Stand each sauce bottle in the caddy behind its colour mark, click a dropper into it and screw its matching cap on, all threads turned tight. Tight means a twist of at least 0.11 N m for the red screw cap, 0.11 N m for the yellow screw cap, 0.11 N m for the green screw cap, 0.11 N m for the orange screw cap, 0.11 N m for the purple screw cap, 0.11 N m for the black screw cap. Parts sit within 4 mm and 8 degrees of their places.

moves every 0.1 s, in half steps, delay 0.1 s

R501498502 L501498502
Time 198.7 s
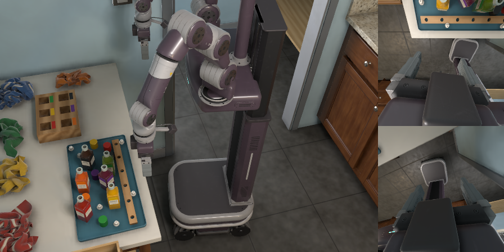C548 R462786610501600500490500600094e501671619 L473787463500600500491500600094e504678498

R501494502 L501492502
R503482501e500482500 L501480502e500482500
R504464502e500464500 L504464502e500464500
R502452503e503454501 L504450502e501454502
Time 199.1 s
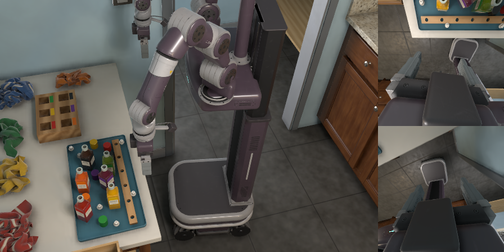C548 R462783610501600500490500600094e501670619 L472784463500600500491500600094e504677499

R501448502e506456501 L502446503e503454505
R501454502e503458501 L501452502e501458502
R501458502e500460500 L501458502e499460498
R501460502e497460499 L501462502e499462498
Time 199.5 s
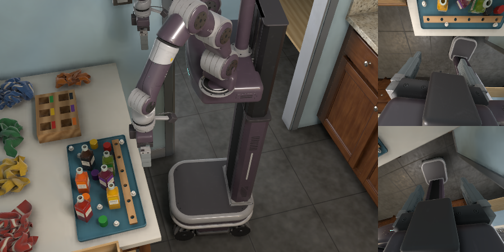C548 R462772610501600500490500600094e502660619 L473773463500600500491500600094e505667499

R501468502e492462498 L501468502e497464495
R502484503e490476499 L501482502e496476493
hold
hold
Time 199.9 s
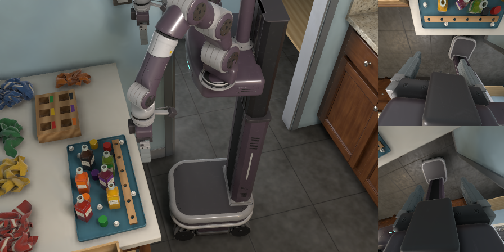C548 R462767610501600500490500600094e501653619 L473768463500600500491500600094e504659498

R503498501
hold
hold
B500500503
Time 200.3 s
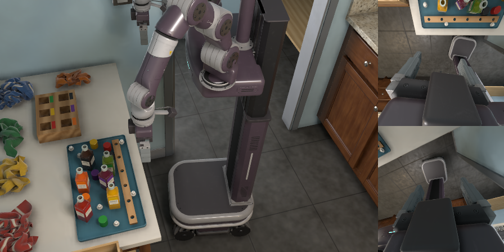C548 R462767610501600500490500600094e501653619 L473768463500600500491500600094e504659498

B501499508
B501498515
B501498522
B502498528
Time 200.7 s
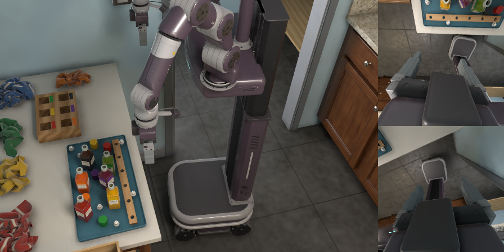C548 R461767608501600500488500599094e500653619 L475768462500600500488500599094e505659498

B503497535
B503496541
L501498502 B503496547
B503496552
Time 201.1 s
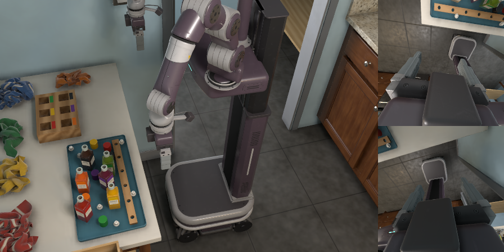C548 R457767601501600500478500597094e494653615 L486768456500600500478500598094e513659495

B504495557
B505494562
B505494567
B505494571
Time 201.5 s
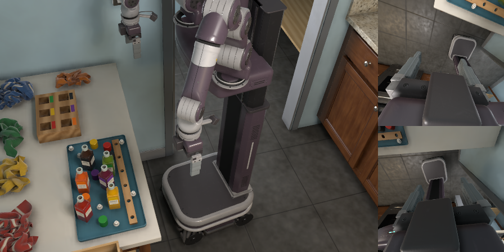C548 R453767585501600501459500591094e487653608 L510768450500600500459500591094e526659493

B505493575
B506493577
B506493579
B506493581
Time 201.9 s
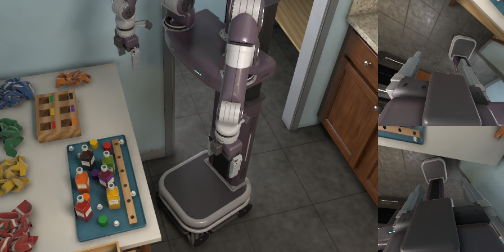C548 R451767569501600501441500581094e479653597 L534768448500600500442500581094e543659494

B506493582
B506493583
B506493584
B506493583
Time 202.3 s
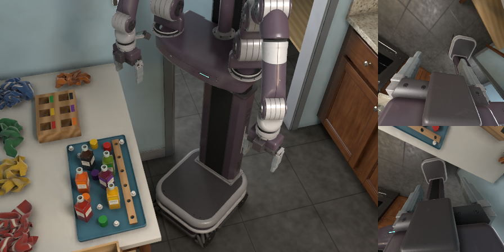C548 R453767547501600501421500561094e473653583 L567768454500600500421500562094e561659499

B506493583
B506493581
B506493578
B505493575
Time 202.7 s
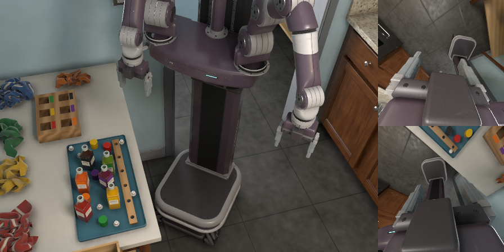C548 R461767528500600501408500540094e472653568 L595768466500600500408500540094e577659509

B505494572
B505494569
B505494565
B504494560
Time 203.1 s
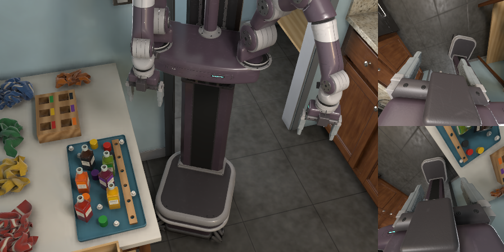C548 R472767514500600501402500519094e473653555 L615768482500600500402500519094e589659521

B504495555
B503496550
B503496544
B503497538
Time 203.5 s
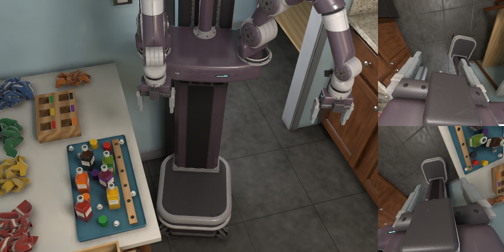C548 R481767505500600501400500502094e476653545 L628768497500600500400500503094e596659532

B502497532
B502498525
B501498518
B501499511
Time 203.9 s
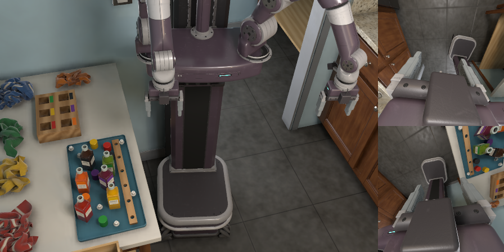C548 R487767501500600501400500493094e479653540 L634768507500600500400500494094e600659538

B500500505
hold
hold
hold
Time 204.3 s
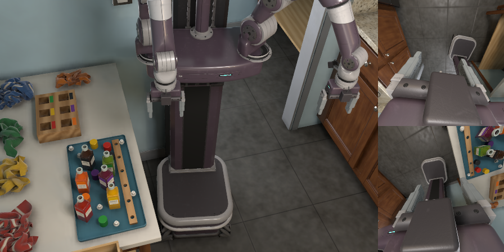C548 R488767500500600501400500492094e479653539 L635768508500600500400500492094e600659540

hold
R498510501500500500491
R498518501
R497510502500500500491
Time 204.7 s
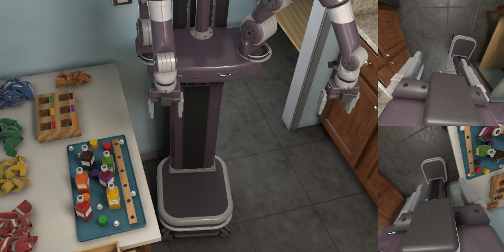C548 R488769501500600501400500492085e480653538 L635768508500600500400500492094e600659540

R491496501
R476494499497498499491
R457500497
R439520494500500500491
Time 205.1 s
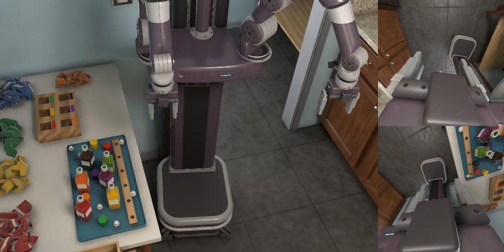C548 R485769500500600500400500491067e479653538 L635768508500600500400500492094e600659540

R424542492
R415556490
R414560489498498501500
R413562490
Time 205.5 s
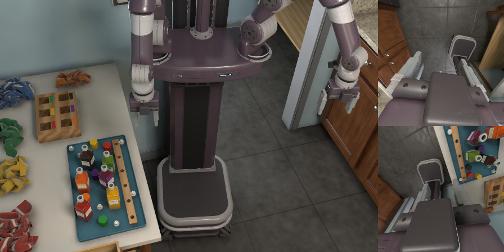C548 R469779498501600501400501491058e472658530 L635768508500600500400500492094e600659540

R412562492
R412562492498498504500
R415560493
R419558493499498503500
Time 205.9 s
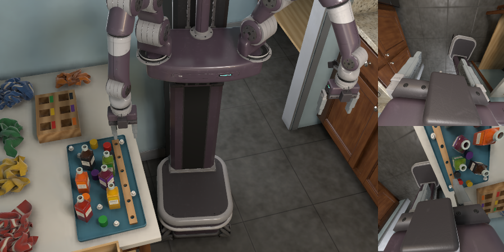C548 R450793495501600500401501490058e459668518 L635768508500600500400500492094e600659540

R424556492499496503500
R437548495499496503500
R453538497
R470526498499498503500
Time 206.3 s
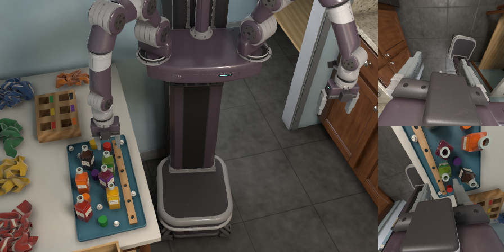C548 R436804493501600501401501487058e446679513 L635768508500600500400500492094e600659540

R486516500
R494508502
hold
hold
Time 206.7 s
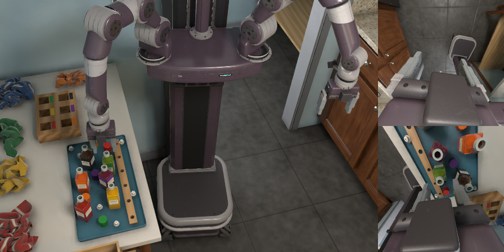C548 R433808493501600500401501487058e443683511 L635768508500600500400500492094e600659540

hold
hold
hold
R500498504
hold
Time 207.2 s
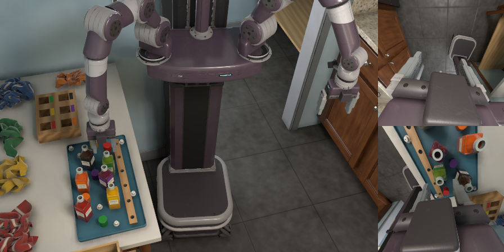C548 R433808493500600500401500487058e443684511 L635768508500600500400500492094e600659540

hold
hold
R502508499
R503524498498498501500
R503546498
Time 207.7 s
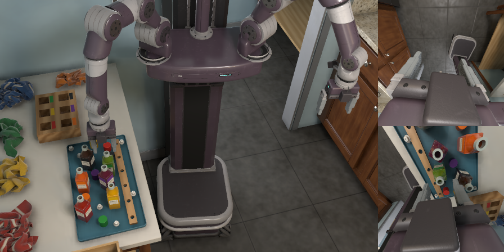C548 R433808493500600500401500487058e443684511 L635768508500600500400500492094e600659540

R503560498500498500500
R503558501
R499546503
R499528503
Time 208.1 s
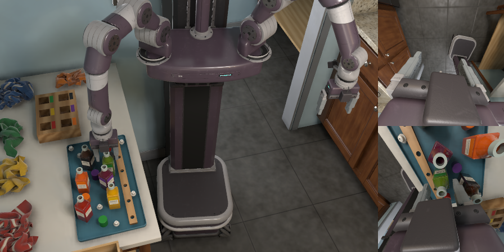C548 R434819492500600501401500485058e441695506 L635768508500600500400500492094e600659540

R499514503
hold
hold
R500498500500500500491
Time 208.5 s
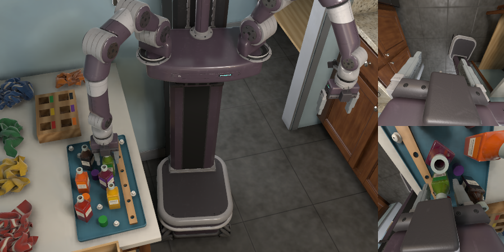C548 R434825492500600500401500485058e440699505 L635768508500600500400500492094e600659540

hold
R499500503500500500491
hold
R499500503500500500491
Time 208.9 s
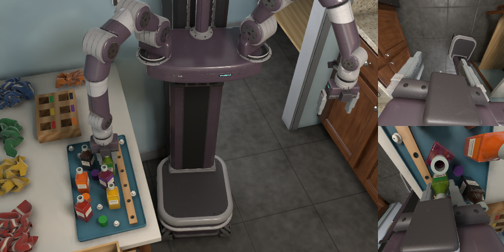C548 R434825492500600500401500485040e440699505 L635768508500600500400500492094e600659540

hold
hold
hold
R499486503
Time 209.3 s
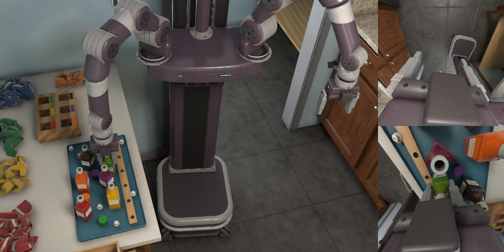C548 R434825492500600501401500485040e440699505 L635768508500600500400500492094e600659540

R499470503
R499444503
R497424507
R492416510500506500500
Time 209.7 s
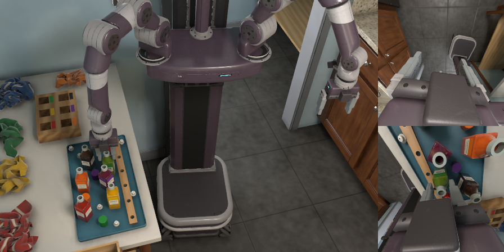C548 R433816493500600500401500485041e442693507 L635768508500600500400500492094e600659540

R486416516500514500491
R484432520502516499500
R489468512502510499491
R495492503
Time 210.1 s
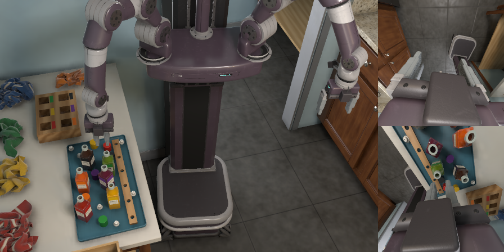C548 R431800495500600500400500494014e444678515 L635768508500600500400500492094e600659540

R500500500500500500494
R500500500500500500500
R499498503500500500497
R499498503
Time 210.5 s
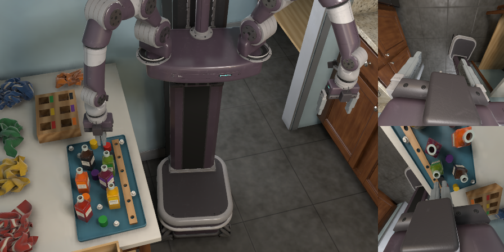C548 R431800495500600500400500494000e444677516 L635768508500600500400500492094e600659540

R499500503500500500540
R499508503500500500540
R501514502500500500540
R500512500500500500530
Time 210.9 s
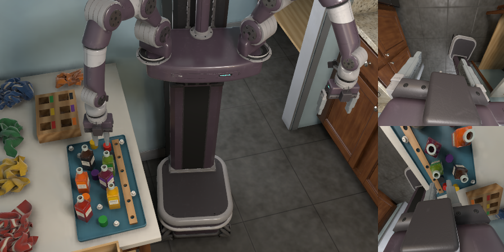C548 R431802495500600500400500494040e443678516 L635768508500600500400500492094e600659540

R500506500
R503498498500496500500
R510496494500490500500
R513510491500490500500
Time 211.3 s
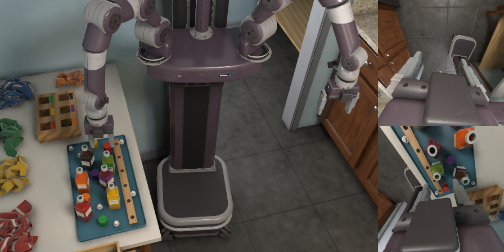C548 R431803494500600500400500492058e443680514 L635768508500600500400500492094e600659540

R512522490500490500500
R507520493
R503514498
R500506500497500499500
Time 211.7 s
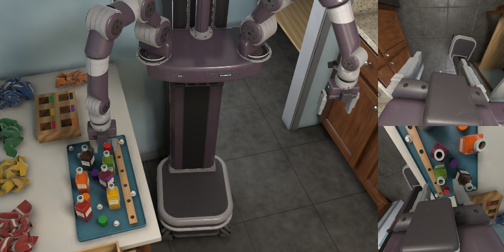C548 R434807492500600501401500486058e444683511 L635768508500600500400500492094e600659540

hold
hold
hold
R499510503
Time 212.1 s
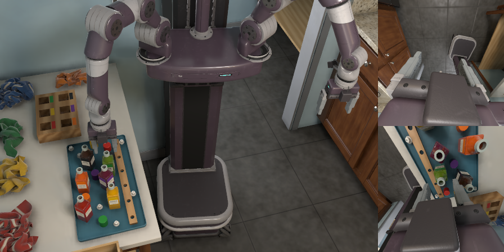C548 R434807492500600500401500486058e444683511 L635768508500600500400500492094e600659540

R499526503500498500500
R499546503
R499560503
R501558502
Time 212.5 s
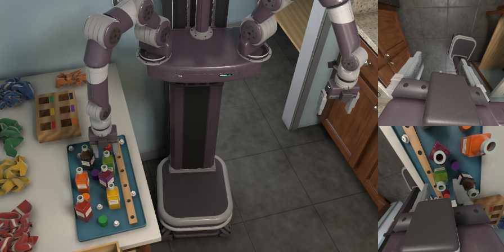C548 R434815493500600500401500485058e442689509 L635768508500600500400500492094e600659540

R501546502
R499528503
R499514503
hold
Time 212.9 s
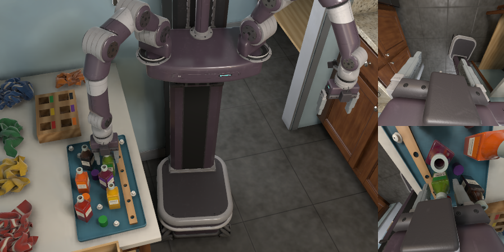C548 R434824493500600500401500485058e440698505 L635768508500600500400500492094e600659540

hold
hold
R498500501500500500491
hold
R501498502500500500491
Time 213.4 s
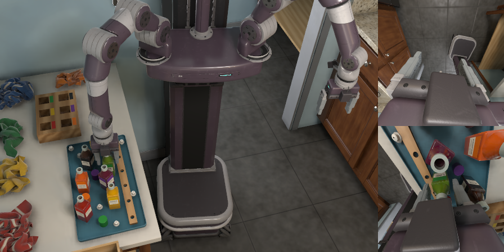C548 R434825493500600500401500485048e440699505 L635768508500600500400500492094e600659540

R501498502
R499498503500500500491
hold
hold
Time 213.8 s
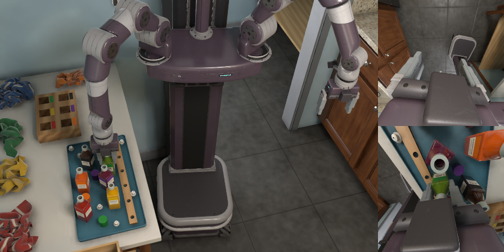C548 R434825493500600500401500485040e440699505 L635768508500600500400500492094e600659540

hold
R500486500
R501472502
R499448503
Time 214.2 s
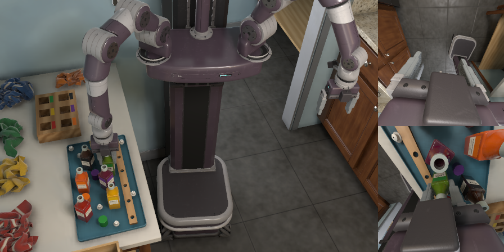C548 R434824492500600500401500486040e440698505 L635768508500600500400500492094e600659540

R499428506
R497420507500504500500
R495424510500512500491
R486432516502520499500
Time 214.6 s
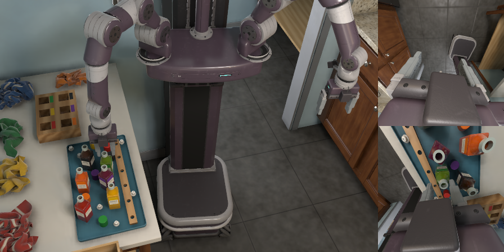C548 R433810493500600500401499487041e443686510 L635768508500600500400500492094e600659540

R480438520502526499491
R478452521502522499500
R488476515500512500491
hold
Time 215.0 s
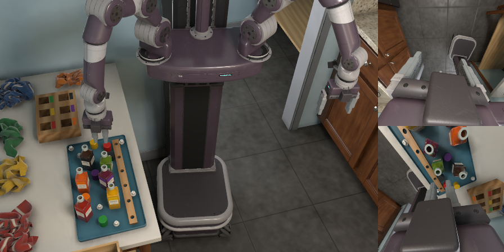C548 R430797496500600500400500503025e444675518 L635768508500600500400500492094e600659540

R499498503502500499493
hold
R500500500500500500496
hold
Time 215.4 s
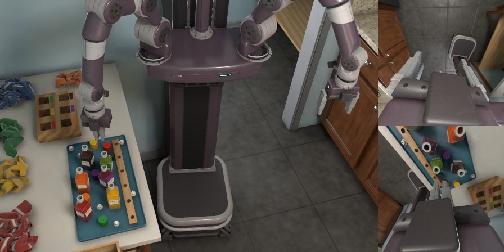C548 R429796497500600500400500504009e444674519 L635768508500600500400500492094e600659540

R499498503
R499500503500500500540
R501510502500500500540
R501516502500500500540
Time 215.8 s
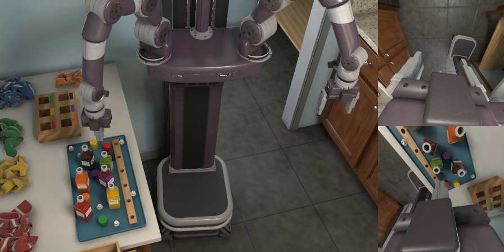C548 R429797497500600500400500504011e444674519 L635768508500600500400500492094e600659540

R498510501500500500517
R500504500
R505506492
R509514485500498500500
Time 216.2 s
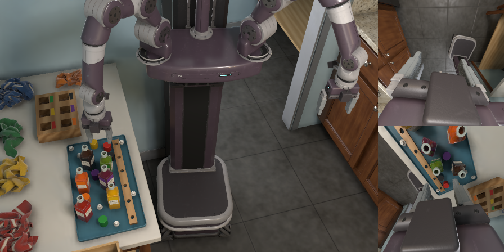C548 R429799497500600500400500504058e443676517 L635768508500600500400500492094e600659540

R509528480500488500500
R508536483500482500500
R505530490
R502518496497496499500
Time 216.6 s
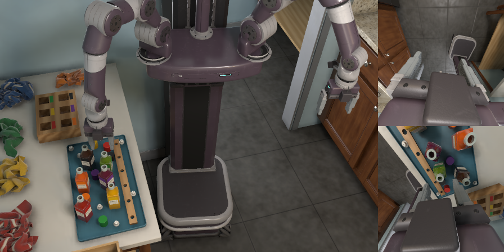C548 R431805493500600501400500497058e443682512 L635768508500600500400500492094e600659540

R500506500
hold
hold
hold
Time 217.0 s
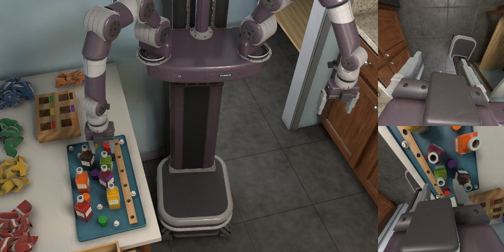C548 R432808492500600500400500495058e443684511 L635768508500600500400500492094e600659540

R501510502
R501526502
R498546501
R499560503
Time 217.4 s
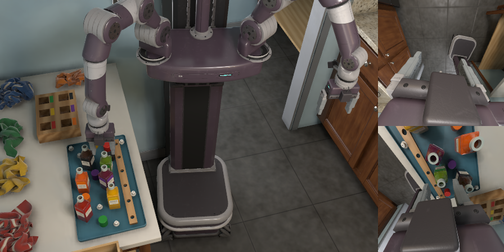C548 R432810492500600500400500495058e442686510 L635768508500600500400500492094e600659540

R499558503
R499546503
R501528502
R501514502
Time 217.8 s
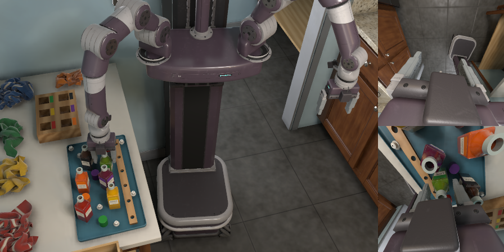C548 R432822492500600500400500495058e439697506 L635768508500600500400500492094e600659540

hold
R499500503
R499500503500500500460
R499500503500500500460
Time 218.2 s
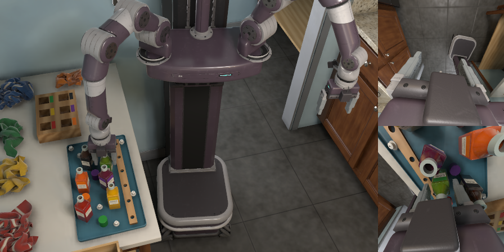C548 R432825492500600500400500495058e439699505 L635768508500600500400500492094e600659540

R501498502500500500460
R501498502500500500490
R501498502500500500490
R499498503500500500490
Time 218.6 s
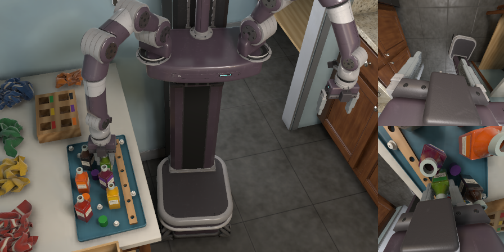C548 R432825492500600500400500495040e439699505 L635768508500600500400500492094e600659540

hold
hold
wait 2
R501494502
R501488502
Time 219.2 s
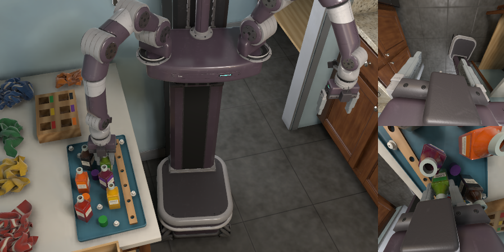C548 R432825492500600500400500495040e439699505 L635768508500600500400500492094e600659540

R498484501
R498482501
R501486502
R501492502
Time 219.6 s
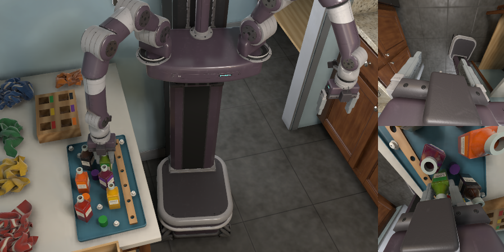C548 R432822492500600500400500495040e440697506 L635768508500600500400500492094e600659540

hold
hold
R499486503
R499470503
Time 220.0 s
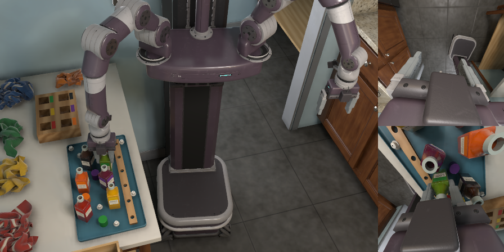C548 R432821492500600501400500495040e440696506 L635768508500600500400500492094e600659540

R498446504
R497424507500502500500
R493414512500508500500
R488416515500514500500
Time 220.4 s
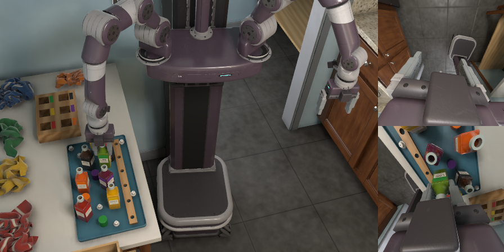C548 R431809492500600500400500497040e442687510 L635768508500600500400500492094e600659540

R481424522500522500500
R475432528500526500500
R469444534502528499500
R464454540502528499500
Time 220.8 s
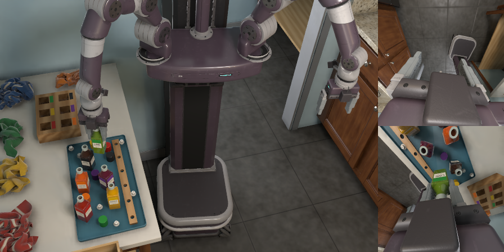C548 R427793497500600500401500513040e444673520 L635768508500600500400500492094e600659540

R456466547500528500500
R450478556501526502500
R445490562501526502500
R438500566500526500500
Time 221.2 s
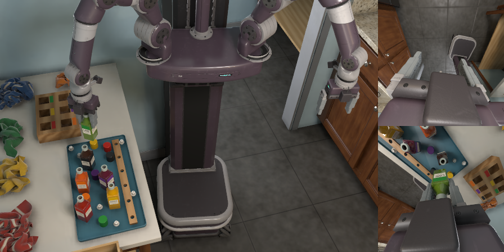C548 R417787507500600500405500533040e441668529 L635768508500600500400500492094e600659540

R432510572500528500500
R428516577501530502500
R428520580503530501500
R426520581501530502500
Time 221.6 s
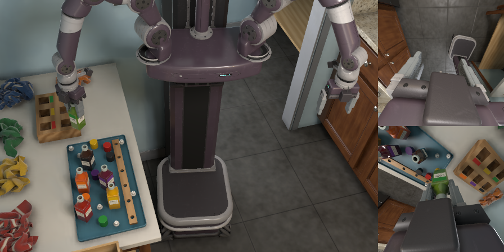C548 R404789521501600499413501549040e431670538 L635768508500600500400500492094e600659540

R427522583501530502500
R427522583501532502500
R429520581501532502500
R428520580502530503500
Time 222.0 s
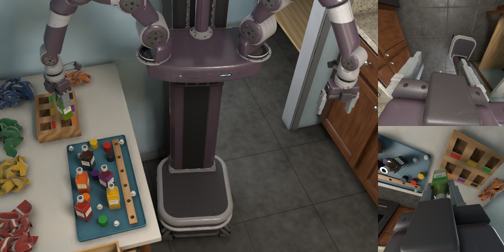C548 R386795540501600499429501570040e420676548 L635768508500600500400500492094e600659540

R428520580504530502500
R426520581501530502500
R426520581501532502500
R429520581501532502500
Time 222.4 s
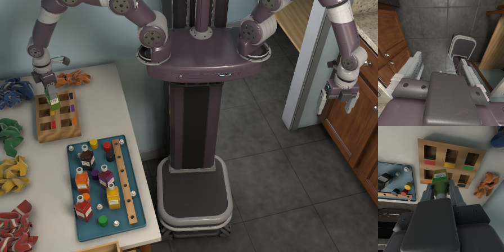C548 R370800557501600500446501584040e411684558 L635768508500600500400500492094e600659540

R433520577501530502500
R437518572501530502500
R448520560501526502500
R462522544501520502500
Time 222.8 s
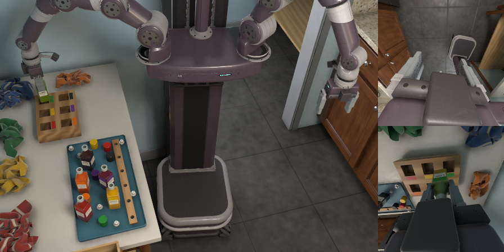C548 R356805572501600500467501594040e404695568 L634768508500600500400500492094e600659540

R478520526502512503500
R492516510
R499508503
hold
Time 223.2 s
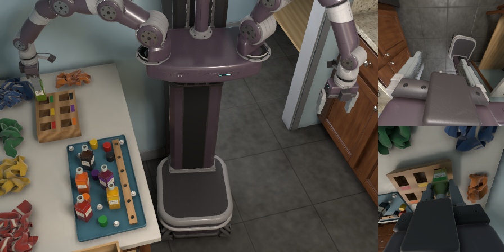C548 R351809577500600500473500596040e401703571 L634768508500600500400500492094e600659540

hold
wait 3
R503496498
hold
hold
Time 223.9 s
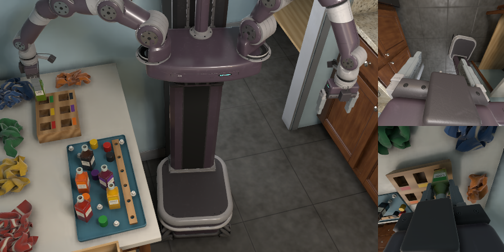C548 R351809577500600501473499596040e401703571 L634768508500600500400500492094e600659540

R503496501
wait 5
R506506501
R508516502
R506524501
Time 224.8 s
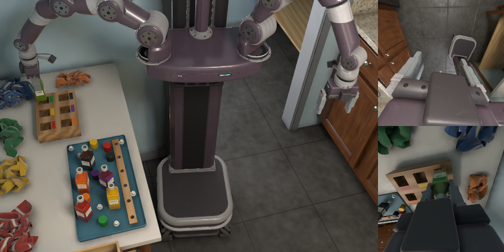C548 R352810577500600501473499596040e401704571 L634768508500600500400500492094e600659540

R503528501
R502528499500498500500
R502526499
R503522501
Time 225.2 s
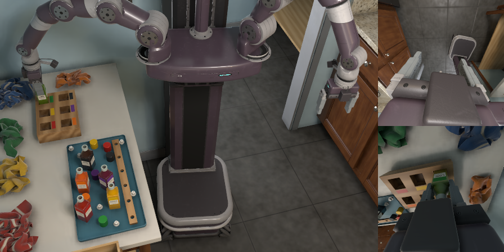C548 R352817577501600501473500596040e400709572 L634768508500600500400500492094e600659540

R503516501
R503506501
hold
hold
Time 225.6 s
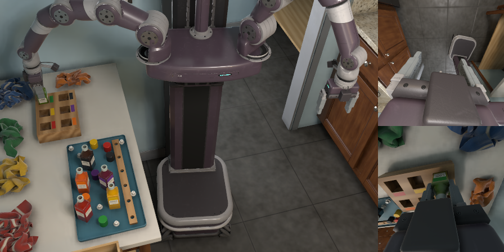C548 R352821577500600500472500596040e399712572 L635768508500600500400500492094e600659540

hold
R502502499500500500514
hold
hold
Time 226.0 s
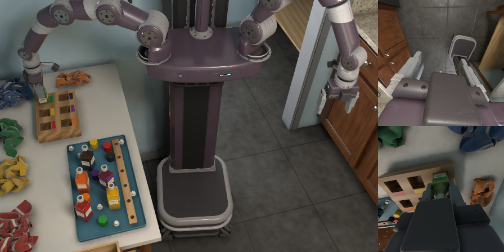C548 R352821577500600500473500596047e399712572 L635768508500600500400500492094e600659540

hold
R502492499
R503480501
R503460501
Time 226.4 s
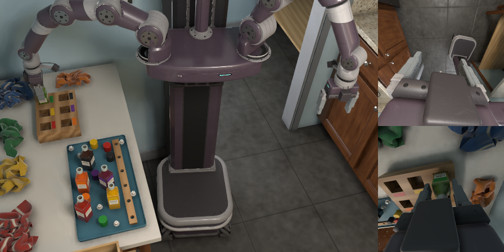C548 R352821577500600500473500596054e399712572 L634768508500600500400500492094e600659540

R503440498
R510430489
R518432479
R529446464499502498500
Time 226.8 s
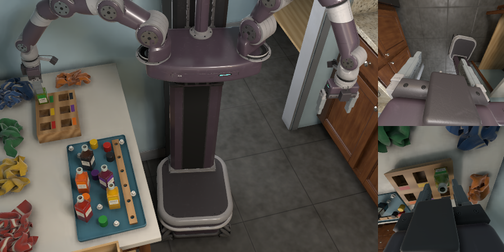C548 R353809576500600500473500596054e402702571 L634768508501600500400500492094e600659540

R540464451499506498500
R548482438499510498500
R558496424499512498500
R563502417499512498504
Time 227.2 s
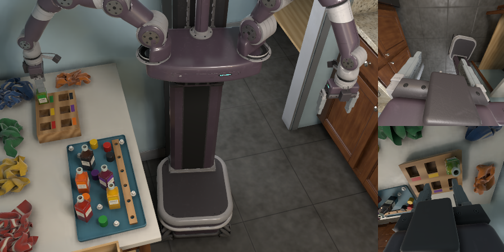C548 R361801566500600500477500597054e406691565 L635768508501600500400500492094e600659540

R565504416500514500500
R566506415500514500500
R566506415497514499500
R567504416496514498500
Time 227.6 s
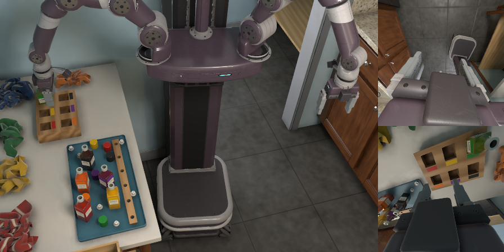C548 R375802548499600501487499599058e411685553 L635768508501600500400501492094e600659540

R567504416499514498500
R565504416499514498500
R565506416497514499500
R566506415497514499500
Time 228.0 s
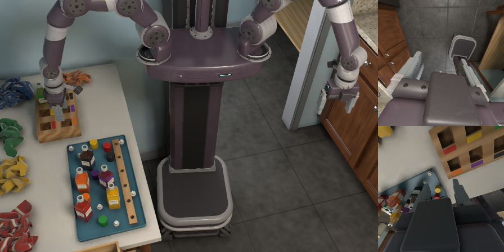C548 R387803532500600501496499600058e418683541 L635768508501600500400501492094e600659540

R567506416497514499500
R564504418497514499500
R560504423499512498500
R554504432498512497500
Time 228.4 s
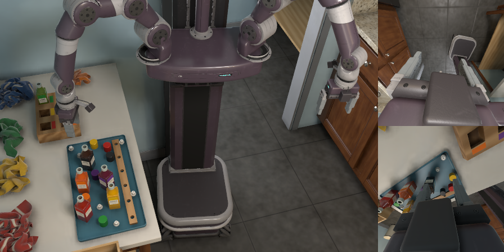C548 R403804512499600501508499600058e425683528 L635768508501600500400500492094e600659540

R543506444496510498500
R530508462497506499500
R518510479
R507510493
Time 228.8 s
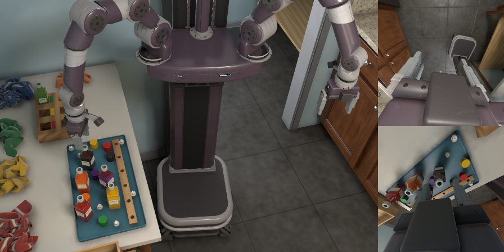C548 R411806500500600501515499599058e431684519 L635768508500600500400500492094e600659540

hold
R501500502
R501498502
hold
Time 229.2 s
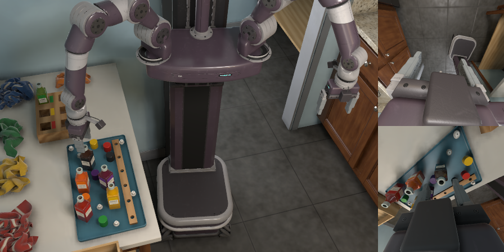C548 R413808498500600500515500599058e431686518 L635768508500600500400500492094e600659540

hold
hold
R498498504
hold
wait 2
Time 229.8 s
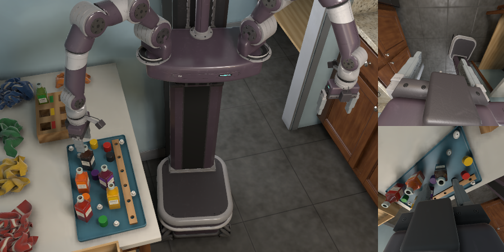C548 R413807499500600500515500599058e431685518 L635768508500600500400500492094e600659540

R501512502500504500500
R499526503500508500500
R498546501500506500500
R498562501500504500500
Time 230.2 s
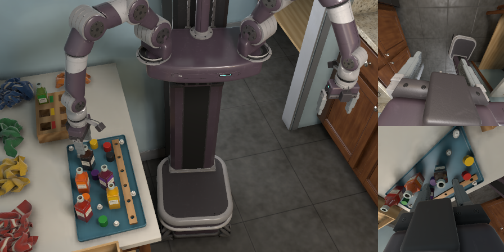C548 R413810499500600500518500598058e430688517 L635768508500600500400500492094e600659540

R501558502
R501546502
R501530502
R499514503
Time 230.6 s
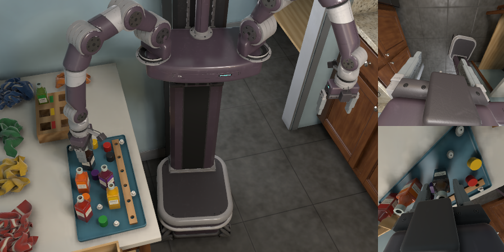C548 R413824499501600501520499598058e427699514 L635768508500600500400500492094e600659540

R500504504
hold
R501498502
R500498500498500501460
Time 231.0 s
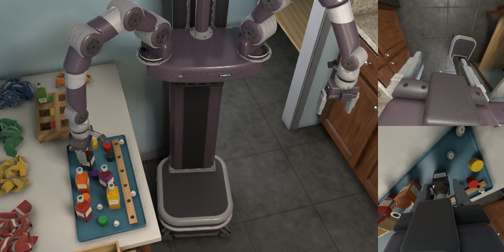C548 R413825499500600501520499598058e427701514 L635768508500600500400500492094e600659540

R501498502500500500460
R501498502500500500460
hold
hold
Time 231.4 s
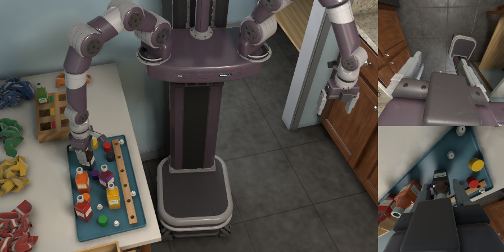C548 R413825499500600500520500598058e427701514 L635768508500600500400500492094e600659540

R499498503500500500460
R499498503500500500490
R499498503500500500490
R499498503500500500490
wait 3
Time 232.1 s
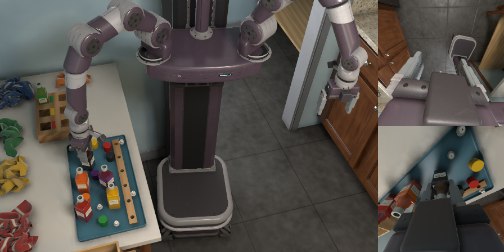C548 R413825499500600500520500598040e427701514 L635768508500600500400500492094e600659540

hold
R501488502
R500474504
R498458511
R493446519
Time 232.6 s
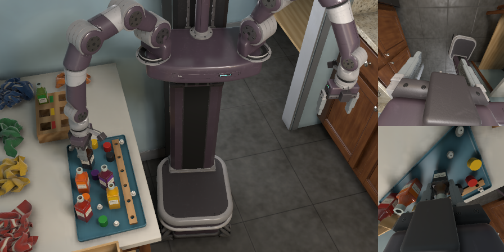C548 R413823499500600500520500598040e427698514 L635768508500600500400500492094e600659540

R483448537
R473458558
R466470577500496500500
R459478588502492499500
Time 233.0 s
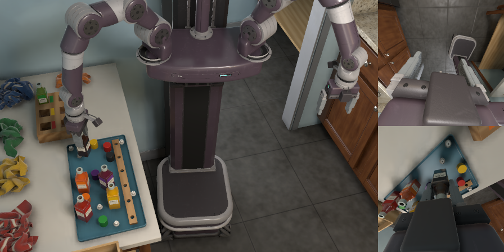C548 R409812506500600500520500598040e426689522 L635768508500600500400500492094e600659540

R456486595502488499500
R455490596501484502500
R456492597501482502500
R456492597503484501500
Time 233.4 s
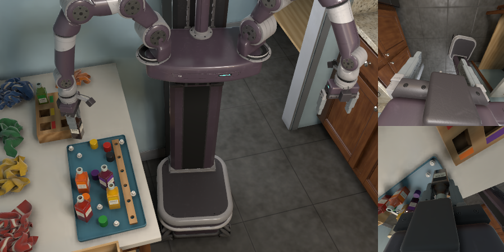C548 R399809528500600499509501600040e420686536 L635768508500600500400500492094e600659540

R455492596503484501500
R457492596503482501500
R457492596501482502500
R456492595501484502500
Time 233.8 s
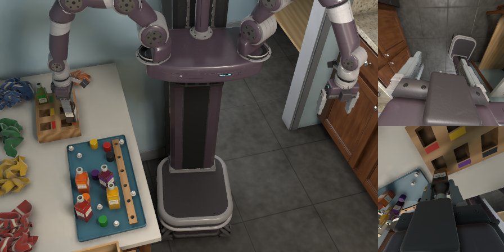C548 R389808548501600499496501600040e414685551 L635768508500600500400500492094e600659540

R456492595503484501500
R456492595503482501500
R459492591503482501500
R461494584503484501500
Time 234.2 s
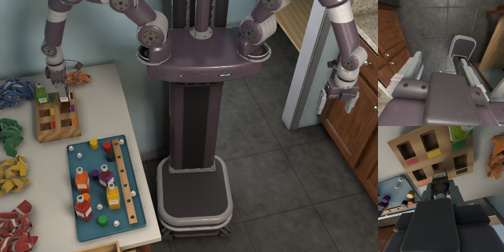C548 R379807568501600499483501599040e411687565 L635768508500600500400500492094e600659540

R469502570501486502500
R477506553501490502500
R484510531501494502500
R493510514
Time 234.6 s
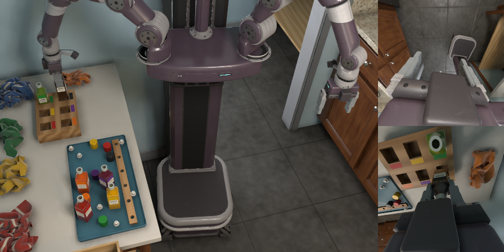C548 R373808582500600500474501597040e409690575 L634768508500600500400500492094e600659540

R499506506
hold
hold
hold
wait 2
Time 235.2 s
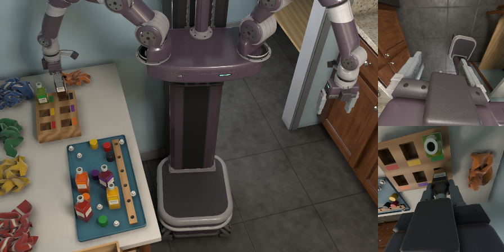C548 R372809583500600500474500596040e408692576 L635768508500600500400500492094e600659540

R502496496
hold
hold
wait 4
R502508499
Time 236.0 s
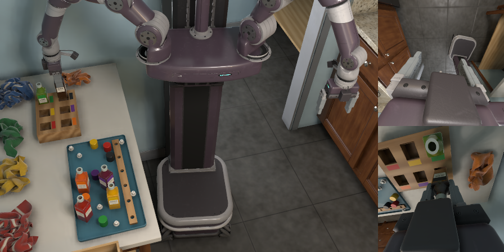C548 R372809583500600500474500596040e409692576 L635768508500600500400500492094e600659540

R503520501500498500500
R501526502
R500528500
R500528500
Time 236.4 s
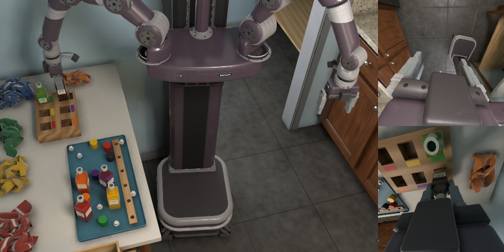C548 R373813583500600500473500596040e407696576 L635768508500600500400500492094e600659540

R502526499
R502522499
R502516499
hold
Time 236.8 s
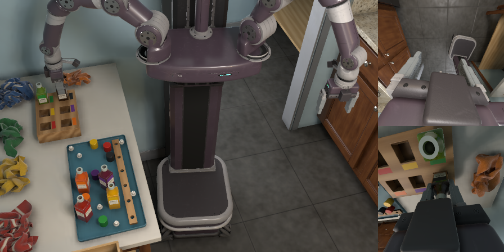C548 R372820583500600500473500596040e405701577 L634768508500600500400500492094e600659540

hold
hold
R502504499502500499514
hold
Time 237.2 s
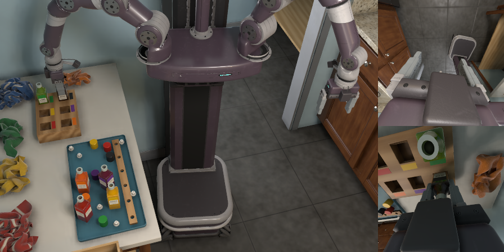C548 R372821583500600500473500596040e405702577 L635768508500600500400500492094e600659540

hold
hold
R503496501
R503486501
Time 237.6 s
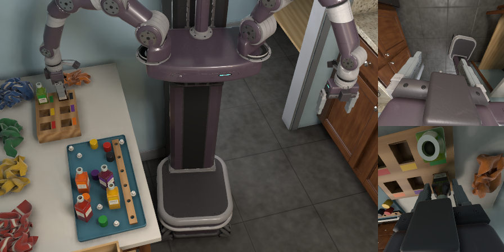C548 R372821583501600500473500596054e405702576 L634768508500600500400500492094e600659540

R503472501
R503452498
R504434495
R511430484
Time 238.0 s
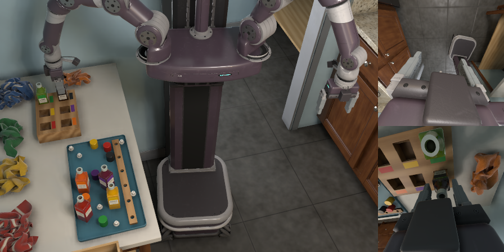C548 R373815583500600500473500596054e407697576 L634768508500600500400500492094e600659540

R518438469
R526456452
R535472437499502498500
R543488422
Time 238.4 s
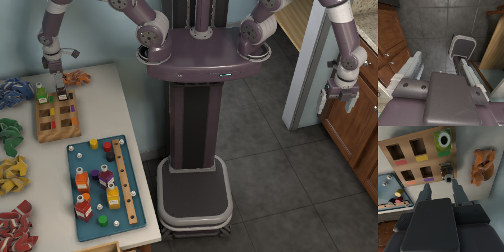C548 R375803578500600501473499596054e412685571 L635768508500600500400500492094e600659540

R546498413497502499504
R550504408498504501500
R552504407
R554502406499502498500
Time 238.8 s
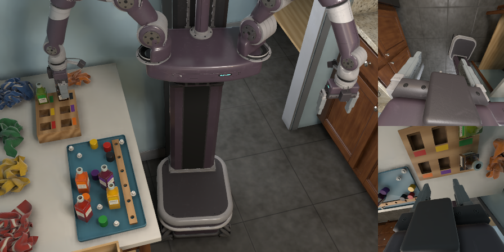C548 R386801559499600501475499597058e416681560 L635768508501600500400501492094e600659540

R552502407498504497500
R551504405
R552504407497502499500
R552504407497502499500
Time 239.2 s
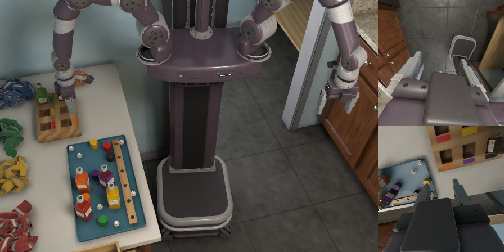C548 R397802538500600501477499597058e420679546 L635768508501600500400500492094e600659540

R554504406497502499500
R555504408497502499500
R553502409497504499500
R552502407
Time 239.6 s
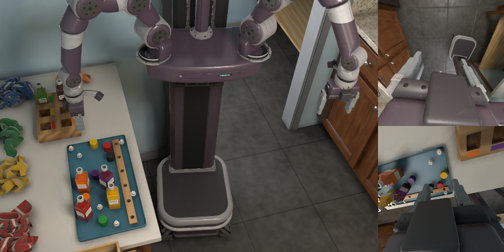C548 R408803518499600501479499598058e427680531 L635768508501600500400500492094e600659540

R552504407498502497500
R552504407498504497500
R553504409
R553502409497502499500
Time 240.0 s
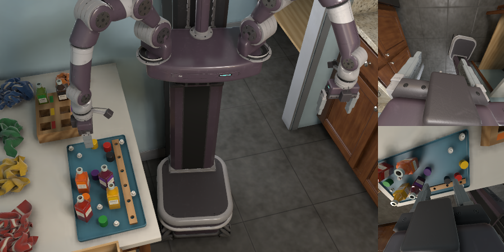C548 R419804498500600501482499598058e436682518 L635768508500600500400500492094e600659540

R553502409497502499500
R553502409497504499500
R551502410
R549502414498502497500
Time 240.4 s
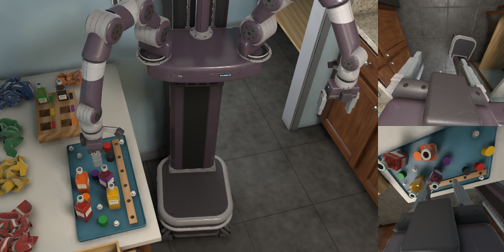C548 R429804481499600501483499599058e445685507 L635768508500600500400500492094e600659540

R546504420498504497500
R537504436
R530504450
R518508469
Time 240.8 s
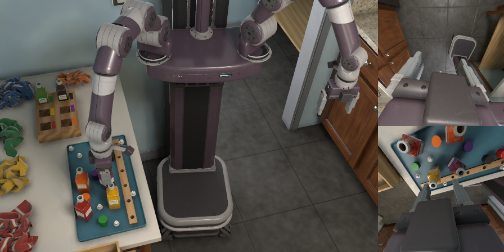C548 R440805461500600501486499599058e452691499 L635768508500600500400500492094e600659540

R509510485
R504508495
R500502500
hold
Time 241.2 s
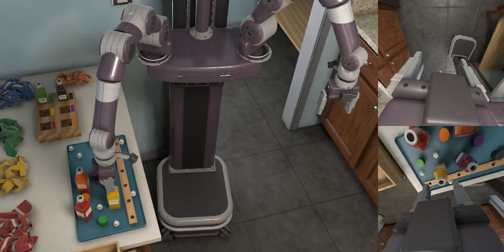C548 R442807456500600501486500599058e454694496 L635768508500600500400500492094e600659540

hold
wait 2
R499498503
R498498504
hold
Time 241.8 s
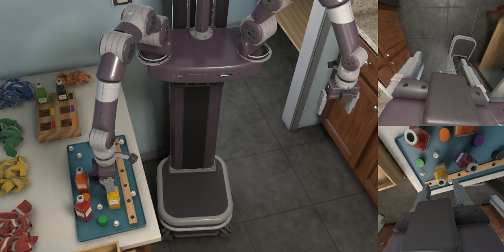C548 R442808457500600500486500599058e454694497 L635768508500600500400500492094e600659540

hold
hold
R499510503500498500500
R500526504500496500500
R499546503
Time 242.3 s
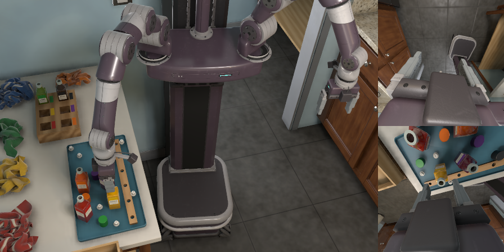C548 R442808457501600500485500599058e454695496 L635768508500600500400500492094e600659540

R499560503498498501500
R499558503
R501546502
R501528502
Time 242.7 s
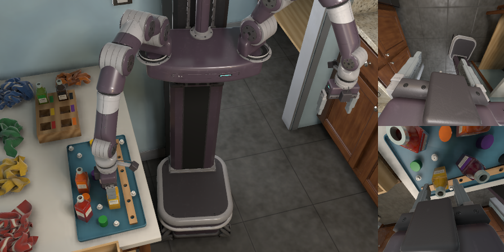C548 R442820457500600500484500599058e453704493 L635768508500600500400500492094e600659540

R499514503
R499504503500500500500
hold
hold
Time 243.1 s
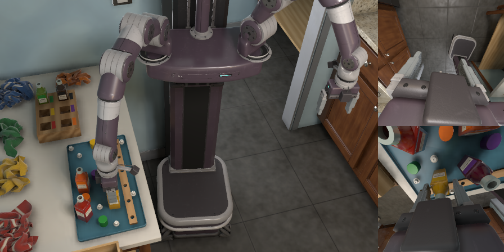C548 R442825457500600500484500599058e452708492 L635768508500600500400500492094e600659540

R498498501500500500460
R499498503500500500460
R501498502500500500460
hold
hold
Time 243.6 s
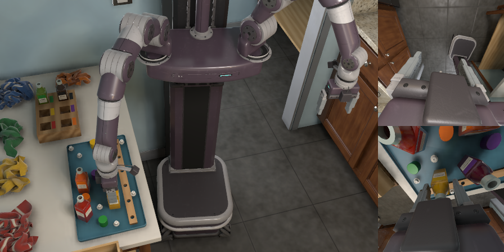C548 R442825457500600500484500599056e453708492 L635768508500600500400500492094e600659540

R499500503500500500460
hold
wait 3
R499488503
R499470503
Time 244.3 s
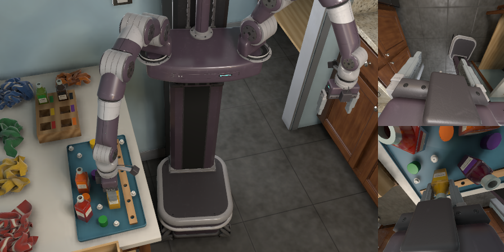C548 R442825457500600501484499599040e453708492 L635768508500600500400500492094e600659540

R498442501
R499418503
R495406508
R490406514500498500500
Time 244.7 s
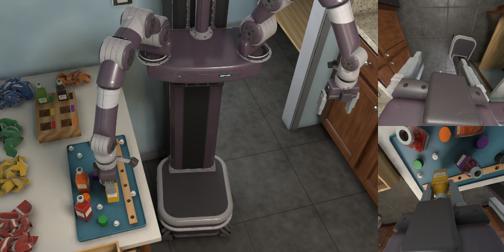C548 R442811457500600500484500599040e453698495 L635768508500600500400500492094e600659540

R484416520
R477426527
R469440537502498499500
R464454544
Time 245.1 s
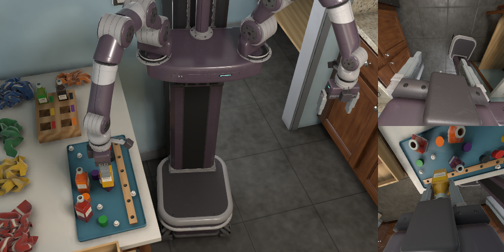C548 R438794462500600500482500598040e453684503 L635768508500600500400500492094e600659540

R456468554500498500500
R449480561501498502500
R443494570501498502500
R437506576
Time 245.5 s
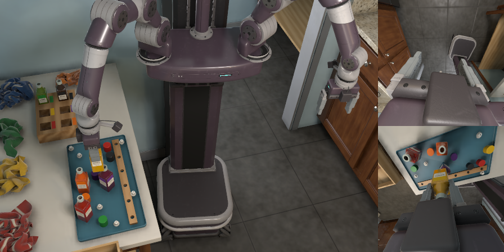C548 R430789472500600500481500598040e448676511 L635768508500600500400500492094e600659540

R433512581502498499500
R431512585
R429514589501498502500
R429514589
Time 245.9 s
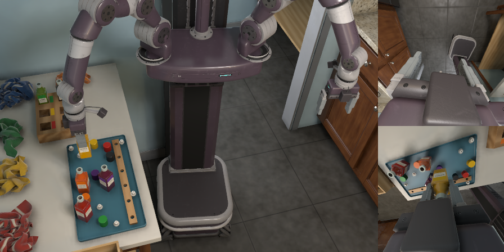C548 R416791489501600500480501598040e439676519 L635768508500600500400500492094e600659540

R430514588501498502500
R432514587
R429514586501498502500
R430514588
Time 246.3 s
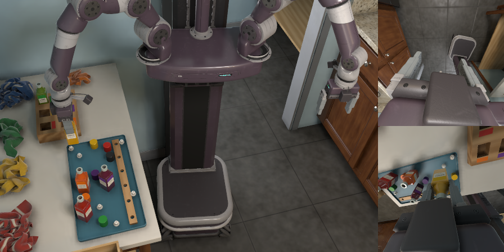C548 R399796509501600499478501598040e428677529 L635768508500600500400500492094e600659540

R430514588501498502500
R430514588501496502500
R429514586
R431514585
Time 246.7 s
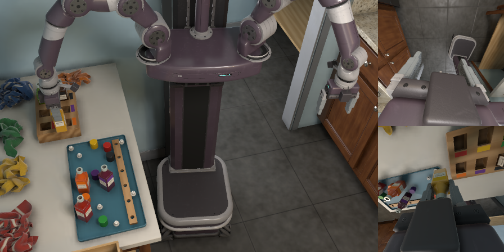C548 R383799528501600499476501597040e418682540 L635768508500600500400500492094e600659540

R430514588502498503500
R432512587
R433512584501498502500
R437512579503498501500
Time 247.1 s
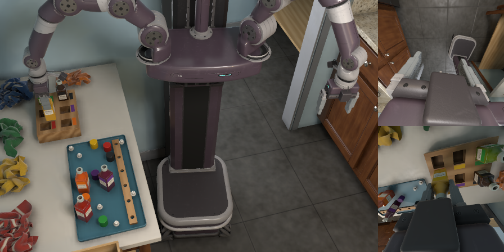C548 R368803546501600499475501597040e410688551 L635768508500600500400500492094e600659540

R448514564
R462518548501498502500
R479518530
R491514513
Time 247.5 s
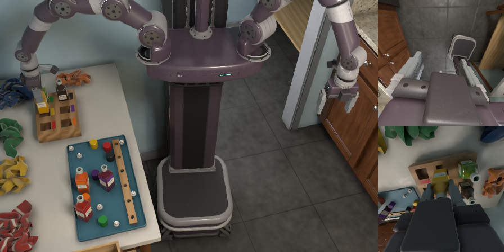C548 R359807557501600500473500596040e404696560 L634768508500600500400500492094e600659540

R498506504
R501500502
hold
hold
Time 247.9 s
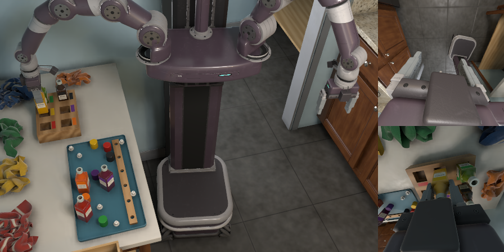C548 R358809559500600500473500596040e403699561 L634768508500600500400500492094e600659540

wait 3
R503496498
hold
R503496501
hold
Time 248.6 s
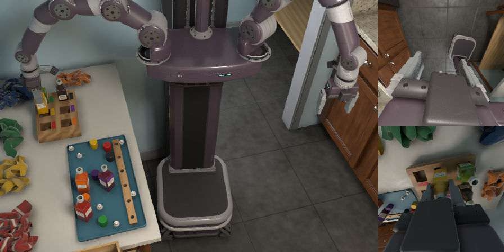C548 R358809559500600500473500596040e403699560 L634768508500600500400500492094e600659540

hold
R502506499
R502516499
R502524499
R501526502
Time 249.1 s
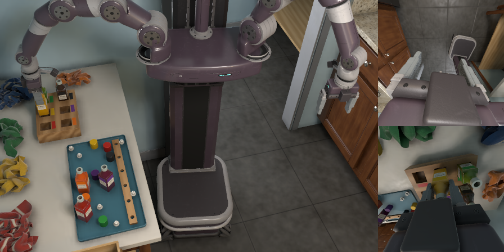C548 R358812558500600500473500596040e402701560 L634768508500600500400500492094e600659540

R503528501
R500526500
R503522501
R503516501
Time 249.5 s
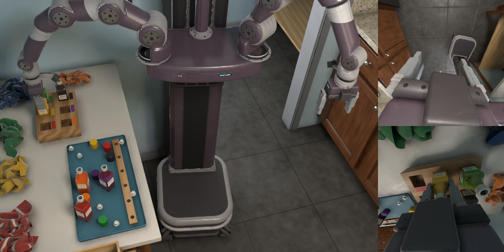C548 R358819558501600500473500596040e401706560 L634768508500600500400500492094e600659540

hold
hold
hold
hold
R503502501500500500514
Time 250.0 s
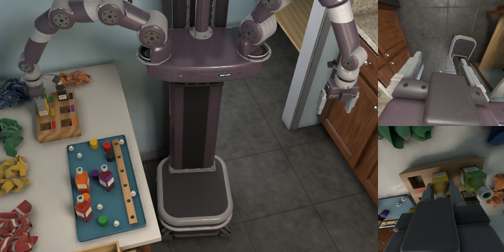C548 R358820558500600500473500596040e400708560 L635768508500600500400500492094e600659540

hold
hold
R500498500
R500492500
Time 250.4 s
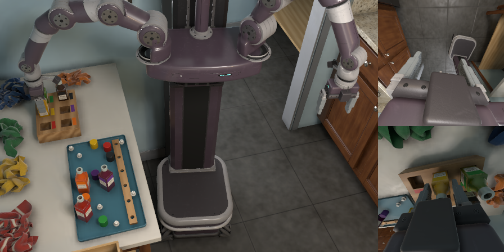C548 R358821558500600500473500596054e400708560 L635768508500600500400500492094e600659540

R500480500
R503462501
R506438498
R512428490
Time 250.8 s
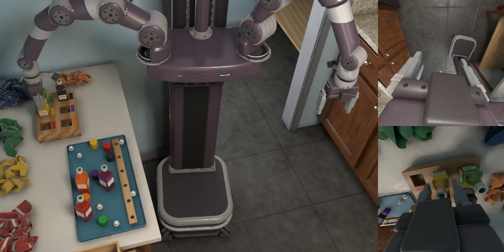C548 R358815558500600500473500596054e401705560 L634768508501600500400500492094e600659540

R520432480
R532448468500498500500
R544466453500492500500
R555482438499488498500
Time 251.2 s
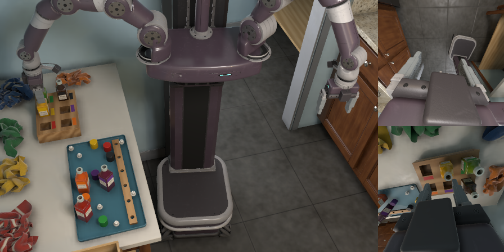C548 R362803554499600500473500596054e406692558 L635768508501600500400500492094e600659540

R566494429499484498500
R570502424499480498504
R575506421499478498500
R575506421499480498500
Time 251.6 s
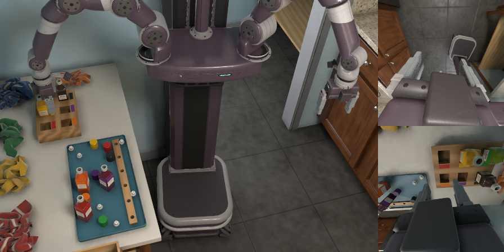C548 R375801539499600500461500592058e413685548 L635768508501600500400501492094e600659540

R575504421499480498500
R573504422499480498500
R572504423499480498500
R573504422499480498500
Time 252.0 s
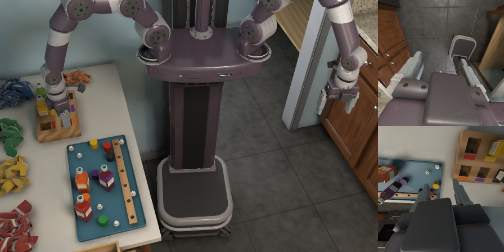C548 R393802520500600501446499584058e420683537 L635768508501600500400500492094e600659540

R575504421499480498500
R575506421499478498500
R573506422497478499500
R573504422497480499500
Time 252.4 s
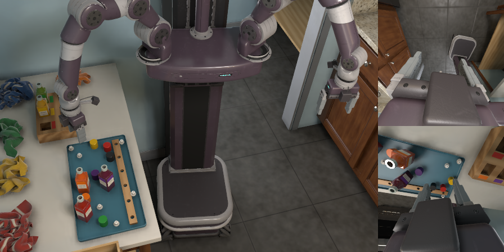C548 R409803503499600501434499575058e429682524 L635768508500600500400500492094e600659540

R575504424499480498500
R573504425499480498500
R568504428498480497500
R560504435498482497500
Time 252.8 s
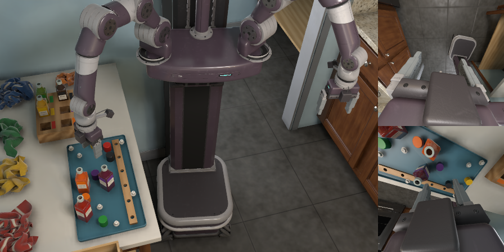C548 R422804489499600501425498566058e440684513 L635768508500600500400500492094e600659540

R549506450497484499500
R534508464497488499500
R519510481
R509510492
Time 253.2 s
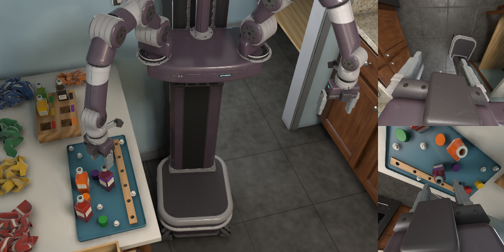C548 R433806477500600501417499556058e447686506 L635768508500600500400500492094e600659540

hold
hold
hold
hold
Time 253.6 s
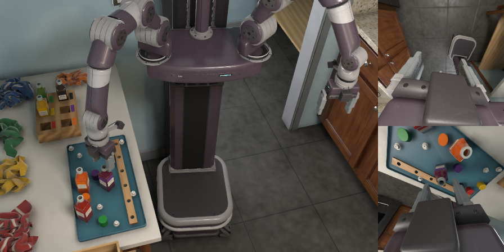C548 R434807476500600500417500556058e447688505 L635768508500600500400500492094e600659540

hold
R498498504
hold
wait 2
R498512501500498500500
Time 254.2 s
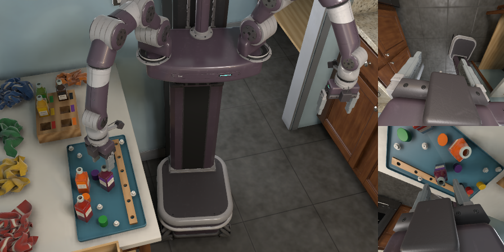C548 R434807476500600500417500556058e447688505 L635768508500600500400500492094e600659540

R498526501500496500500
R498546501500496500500
R500560500500496500500
R500560500
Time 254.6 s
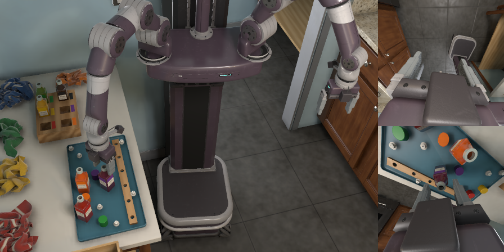C548 R434815476500600501416500554058e446693503 L635768508500600500400500492094e600659540

R499546503
R499528503
R499514503
hold
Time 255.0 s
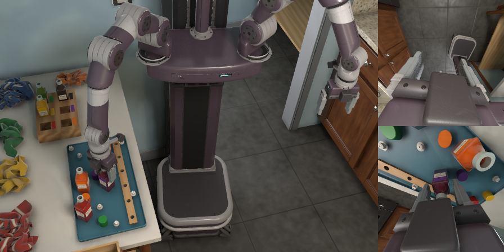C548 R434824476500600501416500554058e444702500 L635768508500600500400500492094e600659540

R501500502
R501500502500500500460
R499500503500500500460
R498498501498500501460
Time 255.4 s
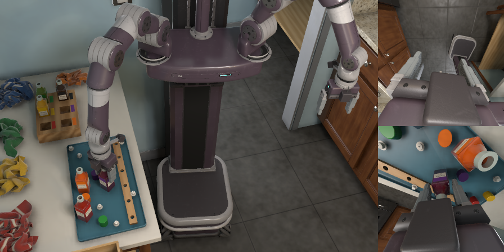C548 R434825476500600501416500554054e444703500 L635768508500600500400500492094e600659540

R500498500500500500490
R501498502500500500490
R499498503500500500490
hold
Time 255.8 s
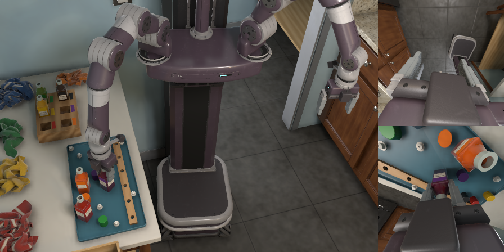C548 R434825476500600501416500554040e444703500 L635768508500600500400500492094e600659540

hold
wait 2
R501488502
R499474503
R495456508
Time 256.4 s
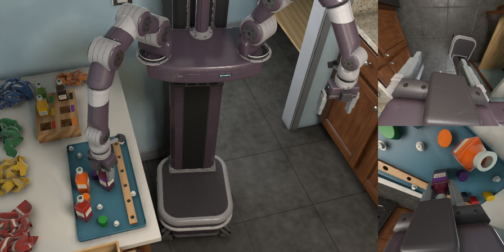C548 R434824476500600501416500554040e444702500 L635768508500600500400500492094e600659540

R490446518
R479448537
R466458555
R456470571500506500500
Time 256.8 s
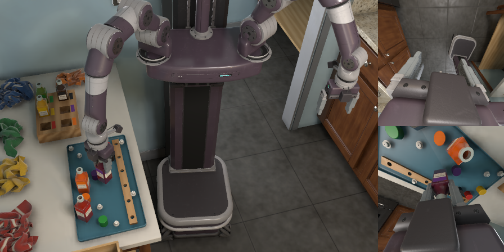C548 R431814480500600500416500554040e444693505 L635768508500600500400500492094e600659540

R448480581500514500500
R446488587500520500500
R446490590503522501500
R444492591503522501500
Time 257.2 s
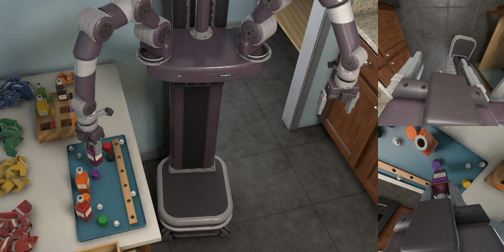C548 R421810496500600499421501561040e435687516 L635768508500600500400500492094e600659540

R446494590501522502500
R446494590501522502500
R444492591501520502500
R444492591500520500500
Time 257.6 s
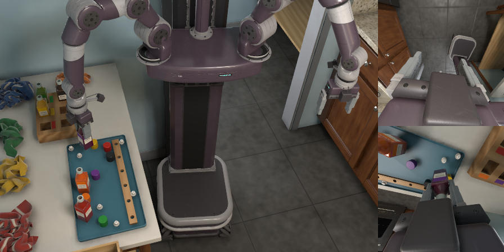C548 R409809515500600500432500573040e426685528 L635768508500600500400500492094e600659540

R444492591502522499500
R444492591503524501500
R446492590501524502500
R446492590501526502500
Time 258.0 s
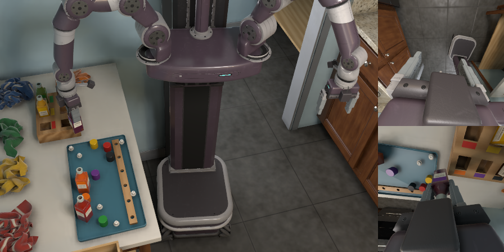C548 R397807535501600500445501583040e418684543 L635768508500600500400500492094e600659540

R446494590503526501500
R447494584503526501500
R452496576501524502500
R461500565501520502500
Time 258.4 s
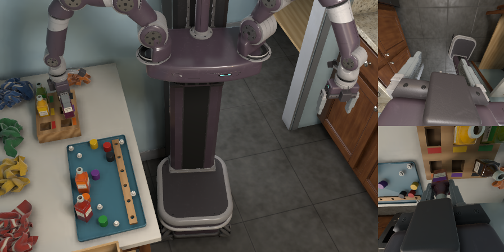C548 R385806553501600500462501592040e413686556 L635768508500600500400500492094e600659540

R470506550501516502500
R482510531501510502500
R493512514
R498506504
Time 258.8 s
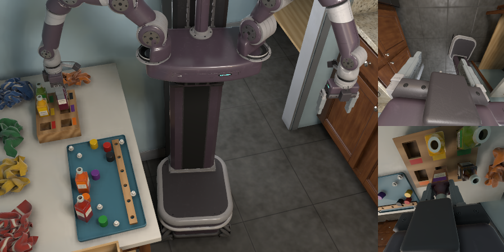C548 R378808563500600500472500596040e410689564 L635768508500600500400500492094e600659540

hold
hold
hold
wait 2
R502496499
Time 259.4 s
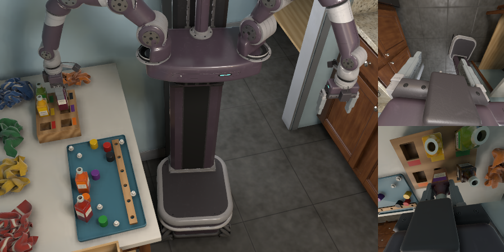C548 R378809564500600500473500596040e410690564 L635768508500600500400500492094e600659540

hold
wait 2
R503508501
R504520500
R502526499
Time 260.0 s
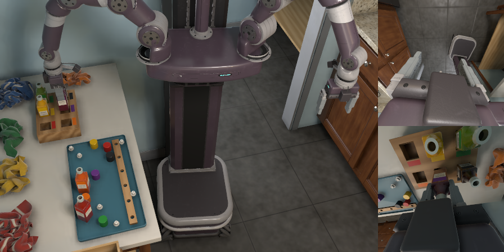C548 R378811564500600500473500596040e409690564 L635768508500600500400500492094e600659540

R502528499
R503528501
R503526501
R501522502
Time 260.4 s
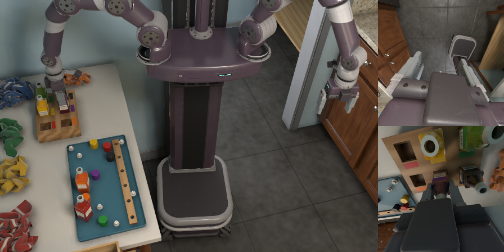C548 R378818564500600500473500596040e407696564 L634768508500600500400500492094e600659540

R500516500
hold
R502502499
hold
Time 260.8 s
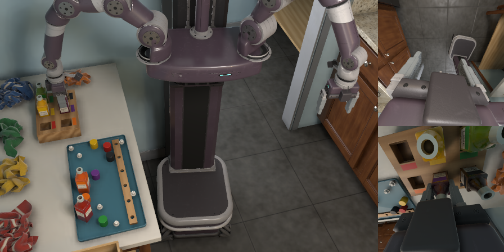C548 R378820564500600500473500596040e406699564 L635768508500600500400500492094e600659540

hold
R500504500500500500514
hold
hold
hold
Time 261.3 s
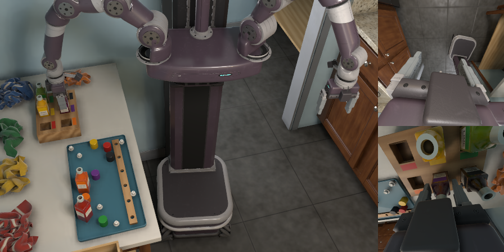C548 R378821564500600500473500596054e406700564 L635768508500600500400500492094e600659540

R503496501
R503484501
R502470499
R501448497
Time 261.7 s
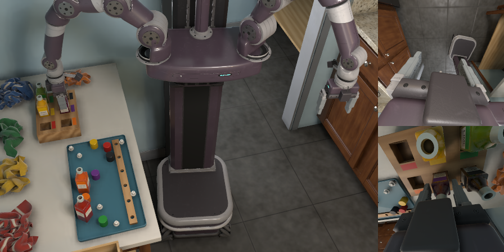C548 R378820564500600500473500596054e406699564 L635768508500600500400500492094e600659540

R505432492
R509430480
R515440464
R522458445499504498500
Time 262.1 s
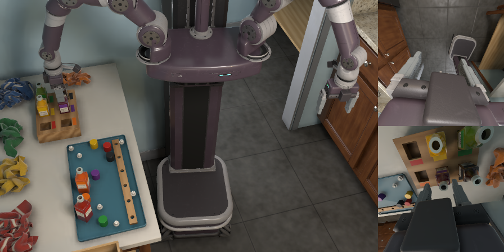C548 R378807562499600500473500596054e411688562 L635768508500600500400500492094e600659540

R525476427499510498500
R528490411499514498500
R533500400499518498504
R537504398499520498500
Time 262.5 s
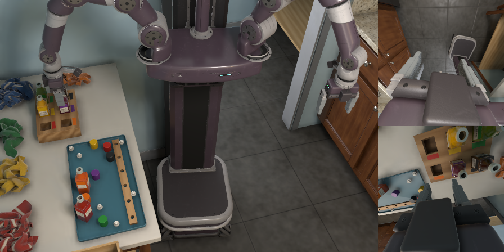C548 R384801547500600500479500598054e416682552 L635768508500600500400500492094e600659540

R537504398497518499500
R536504396497518499500
R536504396497520499500
R536504396497518499500
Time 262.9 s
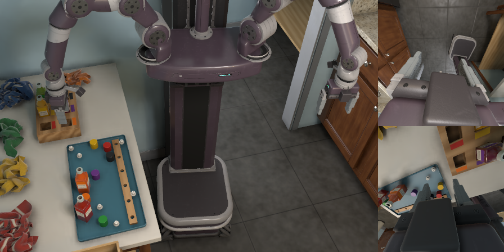C548 R391802524500600501494499600058e420682538 L635768508500600500400500492094e600659540

R536504396497518499500
R537504398499520498500
R534504397497520499500
R534504397497518499500
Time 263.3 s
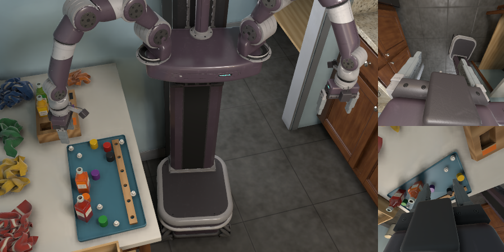C548 R399803502500600501508499600058e425685523 L635768508500600500400500492094e600659540

R537504398497518499500
R537504398497518499500
R535504399497518499500
R534502397497520499500
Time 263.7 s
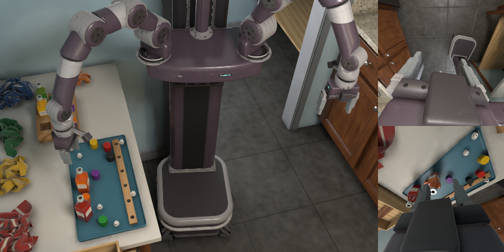C548 R406804480500600501522499598058e432690511 L635768508500600500400500492094e600659540

R534502397497520499500
R534504402497518499500
R531504408497518499500
R525504424497516499500
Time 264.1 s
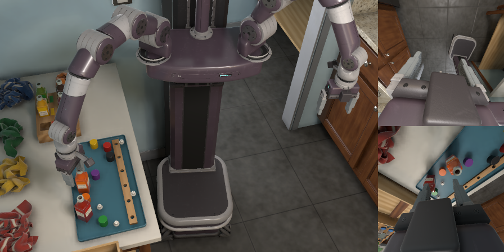C548 R414805457500600501536499593058e438699500 L635768508500600500400500492094e600659540

R520506442498512501500
R513508465498506501500
R508510483
R503506493
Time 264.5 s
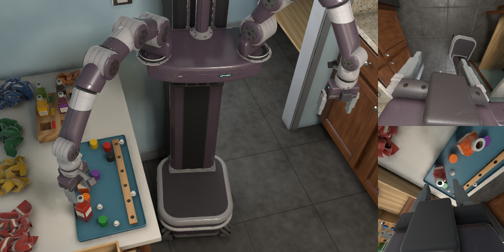C548 R418807445500600501544499590058e441707494 L635768508500600500400500492094e600659540

R500502500
hold
hold
hold
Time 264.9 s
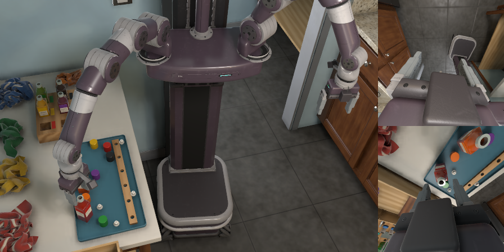C548 R418808443500600500544500590058e441708494 L635768508500600500400500492094e600659540

hold
R499498503
hold
R500498504
hold
R499498503
hold
R499504503
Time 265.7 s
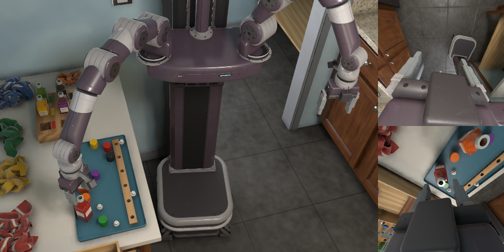C548 R418808444500600500544500590058e441708494 L635768508500600500400500492094e600659540

R499516503
R501534502500498500500
R500554500
R500560500
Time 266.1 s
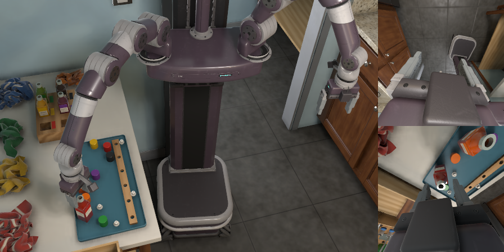C548 R418814444500600501543499590058e441712493 L635768508500600500400500492094e600659540

R499552503
R499536503
R499520503
R501506502
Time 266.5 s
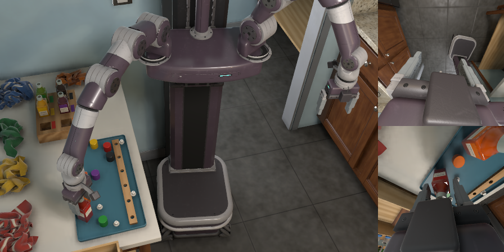C548 R418824444500600501543499590058e441722492 L635768508500600500400500492094e600659540

R501502502
hold
hold
R499496503500500500460
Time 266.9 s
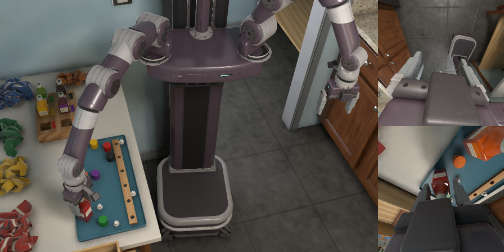C548 R418825444500600500543500590058e441723492 L635768508500600500400500492094e600659540

R499496503500500500460
R501498502500500500460
hold
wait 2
R499486503
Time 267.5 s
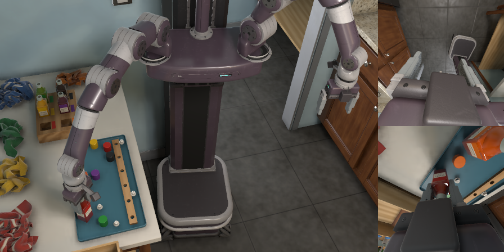C548 R418825444500600501543499590040e441723492 L635768508500600500400500492094e600659540

R499472503
R499448503
R499424506
R496414512500496500500
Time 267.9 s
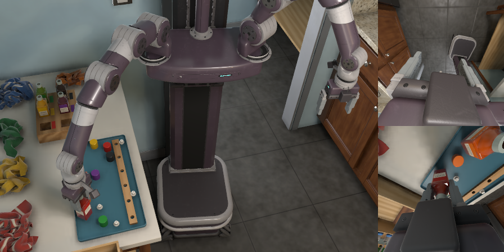C548 R418820444500600500543500590040e441718492 L635768508500600500400500492094e600659540

R493414519500492500500
R489420524500488500500
R484428531502486499500
R479440537502486499500
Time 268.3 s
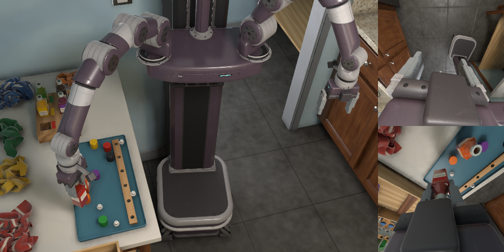C548 R416802447500600499538501593040e441701496 L635768508500600500400500492094e600659540

R476450544500484500500
R472460553500484500500
R467470559502484499500
R464482566502486499500
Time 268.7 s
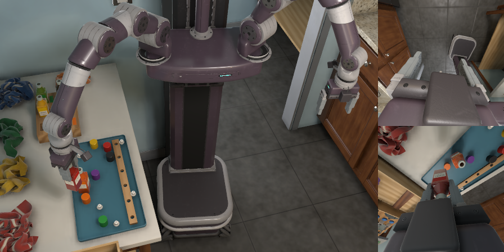C548 R411791456500600499527501596040e439690503 L635768508500600500400500492094e600659540

R461494573503486501500
R456504580501484502500
R453512585500484500500
R450516589502484499500
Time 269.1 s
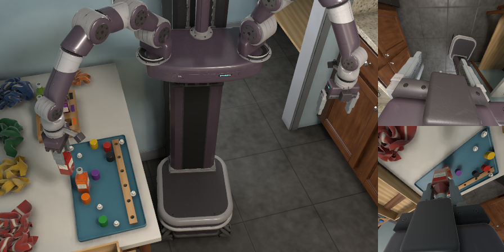C548 R402790471500600500515500599040e434685511 L635768508500600500400500492094e600659540

R450516592503484501500
R449516595501486502500
R450516592501486502500
R450516592501484502500
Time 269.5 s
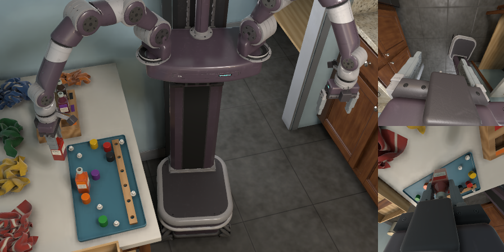C548 R391794490500600500504500600040e426684521 L635768508500600500400500492094e600659540

R450518592502484499500
R450516592502486499500
R450516592501486502500
R450518592501484502500
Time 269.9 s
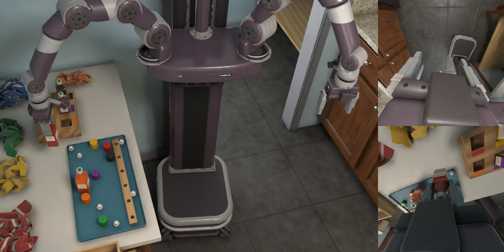C548 R380799510501600500492500600040e417687531 L635768508500600500400500492094e600659540

R450516592501484502500
R452514588501486502500
R456514580501486502500
R467518567501486502500
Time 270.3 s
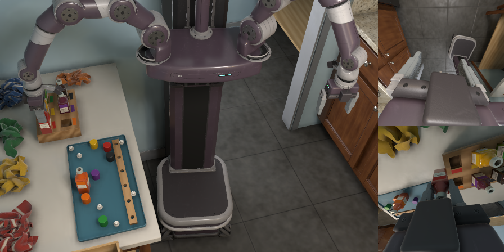C548 R369803529500600499481501598040e410691543 L634768508500600500400500492094e600659540

R475520550501490502500
R484518527
R495514510
R499506503
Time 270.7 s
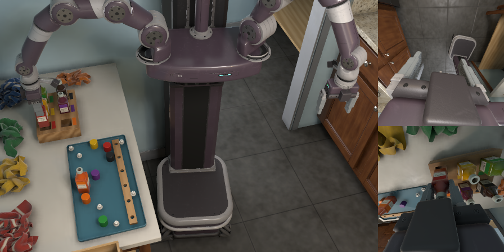C548 R363808539500600500474500596040e406696549 L634768508500600500400500492094e600659540

hold
hold
hold
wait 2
R503496501
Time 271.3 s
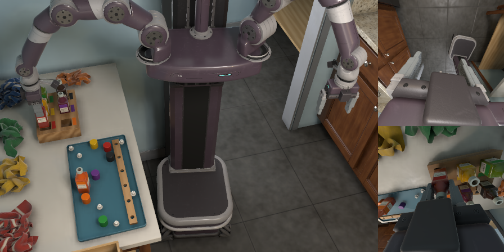C548 R362809540500600500474500596040e405697549 L634768508500600500400500492094e600659540

R504496500500498500500
hold
R503496501500500500500
hold
R500498500
R498506501
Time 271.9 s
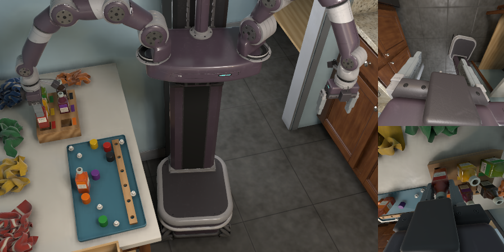C548 R363809540500600500473500596040e406697549 L634768508500600500400500492094e600659540

R498516501
R498524501
R501528502
R498532501
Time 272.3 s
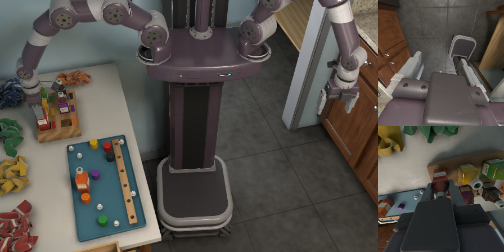C548 R362812540501600500473500596040e404700549 L635768508500600500400500492094e600659540

R498530501
R500522500
R500516500
hold
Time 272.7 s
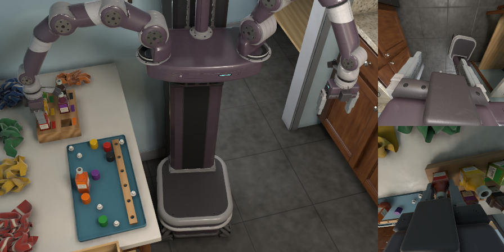C548 R363819540501600500473500596040e403706548 L635768508500600500400500492094e600659540

hold
hold
R499510498500500500514
hold
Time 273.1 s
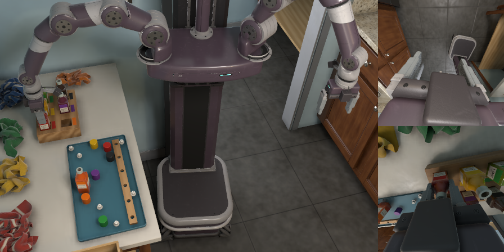C548 R363819540500600500473500596040e403706548 L635768508500600500400500492094e600659540

R500506500
hold
R504494502
R504484502
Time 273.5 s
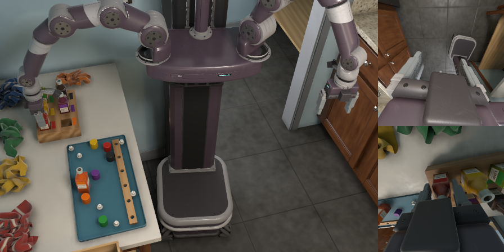C548 R362821539501600500473500596054e402707548 L634768508501600500400500492094e600659540

R503472501
R502454499
R503440498
R510436489
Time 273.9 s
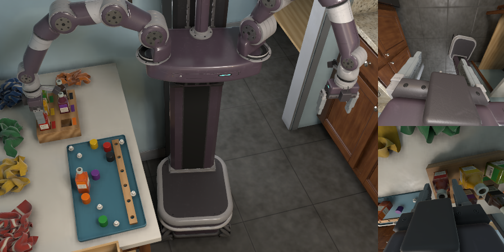C548 R362815539500600500473500596054e404702548 L634768508500600500400500492094e600659540

R518440479
R529450467500502500500
R536460456500506500500
R544474443501508497500
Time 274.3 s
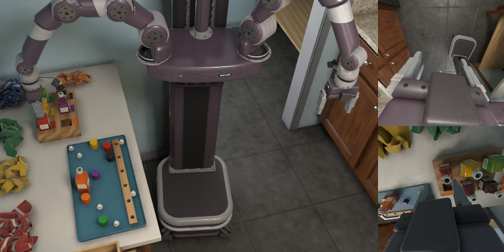C548 R366803535499600500474500597054e409691546 L635768508501600500400500492094e600659540

R553484430501510497504
R559492422499512498500
R563500417497512499500
R563508417498512501500
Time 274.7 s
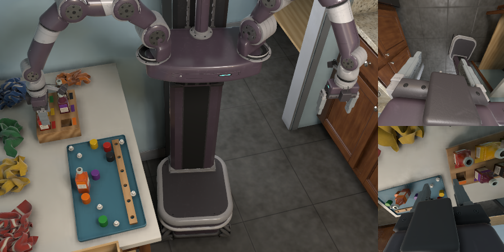C548 R375799523500600501480499598058e415686537 L635768508501600500400500492094e600659540

R564512418499512498500
R563512417499510498500
R563512417499510498500
R565512416497512499500
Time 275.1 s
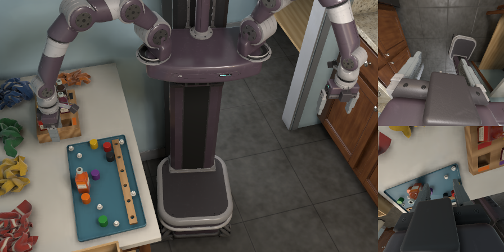C548 R389800504500600501489499599058e422686525 L635768508500600500400500492094e600659540

R565514416497512499500
R561514421499510498500
R557512425499510498500
R548512438497510499500
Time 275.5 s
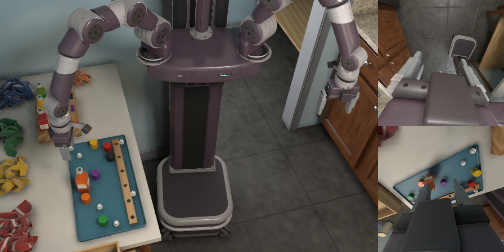C548 R404804484500600501499499600058e430689514 L635768508500600500400500492094e600659540

R535512454497508499500
R522512472
R513512487
R504506495
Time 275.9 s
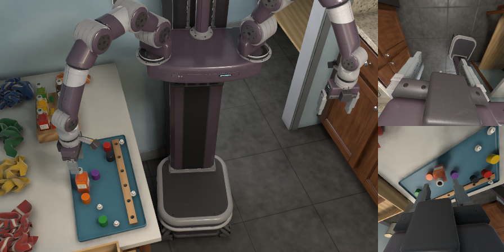C548 R412807473500600501504499600058e435693507 L635768508500600500400500492094e600659540

hold
R501498502
hold
hold
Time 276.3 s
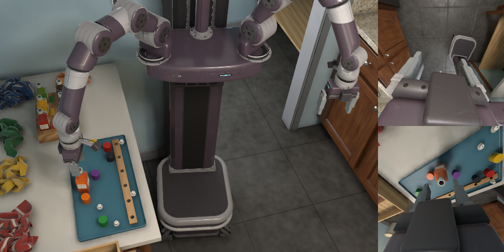C548 R412808472500600501504499600058e435694506 L635768508500600500400500492094e600659540

hold
R499500503
R498500504
hold
hold
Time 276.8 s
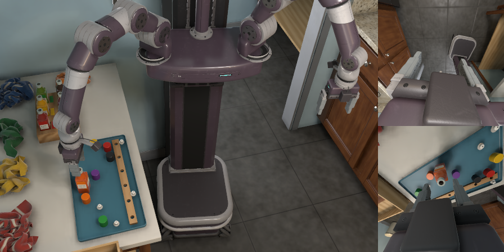C548 R412808473500600500504500600058e435694506 L635768508500600500400500492094e600659540

hold
R501510502500494500500
R501526502500488500500
R501546502500488500500
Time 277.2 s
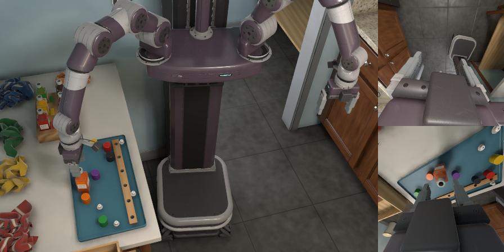C548 R412810473500600501501499600058e435695506 L635768508500600500400500492094e600659540

R501560502500490500500
R500556500
R501544502
R501528502
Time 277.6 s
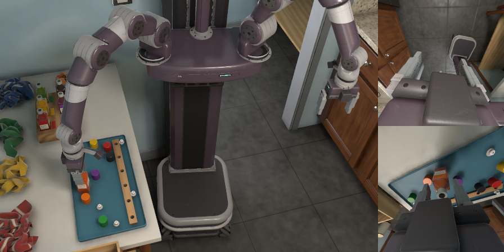C548 R412821472501600501495499600058e433704503 L635768508500600500400500492094e600659540

R499514503
R499504503498500501500
R501500502
hold
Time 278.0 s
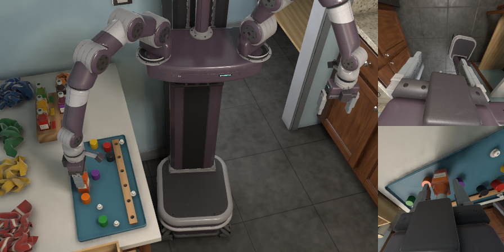C548 R412825473500600500495500600058e433708503 L635768508500600500400500492094e600659540

R501498502500500500460
R499498503500500500460
R499498503500500500460
R500498500500500500490
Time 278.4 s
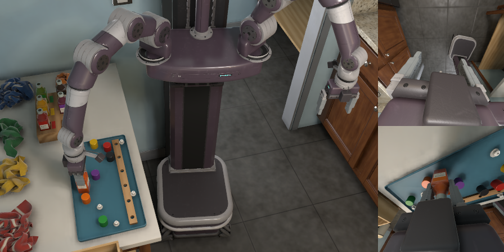C548 R413825473500600500495500600040e433708503 L635768508500600500400500492094e600659540

R500498500500500500490
R499498503498500501490
R499498503
R501498502500500500500
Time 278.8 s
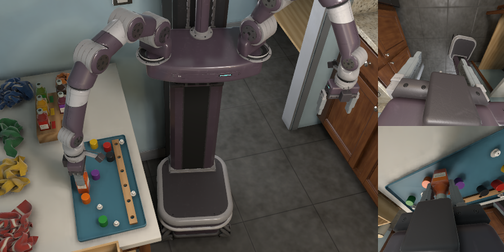C548 R412825473500600500495500600040e433708503 L635768508500600500400500492094e600659540

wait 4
R499496503
R499492503
R501486502
R501480502
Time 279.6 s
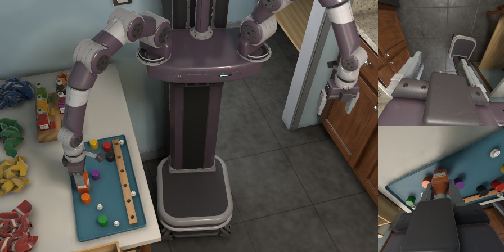C548 R412825473500600500495500600040e433708503 L635768508500600500400500492094e600659540

R499472506
R493458519
R487452539
R476458566500498500500
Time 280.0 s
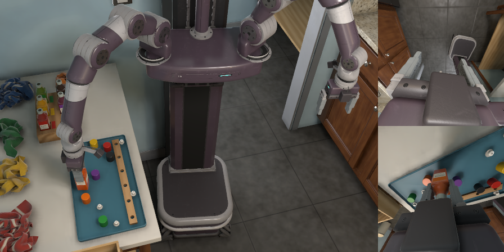C548 R412820473500600500495500600040e433702505 L635768508500600500400500492094e600659540

R467470585502496499500
R463478595502494499500
R462484600502490499500
R461486599503490501500
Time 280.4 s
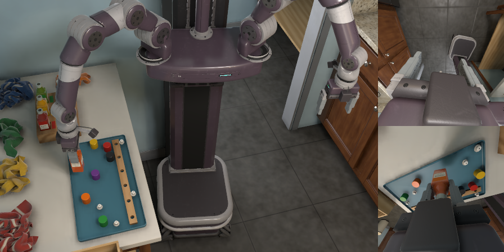C548 R405812491500600499492501600040e428693515 L635768508500600500400500492094e600659540

R461486599501490502500
R462486600501490502500
R463486602503492501500
R462486603503492501500
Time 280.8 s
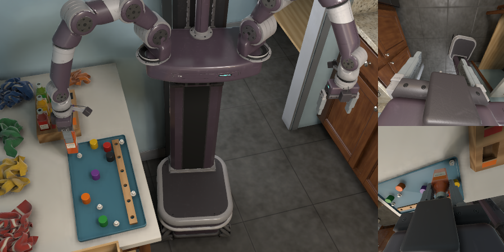C548 R397810511500600499484501599040e421689528 L635768508500600500400500492094e600659540

R462486600503490501500
R463488595503490501500
R466490588500490500500
R472496575500492500500
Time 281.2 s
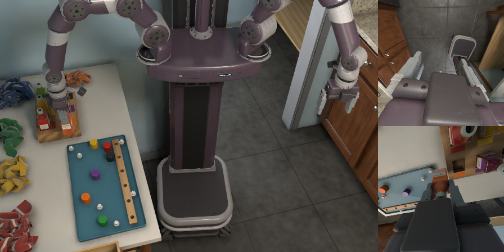C548 R388807533500600500478500597040e416686543 L635768508500600500400500492094e600659540

R478502559503494501500
R488508536
R495510518
R499506506
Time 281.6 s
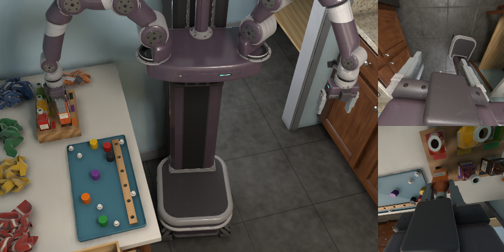C548 R384808545500600500473500596040e413687551 L635768508500600500400500492094e600659540

hold
hold
hold
hold
R501506502
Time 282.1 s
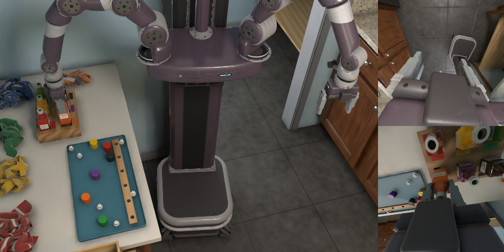C548 R383809546500600501473500596040e412688551 L635768508500600500400500492094e600659540

R500516500
R500522500
R500524500
R503528501
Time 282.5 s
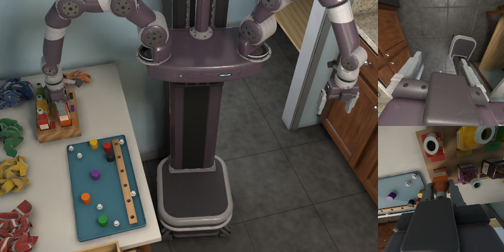C548 R383813546500600501473500596040e411691551 L635768508500600500400500492094e600659540

R501526502
R501520502
R501512502
R501504502
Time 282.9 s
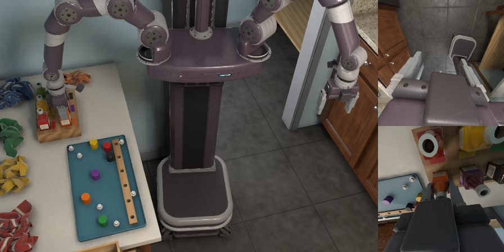C548 R383819546501600501473500596040e409697551 L635768508500600500400500492094e600659540

R503502501
hold
R500502500500498500500
hold
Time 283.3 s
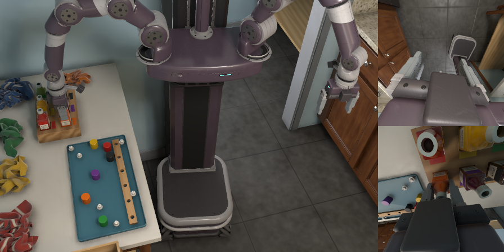C548 R383819546500600500473499596040e409697550 L635768508500600500400500492094e600659540

hold
R502502499500500500514
hold
hold
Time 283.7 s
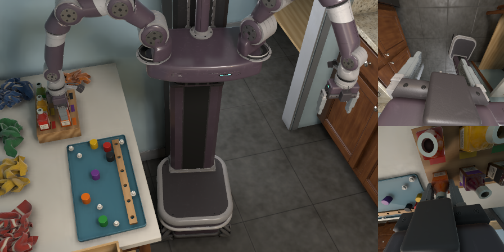C548 R383819546500600500472500596044e408697551 L635768508500600500400500492094e600659540

R501500502
R501498502
R501488502
R503474501
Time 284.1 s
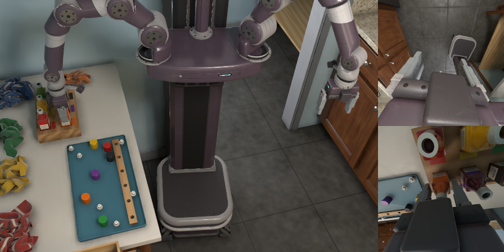C548 R383820546500600500472500596054e408697551 L635768508500600500400500492094e600659540

R502452499
R502436496
R506436484
R512446471
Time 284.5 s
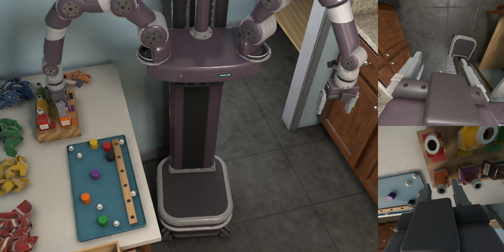C548 R383810545500600500472500596054e412689551 L635768508500600500400500492094e600659540

R516468454
R519492440
R521514432
R522530434499500498472
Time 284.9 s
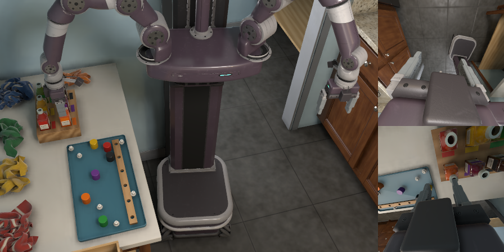C548 R386803536500600500472500596054e417684545 L635768508500600500400500492094e600659540

R520546442
R515558453
R512570466
R509578477
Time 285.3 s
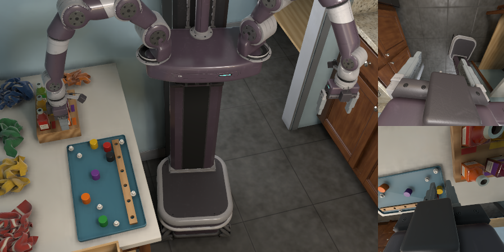C548 R390813523500600501473500596026e416692535 L635768508500600500400500492094e600659540

R504570488
R502556496
R502538499
R503520501
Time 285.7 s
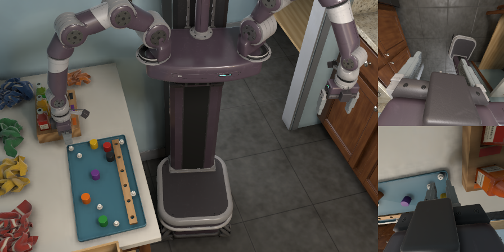C548 R391828519501600500472500596026e412705531 L635768508500600500400500492094e600659540

R501508502
hold
hold
hold
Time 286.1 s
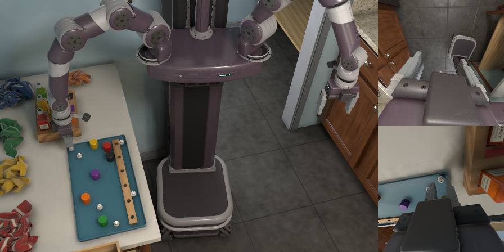C548 R392831519500600500472500596026e412708530 L635768508500600500400500492094e600659540

R501510502500502500500
R501522502
R501530502
R500532500
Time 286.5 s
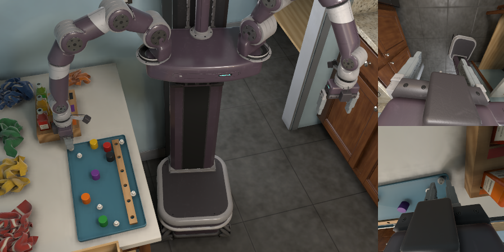C548 R392834519501600500473500596026e411710530 L635768508500600500400500492094e600659540

R500524500
R501514502
hold
hold
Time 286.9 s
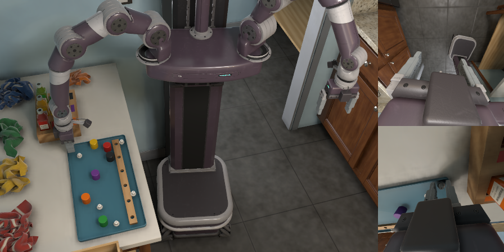C548 R392840519501600500473500596026e410715530 L635768508500600500400500492094e600659540

hold
R500498500500500500474
hold
hold
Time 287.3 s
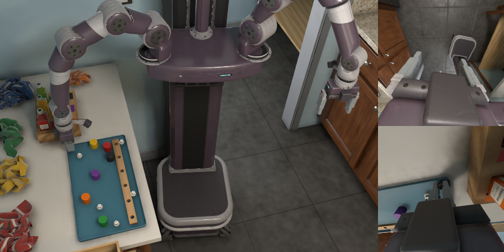C548 R392839519501600500473500596012e410716530 L635768508500600500400500492094e600659540

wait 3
R501496502
R501492502
R501486502
R502474503
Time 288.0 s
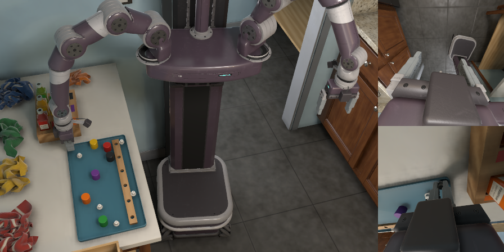C548 R391838519500600500473500596011e411715530 L635768508500600500400500492094e600659540

R500454504
R497434507
R494424513
R490424521
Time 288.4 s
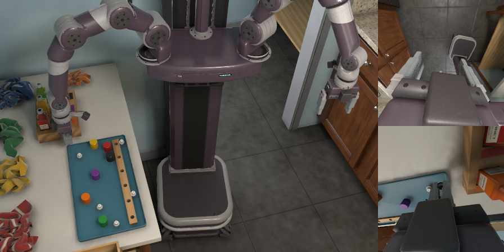C548 R391829520500600500473500596011e412706531 L635768508500600500400500492094e600659540

R484428527
R479432535
R473438543
R467444552
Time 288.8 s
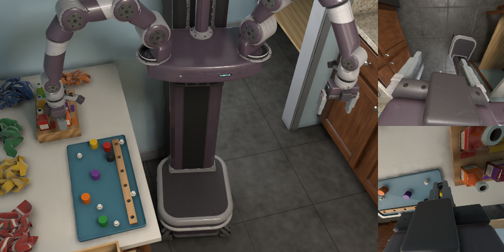C548 R387812526500600499473501596011e414693537 L635768508500600500400500492094e600659540

R462450560
R458456565
R454464572503500501500
R448468578
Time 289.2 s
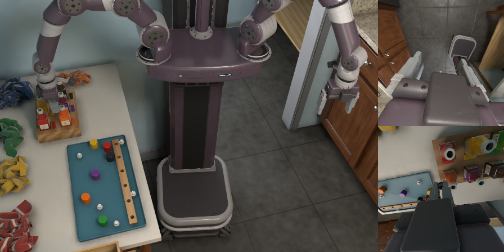C548 R380803537501600499473501596011e414685547 L635768508500600500400500492094e600659540

R446474582
R445476585
R445478588
R445480585
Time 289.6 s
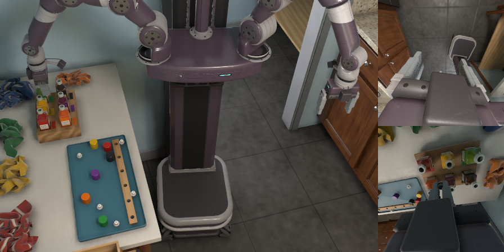C548 R367796556500600499473501596011e411685558 L635768508500600500400500492094e600659540

R448482578
R452486574
R461498561
R473510546
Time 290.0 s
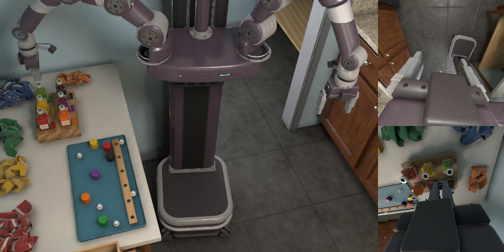C548 R355793573501600499473501596011e407689568 L635768508500600500400500492094e600659540

R484516527
R495514510
R499508503
hold
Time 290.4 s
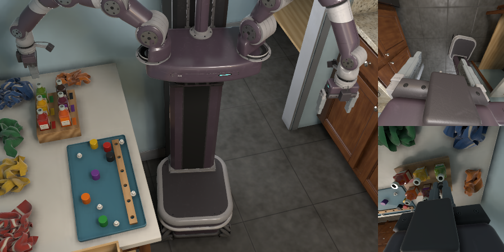C548 R352796577500600500473500596011e405694571 L634768508500600500400500492094e600659540

hold
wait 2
R503498498
hold
hold
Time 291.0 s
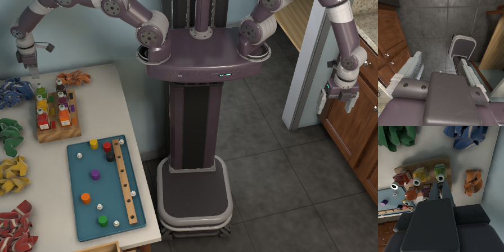C548 R352797577500600500473500596011e405694571 L634768508500600500400500492094e600659540

hold
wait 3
R503510501
R503520501
R502526499
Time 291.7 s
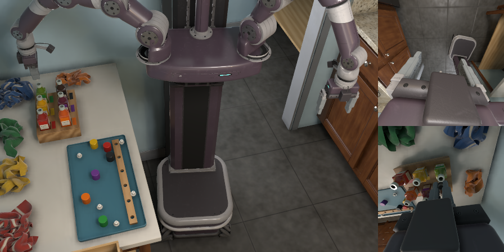C548 R352797577500600500473500596011e404694571 L635768508500600500400500492094e600659540

R500528500
R500524500
R502516499
R503514501
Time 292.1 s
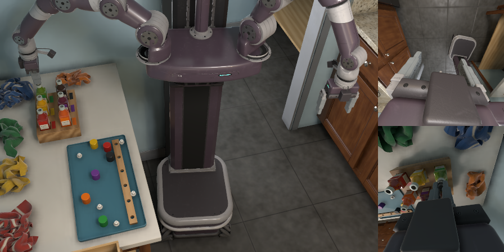C548 R352804577500600500473500596011e403699572 L634768508500600500400500492094e600659540

R503514501
R500512500
R502516499
R502522499
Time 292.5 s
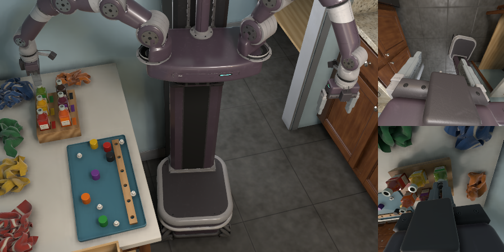C548 R352806577500600500473500596011e402701572 L635768508500600500400500492094e600659540

R502526499
hold
R503520501
R503510501
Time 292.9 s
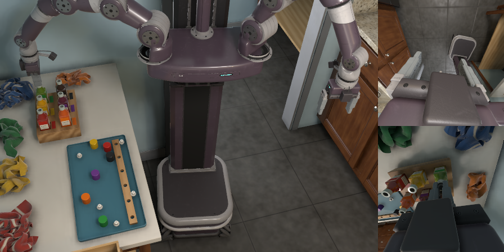C548 R352806577499600500473500596012e402701572 L635768508500600500400500492094e600659540

R502498499
R502494499
R503490501
R503488501
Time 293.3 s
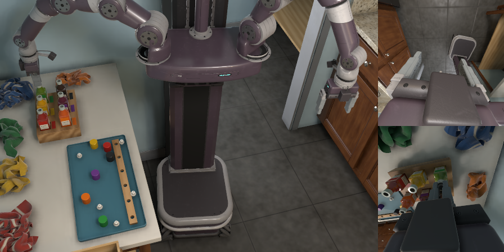C548 R352806577500600500473500596012e402701571 L634768508501600500400501492094e600659540

R503488501
hold
hold
hold
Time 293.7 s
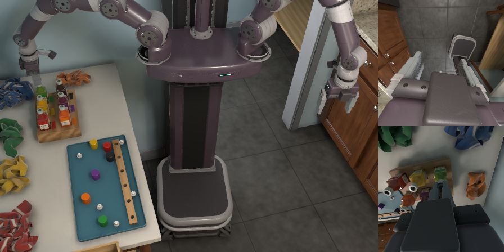C548 R352805577500600500473500596012e403700572 L635768508500600500400500492094e600659540

R502504499
R502510499
R503506501
R503502501500500500514
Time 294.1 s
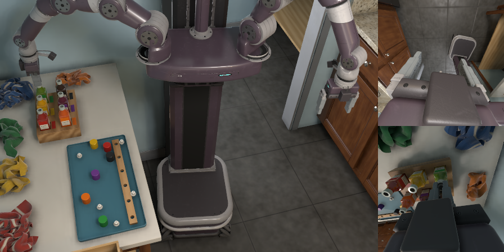C548 R352806577500600500473500596012e402701572 L635768508500600500400500492094e600659540

hold
hold
hold
hold
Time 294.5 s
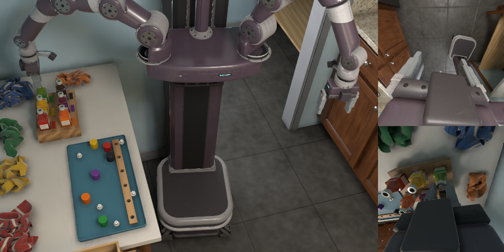C548 R352807577500600500473500596026e402701572 L634768508500600500400500492094e600659540

R503486501
R503472498
R508458490
R516452480
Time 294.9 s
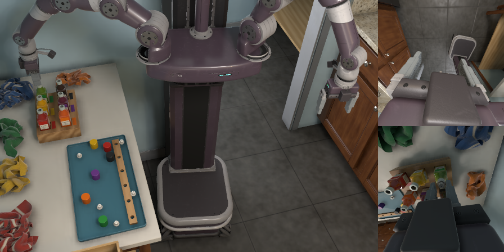C548 R353803577500600500473500596026e403699571 L634768508500600500400500492094e600659540

R530462462
R546478442
R555492427
R562506415
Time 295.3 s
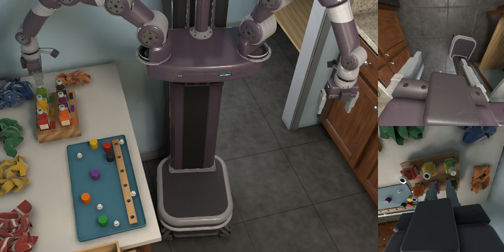C548 R360796567500600500473500596026e407689566 L635768508501600500400500492094e600659540

R564516411
R565518413
R565520413
R565522413
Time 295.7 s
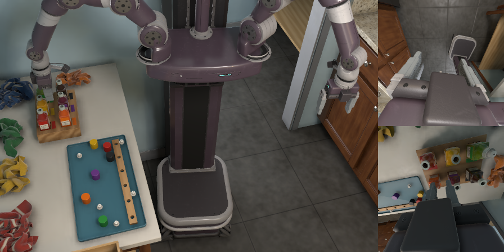C548 R374799548500600501473499596026e412685555 L635768508501600500400501492094e600659540

R564524414
R562528415
R561534418497500499500
R559540422
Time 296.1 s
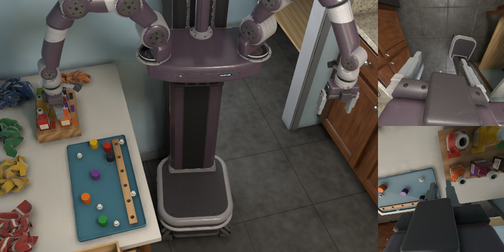C548 R387805530500600501473499596026e416685542 L635768508500600500400500492094e600659540

R553546430
R545550440
R538558452
R528562463
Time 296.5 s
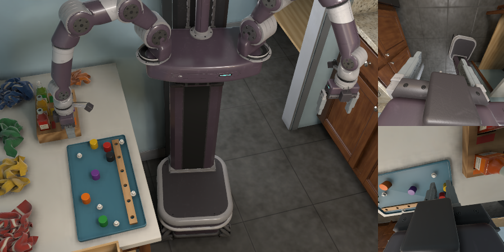C548 R398816515500600501474499596026e419692530 L635768508500600500400500492094e600659540

R520562475
R512556485
R506540494
R503526498
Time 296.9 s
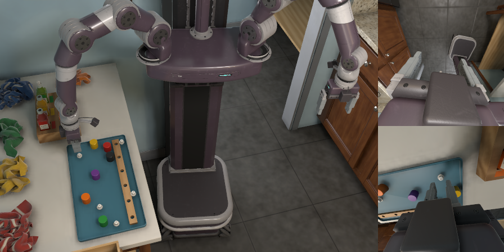C548 R401829510500600501473499596026e418704523 L635768508500600500400500492094e600659540

hold
R502502503
hold
hold
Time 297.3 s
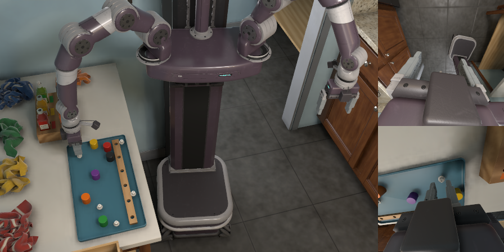C548 R402831510500600501473500596026e418707522 L635768508500600500400500492094e600659540

hold
hold
R498498501
hold
R499498503
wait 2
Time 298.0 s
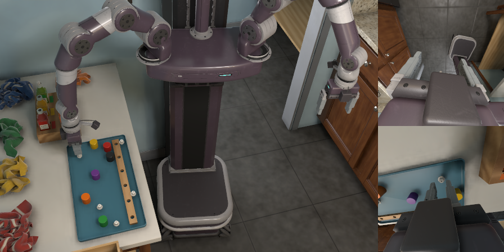C548 R401831510500600500473500596026e418707522 L635768508500600500400500492094e600659540

hold
R501510502
R501522502
R499530503
R499532503
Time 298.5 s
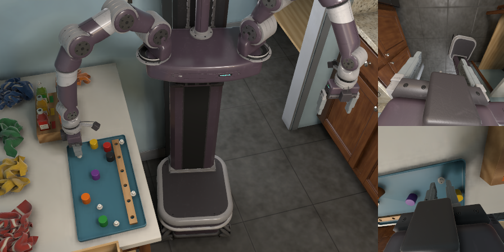C548 R402833510500600500473500596026e417709522 L635768508500600500400500492094e600659540

R501526502
R501514502
hold
hold
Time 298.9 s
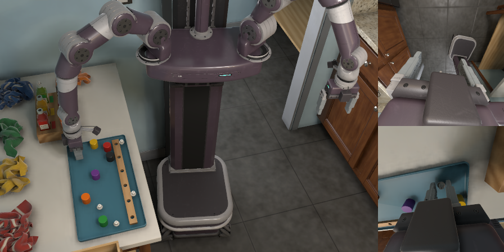C548 R401839510500600500473500596026e416715522 L635768508500600500400500492094e600659540

R501498502500500500474
hold
R501498502
hold
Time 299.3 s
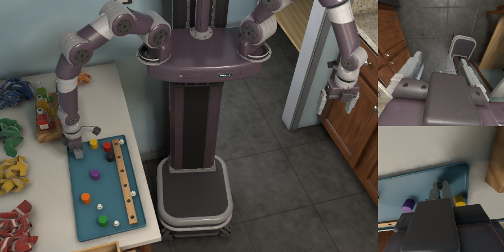C548 R401839510500600501473499596012e416715522 L635768508500600500400500492094e600659540

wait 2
R501496502
R501494502
R501484502
R501472502
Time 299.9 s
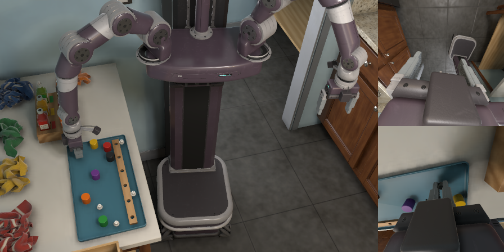C548 R401839511500600501473499596012e416714522 L635768508500600500400500492094e600659540

R499450506
R499432510
R495424518
R490424525
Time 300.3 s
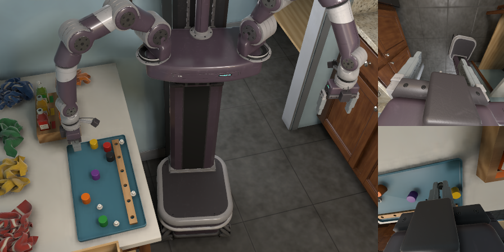C548 R401829511500600500473500596012e418705523 L635768508500600500400500492094e600659540

R488428536
R483434544
R478442555
R475446564
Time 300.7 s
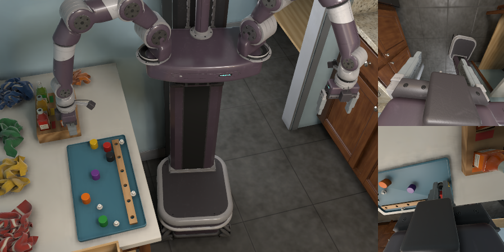C548 R398812520500600500473500596012e420690531 L635768508500600500400500492094e600659540

R472454575
R468460583
R466466591
R463472598
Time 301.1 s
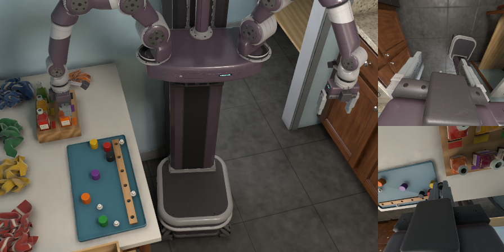C548 R391802535500600499473501596012e419682543 L635768508500600500400500492094e600659540

R461476599
R459480600
R461482601
R461482601
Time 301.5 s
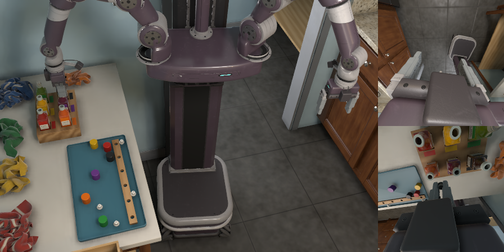C548 R383798556501600499473501596012e417679558 L635768508500600500400500492094e600659540

R463482598503500501500
R465486589
R470492576
R478500559
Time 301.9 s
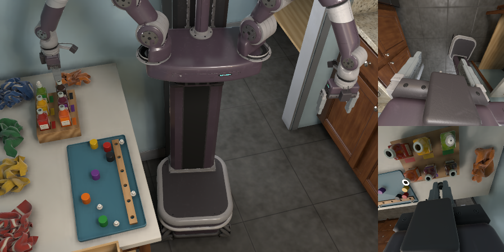C548 R375795576500600499473501596012e415680570 L635768508500600500400500492094e600659540

R488508536
R492510517
R497508507
hold
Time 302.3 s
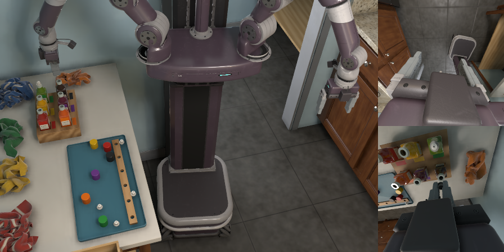C548 R372796583500600500473500596012e414683575 L635768508500600500400500492094e600659540

hold
hold
hold
hold
R502498499
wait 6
R501508497
R501520497
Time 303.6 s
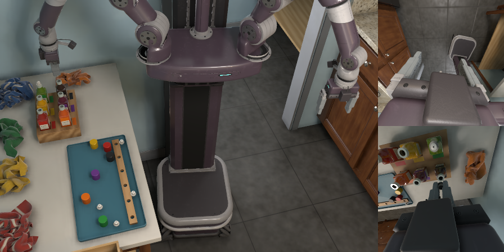C548 R372796583500600500473500596012e413683575 L635768508500600500400500492094e600659540

R500528500
R500528500
R500524500
R500516500
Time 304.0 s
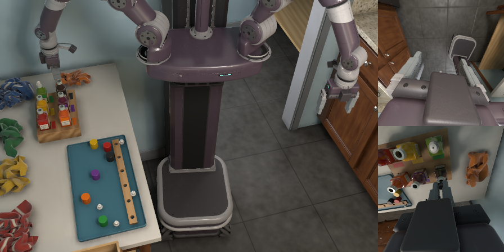C548 R372802583500600500473500596012e411687575 L635768508500600500400500492094e600659540

R503514501
R503514501
R502514499
R502516499
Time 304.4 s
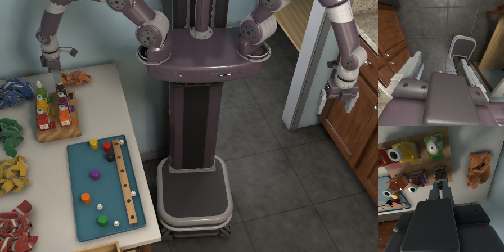C548 R372806583500600500473500596012e410690576 L635768508500600500400500492094e600659540

R502522499
R502524499
R502522499
R502518499
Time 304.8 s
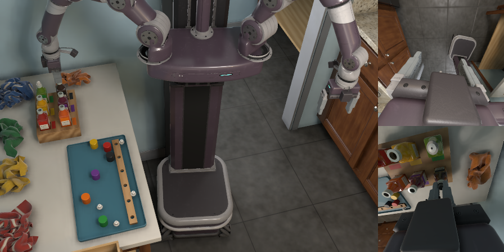C548 R372806583499600500473500596012e410691576 L635768508500600500400500492094e600659540

R502508499
R502498499
R502492499
R502488499
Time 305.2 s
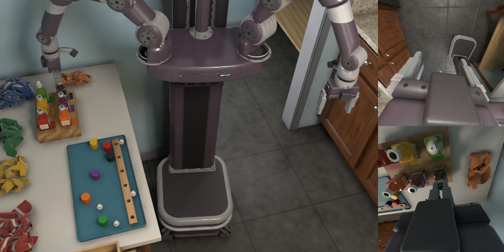C548 R372806583500600500473500596012e410690576 L634768508500600500400500492094e600660540

R502488499
R503492501
hold
R500496500
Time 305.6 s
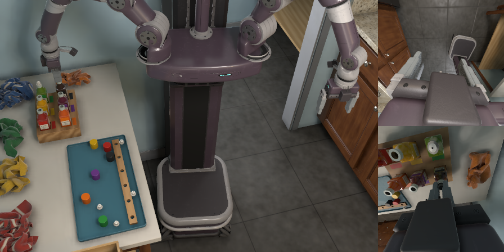C548 R372805583500600500473500596012e410690575 L635768508500600500400500492094e600659540

hold
hold
hold
R503502501
R503508501
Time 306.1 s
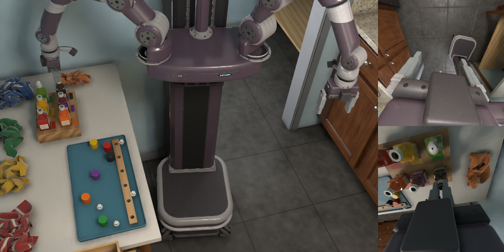C548 R372805583500600500473500596012e410689575 L634768508500600500400500492094e600659540

R502506499
R502502499500500500514
hold
hold
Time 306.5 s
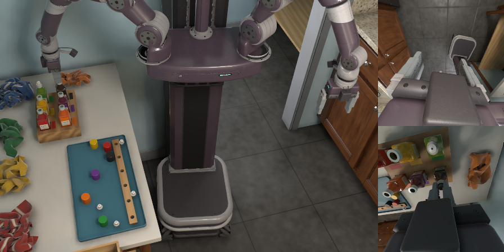C548 R372806583500600500473500596026e410690576 L635768508500600500400500492094e600659540

hold
R502496499
R502486499
R502474499
R505460492
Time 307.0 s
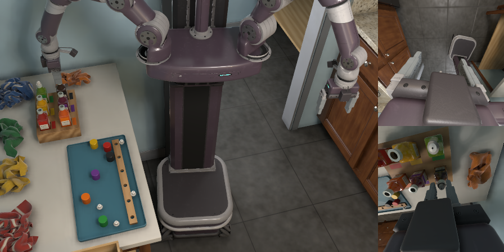C548 R372805582500600500473500596026e410690575 L635768508500600500400500492094e600659540

R510454479
R520464456
R530480436
R537496417
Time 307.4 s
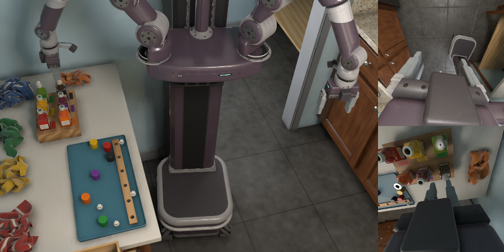C548 R374797578500600500473500596026e414682572 L635768509500600500400500492094e600659540

R540510407
R542520402
R543524401
R544524403
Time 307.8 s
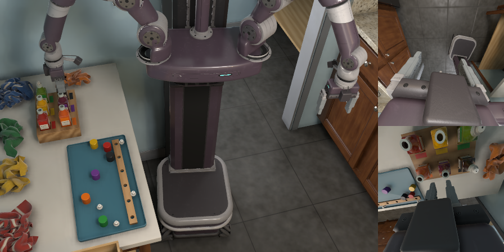C548 R383798558500600501473499596026e417680560 L635768508500600500400500492094e600659540

R543524404
R543524404
R544524403
R543524401
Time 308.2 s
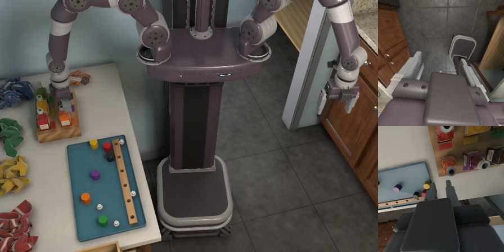C548 R391803540500600501473499596026e418682545 L635768508500600500400500492094e600659540

R543524401
R544524403
R544524403
R543524404
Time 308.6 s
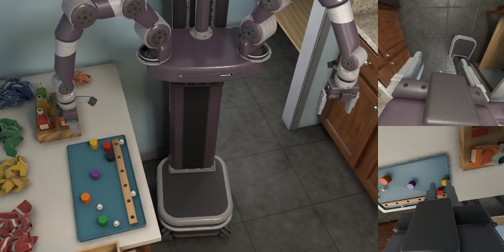C548 R402809516500600502473498596026e423687529 L635768508500600500400500492094e600659540

R543524404
R543524404
R543524404
R543524404
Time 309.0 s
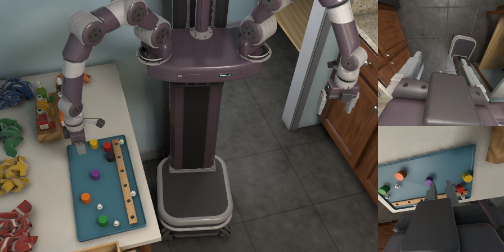C548 R411815495500600502473498596026e430693515 L635768508500600500400500492094e600659540

R543522404
R544522403
R543524404
R540526407494500499500
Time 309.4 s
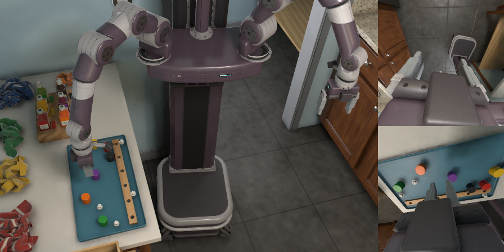C548 R419819477500600502473498596026e438702502 L635768508500600500400500492094e600659540

R539526416
R529530434497500499500
R519532452
R512528474
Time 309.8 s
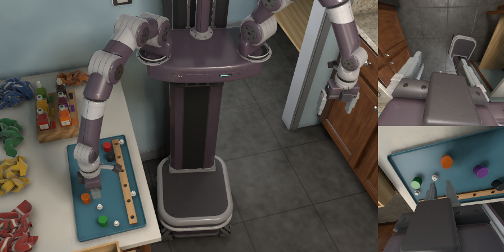C548 R428826456500600501473499596026e444713494 L635768508500600500400500492094e600659540

R505520490
R501510497
hold
hold
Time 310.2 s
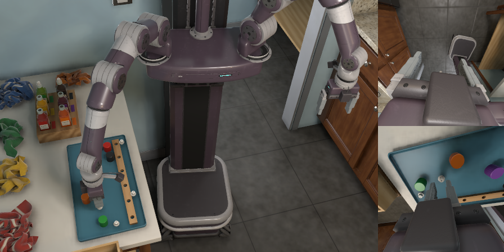C548 R430831452500600501473499596026e446719492 L635768508500600500400500492094e600659540

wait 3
R499498503
hold
R499498503
hold
hold
R499510503
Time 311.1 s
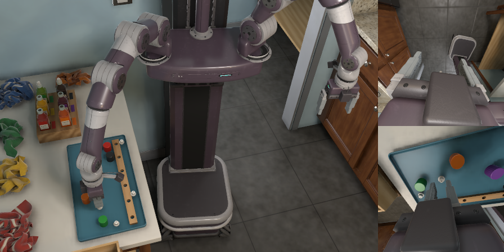C548 R430831452500600500473500596026e445719492 L635768508500600500400500492094e600659540

R498522504
R498530504
R499532503
R499526503
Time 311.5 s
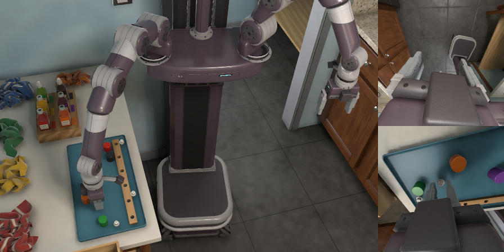C548 R429836453500600500473500596026e445723492 L635768508500600500400500492094e600659540

R501514502
hold
hold
R499498503500500500474
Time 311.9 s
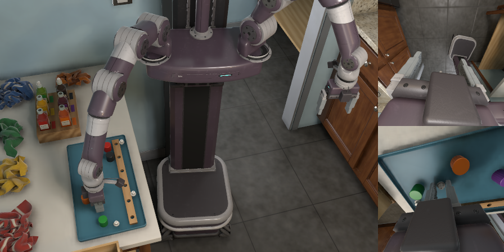C548 R430840453500600500473500596026e445727492 L635768508500600500400500492094e600659540

hold
hold
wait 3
R501496502
R501492502
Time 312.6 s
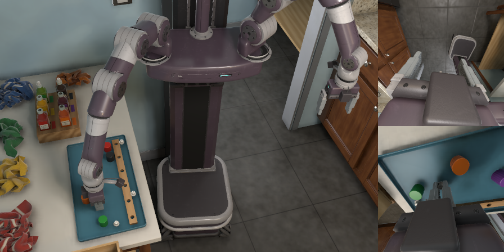C548 R429840453500600500473500596011e445727492 L635768508500600500400500492094e600659540

R499484503
R498476504
R491460513
R483448530
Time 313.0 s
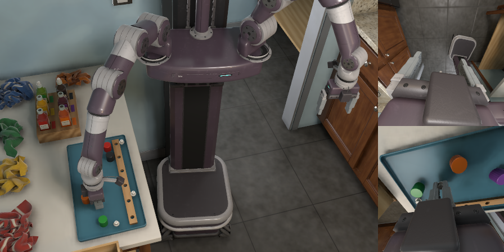C548 R429837453500600500473500596011e445724492 L635768508500600500400500492094e600659540

R469448551
R454454570
R447462580
R443468584
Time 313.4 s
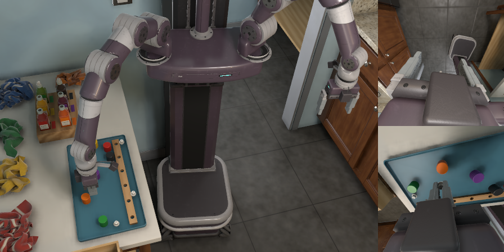C548 R423826462500600499473501596011e440710497 L635768508500600500400500492094e600659540

R443472584
R444472586
R444472586
R444472586
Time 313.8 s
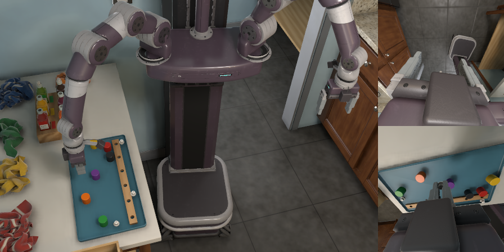C548 R411820480501600499473501596011e431701508 L635768508500600500400500492094e600659540

R444470586
R444470586
R444472586
R444472586
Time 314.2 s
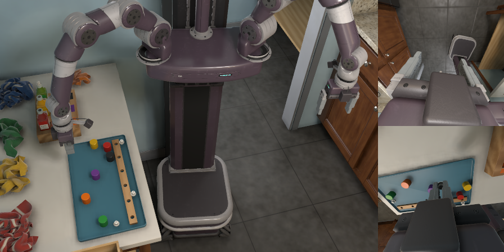C548 R398813498501600499473501596011e423694520 L635768508500600500400500492094e600659540

R444470586
R444470586
R444472586
R444472586
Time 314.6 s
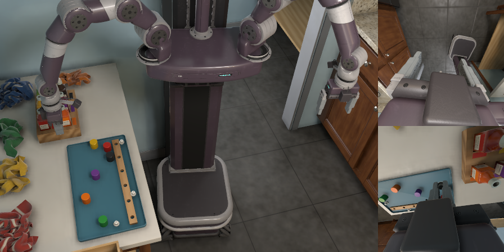C548 R388808514501600499473501596011e417690533 L635768508500600500400500492094e600659540

R444470586
R444470586
R445472588503500501500
R444472586
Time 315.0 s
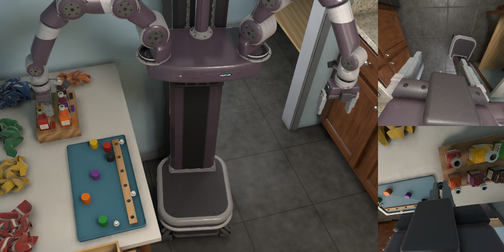C548 R374801534501600499473501596011e412687546 L635768508500600500400500492094e600659540

R448474581
R452476576
R460484564
R469494548
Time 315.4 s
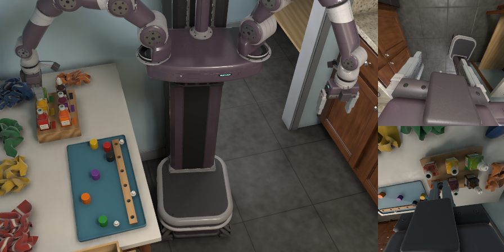C548 R362796551501600499473501596011e409687557 L635768508500600500400500492094e600659540

R481504529
R491508515501500502500
R497506507
hold
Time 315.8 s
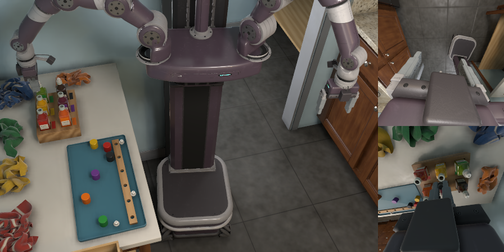C548 R357796559500600500473500596011e407690561 L634768508500600500400500492094e600659540

hold
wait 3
R502498499
hold
hold
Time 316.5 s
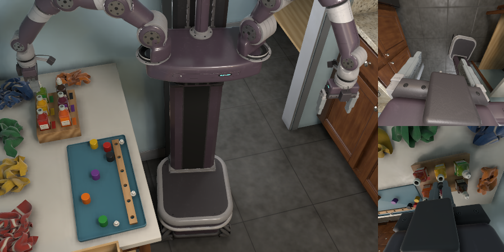C548 R357797559500600500473500596011e407690561 L635768508500600500400500492094e600659540

R503498501
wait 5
R503508501
R503518501
R502526499
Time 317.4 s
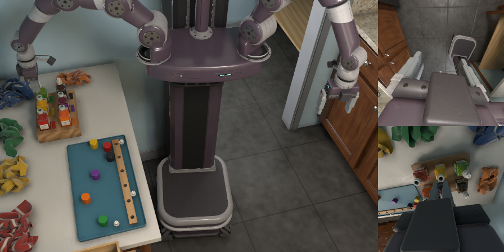C548 R358797559500600500473500596011e406691561 L635768508500600500400500492094e600659540

R500528500
R500522500
R503516501
R503514501
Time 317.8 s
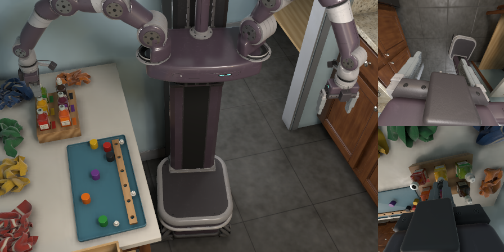C548 R357803558501600500473500596011e405695560 L635768508500600500400500492094e600659540

R503514501
R503512501
R503516501
R502520499
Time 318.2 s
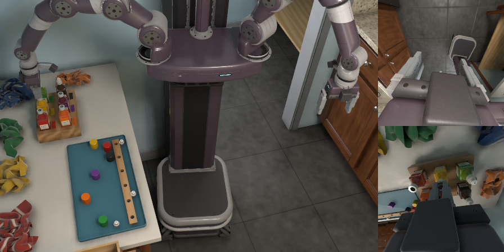C548 R358806558500600500473500596011e404697560 L635768508500600500400500492094e600659540

R500524500
hold
R503518501
R503508501
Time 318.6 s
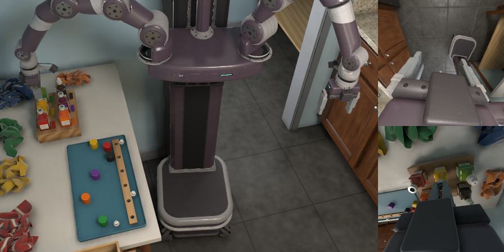C548 R357806558499600500473500596012e404698560 L635768508500600500400500492094e600659540

R503498501
R503492501
R503488501
R503486501
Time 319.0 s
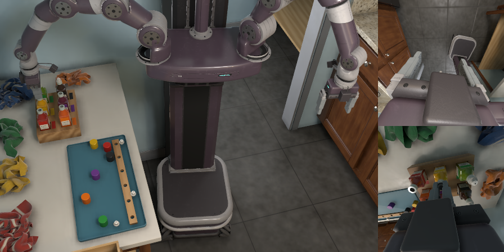C548 R357806558500600500473500596012e404697560 L634768508501600500400501492094e600659540

hold
hold
R500496500
hold
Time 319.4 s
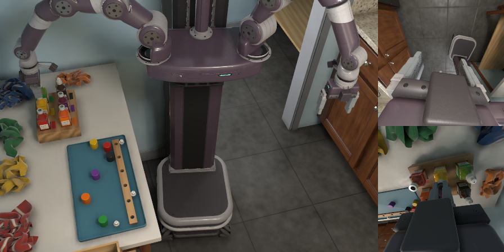C548 R358805558500600500473500596012e404696560 L635768508500600500400500492094e600659540

hold
R503504501
R503510501
R503506501
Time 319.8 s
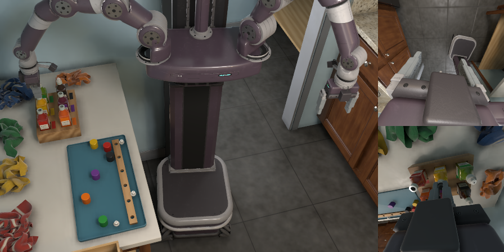C548 R357805558500600500473500596012e404696560 L634768508500600500400500492094e600659540

R503500501500500500514
hold
hold
R500500500
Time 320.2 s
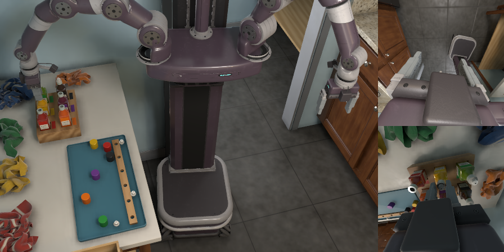C548 R358806558500600500473500596026e404697560 L635768508500600500400500492094e600659540

R500498500
R503486501
R504472500
R510464489
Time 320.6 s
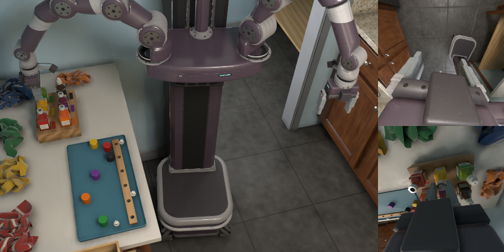C548 R358806558500600500473500596026e404696560 L634768508500600500400500492094e600659540

R522464474
R539478449
R553494428
R560510416
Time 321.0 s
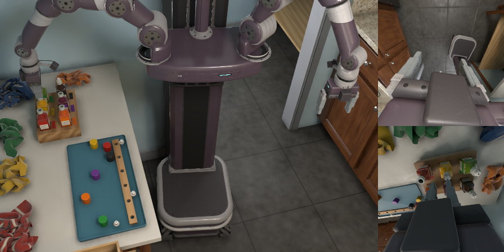C548 R362799552500600500473500596026e408689557 L635768508501600500400500492094e600659540

R562518412
R564522411
R564524414
R564524414
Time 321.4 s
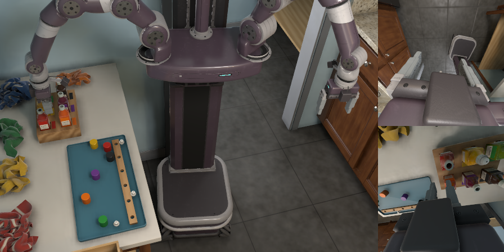C548 R375803534500600501473499596026e413687545 L635768508501600500400500492094e600659540

R564522411
R564522411
R565522413
R565522413
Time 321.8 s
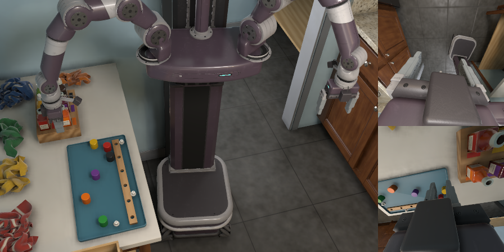C548 R389808515500600501473499596026e418689531 L635768508501600500400500492094e600659540

R565522413
R565524413
R564524411
R562522412
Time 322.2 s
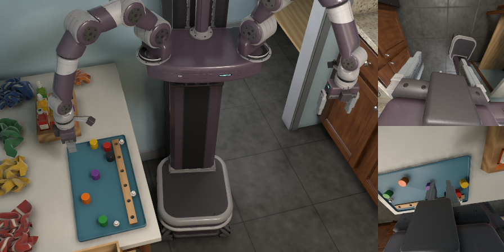C548 R403813496500600502473498596026e426693517 L635768508500600500400500492094e600659540

R564522411
R565522413
R564522414
R564522414
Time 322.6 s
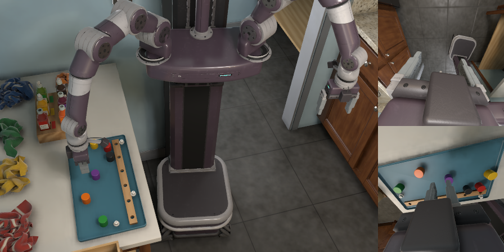C548 R415818479500600502473498596026e436700505 L635768508500600500400500492094e600659540

R565522413
R564522411
R562522412
R560522416
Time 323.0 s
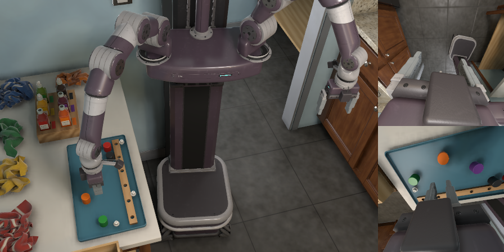C548 R429823460500600502473498596026e446709494 L635768508500600500400500492094e600659540

R557520423
R548518434
R536518448
R523516469
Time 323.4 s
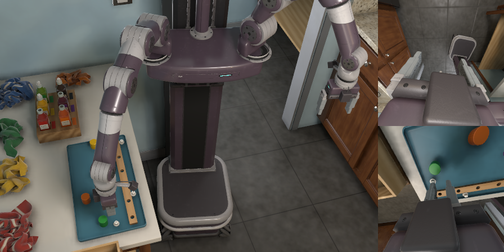C548 R443828441500600502473498596026e455721488 L635768508500600500400500492094e600659540

R512514485
R503506493
R502502499497500499500
hold
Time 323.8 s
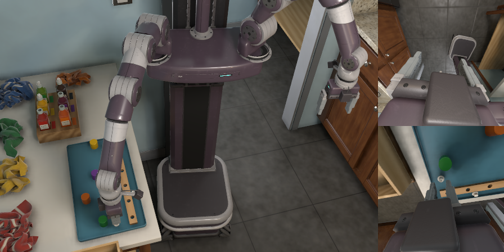C548 R447831436500600501473499596026e457728486 L635768508500600500400500492094e600659540

R499498503
R498498501
R497508502
R495520503
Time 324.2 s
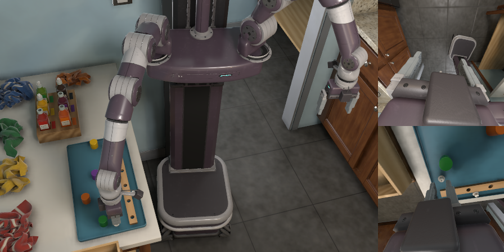C548 R447831436500600501473500596026e457727487 L635768508500600500400500492094e600659540

R495530503
R497534502
R499526503
R501514502
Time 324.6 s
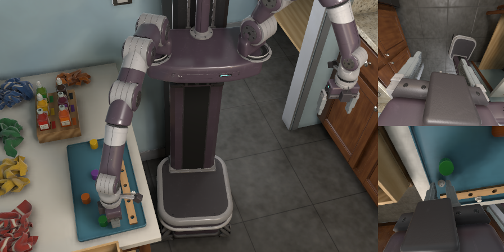C548 R446836436500600501473499596026e457734487 L635768508500600500400500492094e600659540

hold
hold
R499498503500500500474
hold
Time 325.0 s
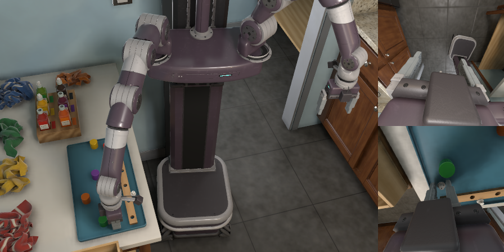C548 R446839436500600501473499596026e457736487 L635768508500600500400500492094e600659540

hold
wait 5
R498498504
hold
hold
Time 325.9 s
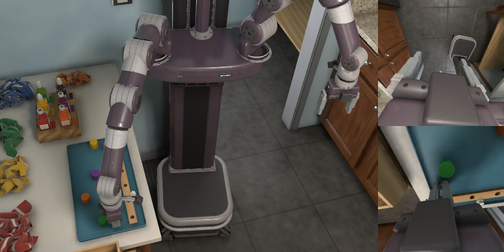C548 R446839436500600501473499596011e457736487 L635768508500600500400500492094e600659540

hold
R499496503
R499492503
R499484503
R498472504
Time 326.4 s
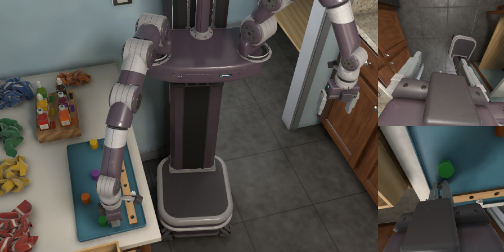C548 R446839436500600501473499596011e457735487 L635768508500600500400500492094e600659540

R491458515
R478448528
R461448551500500500500
R447454570
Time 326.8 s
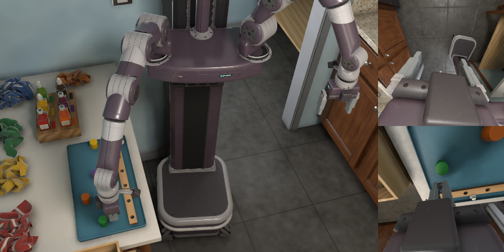C548 R444831439500600500473500596011e455725488 L635768508500600500400500492094e600659540

R438462581
R434468583
R434470583
R434472583
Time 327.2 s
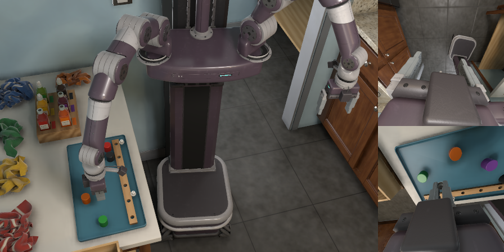C548 R431822455500600499473501596011e446709494 L635768508500600500400500492094e600659540

R434472583
R434472583
R435470584
R435472584
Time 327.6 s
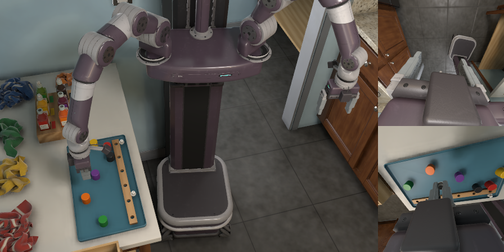C548 R417816472500600499473501596011e436700504 L635768508500600500400500492094e600659540

R434472583
R434472583
R435472584
R435472584
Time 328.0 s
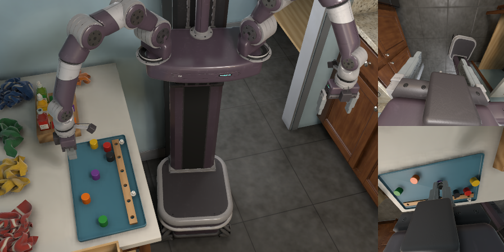C548 R402810490500600499473501596011e427693516 L635768508500600500400500492094e600659540

R435470584
R435470584503500501500
R434470583
R434472583
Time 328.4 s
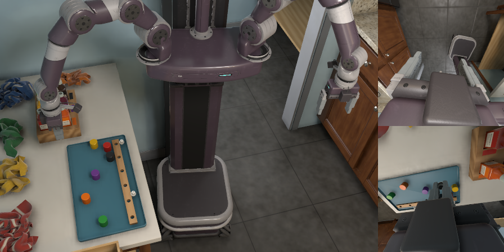C548 R388804507501600499473501596011e420688528 L635768508500600500400500492094e600659540

R434470583
R435470584
R438472581
R442476576
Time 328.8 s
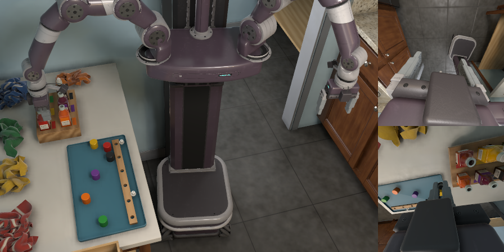C548 R376799522501600499473501596011e415686541 L635768508500600500400500492094e600659540

R451484565
R463494550
R476504530
R488510515
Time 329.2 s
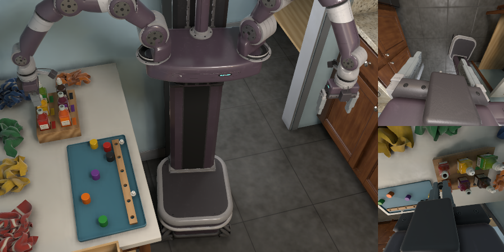C548 R364795537501600499473501596011e410687549 L635768508500600500400500492094e600659540

hold
R499500503501500502500
hold
hold
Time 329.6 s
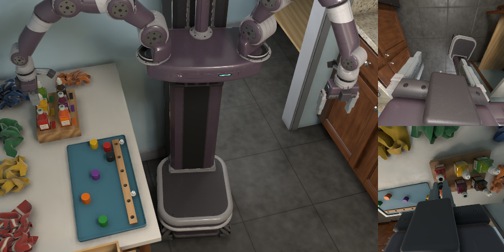C548 R362796540500600500473500596011e409689550 L635768508500600500400500492094e600659540

hold
hold
R502498499
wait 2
R503498501
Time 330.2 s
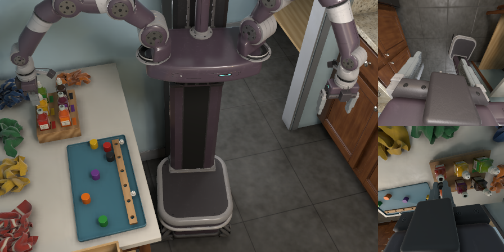C548 R362796540500600500473500596011e409689550 L635768508500600500400500492094e600659540

hold
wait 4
R503508501
R504520500
R503528501
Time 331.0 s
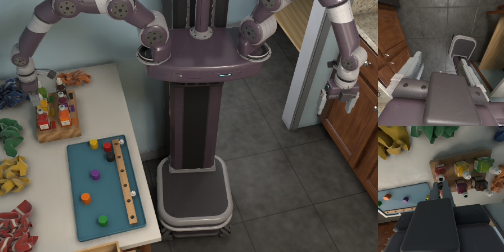C548 R362798540500600500473500596011e409689550 L635768508500600500400500492094e600659540

R501530502
R501524502
R503516501
R503512501
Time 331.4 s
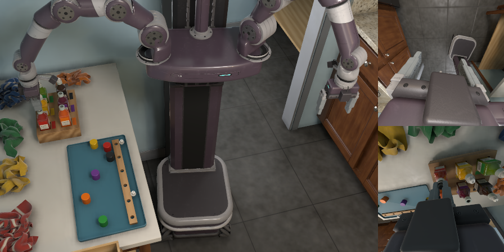C548 R362804540500600500473500596011e407694549 L634768508500600500400500492094e600659540

R503514501
R500514500
R500518500
R500522500
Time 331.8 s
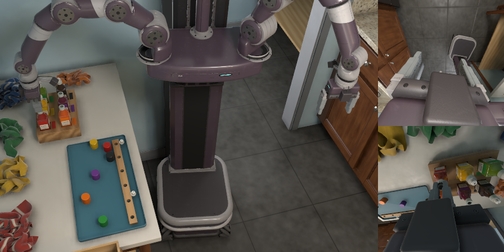C548 R362806540500600500473500596011e406695549 L635768508500600500400500492094e600659540

R501524502
hold
R502518499
R502508499
R502498499
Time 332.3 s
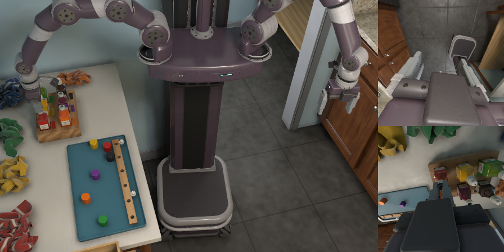C548 R362806540499600500473500596012e406696549 L635768508500600500400500492094e600659540

R502492499
R501488502
R501488502
R503490501
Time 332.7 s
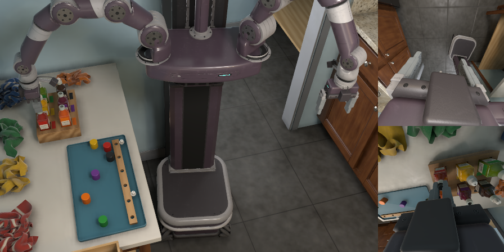C548 R362806539500600500473500596012e407695549 L634768508501600500400501492094e600659540

hold
hold
hold
R501504502
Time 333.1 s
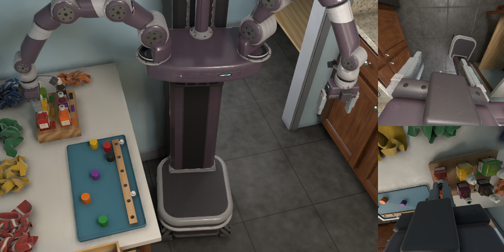C548 R362805539500600500473500596012e407695549 L635768508500600500400500492094e600659540

R501510502
R503508501
R503502501500500500514
hold
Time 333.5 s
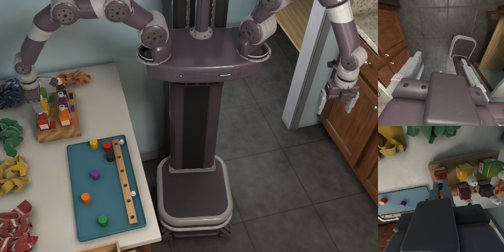C548 R362806540500600500473500596012e406696549 L635768508500600500400500492094e600659540

hold
hold
R501496502
R504486502
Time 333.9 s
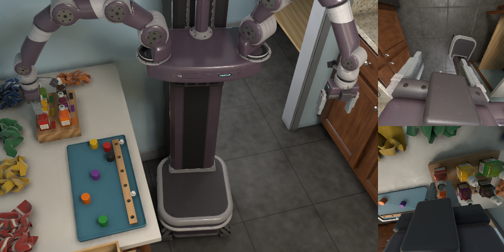C548 R362807539500600500473500596026e406696549 L634768508500600500400500492094e600659540

R504474500
R512466492
R524464485
R544478469
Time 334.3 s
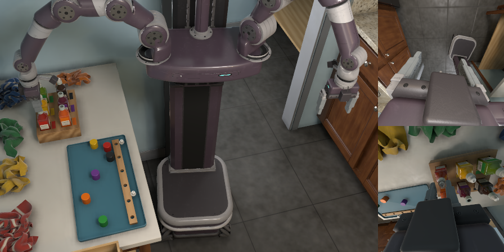C548 R363802539500600500473500596026e408692549 L635768508500600500400500492094e600659540

R564496452500498500500
R576514441500488500500
R581522438499476498500
R584526439499464498500
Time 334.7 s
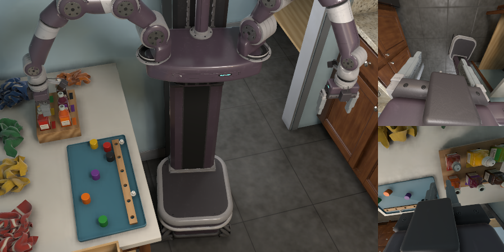C548 R376801529499600501470499595026e414687542 L635768508501600500400500492094e600659540

R583528440499456498500
R581528438499452498500
R583526440499452498500
R584526439497452499500
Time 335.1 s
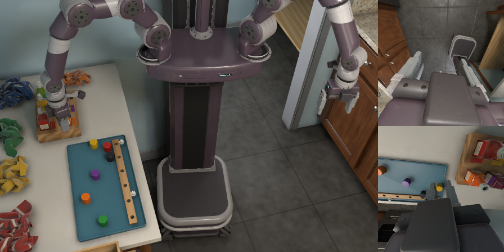C548 R394807516500600501442499581026e421687532 L635768508501600500400500492094e600659540

R583528437497452499500
R583528437499452498500
R581526438499454498500
R584526439499456498500
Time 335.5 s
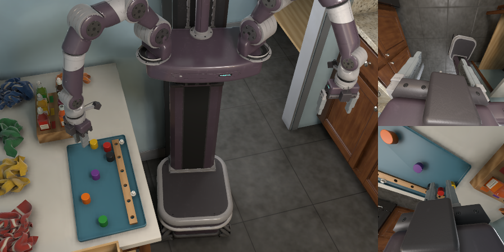C548 R412813502500600501417499556026e429690519 L635768508500600500400500492094e600659540

R584528439497458499500
R584528439497460499500
R581526438499460498500
R581526438499460498500
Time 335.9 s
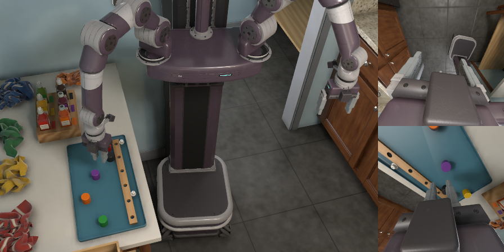C548 R430819489499600501404499527026e441695507 L635768508500600500400500492094e600659540

R583526437497460499500
R579526442497458499500
R574524445499456498500
R561522454499460498500
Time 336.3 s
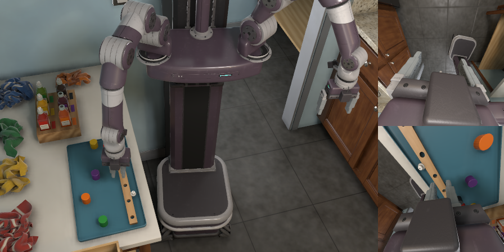C548 R447825476499600501400499496026e454702498 L635768508500600500400500492094e600659540

R547520465499468498500
R529518479499482498500
R514514489
R505508497
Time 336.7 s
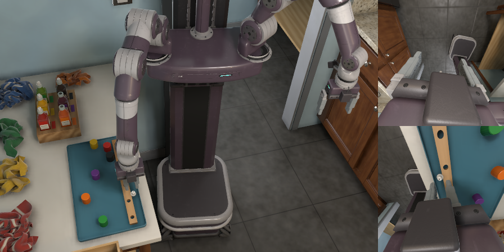C548 R458829468499600501403500474026e462707493 L635768508500600500400500492094e600659540

hold
hold
R498498501
hold
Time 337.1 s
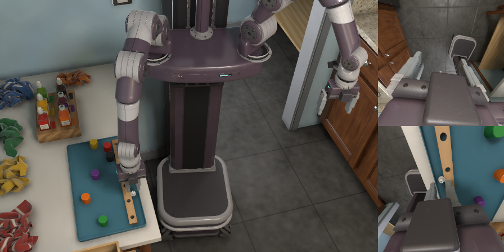C548 R459831467500600501404500473026e463709493 L635768508500600500400500492094e600659540

hold
hold
R497498502
hold
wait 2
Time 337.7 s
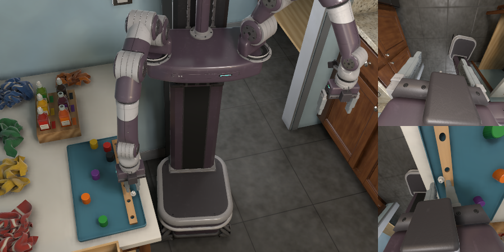C548 R458831467500600501404500473026e462709493 L635768508500600500400500492094e600659540

R499510503
R499522503
R499530503
R499532503
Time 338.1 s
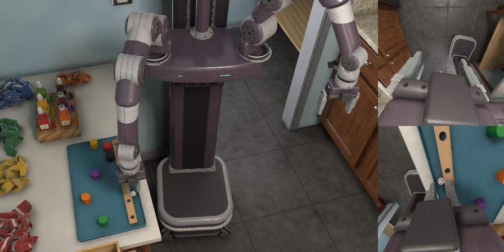C548 R458834467500600501404500473026e462711492 L635768508500600500400500492094e600659540

R498524501
R499512503
hold
hold
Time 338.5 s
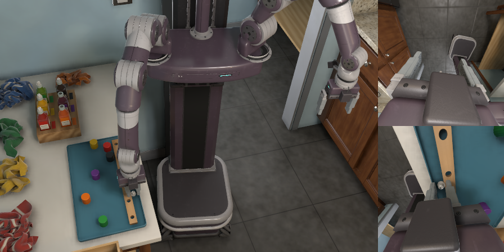C548 R458839468500600501404500473026e462716492 L635768508500600500400500492094e600659540

R500498500498500501474
hold
hold
hold
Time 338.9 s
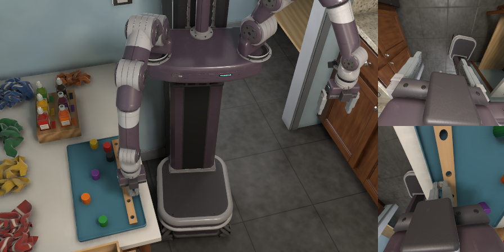C548 R459839467499600500404499473012e462716492 L635768508500600500400500492094e600659540

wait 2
R498498501
R498496501
R499486503
R496472505499502498500
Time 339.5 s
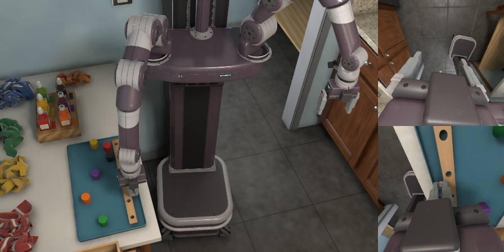C548 R458839467499600500404499473012e462716492 L635768508500600500400500492094e600659540

R488458515502508499500
R477446527502516499500
R458446546500522500500
R440452562500526500500
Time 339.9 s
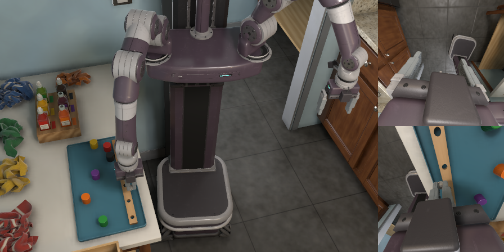C548 R456830470500600500402500479012e460707494 L635768508500600500400500492094e600659540

R432458572502526499500
R429464574503524501500
R429466574503520501500
R428466577503518501500
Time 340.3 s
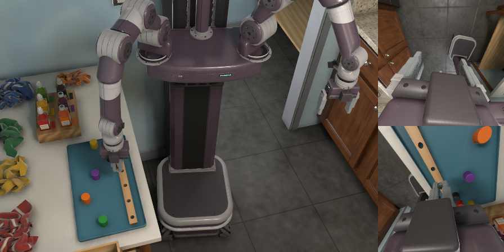C548 R442821484500600499400500498012e449696503 L635768508500600500400500492094e600659540

R428466577501516502500
R428466577501516502500
R430466576503516501500
R428466577503516501500
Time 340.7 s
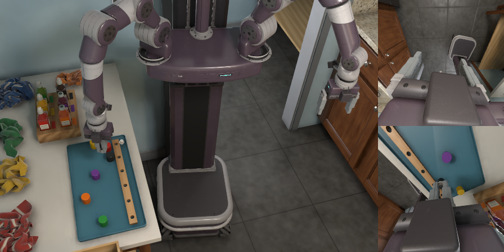C548 R427813500500600499401500511012e437688515 L635768508500600500400500492094e600659540

R427466575501516502500
R428466577503518501500
R428466577503522501500
R428466577503526501500
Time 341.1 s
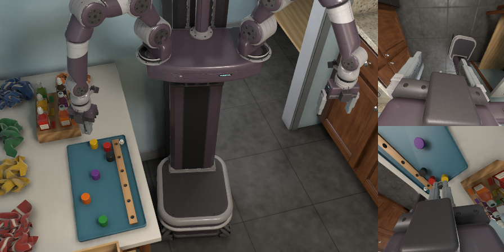C548 R412806516500600499403500523011e428682529 L635768508500600500400500492094e600659540

R428464577503530501500
R430466576503530501500
R433468574501530502500
R437470569501530502500
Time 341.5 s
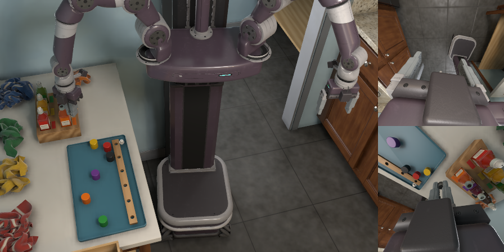C548 R398800530500600499409501541011e423678543 L635768508500600500400500492094e600659540

R447478558503526501500
R458490546503520501500
R473502529
R485508514500504500500
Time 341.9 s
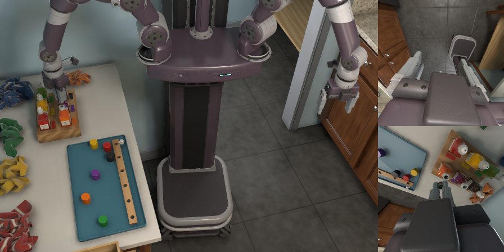C548 R385794544500600500419500559011e420677551 L635768508500600500400500492094e600659540

R494506506
hold
hold
hold
hold
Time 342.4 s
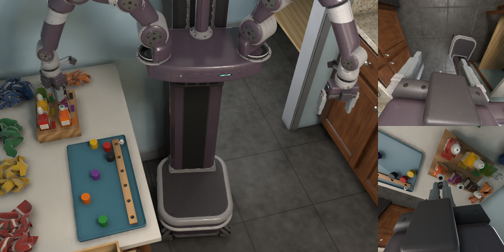C548 R383796546500600500421500561011e418679553 L635768508500600500400500492094e600659540

R503500501
hold
R502498499
hold
hold
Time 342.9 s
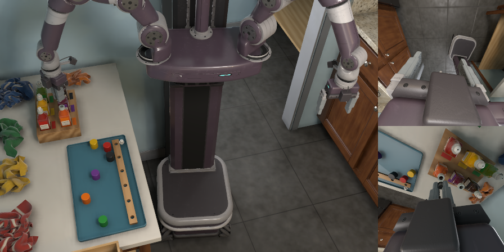C548 R383796546500600500421500561011e418679552 L635768508500600500400500492094e600659540

hold
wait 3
R501510502
R501520502
R499526503
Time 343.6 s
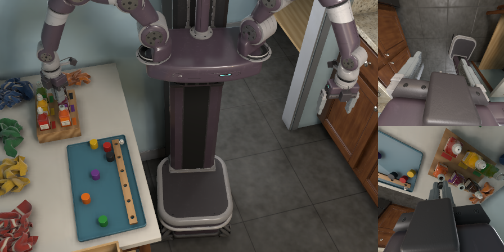C548 R383798546501600500421500561011e418679552 L635768508500600500400500492094e600659540

R501530502
R501524502
R501518502
R501514502
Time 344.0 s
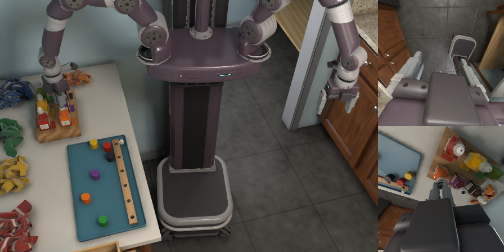C548 R383803546500600500421500561011e415684552 L635768508500600500400500492094e600659540

R502514499
R502514499
R503516501
R503520501500500500500
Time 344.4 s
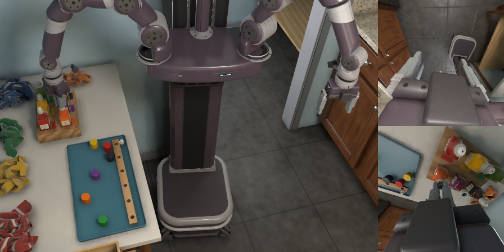C548 R383805546500600500421500561011e414686552 L635768508500600500400500492094e600659540

R501522502
R501520502
R503516501
R503506501
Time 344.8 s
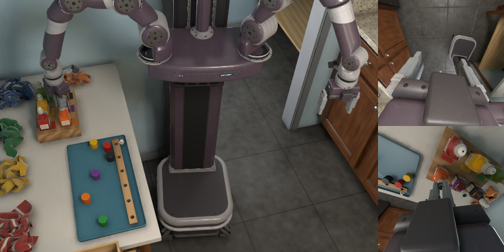C548 R383806546499600500421500561012e413687552 L635768508500600500400500492094e600659540

R503496501
R501490502
R500486500
R503486501
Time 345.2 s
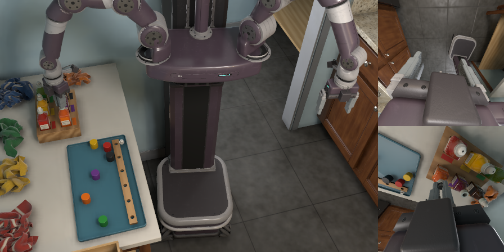C548 R383805546500600500421500561012e414686552 L634768508501600500400501492094e600659540

hold
R501496502
hold
hold
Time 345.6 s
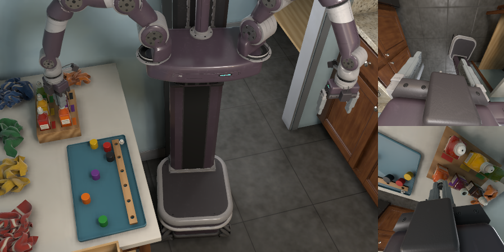C548 R383804546500600500421500561012e414685552 L635768508500600500400500492094e600659540

hold
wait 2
R501504502
R501512502
R500510500
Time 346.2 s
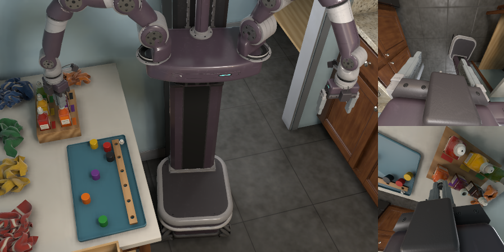C548 R383804546500600500421500561012e414685552 L635768508500600500400500492094e600659540

R500502500500500500514
hold
hold
hold
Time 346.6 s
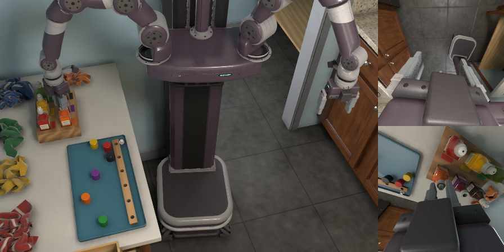C548 R383806546500600500421500561026e413686552 L635768508500600500400500492094e600659540

R503496501
R503486501
R502476499
R506466491
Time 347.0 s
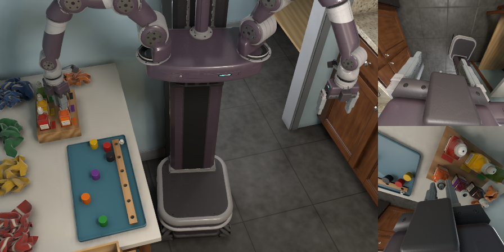C548 R383805546500600500421500561026e414686552 L635768508500600500400500492094e600659540

R514464477
R525480450
R533498426
R542514414500494500500
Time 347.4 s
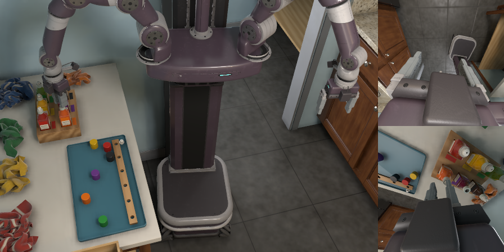C548 R386799540500600500421500561026e418680548 L635768508500600500400500492094e600659540

R544524410500486500517
R545528407499478498500
R545528407497474499500
R545526407497474499500
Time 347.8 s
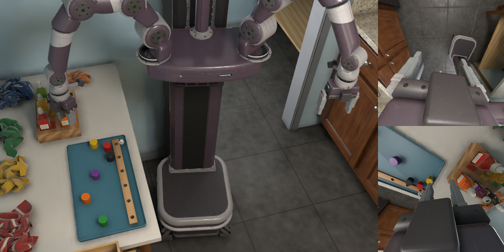C548 R395804520500600501415499553043e422683534 L635768508500600500400500492094e600659540

R545526407497474499500
R547528406497472499500
R547528406497472499500
R545528407497472499500
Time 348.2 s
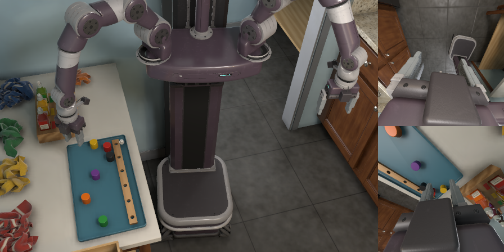C548 R405810500500600501406499535043e427689520 L635768508500600500400500492094e600659540

R546528409497474499500
R546528409497474499500
R543526408497472499500
R543526408497472499500
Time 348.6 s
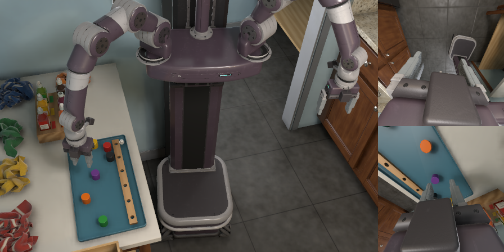C548 R414815482500600501402500518043e434698507 L635768508500600500400500492094e600659540

R546528409497472499500
R546528409497472499500
R543526408498474501500
R541524412498474501500
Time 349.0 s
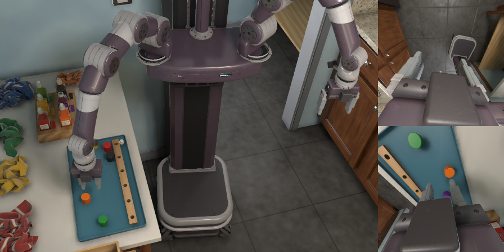C548 R425823460500600501400500494043e442708496 L635768508500600500400500492094e600659540

R540524417497474499500
R533524433497476499500
R525522450497482499500
R516518469497490499500
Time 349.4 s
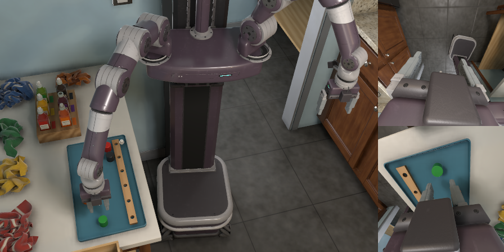C548 R433828442500600501403500476043e449722489 L635768508500600500400500492094e600659540

R506514484
hold
hold
hold
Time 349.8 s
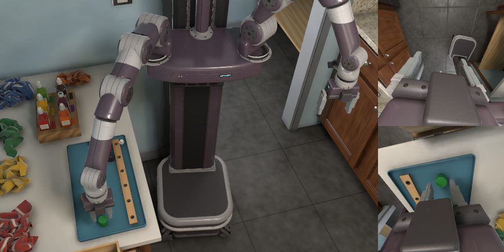C548 R435831437500600500404500472043e451729488 L635768508500600500400500492094e600659540

R501500502500500500500
hold
R498504501
R497514502
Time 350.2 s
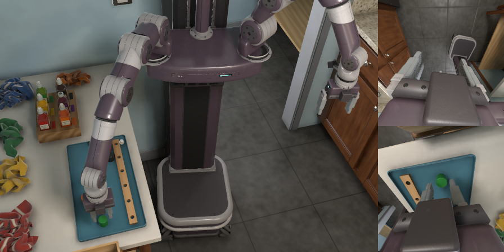C548 R435831437500600500404500472043e451729488 L635768508500600500400500492094e600659540

R499526503
R499532503
R498528501
R499520503
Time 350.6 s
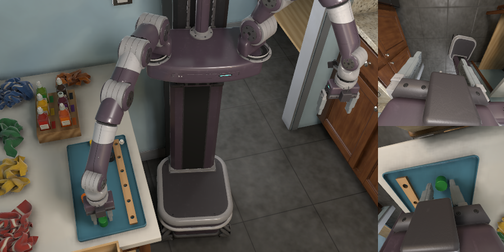C548 R435837437500600500404500472043e451735488 L635768508500600500400500492094e600659540

R501508502
hold
hold
R499498503500500500460
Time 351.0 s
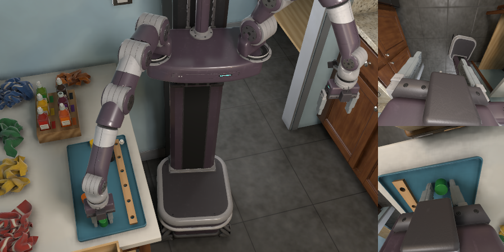C548 R435840437500600500404500472043e451738489 L635768508500600500400500492094e600659540

R499498503500500500460
R499498503500500500460
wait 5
R499498503
hold
hold
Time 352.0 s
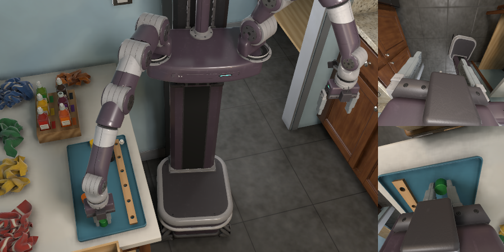C548 R435840437500600500404500472030e451738489 L635768508500600500400500492094e600659540

R499496503
R499492503
R499482503
R499472506
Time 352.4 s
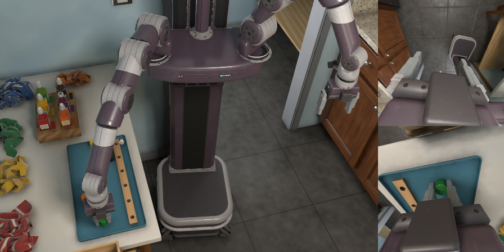C548 R435839438500600500404500472030e451737489 L635768508500600500400500492094e600659540

R490456518500496500500
R481446536500490500500
R467446559502488499500
R455454581502486499500
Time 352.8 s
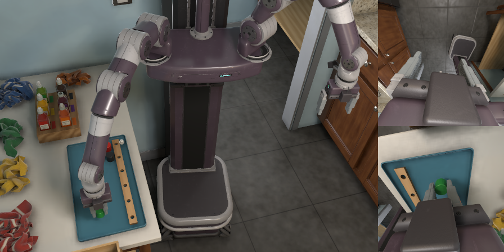C548 R432829443500600499406499467030e449725489 L635768508500600500400500492094e600659540

R449462590502484499500
R446468594503484501500
R447470596503484501500
R447470596503484501500
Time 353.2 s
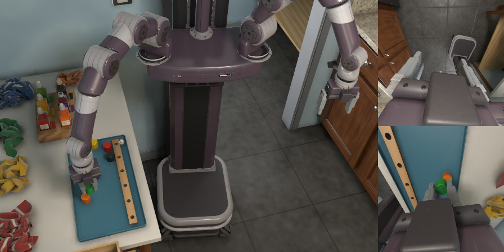C548 R422822459500600499409500458030e440709497 L635768508500600500400500492094e600659540

R445470595503484501500
R445470595503484501500
R445470595503484501500
R447472596503484501500
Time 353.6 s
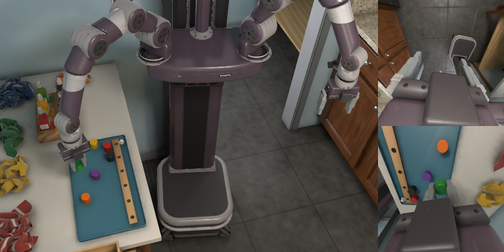C548 R409815482500600499416500446030e432698508 L635768508500600500400500492094e600659540

R447470596503484501500
R446470597501484502500
R445470595501484502500
R445470595503484501500
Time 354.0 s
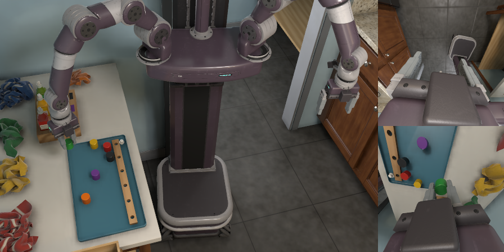C548 R397809502500600499423499436030e424691522 L635768508500600500400500492094e600659540

R447470596503484501500
R447470596503484501500
R445470595503482501500
R446470594503484501500
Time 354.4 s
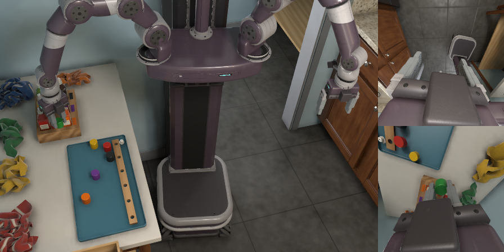C548 R385802522500600499432500427030e419685536 L635768508500600500400500492094e600659540

R447470596503484501500
R446470597503484501500
R446470594502484499500
R445468595500484500500
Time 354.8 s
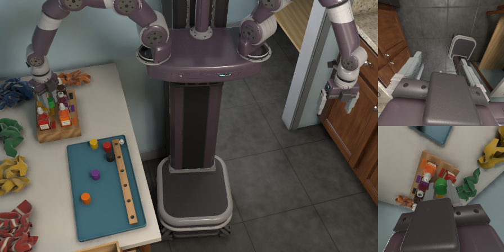C548 R373796542500600500442500419030e415683549 L635768508500600500400500492094e600659540

R447470596501484502500
R446470594503484501500
R449472590503484501500
R453474585503484501500
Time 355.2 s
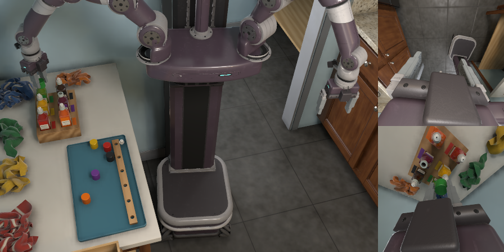C548 R362790562500600499452500412030e411683561 L635768508500600500400500492094e600659540

R459482574501486502500
R469492558501490502500
R481502536
R490510518
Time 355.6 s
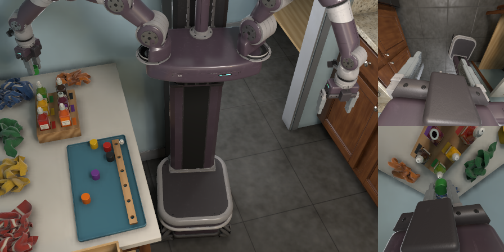C548 R353787576500600500460500408030e408686570 L635768508500600500400500492094e600659540

hold
hold
hold
hold
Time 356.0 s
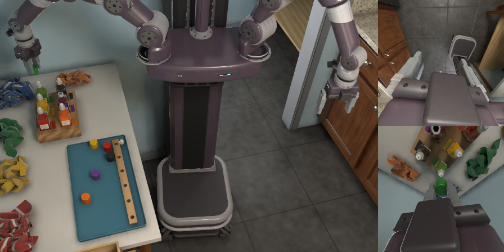C548 R352788577500600500460500408030e407688571 L635768508500600500400500492094e600659540

hold
hold
R502500499
hold
hold
R502498499
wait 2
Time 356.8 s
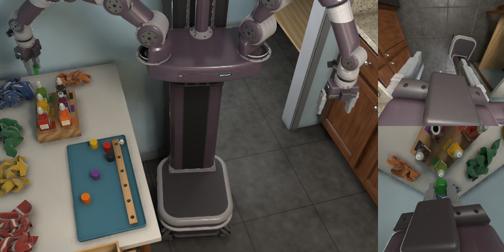C548 R352788577500600500460500408030e407688571 L635768508500600500400500492094e600659540

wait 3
R503510501500494500500
R504526500500490500500
R503544498500492500500
R502556499
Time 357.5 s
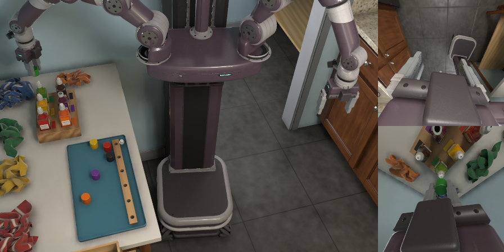C548 R353790577500600500463500407030e406690571 L635768508500600500400500492094e600659540

R500552500500498500500
R502538499
R502524499
R503516501
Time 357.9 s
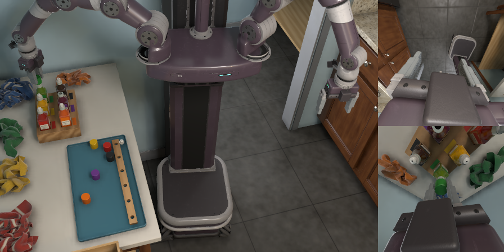C548 R353802577501600500466500406030e403698571 L634768508500600500400500492094e600659540

R503510501
R503510501
hold
hold
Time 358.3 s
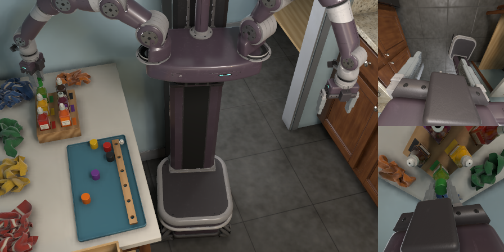C548 R353805577500600500466500406030e403700571 L635768508500600500400500492094e600659540

hold
R502502499501530502500
R502502499501564502500
R502502499500588500500
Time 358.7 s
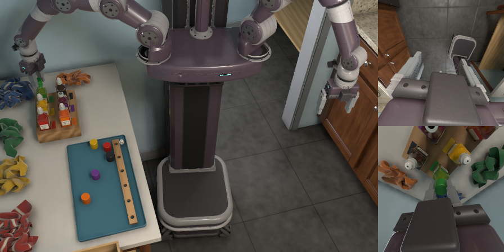C548 R353805577500600500458500409030e403700571 L635768508500600500400500492094e600659540

R501502502500604500500
R503502501500610500500
R502502499498610501500
R502502499498610501500
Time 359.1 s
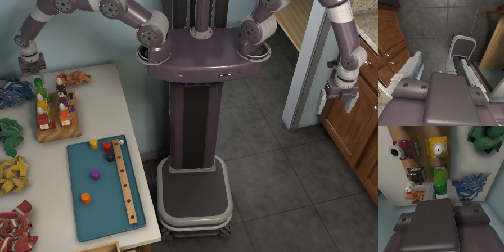C548 R353806577500600500404500471030e403700571 L635768508500600500400500492094e600659540

R502502499500610500500
R502502499498610501500
R502502499498610501500
R502502499498610501500
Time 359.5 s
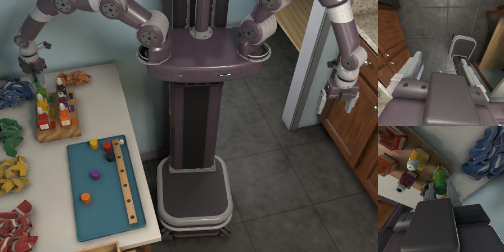C548 R353806577500600501409500542030e403700571 L635768508500600500400500492094e600659540

R502502499498610501500
R502502499498610501500
R502502499498610501500
R502502499498610501500
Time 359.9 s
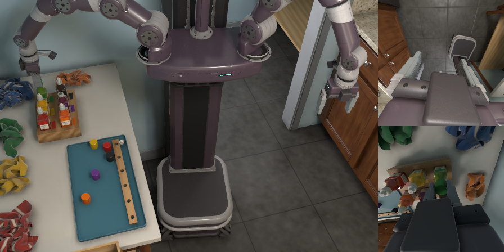C548 R353806577500600501480499598030e403700571 L635768508500600500400500492094e600659540

R502502499498610501500
R502502499498612501500
R502502499498610501500
R502502499498610501500
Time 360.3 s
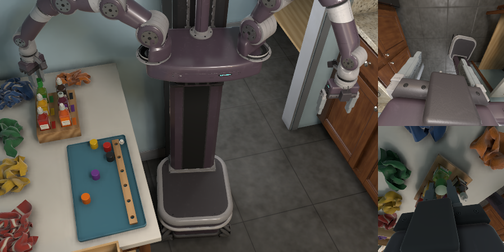C548 R353806577501600500559499580030e402701571 L635768508500600500400500492094e600659540

R502502499499612503500
R502500499499612503500
R502500499498610501500
R500500500498610501500
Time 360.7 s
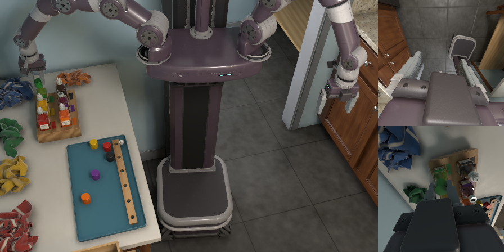C548 R353806577500600500600500509030e403700571 L635768508500600500400500492094e600659540

R500500500498608501500
R499500498499610503500
R499500498499608503500
R499500498499610503500
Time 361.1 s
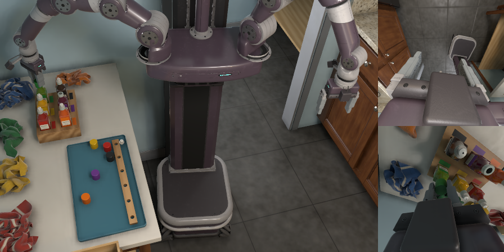C548 R353806577501600500574499433030e402701572 L635768508500600500400500492094e600659540

R500500500499604503500
R500500500501578502500
R500500500500546500511
R500500500500504500500
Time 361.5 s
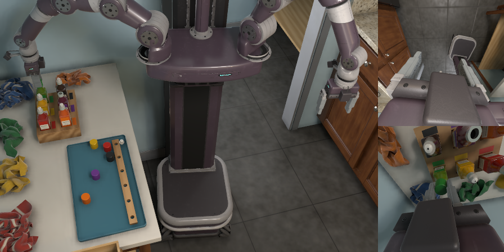C548 R353806577500600500516500401030e403701571 L635768508500600500400500492094e600659540

R500500500501466502500
R500498500501430502500
R502496499500406500500
R503498501500398500500
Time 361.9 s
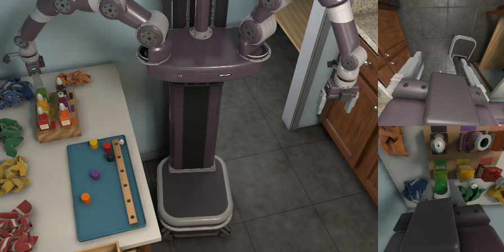C548 R352806577500600500549500413041e402701571 L634768508500600500400500492094e600659540

R503498501500396500500
R503498501502394499500
R502498499502394499500
R502498499500394500500
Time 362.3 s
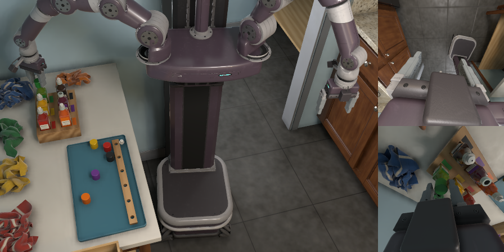C548 R353806577500600500597500474041e403701571 L635768508500600500400500492094e600659540

R500498500500394500500
R501498502500396500500
R503498501502396499500
R503498501502396499500
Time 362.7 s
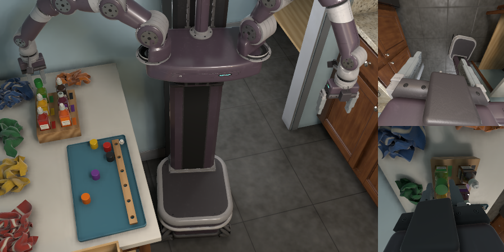C548 R352806577500600500586500552041e402701572 L635768508500600500400500492094e600659540

R502498499500394500500
R502498499500394500500
R503500501502394499500
R501500502502396499500
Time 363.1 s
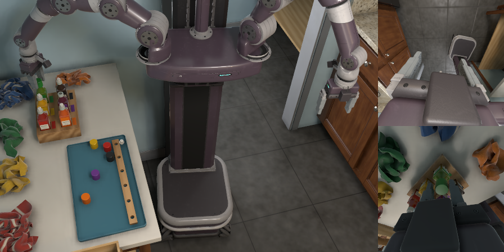C548 R353806577500600500522500598041e403701571 L635768508500600500400500492094e600659540

R500498500500396500500
R502498499500394500500
R503498501502404499480
R503498501500448500500
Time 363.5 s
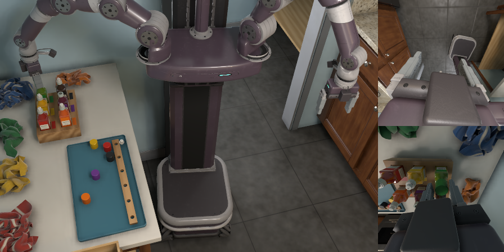C548 R353806577500600500446500584041e402701571 L635768508500600500400500492094e600659540

R502498499500496500500
R502498499500534500500
R502498499500558500500
R500498500501582502500
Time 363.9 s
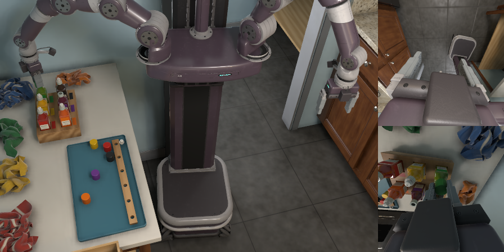C548 R353806577501600500449500586029e402701571 L635768508500600500400500492094e600659540

R500498500499600503500
R500498500498608501500
R500498500498610501500
R502498499498610501500
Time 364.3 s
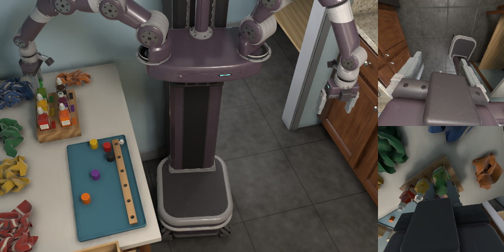C548 R352806577501600500522500598029e402701571 L635768508500600500400500492094e600659540

R502498499498610501500
R502498499498610501500
R502498499498608501500
R502498499499608503500
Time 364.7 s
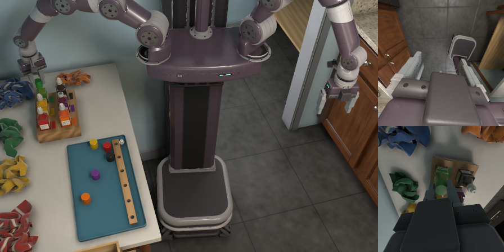C548 R352807577501600500587499549029e402701571 L634768508500600500400500492094e600659540

R502498499499610503500
R502498499498610501500
R500498500498610501500
R500498500498608501500
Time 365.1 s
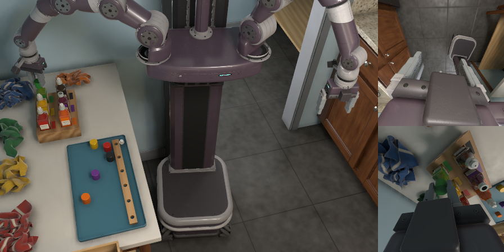C548 R353807577500600500598500478029e402701571 L635768508500600500400500492094e600659540

R502498499499608503500
R502498499499610503500
R500498500498604501500
R500498500500578500500
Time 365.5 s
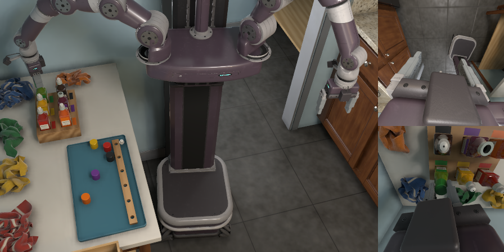C548 R353807577500600500541500409029e402701571 L635768508500600500400500492094e600659540

R500498500501548502500
R502498499501524502500
hold
hold
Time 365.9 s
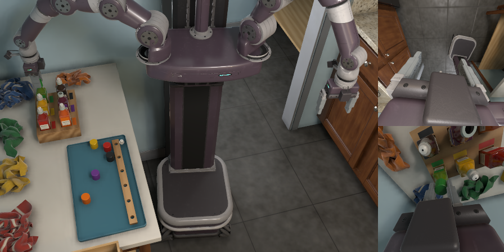C548 R352807577500600500509500400029e402701571 L635768508500600500400500492094e600659540

R502498499500480500511
R500498500500456500500
R501498502500428500500
R503498501500404500500
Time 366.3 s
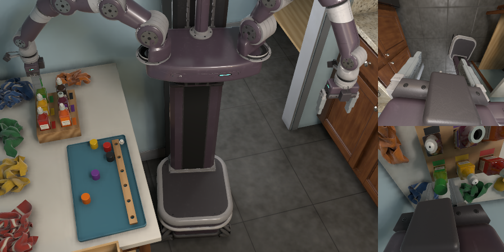C548 R352807577500600500532500405040e402701571 L634768508500600500400500492094e600659540

R503498501500392500500
R502498499500390500500
R502498499500392500500
R503498501500392500500
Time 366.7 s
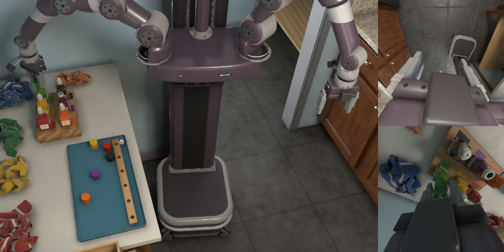C548 R352807577500600500591500458040e402701571 L635768508500600500400500492094e600659540

R503498501500390500500
R502498499502390499500
R502498499502390499500
R501498502500392500500
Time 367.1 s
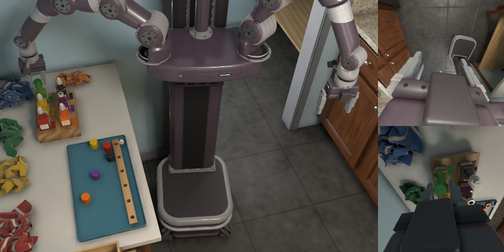C548 R353807577500600500592500540040e402701571 L635768508500600500400500492094e600659540

R501498502500392500500
R503498501502390499500
R502498499502392499500
R502498499500392500500
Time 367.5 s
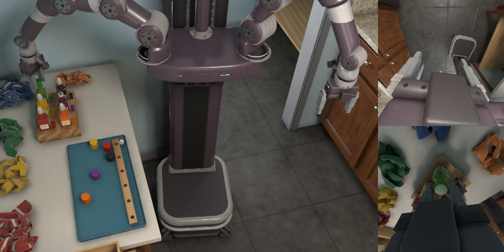C548 R353807577500600500532500595040e402701571 L635768508500600500400500492094e600659540

R502498499500390500500
R503498501502390499500
R501498502502392499500
R500498500500400500480
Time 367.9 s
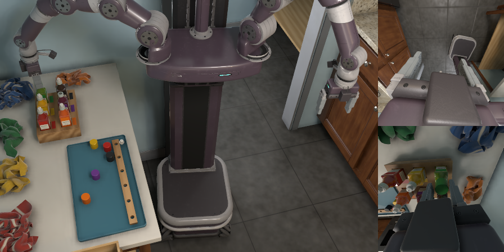C548 R353807577500600500461500592040e402701571 L635768508500600500400500492094e600659540

R502498499500446500500
R503500501500496500500
R503500501501534502500
R503500501501560502500
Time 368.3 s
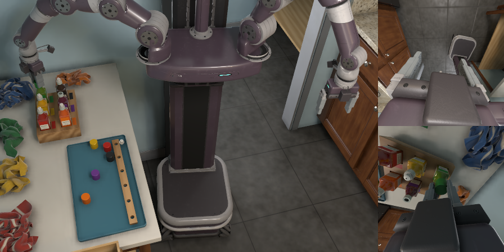C548 R352807577500600500429500570030e402701572 L635768508500600500400500492094e600659540

R502500499500582500500
R500500500498600501500
R500500500498608501500
R502500499498610501500
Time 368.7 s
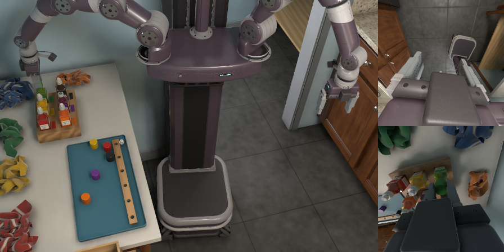C548 R353807577500600500488500599030e402701571 L635768508500600500400500492094e600659540

R502500499498608501500
R502500499498610501500
R502500499498610501500
R502500499498608501500
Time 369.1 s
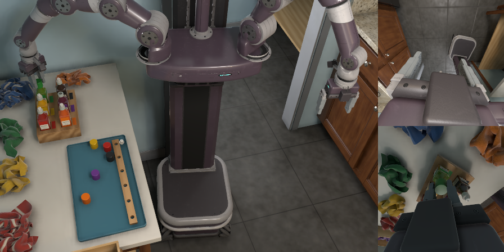C548 R353807577500600500557500582030e402701571 L635768508500600500400500492094e600659540

R502500499498608501500
R502500499498610501500
R502500499498610501500
R502500499498608501500
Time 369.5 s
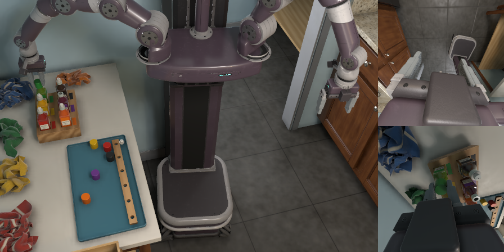C548 R353807577500600500600500503030e402701571 L635768508500600500400500492094e600659540

R502500499498610501500
R502500499498610501500
R502500499498610501500
R502500499498606501500
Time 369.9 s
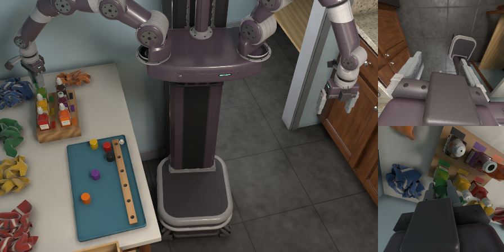C548 R352807577500600500570500428030e402701571 L635768508500600500400500492094e600659540

R502500499500596500500
R502500499500578500500
R502498499500546500500
hold
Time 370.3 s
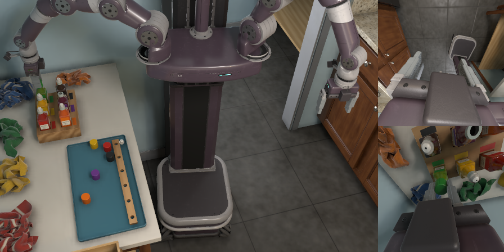C548 R352807577500600500513500401030e402701571 L635768508500600500400500492094e600659540

R502498499
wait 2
R502498499498506501500
R502498499498510501500
hold
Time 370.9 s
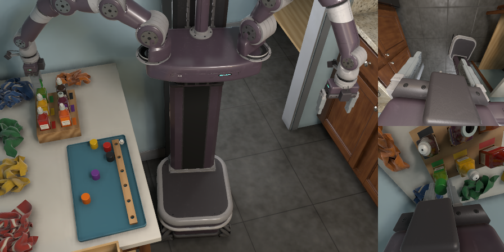C548 R352807577500600500509500400030e402701571 L634768508500600500400500492094e600659540

R502498499500504500500
hold
hold
R504498500500502500514
hold
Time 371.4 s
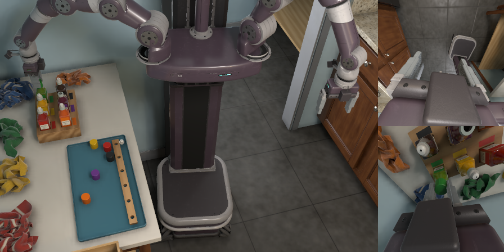C548 R352807577500600500506500400029e402701572 L634768508500600500400500492094e600659540

R502498499
hold
R500492500500494500500
R503480501500480500500
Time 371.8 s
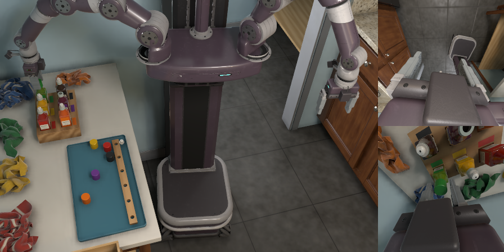C548 R352807577500600500506500400043e402701571 L635768508500600500400500492094e600659540

R503464498500464500500
R504448495500452500500
R509442485500446500500
R519452471502444499500
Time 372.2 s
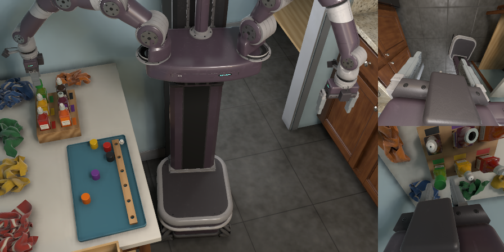C548 R353800576500600500530500405043e404696571 L634768508501600500400500492094e600659540

R527468454502444499500
R535482437499444498500
R543498422499444498500
R546512413500446500500
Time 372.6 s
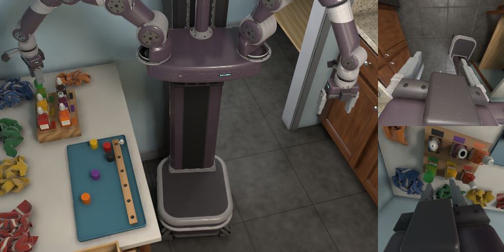C548 R358793567500600500567500426043e408687565 L635768508501600500400500492094e600659540

R550522408500446500500
R552526407499444498500
R552528407499444498500
R550528408499446498500
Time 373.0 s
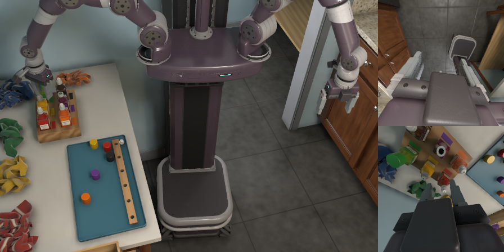C548 R367796550499600501590501455043e412685554 L635768508501600500400500492094e600659540

R550530408499444498500
R550530408497444499500
R550530408497444499500
R550530408500444500500
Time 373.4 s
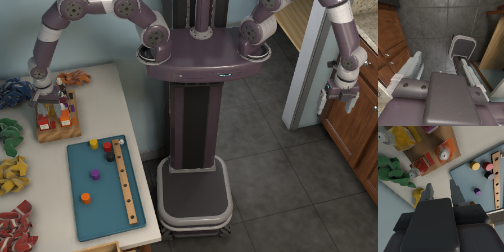C548 R379803527500600500600500502043e415687541 L635768508500600500400500492094e600659540

R550528408500446500500
R553528409497446499500
R552530407497444499500
R550530408497444499500
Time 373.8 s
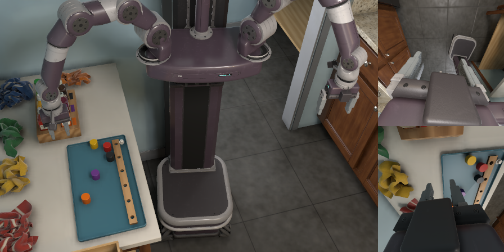C548 R389809510500600501592500538043e419692527 L635768508500600500400500492094e600659540

R549528409497444499500
R551528410499444498500
R551528410499444498500
R550530408497444499500
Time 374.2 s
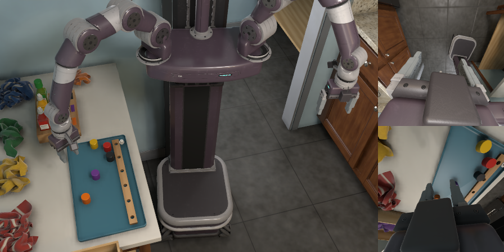C548 R401816488500600501564499577043e426699513 L635768508500600500400500492094e600659540

R550530411497446499500
R547530418498446501500
R539532427498450501500
R529536446497458499500
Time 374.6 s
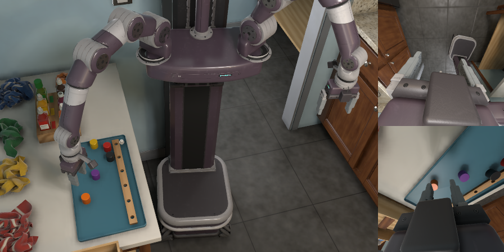C548 R412823468500600501527499596043e434708502 L635768508500600500400500492094e600659540

R519534466497472499500
R509526485497488499500
R504516495
hold
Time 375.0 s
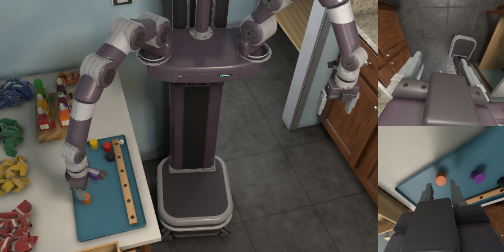C548 R416829460500600501505499600043e437717497 L635768508500600500400500492094e600659540

hold
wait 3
R499498503
hold
R499498503
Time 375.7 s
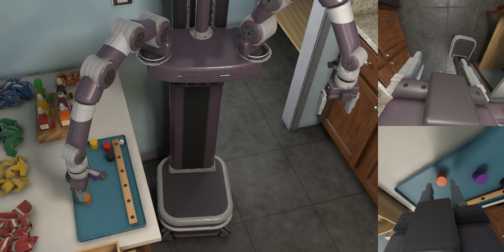C548 R417831460500600500505500600043e437718497 L635768508500600500400500492094e600659540

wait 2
R499510503
R498522504
R498532504
R498534501
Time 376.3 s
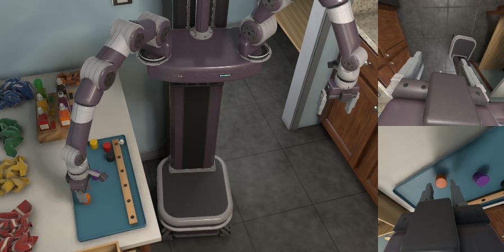C548 R416833460500600500505500600043e436720497 L635768508500600500400500492094e600659540

R499524503
R501512502
R501504502
hold
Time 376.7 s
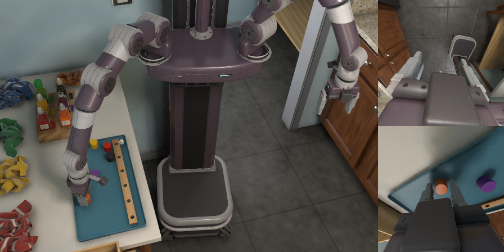C548 R416839460500600500505500600043e436726497 L635768508500600500400500492094e600659540

hold
R499498503500500500460
R499498503500500500460
R501498502500500500470
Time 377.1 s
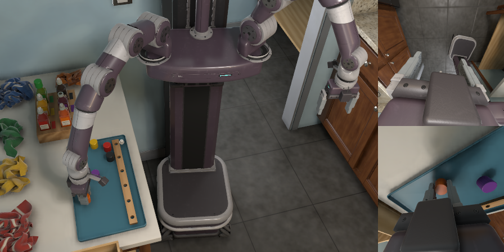C548 R416839460500600500505500600030e436726497 L635768508500600500400500492094e600659540

hold
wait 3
R498494501
R499484503
R500470504500496500500
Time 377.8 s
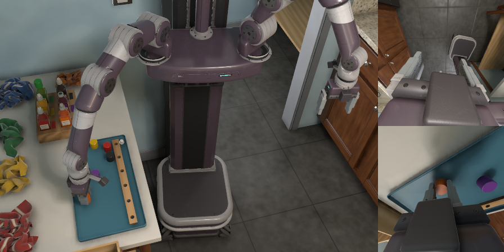C548 R416839460500600500505500600030e436726497 L635768508500600500400500492094e600659540

R498454511500478500500
R492438524500456500500
R484432546502434499500
R476434566503420501500
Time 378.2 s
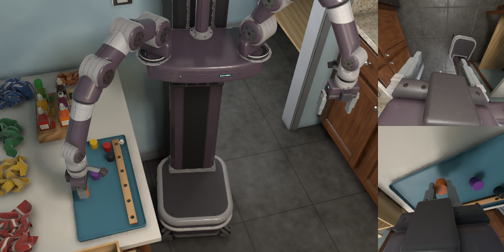C548 R415830463500600499488501599030e436715498 L635768508500600500400500492094e600659540

R469440582503414501500
R467448590503412501500
R467452593503412501500
R465454594503412501500
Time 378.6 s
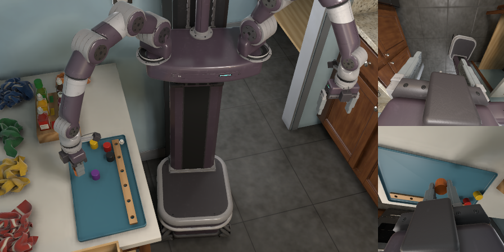C548 R409817479500600499431501573030e431700508 L635768508500600500400500492094e600659540

R465456594503412501500
R465456594504412502500
R463456595504412502500
R465456596503412501500
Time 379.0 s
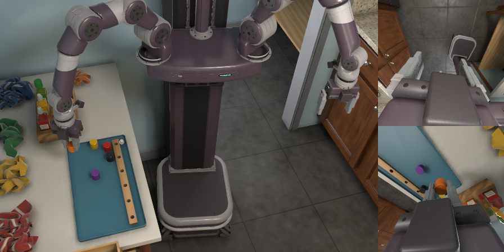C548 R402808496500600499403500523030e426688521 L635768508500600500400500492094e600659540

R466456595504412500500
R466456595503412501500
R465456594503412501500
R465456594504412502500
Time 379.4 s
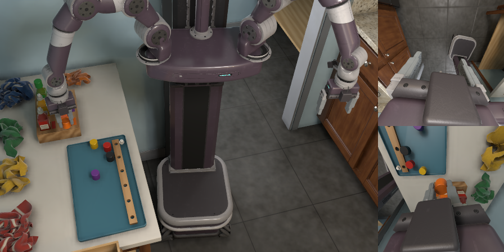C548 R394798518500600499413500450030e424679536 L635768508500600500400500492094e600659540

R466458591504412502500
R469462584503414501500
R474470574503426501500
R478482559503444501500
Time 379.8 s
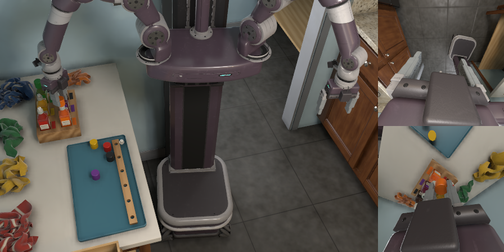C548 R387790535500600499455499410030e424673548 L635768508500600500400500492094e600659540

R486498537502468499500
R493508519
hold
R499500503501500502500
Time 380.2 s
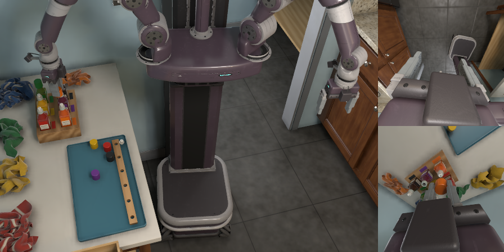C548 R383788546500600499489499401030e422673553 L635768508500600500400500492094e600659540

hold
hold
hold
hold
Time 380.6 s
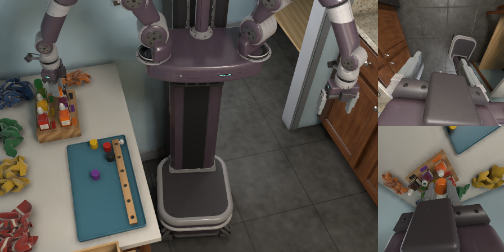C548 R383788546500600500489500401030e422673553 L635768508500600500400500492094e600659540

hold
R500508500500496500500
R502520499500492500500
R502536499500492500500
R500548500500494500500
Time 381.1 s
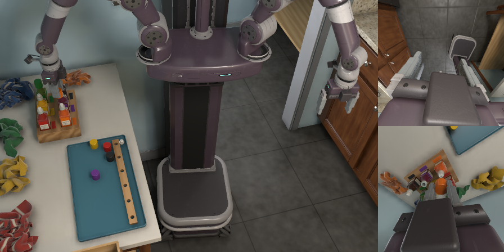C548 R383790546500600500492500400030e421675553 L635768508500600500400500492094e600659540

R501550502500496500500
R501542502
R500530500
R503520501
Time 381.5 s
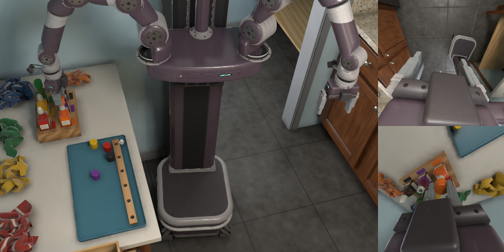C548 R383799546501600500495500400030e416682552 L635768508500600500400500492094e600659540

R503514501
R501510502
R501510502
R500508500
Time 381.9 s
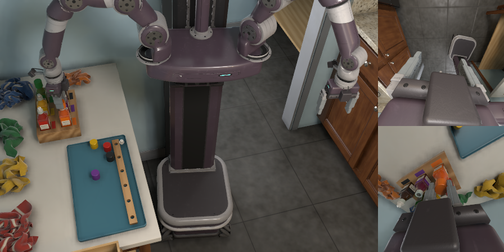C548 R383804546500600500495500400030e414685552 L635768508500600500400500492094e600659540

R500504500
hold
hold
hold
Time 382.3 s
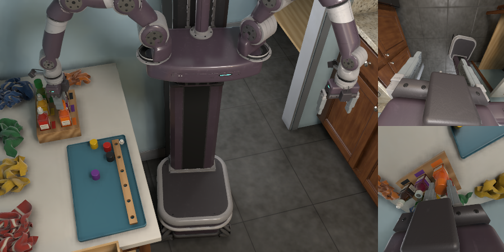C548 R383805546500600500495500400030e414686552 L635768508500600500400500492094e600659540

R500504500498530501500
R500504500498564501500
R502504499498588501500
R502504499498602501500
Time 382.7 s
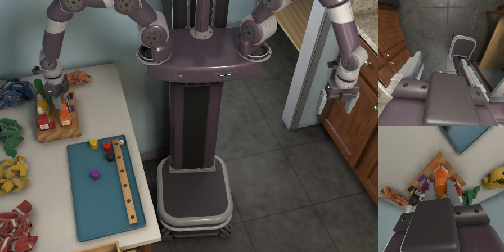C548 R383805546500600500464500407030e414686552 L635768508500600500400500492094e600659540

R500504500498610501500
R500504500497610499500
R502504499498610501500
R502504499498610501500
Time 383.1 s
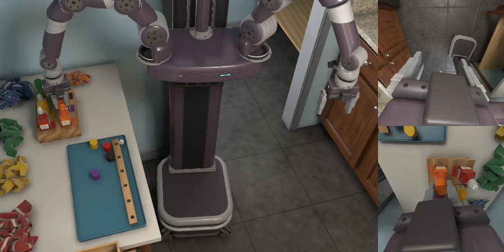C548 R383805546500600500407500463030e414686552 L635768508500600500400500492094e600659540

R500504500497610499500
R500504500497612499500
R502504499500610500500
R502502499500610500500
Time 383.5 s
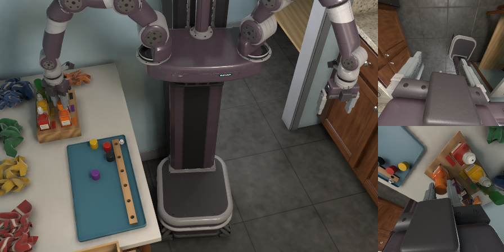C548 R383805546500600500406500534030e414686552 L635768508500600500400500492094e600659540

R503502501498610501500
R503502501497610499500
R502502499497610499500
R502502499497610499500
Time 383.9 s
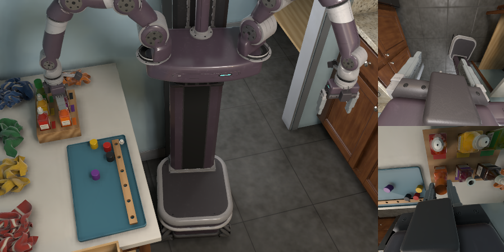C548 R383805546500600500471500596030e414686552 L635768508500600500400500492094e600659540

R502502499498610501500
R502502499498610501500
R502502499497610499500
R502502499497610499500
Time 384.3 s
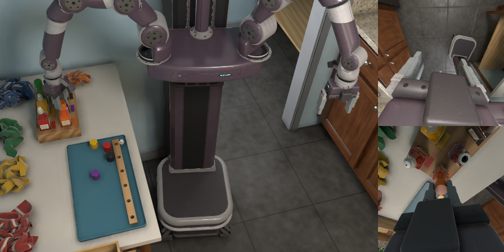C548 R383806546500600501551499586030e414686551 L635768508500600500400500492094e600659540

R502502499498610501500
R502502499498610501500
R500502500498608501500
R500502500498610501500
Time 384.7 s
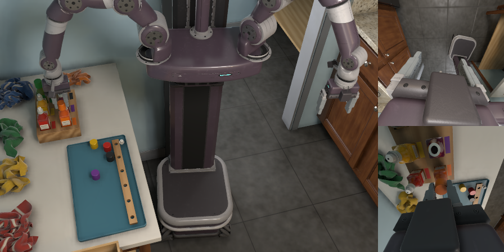C548 R383806546500600500598500520030e414686551 L635768508500600500400500492094e600659540

R502502499498610501500
R502502499498610501500
R500502500498610501500
R500502500498606501500
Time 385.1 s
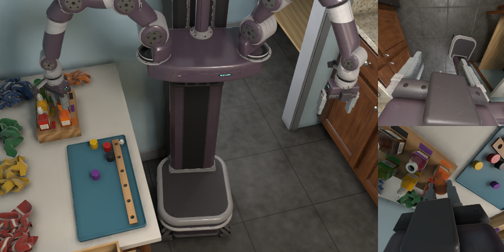C548 R383806546500600500587500450030e414686552 L635768508500600500400500492094e600659540

R502502499498580501500
R502502499500546500510
R502500499500506500500
R500498500500468500500
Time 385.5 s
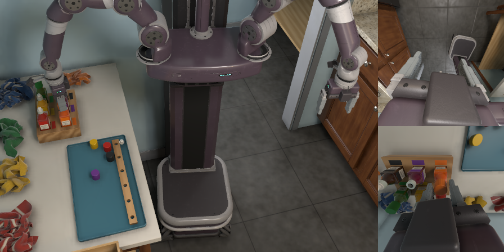C548 R383806546500600500544500410040e414686551 L635768508500600500400500492094e600659540

R500498500500432500500
R501498502500406500500
R501498502500396500500
R501498502500394500500
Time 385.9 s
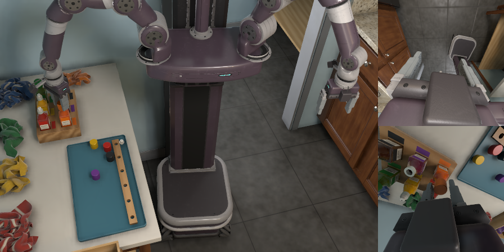C548 R383806545500600500585500448040e414686551 L635768508500600500400500492094e600659540

R500500500500396500500
R500500500500394500500
R500498500500394500500
R501498502500396500500
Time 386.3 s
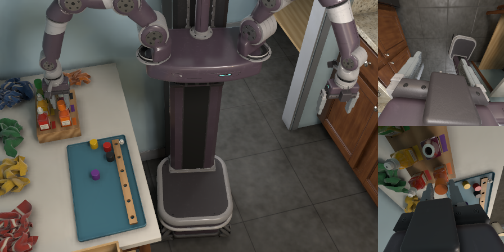C548 R383806545500600500599500516040e414686552 L635768508500600500400500492094e600659540

R501498502501396502500
R501498502501394502500
R503498501502394499500
R503500501502396499500
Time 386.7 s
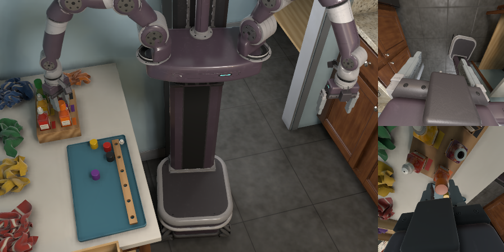C548 R383806545500600500549500587040e414686552 L635768508500600500400500492094e600659540

R500500500502396499500
R500498500500394500500
R500498500500394500500
R501498502501396502500
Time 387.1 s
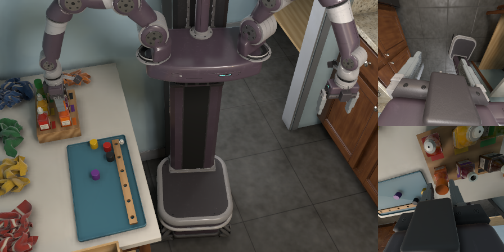C548 R383806545500600500471500596040e414686551 L635768508500600500400500492094e600659540

R501498502501394502500
R501500502502404499480
R501500502502448499500
R503500501500496500500
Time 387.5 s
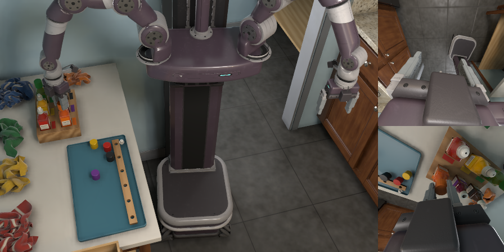C548 R383806545500600500415500552030e414686551 L635768508500600500400500492094e600659540

R503500501500534500500
R501500502500560500500
R500500500500582500500
R500500500498600501500
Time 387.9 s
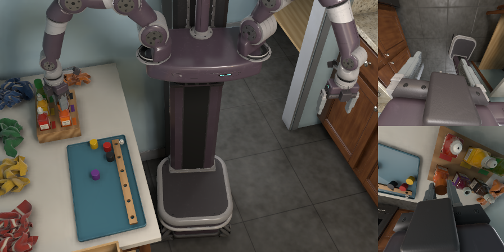C548 R383806546500600500435500576030e414686551 L635768508500600500400500492094e600659540

R502500499498608501500
R500500500497610499500
R500500500497608499500
R502500499497610499500
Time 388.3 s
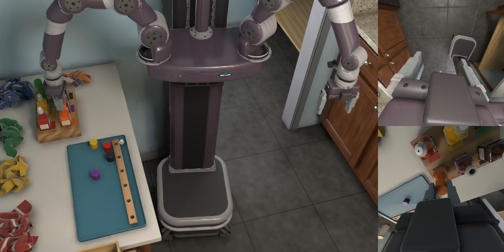C548 R383806546500600501511499599030e414686551 L635768508500600500400500492094e600659540

R502500499498610501500
R502500499498610501500
R500500500498610501500
R500500500498608501500
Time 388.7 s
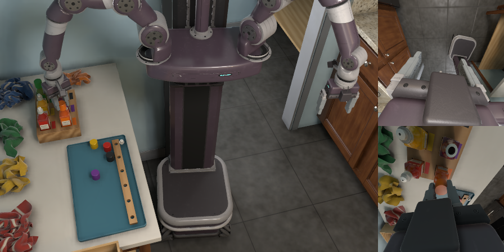C548 R383806546500600501581499558030e414686551 L635768508500600500400500492094e600659540

R500500500498610501500
R499500498498610501500
R499500498497608502500
R499500498497608502500
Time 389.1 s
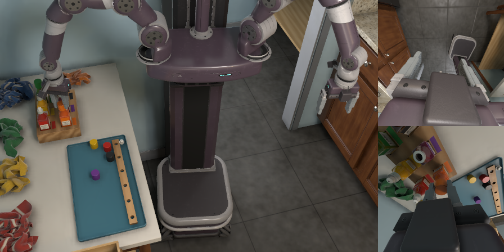C548 R383806546501600501599499489030e414687551 L635768508500600500400500492094e600659540

R500500500498610501500
R500500500500606500500
R500500500500578500500
R500500500498548501500
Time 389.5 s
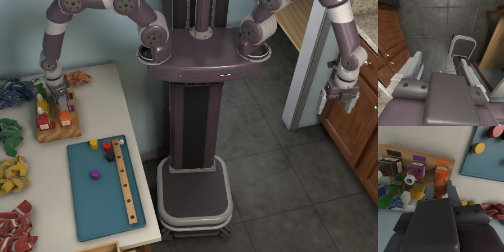C548 R383806546500600500554500416030e414687552 L635768508500600500400500492094e600659540

R500500500498524501500
hold
hold
R502500499500480500510
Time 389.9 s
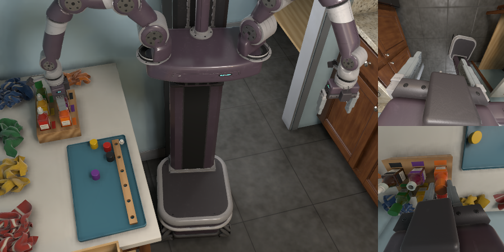C548 R383807546500600500540500408030e414687552 L635768508500600500400500492094e600659540

R502500499500456500500
R500498500500428500500
R500498500501402502500
R501498502500392500500
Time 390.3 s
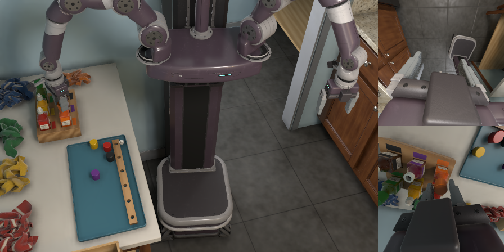C548 R383807545500600500574500432040e414687551 L635768508500600500400500492094e600659540

R501498502500390500500
R501498502500390500500
R503500501500392500500
R500500500500392500500
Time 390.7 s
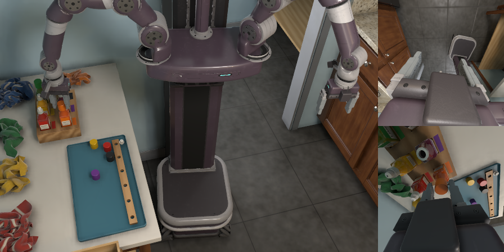C548 R383806545500600500600500499040e414687552 L635768508500600500400500492094e600659540

R500498500502390499500
R501498502502390499500
R501498502500390500500
R501498502500390500500
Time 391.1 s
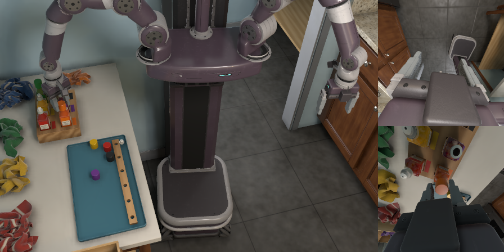C548 R383807545500600500560500580040e414687551 L635768508500600500400500492094e600659540

R501498502500390500500
R500500500500392500500
R500500500501392502500
R503498501501390502500
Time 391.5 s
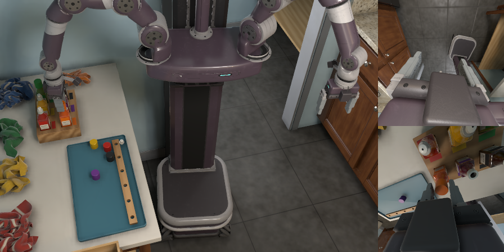C548 R383807545500600500491500600040e413687552 L635768508500600500400500492094e600659540

R503498501502390499500
R501498502502390499500
R500498500500400500480
R501498502500444500500
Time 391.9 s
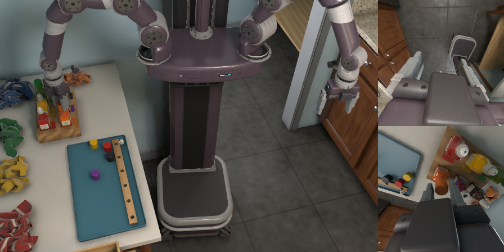C548 R383807545500600500414500552039e413687551 L635768508500600500400500492094e600659540

R501500502501496502500
R501500502501534502500
R501500502500560500500
R500500500500584500500
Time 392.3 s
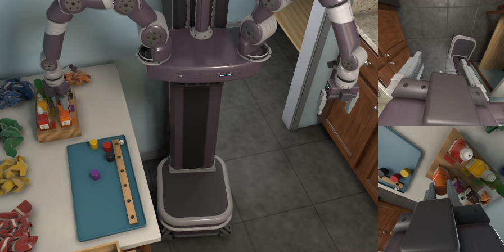C548 R383806545500600500416500554030e414686551 L635768508500600500400500492094e600659540

R500500500498600501500
R501500502498606501500
R503500501497608499500
R502500499497610499500
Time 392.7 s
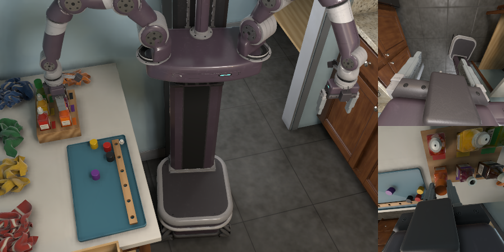C548 R383807546500600500476500597030e414687551 L635768508500600500400500492094e600659540

R502500499497610499500
R502500499497610499500
R502500499498610501500
R502500499498610501500
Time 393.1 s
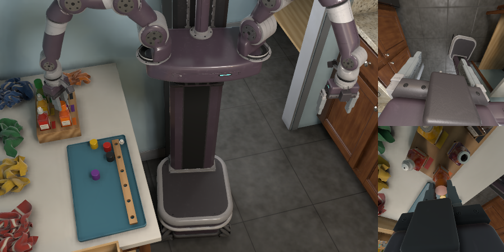C548 R383807546500600500557500582030e413687551 L635768508500600500400500492094e600659540

R500500500498608501500
R500500500497608499500
R500500500498610501500
R500500500498610501500
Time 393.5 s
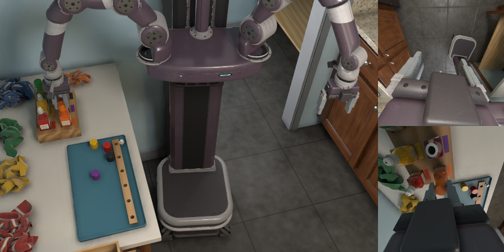C548 R383807546500600500599500513030e413687551 L635768508500600500400500492094e600659540

R500500500498610501500
R500500500500610500500
R502500499500606500500
R502500499498590501500
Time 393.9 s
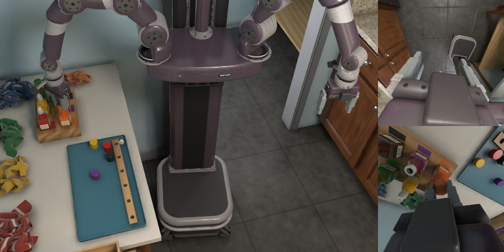C548 R383807545500600500577500436031e413687551 L635768508500600500400500492094e600659540

R502500499498570501500
R503500501499544498500
R503500501500522500500
R503500501500510500500
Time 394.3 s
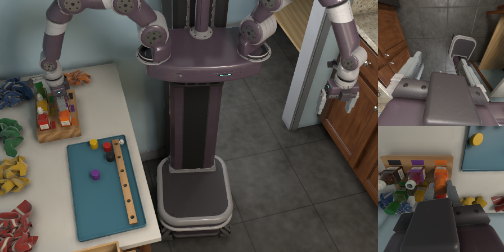C548 R383807545500600500543500410030e413687551 L635768508500600500400500492094e600659540

hold
hold
R500500500500504500513
hold
hold
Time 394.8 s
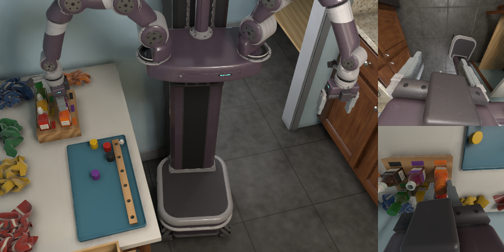C548 R383807545500600500541500409034e413687551 L635768508500600500400500492094e600659540

R500498500500500500500
R501492502500486500500
R501484502500464500500
R501478502500438500500
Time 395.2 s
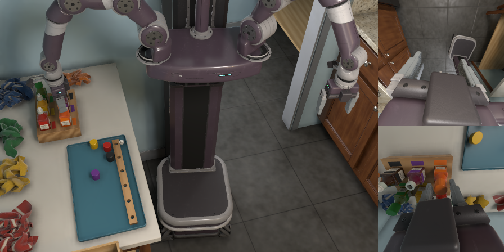C548 R383807545500600500541500409043e414687551 L635768508500600500400500492094e600659540

R503474501500418500500
R503472501500406500500
R504470500500404500500
R511474498502404499500
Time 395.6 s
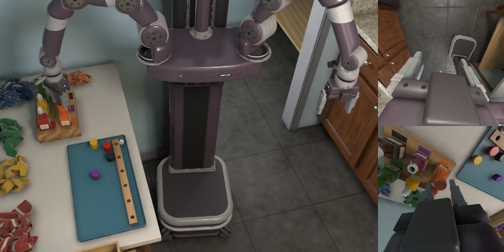C548 R383801545500600500586500449043e416682552 L635768508500600500400500492094e600659540

R515478497502404499500
R521484496502402499500
R525488494500402500500
R526492493500404500500
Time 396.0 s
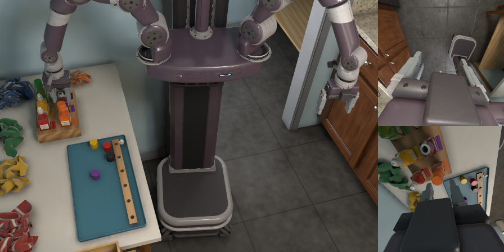C548 R386797545500600500599500511043e419678552 L635768508500600500400500492094e600659540

R528496492502404499500
R526498493502404499500
R527500494501402497500
R529502493499402498500
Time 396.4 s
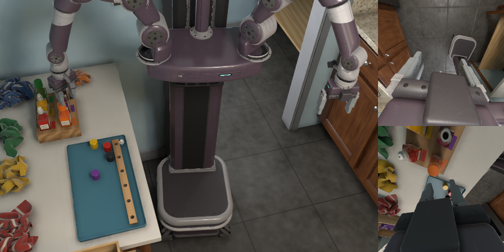C548 R391796543500600500566500575043e422676550 L635768508500600500400500492094e600659540

R529502493500404500500
R529502493500408500483
R532502491502414499500
R538506490502430499500
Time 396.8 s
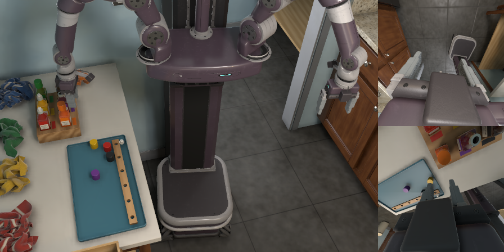C548 R398796541500600500490500599026e425675549 L635768508500600500400500492094e600659540

R541508490500450500500
R537510491500470500500
R525512494
R512508497
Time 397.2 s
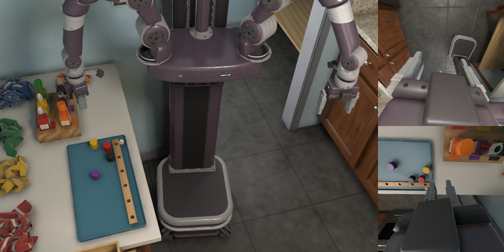C548 R407798539500600501451499587026e427674546 L635768508500600500400500492094e600659540

R506504501
hold
hold
hold
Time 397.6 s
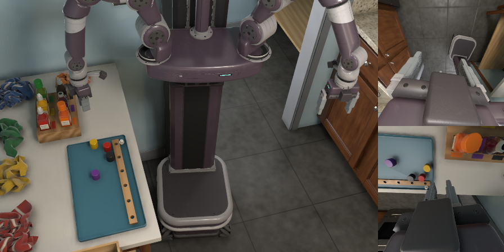C548 R408800539500600501450499587026e427675545 L635768508500600500400500492094e600659540

R499498498
R500498496500498500500 B500500498
R503500493 B499500496
R504500488500498500500 B498500494
R505498485500496500500 B498500492
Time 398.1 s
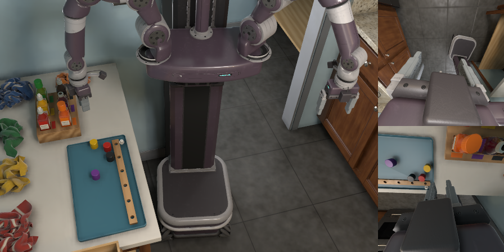C548 R408800538500600501450499587026e427675545 L634768508500600500400500493094e600659540

R505498482 B498501490
R506500477497496499500 B497501489
R509500473497494499500 B497500487
R509498470500492500500 B497500485
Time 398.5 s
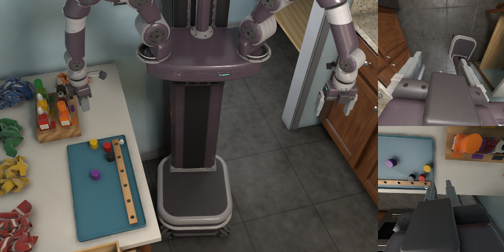C548 R408800538500600500451500587026e427675546 L632768505500600500400500496094e599659538

R510498467500492500500 B496501483
R511500465500494500500 B496501482
R513498461500494500500 B495501481
R513498458499492498500 B495501480
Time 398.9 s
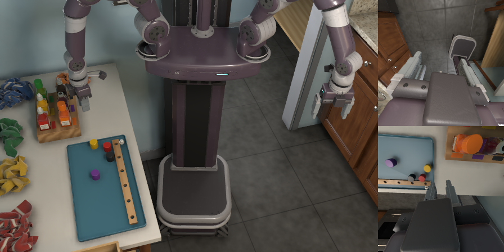C548 R408800538500600501450499587026e427676547 L628768501500600500400500501094e597659536

R513498458497490499500 B495501479
R512498456498490501500 B495501478
R512500456500492500500 B495501477
R513500454499492498500 B495501477
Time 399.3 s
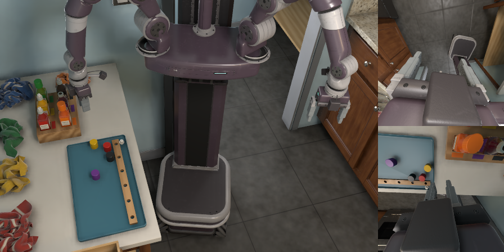C548 R408799538500600501450499586026e428676549 L624768497500600500400500507094e594659534

R515498453497490499500 B494501476
R515498453498490501500 B494501476
R516498454500490500500 B494501477
R516498454499490498500 B495501477
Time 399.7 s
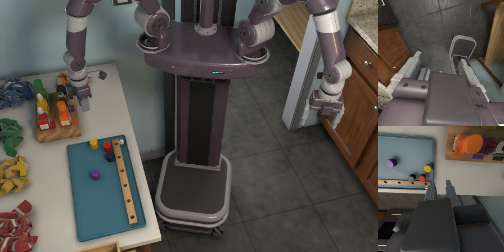C548 R408800538500600501450499587026e428677551 L617768492500600500401500514094e591659531

R513498454497492499500 B495501476
R513500454497492499500 B495501477
R515500457500490500500 B495501478
R513498461500490500500 B495501479
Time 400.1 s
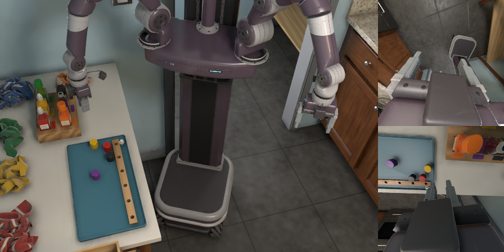C548 R408800538500600500451500587026e429678554 L611768488500600500402500522094e587659528

R511498462497492499500 B495501480
R511498462497494499500 B495500481
R511498465500494500500 B496500482
R509498470500494500500 B496501484
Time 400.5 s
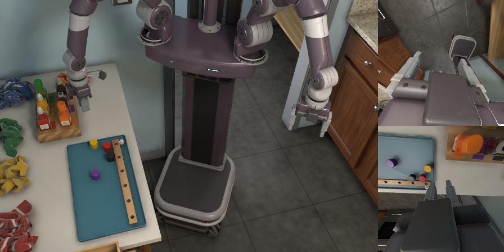C548 R408800538500600500450500587026e430679556 L605768484500600500404500528094e584659526

R509498473497494499500 B496501485
R510498475497494499500 B497500487
R509498480500494500500 B498500489
R504500483500496500500 B498501490
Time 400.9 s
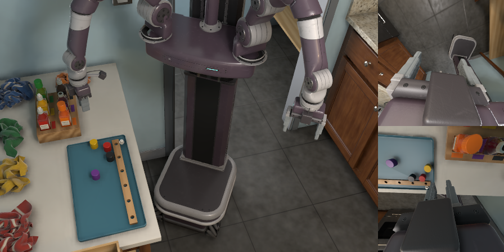C548 R408799538500600500450500587026e431679558 L601768482500600500405500532094e582659525

R503500486 B498501492
R503498491 B499500495
R504498495500498500500 B499500497
R502498499
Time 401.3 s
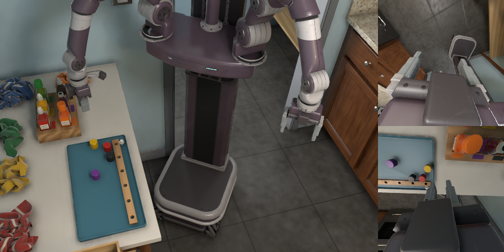C548 R408800538500600500451500587026e431680559 L599768481500600500406500534094e580659524

hold
hold
hold
R501510502
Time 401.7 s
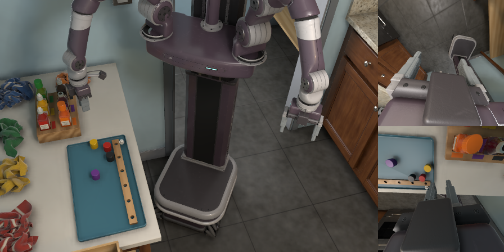C548 R408799538500600501450500587026e432680559 L599768481500600500406500534094e580659524

R501518502500496500500
R501508502500476500500
R506496501500450500500
R521496496500428500500
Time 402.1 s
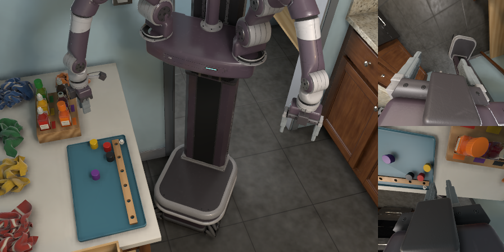C548 R408802538500600501444500583026e431682558 L599768481500600500406500534094e580659524

R538508492500412500500
R553530487500406500500
R567550483500406500500
R574564481500418500500
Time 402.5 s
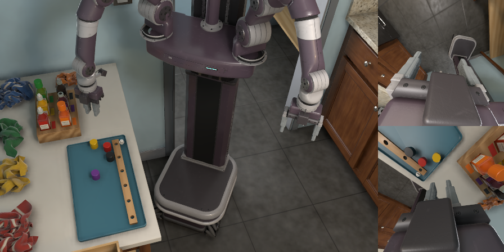C548 R418806536500600501403500525026e434683555 L599768481500600500406500534094e580659524

R574568481498436501500
R572568482498454501500
R567564486499470498500
R555554489499482498500
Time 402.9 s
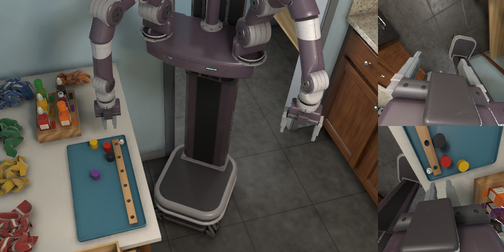C548 R433821531499600501402500480026e440694545 L599768481500600500406500534094e580659524

R542544492497490499500
R526532495e521532491 Le500498500
R512520500
R507508503
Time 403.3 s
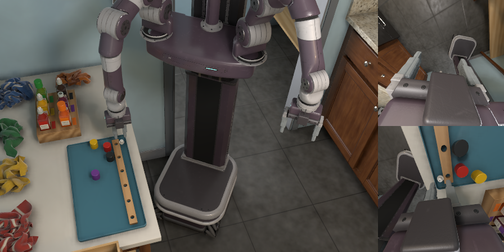C548 R441829529500600500404500473026e445703540 L599768481500600500406500534094e580659524

hold
hold
hold
R499510503
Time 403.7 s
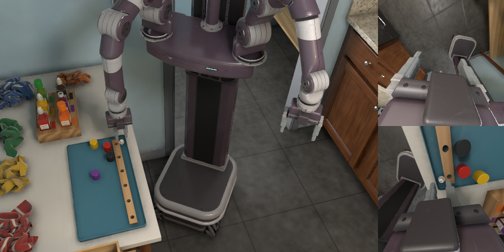C548 R442831529500600500404500474026e446704539 L599768481500600500406500534094e581659524

R498522504
R498532504
R498534501e503536505 Le500498500
R501524502e506526506
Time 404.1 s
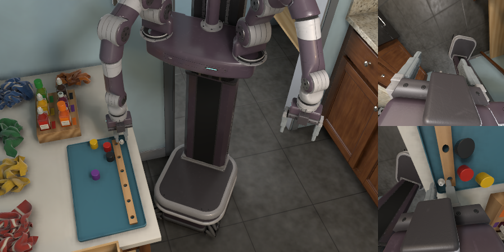C548 R441836530500600500403500474026e445708538 L599768481500600500406500534094e581659524

R501512502
hold
hold
R498498501500500500474
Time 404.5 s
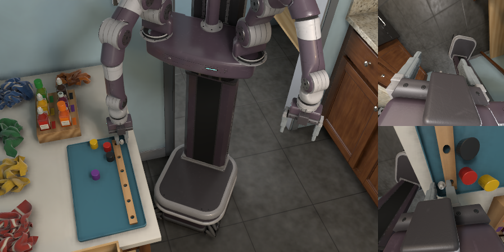C548 R441839530500600500403500474026e446712539 L599768481500600500406500534094e580659524

hold
hold
hold
hold
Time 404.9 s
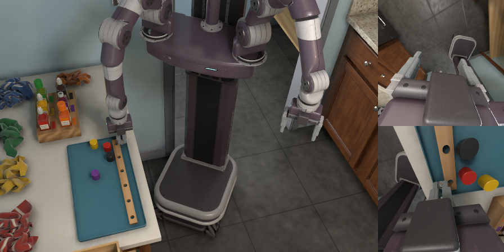C548 R441839530500600500403500474012e446712539 L599768481500600500406500534094e581659524

hold
R499498503
R499494503
R499484503
R499472503
R491454508500502500500
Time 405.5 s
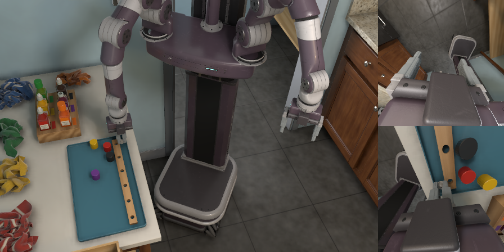C548 R441837530500600500403500474012e446711539 L599768481500600500406500534094e581659524

R476438515500504500500
R455432526500504500500
R437434538502506499500
R424440544502508499500
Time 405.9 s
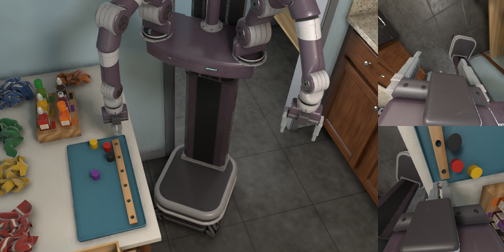C548 R436825532499600499403499476012e443699544 L599768481500600500406500534094e581659524

R416448547503512501500
R412452552503518501500
R412454552501524502500
R412456552501532502500
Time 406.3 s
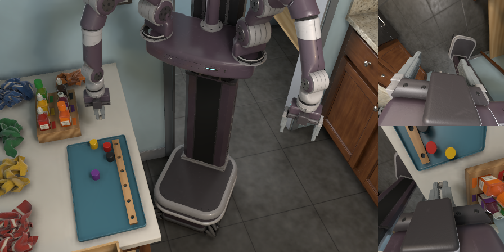C548 R419813542500600500401500485012e433689556 L599768481500600500406500534094e581659524

R412456552503540501500
R412454552503542501500
R412454552501542502500
R415456550501544502500
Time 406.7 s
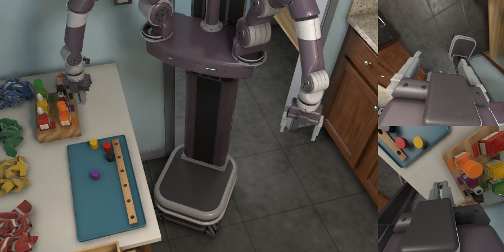C548 R400804552500600500401500513012e426683568 L599768481500600500406500534094e581659524

R420460546501544502500
R432470542501538502500
R445484533500528500500
R465496520500516500500
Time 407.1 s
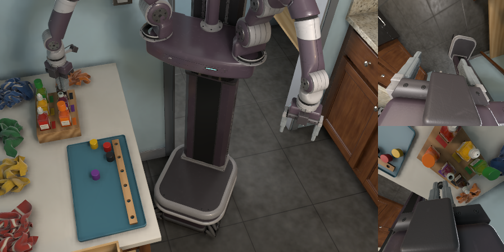C548 R385796561500600500408500540011e421681577 L598768481500600500406500534094e581659524

R483506511
R494506506501500502500
hold
hold
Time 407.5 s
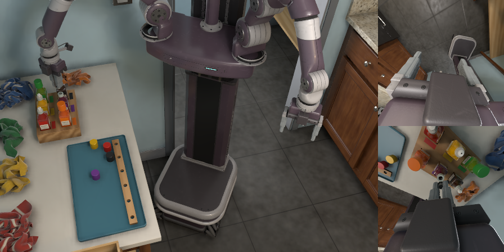C548 R378796564500600500413500549011e418683578 L598768481500600500406500534094e581659524

hold
hold
hold
R501508502
R502518499
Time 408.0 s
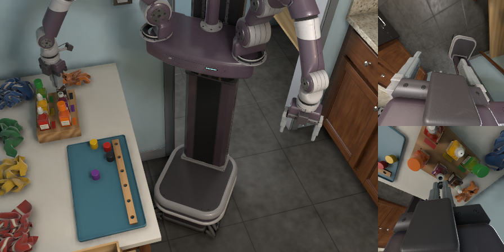C548 R378796564500600500413500549011e418683578 L598768481500600500406500534094e580659524

R502526499
R503528501
R501524502
R502518503
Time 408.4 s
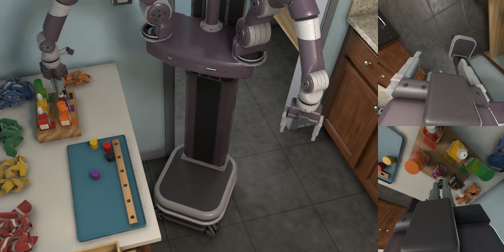C548 R378801564500600501413500549011e416687577 L598768481500600500406500534094e581659524

R502514503
R501512502
R501512502
R503516501
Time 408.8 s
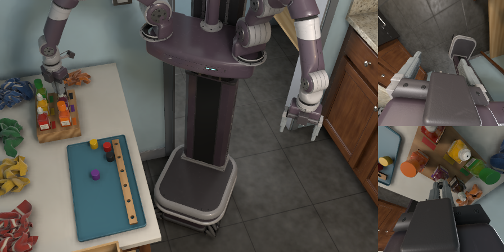C548 R378805564500600500413500549011e415690577 L599768481500600500406500534094e580659524

R503522501
R501524502
hold
R501516502
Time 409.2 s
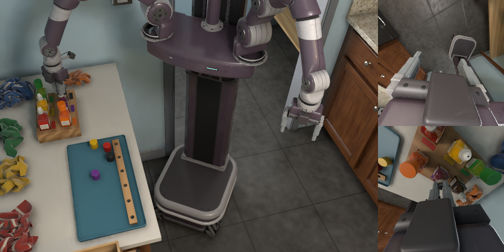C548 R378806564499600500413499549012e414691577 L599768481500600500406500534094e581659524

R501506502
R501496502
R501490502
R501486502
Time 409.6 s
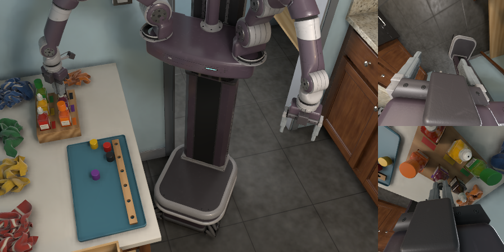C548 R378806564500600500413500549012e415691577 L598768481500600500406500534094e581659524

R503486501
R504490502
hold
hold
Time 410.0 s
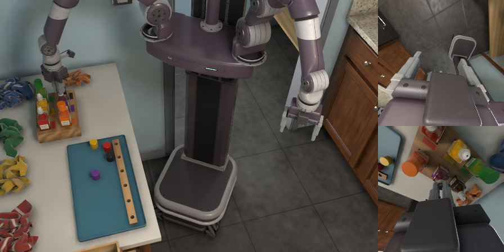C548 R378804564500600500413500549012e415689577 L599768481500600500406500534094e580659524

hold
R501504502
R501510502
R501508502
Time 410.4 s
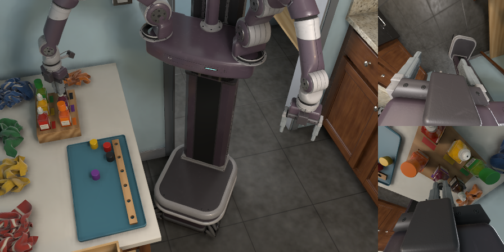C548 R378806564500600500413500549012e415690577 L598768481500600500406500534094e580659524

R501502502500500500514
hold
hold
hold
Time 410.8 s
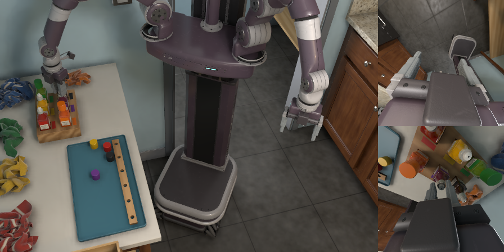C548 R378806564500600501413500549026e414691577 L599768481500600500406500534094e581659524

R501496502
R503486501
R503474501
R508460495
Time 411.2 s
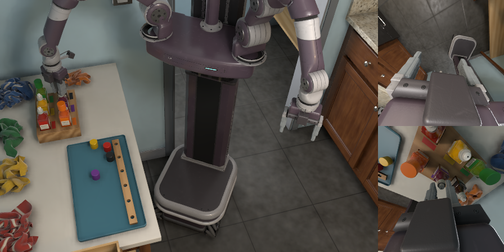C548 R378805564500600501413500549026e415690577 L598768481500600500406500534094e580659524

R518452484
R535462466
R550480449500498500500
R564498433500486500500
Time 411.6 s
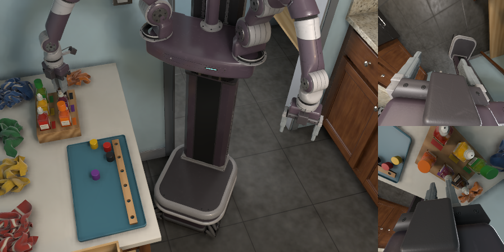C548 R383797558499600501413499548026e420683575 L598768481500600500406500534094e580659524

R570512424499474498517
R570520424499462498500
R567526426499450498500
R562534434499446498500
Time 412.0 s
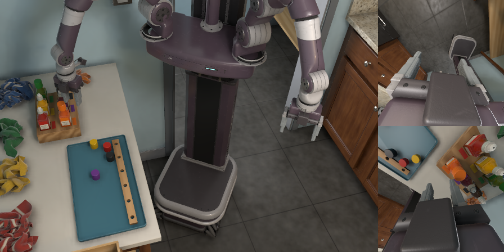C548 R398799542499600501404499527043e427682565 L599768481500600500406500534094e580659524

R556542443499448498500
R547552451497448499500
R540562458497446499500
R531572466497446499500
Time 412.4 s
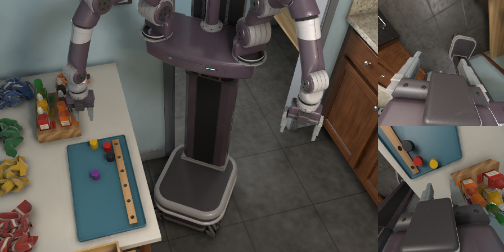C548 R408808531499600501400500492043e431689554 L599768481500600500406500534094e580659524

R524578475498448501500
R515574486498456501500
R508562495499466498500
R504542500497482499500
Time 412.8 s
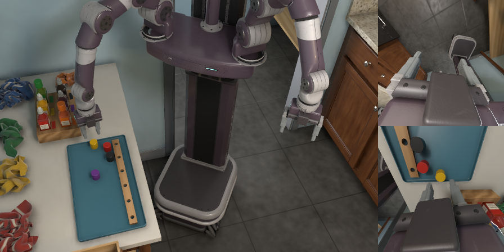C548 R413824525499600501410500456043e431702546 L599768481500600500406500534094e580659524

R501526502498494501500
R501512502
hold
hold
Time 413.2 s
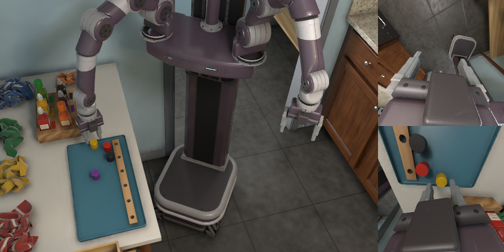C548 R414831525500600501414500449043e430708545 L599768481500600500406500534094e581659524

hold
R498510501
R498522501
R499530503
R498534501
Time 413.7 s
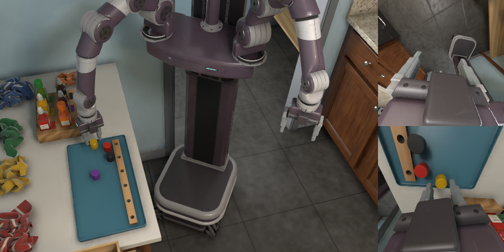C548 R414833525500600500414500449043e430711544 L599768481500600500406500534094e581659524

R499526503
R501512502
R501504502
hold
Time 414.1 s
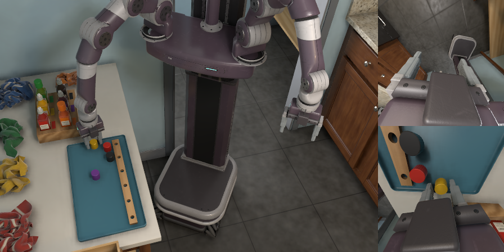C548 R414839525500600501414500449043e429716543 L599768481500600500406500534094e581659524

hold
R498498501500500500460
R498498501500500500460
R501498502498500501470
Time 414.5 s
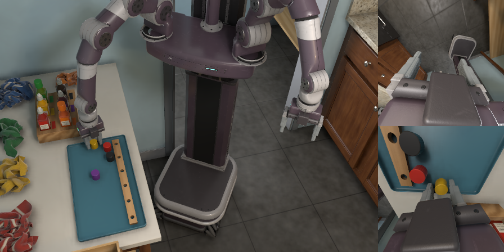C548 R414839525500600501414500449030e429716543 L599768481500600500406500534094e580659524

R501498502
hold
hold
R501496502
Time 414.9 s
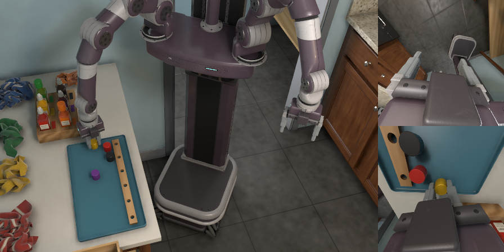C548 R414839525499600500414499449030e429716544 L599768481500600500406500534094e580659524

R501492502
R501484502
R499472503502498499500
R498450504502490499500
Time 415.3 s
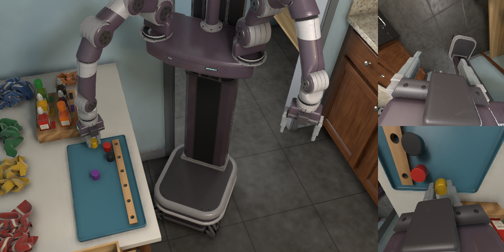C548 R414837525499600500414499449030e429714544 L599768481500600500406500534094e581659524

R494428506500482500500
R488418510500476500500
R480416517502470499500
R471418521502466499500
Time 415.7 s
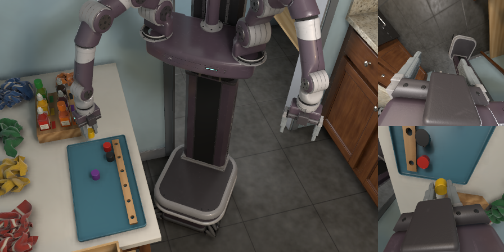C548 R412821526499600500423499436030e430702547 L599768481500600500406500534094e581659524

R461422525502466499500
R451428531502466499500
R443434537502466499500
R433442543501466502500
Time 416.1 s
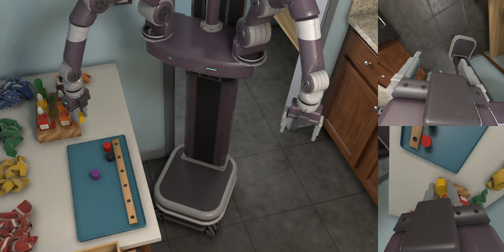C548 R404807531500600500439500420030e429689555 L599768481500600500406500534094e581659524

R426448548501466502500
R419454552501466502500
R416458554503466501500
R414462555503466501500
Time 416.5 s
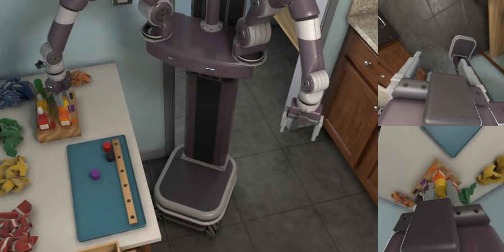C548 R386794542500600499465499406030e424683564 L599768481500600500406500534094e581659524

R413464556501468502500
R416466554501468502500
R423470550501468502500
R435484544501472502500
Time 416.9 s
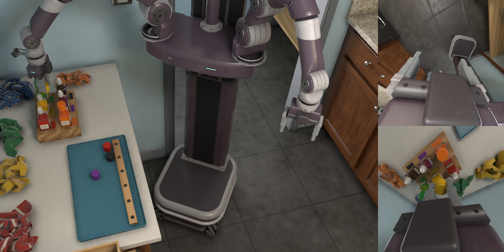C548 R367787553500600500490500401030e417684573 L598768481500600500406500534094e581659524

R451498534501478502500
R470508519501488502500
R488514510
hold
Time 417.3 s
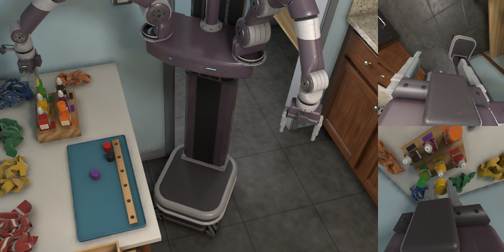C548 R358787558500600500503500400030e411688576 L598768481500600500406500534094e581659524

R501500502
hold
hold
hold
hold
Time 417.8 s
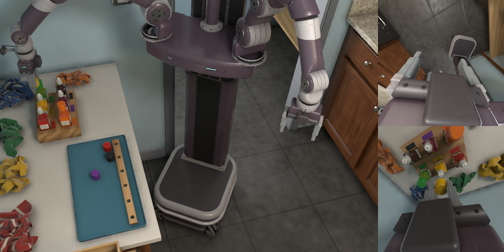C548 R358788559500600500503500400030e411689576 L598768481500600500406500534094e580659524

hold
R504506502500496500500
R504518502500492500500
R503536501500492500500
R503548501498494501500
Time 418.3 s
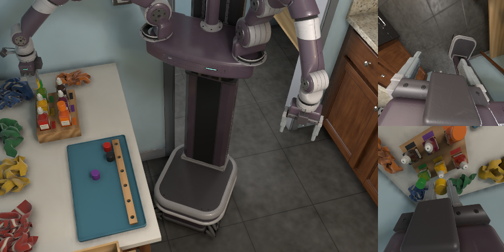C548 R358791559500600500506500400030e410690576 L599768481500600500406500534094e580659524

R503548501498496501500
R501542502
R502530503
R504520502
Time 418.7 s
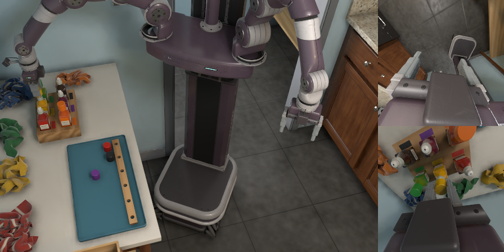C548 R358802559500600500509500400030e408697575 L598768481500600500406500534094e581659524

R503512501
R501510502
R501510502
R501508502
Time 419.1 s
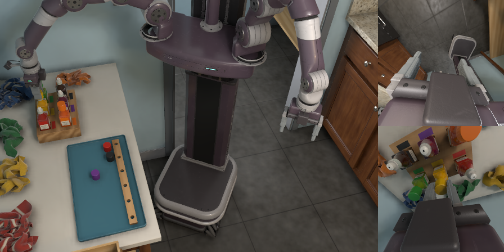C548 R358805559500600500509500400030e407700575 L598768481500600500406500534094e581659524

hold
R503502501
hold
hold
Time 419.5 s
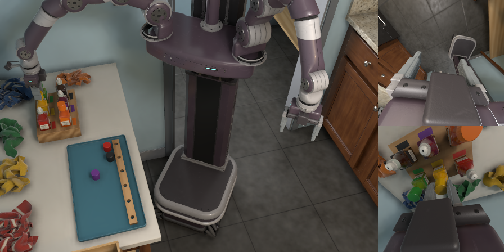C548 R358805559500600500509500400030e407701575 L599768481500600500406500534094e581659524

R501502502500530500500
R501502502500564500500
R501502502498588501500
R501502502498602501500
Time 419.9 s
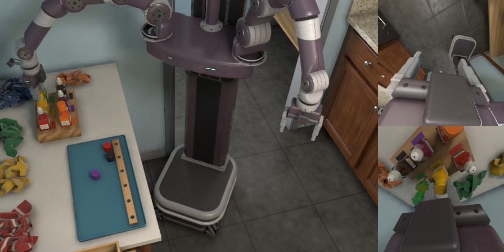C548 R358805559500600500477500403030e407701575 L599768481500600500406500534094e580659524

R501502502498610501500
R503502501500610500500
R503502501499610498500
R501502502497610499500
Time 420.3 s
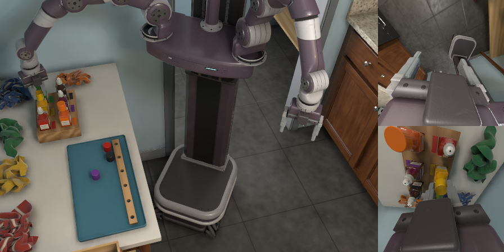C548 R358806559499600501413500450030e407701575 L598768481500600500406500534094e581659524

R501502502498610501500
R503502501498612501500
R503502501498610501500
R501502502498608501500
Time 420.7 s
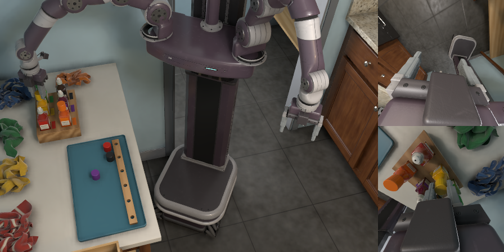C548 R358806559500600501405499531030e407701575 L599768481500600500406500534094e581659524

R501502502497610499500
R501502502497612499500
R503502501498610501500
R503502501498610501500
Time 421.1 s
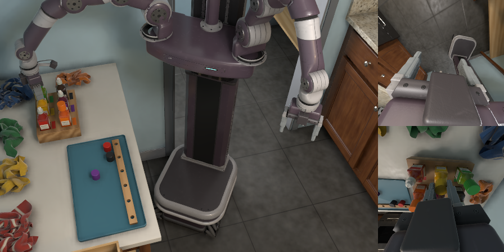C548 R358806559500600501459499591030e406701575 L598768481500600500406500534094e581659524

R503502501498610501500
R504502502497610499500
R503502501497610499500
R503502501497610499500
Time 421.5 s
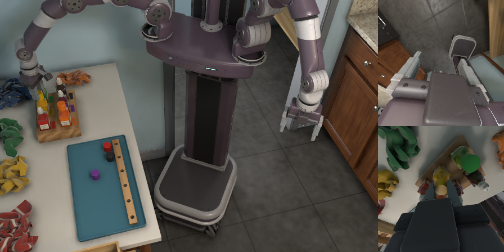C548 R358806559500600501539499592030e406701575 L598768481500600500406500534094e580659524

R503500501498610501500
R503500501498610501500
R503500501498610501500
R501500502497610502500
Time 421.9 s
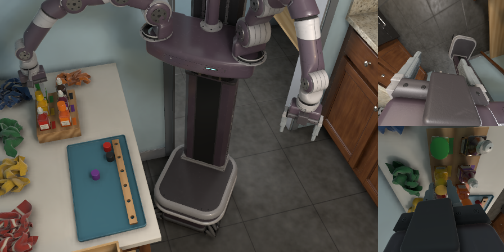C548 R358806559501600501595499532030e406701575 L598768481500600500406500534094e581659524

R500500500497608502500
R500500500498608501500
R500500500498608501500
R500500500498604501500
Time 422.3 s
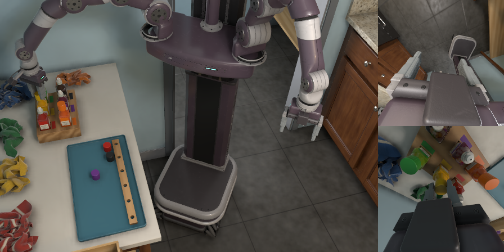C548 R358806559501600500588499452030e406702575 L599768481500600500406500534094e581659524

R500500500498580501500
R500500500498546501510
R501500502498504501500
R501500502500464500500
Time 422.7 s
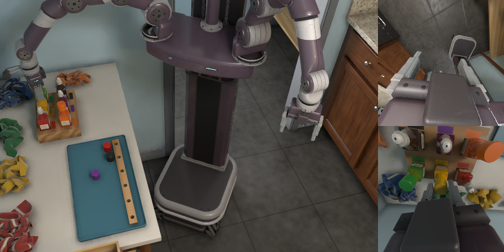C548 R358806558500600499555499416040e406701575 L598768481500600500406500534094e581659524

R501498502501430502500
R501498502501406502500
R504496502500396500500
R504498502500394500500
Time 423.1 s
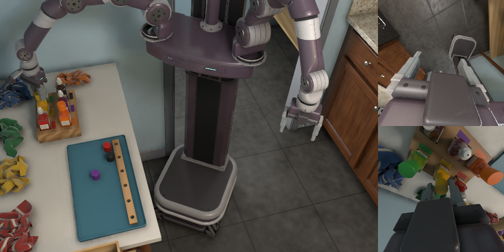C548 R358806558500600500587500450040e406701575 L598768481500600500406500534094e580659524

R501498502500396500500
R501498502502394499500
R501498502502394499500
R501498502500396500500
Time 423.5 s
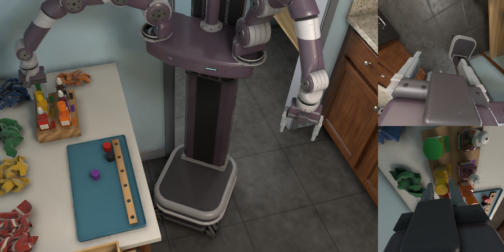C548 R358806559501600500593499538040e406702575 L598768481500600500406500534094e580659524

R501498502500396500500
R501498502500394500500
R503498501500394500500
R503498501500394500500
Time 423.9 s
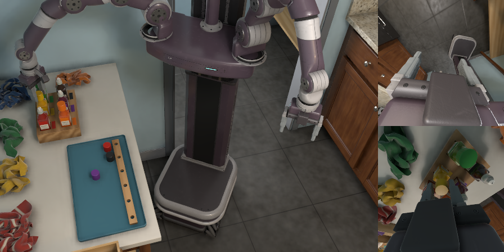C548 R358806559501600500537500593040e406702575 L598768481500600500406500534094e580659524

R501498502503396501500
R501498502503396501500
R501498502500396500500
R502498503500396500500
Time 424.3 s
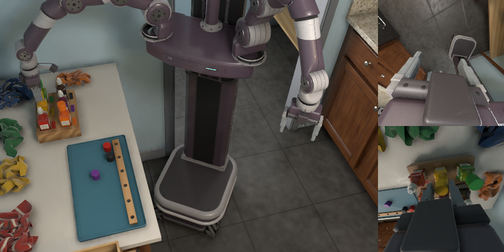C548 R358806558500600501459500591040e406702575 L598768481500600500406500534094e580659524

R502498503500394500500
R501498502502402499480
R501498502501448502500
R503498501501498502500
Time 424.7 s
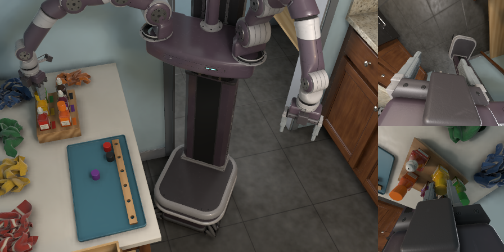C548 R358806559500600500409500541030e406702575 L598768481500600500406500534094e581659524

R501498502500534500500
R501498502500558500500
R501498502498582501500
R501498502498600501500
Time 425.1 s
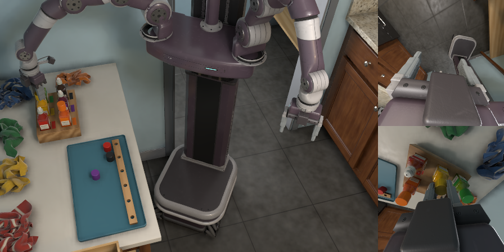C548 R358806559500600501421500561030e406702575 L598768481500600500406500534094e580659524

R501498502498608501500
R501498502498608501500
R501498502498610501500
R501498502498610501500
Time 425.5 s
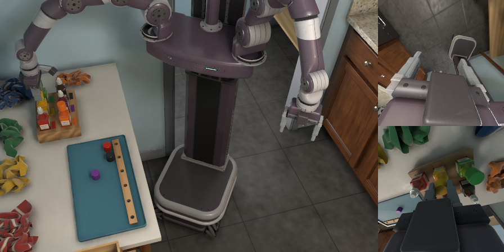C548 R358807559500600501499499600030e406702575 L598768481500600500406500534094e580659524

R502498499498608501500
R502498499498608501500
R501498502498608501500
R501498502497610502500
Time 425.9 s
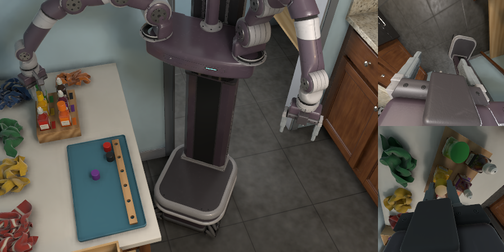C548 R358807559501600501573499568030e406702575 L598768481500600500406500534094e580659524

R501498502497610502500
R500498500498610501500
R500498500498608501500
R503498501498608501500
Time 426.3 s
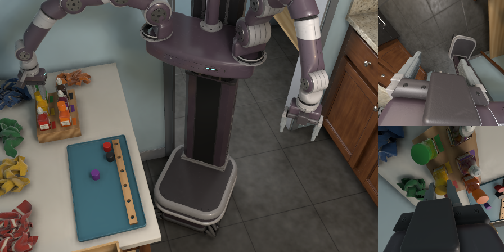C548 R358807559501600500600499491030e406702575 L598768481500600500406500534094e581659524

R503498501498608501500
R501498502498604501500
R501498502498578501500
R501498502500548500500
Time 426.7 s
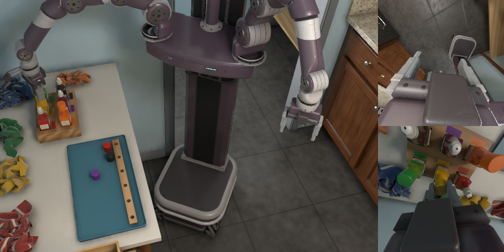C548 R358807559500600499564499423030e406702575 L598768481500600500406500534094e580659524

R501498502500524500500
hold
hold
R503498501501480502511
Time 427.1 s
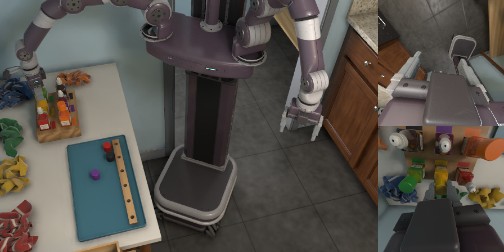C548 R358807559500600499551499414030e406702575 L598768481500600500406500534094e581659524

R503498501501456502500
R501498502500428500500
R501498502500404500500e504508502 Le500498500
R501498502500392500500
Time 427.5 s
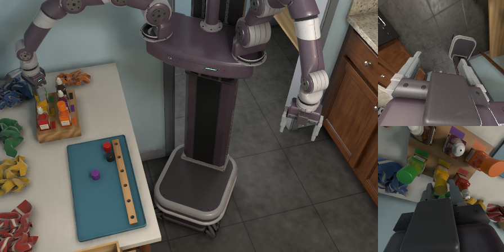C548 R358807558500600500582500443041e406702575 L598768481500600500406500534094e581659524

R504496502500392500500
R501496502502392499500
R501498502502390499500
R501500502500390500500
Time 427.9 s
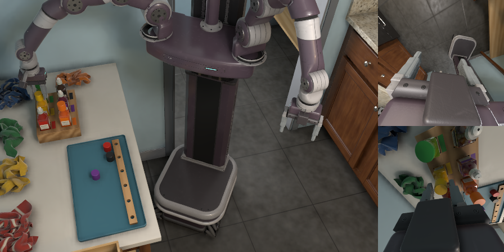C548 R358807559501600500598499522041e407703575 L598768481500600500406500534094e581659524

R501498502500392500500
R501496502500392500500
R503498501500390500500
R501498502500390500500
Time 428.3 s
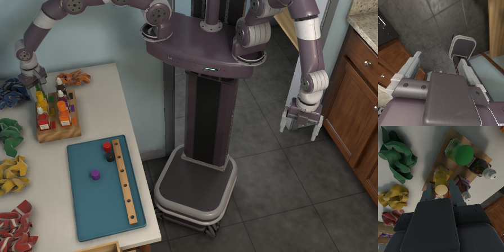C548 R358807559501600500549500587041e407703575 L598768481500600500406500534094e581659524

R501498502502392499500
R501498502503392501500
R503498501501390502500
R504498502500390500500
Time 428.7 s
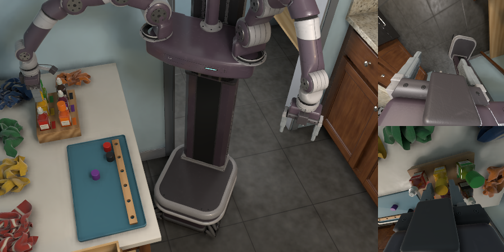C548 R358807558500600501469499595041e407703575 L598768481500600500406500534094e581659524

R502498503502392499500
R501498502502392499500
R501498502500400500480
R501498502500444500500
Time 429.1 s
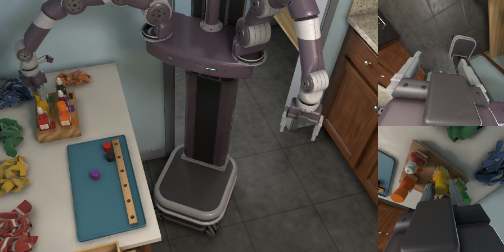C548 R358807558500600501409500541041e407702575 L598768481500600500406500534094e581659524

R503498501500496500500
R503498501500534500500
R502498503500560500500
R501498502500582500500
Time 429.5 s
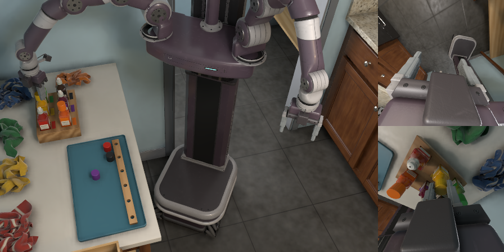C548 R358807559500600501410500543030e407702575 L598768481500600500406500534094e581659524

R501498502498600501500
R503498501498608501500
R501498502498610501500
R501498502500610500500
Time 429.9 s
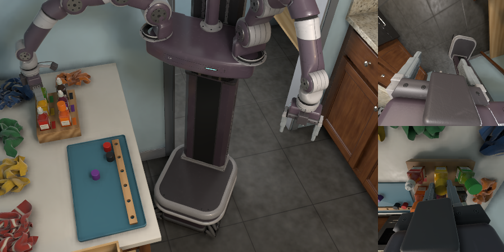C548 R358807559500600501465500594030e407702575 L598768481500600500406500534094e581659524

R501498502498610501500
R503498501498608501500
R503498501498608501500
R503498501498610501500
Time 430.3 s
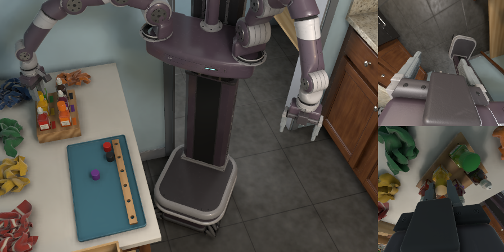C548 R358807559501600501546499589030e406703575 L598768481500600500406500534094e581659524

R500498500498610501500
R500498500498608501500
R501498502498608501500
R501498502497610502500
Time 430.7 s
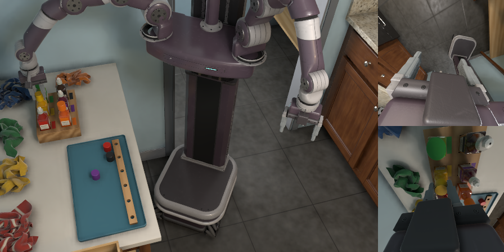C548 R358807559501600501597499526030e406703575 L598768481500600500406500534094e581659524

R500498500498610501500
R500498500498608501500
R503498501499606503500
R503498501498592501500
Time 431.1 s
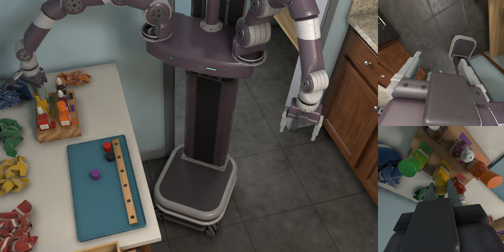C548 R358807559500600499585499447030e406703575 L598768481500600500406500534094e581659524

R503498501500568500500
R503498501500544500500
R504498502500524500500
hold
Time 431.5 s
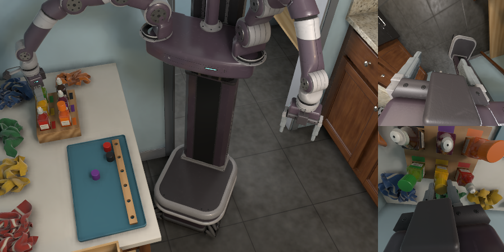C548 R358807558500600500555500417031e406702575 L598768481500600500406500534094e581659524

hold
R503498501500506500500
R503498501500510500500
hold
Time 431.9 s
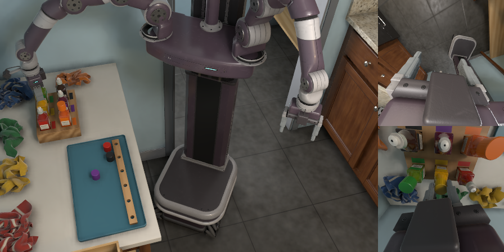C548 R358807559500600500549500413030e406702575 L598768481500600500406500534094e581659524

hold
R503498501500506500500
R503498501500508500500
R504498502500506500500
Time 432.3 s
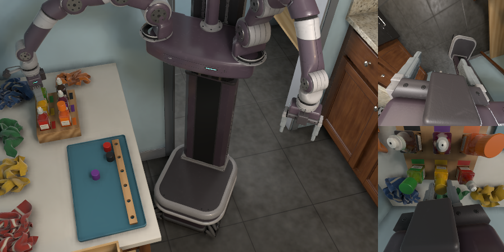C548 R358807559500600500547500412030e406702575 L598768481500600500406500534094e581659524

hold
hold
R503498501499500498513
hold
hold
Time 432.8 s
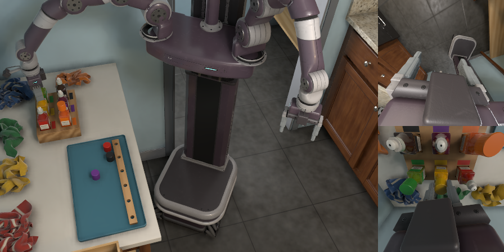C548 R358807559500600500545500411030e406702575 L598768481500600500406500534094e581659524

hold
R501496502500496500500
R501486502500476500500
R503472501500450500500
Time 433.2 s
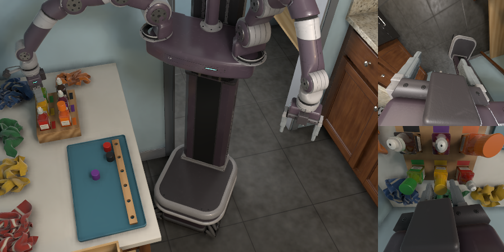C548 R358807558500600500548500412043e406702575 L598768481500600500406500534094e581659524

R507454500500424500500
R512442497500408500500
R526446488500402500500
R542460480500400500500
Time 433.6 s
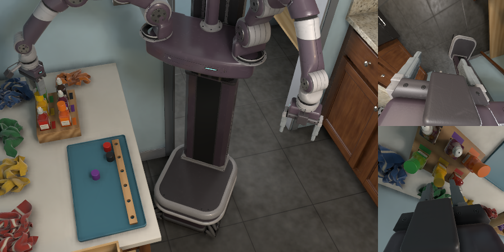C548 R359798558500600500585500447043e409695575 L598768481500600500406500534094e581659524

R562480470500400500500
R577496460502400499500
R585512455502400499500
R590522452499400498500
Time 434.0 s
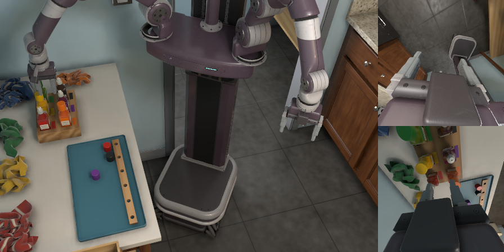C548 R374794550500600500596500529043e416687572 L598768481500600500406500534094e581659524

R593528452499400498500
R594532454502402499500
R593534452502400499500
R593534452499400498500
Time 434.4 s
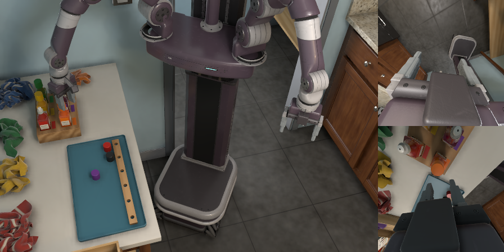C548 R394800540500600501549499587043e424685563 L599768481500600500406500534094e581659524

R591538453499402498500
R590542454499402498500
R585548455499400498500
R577554460499400498500
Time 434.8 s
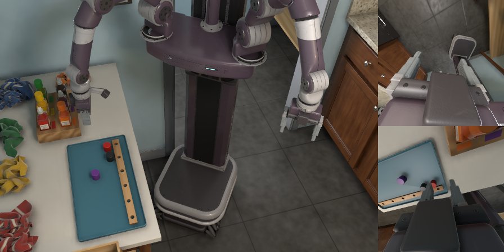C548 R411808531500600501484499599043e433688553 L599768481500600500406500534094e581659524

R567562467500400500500
R552564474500404500500
R536562482499420498500
R521556489497440499500
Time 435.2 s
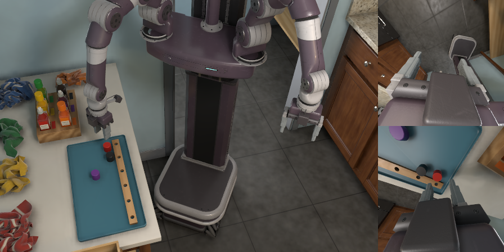C548 R425821523499600502421499561043e439698543 L599768481500600500406500534094e581659524

R509540496497468499500
R504524502
R501512502
R501504502500500500500
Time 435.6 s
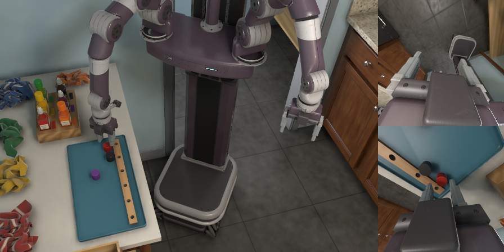C548 R428831521500600501407500537043e439706540 L599768481500600500406500534094e581659524

hold
hold
R497508502
R494520502
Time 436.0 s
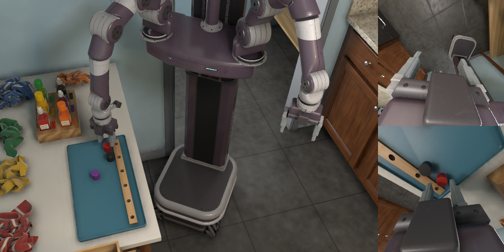C548 R428831521500600501407500537043e439707539 L599768481500600500406500534094e581659524

R496532500
R498534501
R499526503
R499514503
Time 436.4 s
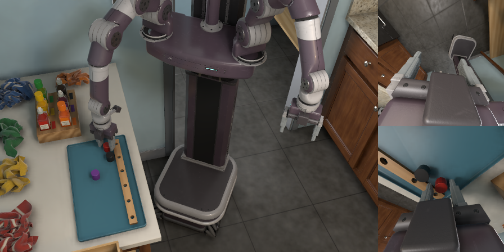C548 R427837521500600501407500537043e438713538 L599768481500600500406500534094e581659524

hold
hold
R501498502498500501460
R501498502498500501460
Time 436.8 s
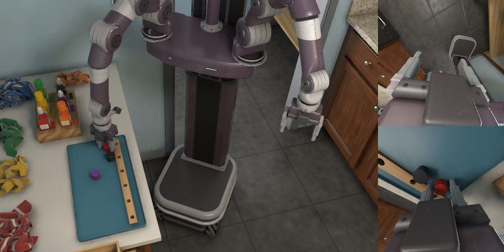C548 R427839521500600501407500537042e438715538 L599768481500600500406500534094e581659524

R501498502500500500470
hold
hold
R499500503
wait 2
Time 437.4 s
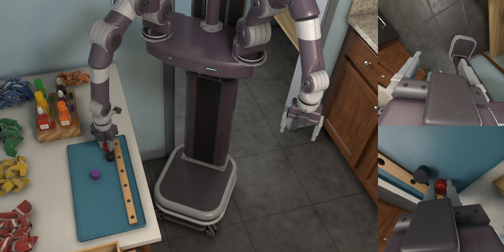C548 R428839521500600501407500537030e438715538 L599768481500600500406500534094e581659524

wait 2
R498496501
R498494501
R501484502
R499472503500498500500
R490450506500484500500
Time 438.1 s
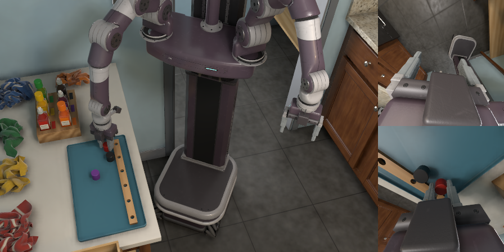C548 R427838521500600500407500537030e438713538 L599768481500600500406500534094e581659524

R478434510500468500500e495446525
R456426514500448500500e488444536
R436426519500430500500e474444541 Le501502497
R422430524500422500500
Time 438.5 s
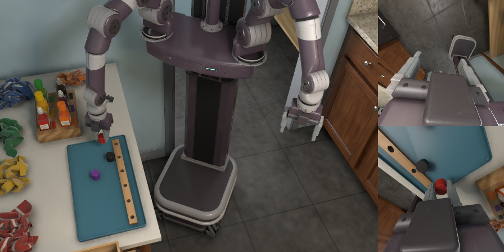C548 R422825523500600500401500514030e437702544 L599768481500600500406500534094e581659524

R415436526501420502500
R411440528501420502500
R410442530503420501500
R411442528504420502500
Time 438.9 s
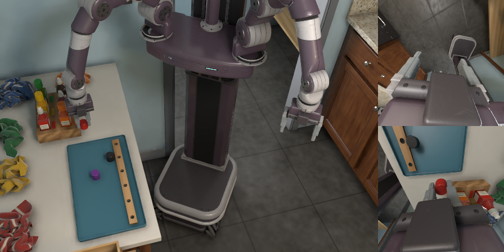C548 R405811528501600498410500455030e429693553 L599768481500600500406500534094e581659524

R411442528502420503500
R410442530501420502500
R410444530501422502500
R416446528501422502500
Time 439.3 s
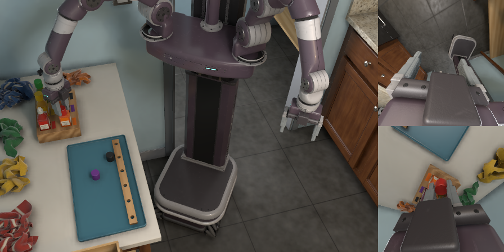C548 R388800533501600499446500416030e422689561 L599768481500600500406500534094e581659524

R424450525501424502500
R434462523501434502500
R447476517501450502500
R467492512500472500500
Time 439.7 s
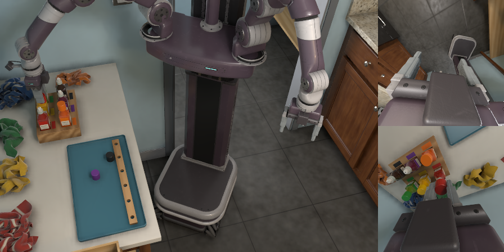C548 R370789538501600500501500400030e416689566 L598768481500600500406500534094e581659524

R484502508
R495504503
hold
hold
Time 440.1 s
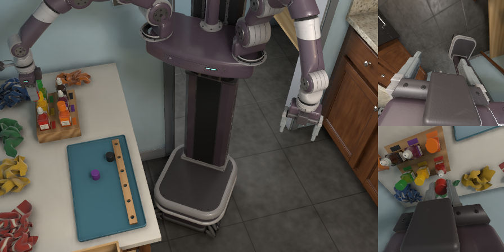C548 R363788540501600500518500402030e414692566 L598768481500600500406500534094e581659524

hold
R501498502
hold
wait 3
R502506503500496500500
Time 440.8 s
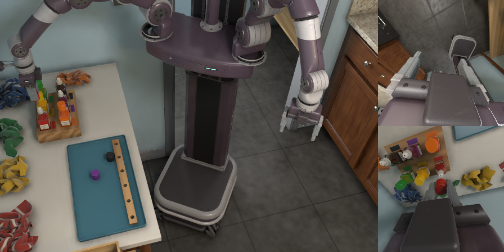C548 R363788540501600500518500402030e414692566 L598768481500600500406500534094e581659524

R502518503500492500500
R502536503500494500500
R503548501501496502500
R503548501
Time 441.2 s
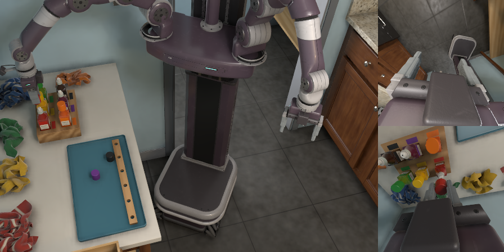C548 R363794540501600500522500402030e413695566 L599768481500600500406500534094e581659524

R501540502498498501500
R501530502
R501520502
R501512502
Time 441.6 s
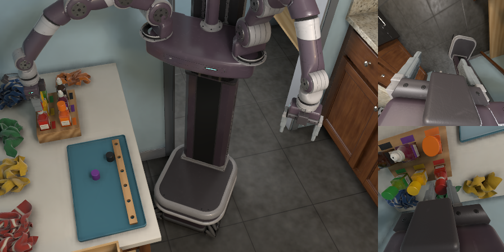C548 R363802540501600500523500403030e411701565 L598768481500600500406500534094e581659524

R501510502
R501510502
R501508502
hold
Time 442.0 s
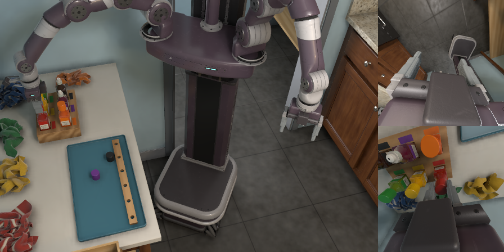C548 R363805540501600500523500403030e410703565 L598768481500600500406500534094e581659524

hold
hold
R501502502500532500500
R501502502500564500500
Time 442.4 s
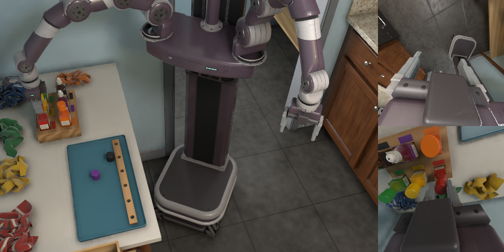C548 R363805540501600500520500402030e410703565 L599768481500600500406500534094e581659524

R501502502500588500500
R501502502500602500500
R501502502500608500500
R501502502498610501500
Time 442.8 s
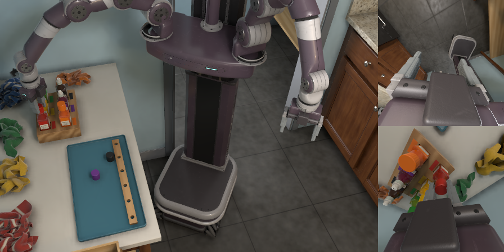C548 R363805540501600500463500407030e410703565 L599768481500600500406500534094e581659524

R501502502498610501500
R501502502499610498500
R501502502497612499500
R501502502498610501500
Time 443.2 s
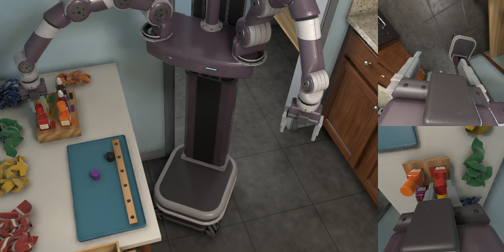C548 R363805540500600500403500475030e410703565 L599768481500600500406500534094e581659524

R501502502500610500500
R501502502497610499500
R502502503497610499500
R504502502498610501500
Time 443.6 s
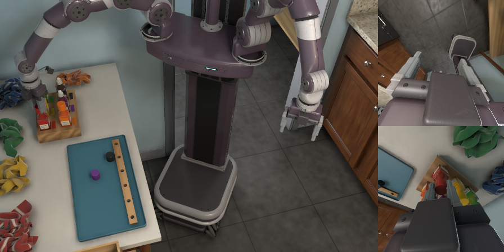C548 R363806540499600500416500555030e410703565 L599768481500600500406500534094e581659524

R504502502500610500500
R501502502499610498500
R501502502497610499500
R503502501497610499500
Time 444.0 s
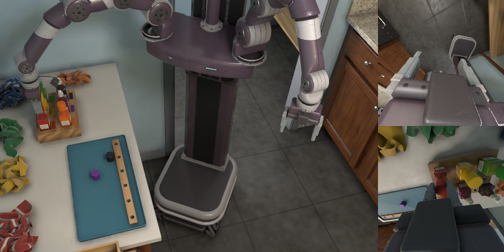C548 R363806540499600501484499599030e410703564 L599768481500600500406500534094e581659524

R503502501497612499500
R503502501497612499500
R503502501498610501500
R503502501498610501500
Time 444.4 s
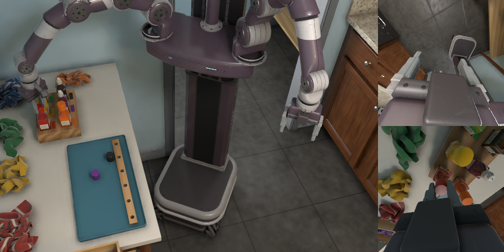C548 R363806540500600501563499578030e410703564 L598768481500600500406500534094e581659524

R503502501497610499500
R501502502496610500500
R501502502497610502500
R503500501498610501500
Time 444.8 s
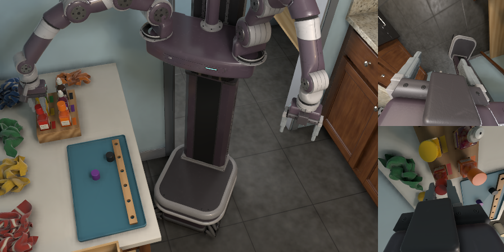C548 R363806540501600501600499506030e410704564 L599768481500600500406500534094e581659524

R502500499498610501500
R500500500498606501500
R501500502498578501500
R501500502498546501511
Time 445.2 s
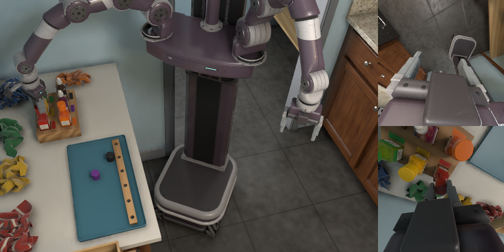C548 R363806540501600500575500433029e410704564 L599768481500600500406500534094e581659524

R501500502500504500500
R500500500500466500500
R500498500501430502500
R501496502501406502500
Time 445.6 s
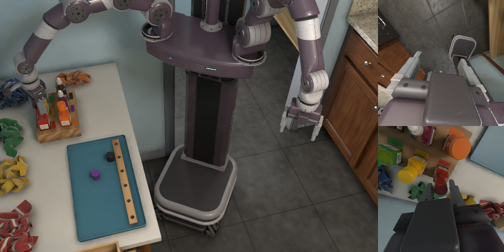C548 R363806540501600500575499433041e410704564 L598768481500600500406500534094e581659524

R502496503500396500500
R502498503500394500500
R501500502500396500500
R501500502502396499500
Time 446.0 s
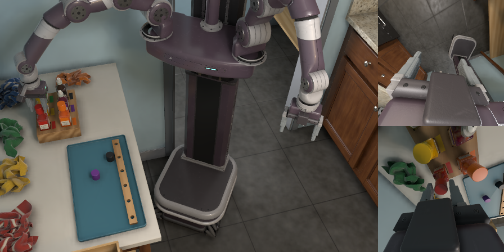C548 R363806540500600500599500513041e410703564 L598768481500600500406500534094e581659524

R501498502502394499500
R501498502500396500500
R501498502500396500500
R502498503500396500500
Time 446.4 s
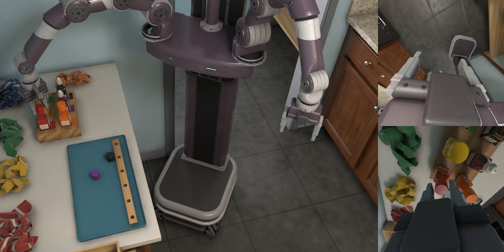C548 R363806540500600500560500580041e410704564 L598768481500600500406500534094e581659524

R501498502500394500500
R501498502501396502500
R503498501503396501500
R503498501502394499500
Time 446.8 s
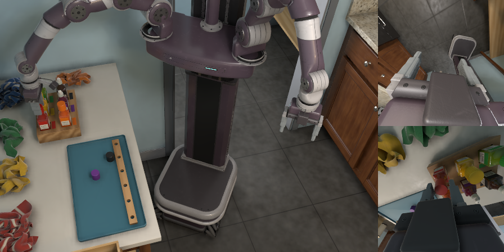C548 R363806540499600500484500599041e410703564 L598768481500600500406500534094e581659524

R501498502500394500500
R501498502500396500500
R501498502500396500500
R501498502501404502480
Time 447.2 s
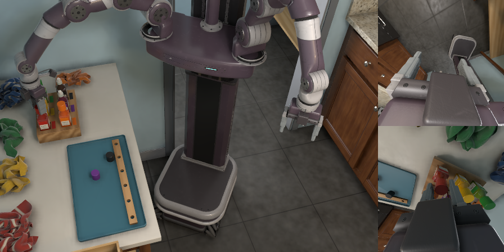C548 R363806540500600499418500557041e410703565 L598768481500600500406500534094e581659524

R501498502501446502500
R501498502500496500500
R501498502500536500500
R501498502500560500500
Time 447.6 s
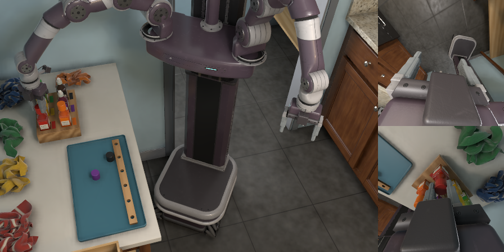C548 R363806540500600499404500529029e410703565 L598768481500600500406500534094e581659524

R501498502500582500500
R501498502500600500500
R501498502500608500500
R501498502498608501500
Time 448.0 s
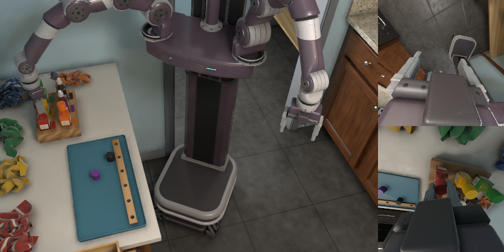C548 R363806540500600500446500584029e410703564 L598768481500600500406500534094e581659524

R501498502498608501500
R501498502498610501500
R501498502498610501500
R501498502498610501500
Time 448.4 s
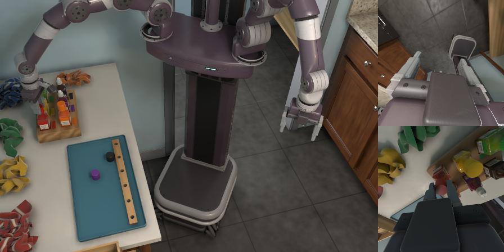C548 R363806540500600501526499597029e410703564 L598768481500600500406500534094e581659524

R501498502498610501500
R501498502498608501500
R501498502498608501500
R501498502498610501500
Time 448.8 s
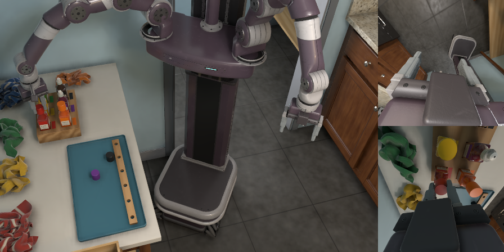C548 R363807540500600501584499555029e410704564 L598768481500600500406500534094e581659524

R501498502498610501500
R500498500498608501500
R500498500499608503500
R500498500499604503500
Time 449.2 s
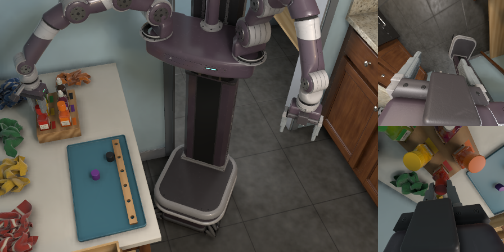C548 R363807540501600501594499465029e409704564 L598768481500600500406500534094e581659524

R501498502499578503500
R499498503499548503500
R499498503498524501500
hold
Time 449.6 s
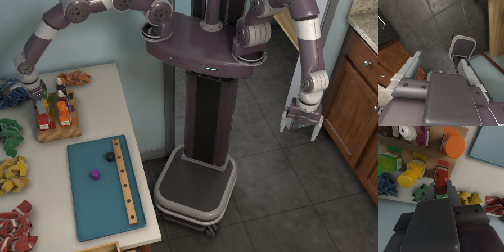C548 R363807540501600500566499425029e409704564 L598768481500600500406500534094e581659524

R500498500501500502500
hold
hold
R501498502499480503511
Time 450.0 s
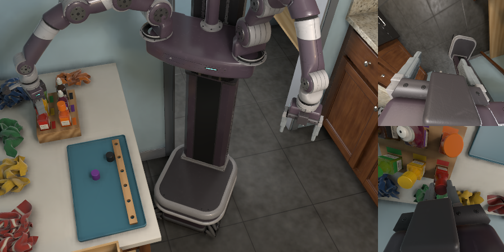C548 R363807540501600501563500423029e409704564 L598768481500600500406500534094e581659524

R501498502499458503500
R501498502500428500500
R501498502500402500500
R501498502501392502500
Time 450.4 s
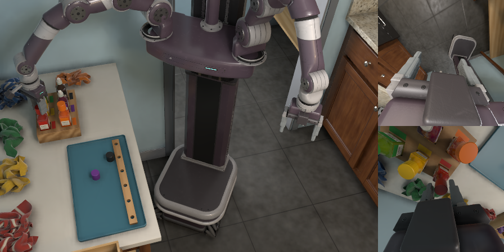C548 R363807540501600500584500446040e409704564 L598768481500600500406500534094e581659524

R502498503501392502500
R502498503500392500500
R501498502502392499500
R501498502502390499500
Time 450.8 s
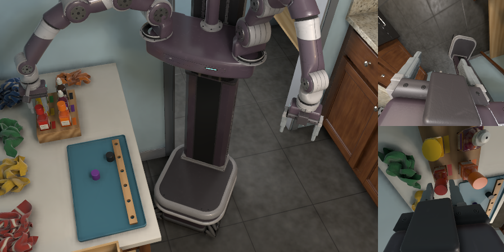C548 R363807540500600500594500535040e410704564 L598768481500600500406500534094e581659524

R501498502500390500500
R501498502500390500500
R501496502500390500500
R501496502500392500500
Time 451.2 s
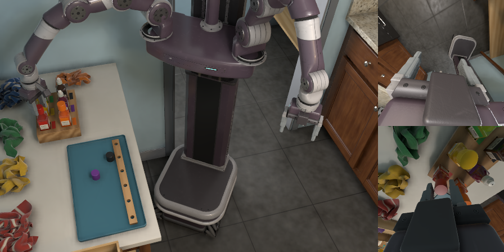C548 R363807540500600500536500593040e410704564 L598768481500600500406500534094e581659524

R501498502501392502500
R501498502503390501500
R501498502502392499500
R501498502500392500500
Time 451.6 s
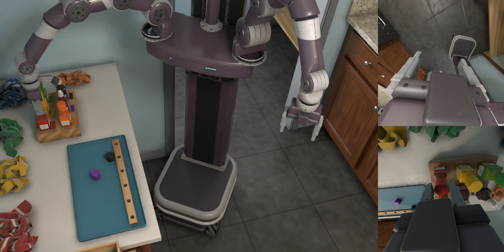C548 R363807540500600500455500589040e410703564 L598768481500600500406500534094e581659524

R501498502500390500500
R503498501501392502500
R503498501501400502480
R501498502500444500500
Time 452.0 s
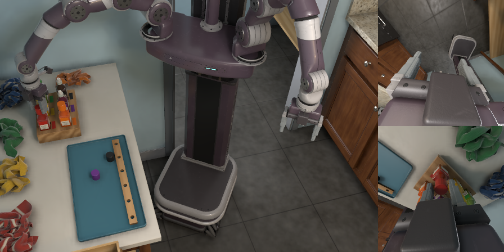C548 R363807540500600499407500537040e410703564 L598768481500600500406500534094e581659524

R501498502500496500500
R501498502500534500500
R501498502500560500500
R501498502500584500500
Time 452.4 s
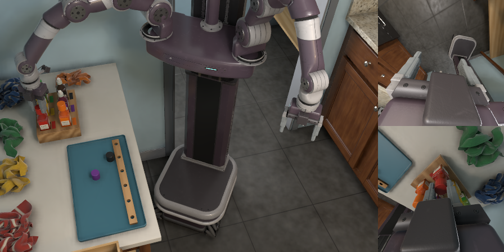C548 R363807540500600499405500530030e409703564 L598768481500600500406500534094e581659524

R501498502500600500500
R501498502498606501500
R501498502498610501500
R501498502498610501500
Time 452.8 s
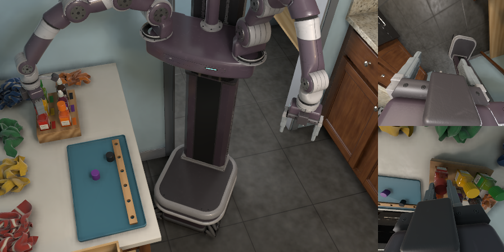C548 R363807540499600500452500588030e410703564 L598768481500600500406500534094e581659524

R501498502498608501500
R501498502498608501500
R501498502497610499500
R501498502498608501500
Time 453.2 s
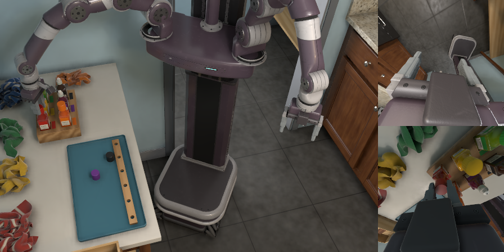C548 R363807540500600501533499595030e410703564 L598768481500600500406500534094e581659524

R501498502498610501500
R501498502498610501500
R501498502498610501500
R501498502498608501500
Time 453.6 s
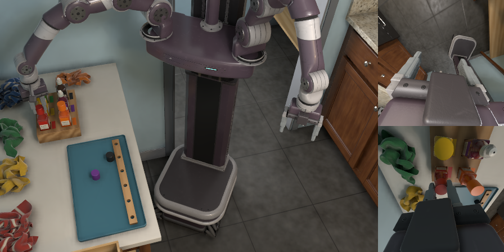C548 R363807540500600501592499539030e409704564 L598768481500600500406500534094e581659524

R501498502498608501500
R501500502498610501500
R500498500498608501500
R501498502500590500500
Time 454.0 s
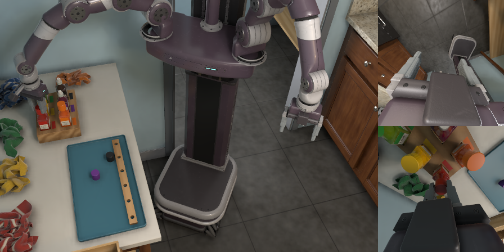C548 R363807540501600500591499459029e409704564 L599768481500600500406500534094e581659524

R501498502501570502500
R501498502501544502500
R501498502498522501500
hold
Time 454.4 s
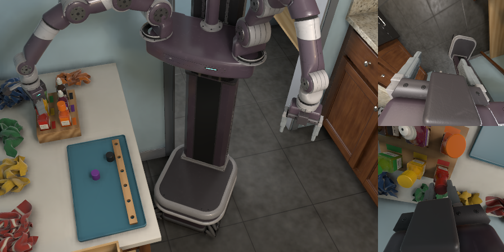C548 R363807540501600500565500424030e409704564 L598768481500600500406500534094e581659524

R501498502500502500500
hold
hold
R501498502500506500500
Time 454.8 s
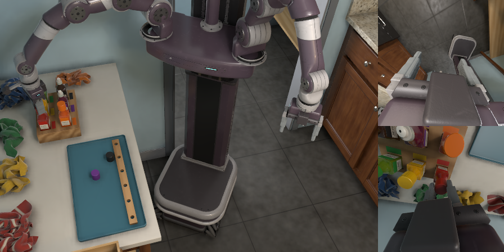C548 R363807540501600500563500423030e409704564 L598768481500600500406500534094e581659524

R501498502500512500500
hold
hold
R501498502500504500513
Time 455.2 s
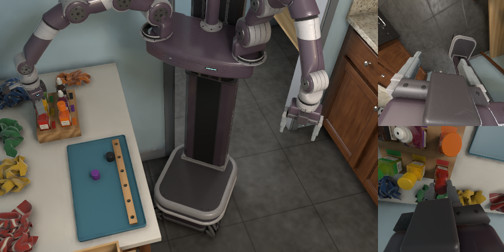C548 R363807540501600500560500420030e409704564 L598768481500600500406500534094e581659524

hold
hold
hold
R501496502500496500500
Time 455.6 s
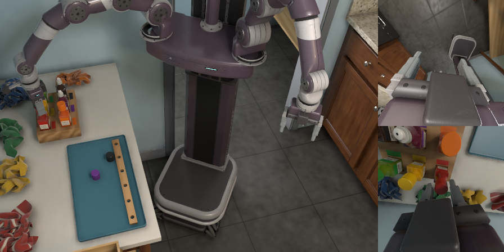C548 R363807540501600500559500419043e409704564 L598768481500600500406500534094e581659524

R504486502500480500500
R504474502500460500500
R504458500500442500500e514476503 Le500500500
R512450497500430500500
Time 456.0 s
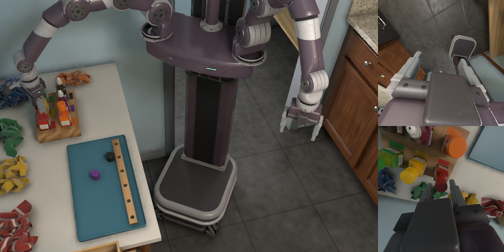C548 R363803540501600500575500434043e410702564 L598768481500600500406500534094e581659524

R531460489500424500500
R551480479500422500500
R569506470500422500500
R582526464500424500500
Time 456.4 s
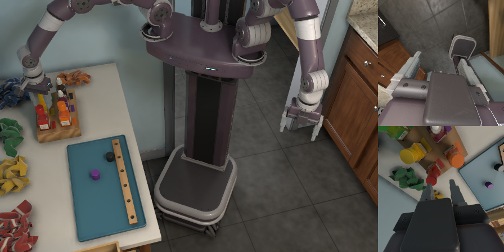C548 R371797536500600500599500486043e415694564 L598768481500600500406500534094e581659524

R588538463502424499500
R587542461502424499500
R587544461500422500500
R588546463499422498500
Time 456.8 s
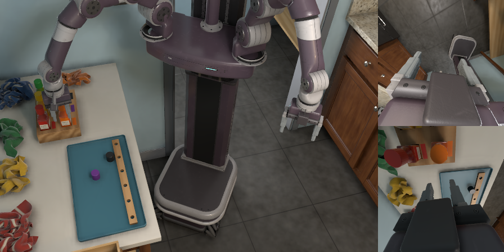C548 R390806528499600501590500543043e423694556 L599768481500600500406500534094e581659524

R589546464499424498500
R588546463499424498500
R587546461499424498500
R588546463499424498500
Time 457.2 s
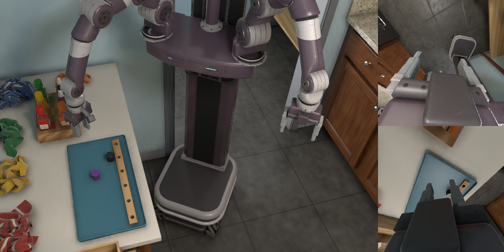C548 R409816520499600501551499586043e431698547 L599768481500600500406500534094e581659524

R583544463499424498500
R578540466499426498500
R564536473497436499500
R546530480497452499500
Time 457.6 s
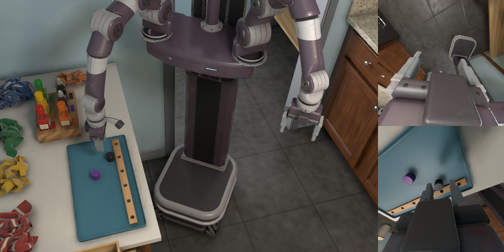C548 R427826512499600501496499600043e440704538 L599768481500600500406500534094e581659524

R527524487500474500500
R516516495
R506508498
hold
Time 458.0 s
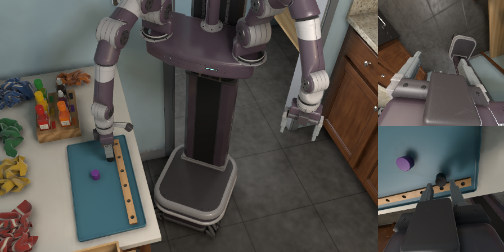C548 R432831509499600501479499598043e444709535 L599768481500600500406500534094e581659524

hold
hold
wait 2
R498498504
hold
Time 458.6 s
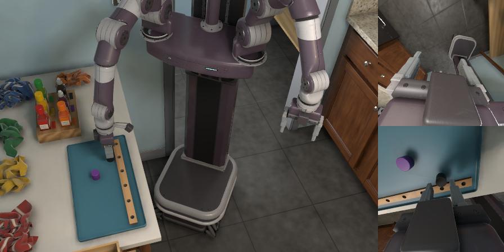C548 R432831509499600501479499598043e444709535 L599768481500600500406500534094e581659524

hold
hold
R500510500
R500522500499498498500
R498530501
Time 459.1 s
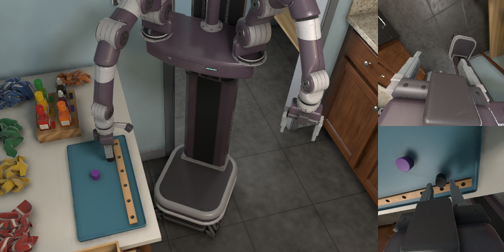C548 R432832509499600501479499598043e444710534 L599768481500600500406500534094e581659524

R498534501
R499526503
R499514503
hold
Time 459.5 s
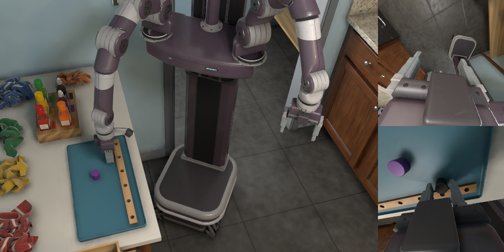C548 R432839509500600500478500598043e443717533 L599768481500600500406500534094e581659524

hold
R501498502500500500460
R501500502500500500460
R499500503498500501465
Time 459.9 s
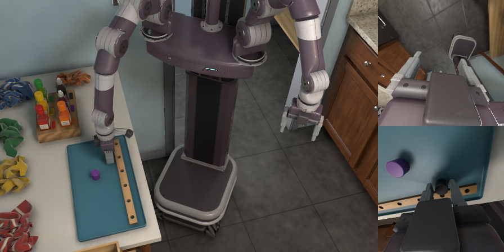C548 R432839509500600500478500598035e443717533 L599768481500600500406500534094e581659524

hold
R499500503500500500500
hold
hold
R499496503
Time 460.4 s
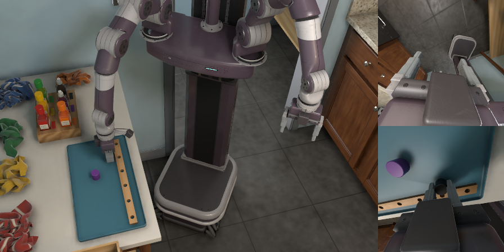C548 R432839509500600500478500598030e443717533 L599768481500600500406500534094e581659524

R499494503
R501484502
R499472503500498500500
R492452510500480500500
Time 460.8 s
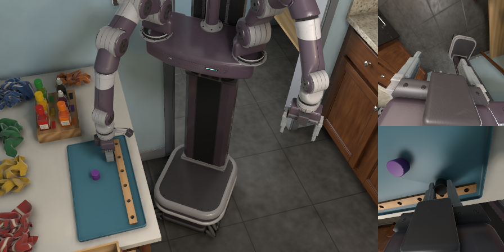C548 R432838509500600500478500598030e444716534 L599768481500600500406500534094e581659524

R484436522500460500500
R469432541502440499500
R457436559502428499500
R446442571502422499500
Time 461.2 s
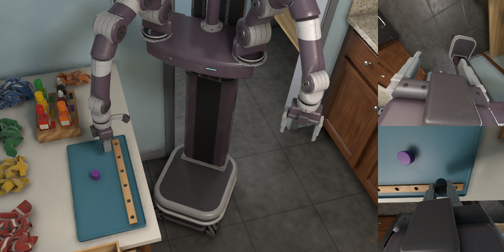C548 R428826514500600499452501588030e441704538 L599768481500600500406500534094e581659524

R438448578503420501500
R438454581503420501500
R438456581503422501500
R436456582504422502500
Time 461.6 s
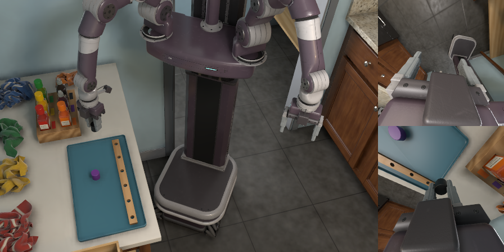C548 R416814529501600499411501546030e433692551 L599768481500600500406500534094e581659524

R436456582504420502500
R437456583503420501500
R437456583501420502500
R436456582501420502500
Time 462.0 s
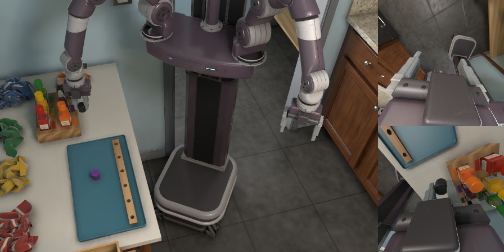C548 R402805546501600500401501487030e427685564 L599768481500600500406500534094e581659524

R438456581504422502500
R439456582504420502500
R439456582503420501500
R439456579503420501500
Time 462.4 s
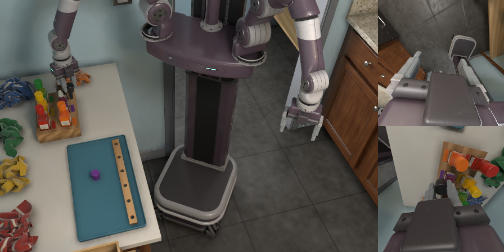C548 R388795563500600500426500433030e423679577 L598768481500600500406500534094e581659524

R442460576503422501500
R451472565503434501500
R461484551501450502500
R476496532501472502500
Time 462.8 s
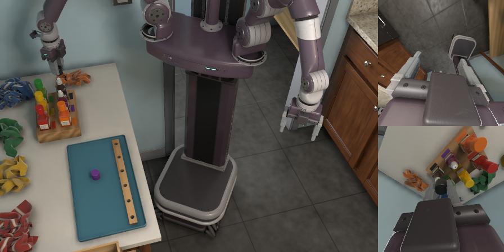C548 R377788577501600500468500405030e420677587 L598768481500600500406500534094e581659524

R488504518
R495506508500498500500
hold
hold
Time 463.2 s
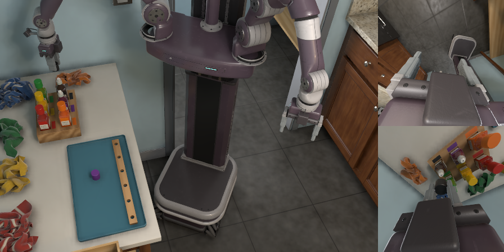C548 R372788583500600500485500401030e418679590 L598768481500600500406500534094e581659524

hold
hold
R503498501
R504498500
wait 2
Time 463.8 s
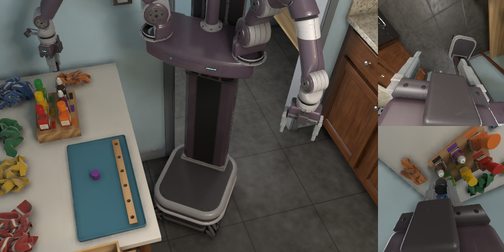C548 R373788583500600500485500401030e418678590 L598768481500600500406500534094e581659524

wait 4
R501506502500496500500
R502518503500492500500
R502536503501492502500
R501548502501494502500
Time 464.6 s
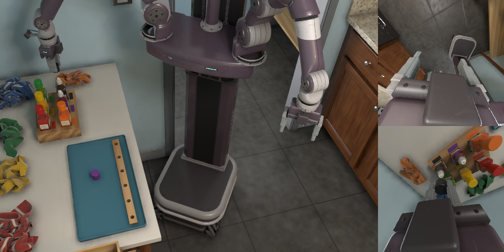C548 R373790583500600500488501401030e417680589 L599768481500600500406500534094e581659524

R500548500500496500500
R501542502
R501530502
R503518501
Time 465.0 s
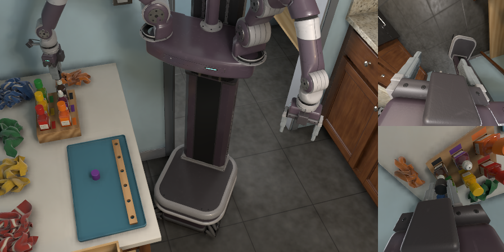C548 R373800583501600501491501400030e413687589 L598768481500600500406500534094e581659524

R503512501
R501512502
R501510502
R501508502
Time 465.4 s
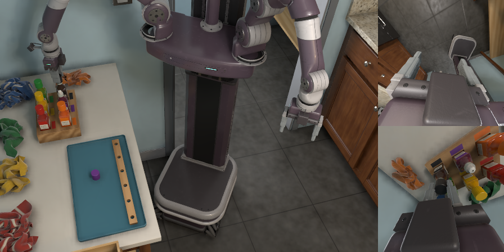C548 R373804583500600501491501400030e412690589 L598768481500600500406500534094e581659524

hold
hold
R501502502498530501500
R501502502498564501500
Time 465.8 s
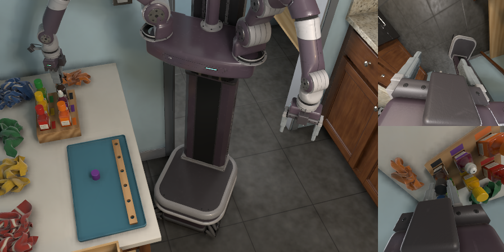C548 R373805583500600501491501400030e411690589 L599768481500600500406500534094e581659524

R503502501500588500500
R503502501500602500500
R503502501500610500500
R503502501500610500500
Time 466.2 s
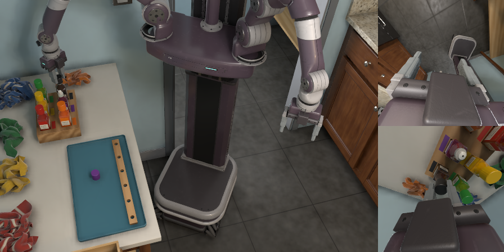C548 R373805583500600500443501418030e412690589 L598768481500600500406500534094e581659524

R503502501500610500500
R503502501498610501500
R503502501498610501500
R503502501497610499500
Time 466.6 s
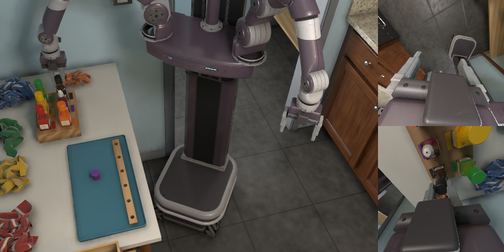C548 R373805583500600500400500497030e412690589 L598768481500600500406500534094e581659524

R503502501497610499500
R503502501497610499500
R503502501497610499500
R502502499497610499500
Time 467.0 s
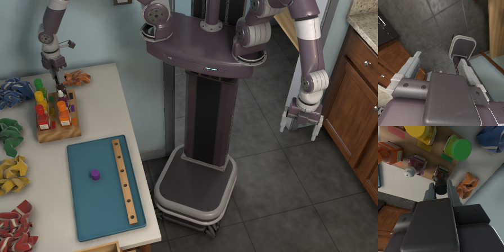C548 R373805583500600500430500571030e411690589 L598768481500600500406500534094e581659524

R502502499497610499500
R502502499498610501500
R503502501498610501500
R503502501497610499500
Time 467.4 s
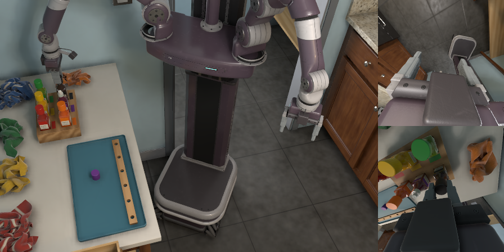C548 R373806583500600500505500600030e411690589 L599768481500600500406500534094e581659524

R503502501497610499500
R502502499498610501500
R502502499498610501500
R502502499498610501500
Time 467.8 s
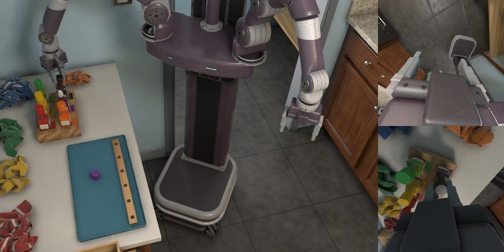C548 R373806583500600500570500571030e411690589 L598768481500600500406500534094e581659524

R502502499498610501500
R503500501497610502500
R503500501497610502500
R500500500498610501500
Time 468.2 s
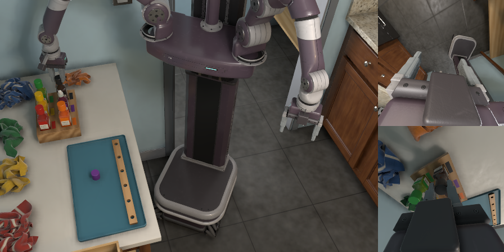C548 R373806583500600500599501486030e411690589 L599768481500600500406500534094e581659524

R500500500498608501500
R501500502498604501500
R501500502498580501500
R501500502500544500510
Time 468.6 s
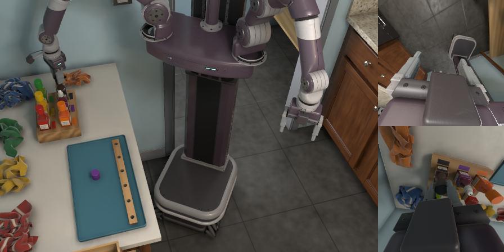C548 R373806583500600500557500418030e411690589 L598768481500600500406500534094e581659524

R500500500500502500500
R500500500500466500500
R501498502501432502500
R503498501501406502500
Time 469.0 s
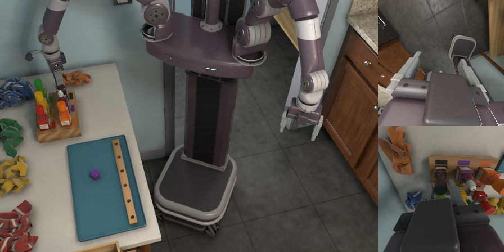C548 R373806583500600500551500414040e411691589 L598768481500600500406500534094e581659524

R503498501500396500500
R501498502500394500500
R501498502500394500500
R501498502502394499500
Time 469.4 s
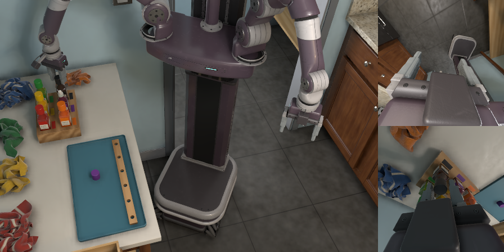C548 R373806583499600500596501472040e411690589 L598768481500600500406500534094e581659524

R501498502502396499500
R501498502500396500500
R501498502500396500500e507504503 Le502500499
R503498501500394500500
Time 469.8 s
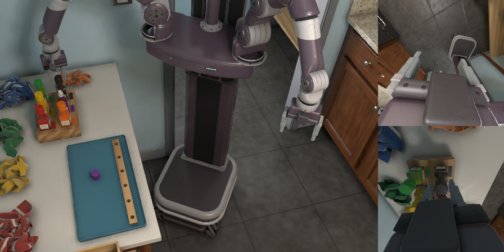C548 R373806583500600500587501550040e411690589 L598768481500600500406500534094e581659524

R503498501502394499500
R501498502502394499500
R501500502500394500500
R501500502500396500500
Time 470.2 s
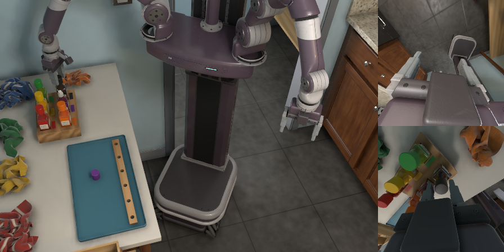C548 R373806583500600500524500597040e412691589 L598768481500600500406500534094e581659524

R503498501502396499500
R503498501502394499500
R501498502500394500500
R501498502500404500480
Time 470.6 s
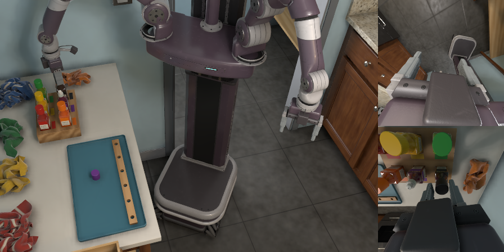C548 R373806583501600500455500589040e412691589 L598768481500600500406500534094e581659524

R501498502500448500500
R501498502500498500500
R501498502500534500500
R501498502501558502500
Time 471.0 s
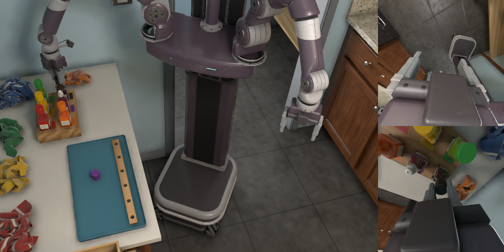C548 R373806583501600500417501556030e412691589 L598768481500600500406500534094e581659524

R501498502501578502500
R501498502498590501500
R501500502498596501500
R501500502498596501500
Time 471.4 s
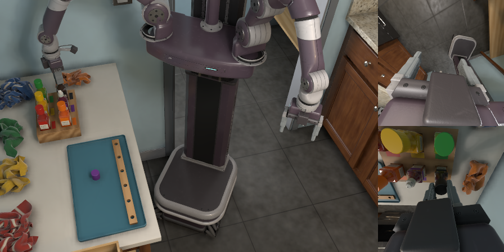C548 R373806583501600500460501592030e412691589 L598768481500600500406500534094e581659524

R501498502500598500500
R500498500500598500500
R500498500498598501500
R501500502498596501500
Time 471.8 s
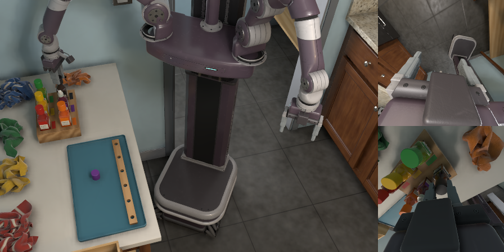C548 R373806583501600500532500595030e412691589 L598768481500600500406500534094e581659524

R501500502498598501500
R501498502498598501500
R501500502498596501500
R500500500498596501500
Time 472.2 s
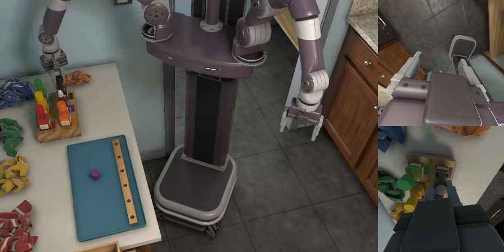C548 R373806583500600500588500548030e412691589 L598768481500600500406500534094e581659524

R500500500498598501500
R500500500498598501500
R501500502498598501500
R501500502499598503500
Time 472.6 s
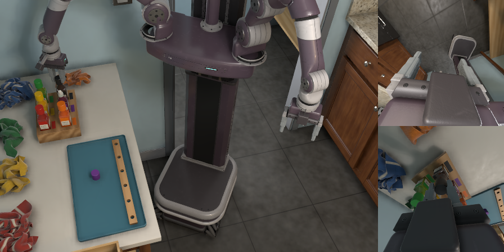C548 R373806583500600500597500476030e411691589 L599768481500600500406500534094e581659524

R501500502501598502500
R500500500500590500500
R501500502498556501500
R501498502499518503500
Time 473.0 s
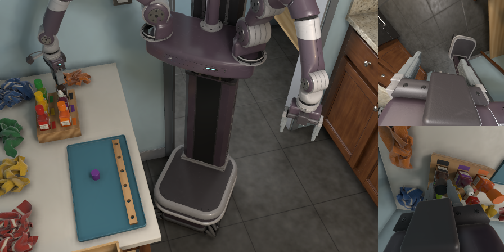C548 R373806583500600500563500422030e411691589 L599768481500600500406500534094e581659524

hold
hold
R501500502500516500500
R501500502500528500500
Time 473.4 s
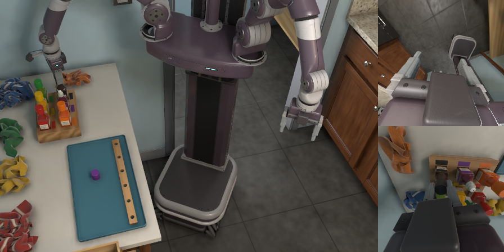C548 R373806583500600500549500413030e412691589 L598768481500600500406500534094e581659524

R501498502500520500500
hold
hold
R501498502501480502510
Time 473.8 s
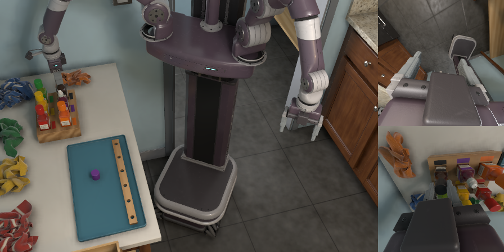C548 R373806583500600500537500407030e411691589 L598768481500600500406500534094e581659524

R501498502501458502500
R501498502500432500500
R501500502500412500500
R501500502500404500500
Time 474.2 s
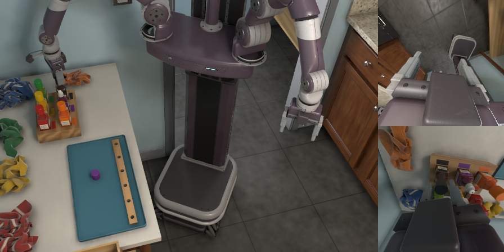C548 R373806583500600500563500423040e411691589 L598768481500600500406500534094e581659524

R503498501500402500500
R503498501500402500500
R501498502500400500500
R501498502500400500500
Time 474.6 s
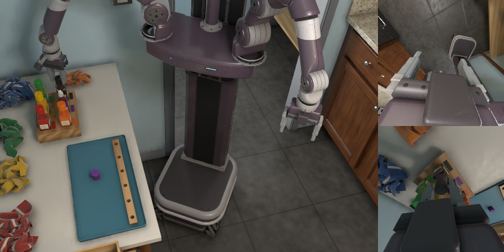C548 R373807583500600500599500485040e411691589 L598768481500600500406500534094e581659524

R501498502500402500500
R501498502503402501500
R501498502503402501500
R503498501500402500500
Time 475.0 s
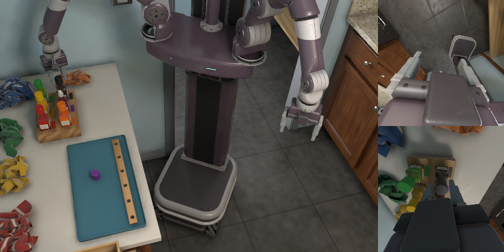C548 R373806583500600500582501558040e411691589 L598768481500600500406500534094e581659524

R503500501500402500500
R501500502502402499500
R501498502502402499500
R501498502500402500500
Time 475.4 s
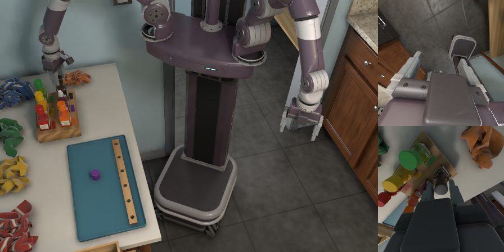C548 R373807583500600500520500598040e411691589 L598768481500600500406500534094e581659524

R501498502500402500500
R503498501500402500500
R503498501500402500500
R501498502503402501500
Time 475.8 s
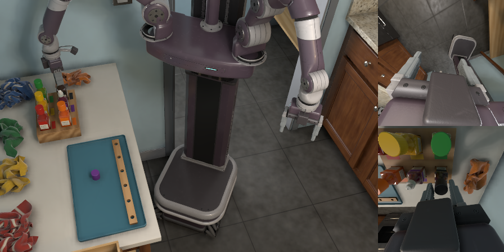C548 R373807583500600499456501590040e411691589 L598768481500600500406500534094e581659524

R501498502503410501480
R500498500500450500500
R501498502500498500500
R501498502500536500500
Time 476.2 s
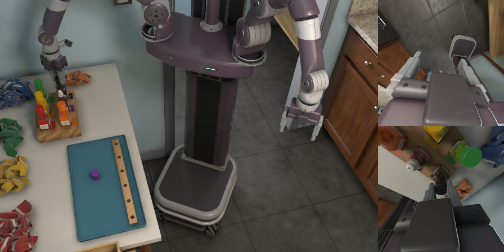C548 R373807583501600500409501541030e411691589 L598768481500600500406500534094e581659524

R501498502498558501500
R501498502498576501500
R501498502500592500500
R500498500500596500500
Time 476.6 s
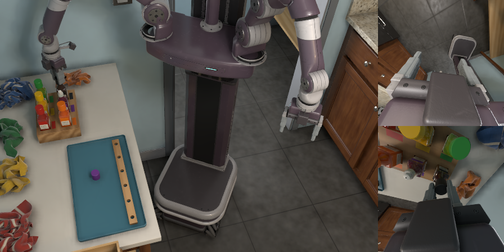C548 R373807583501600500426501568030e411691589 L598768481500600500406500534094e581659524

R500498500498596501500
R501498502498598501500
R501498502498598501500
R501498502498598501500
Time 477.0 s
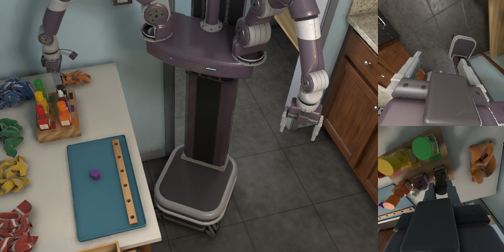C548 R373807583501600500500500600030e411691589 L598768481500600500406500534094e581659524

R500498500498598501500
R500498500498596501500
R500498500499598503500
R501498502499598503500
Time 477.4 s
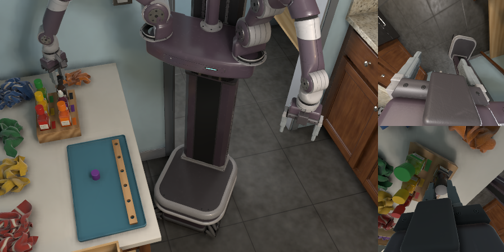C548 R373807583501600500568500573030e411691589 L598768481500600500406500534094e581659524

R501498502498596501500
R501498502498596501500
R500498500499598503500
R500498500499598503500
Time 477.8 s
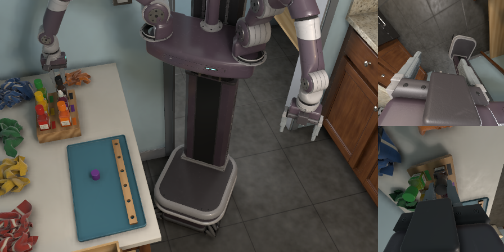C548 R373807583500600500598500518030e411691589 L598768481500600500406500534094e581659524

R501498502499598503500
R501498502499598503500
R501498502498596501500
R501498502500584500500
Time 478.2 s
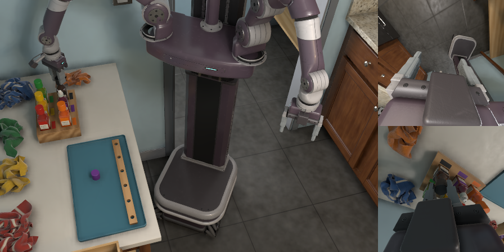C548 R373807583500600500579500439031e411691589 L598768481500600500406500534094e581659524

R501498502501566502500
R503498501501544502500
R504498502500524500500
hold
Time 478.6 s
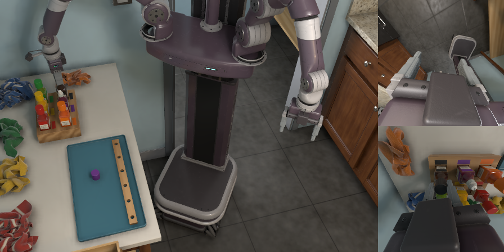C548 R373807583500600500541500409031e411691589 L598768481500600500406500534094e581659524

R501498502
hold
hold
R501498502501508502500
R501498502501512502500
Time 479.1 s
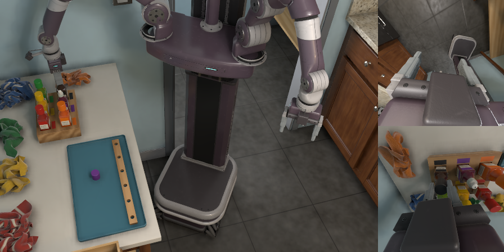C548 R373807583500600500537500407030e411691589 L598768481500600500406500534094e581659524

R501498502500508500500
R501498502500504500500
hold
hold
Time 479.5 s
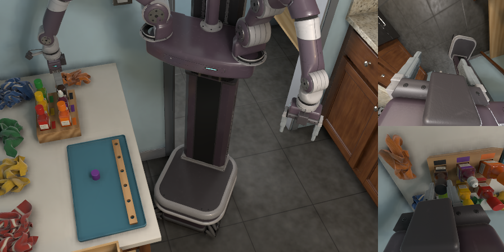C548 R373807583500600501533500405030e411691589 L598768481500600500406500534094e581659524

R501498502500502500513
hold
hold
hold
R503492501500492500500
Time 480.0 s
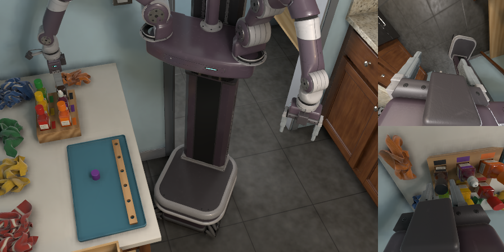C548 R373807583500600501532500405043e411691589 L598768481500600500406500534094e581659524

R503480501500476500500
R503462501501462502500
R503444498500450500500
R506436491500442500500
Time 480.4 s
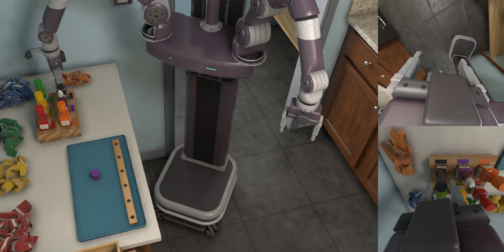C548 R373804583500600501543501410043e413688589 L598768481500600500406500534094e581659524

R512442482500440500500
R518454472499440498500
R522466460501440497500
R528480447502440499500
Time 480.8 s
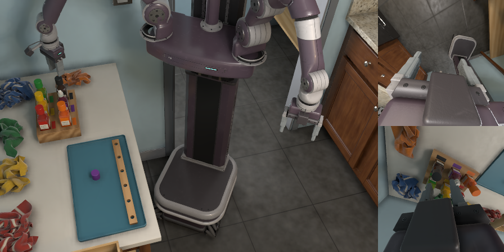C548 R374792580499600500577501437043e419679587 L599768481500600500406500534094e581659524

R534492435500440500500
R540506425499440498500
R542518418499440498500
R545528414499440498500
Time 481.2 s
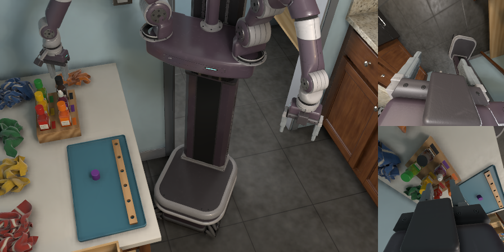C548 R382789565499600501599501483043e423676579 L598768481500600500406500534094e581659524

R545536411499440498500
R545540411497442499500
R546542413497442499500
R545542414497440499500
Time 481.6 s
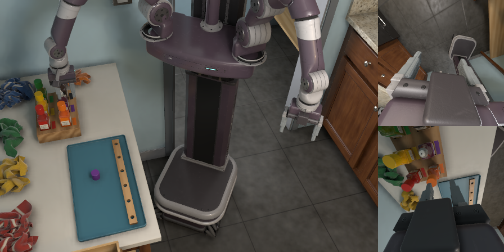C548 R391796546500600501596500529043e425681567 L598768481500600500406500534094e581659524

R545542414497440499500
R545542414498440501500
R545542414498442501500
R546544413499440498500
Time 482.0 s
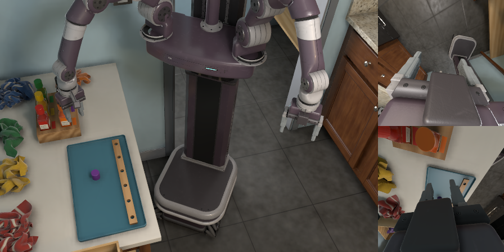C548 R401805527499600500573500568043e429689553 L599768481500600500406500534094e581659524

R545542414499440498500
R545542414497440499500
R544542413497442499500
R544544417497442499500
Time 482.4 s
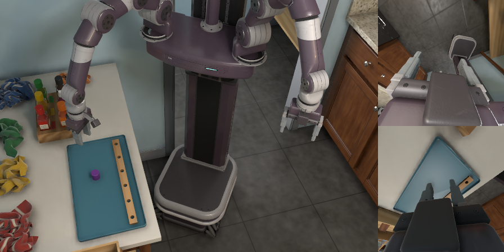C548 R411815508500600501535500594043e434700541 L599768481500600500406500534094e581659524

R540544422497440499500
R533544436497446499500
R525544453497456499500
R515536471498470501500
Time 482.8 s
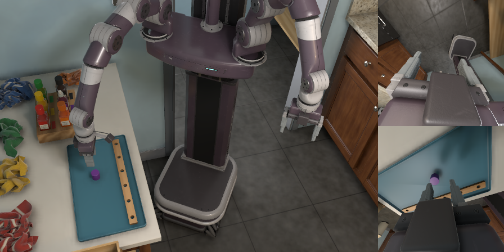C548 R419823493500600501496499600043e440714531 L599768481500600500406500534094e581659524

R507526486
R502516496497498499500
hold
hold
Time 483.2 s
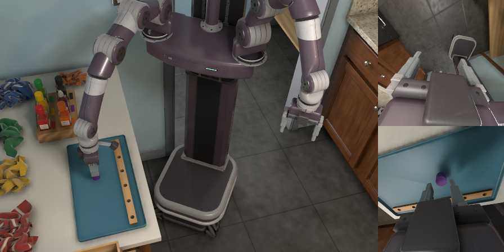C548 R422831487500600500478500598043e441721529 L599768481500600500406500534094e581659524

hold
hold
hold
R497500502
hold
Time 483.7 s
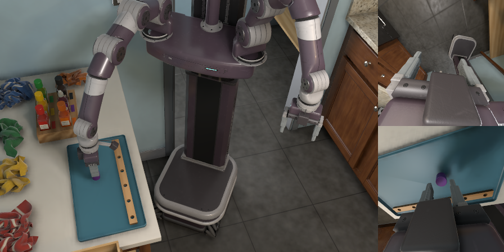C548 R422831487500600500478500598043e441721529 L599768481500600500406500534094e581659524

R499498503
hold
hold
R499510503
R499522503
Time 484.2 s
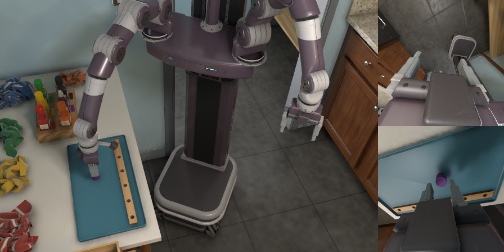C548 R421831487500600500478501598043e441721529 L599768481500600500406500534094e581659524

R498530501
R498532501
R499526503
R499514503
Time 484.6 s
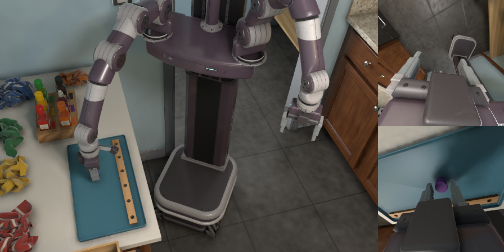C548 R421838487501600500478500598043e441728529 L599768481500600500406500534094e581659524

R501504502
R501500502
hold
R499498503500500500460
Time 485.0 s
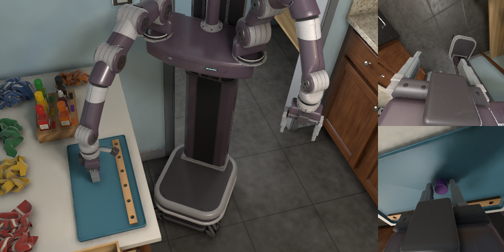C548 R421840487500600500478500598043e441730529 L599768481500600500406500534094e581659524

R499498503500500500460
R499498503500500500470
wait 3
R500496500
R500492500
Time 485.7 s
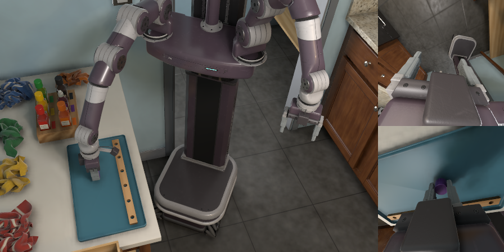C548 R421840487500600500478500598030e441730529 L599768481500600500406500534094e581659524

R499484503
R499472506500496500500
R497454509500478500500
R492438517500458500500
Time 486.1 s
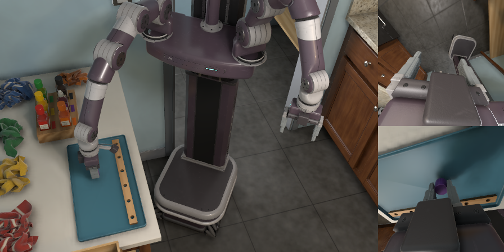C548 R421835487500600499475501597030e441726529 L599768481500600500406500534094e581659524

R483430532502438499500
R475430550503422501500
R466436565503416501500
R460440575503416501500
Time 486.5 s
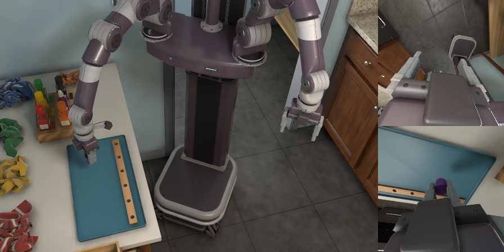C548 R417822493500600499437501578030e439711533 L599768481500600500406500534094e581659524

R456446583503416501500
R454452587503416501500e474450555
R451456591503414501500e475454557
R453458590503416501500e476460556
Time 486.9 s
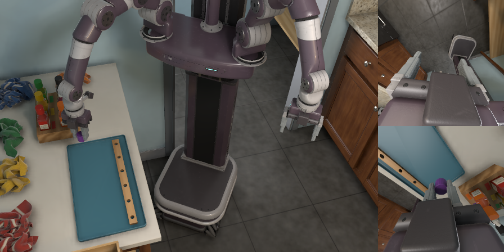C548 R407809512501600499401501517030e433697544 L599768481500600500406500534094e581659524

R452458588503416501500
R453458590504416502500
R451458591504416502500
R451460591503416501500
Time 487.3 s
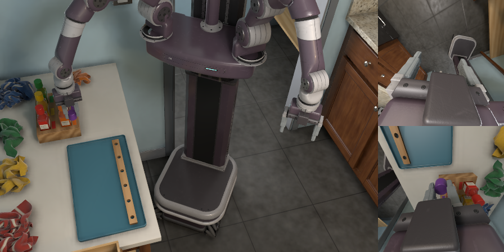C548 R396800531500600499411500455030e428688557 L599768481500600500406500534094e581659524

R451458591503414501500
R455458589503416501500
R455460586503416501500
R456464580503418501500
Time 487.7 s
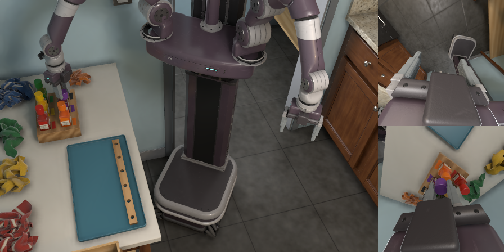C548 R386792550500600500455500411030e425681570 L599768481500600500406500534094e581659524

R463474569503428501500
R471484554503446501500
R481496536501470502500
R491506520
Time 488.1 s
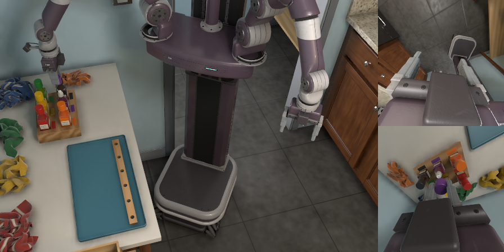C548 R379787563500600500501500400030e423678578 L598768481500600500406500534094e581659524

R498506508
hold
hold
hold
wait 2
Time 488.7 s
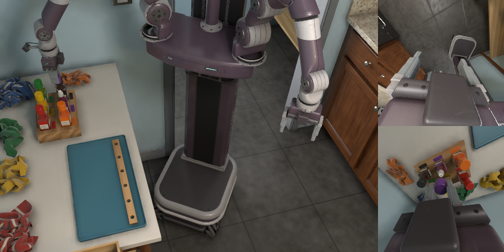C548 R378788564500600501503501400030e422678579 L598768481500600500406500534094e581659524

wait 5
R503508501500494500500
R503518501500490500500
R501534502500490500500
R501548502500492500500
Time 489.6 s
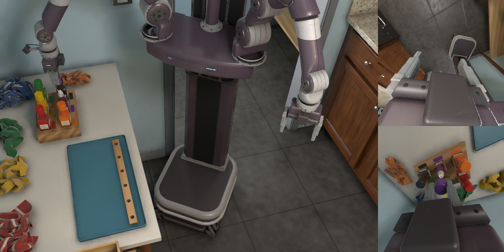C548 R378790564500600501505501400030e421680579 L599768481500600500406500534094e581659524

R501550502
R501542502498498501500
R501528502
R501518502
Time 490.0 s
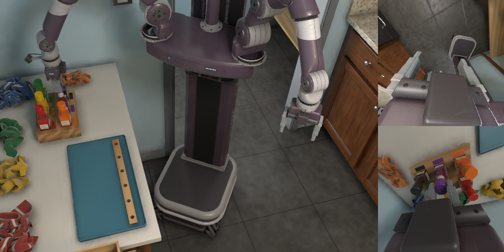C548 R378800564500600501510501401030e417687578 L598768481500600500406500534094e581659524

R502512503
R504512502
R501510502
R500508500
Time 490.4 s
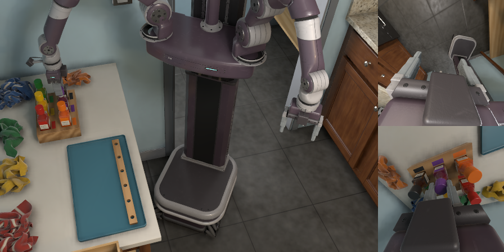C548 R378805564500600500511500401030e415689577 L598768481500600500406500534094e581659524

hold
hold
R501502502500530500500
R501504502500564500500
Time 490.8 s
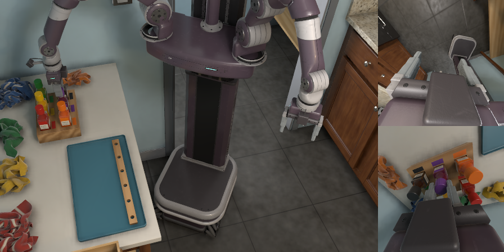C548 R378805564500600500511500401030e415690577 L599768481500600500406500534094e581659524

R503504501500588500500
R503502501500604500500
R501502502498610501500
R501502502498610501500
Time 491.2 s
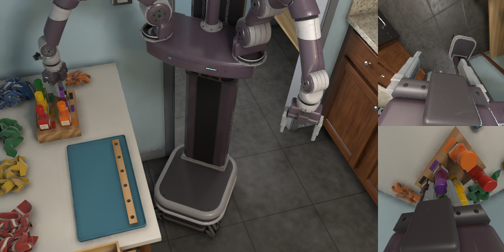C548 R378805564500600501451501413030e415690577 L599768481500600500406500534094e581659524

R503502501497608499500
R503502501497610499500
R503502501497612499500
R503502501499610498500
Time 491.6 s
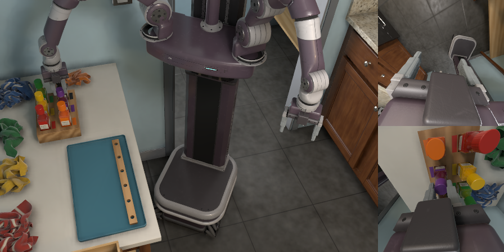C548 R378805564500600500406500467030e415690577 L599768481500600500406500534094e581659524

R500502500499610498500
R502502499498610501500
R503502501498610501500
R501502502497610499500
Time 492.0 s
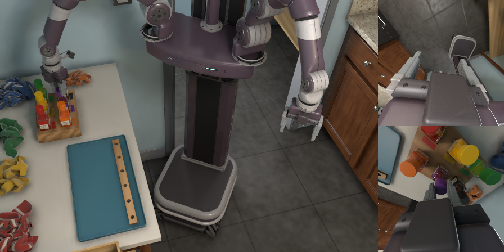C548 R378806564500600500418500557030e415690577 L599768481500600500406500534094e581659524

R501502502497612499500
R500502500497612499500
R500502500498610501500
R500502500498610501500
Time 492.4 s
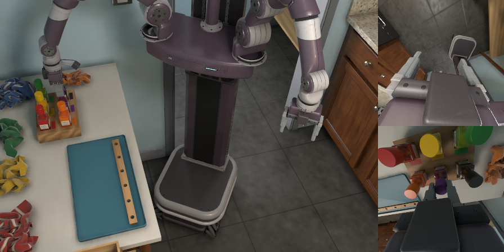C548 R378806564500600500487500599030e415690577 L599768481500600500406500534094e581659524

R500502500497610499500
R500502500497610499500
R500502500498610501500
R500502500498612501500
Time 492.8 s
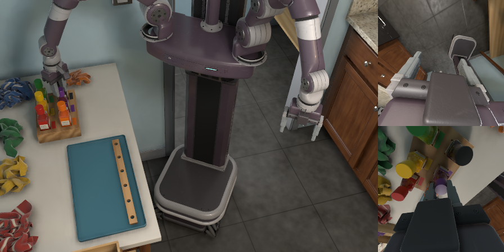C548 R378806564500600500564500577030e415690577 L599768481500600500406500534094e581659524

R500500500497610502500
R501500502497610502500
R500500500497610502500
R500500500498610501500
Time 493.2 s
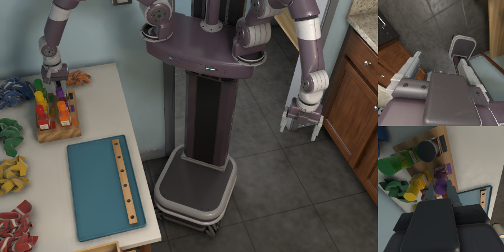C548 R378806564500600500599500514030e415690577 L599768481500600500406500534094e581659524

R501500502498610501500
R501500502498606501500
R501500502498578501500
R500500500500546500510
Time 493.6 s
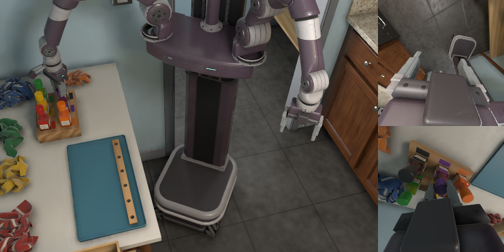C548 R378806564500600500577500436030e415690577 L598768481500600500406500534094e581659524

R500500500500504500500
R501500502501466502500
R502498503501430502500
R501498502500406500500
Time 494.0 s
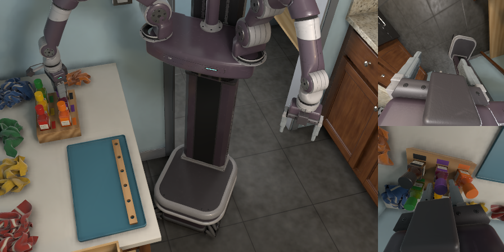C548 R378806564500600501565501424040e415691577 L598768481500600500406500534094e581659524

R501498502500396500500
R501498502500394500500
R501498502500396500500
R501498502500396500500
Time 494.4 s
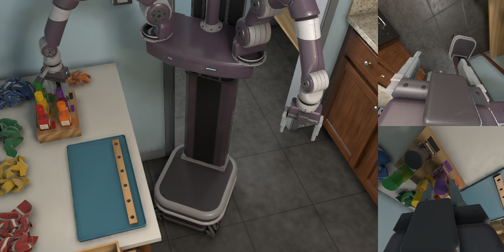C548 R378806564499600500599501490040e415690577 L598768481500600500406500534094e581659524

R501498502500396500500
R501498502500396500500
R501498502502394499500
R501498502503394501500
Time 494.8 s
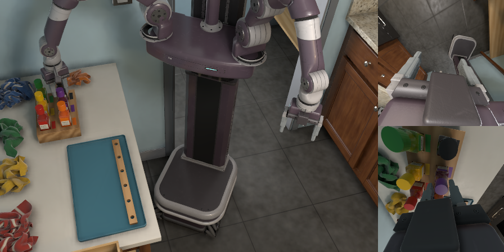C548 R378806564500600499577501564040e414690577 L598768481500600500406500534094e581659524

R501498502500394500500
R504498502500394500500
R502498503500394500500
R501500502502396499500
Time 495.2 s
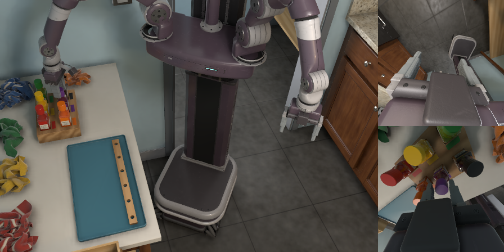C548 R378806564500600499506501600040e414690577 L598768481500600500406500534094e581659524

R501500502502396499500
R503498501500396500500
R501498502501394502500
R502498503501404502480
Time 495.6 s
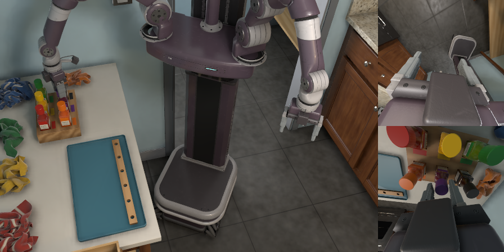C548 R378806564501600500441501580040e414691577 L598768481500600500406500534094e581659524

R502498503500448500500
R501498502500498500500
R501498502500534500500
R501498502500558500500
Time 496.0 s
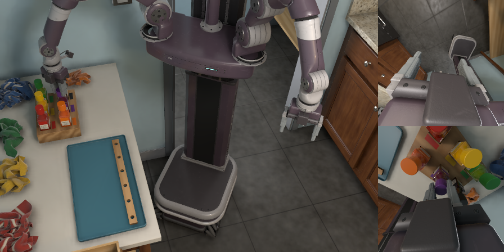C548 R378806564501600500409501541030e414691577 L598768481500600500406500534094e581659524

R501498502500582500500
R501498502498602501500
R501498502498608501500
R501498502498608501500
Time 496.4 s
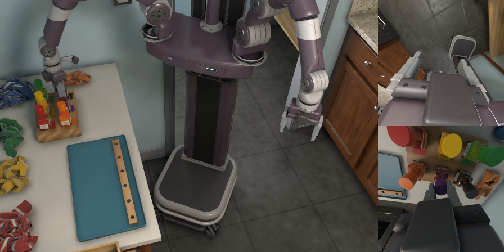C548 R378806564500600500448500585030e414691577 L598768481500600500406500534094e581659524

R501498502497610499500
R500498500497610499500
R502498499498610501500
R503498501498608501500
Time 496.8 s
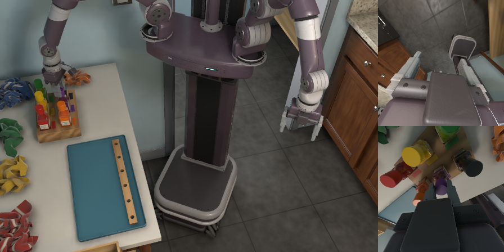C548 R378806564500600500528500596030e414691577 L598768481500600500406500534094e581659524

R501498502497608499500
R501500502497610499500
R500498500498610501500
R502498499498608501500
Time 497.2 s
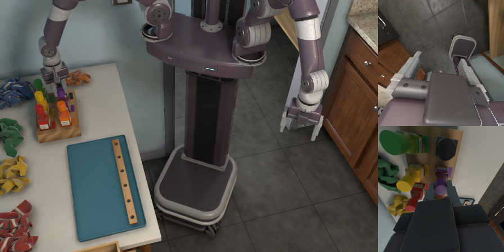C548 R378806564500600500585500553030e414691577 L598768481500600500406500534094e581659524

R500498500498608501500
R501500502498610501500
R501498502498610501500
R501498502499604503500
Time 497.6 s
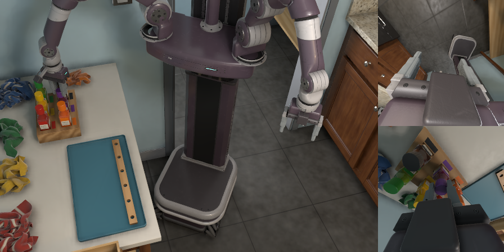C548 R378807564500600500593500463030e414691577 L598768481500600500406500534094e581659524

R501498502501578502500
R501498502500548500500
R501498502500522500500
hold
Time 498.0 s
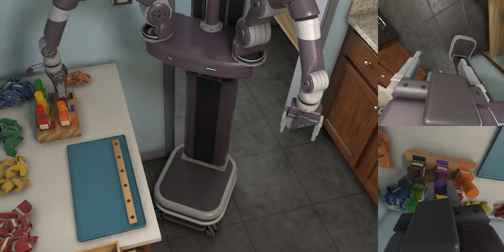C548 R378807564500600501558500418030e414691577 L598768481500600500406500534094e581659524

hold
R501498502500482500511
R501498502500458500500
R501498502500428500500
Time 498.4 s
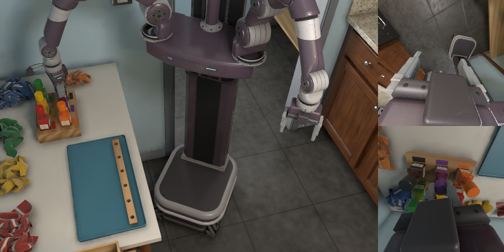C548 R378807564500600501558500418040e414691577 L598768481500600500406500534094e581659524

R501498502500404500500
R501500502500392500500
R501500502500390500500e507504503 Le500498500
R501498502500390500500
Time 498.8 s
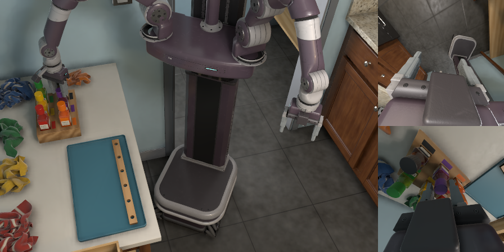C548 R378807564500600500596500472041e414691577 L598768481500600500406500534094e581659524

R502498503500390500500
R502498503500392500500
R501498502500392500500
R501498502500392500500
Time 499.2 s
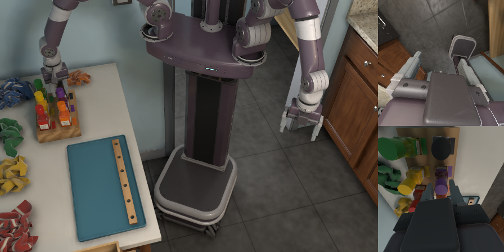C548 R378807564500600500585500553041e415691577 L598768481500600500406500534094e581659524

R503498501500390500500
R503498501500390500500
R501498502501390502500
R501498502503392501500
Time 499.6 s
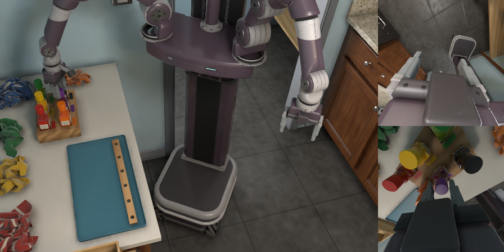C548 R378807564500600499529501596041e415691577 L598768481500600500406500534094e581659524

R501498502502392499500
R501498502500392500500
R502498503500390500500
R502498503501390502500
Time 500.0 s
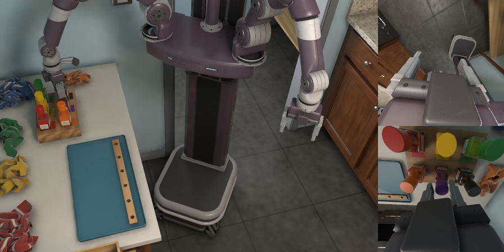C548 R378807564501600499440501580041e415691577 L598768481500600500406500534094e581659524

R501498502501400502479
R501498502500446500500
R501498502500496500500
R501498502500534500500
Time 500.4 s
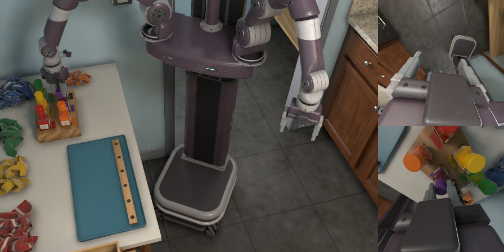C548 R378807564501600500403501526030e414691577 L598768481500600500406500534094e581659524

R501498502500558500500
R501500502500584500500
R501500502500602500500
R501500502498608501500
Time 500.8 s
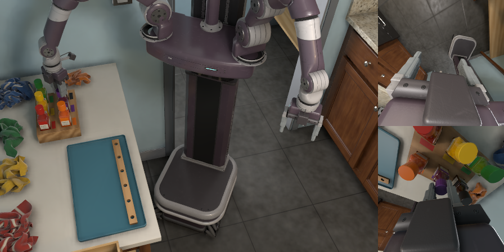C548 R378807564501600500416501555030e414691577 L598768481500600500406500534094e581659524

R501500502498610501500
R501500502497608499500
R501500502497608499500
R503500501498610501500
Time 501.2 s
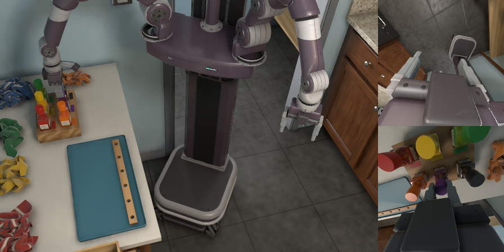C548 R378807564500600500494500600030e414691577 L598768481500600500406500534094e581659524

R502500499498610501500
R500500500497608499500
R500500500497608499500
R500500500498610501500
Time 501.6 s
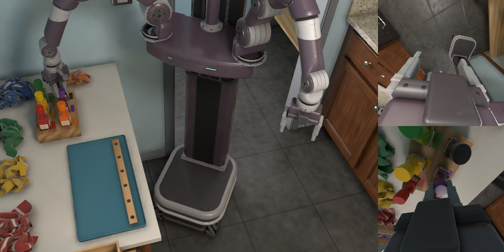C548 R378807564500600500562500578030e414691577 L599768481500600500406500534094e581659524

R502500499498610501500
R500500500497610502500
R501500502497610502500
R500500500498608501500
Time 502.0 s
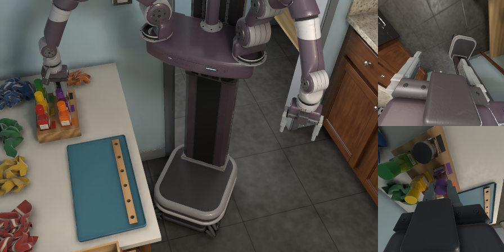C548 R378807564500600500600500506030e414691577 L599768481500600500406500534094e581659524

R500500500498606501500
R501500502500590500500
R502498503500570500500
R502498503501544502500
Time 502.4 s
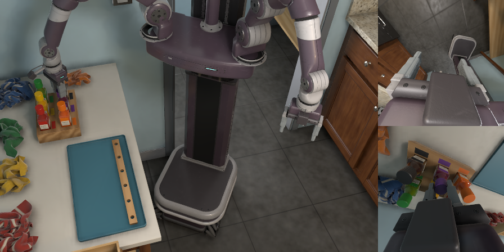C548 R378807564500600500570500429031e414691577 L598768481500600500406500534094e581659524

R503498501501522502500
hold
R501498502500504500500
hold
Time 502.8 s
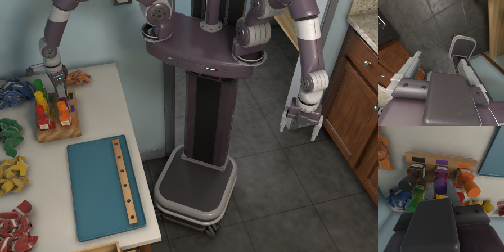C548 R378807564500600501553501415030e414691577 L598768481500600500406500534094e581659524

hold
R501498502498506501500
R501498502498510501500
R501498502500508500500
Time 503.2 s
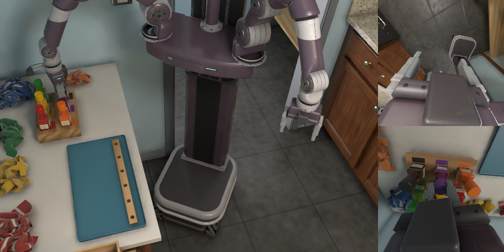C548 R378807564500600500551500414030e414691577 L598768481500600500406500534094e581659524

hold
hold
R503498501500504500500
R503498501500508500500
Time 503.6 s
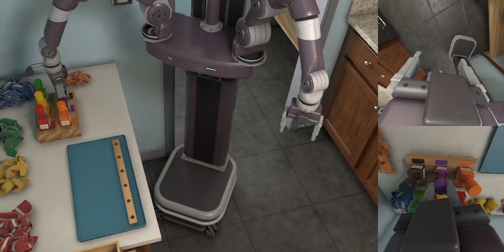C548 R378807564500600500548500413030e414691577 L598768481500600500406500534094e581659524

hold
hold
R502498503500504500514
hold
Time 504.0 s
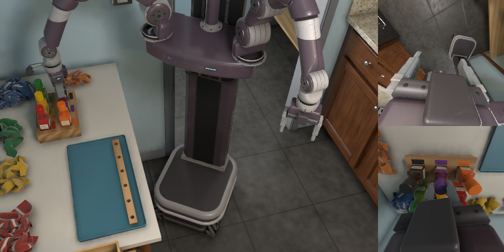C548 R378807564500600500546500411029e414691577 L598768481500600500406500534094e581659524

hold
hold
R501496502
R501486502
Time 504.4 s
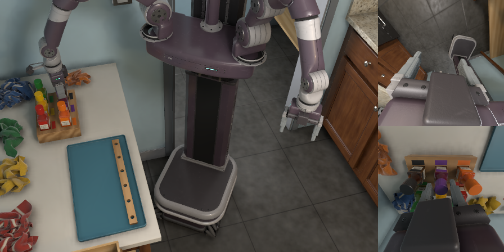C548 R378807564500600500545500411044e414691577 L598768481500600500406500534094e581659524

R503472501
R504450502
R508432505500498500540
R520426509500496500540
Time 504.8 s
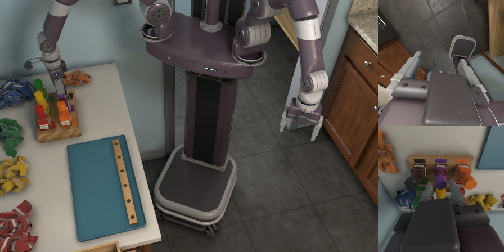C548 R378801564500600500545500411044e417687578 L598768481500600500406500534094e581659524

R533430510500492500533
R549440514500490500500
R561450518502490499500
R575458523501492497500
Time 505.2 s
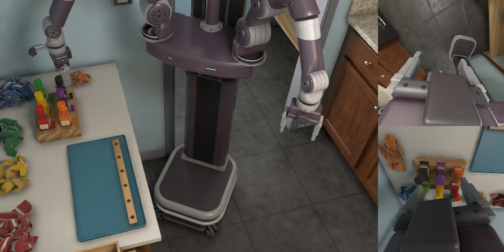C548 R386785567499600500550501413094e426674580 L598768481500600500406500534094e581659524

R583468525501492497500
R576480522501490497500
R562488519501490497500
R545494514499490498500
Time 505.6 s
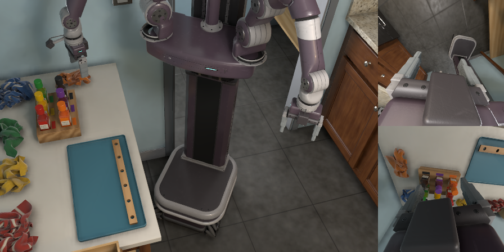C548 R401779571499600500555501417094e439664584 L599768481500600500406500534094e581659524

R527496509500492500500
R512498504502496499500
R504500502501498497500
hold
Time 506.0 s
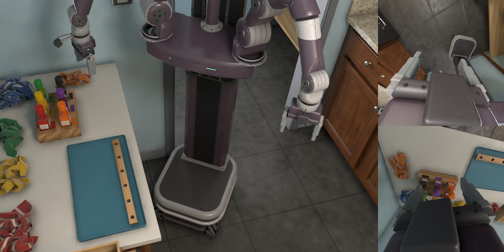C548 R408778573499600501560501420094e443662586 L599768481500600500406500534094e581659524

hold
hold
hold
hold
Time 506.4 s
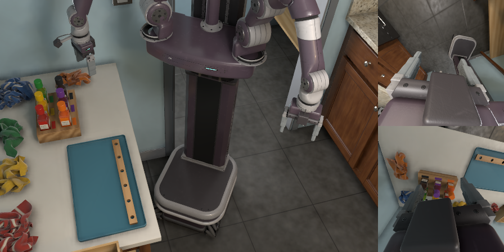C548 R407778573500600500560500420094e443662586 L599768481500600500406500534094e581659524

hold
hold
hold
hold
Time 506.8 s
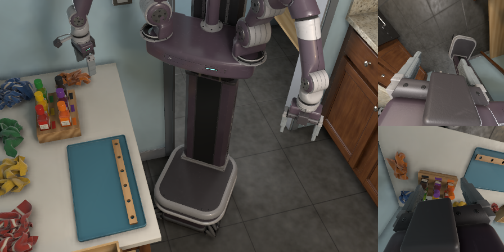C548 R407778573500600500560500420094e443662586 L599768481500600500406500534094e581659524

done
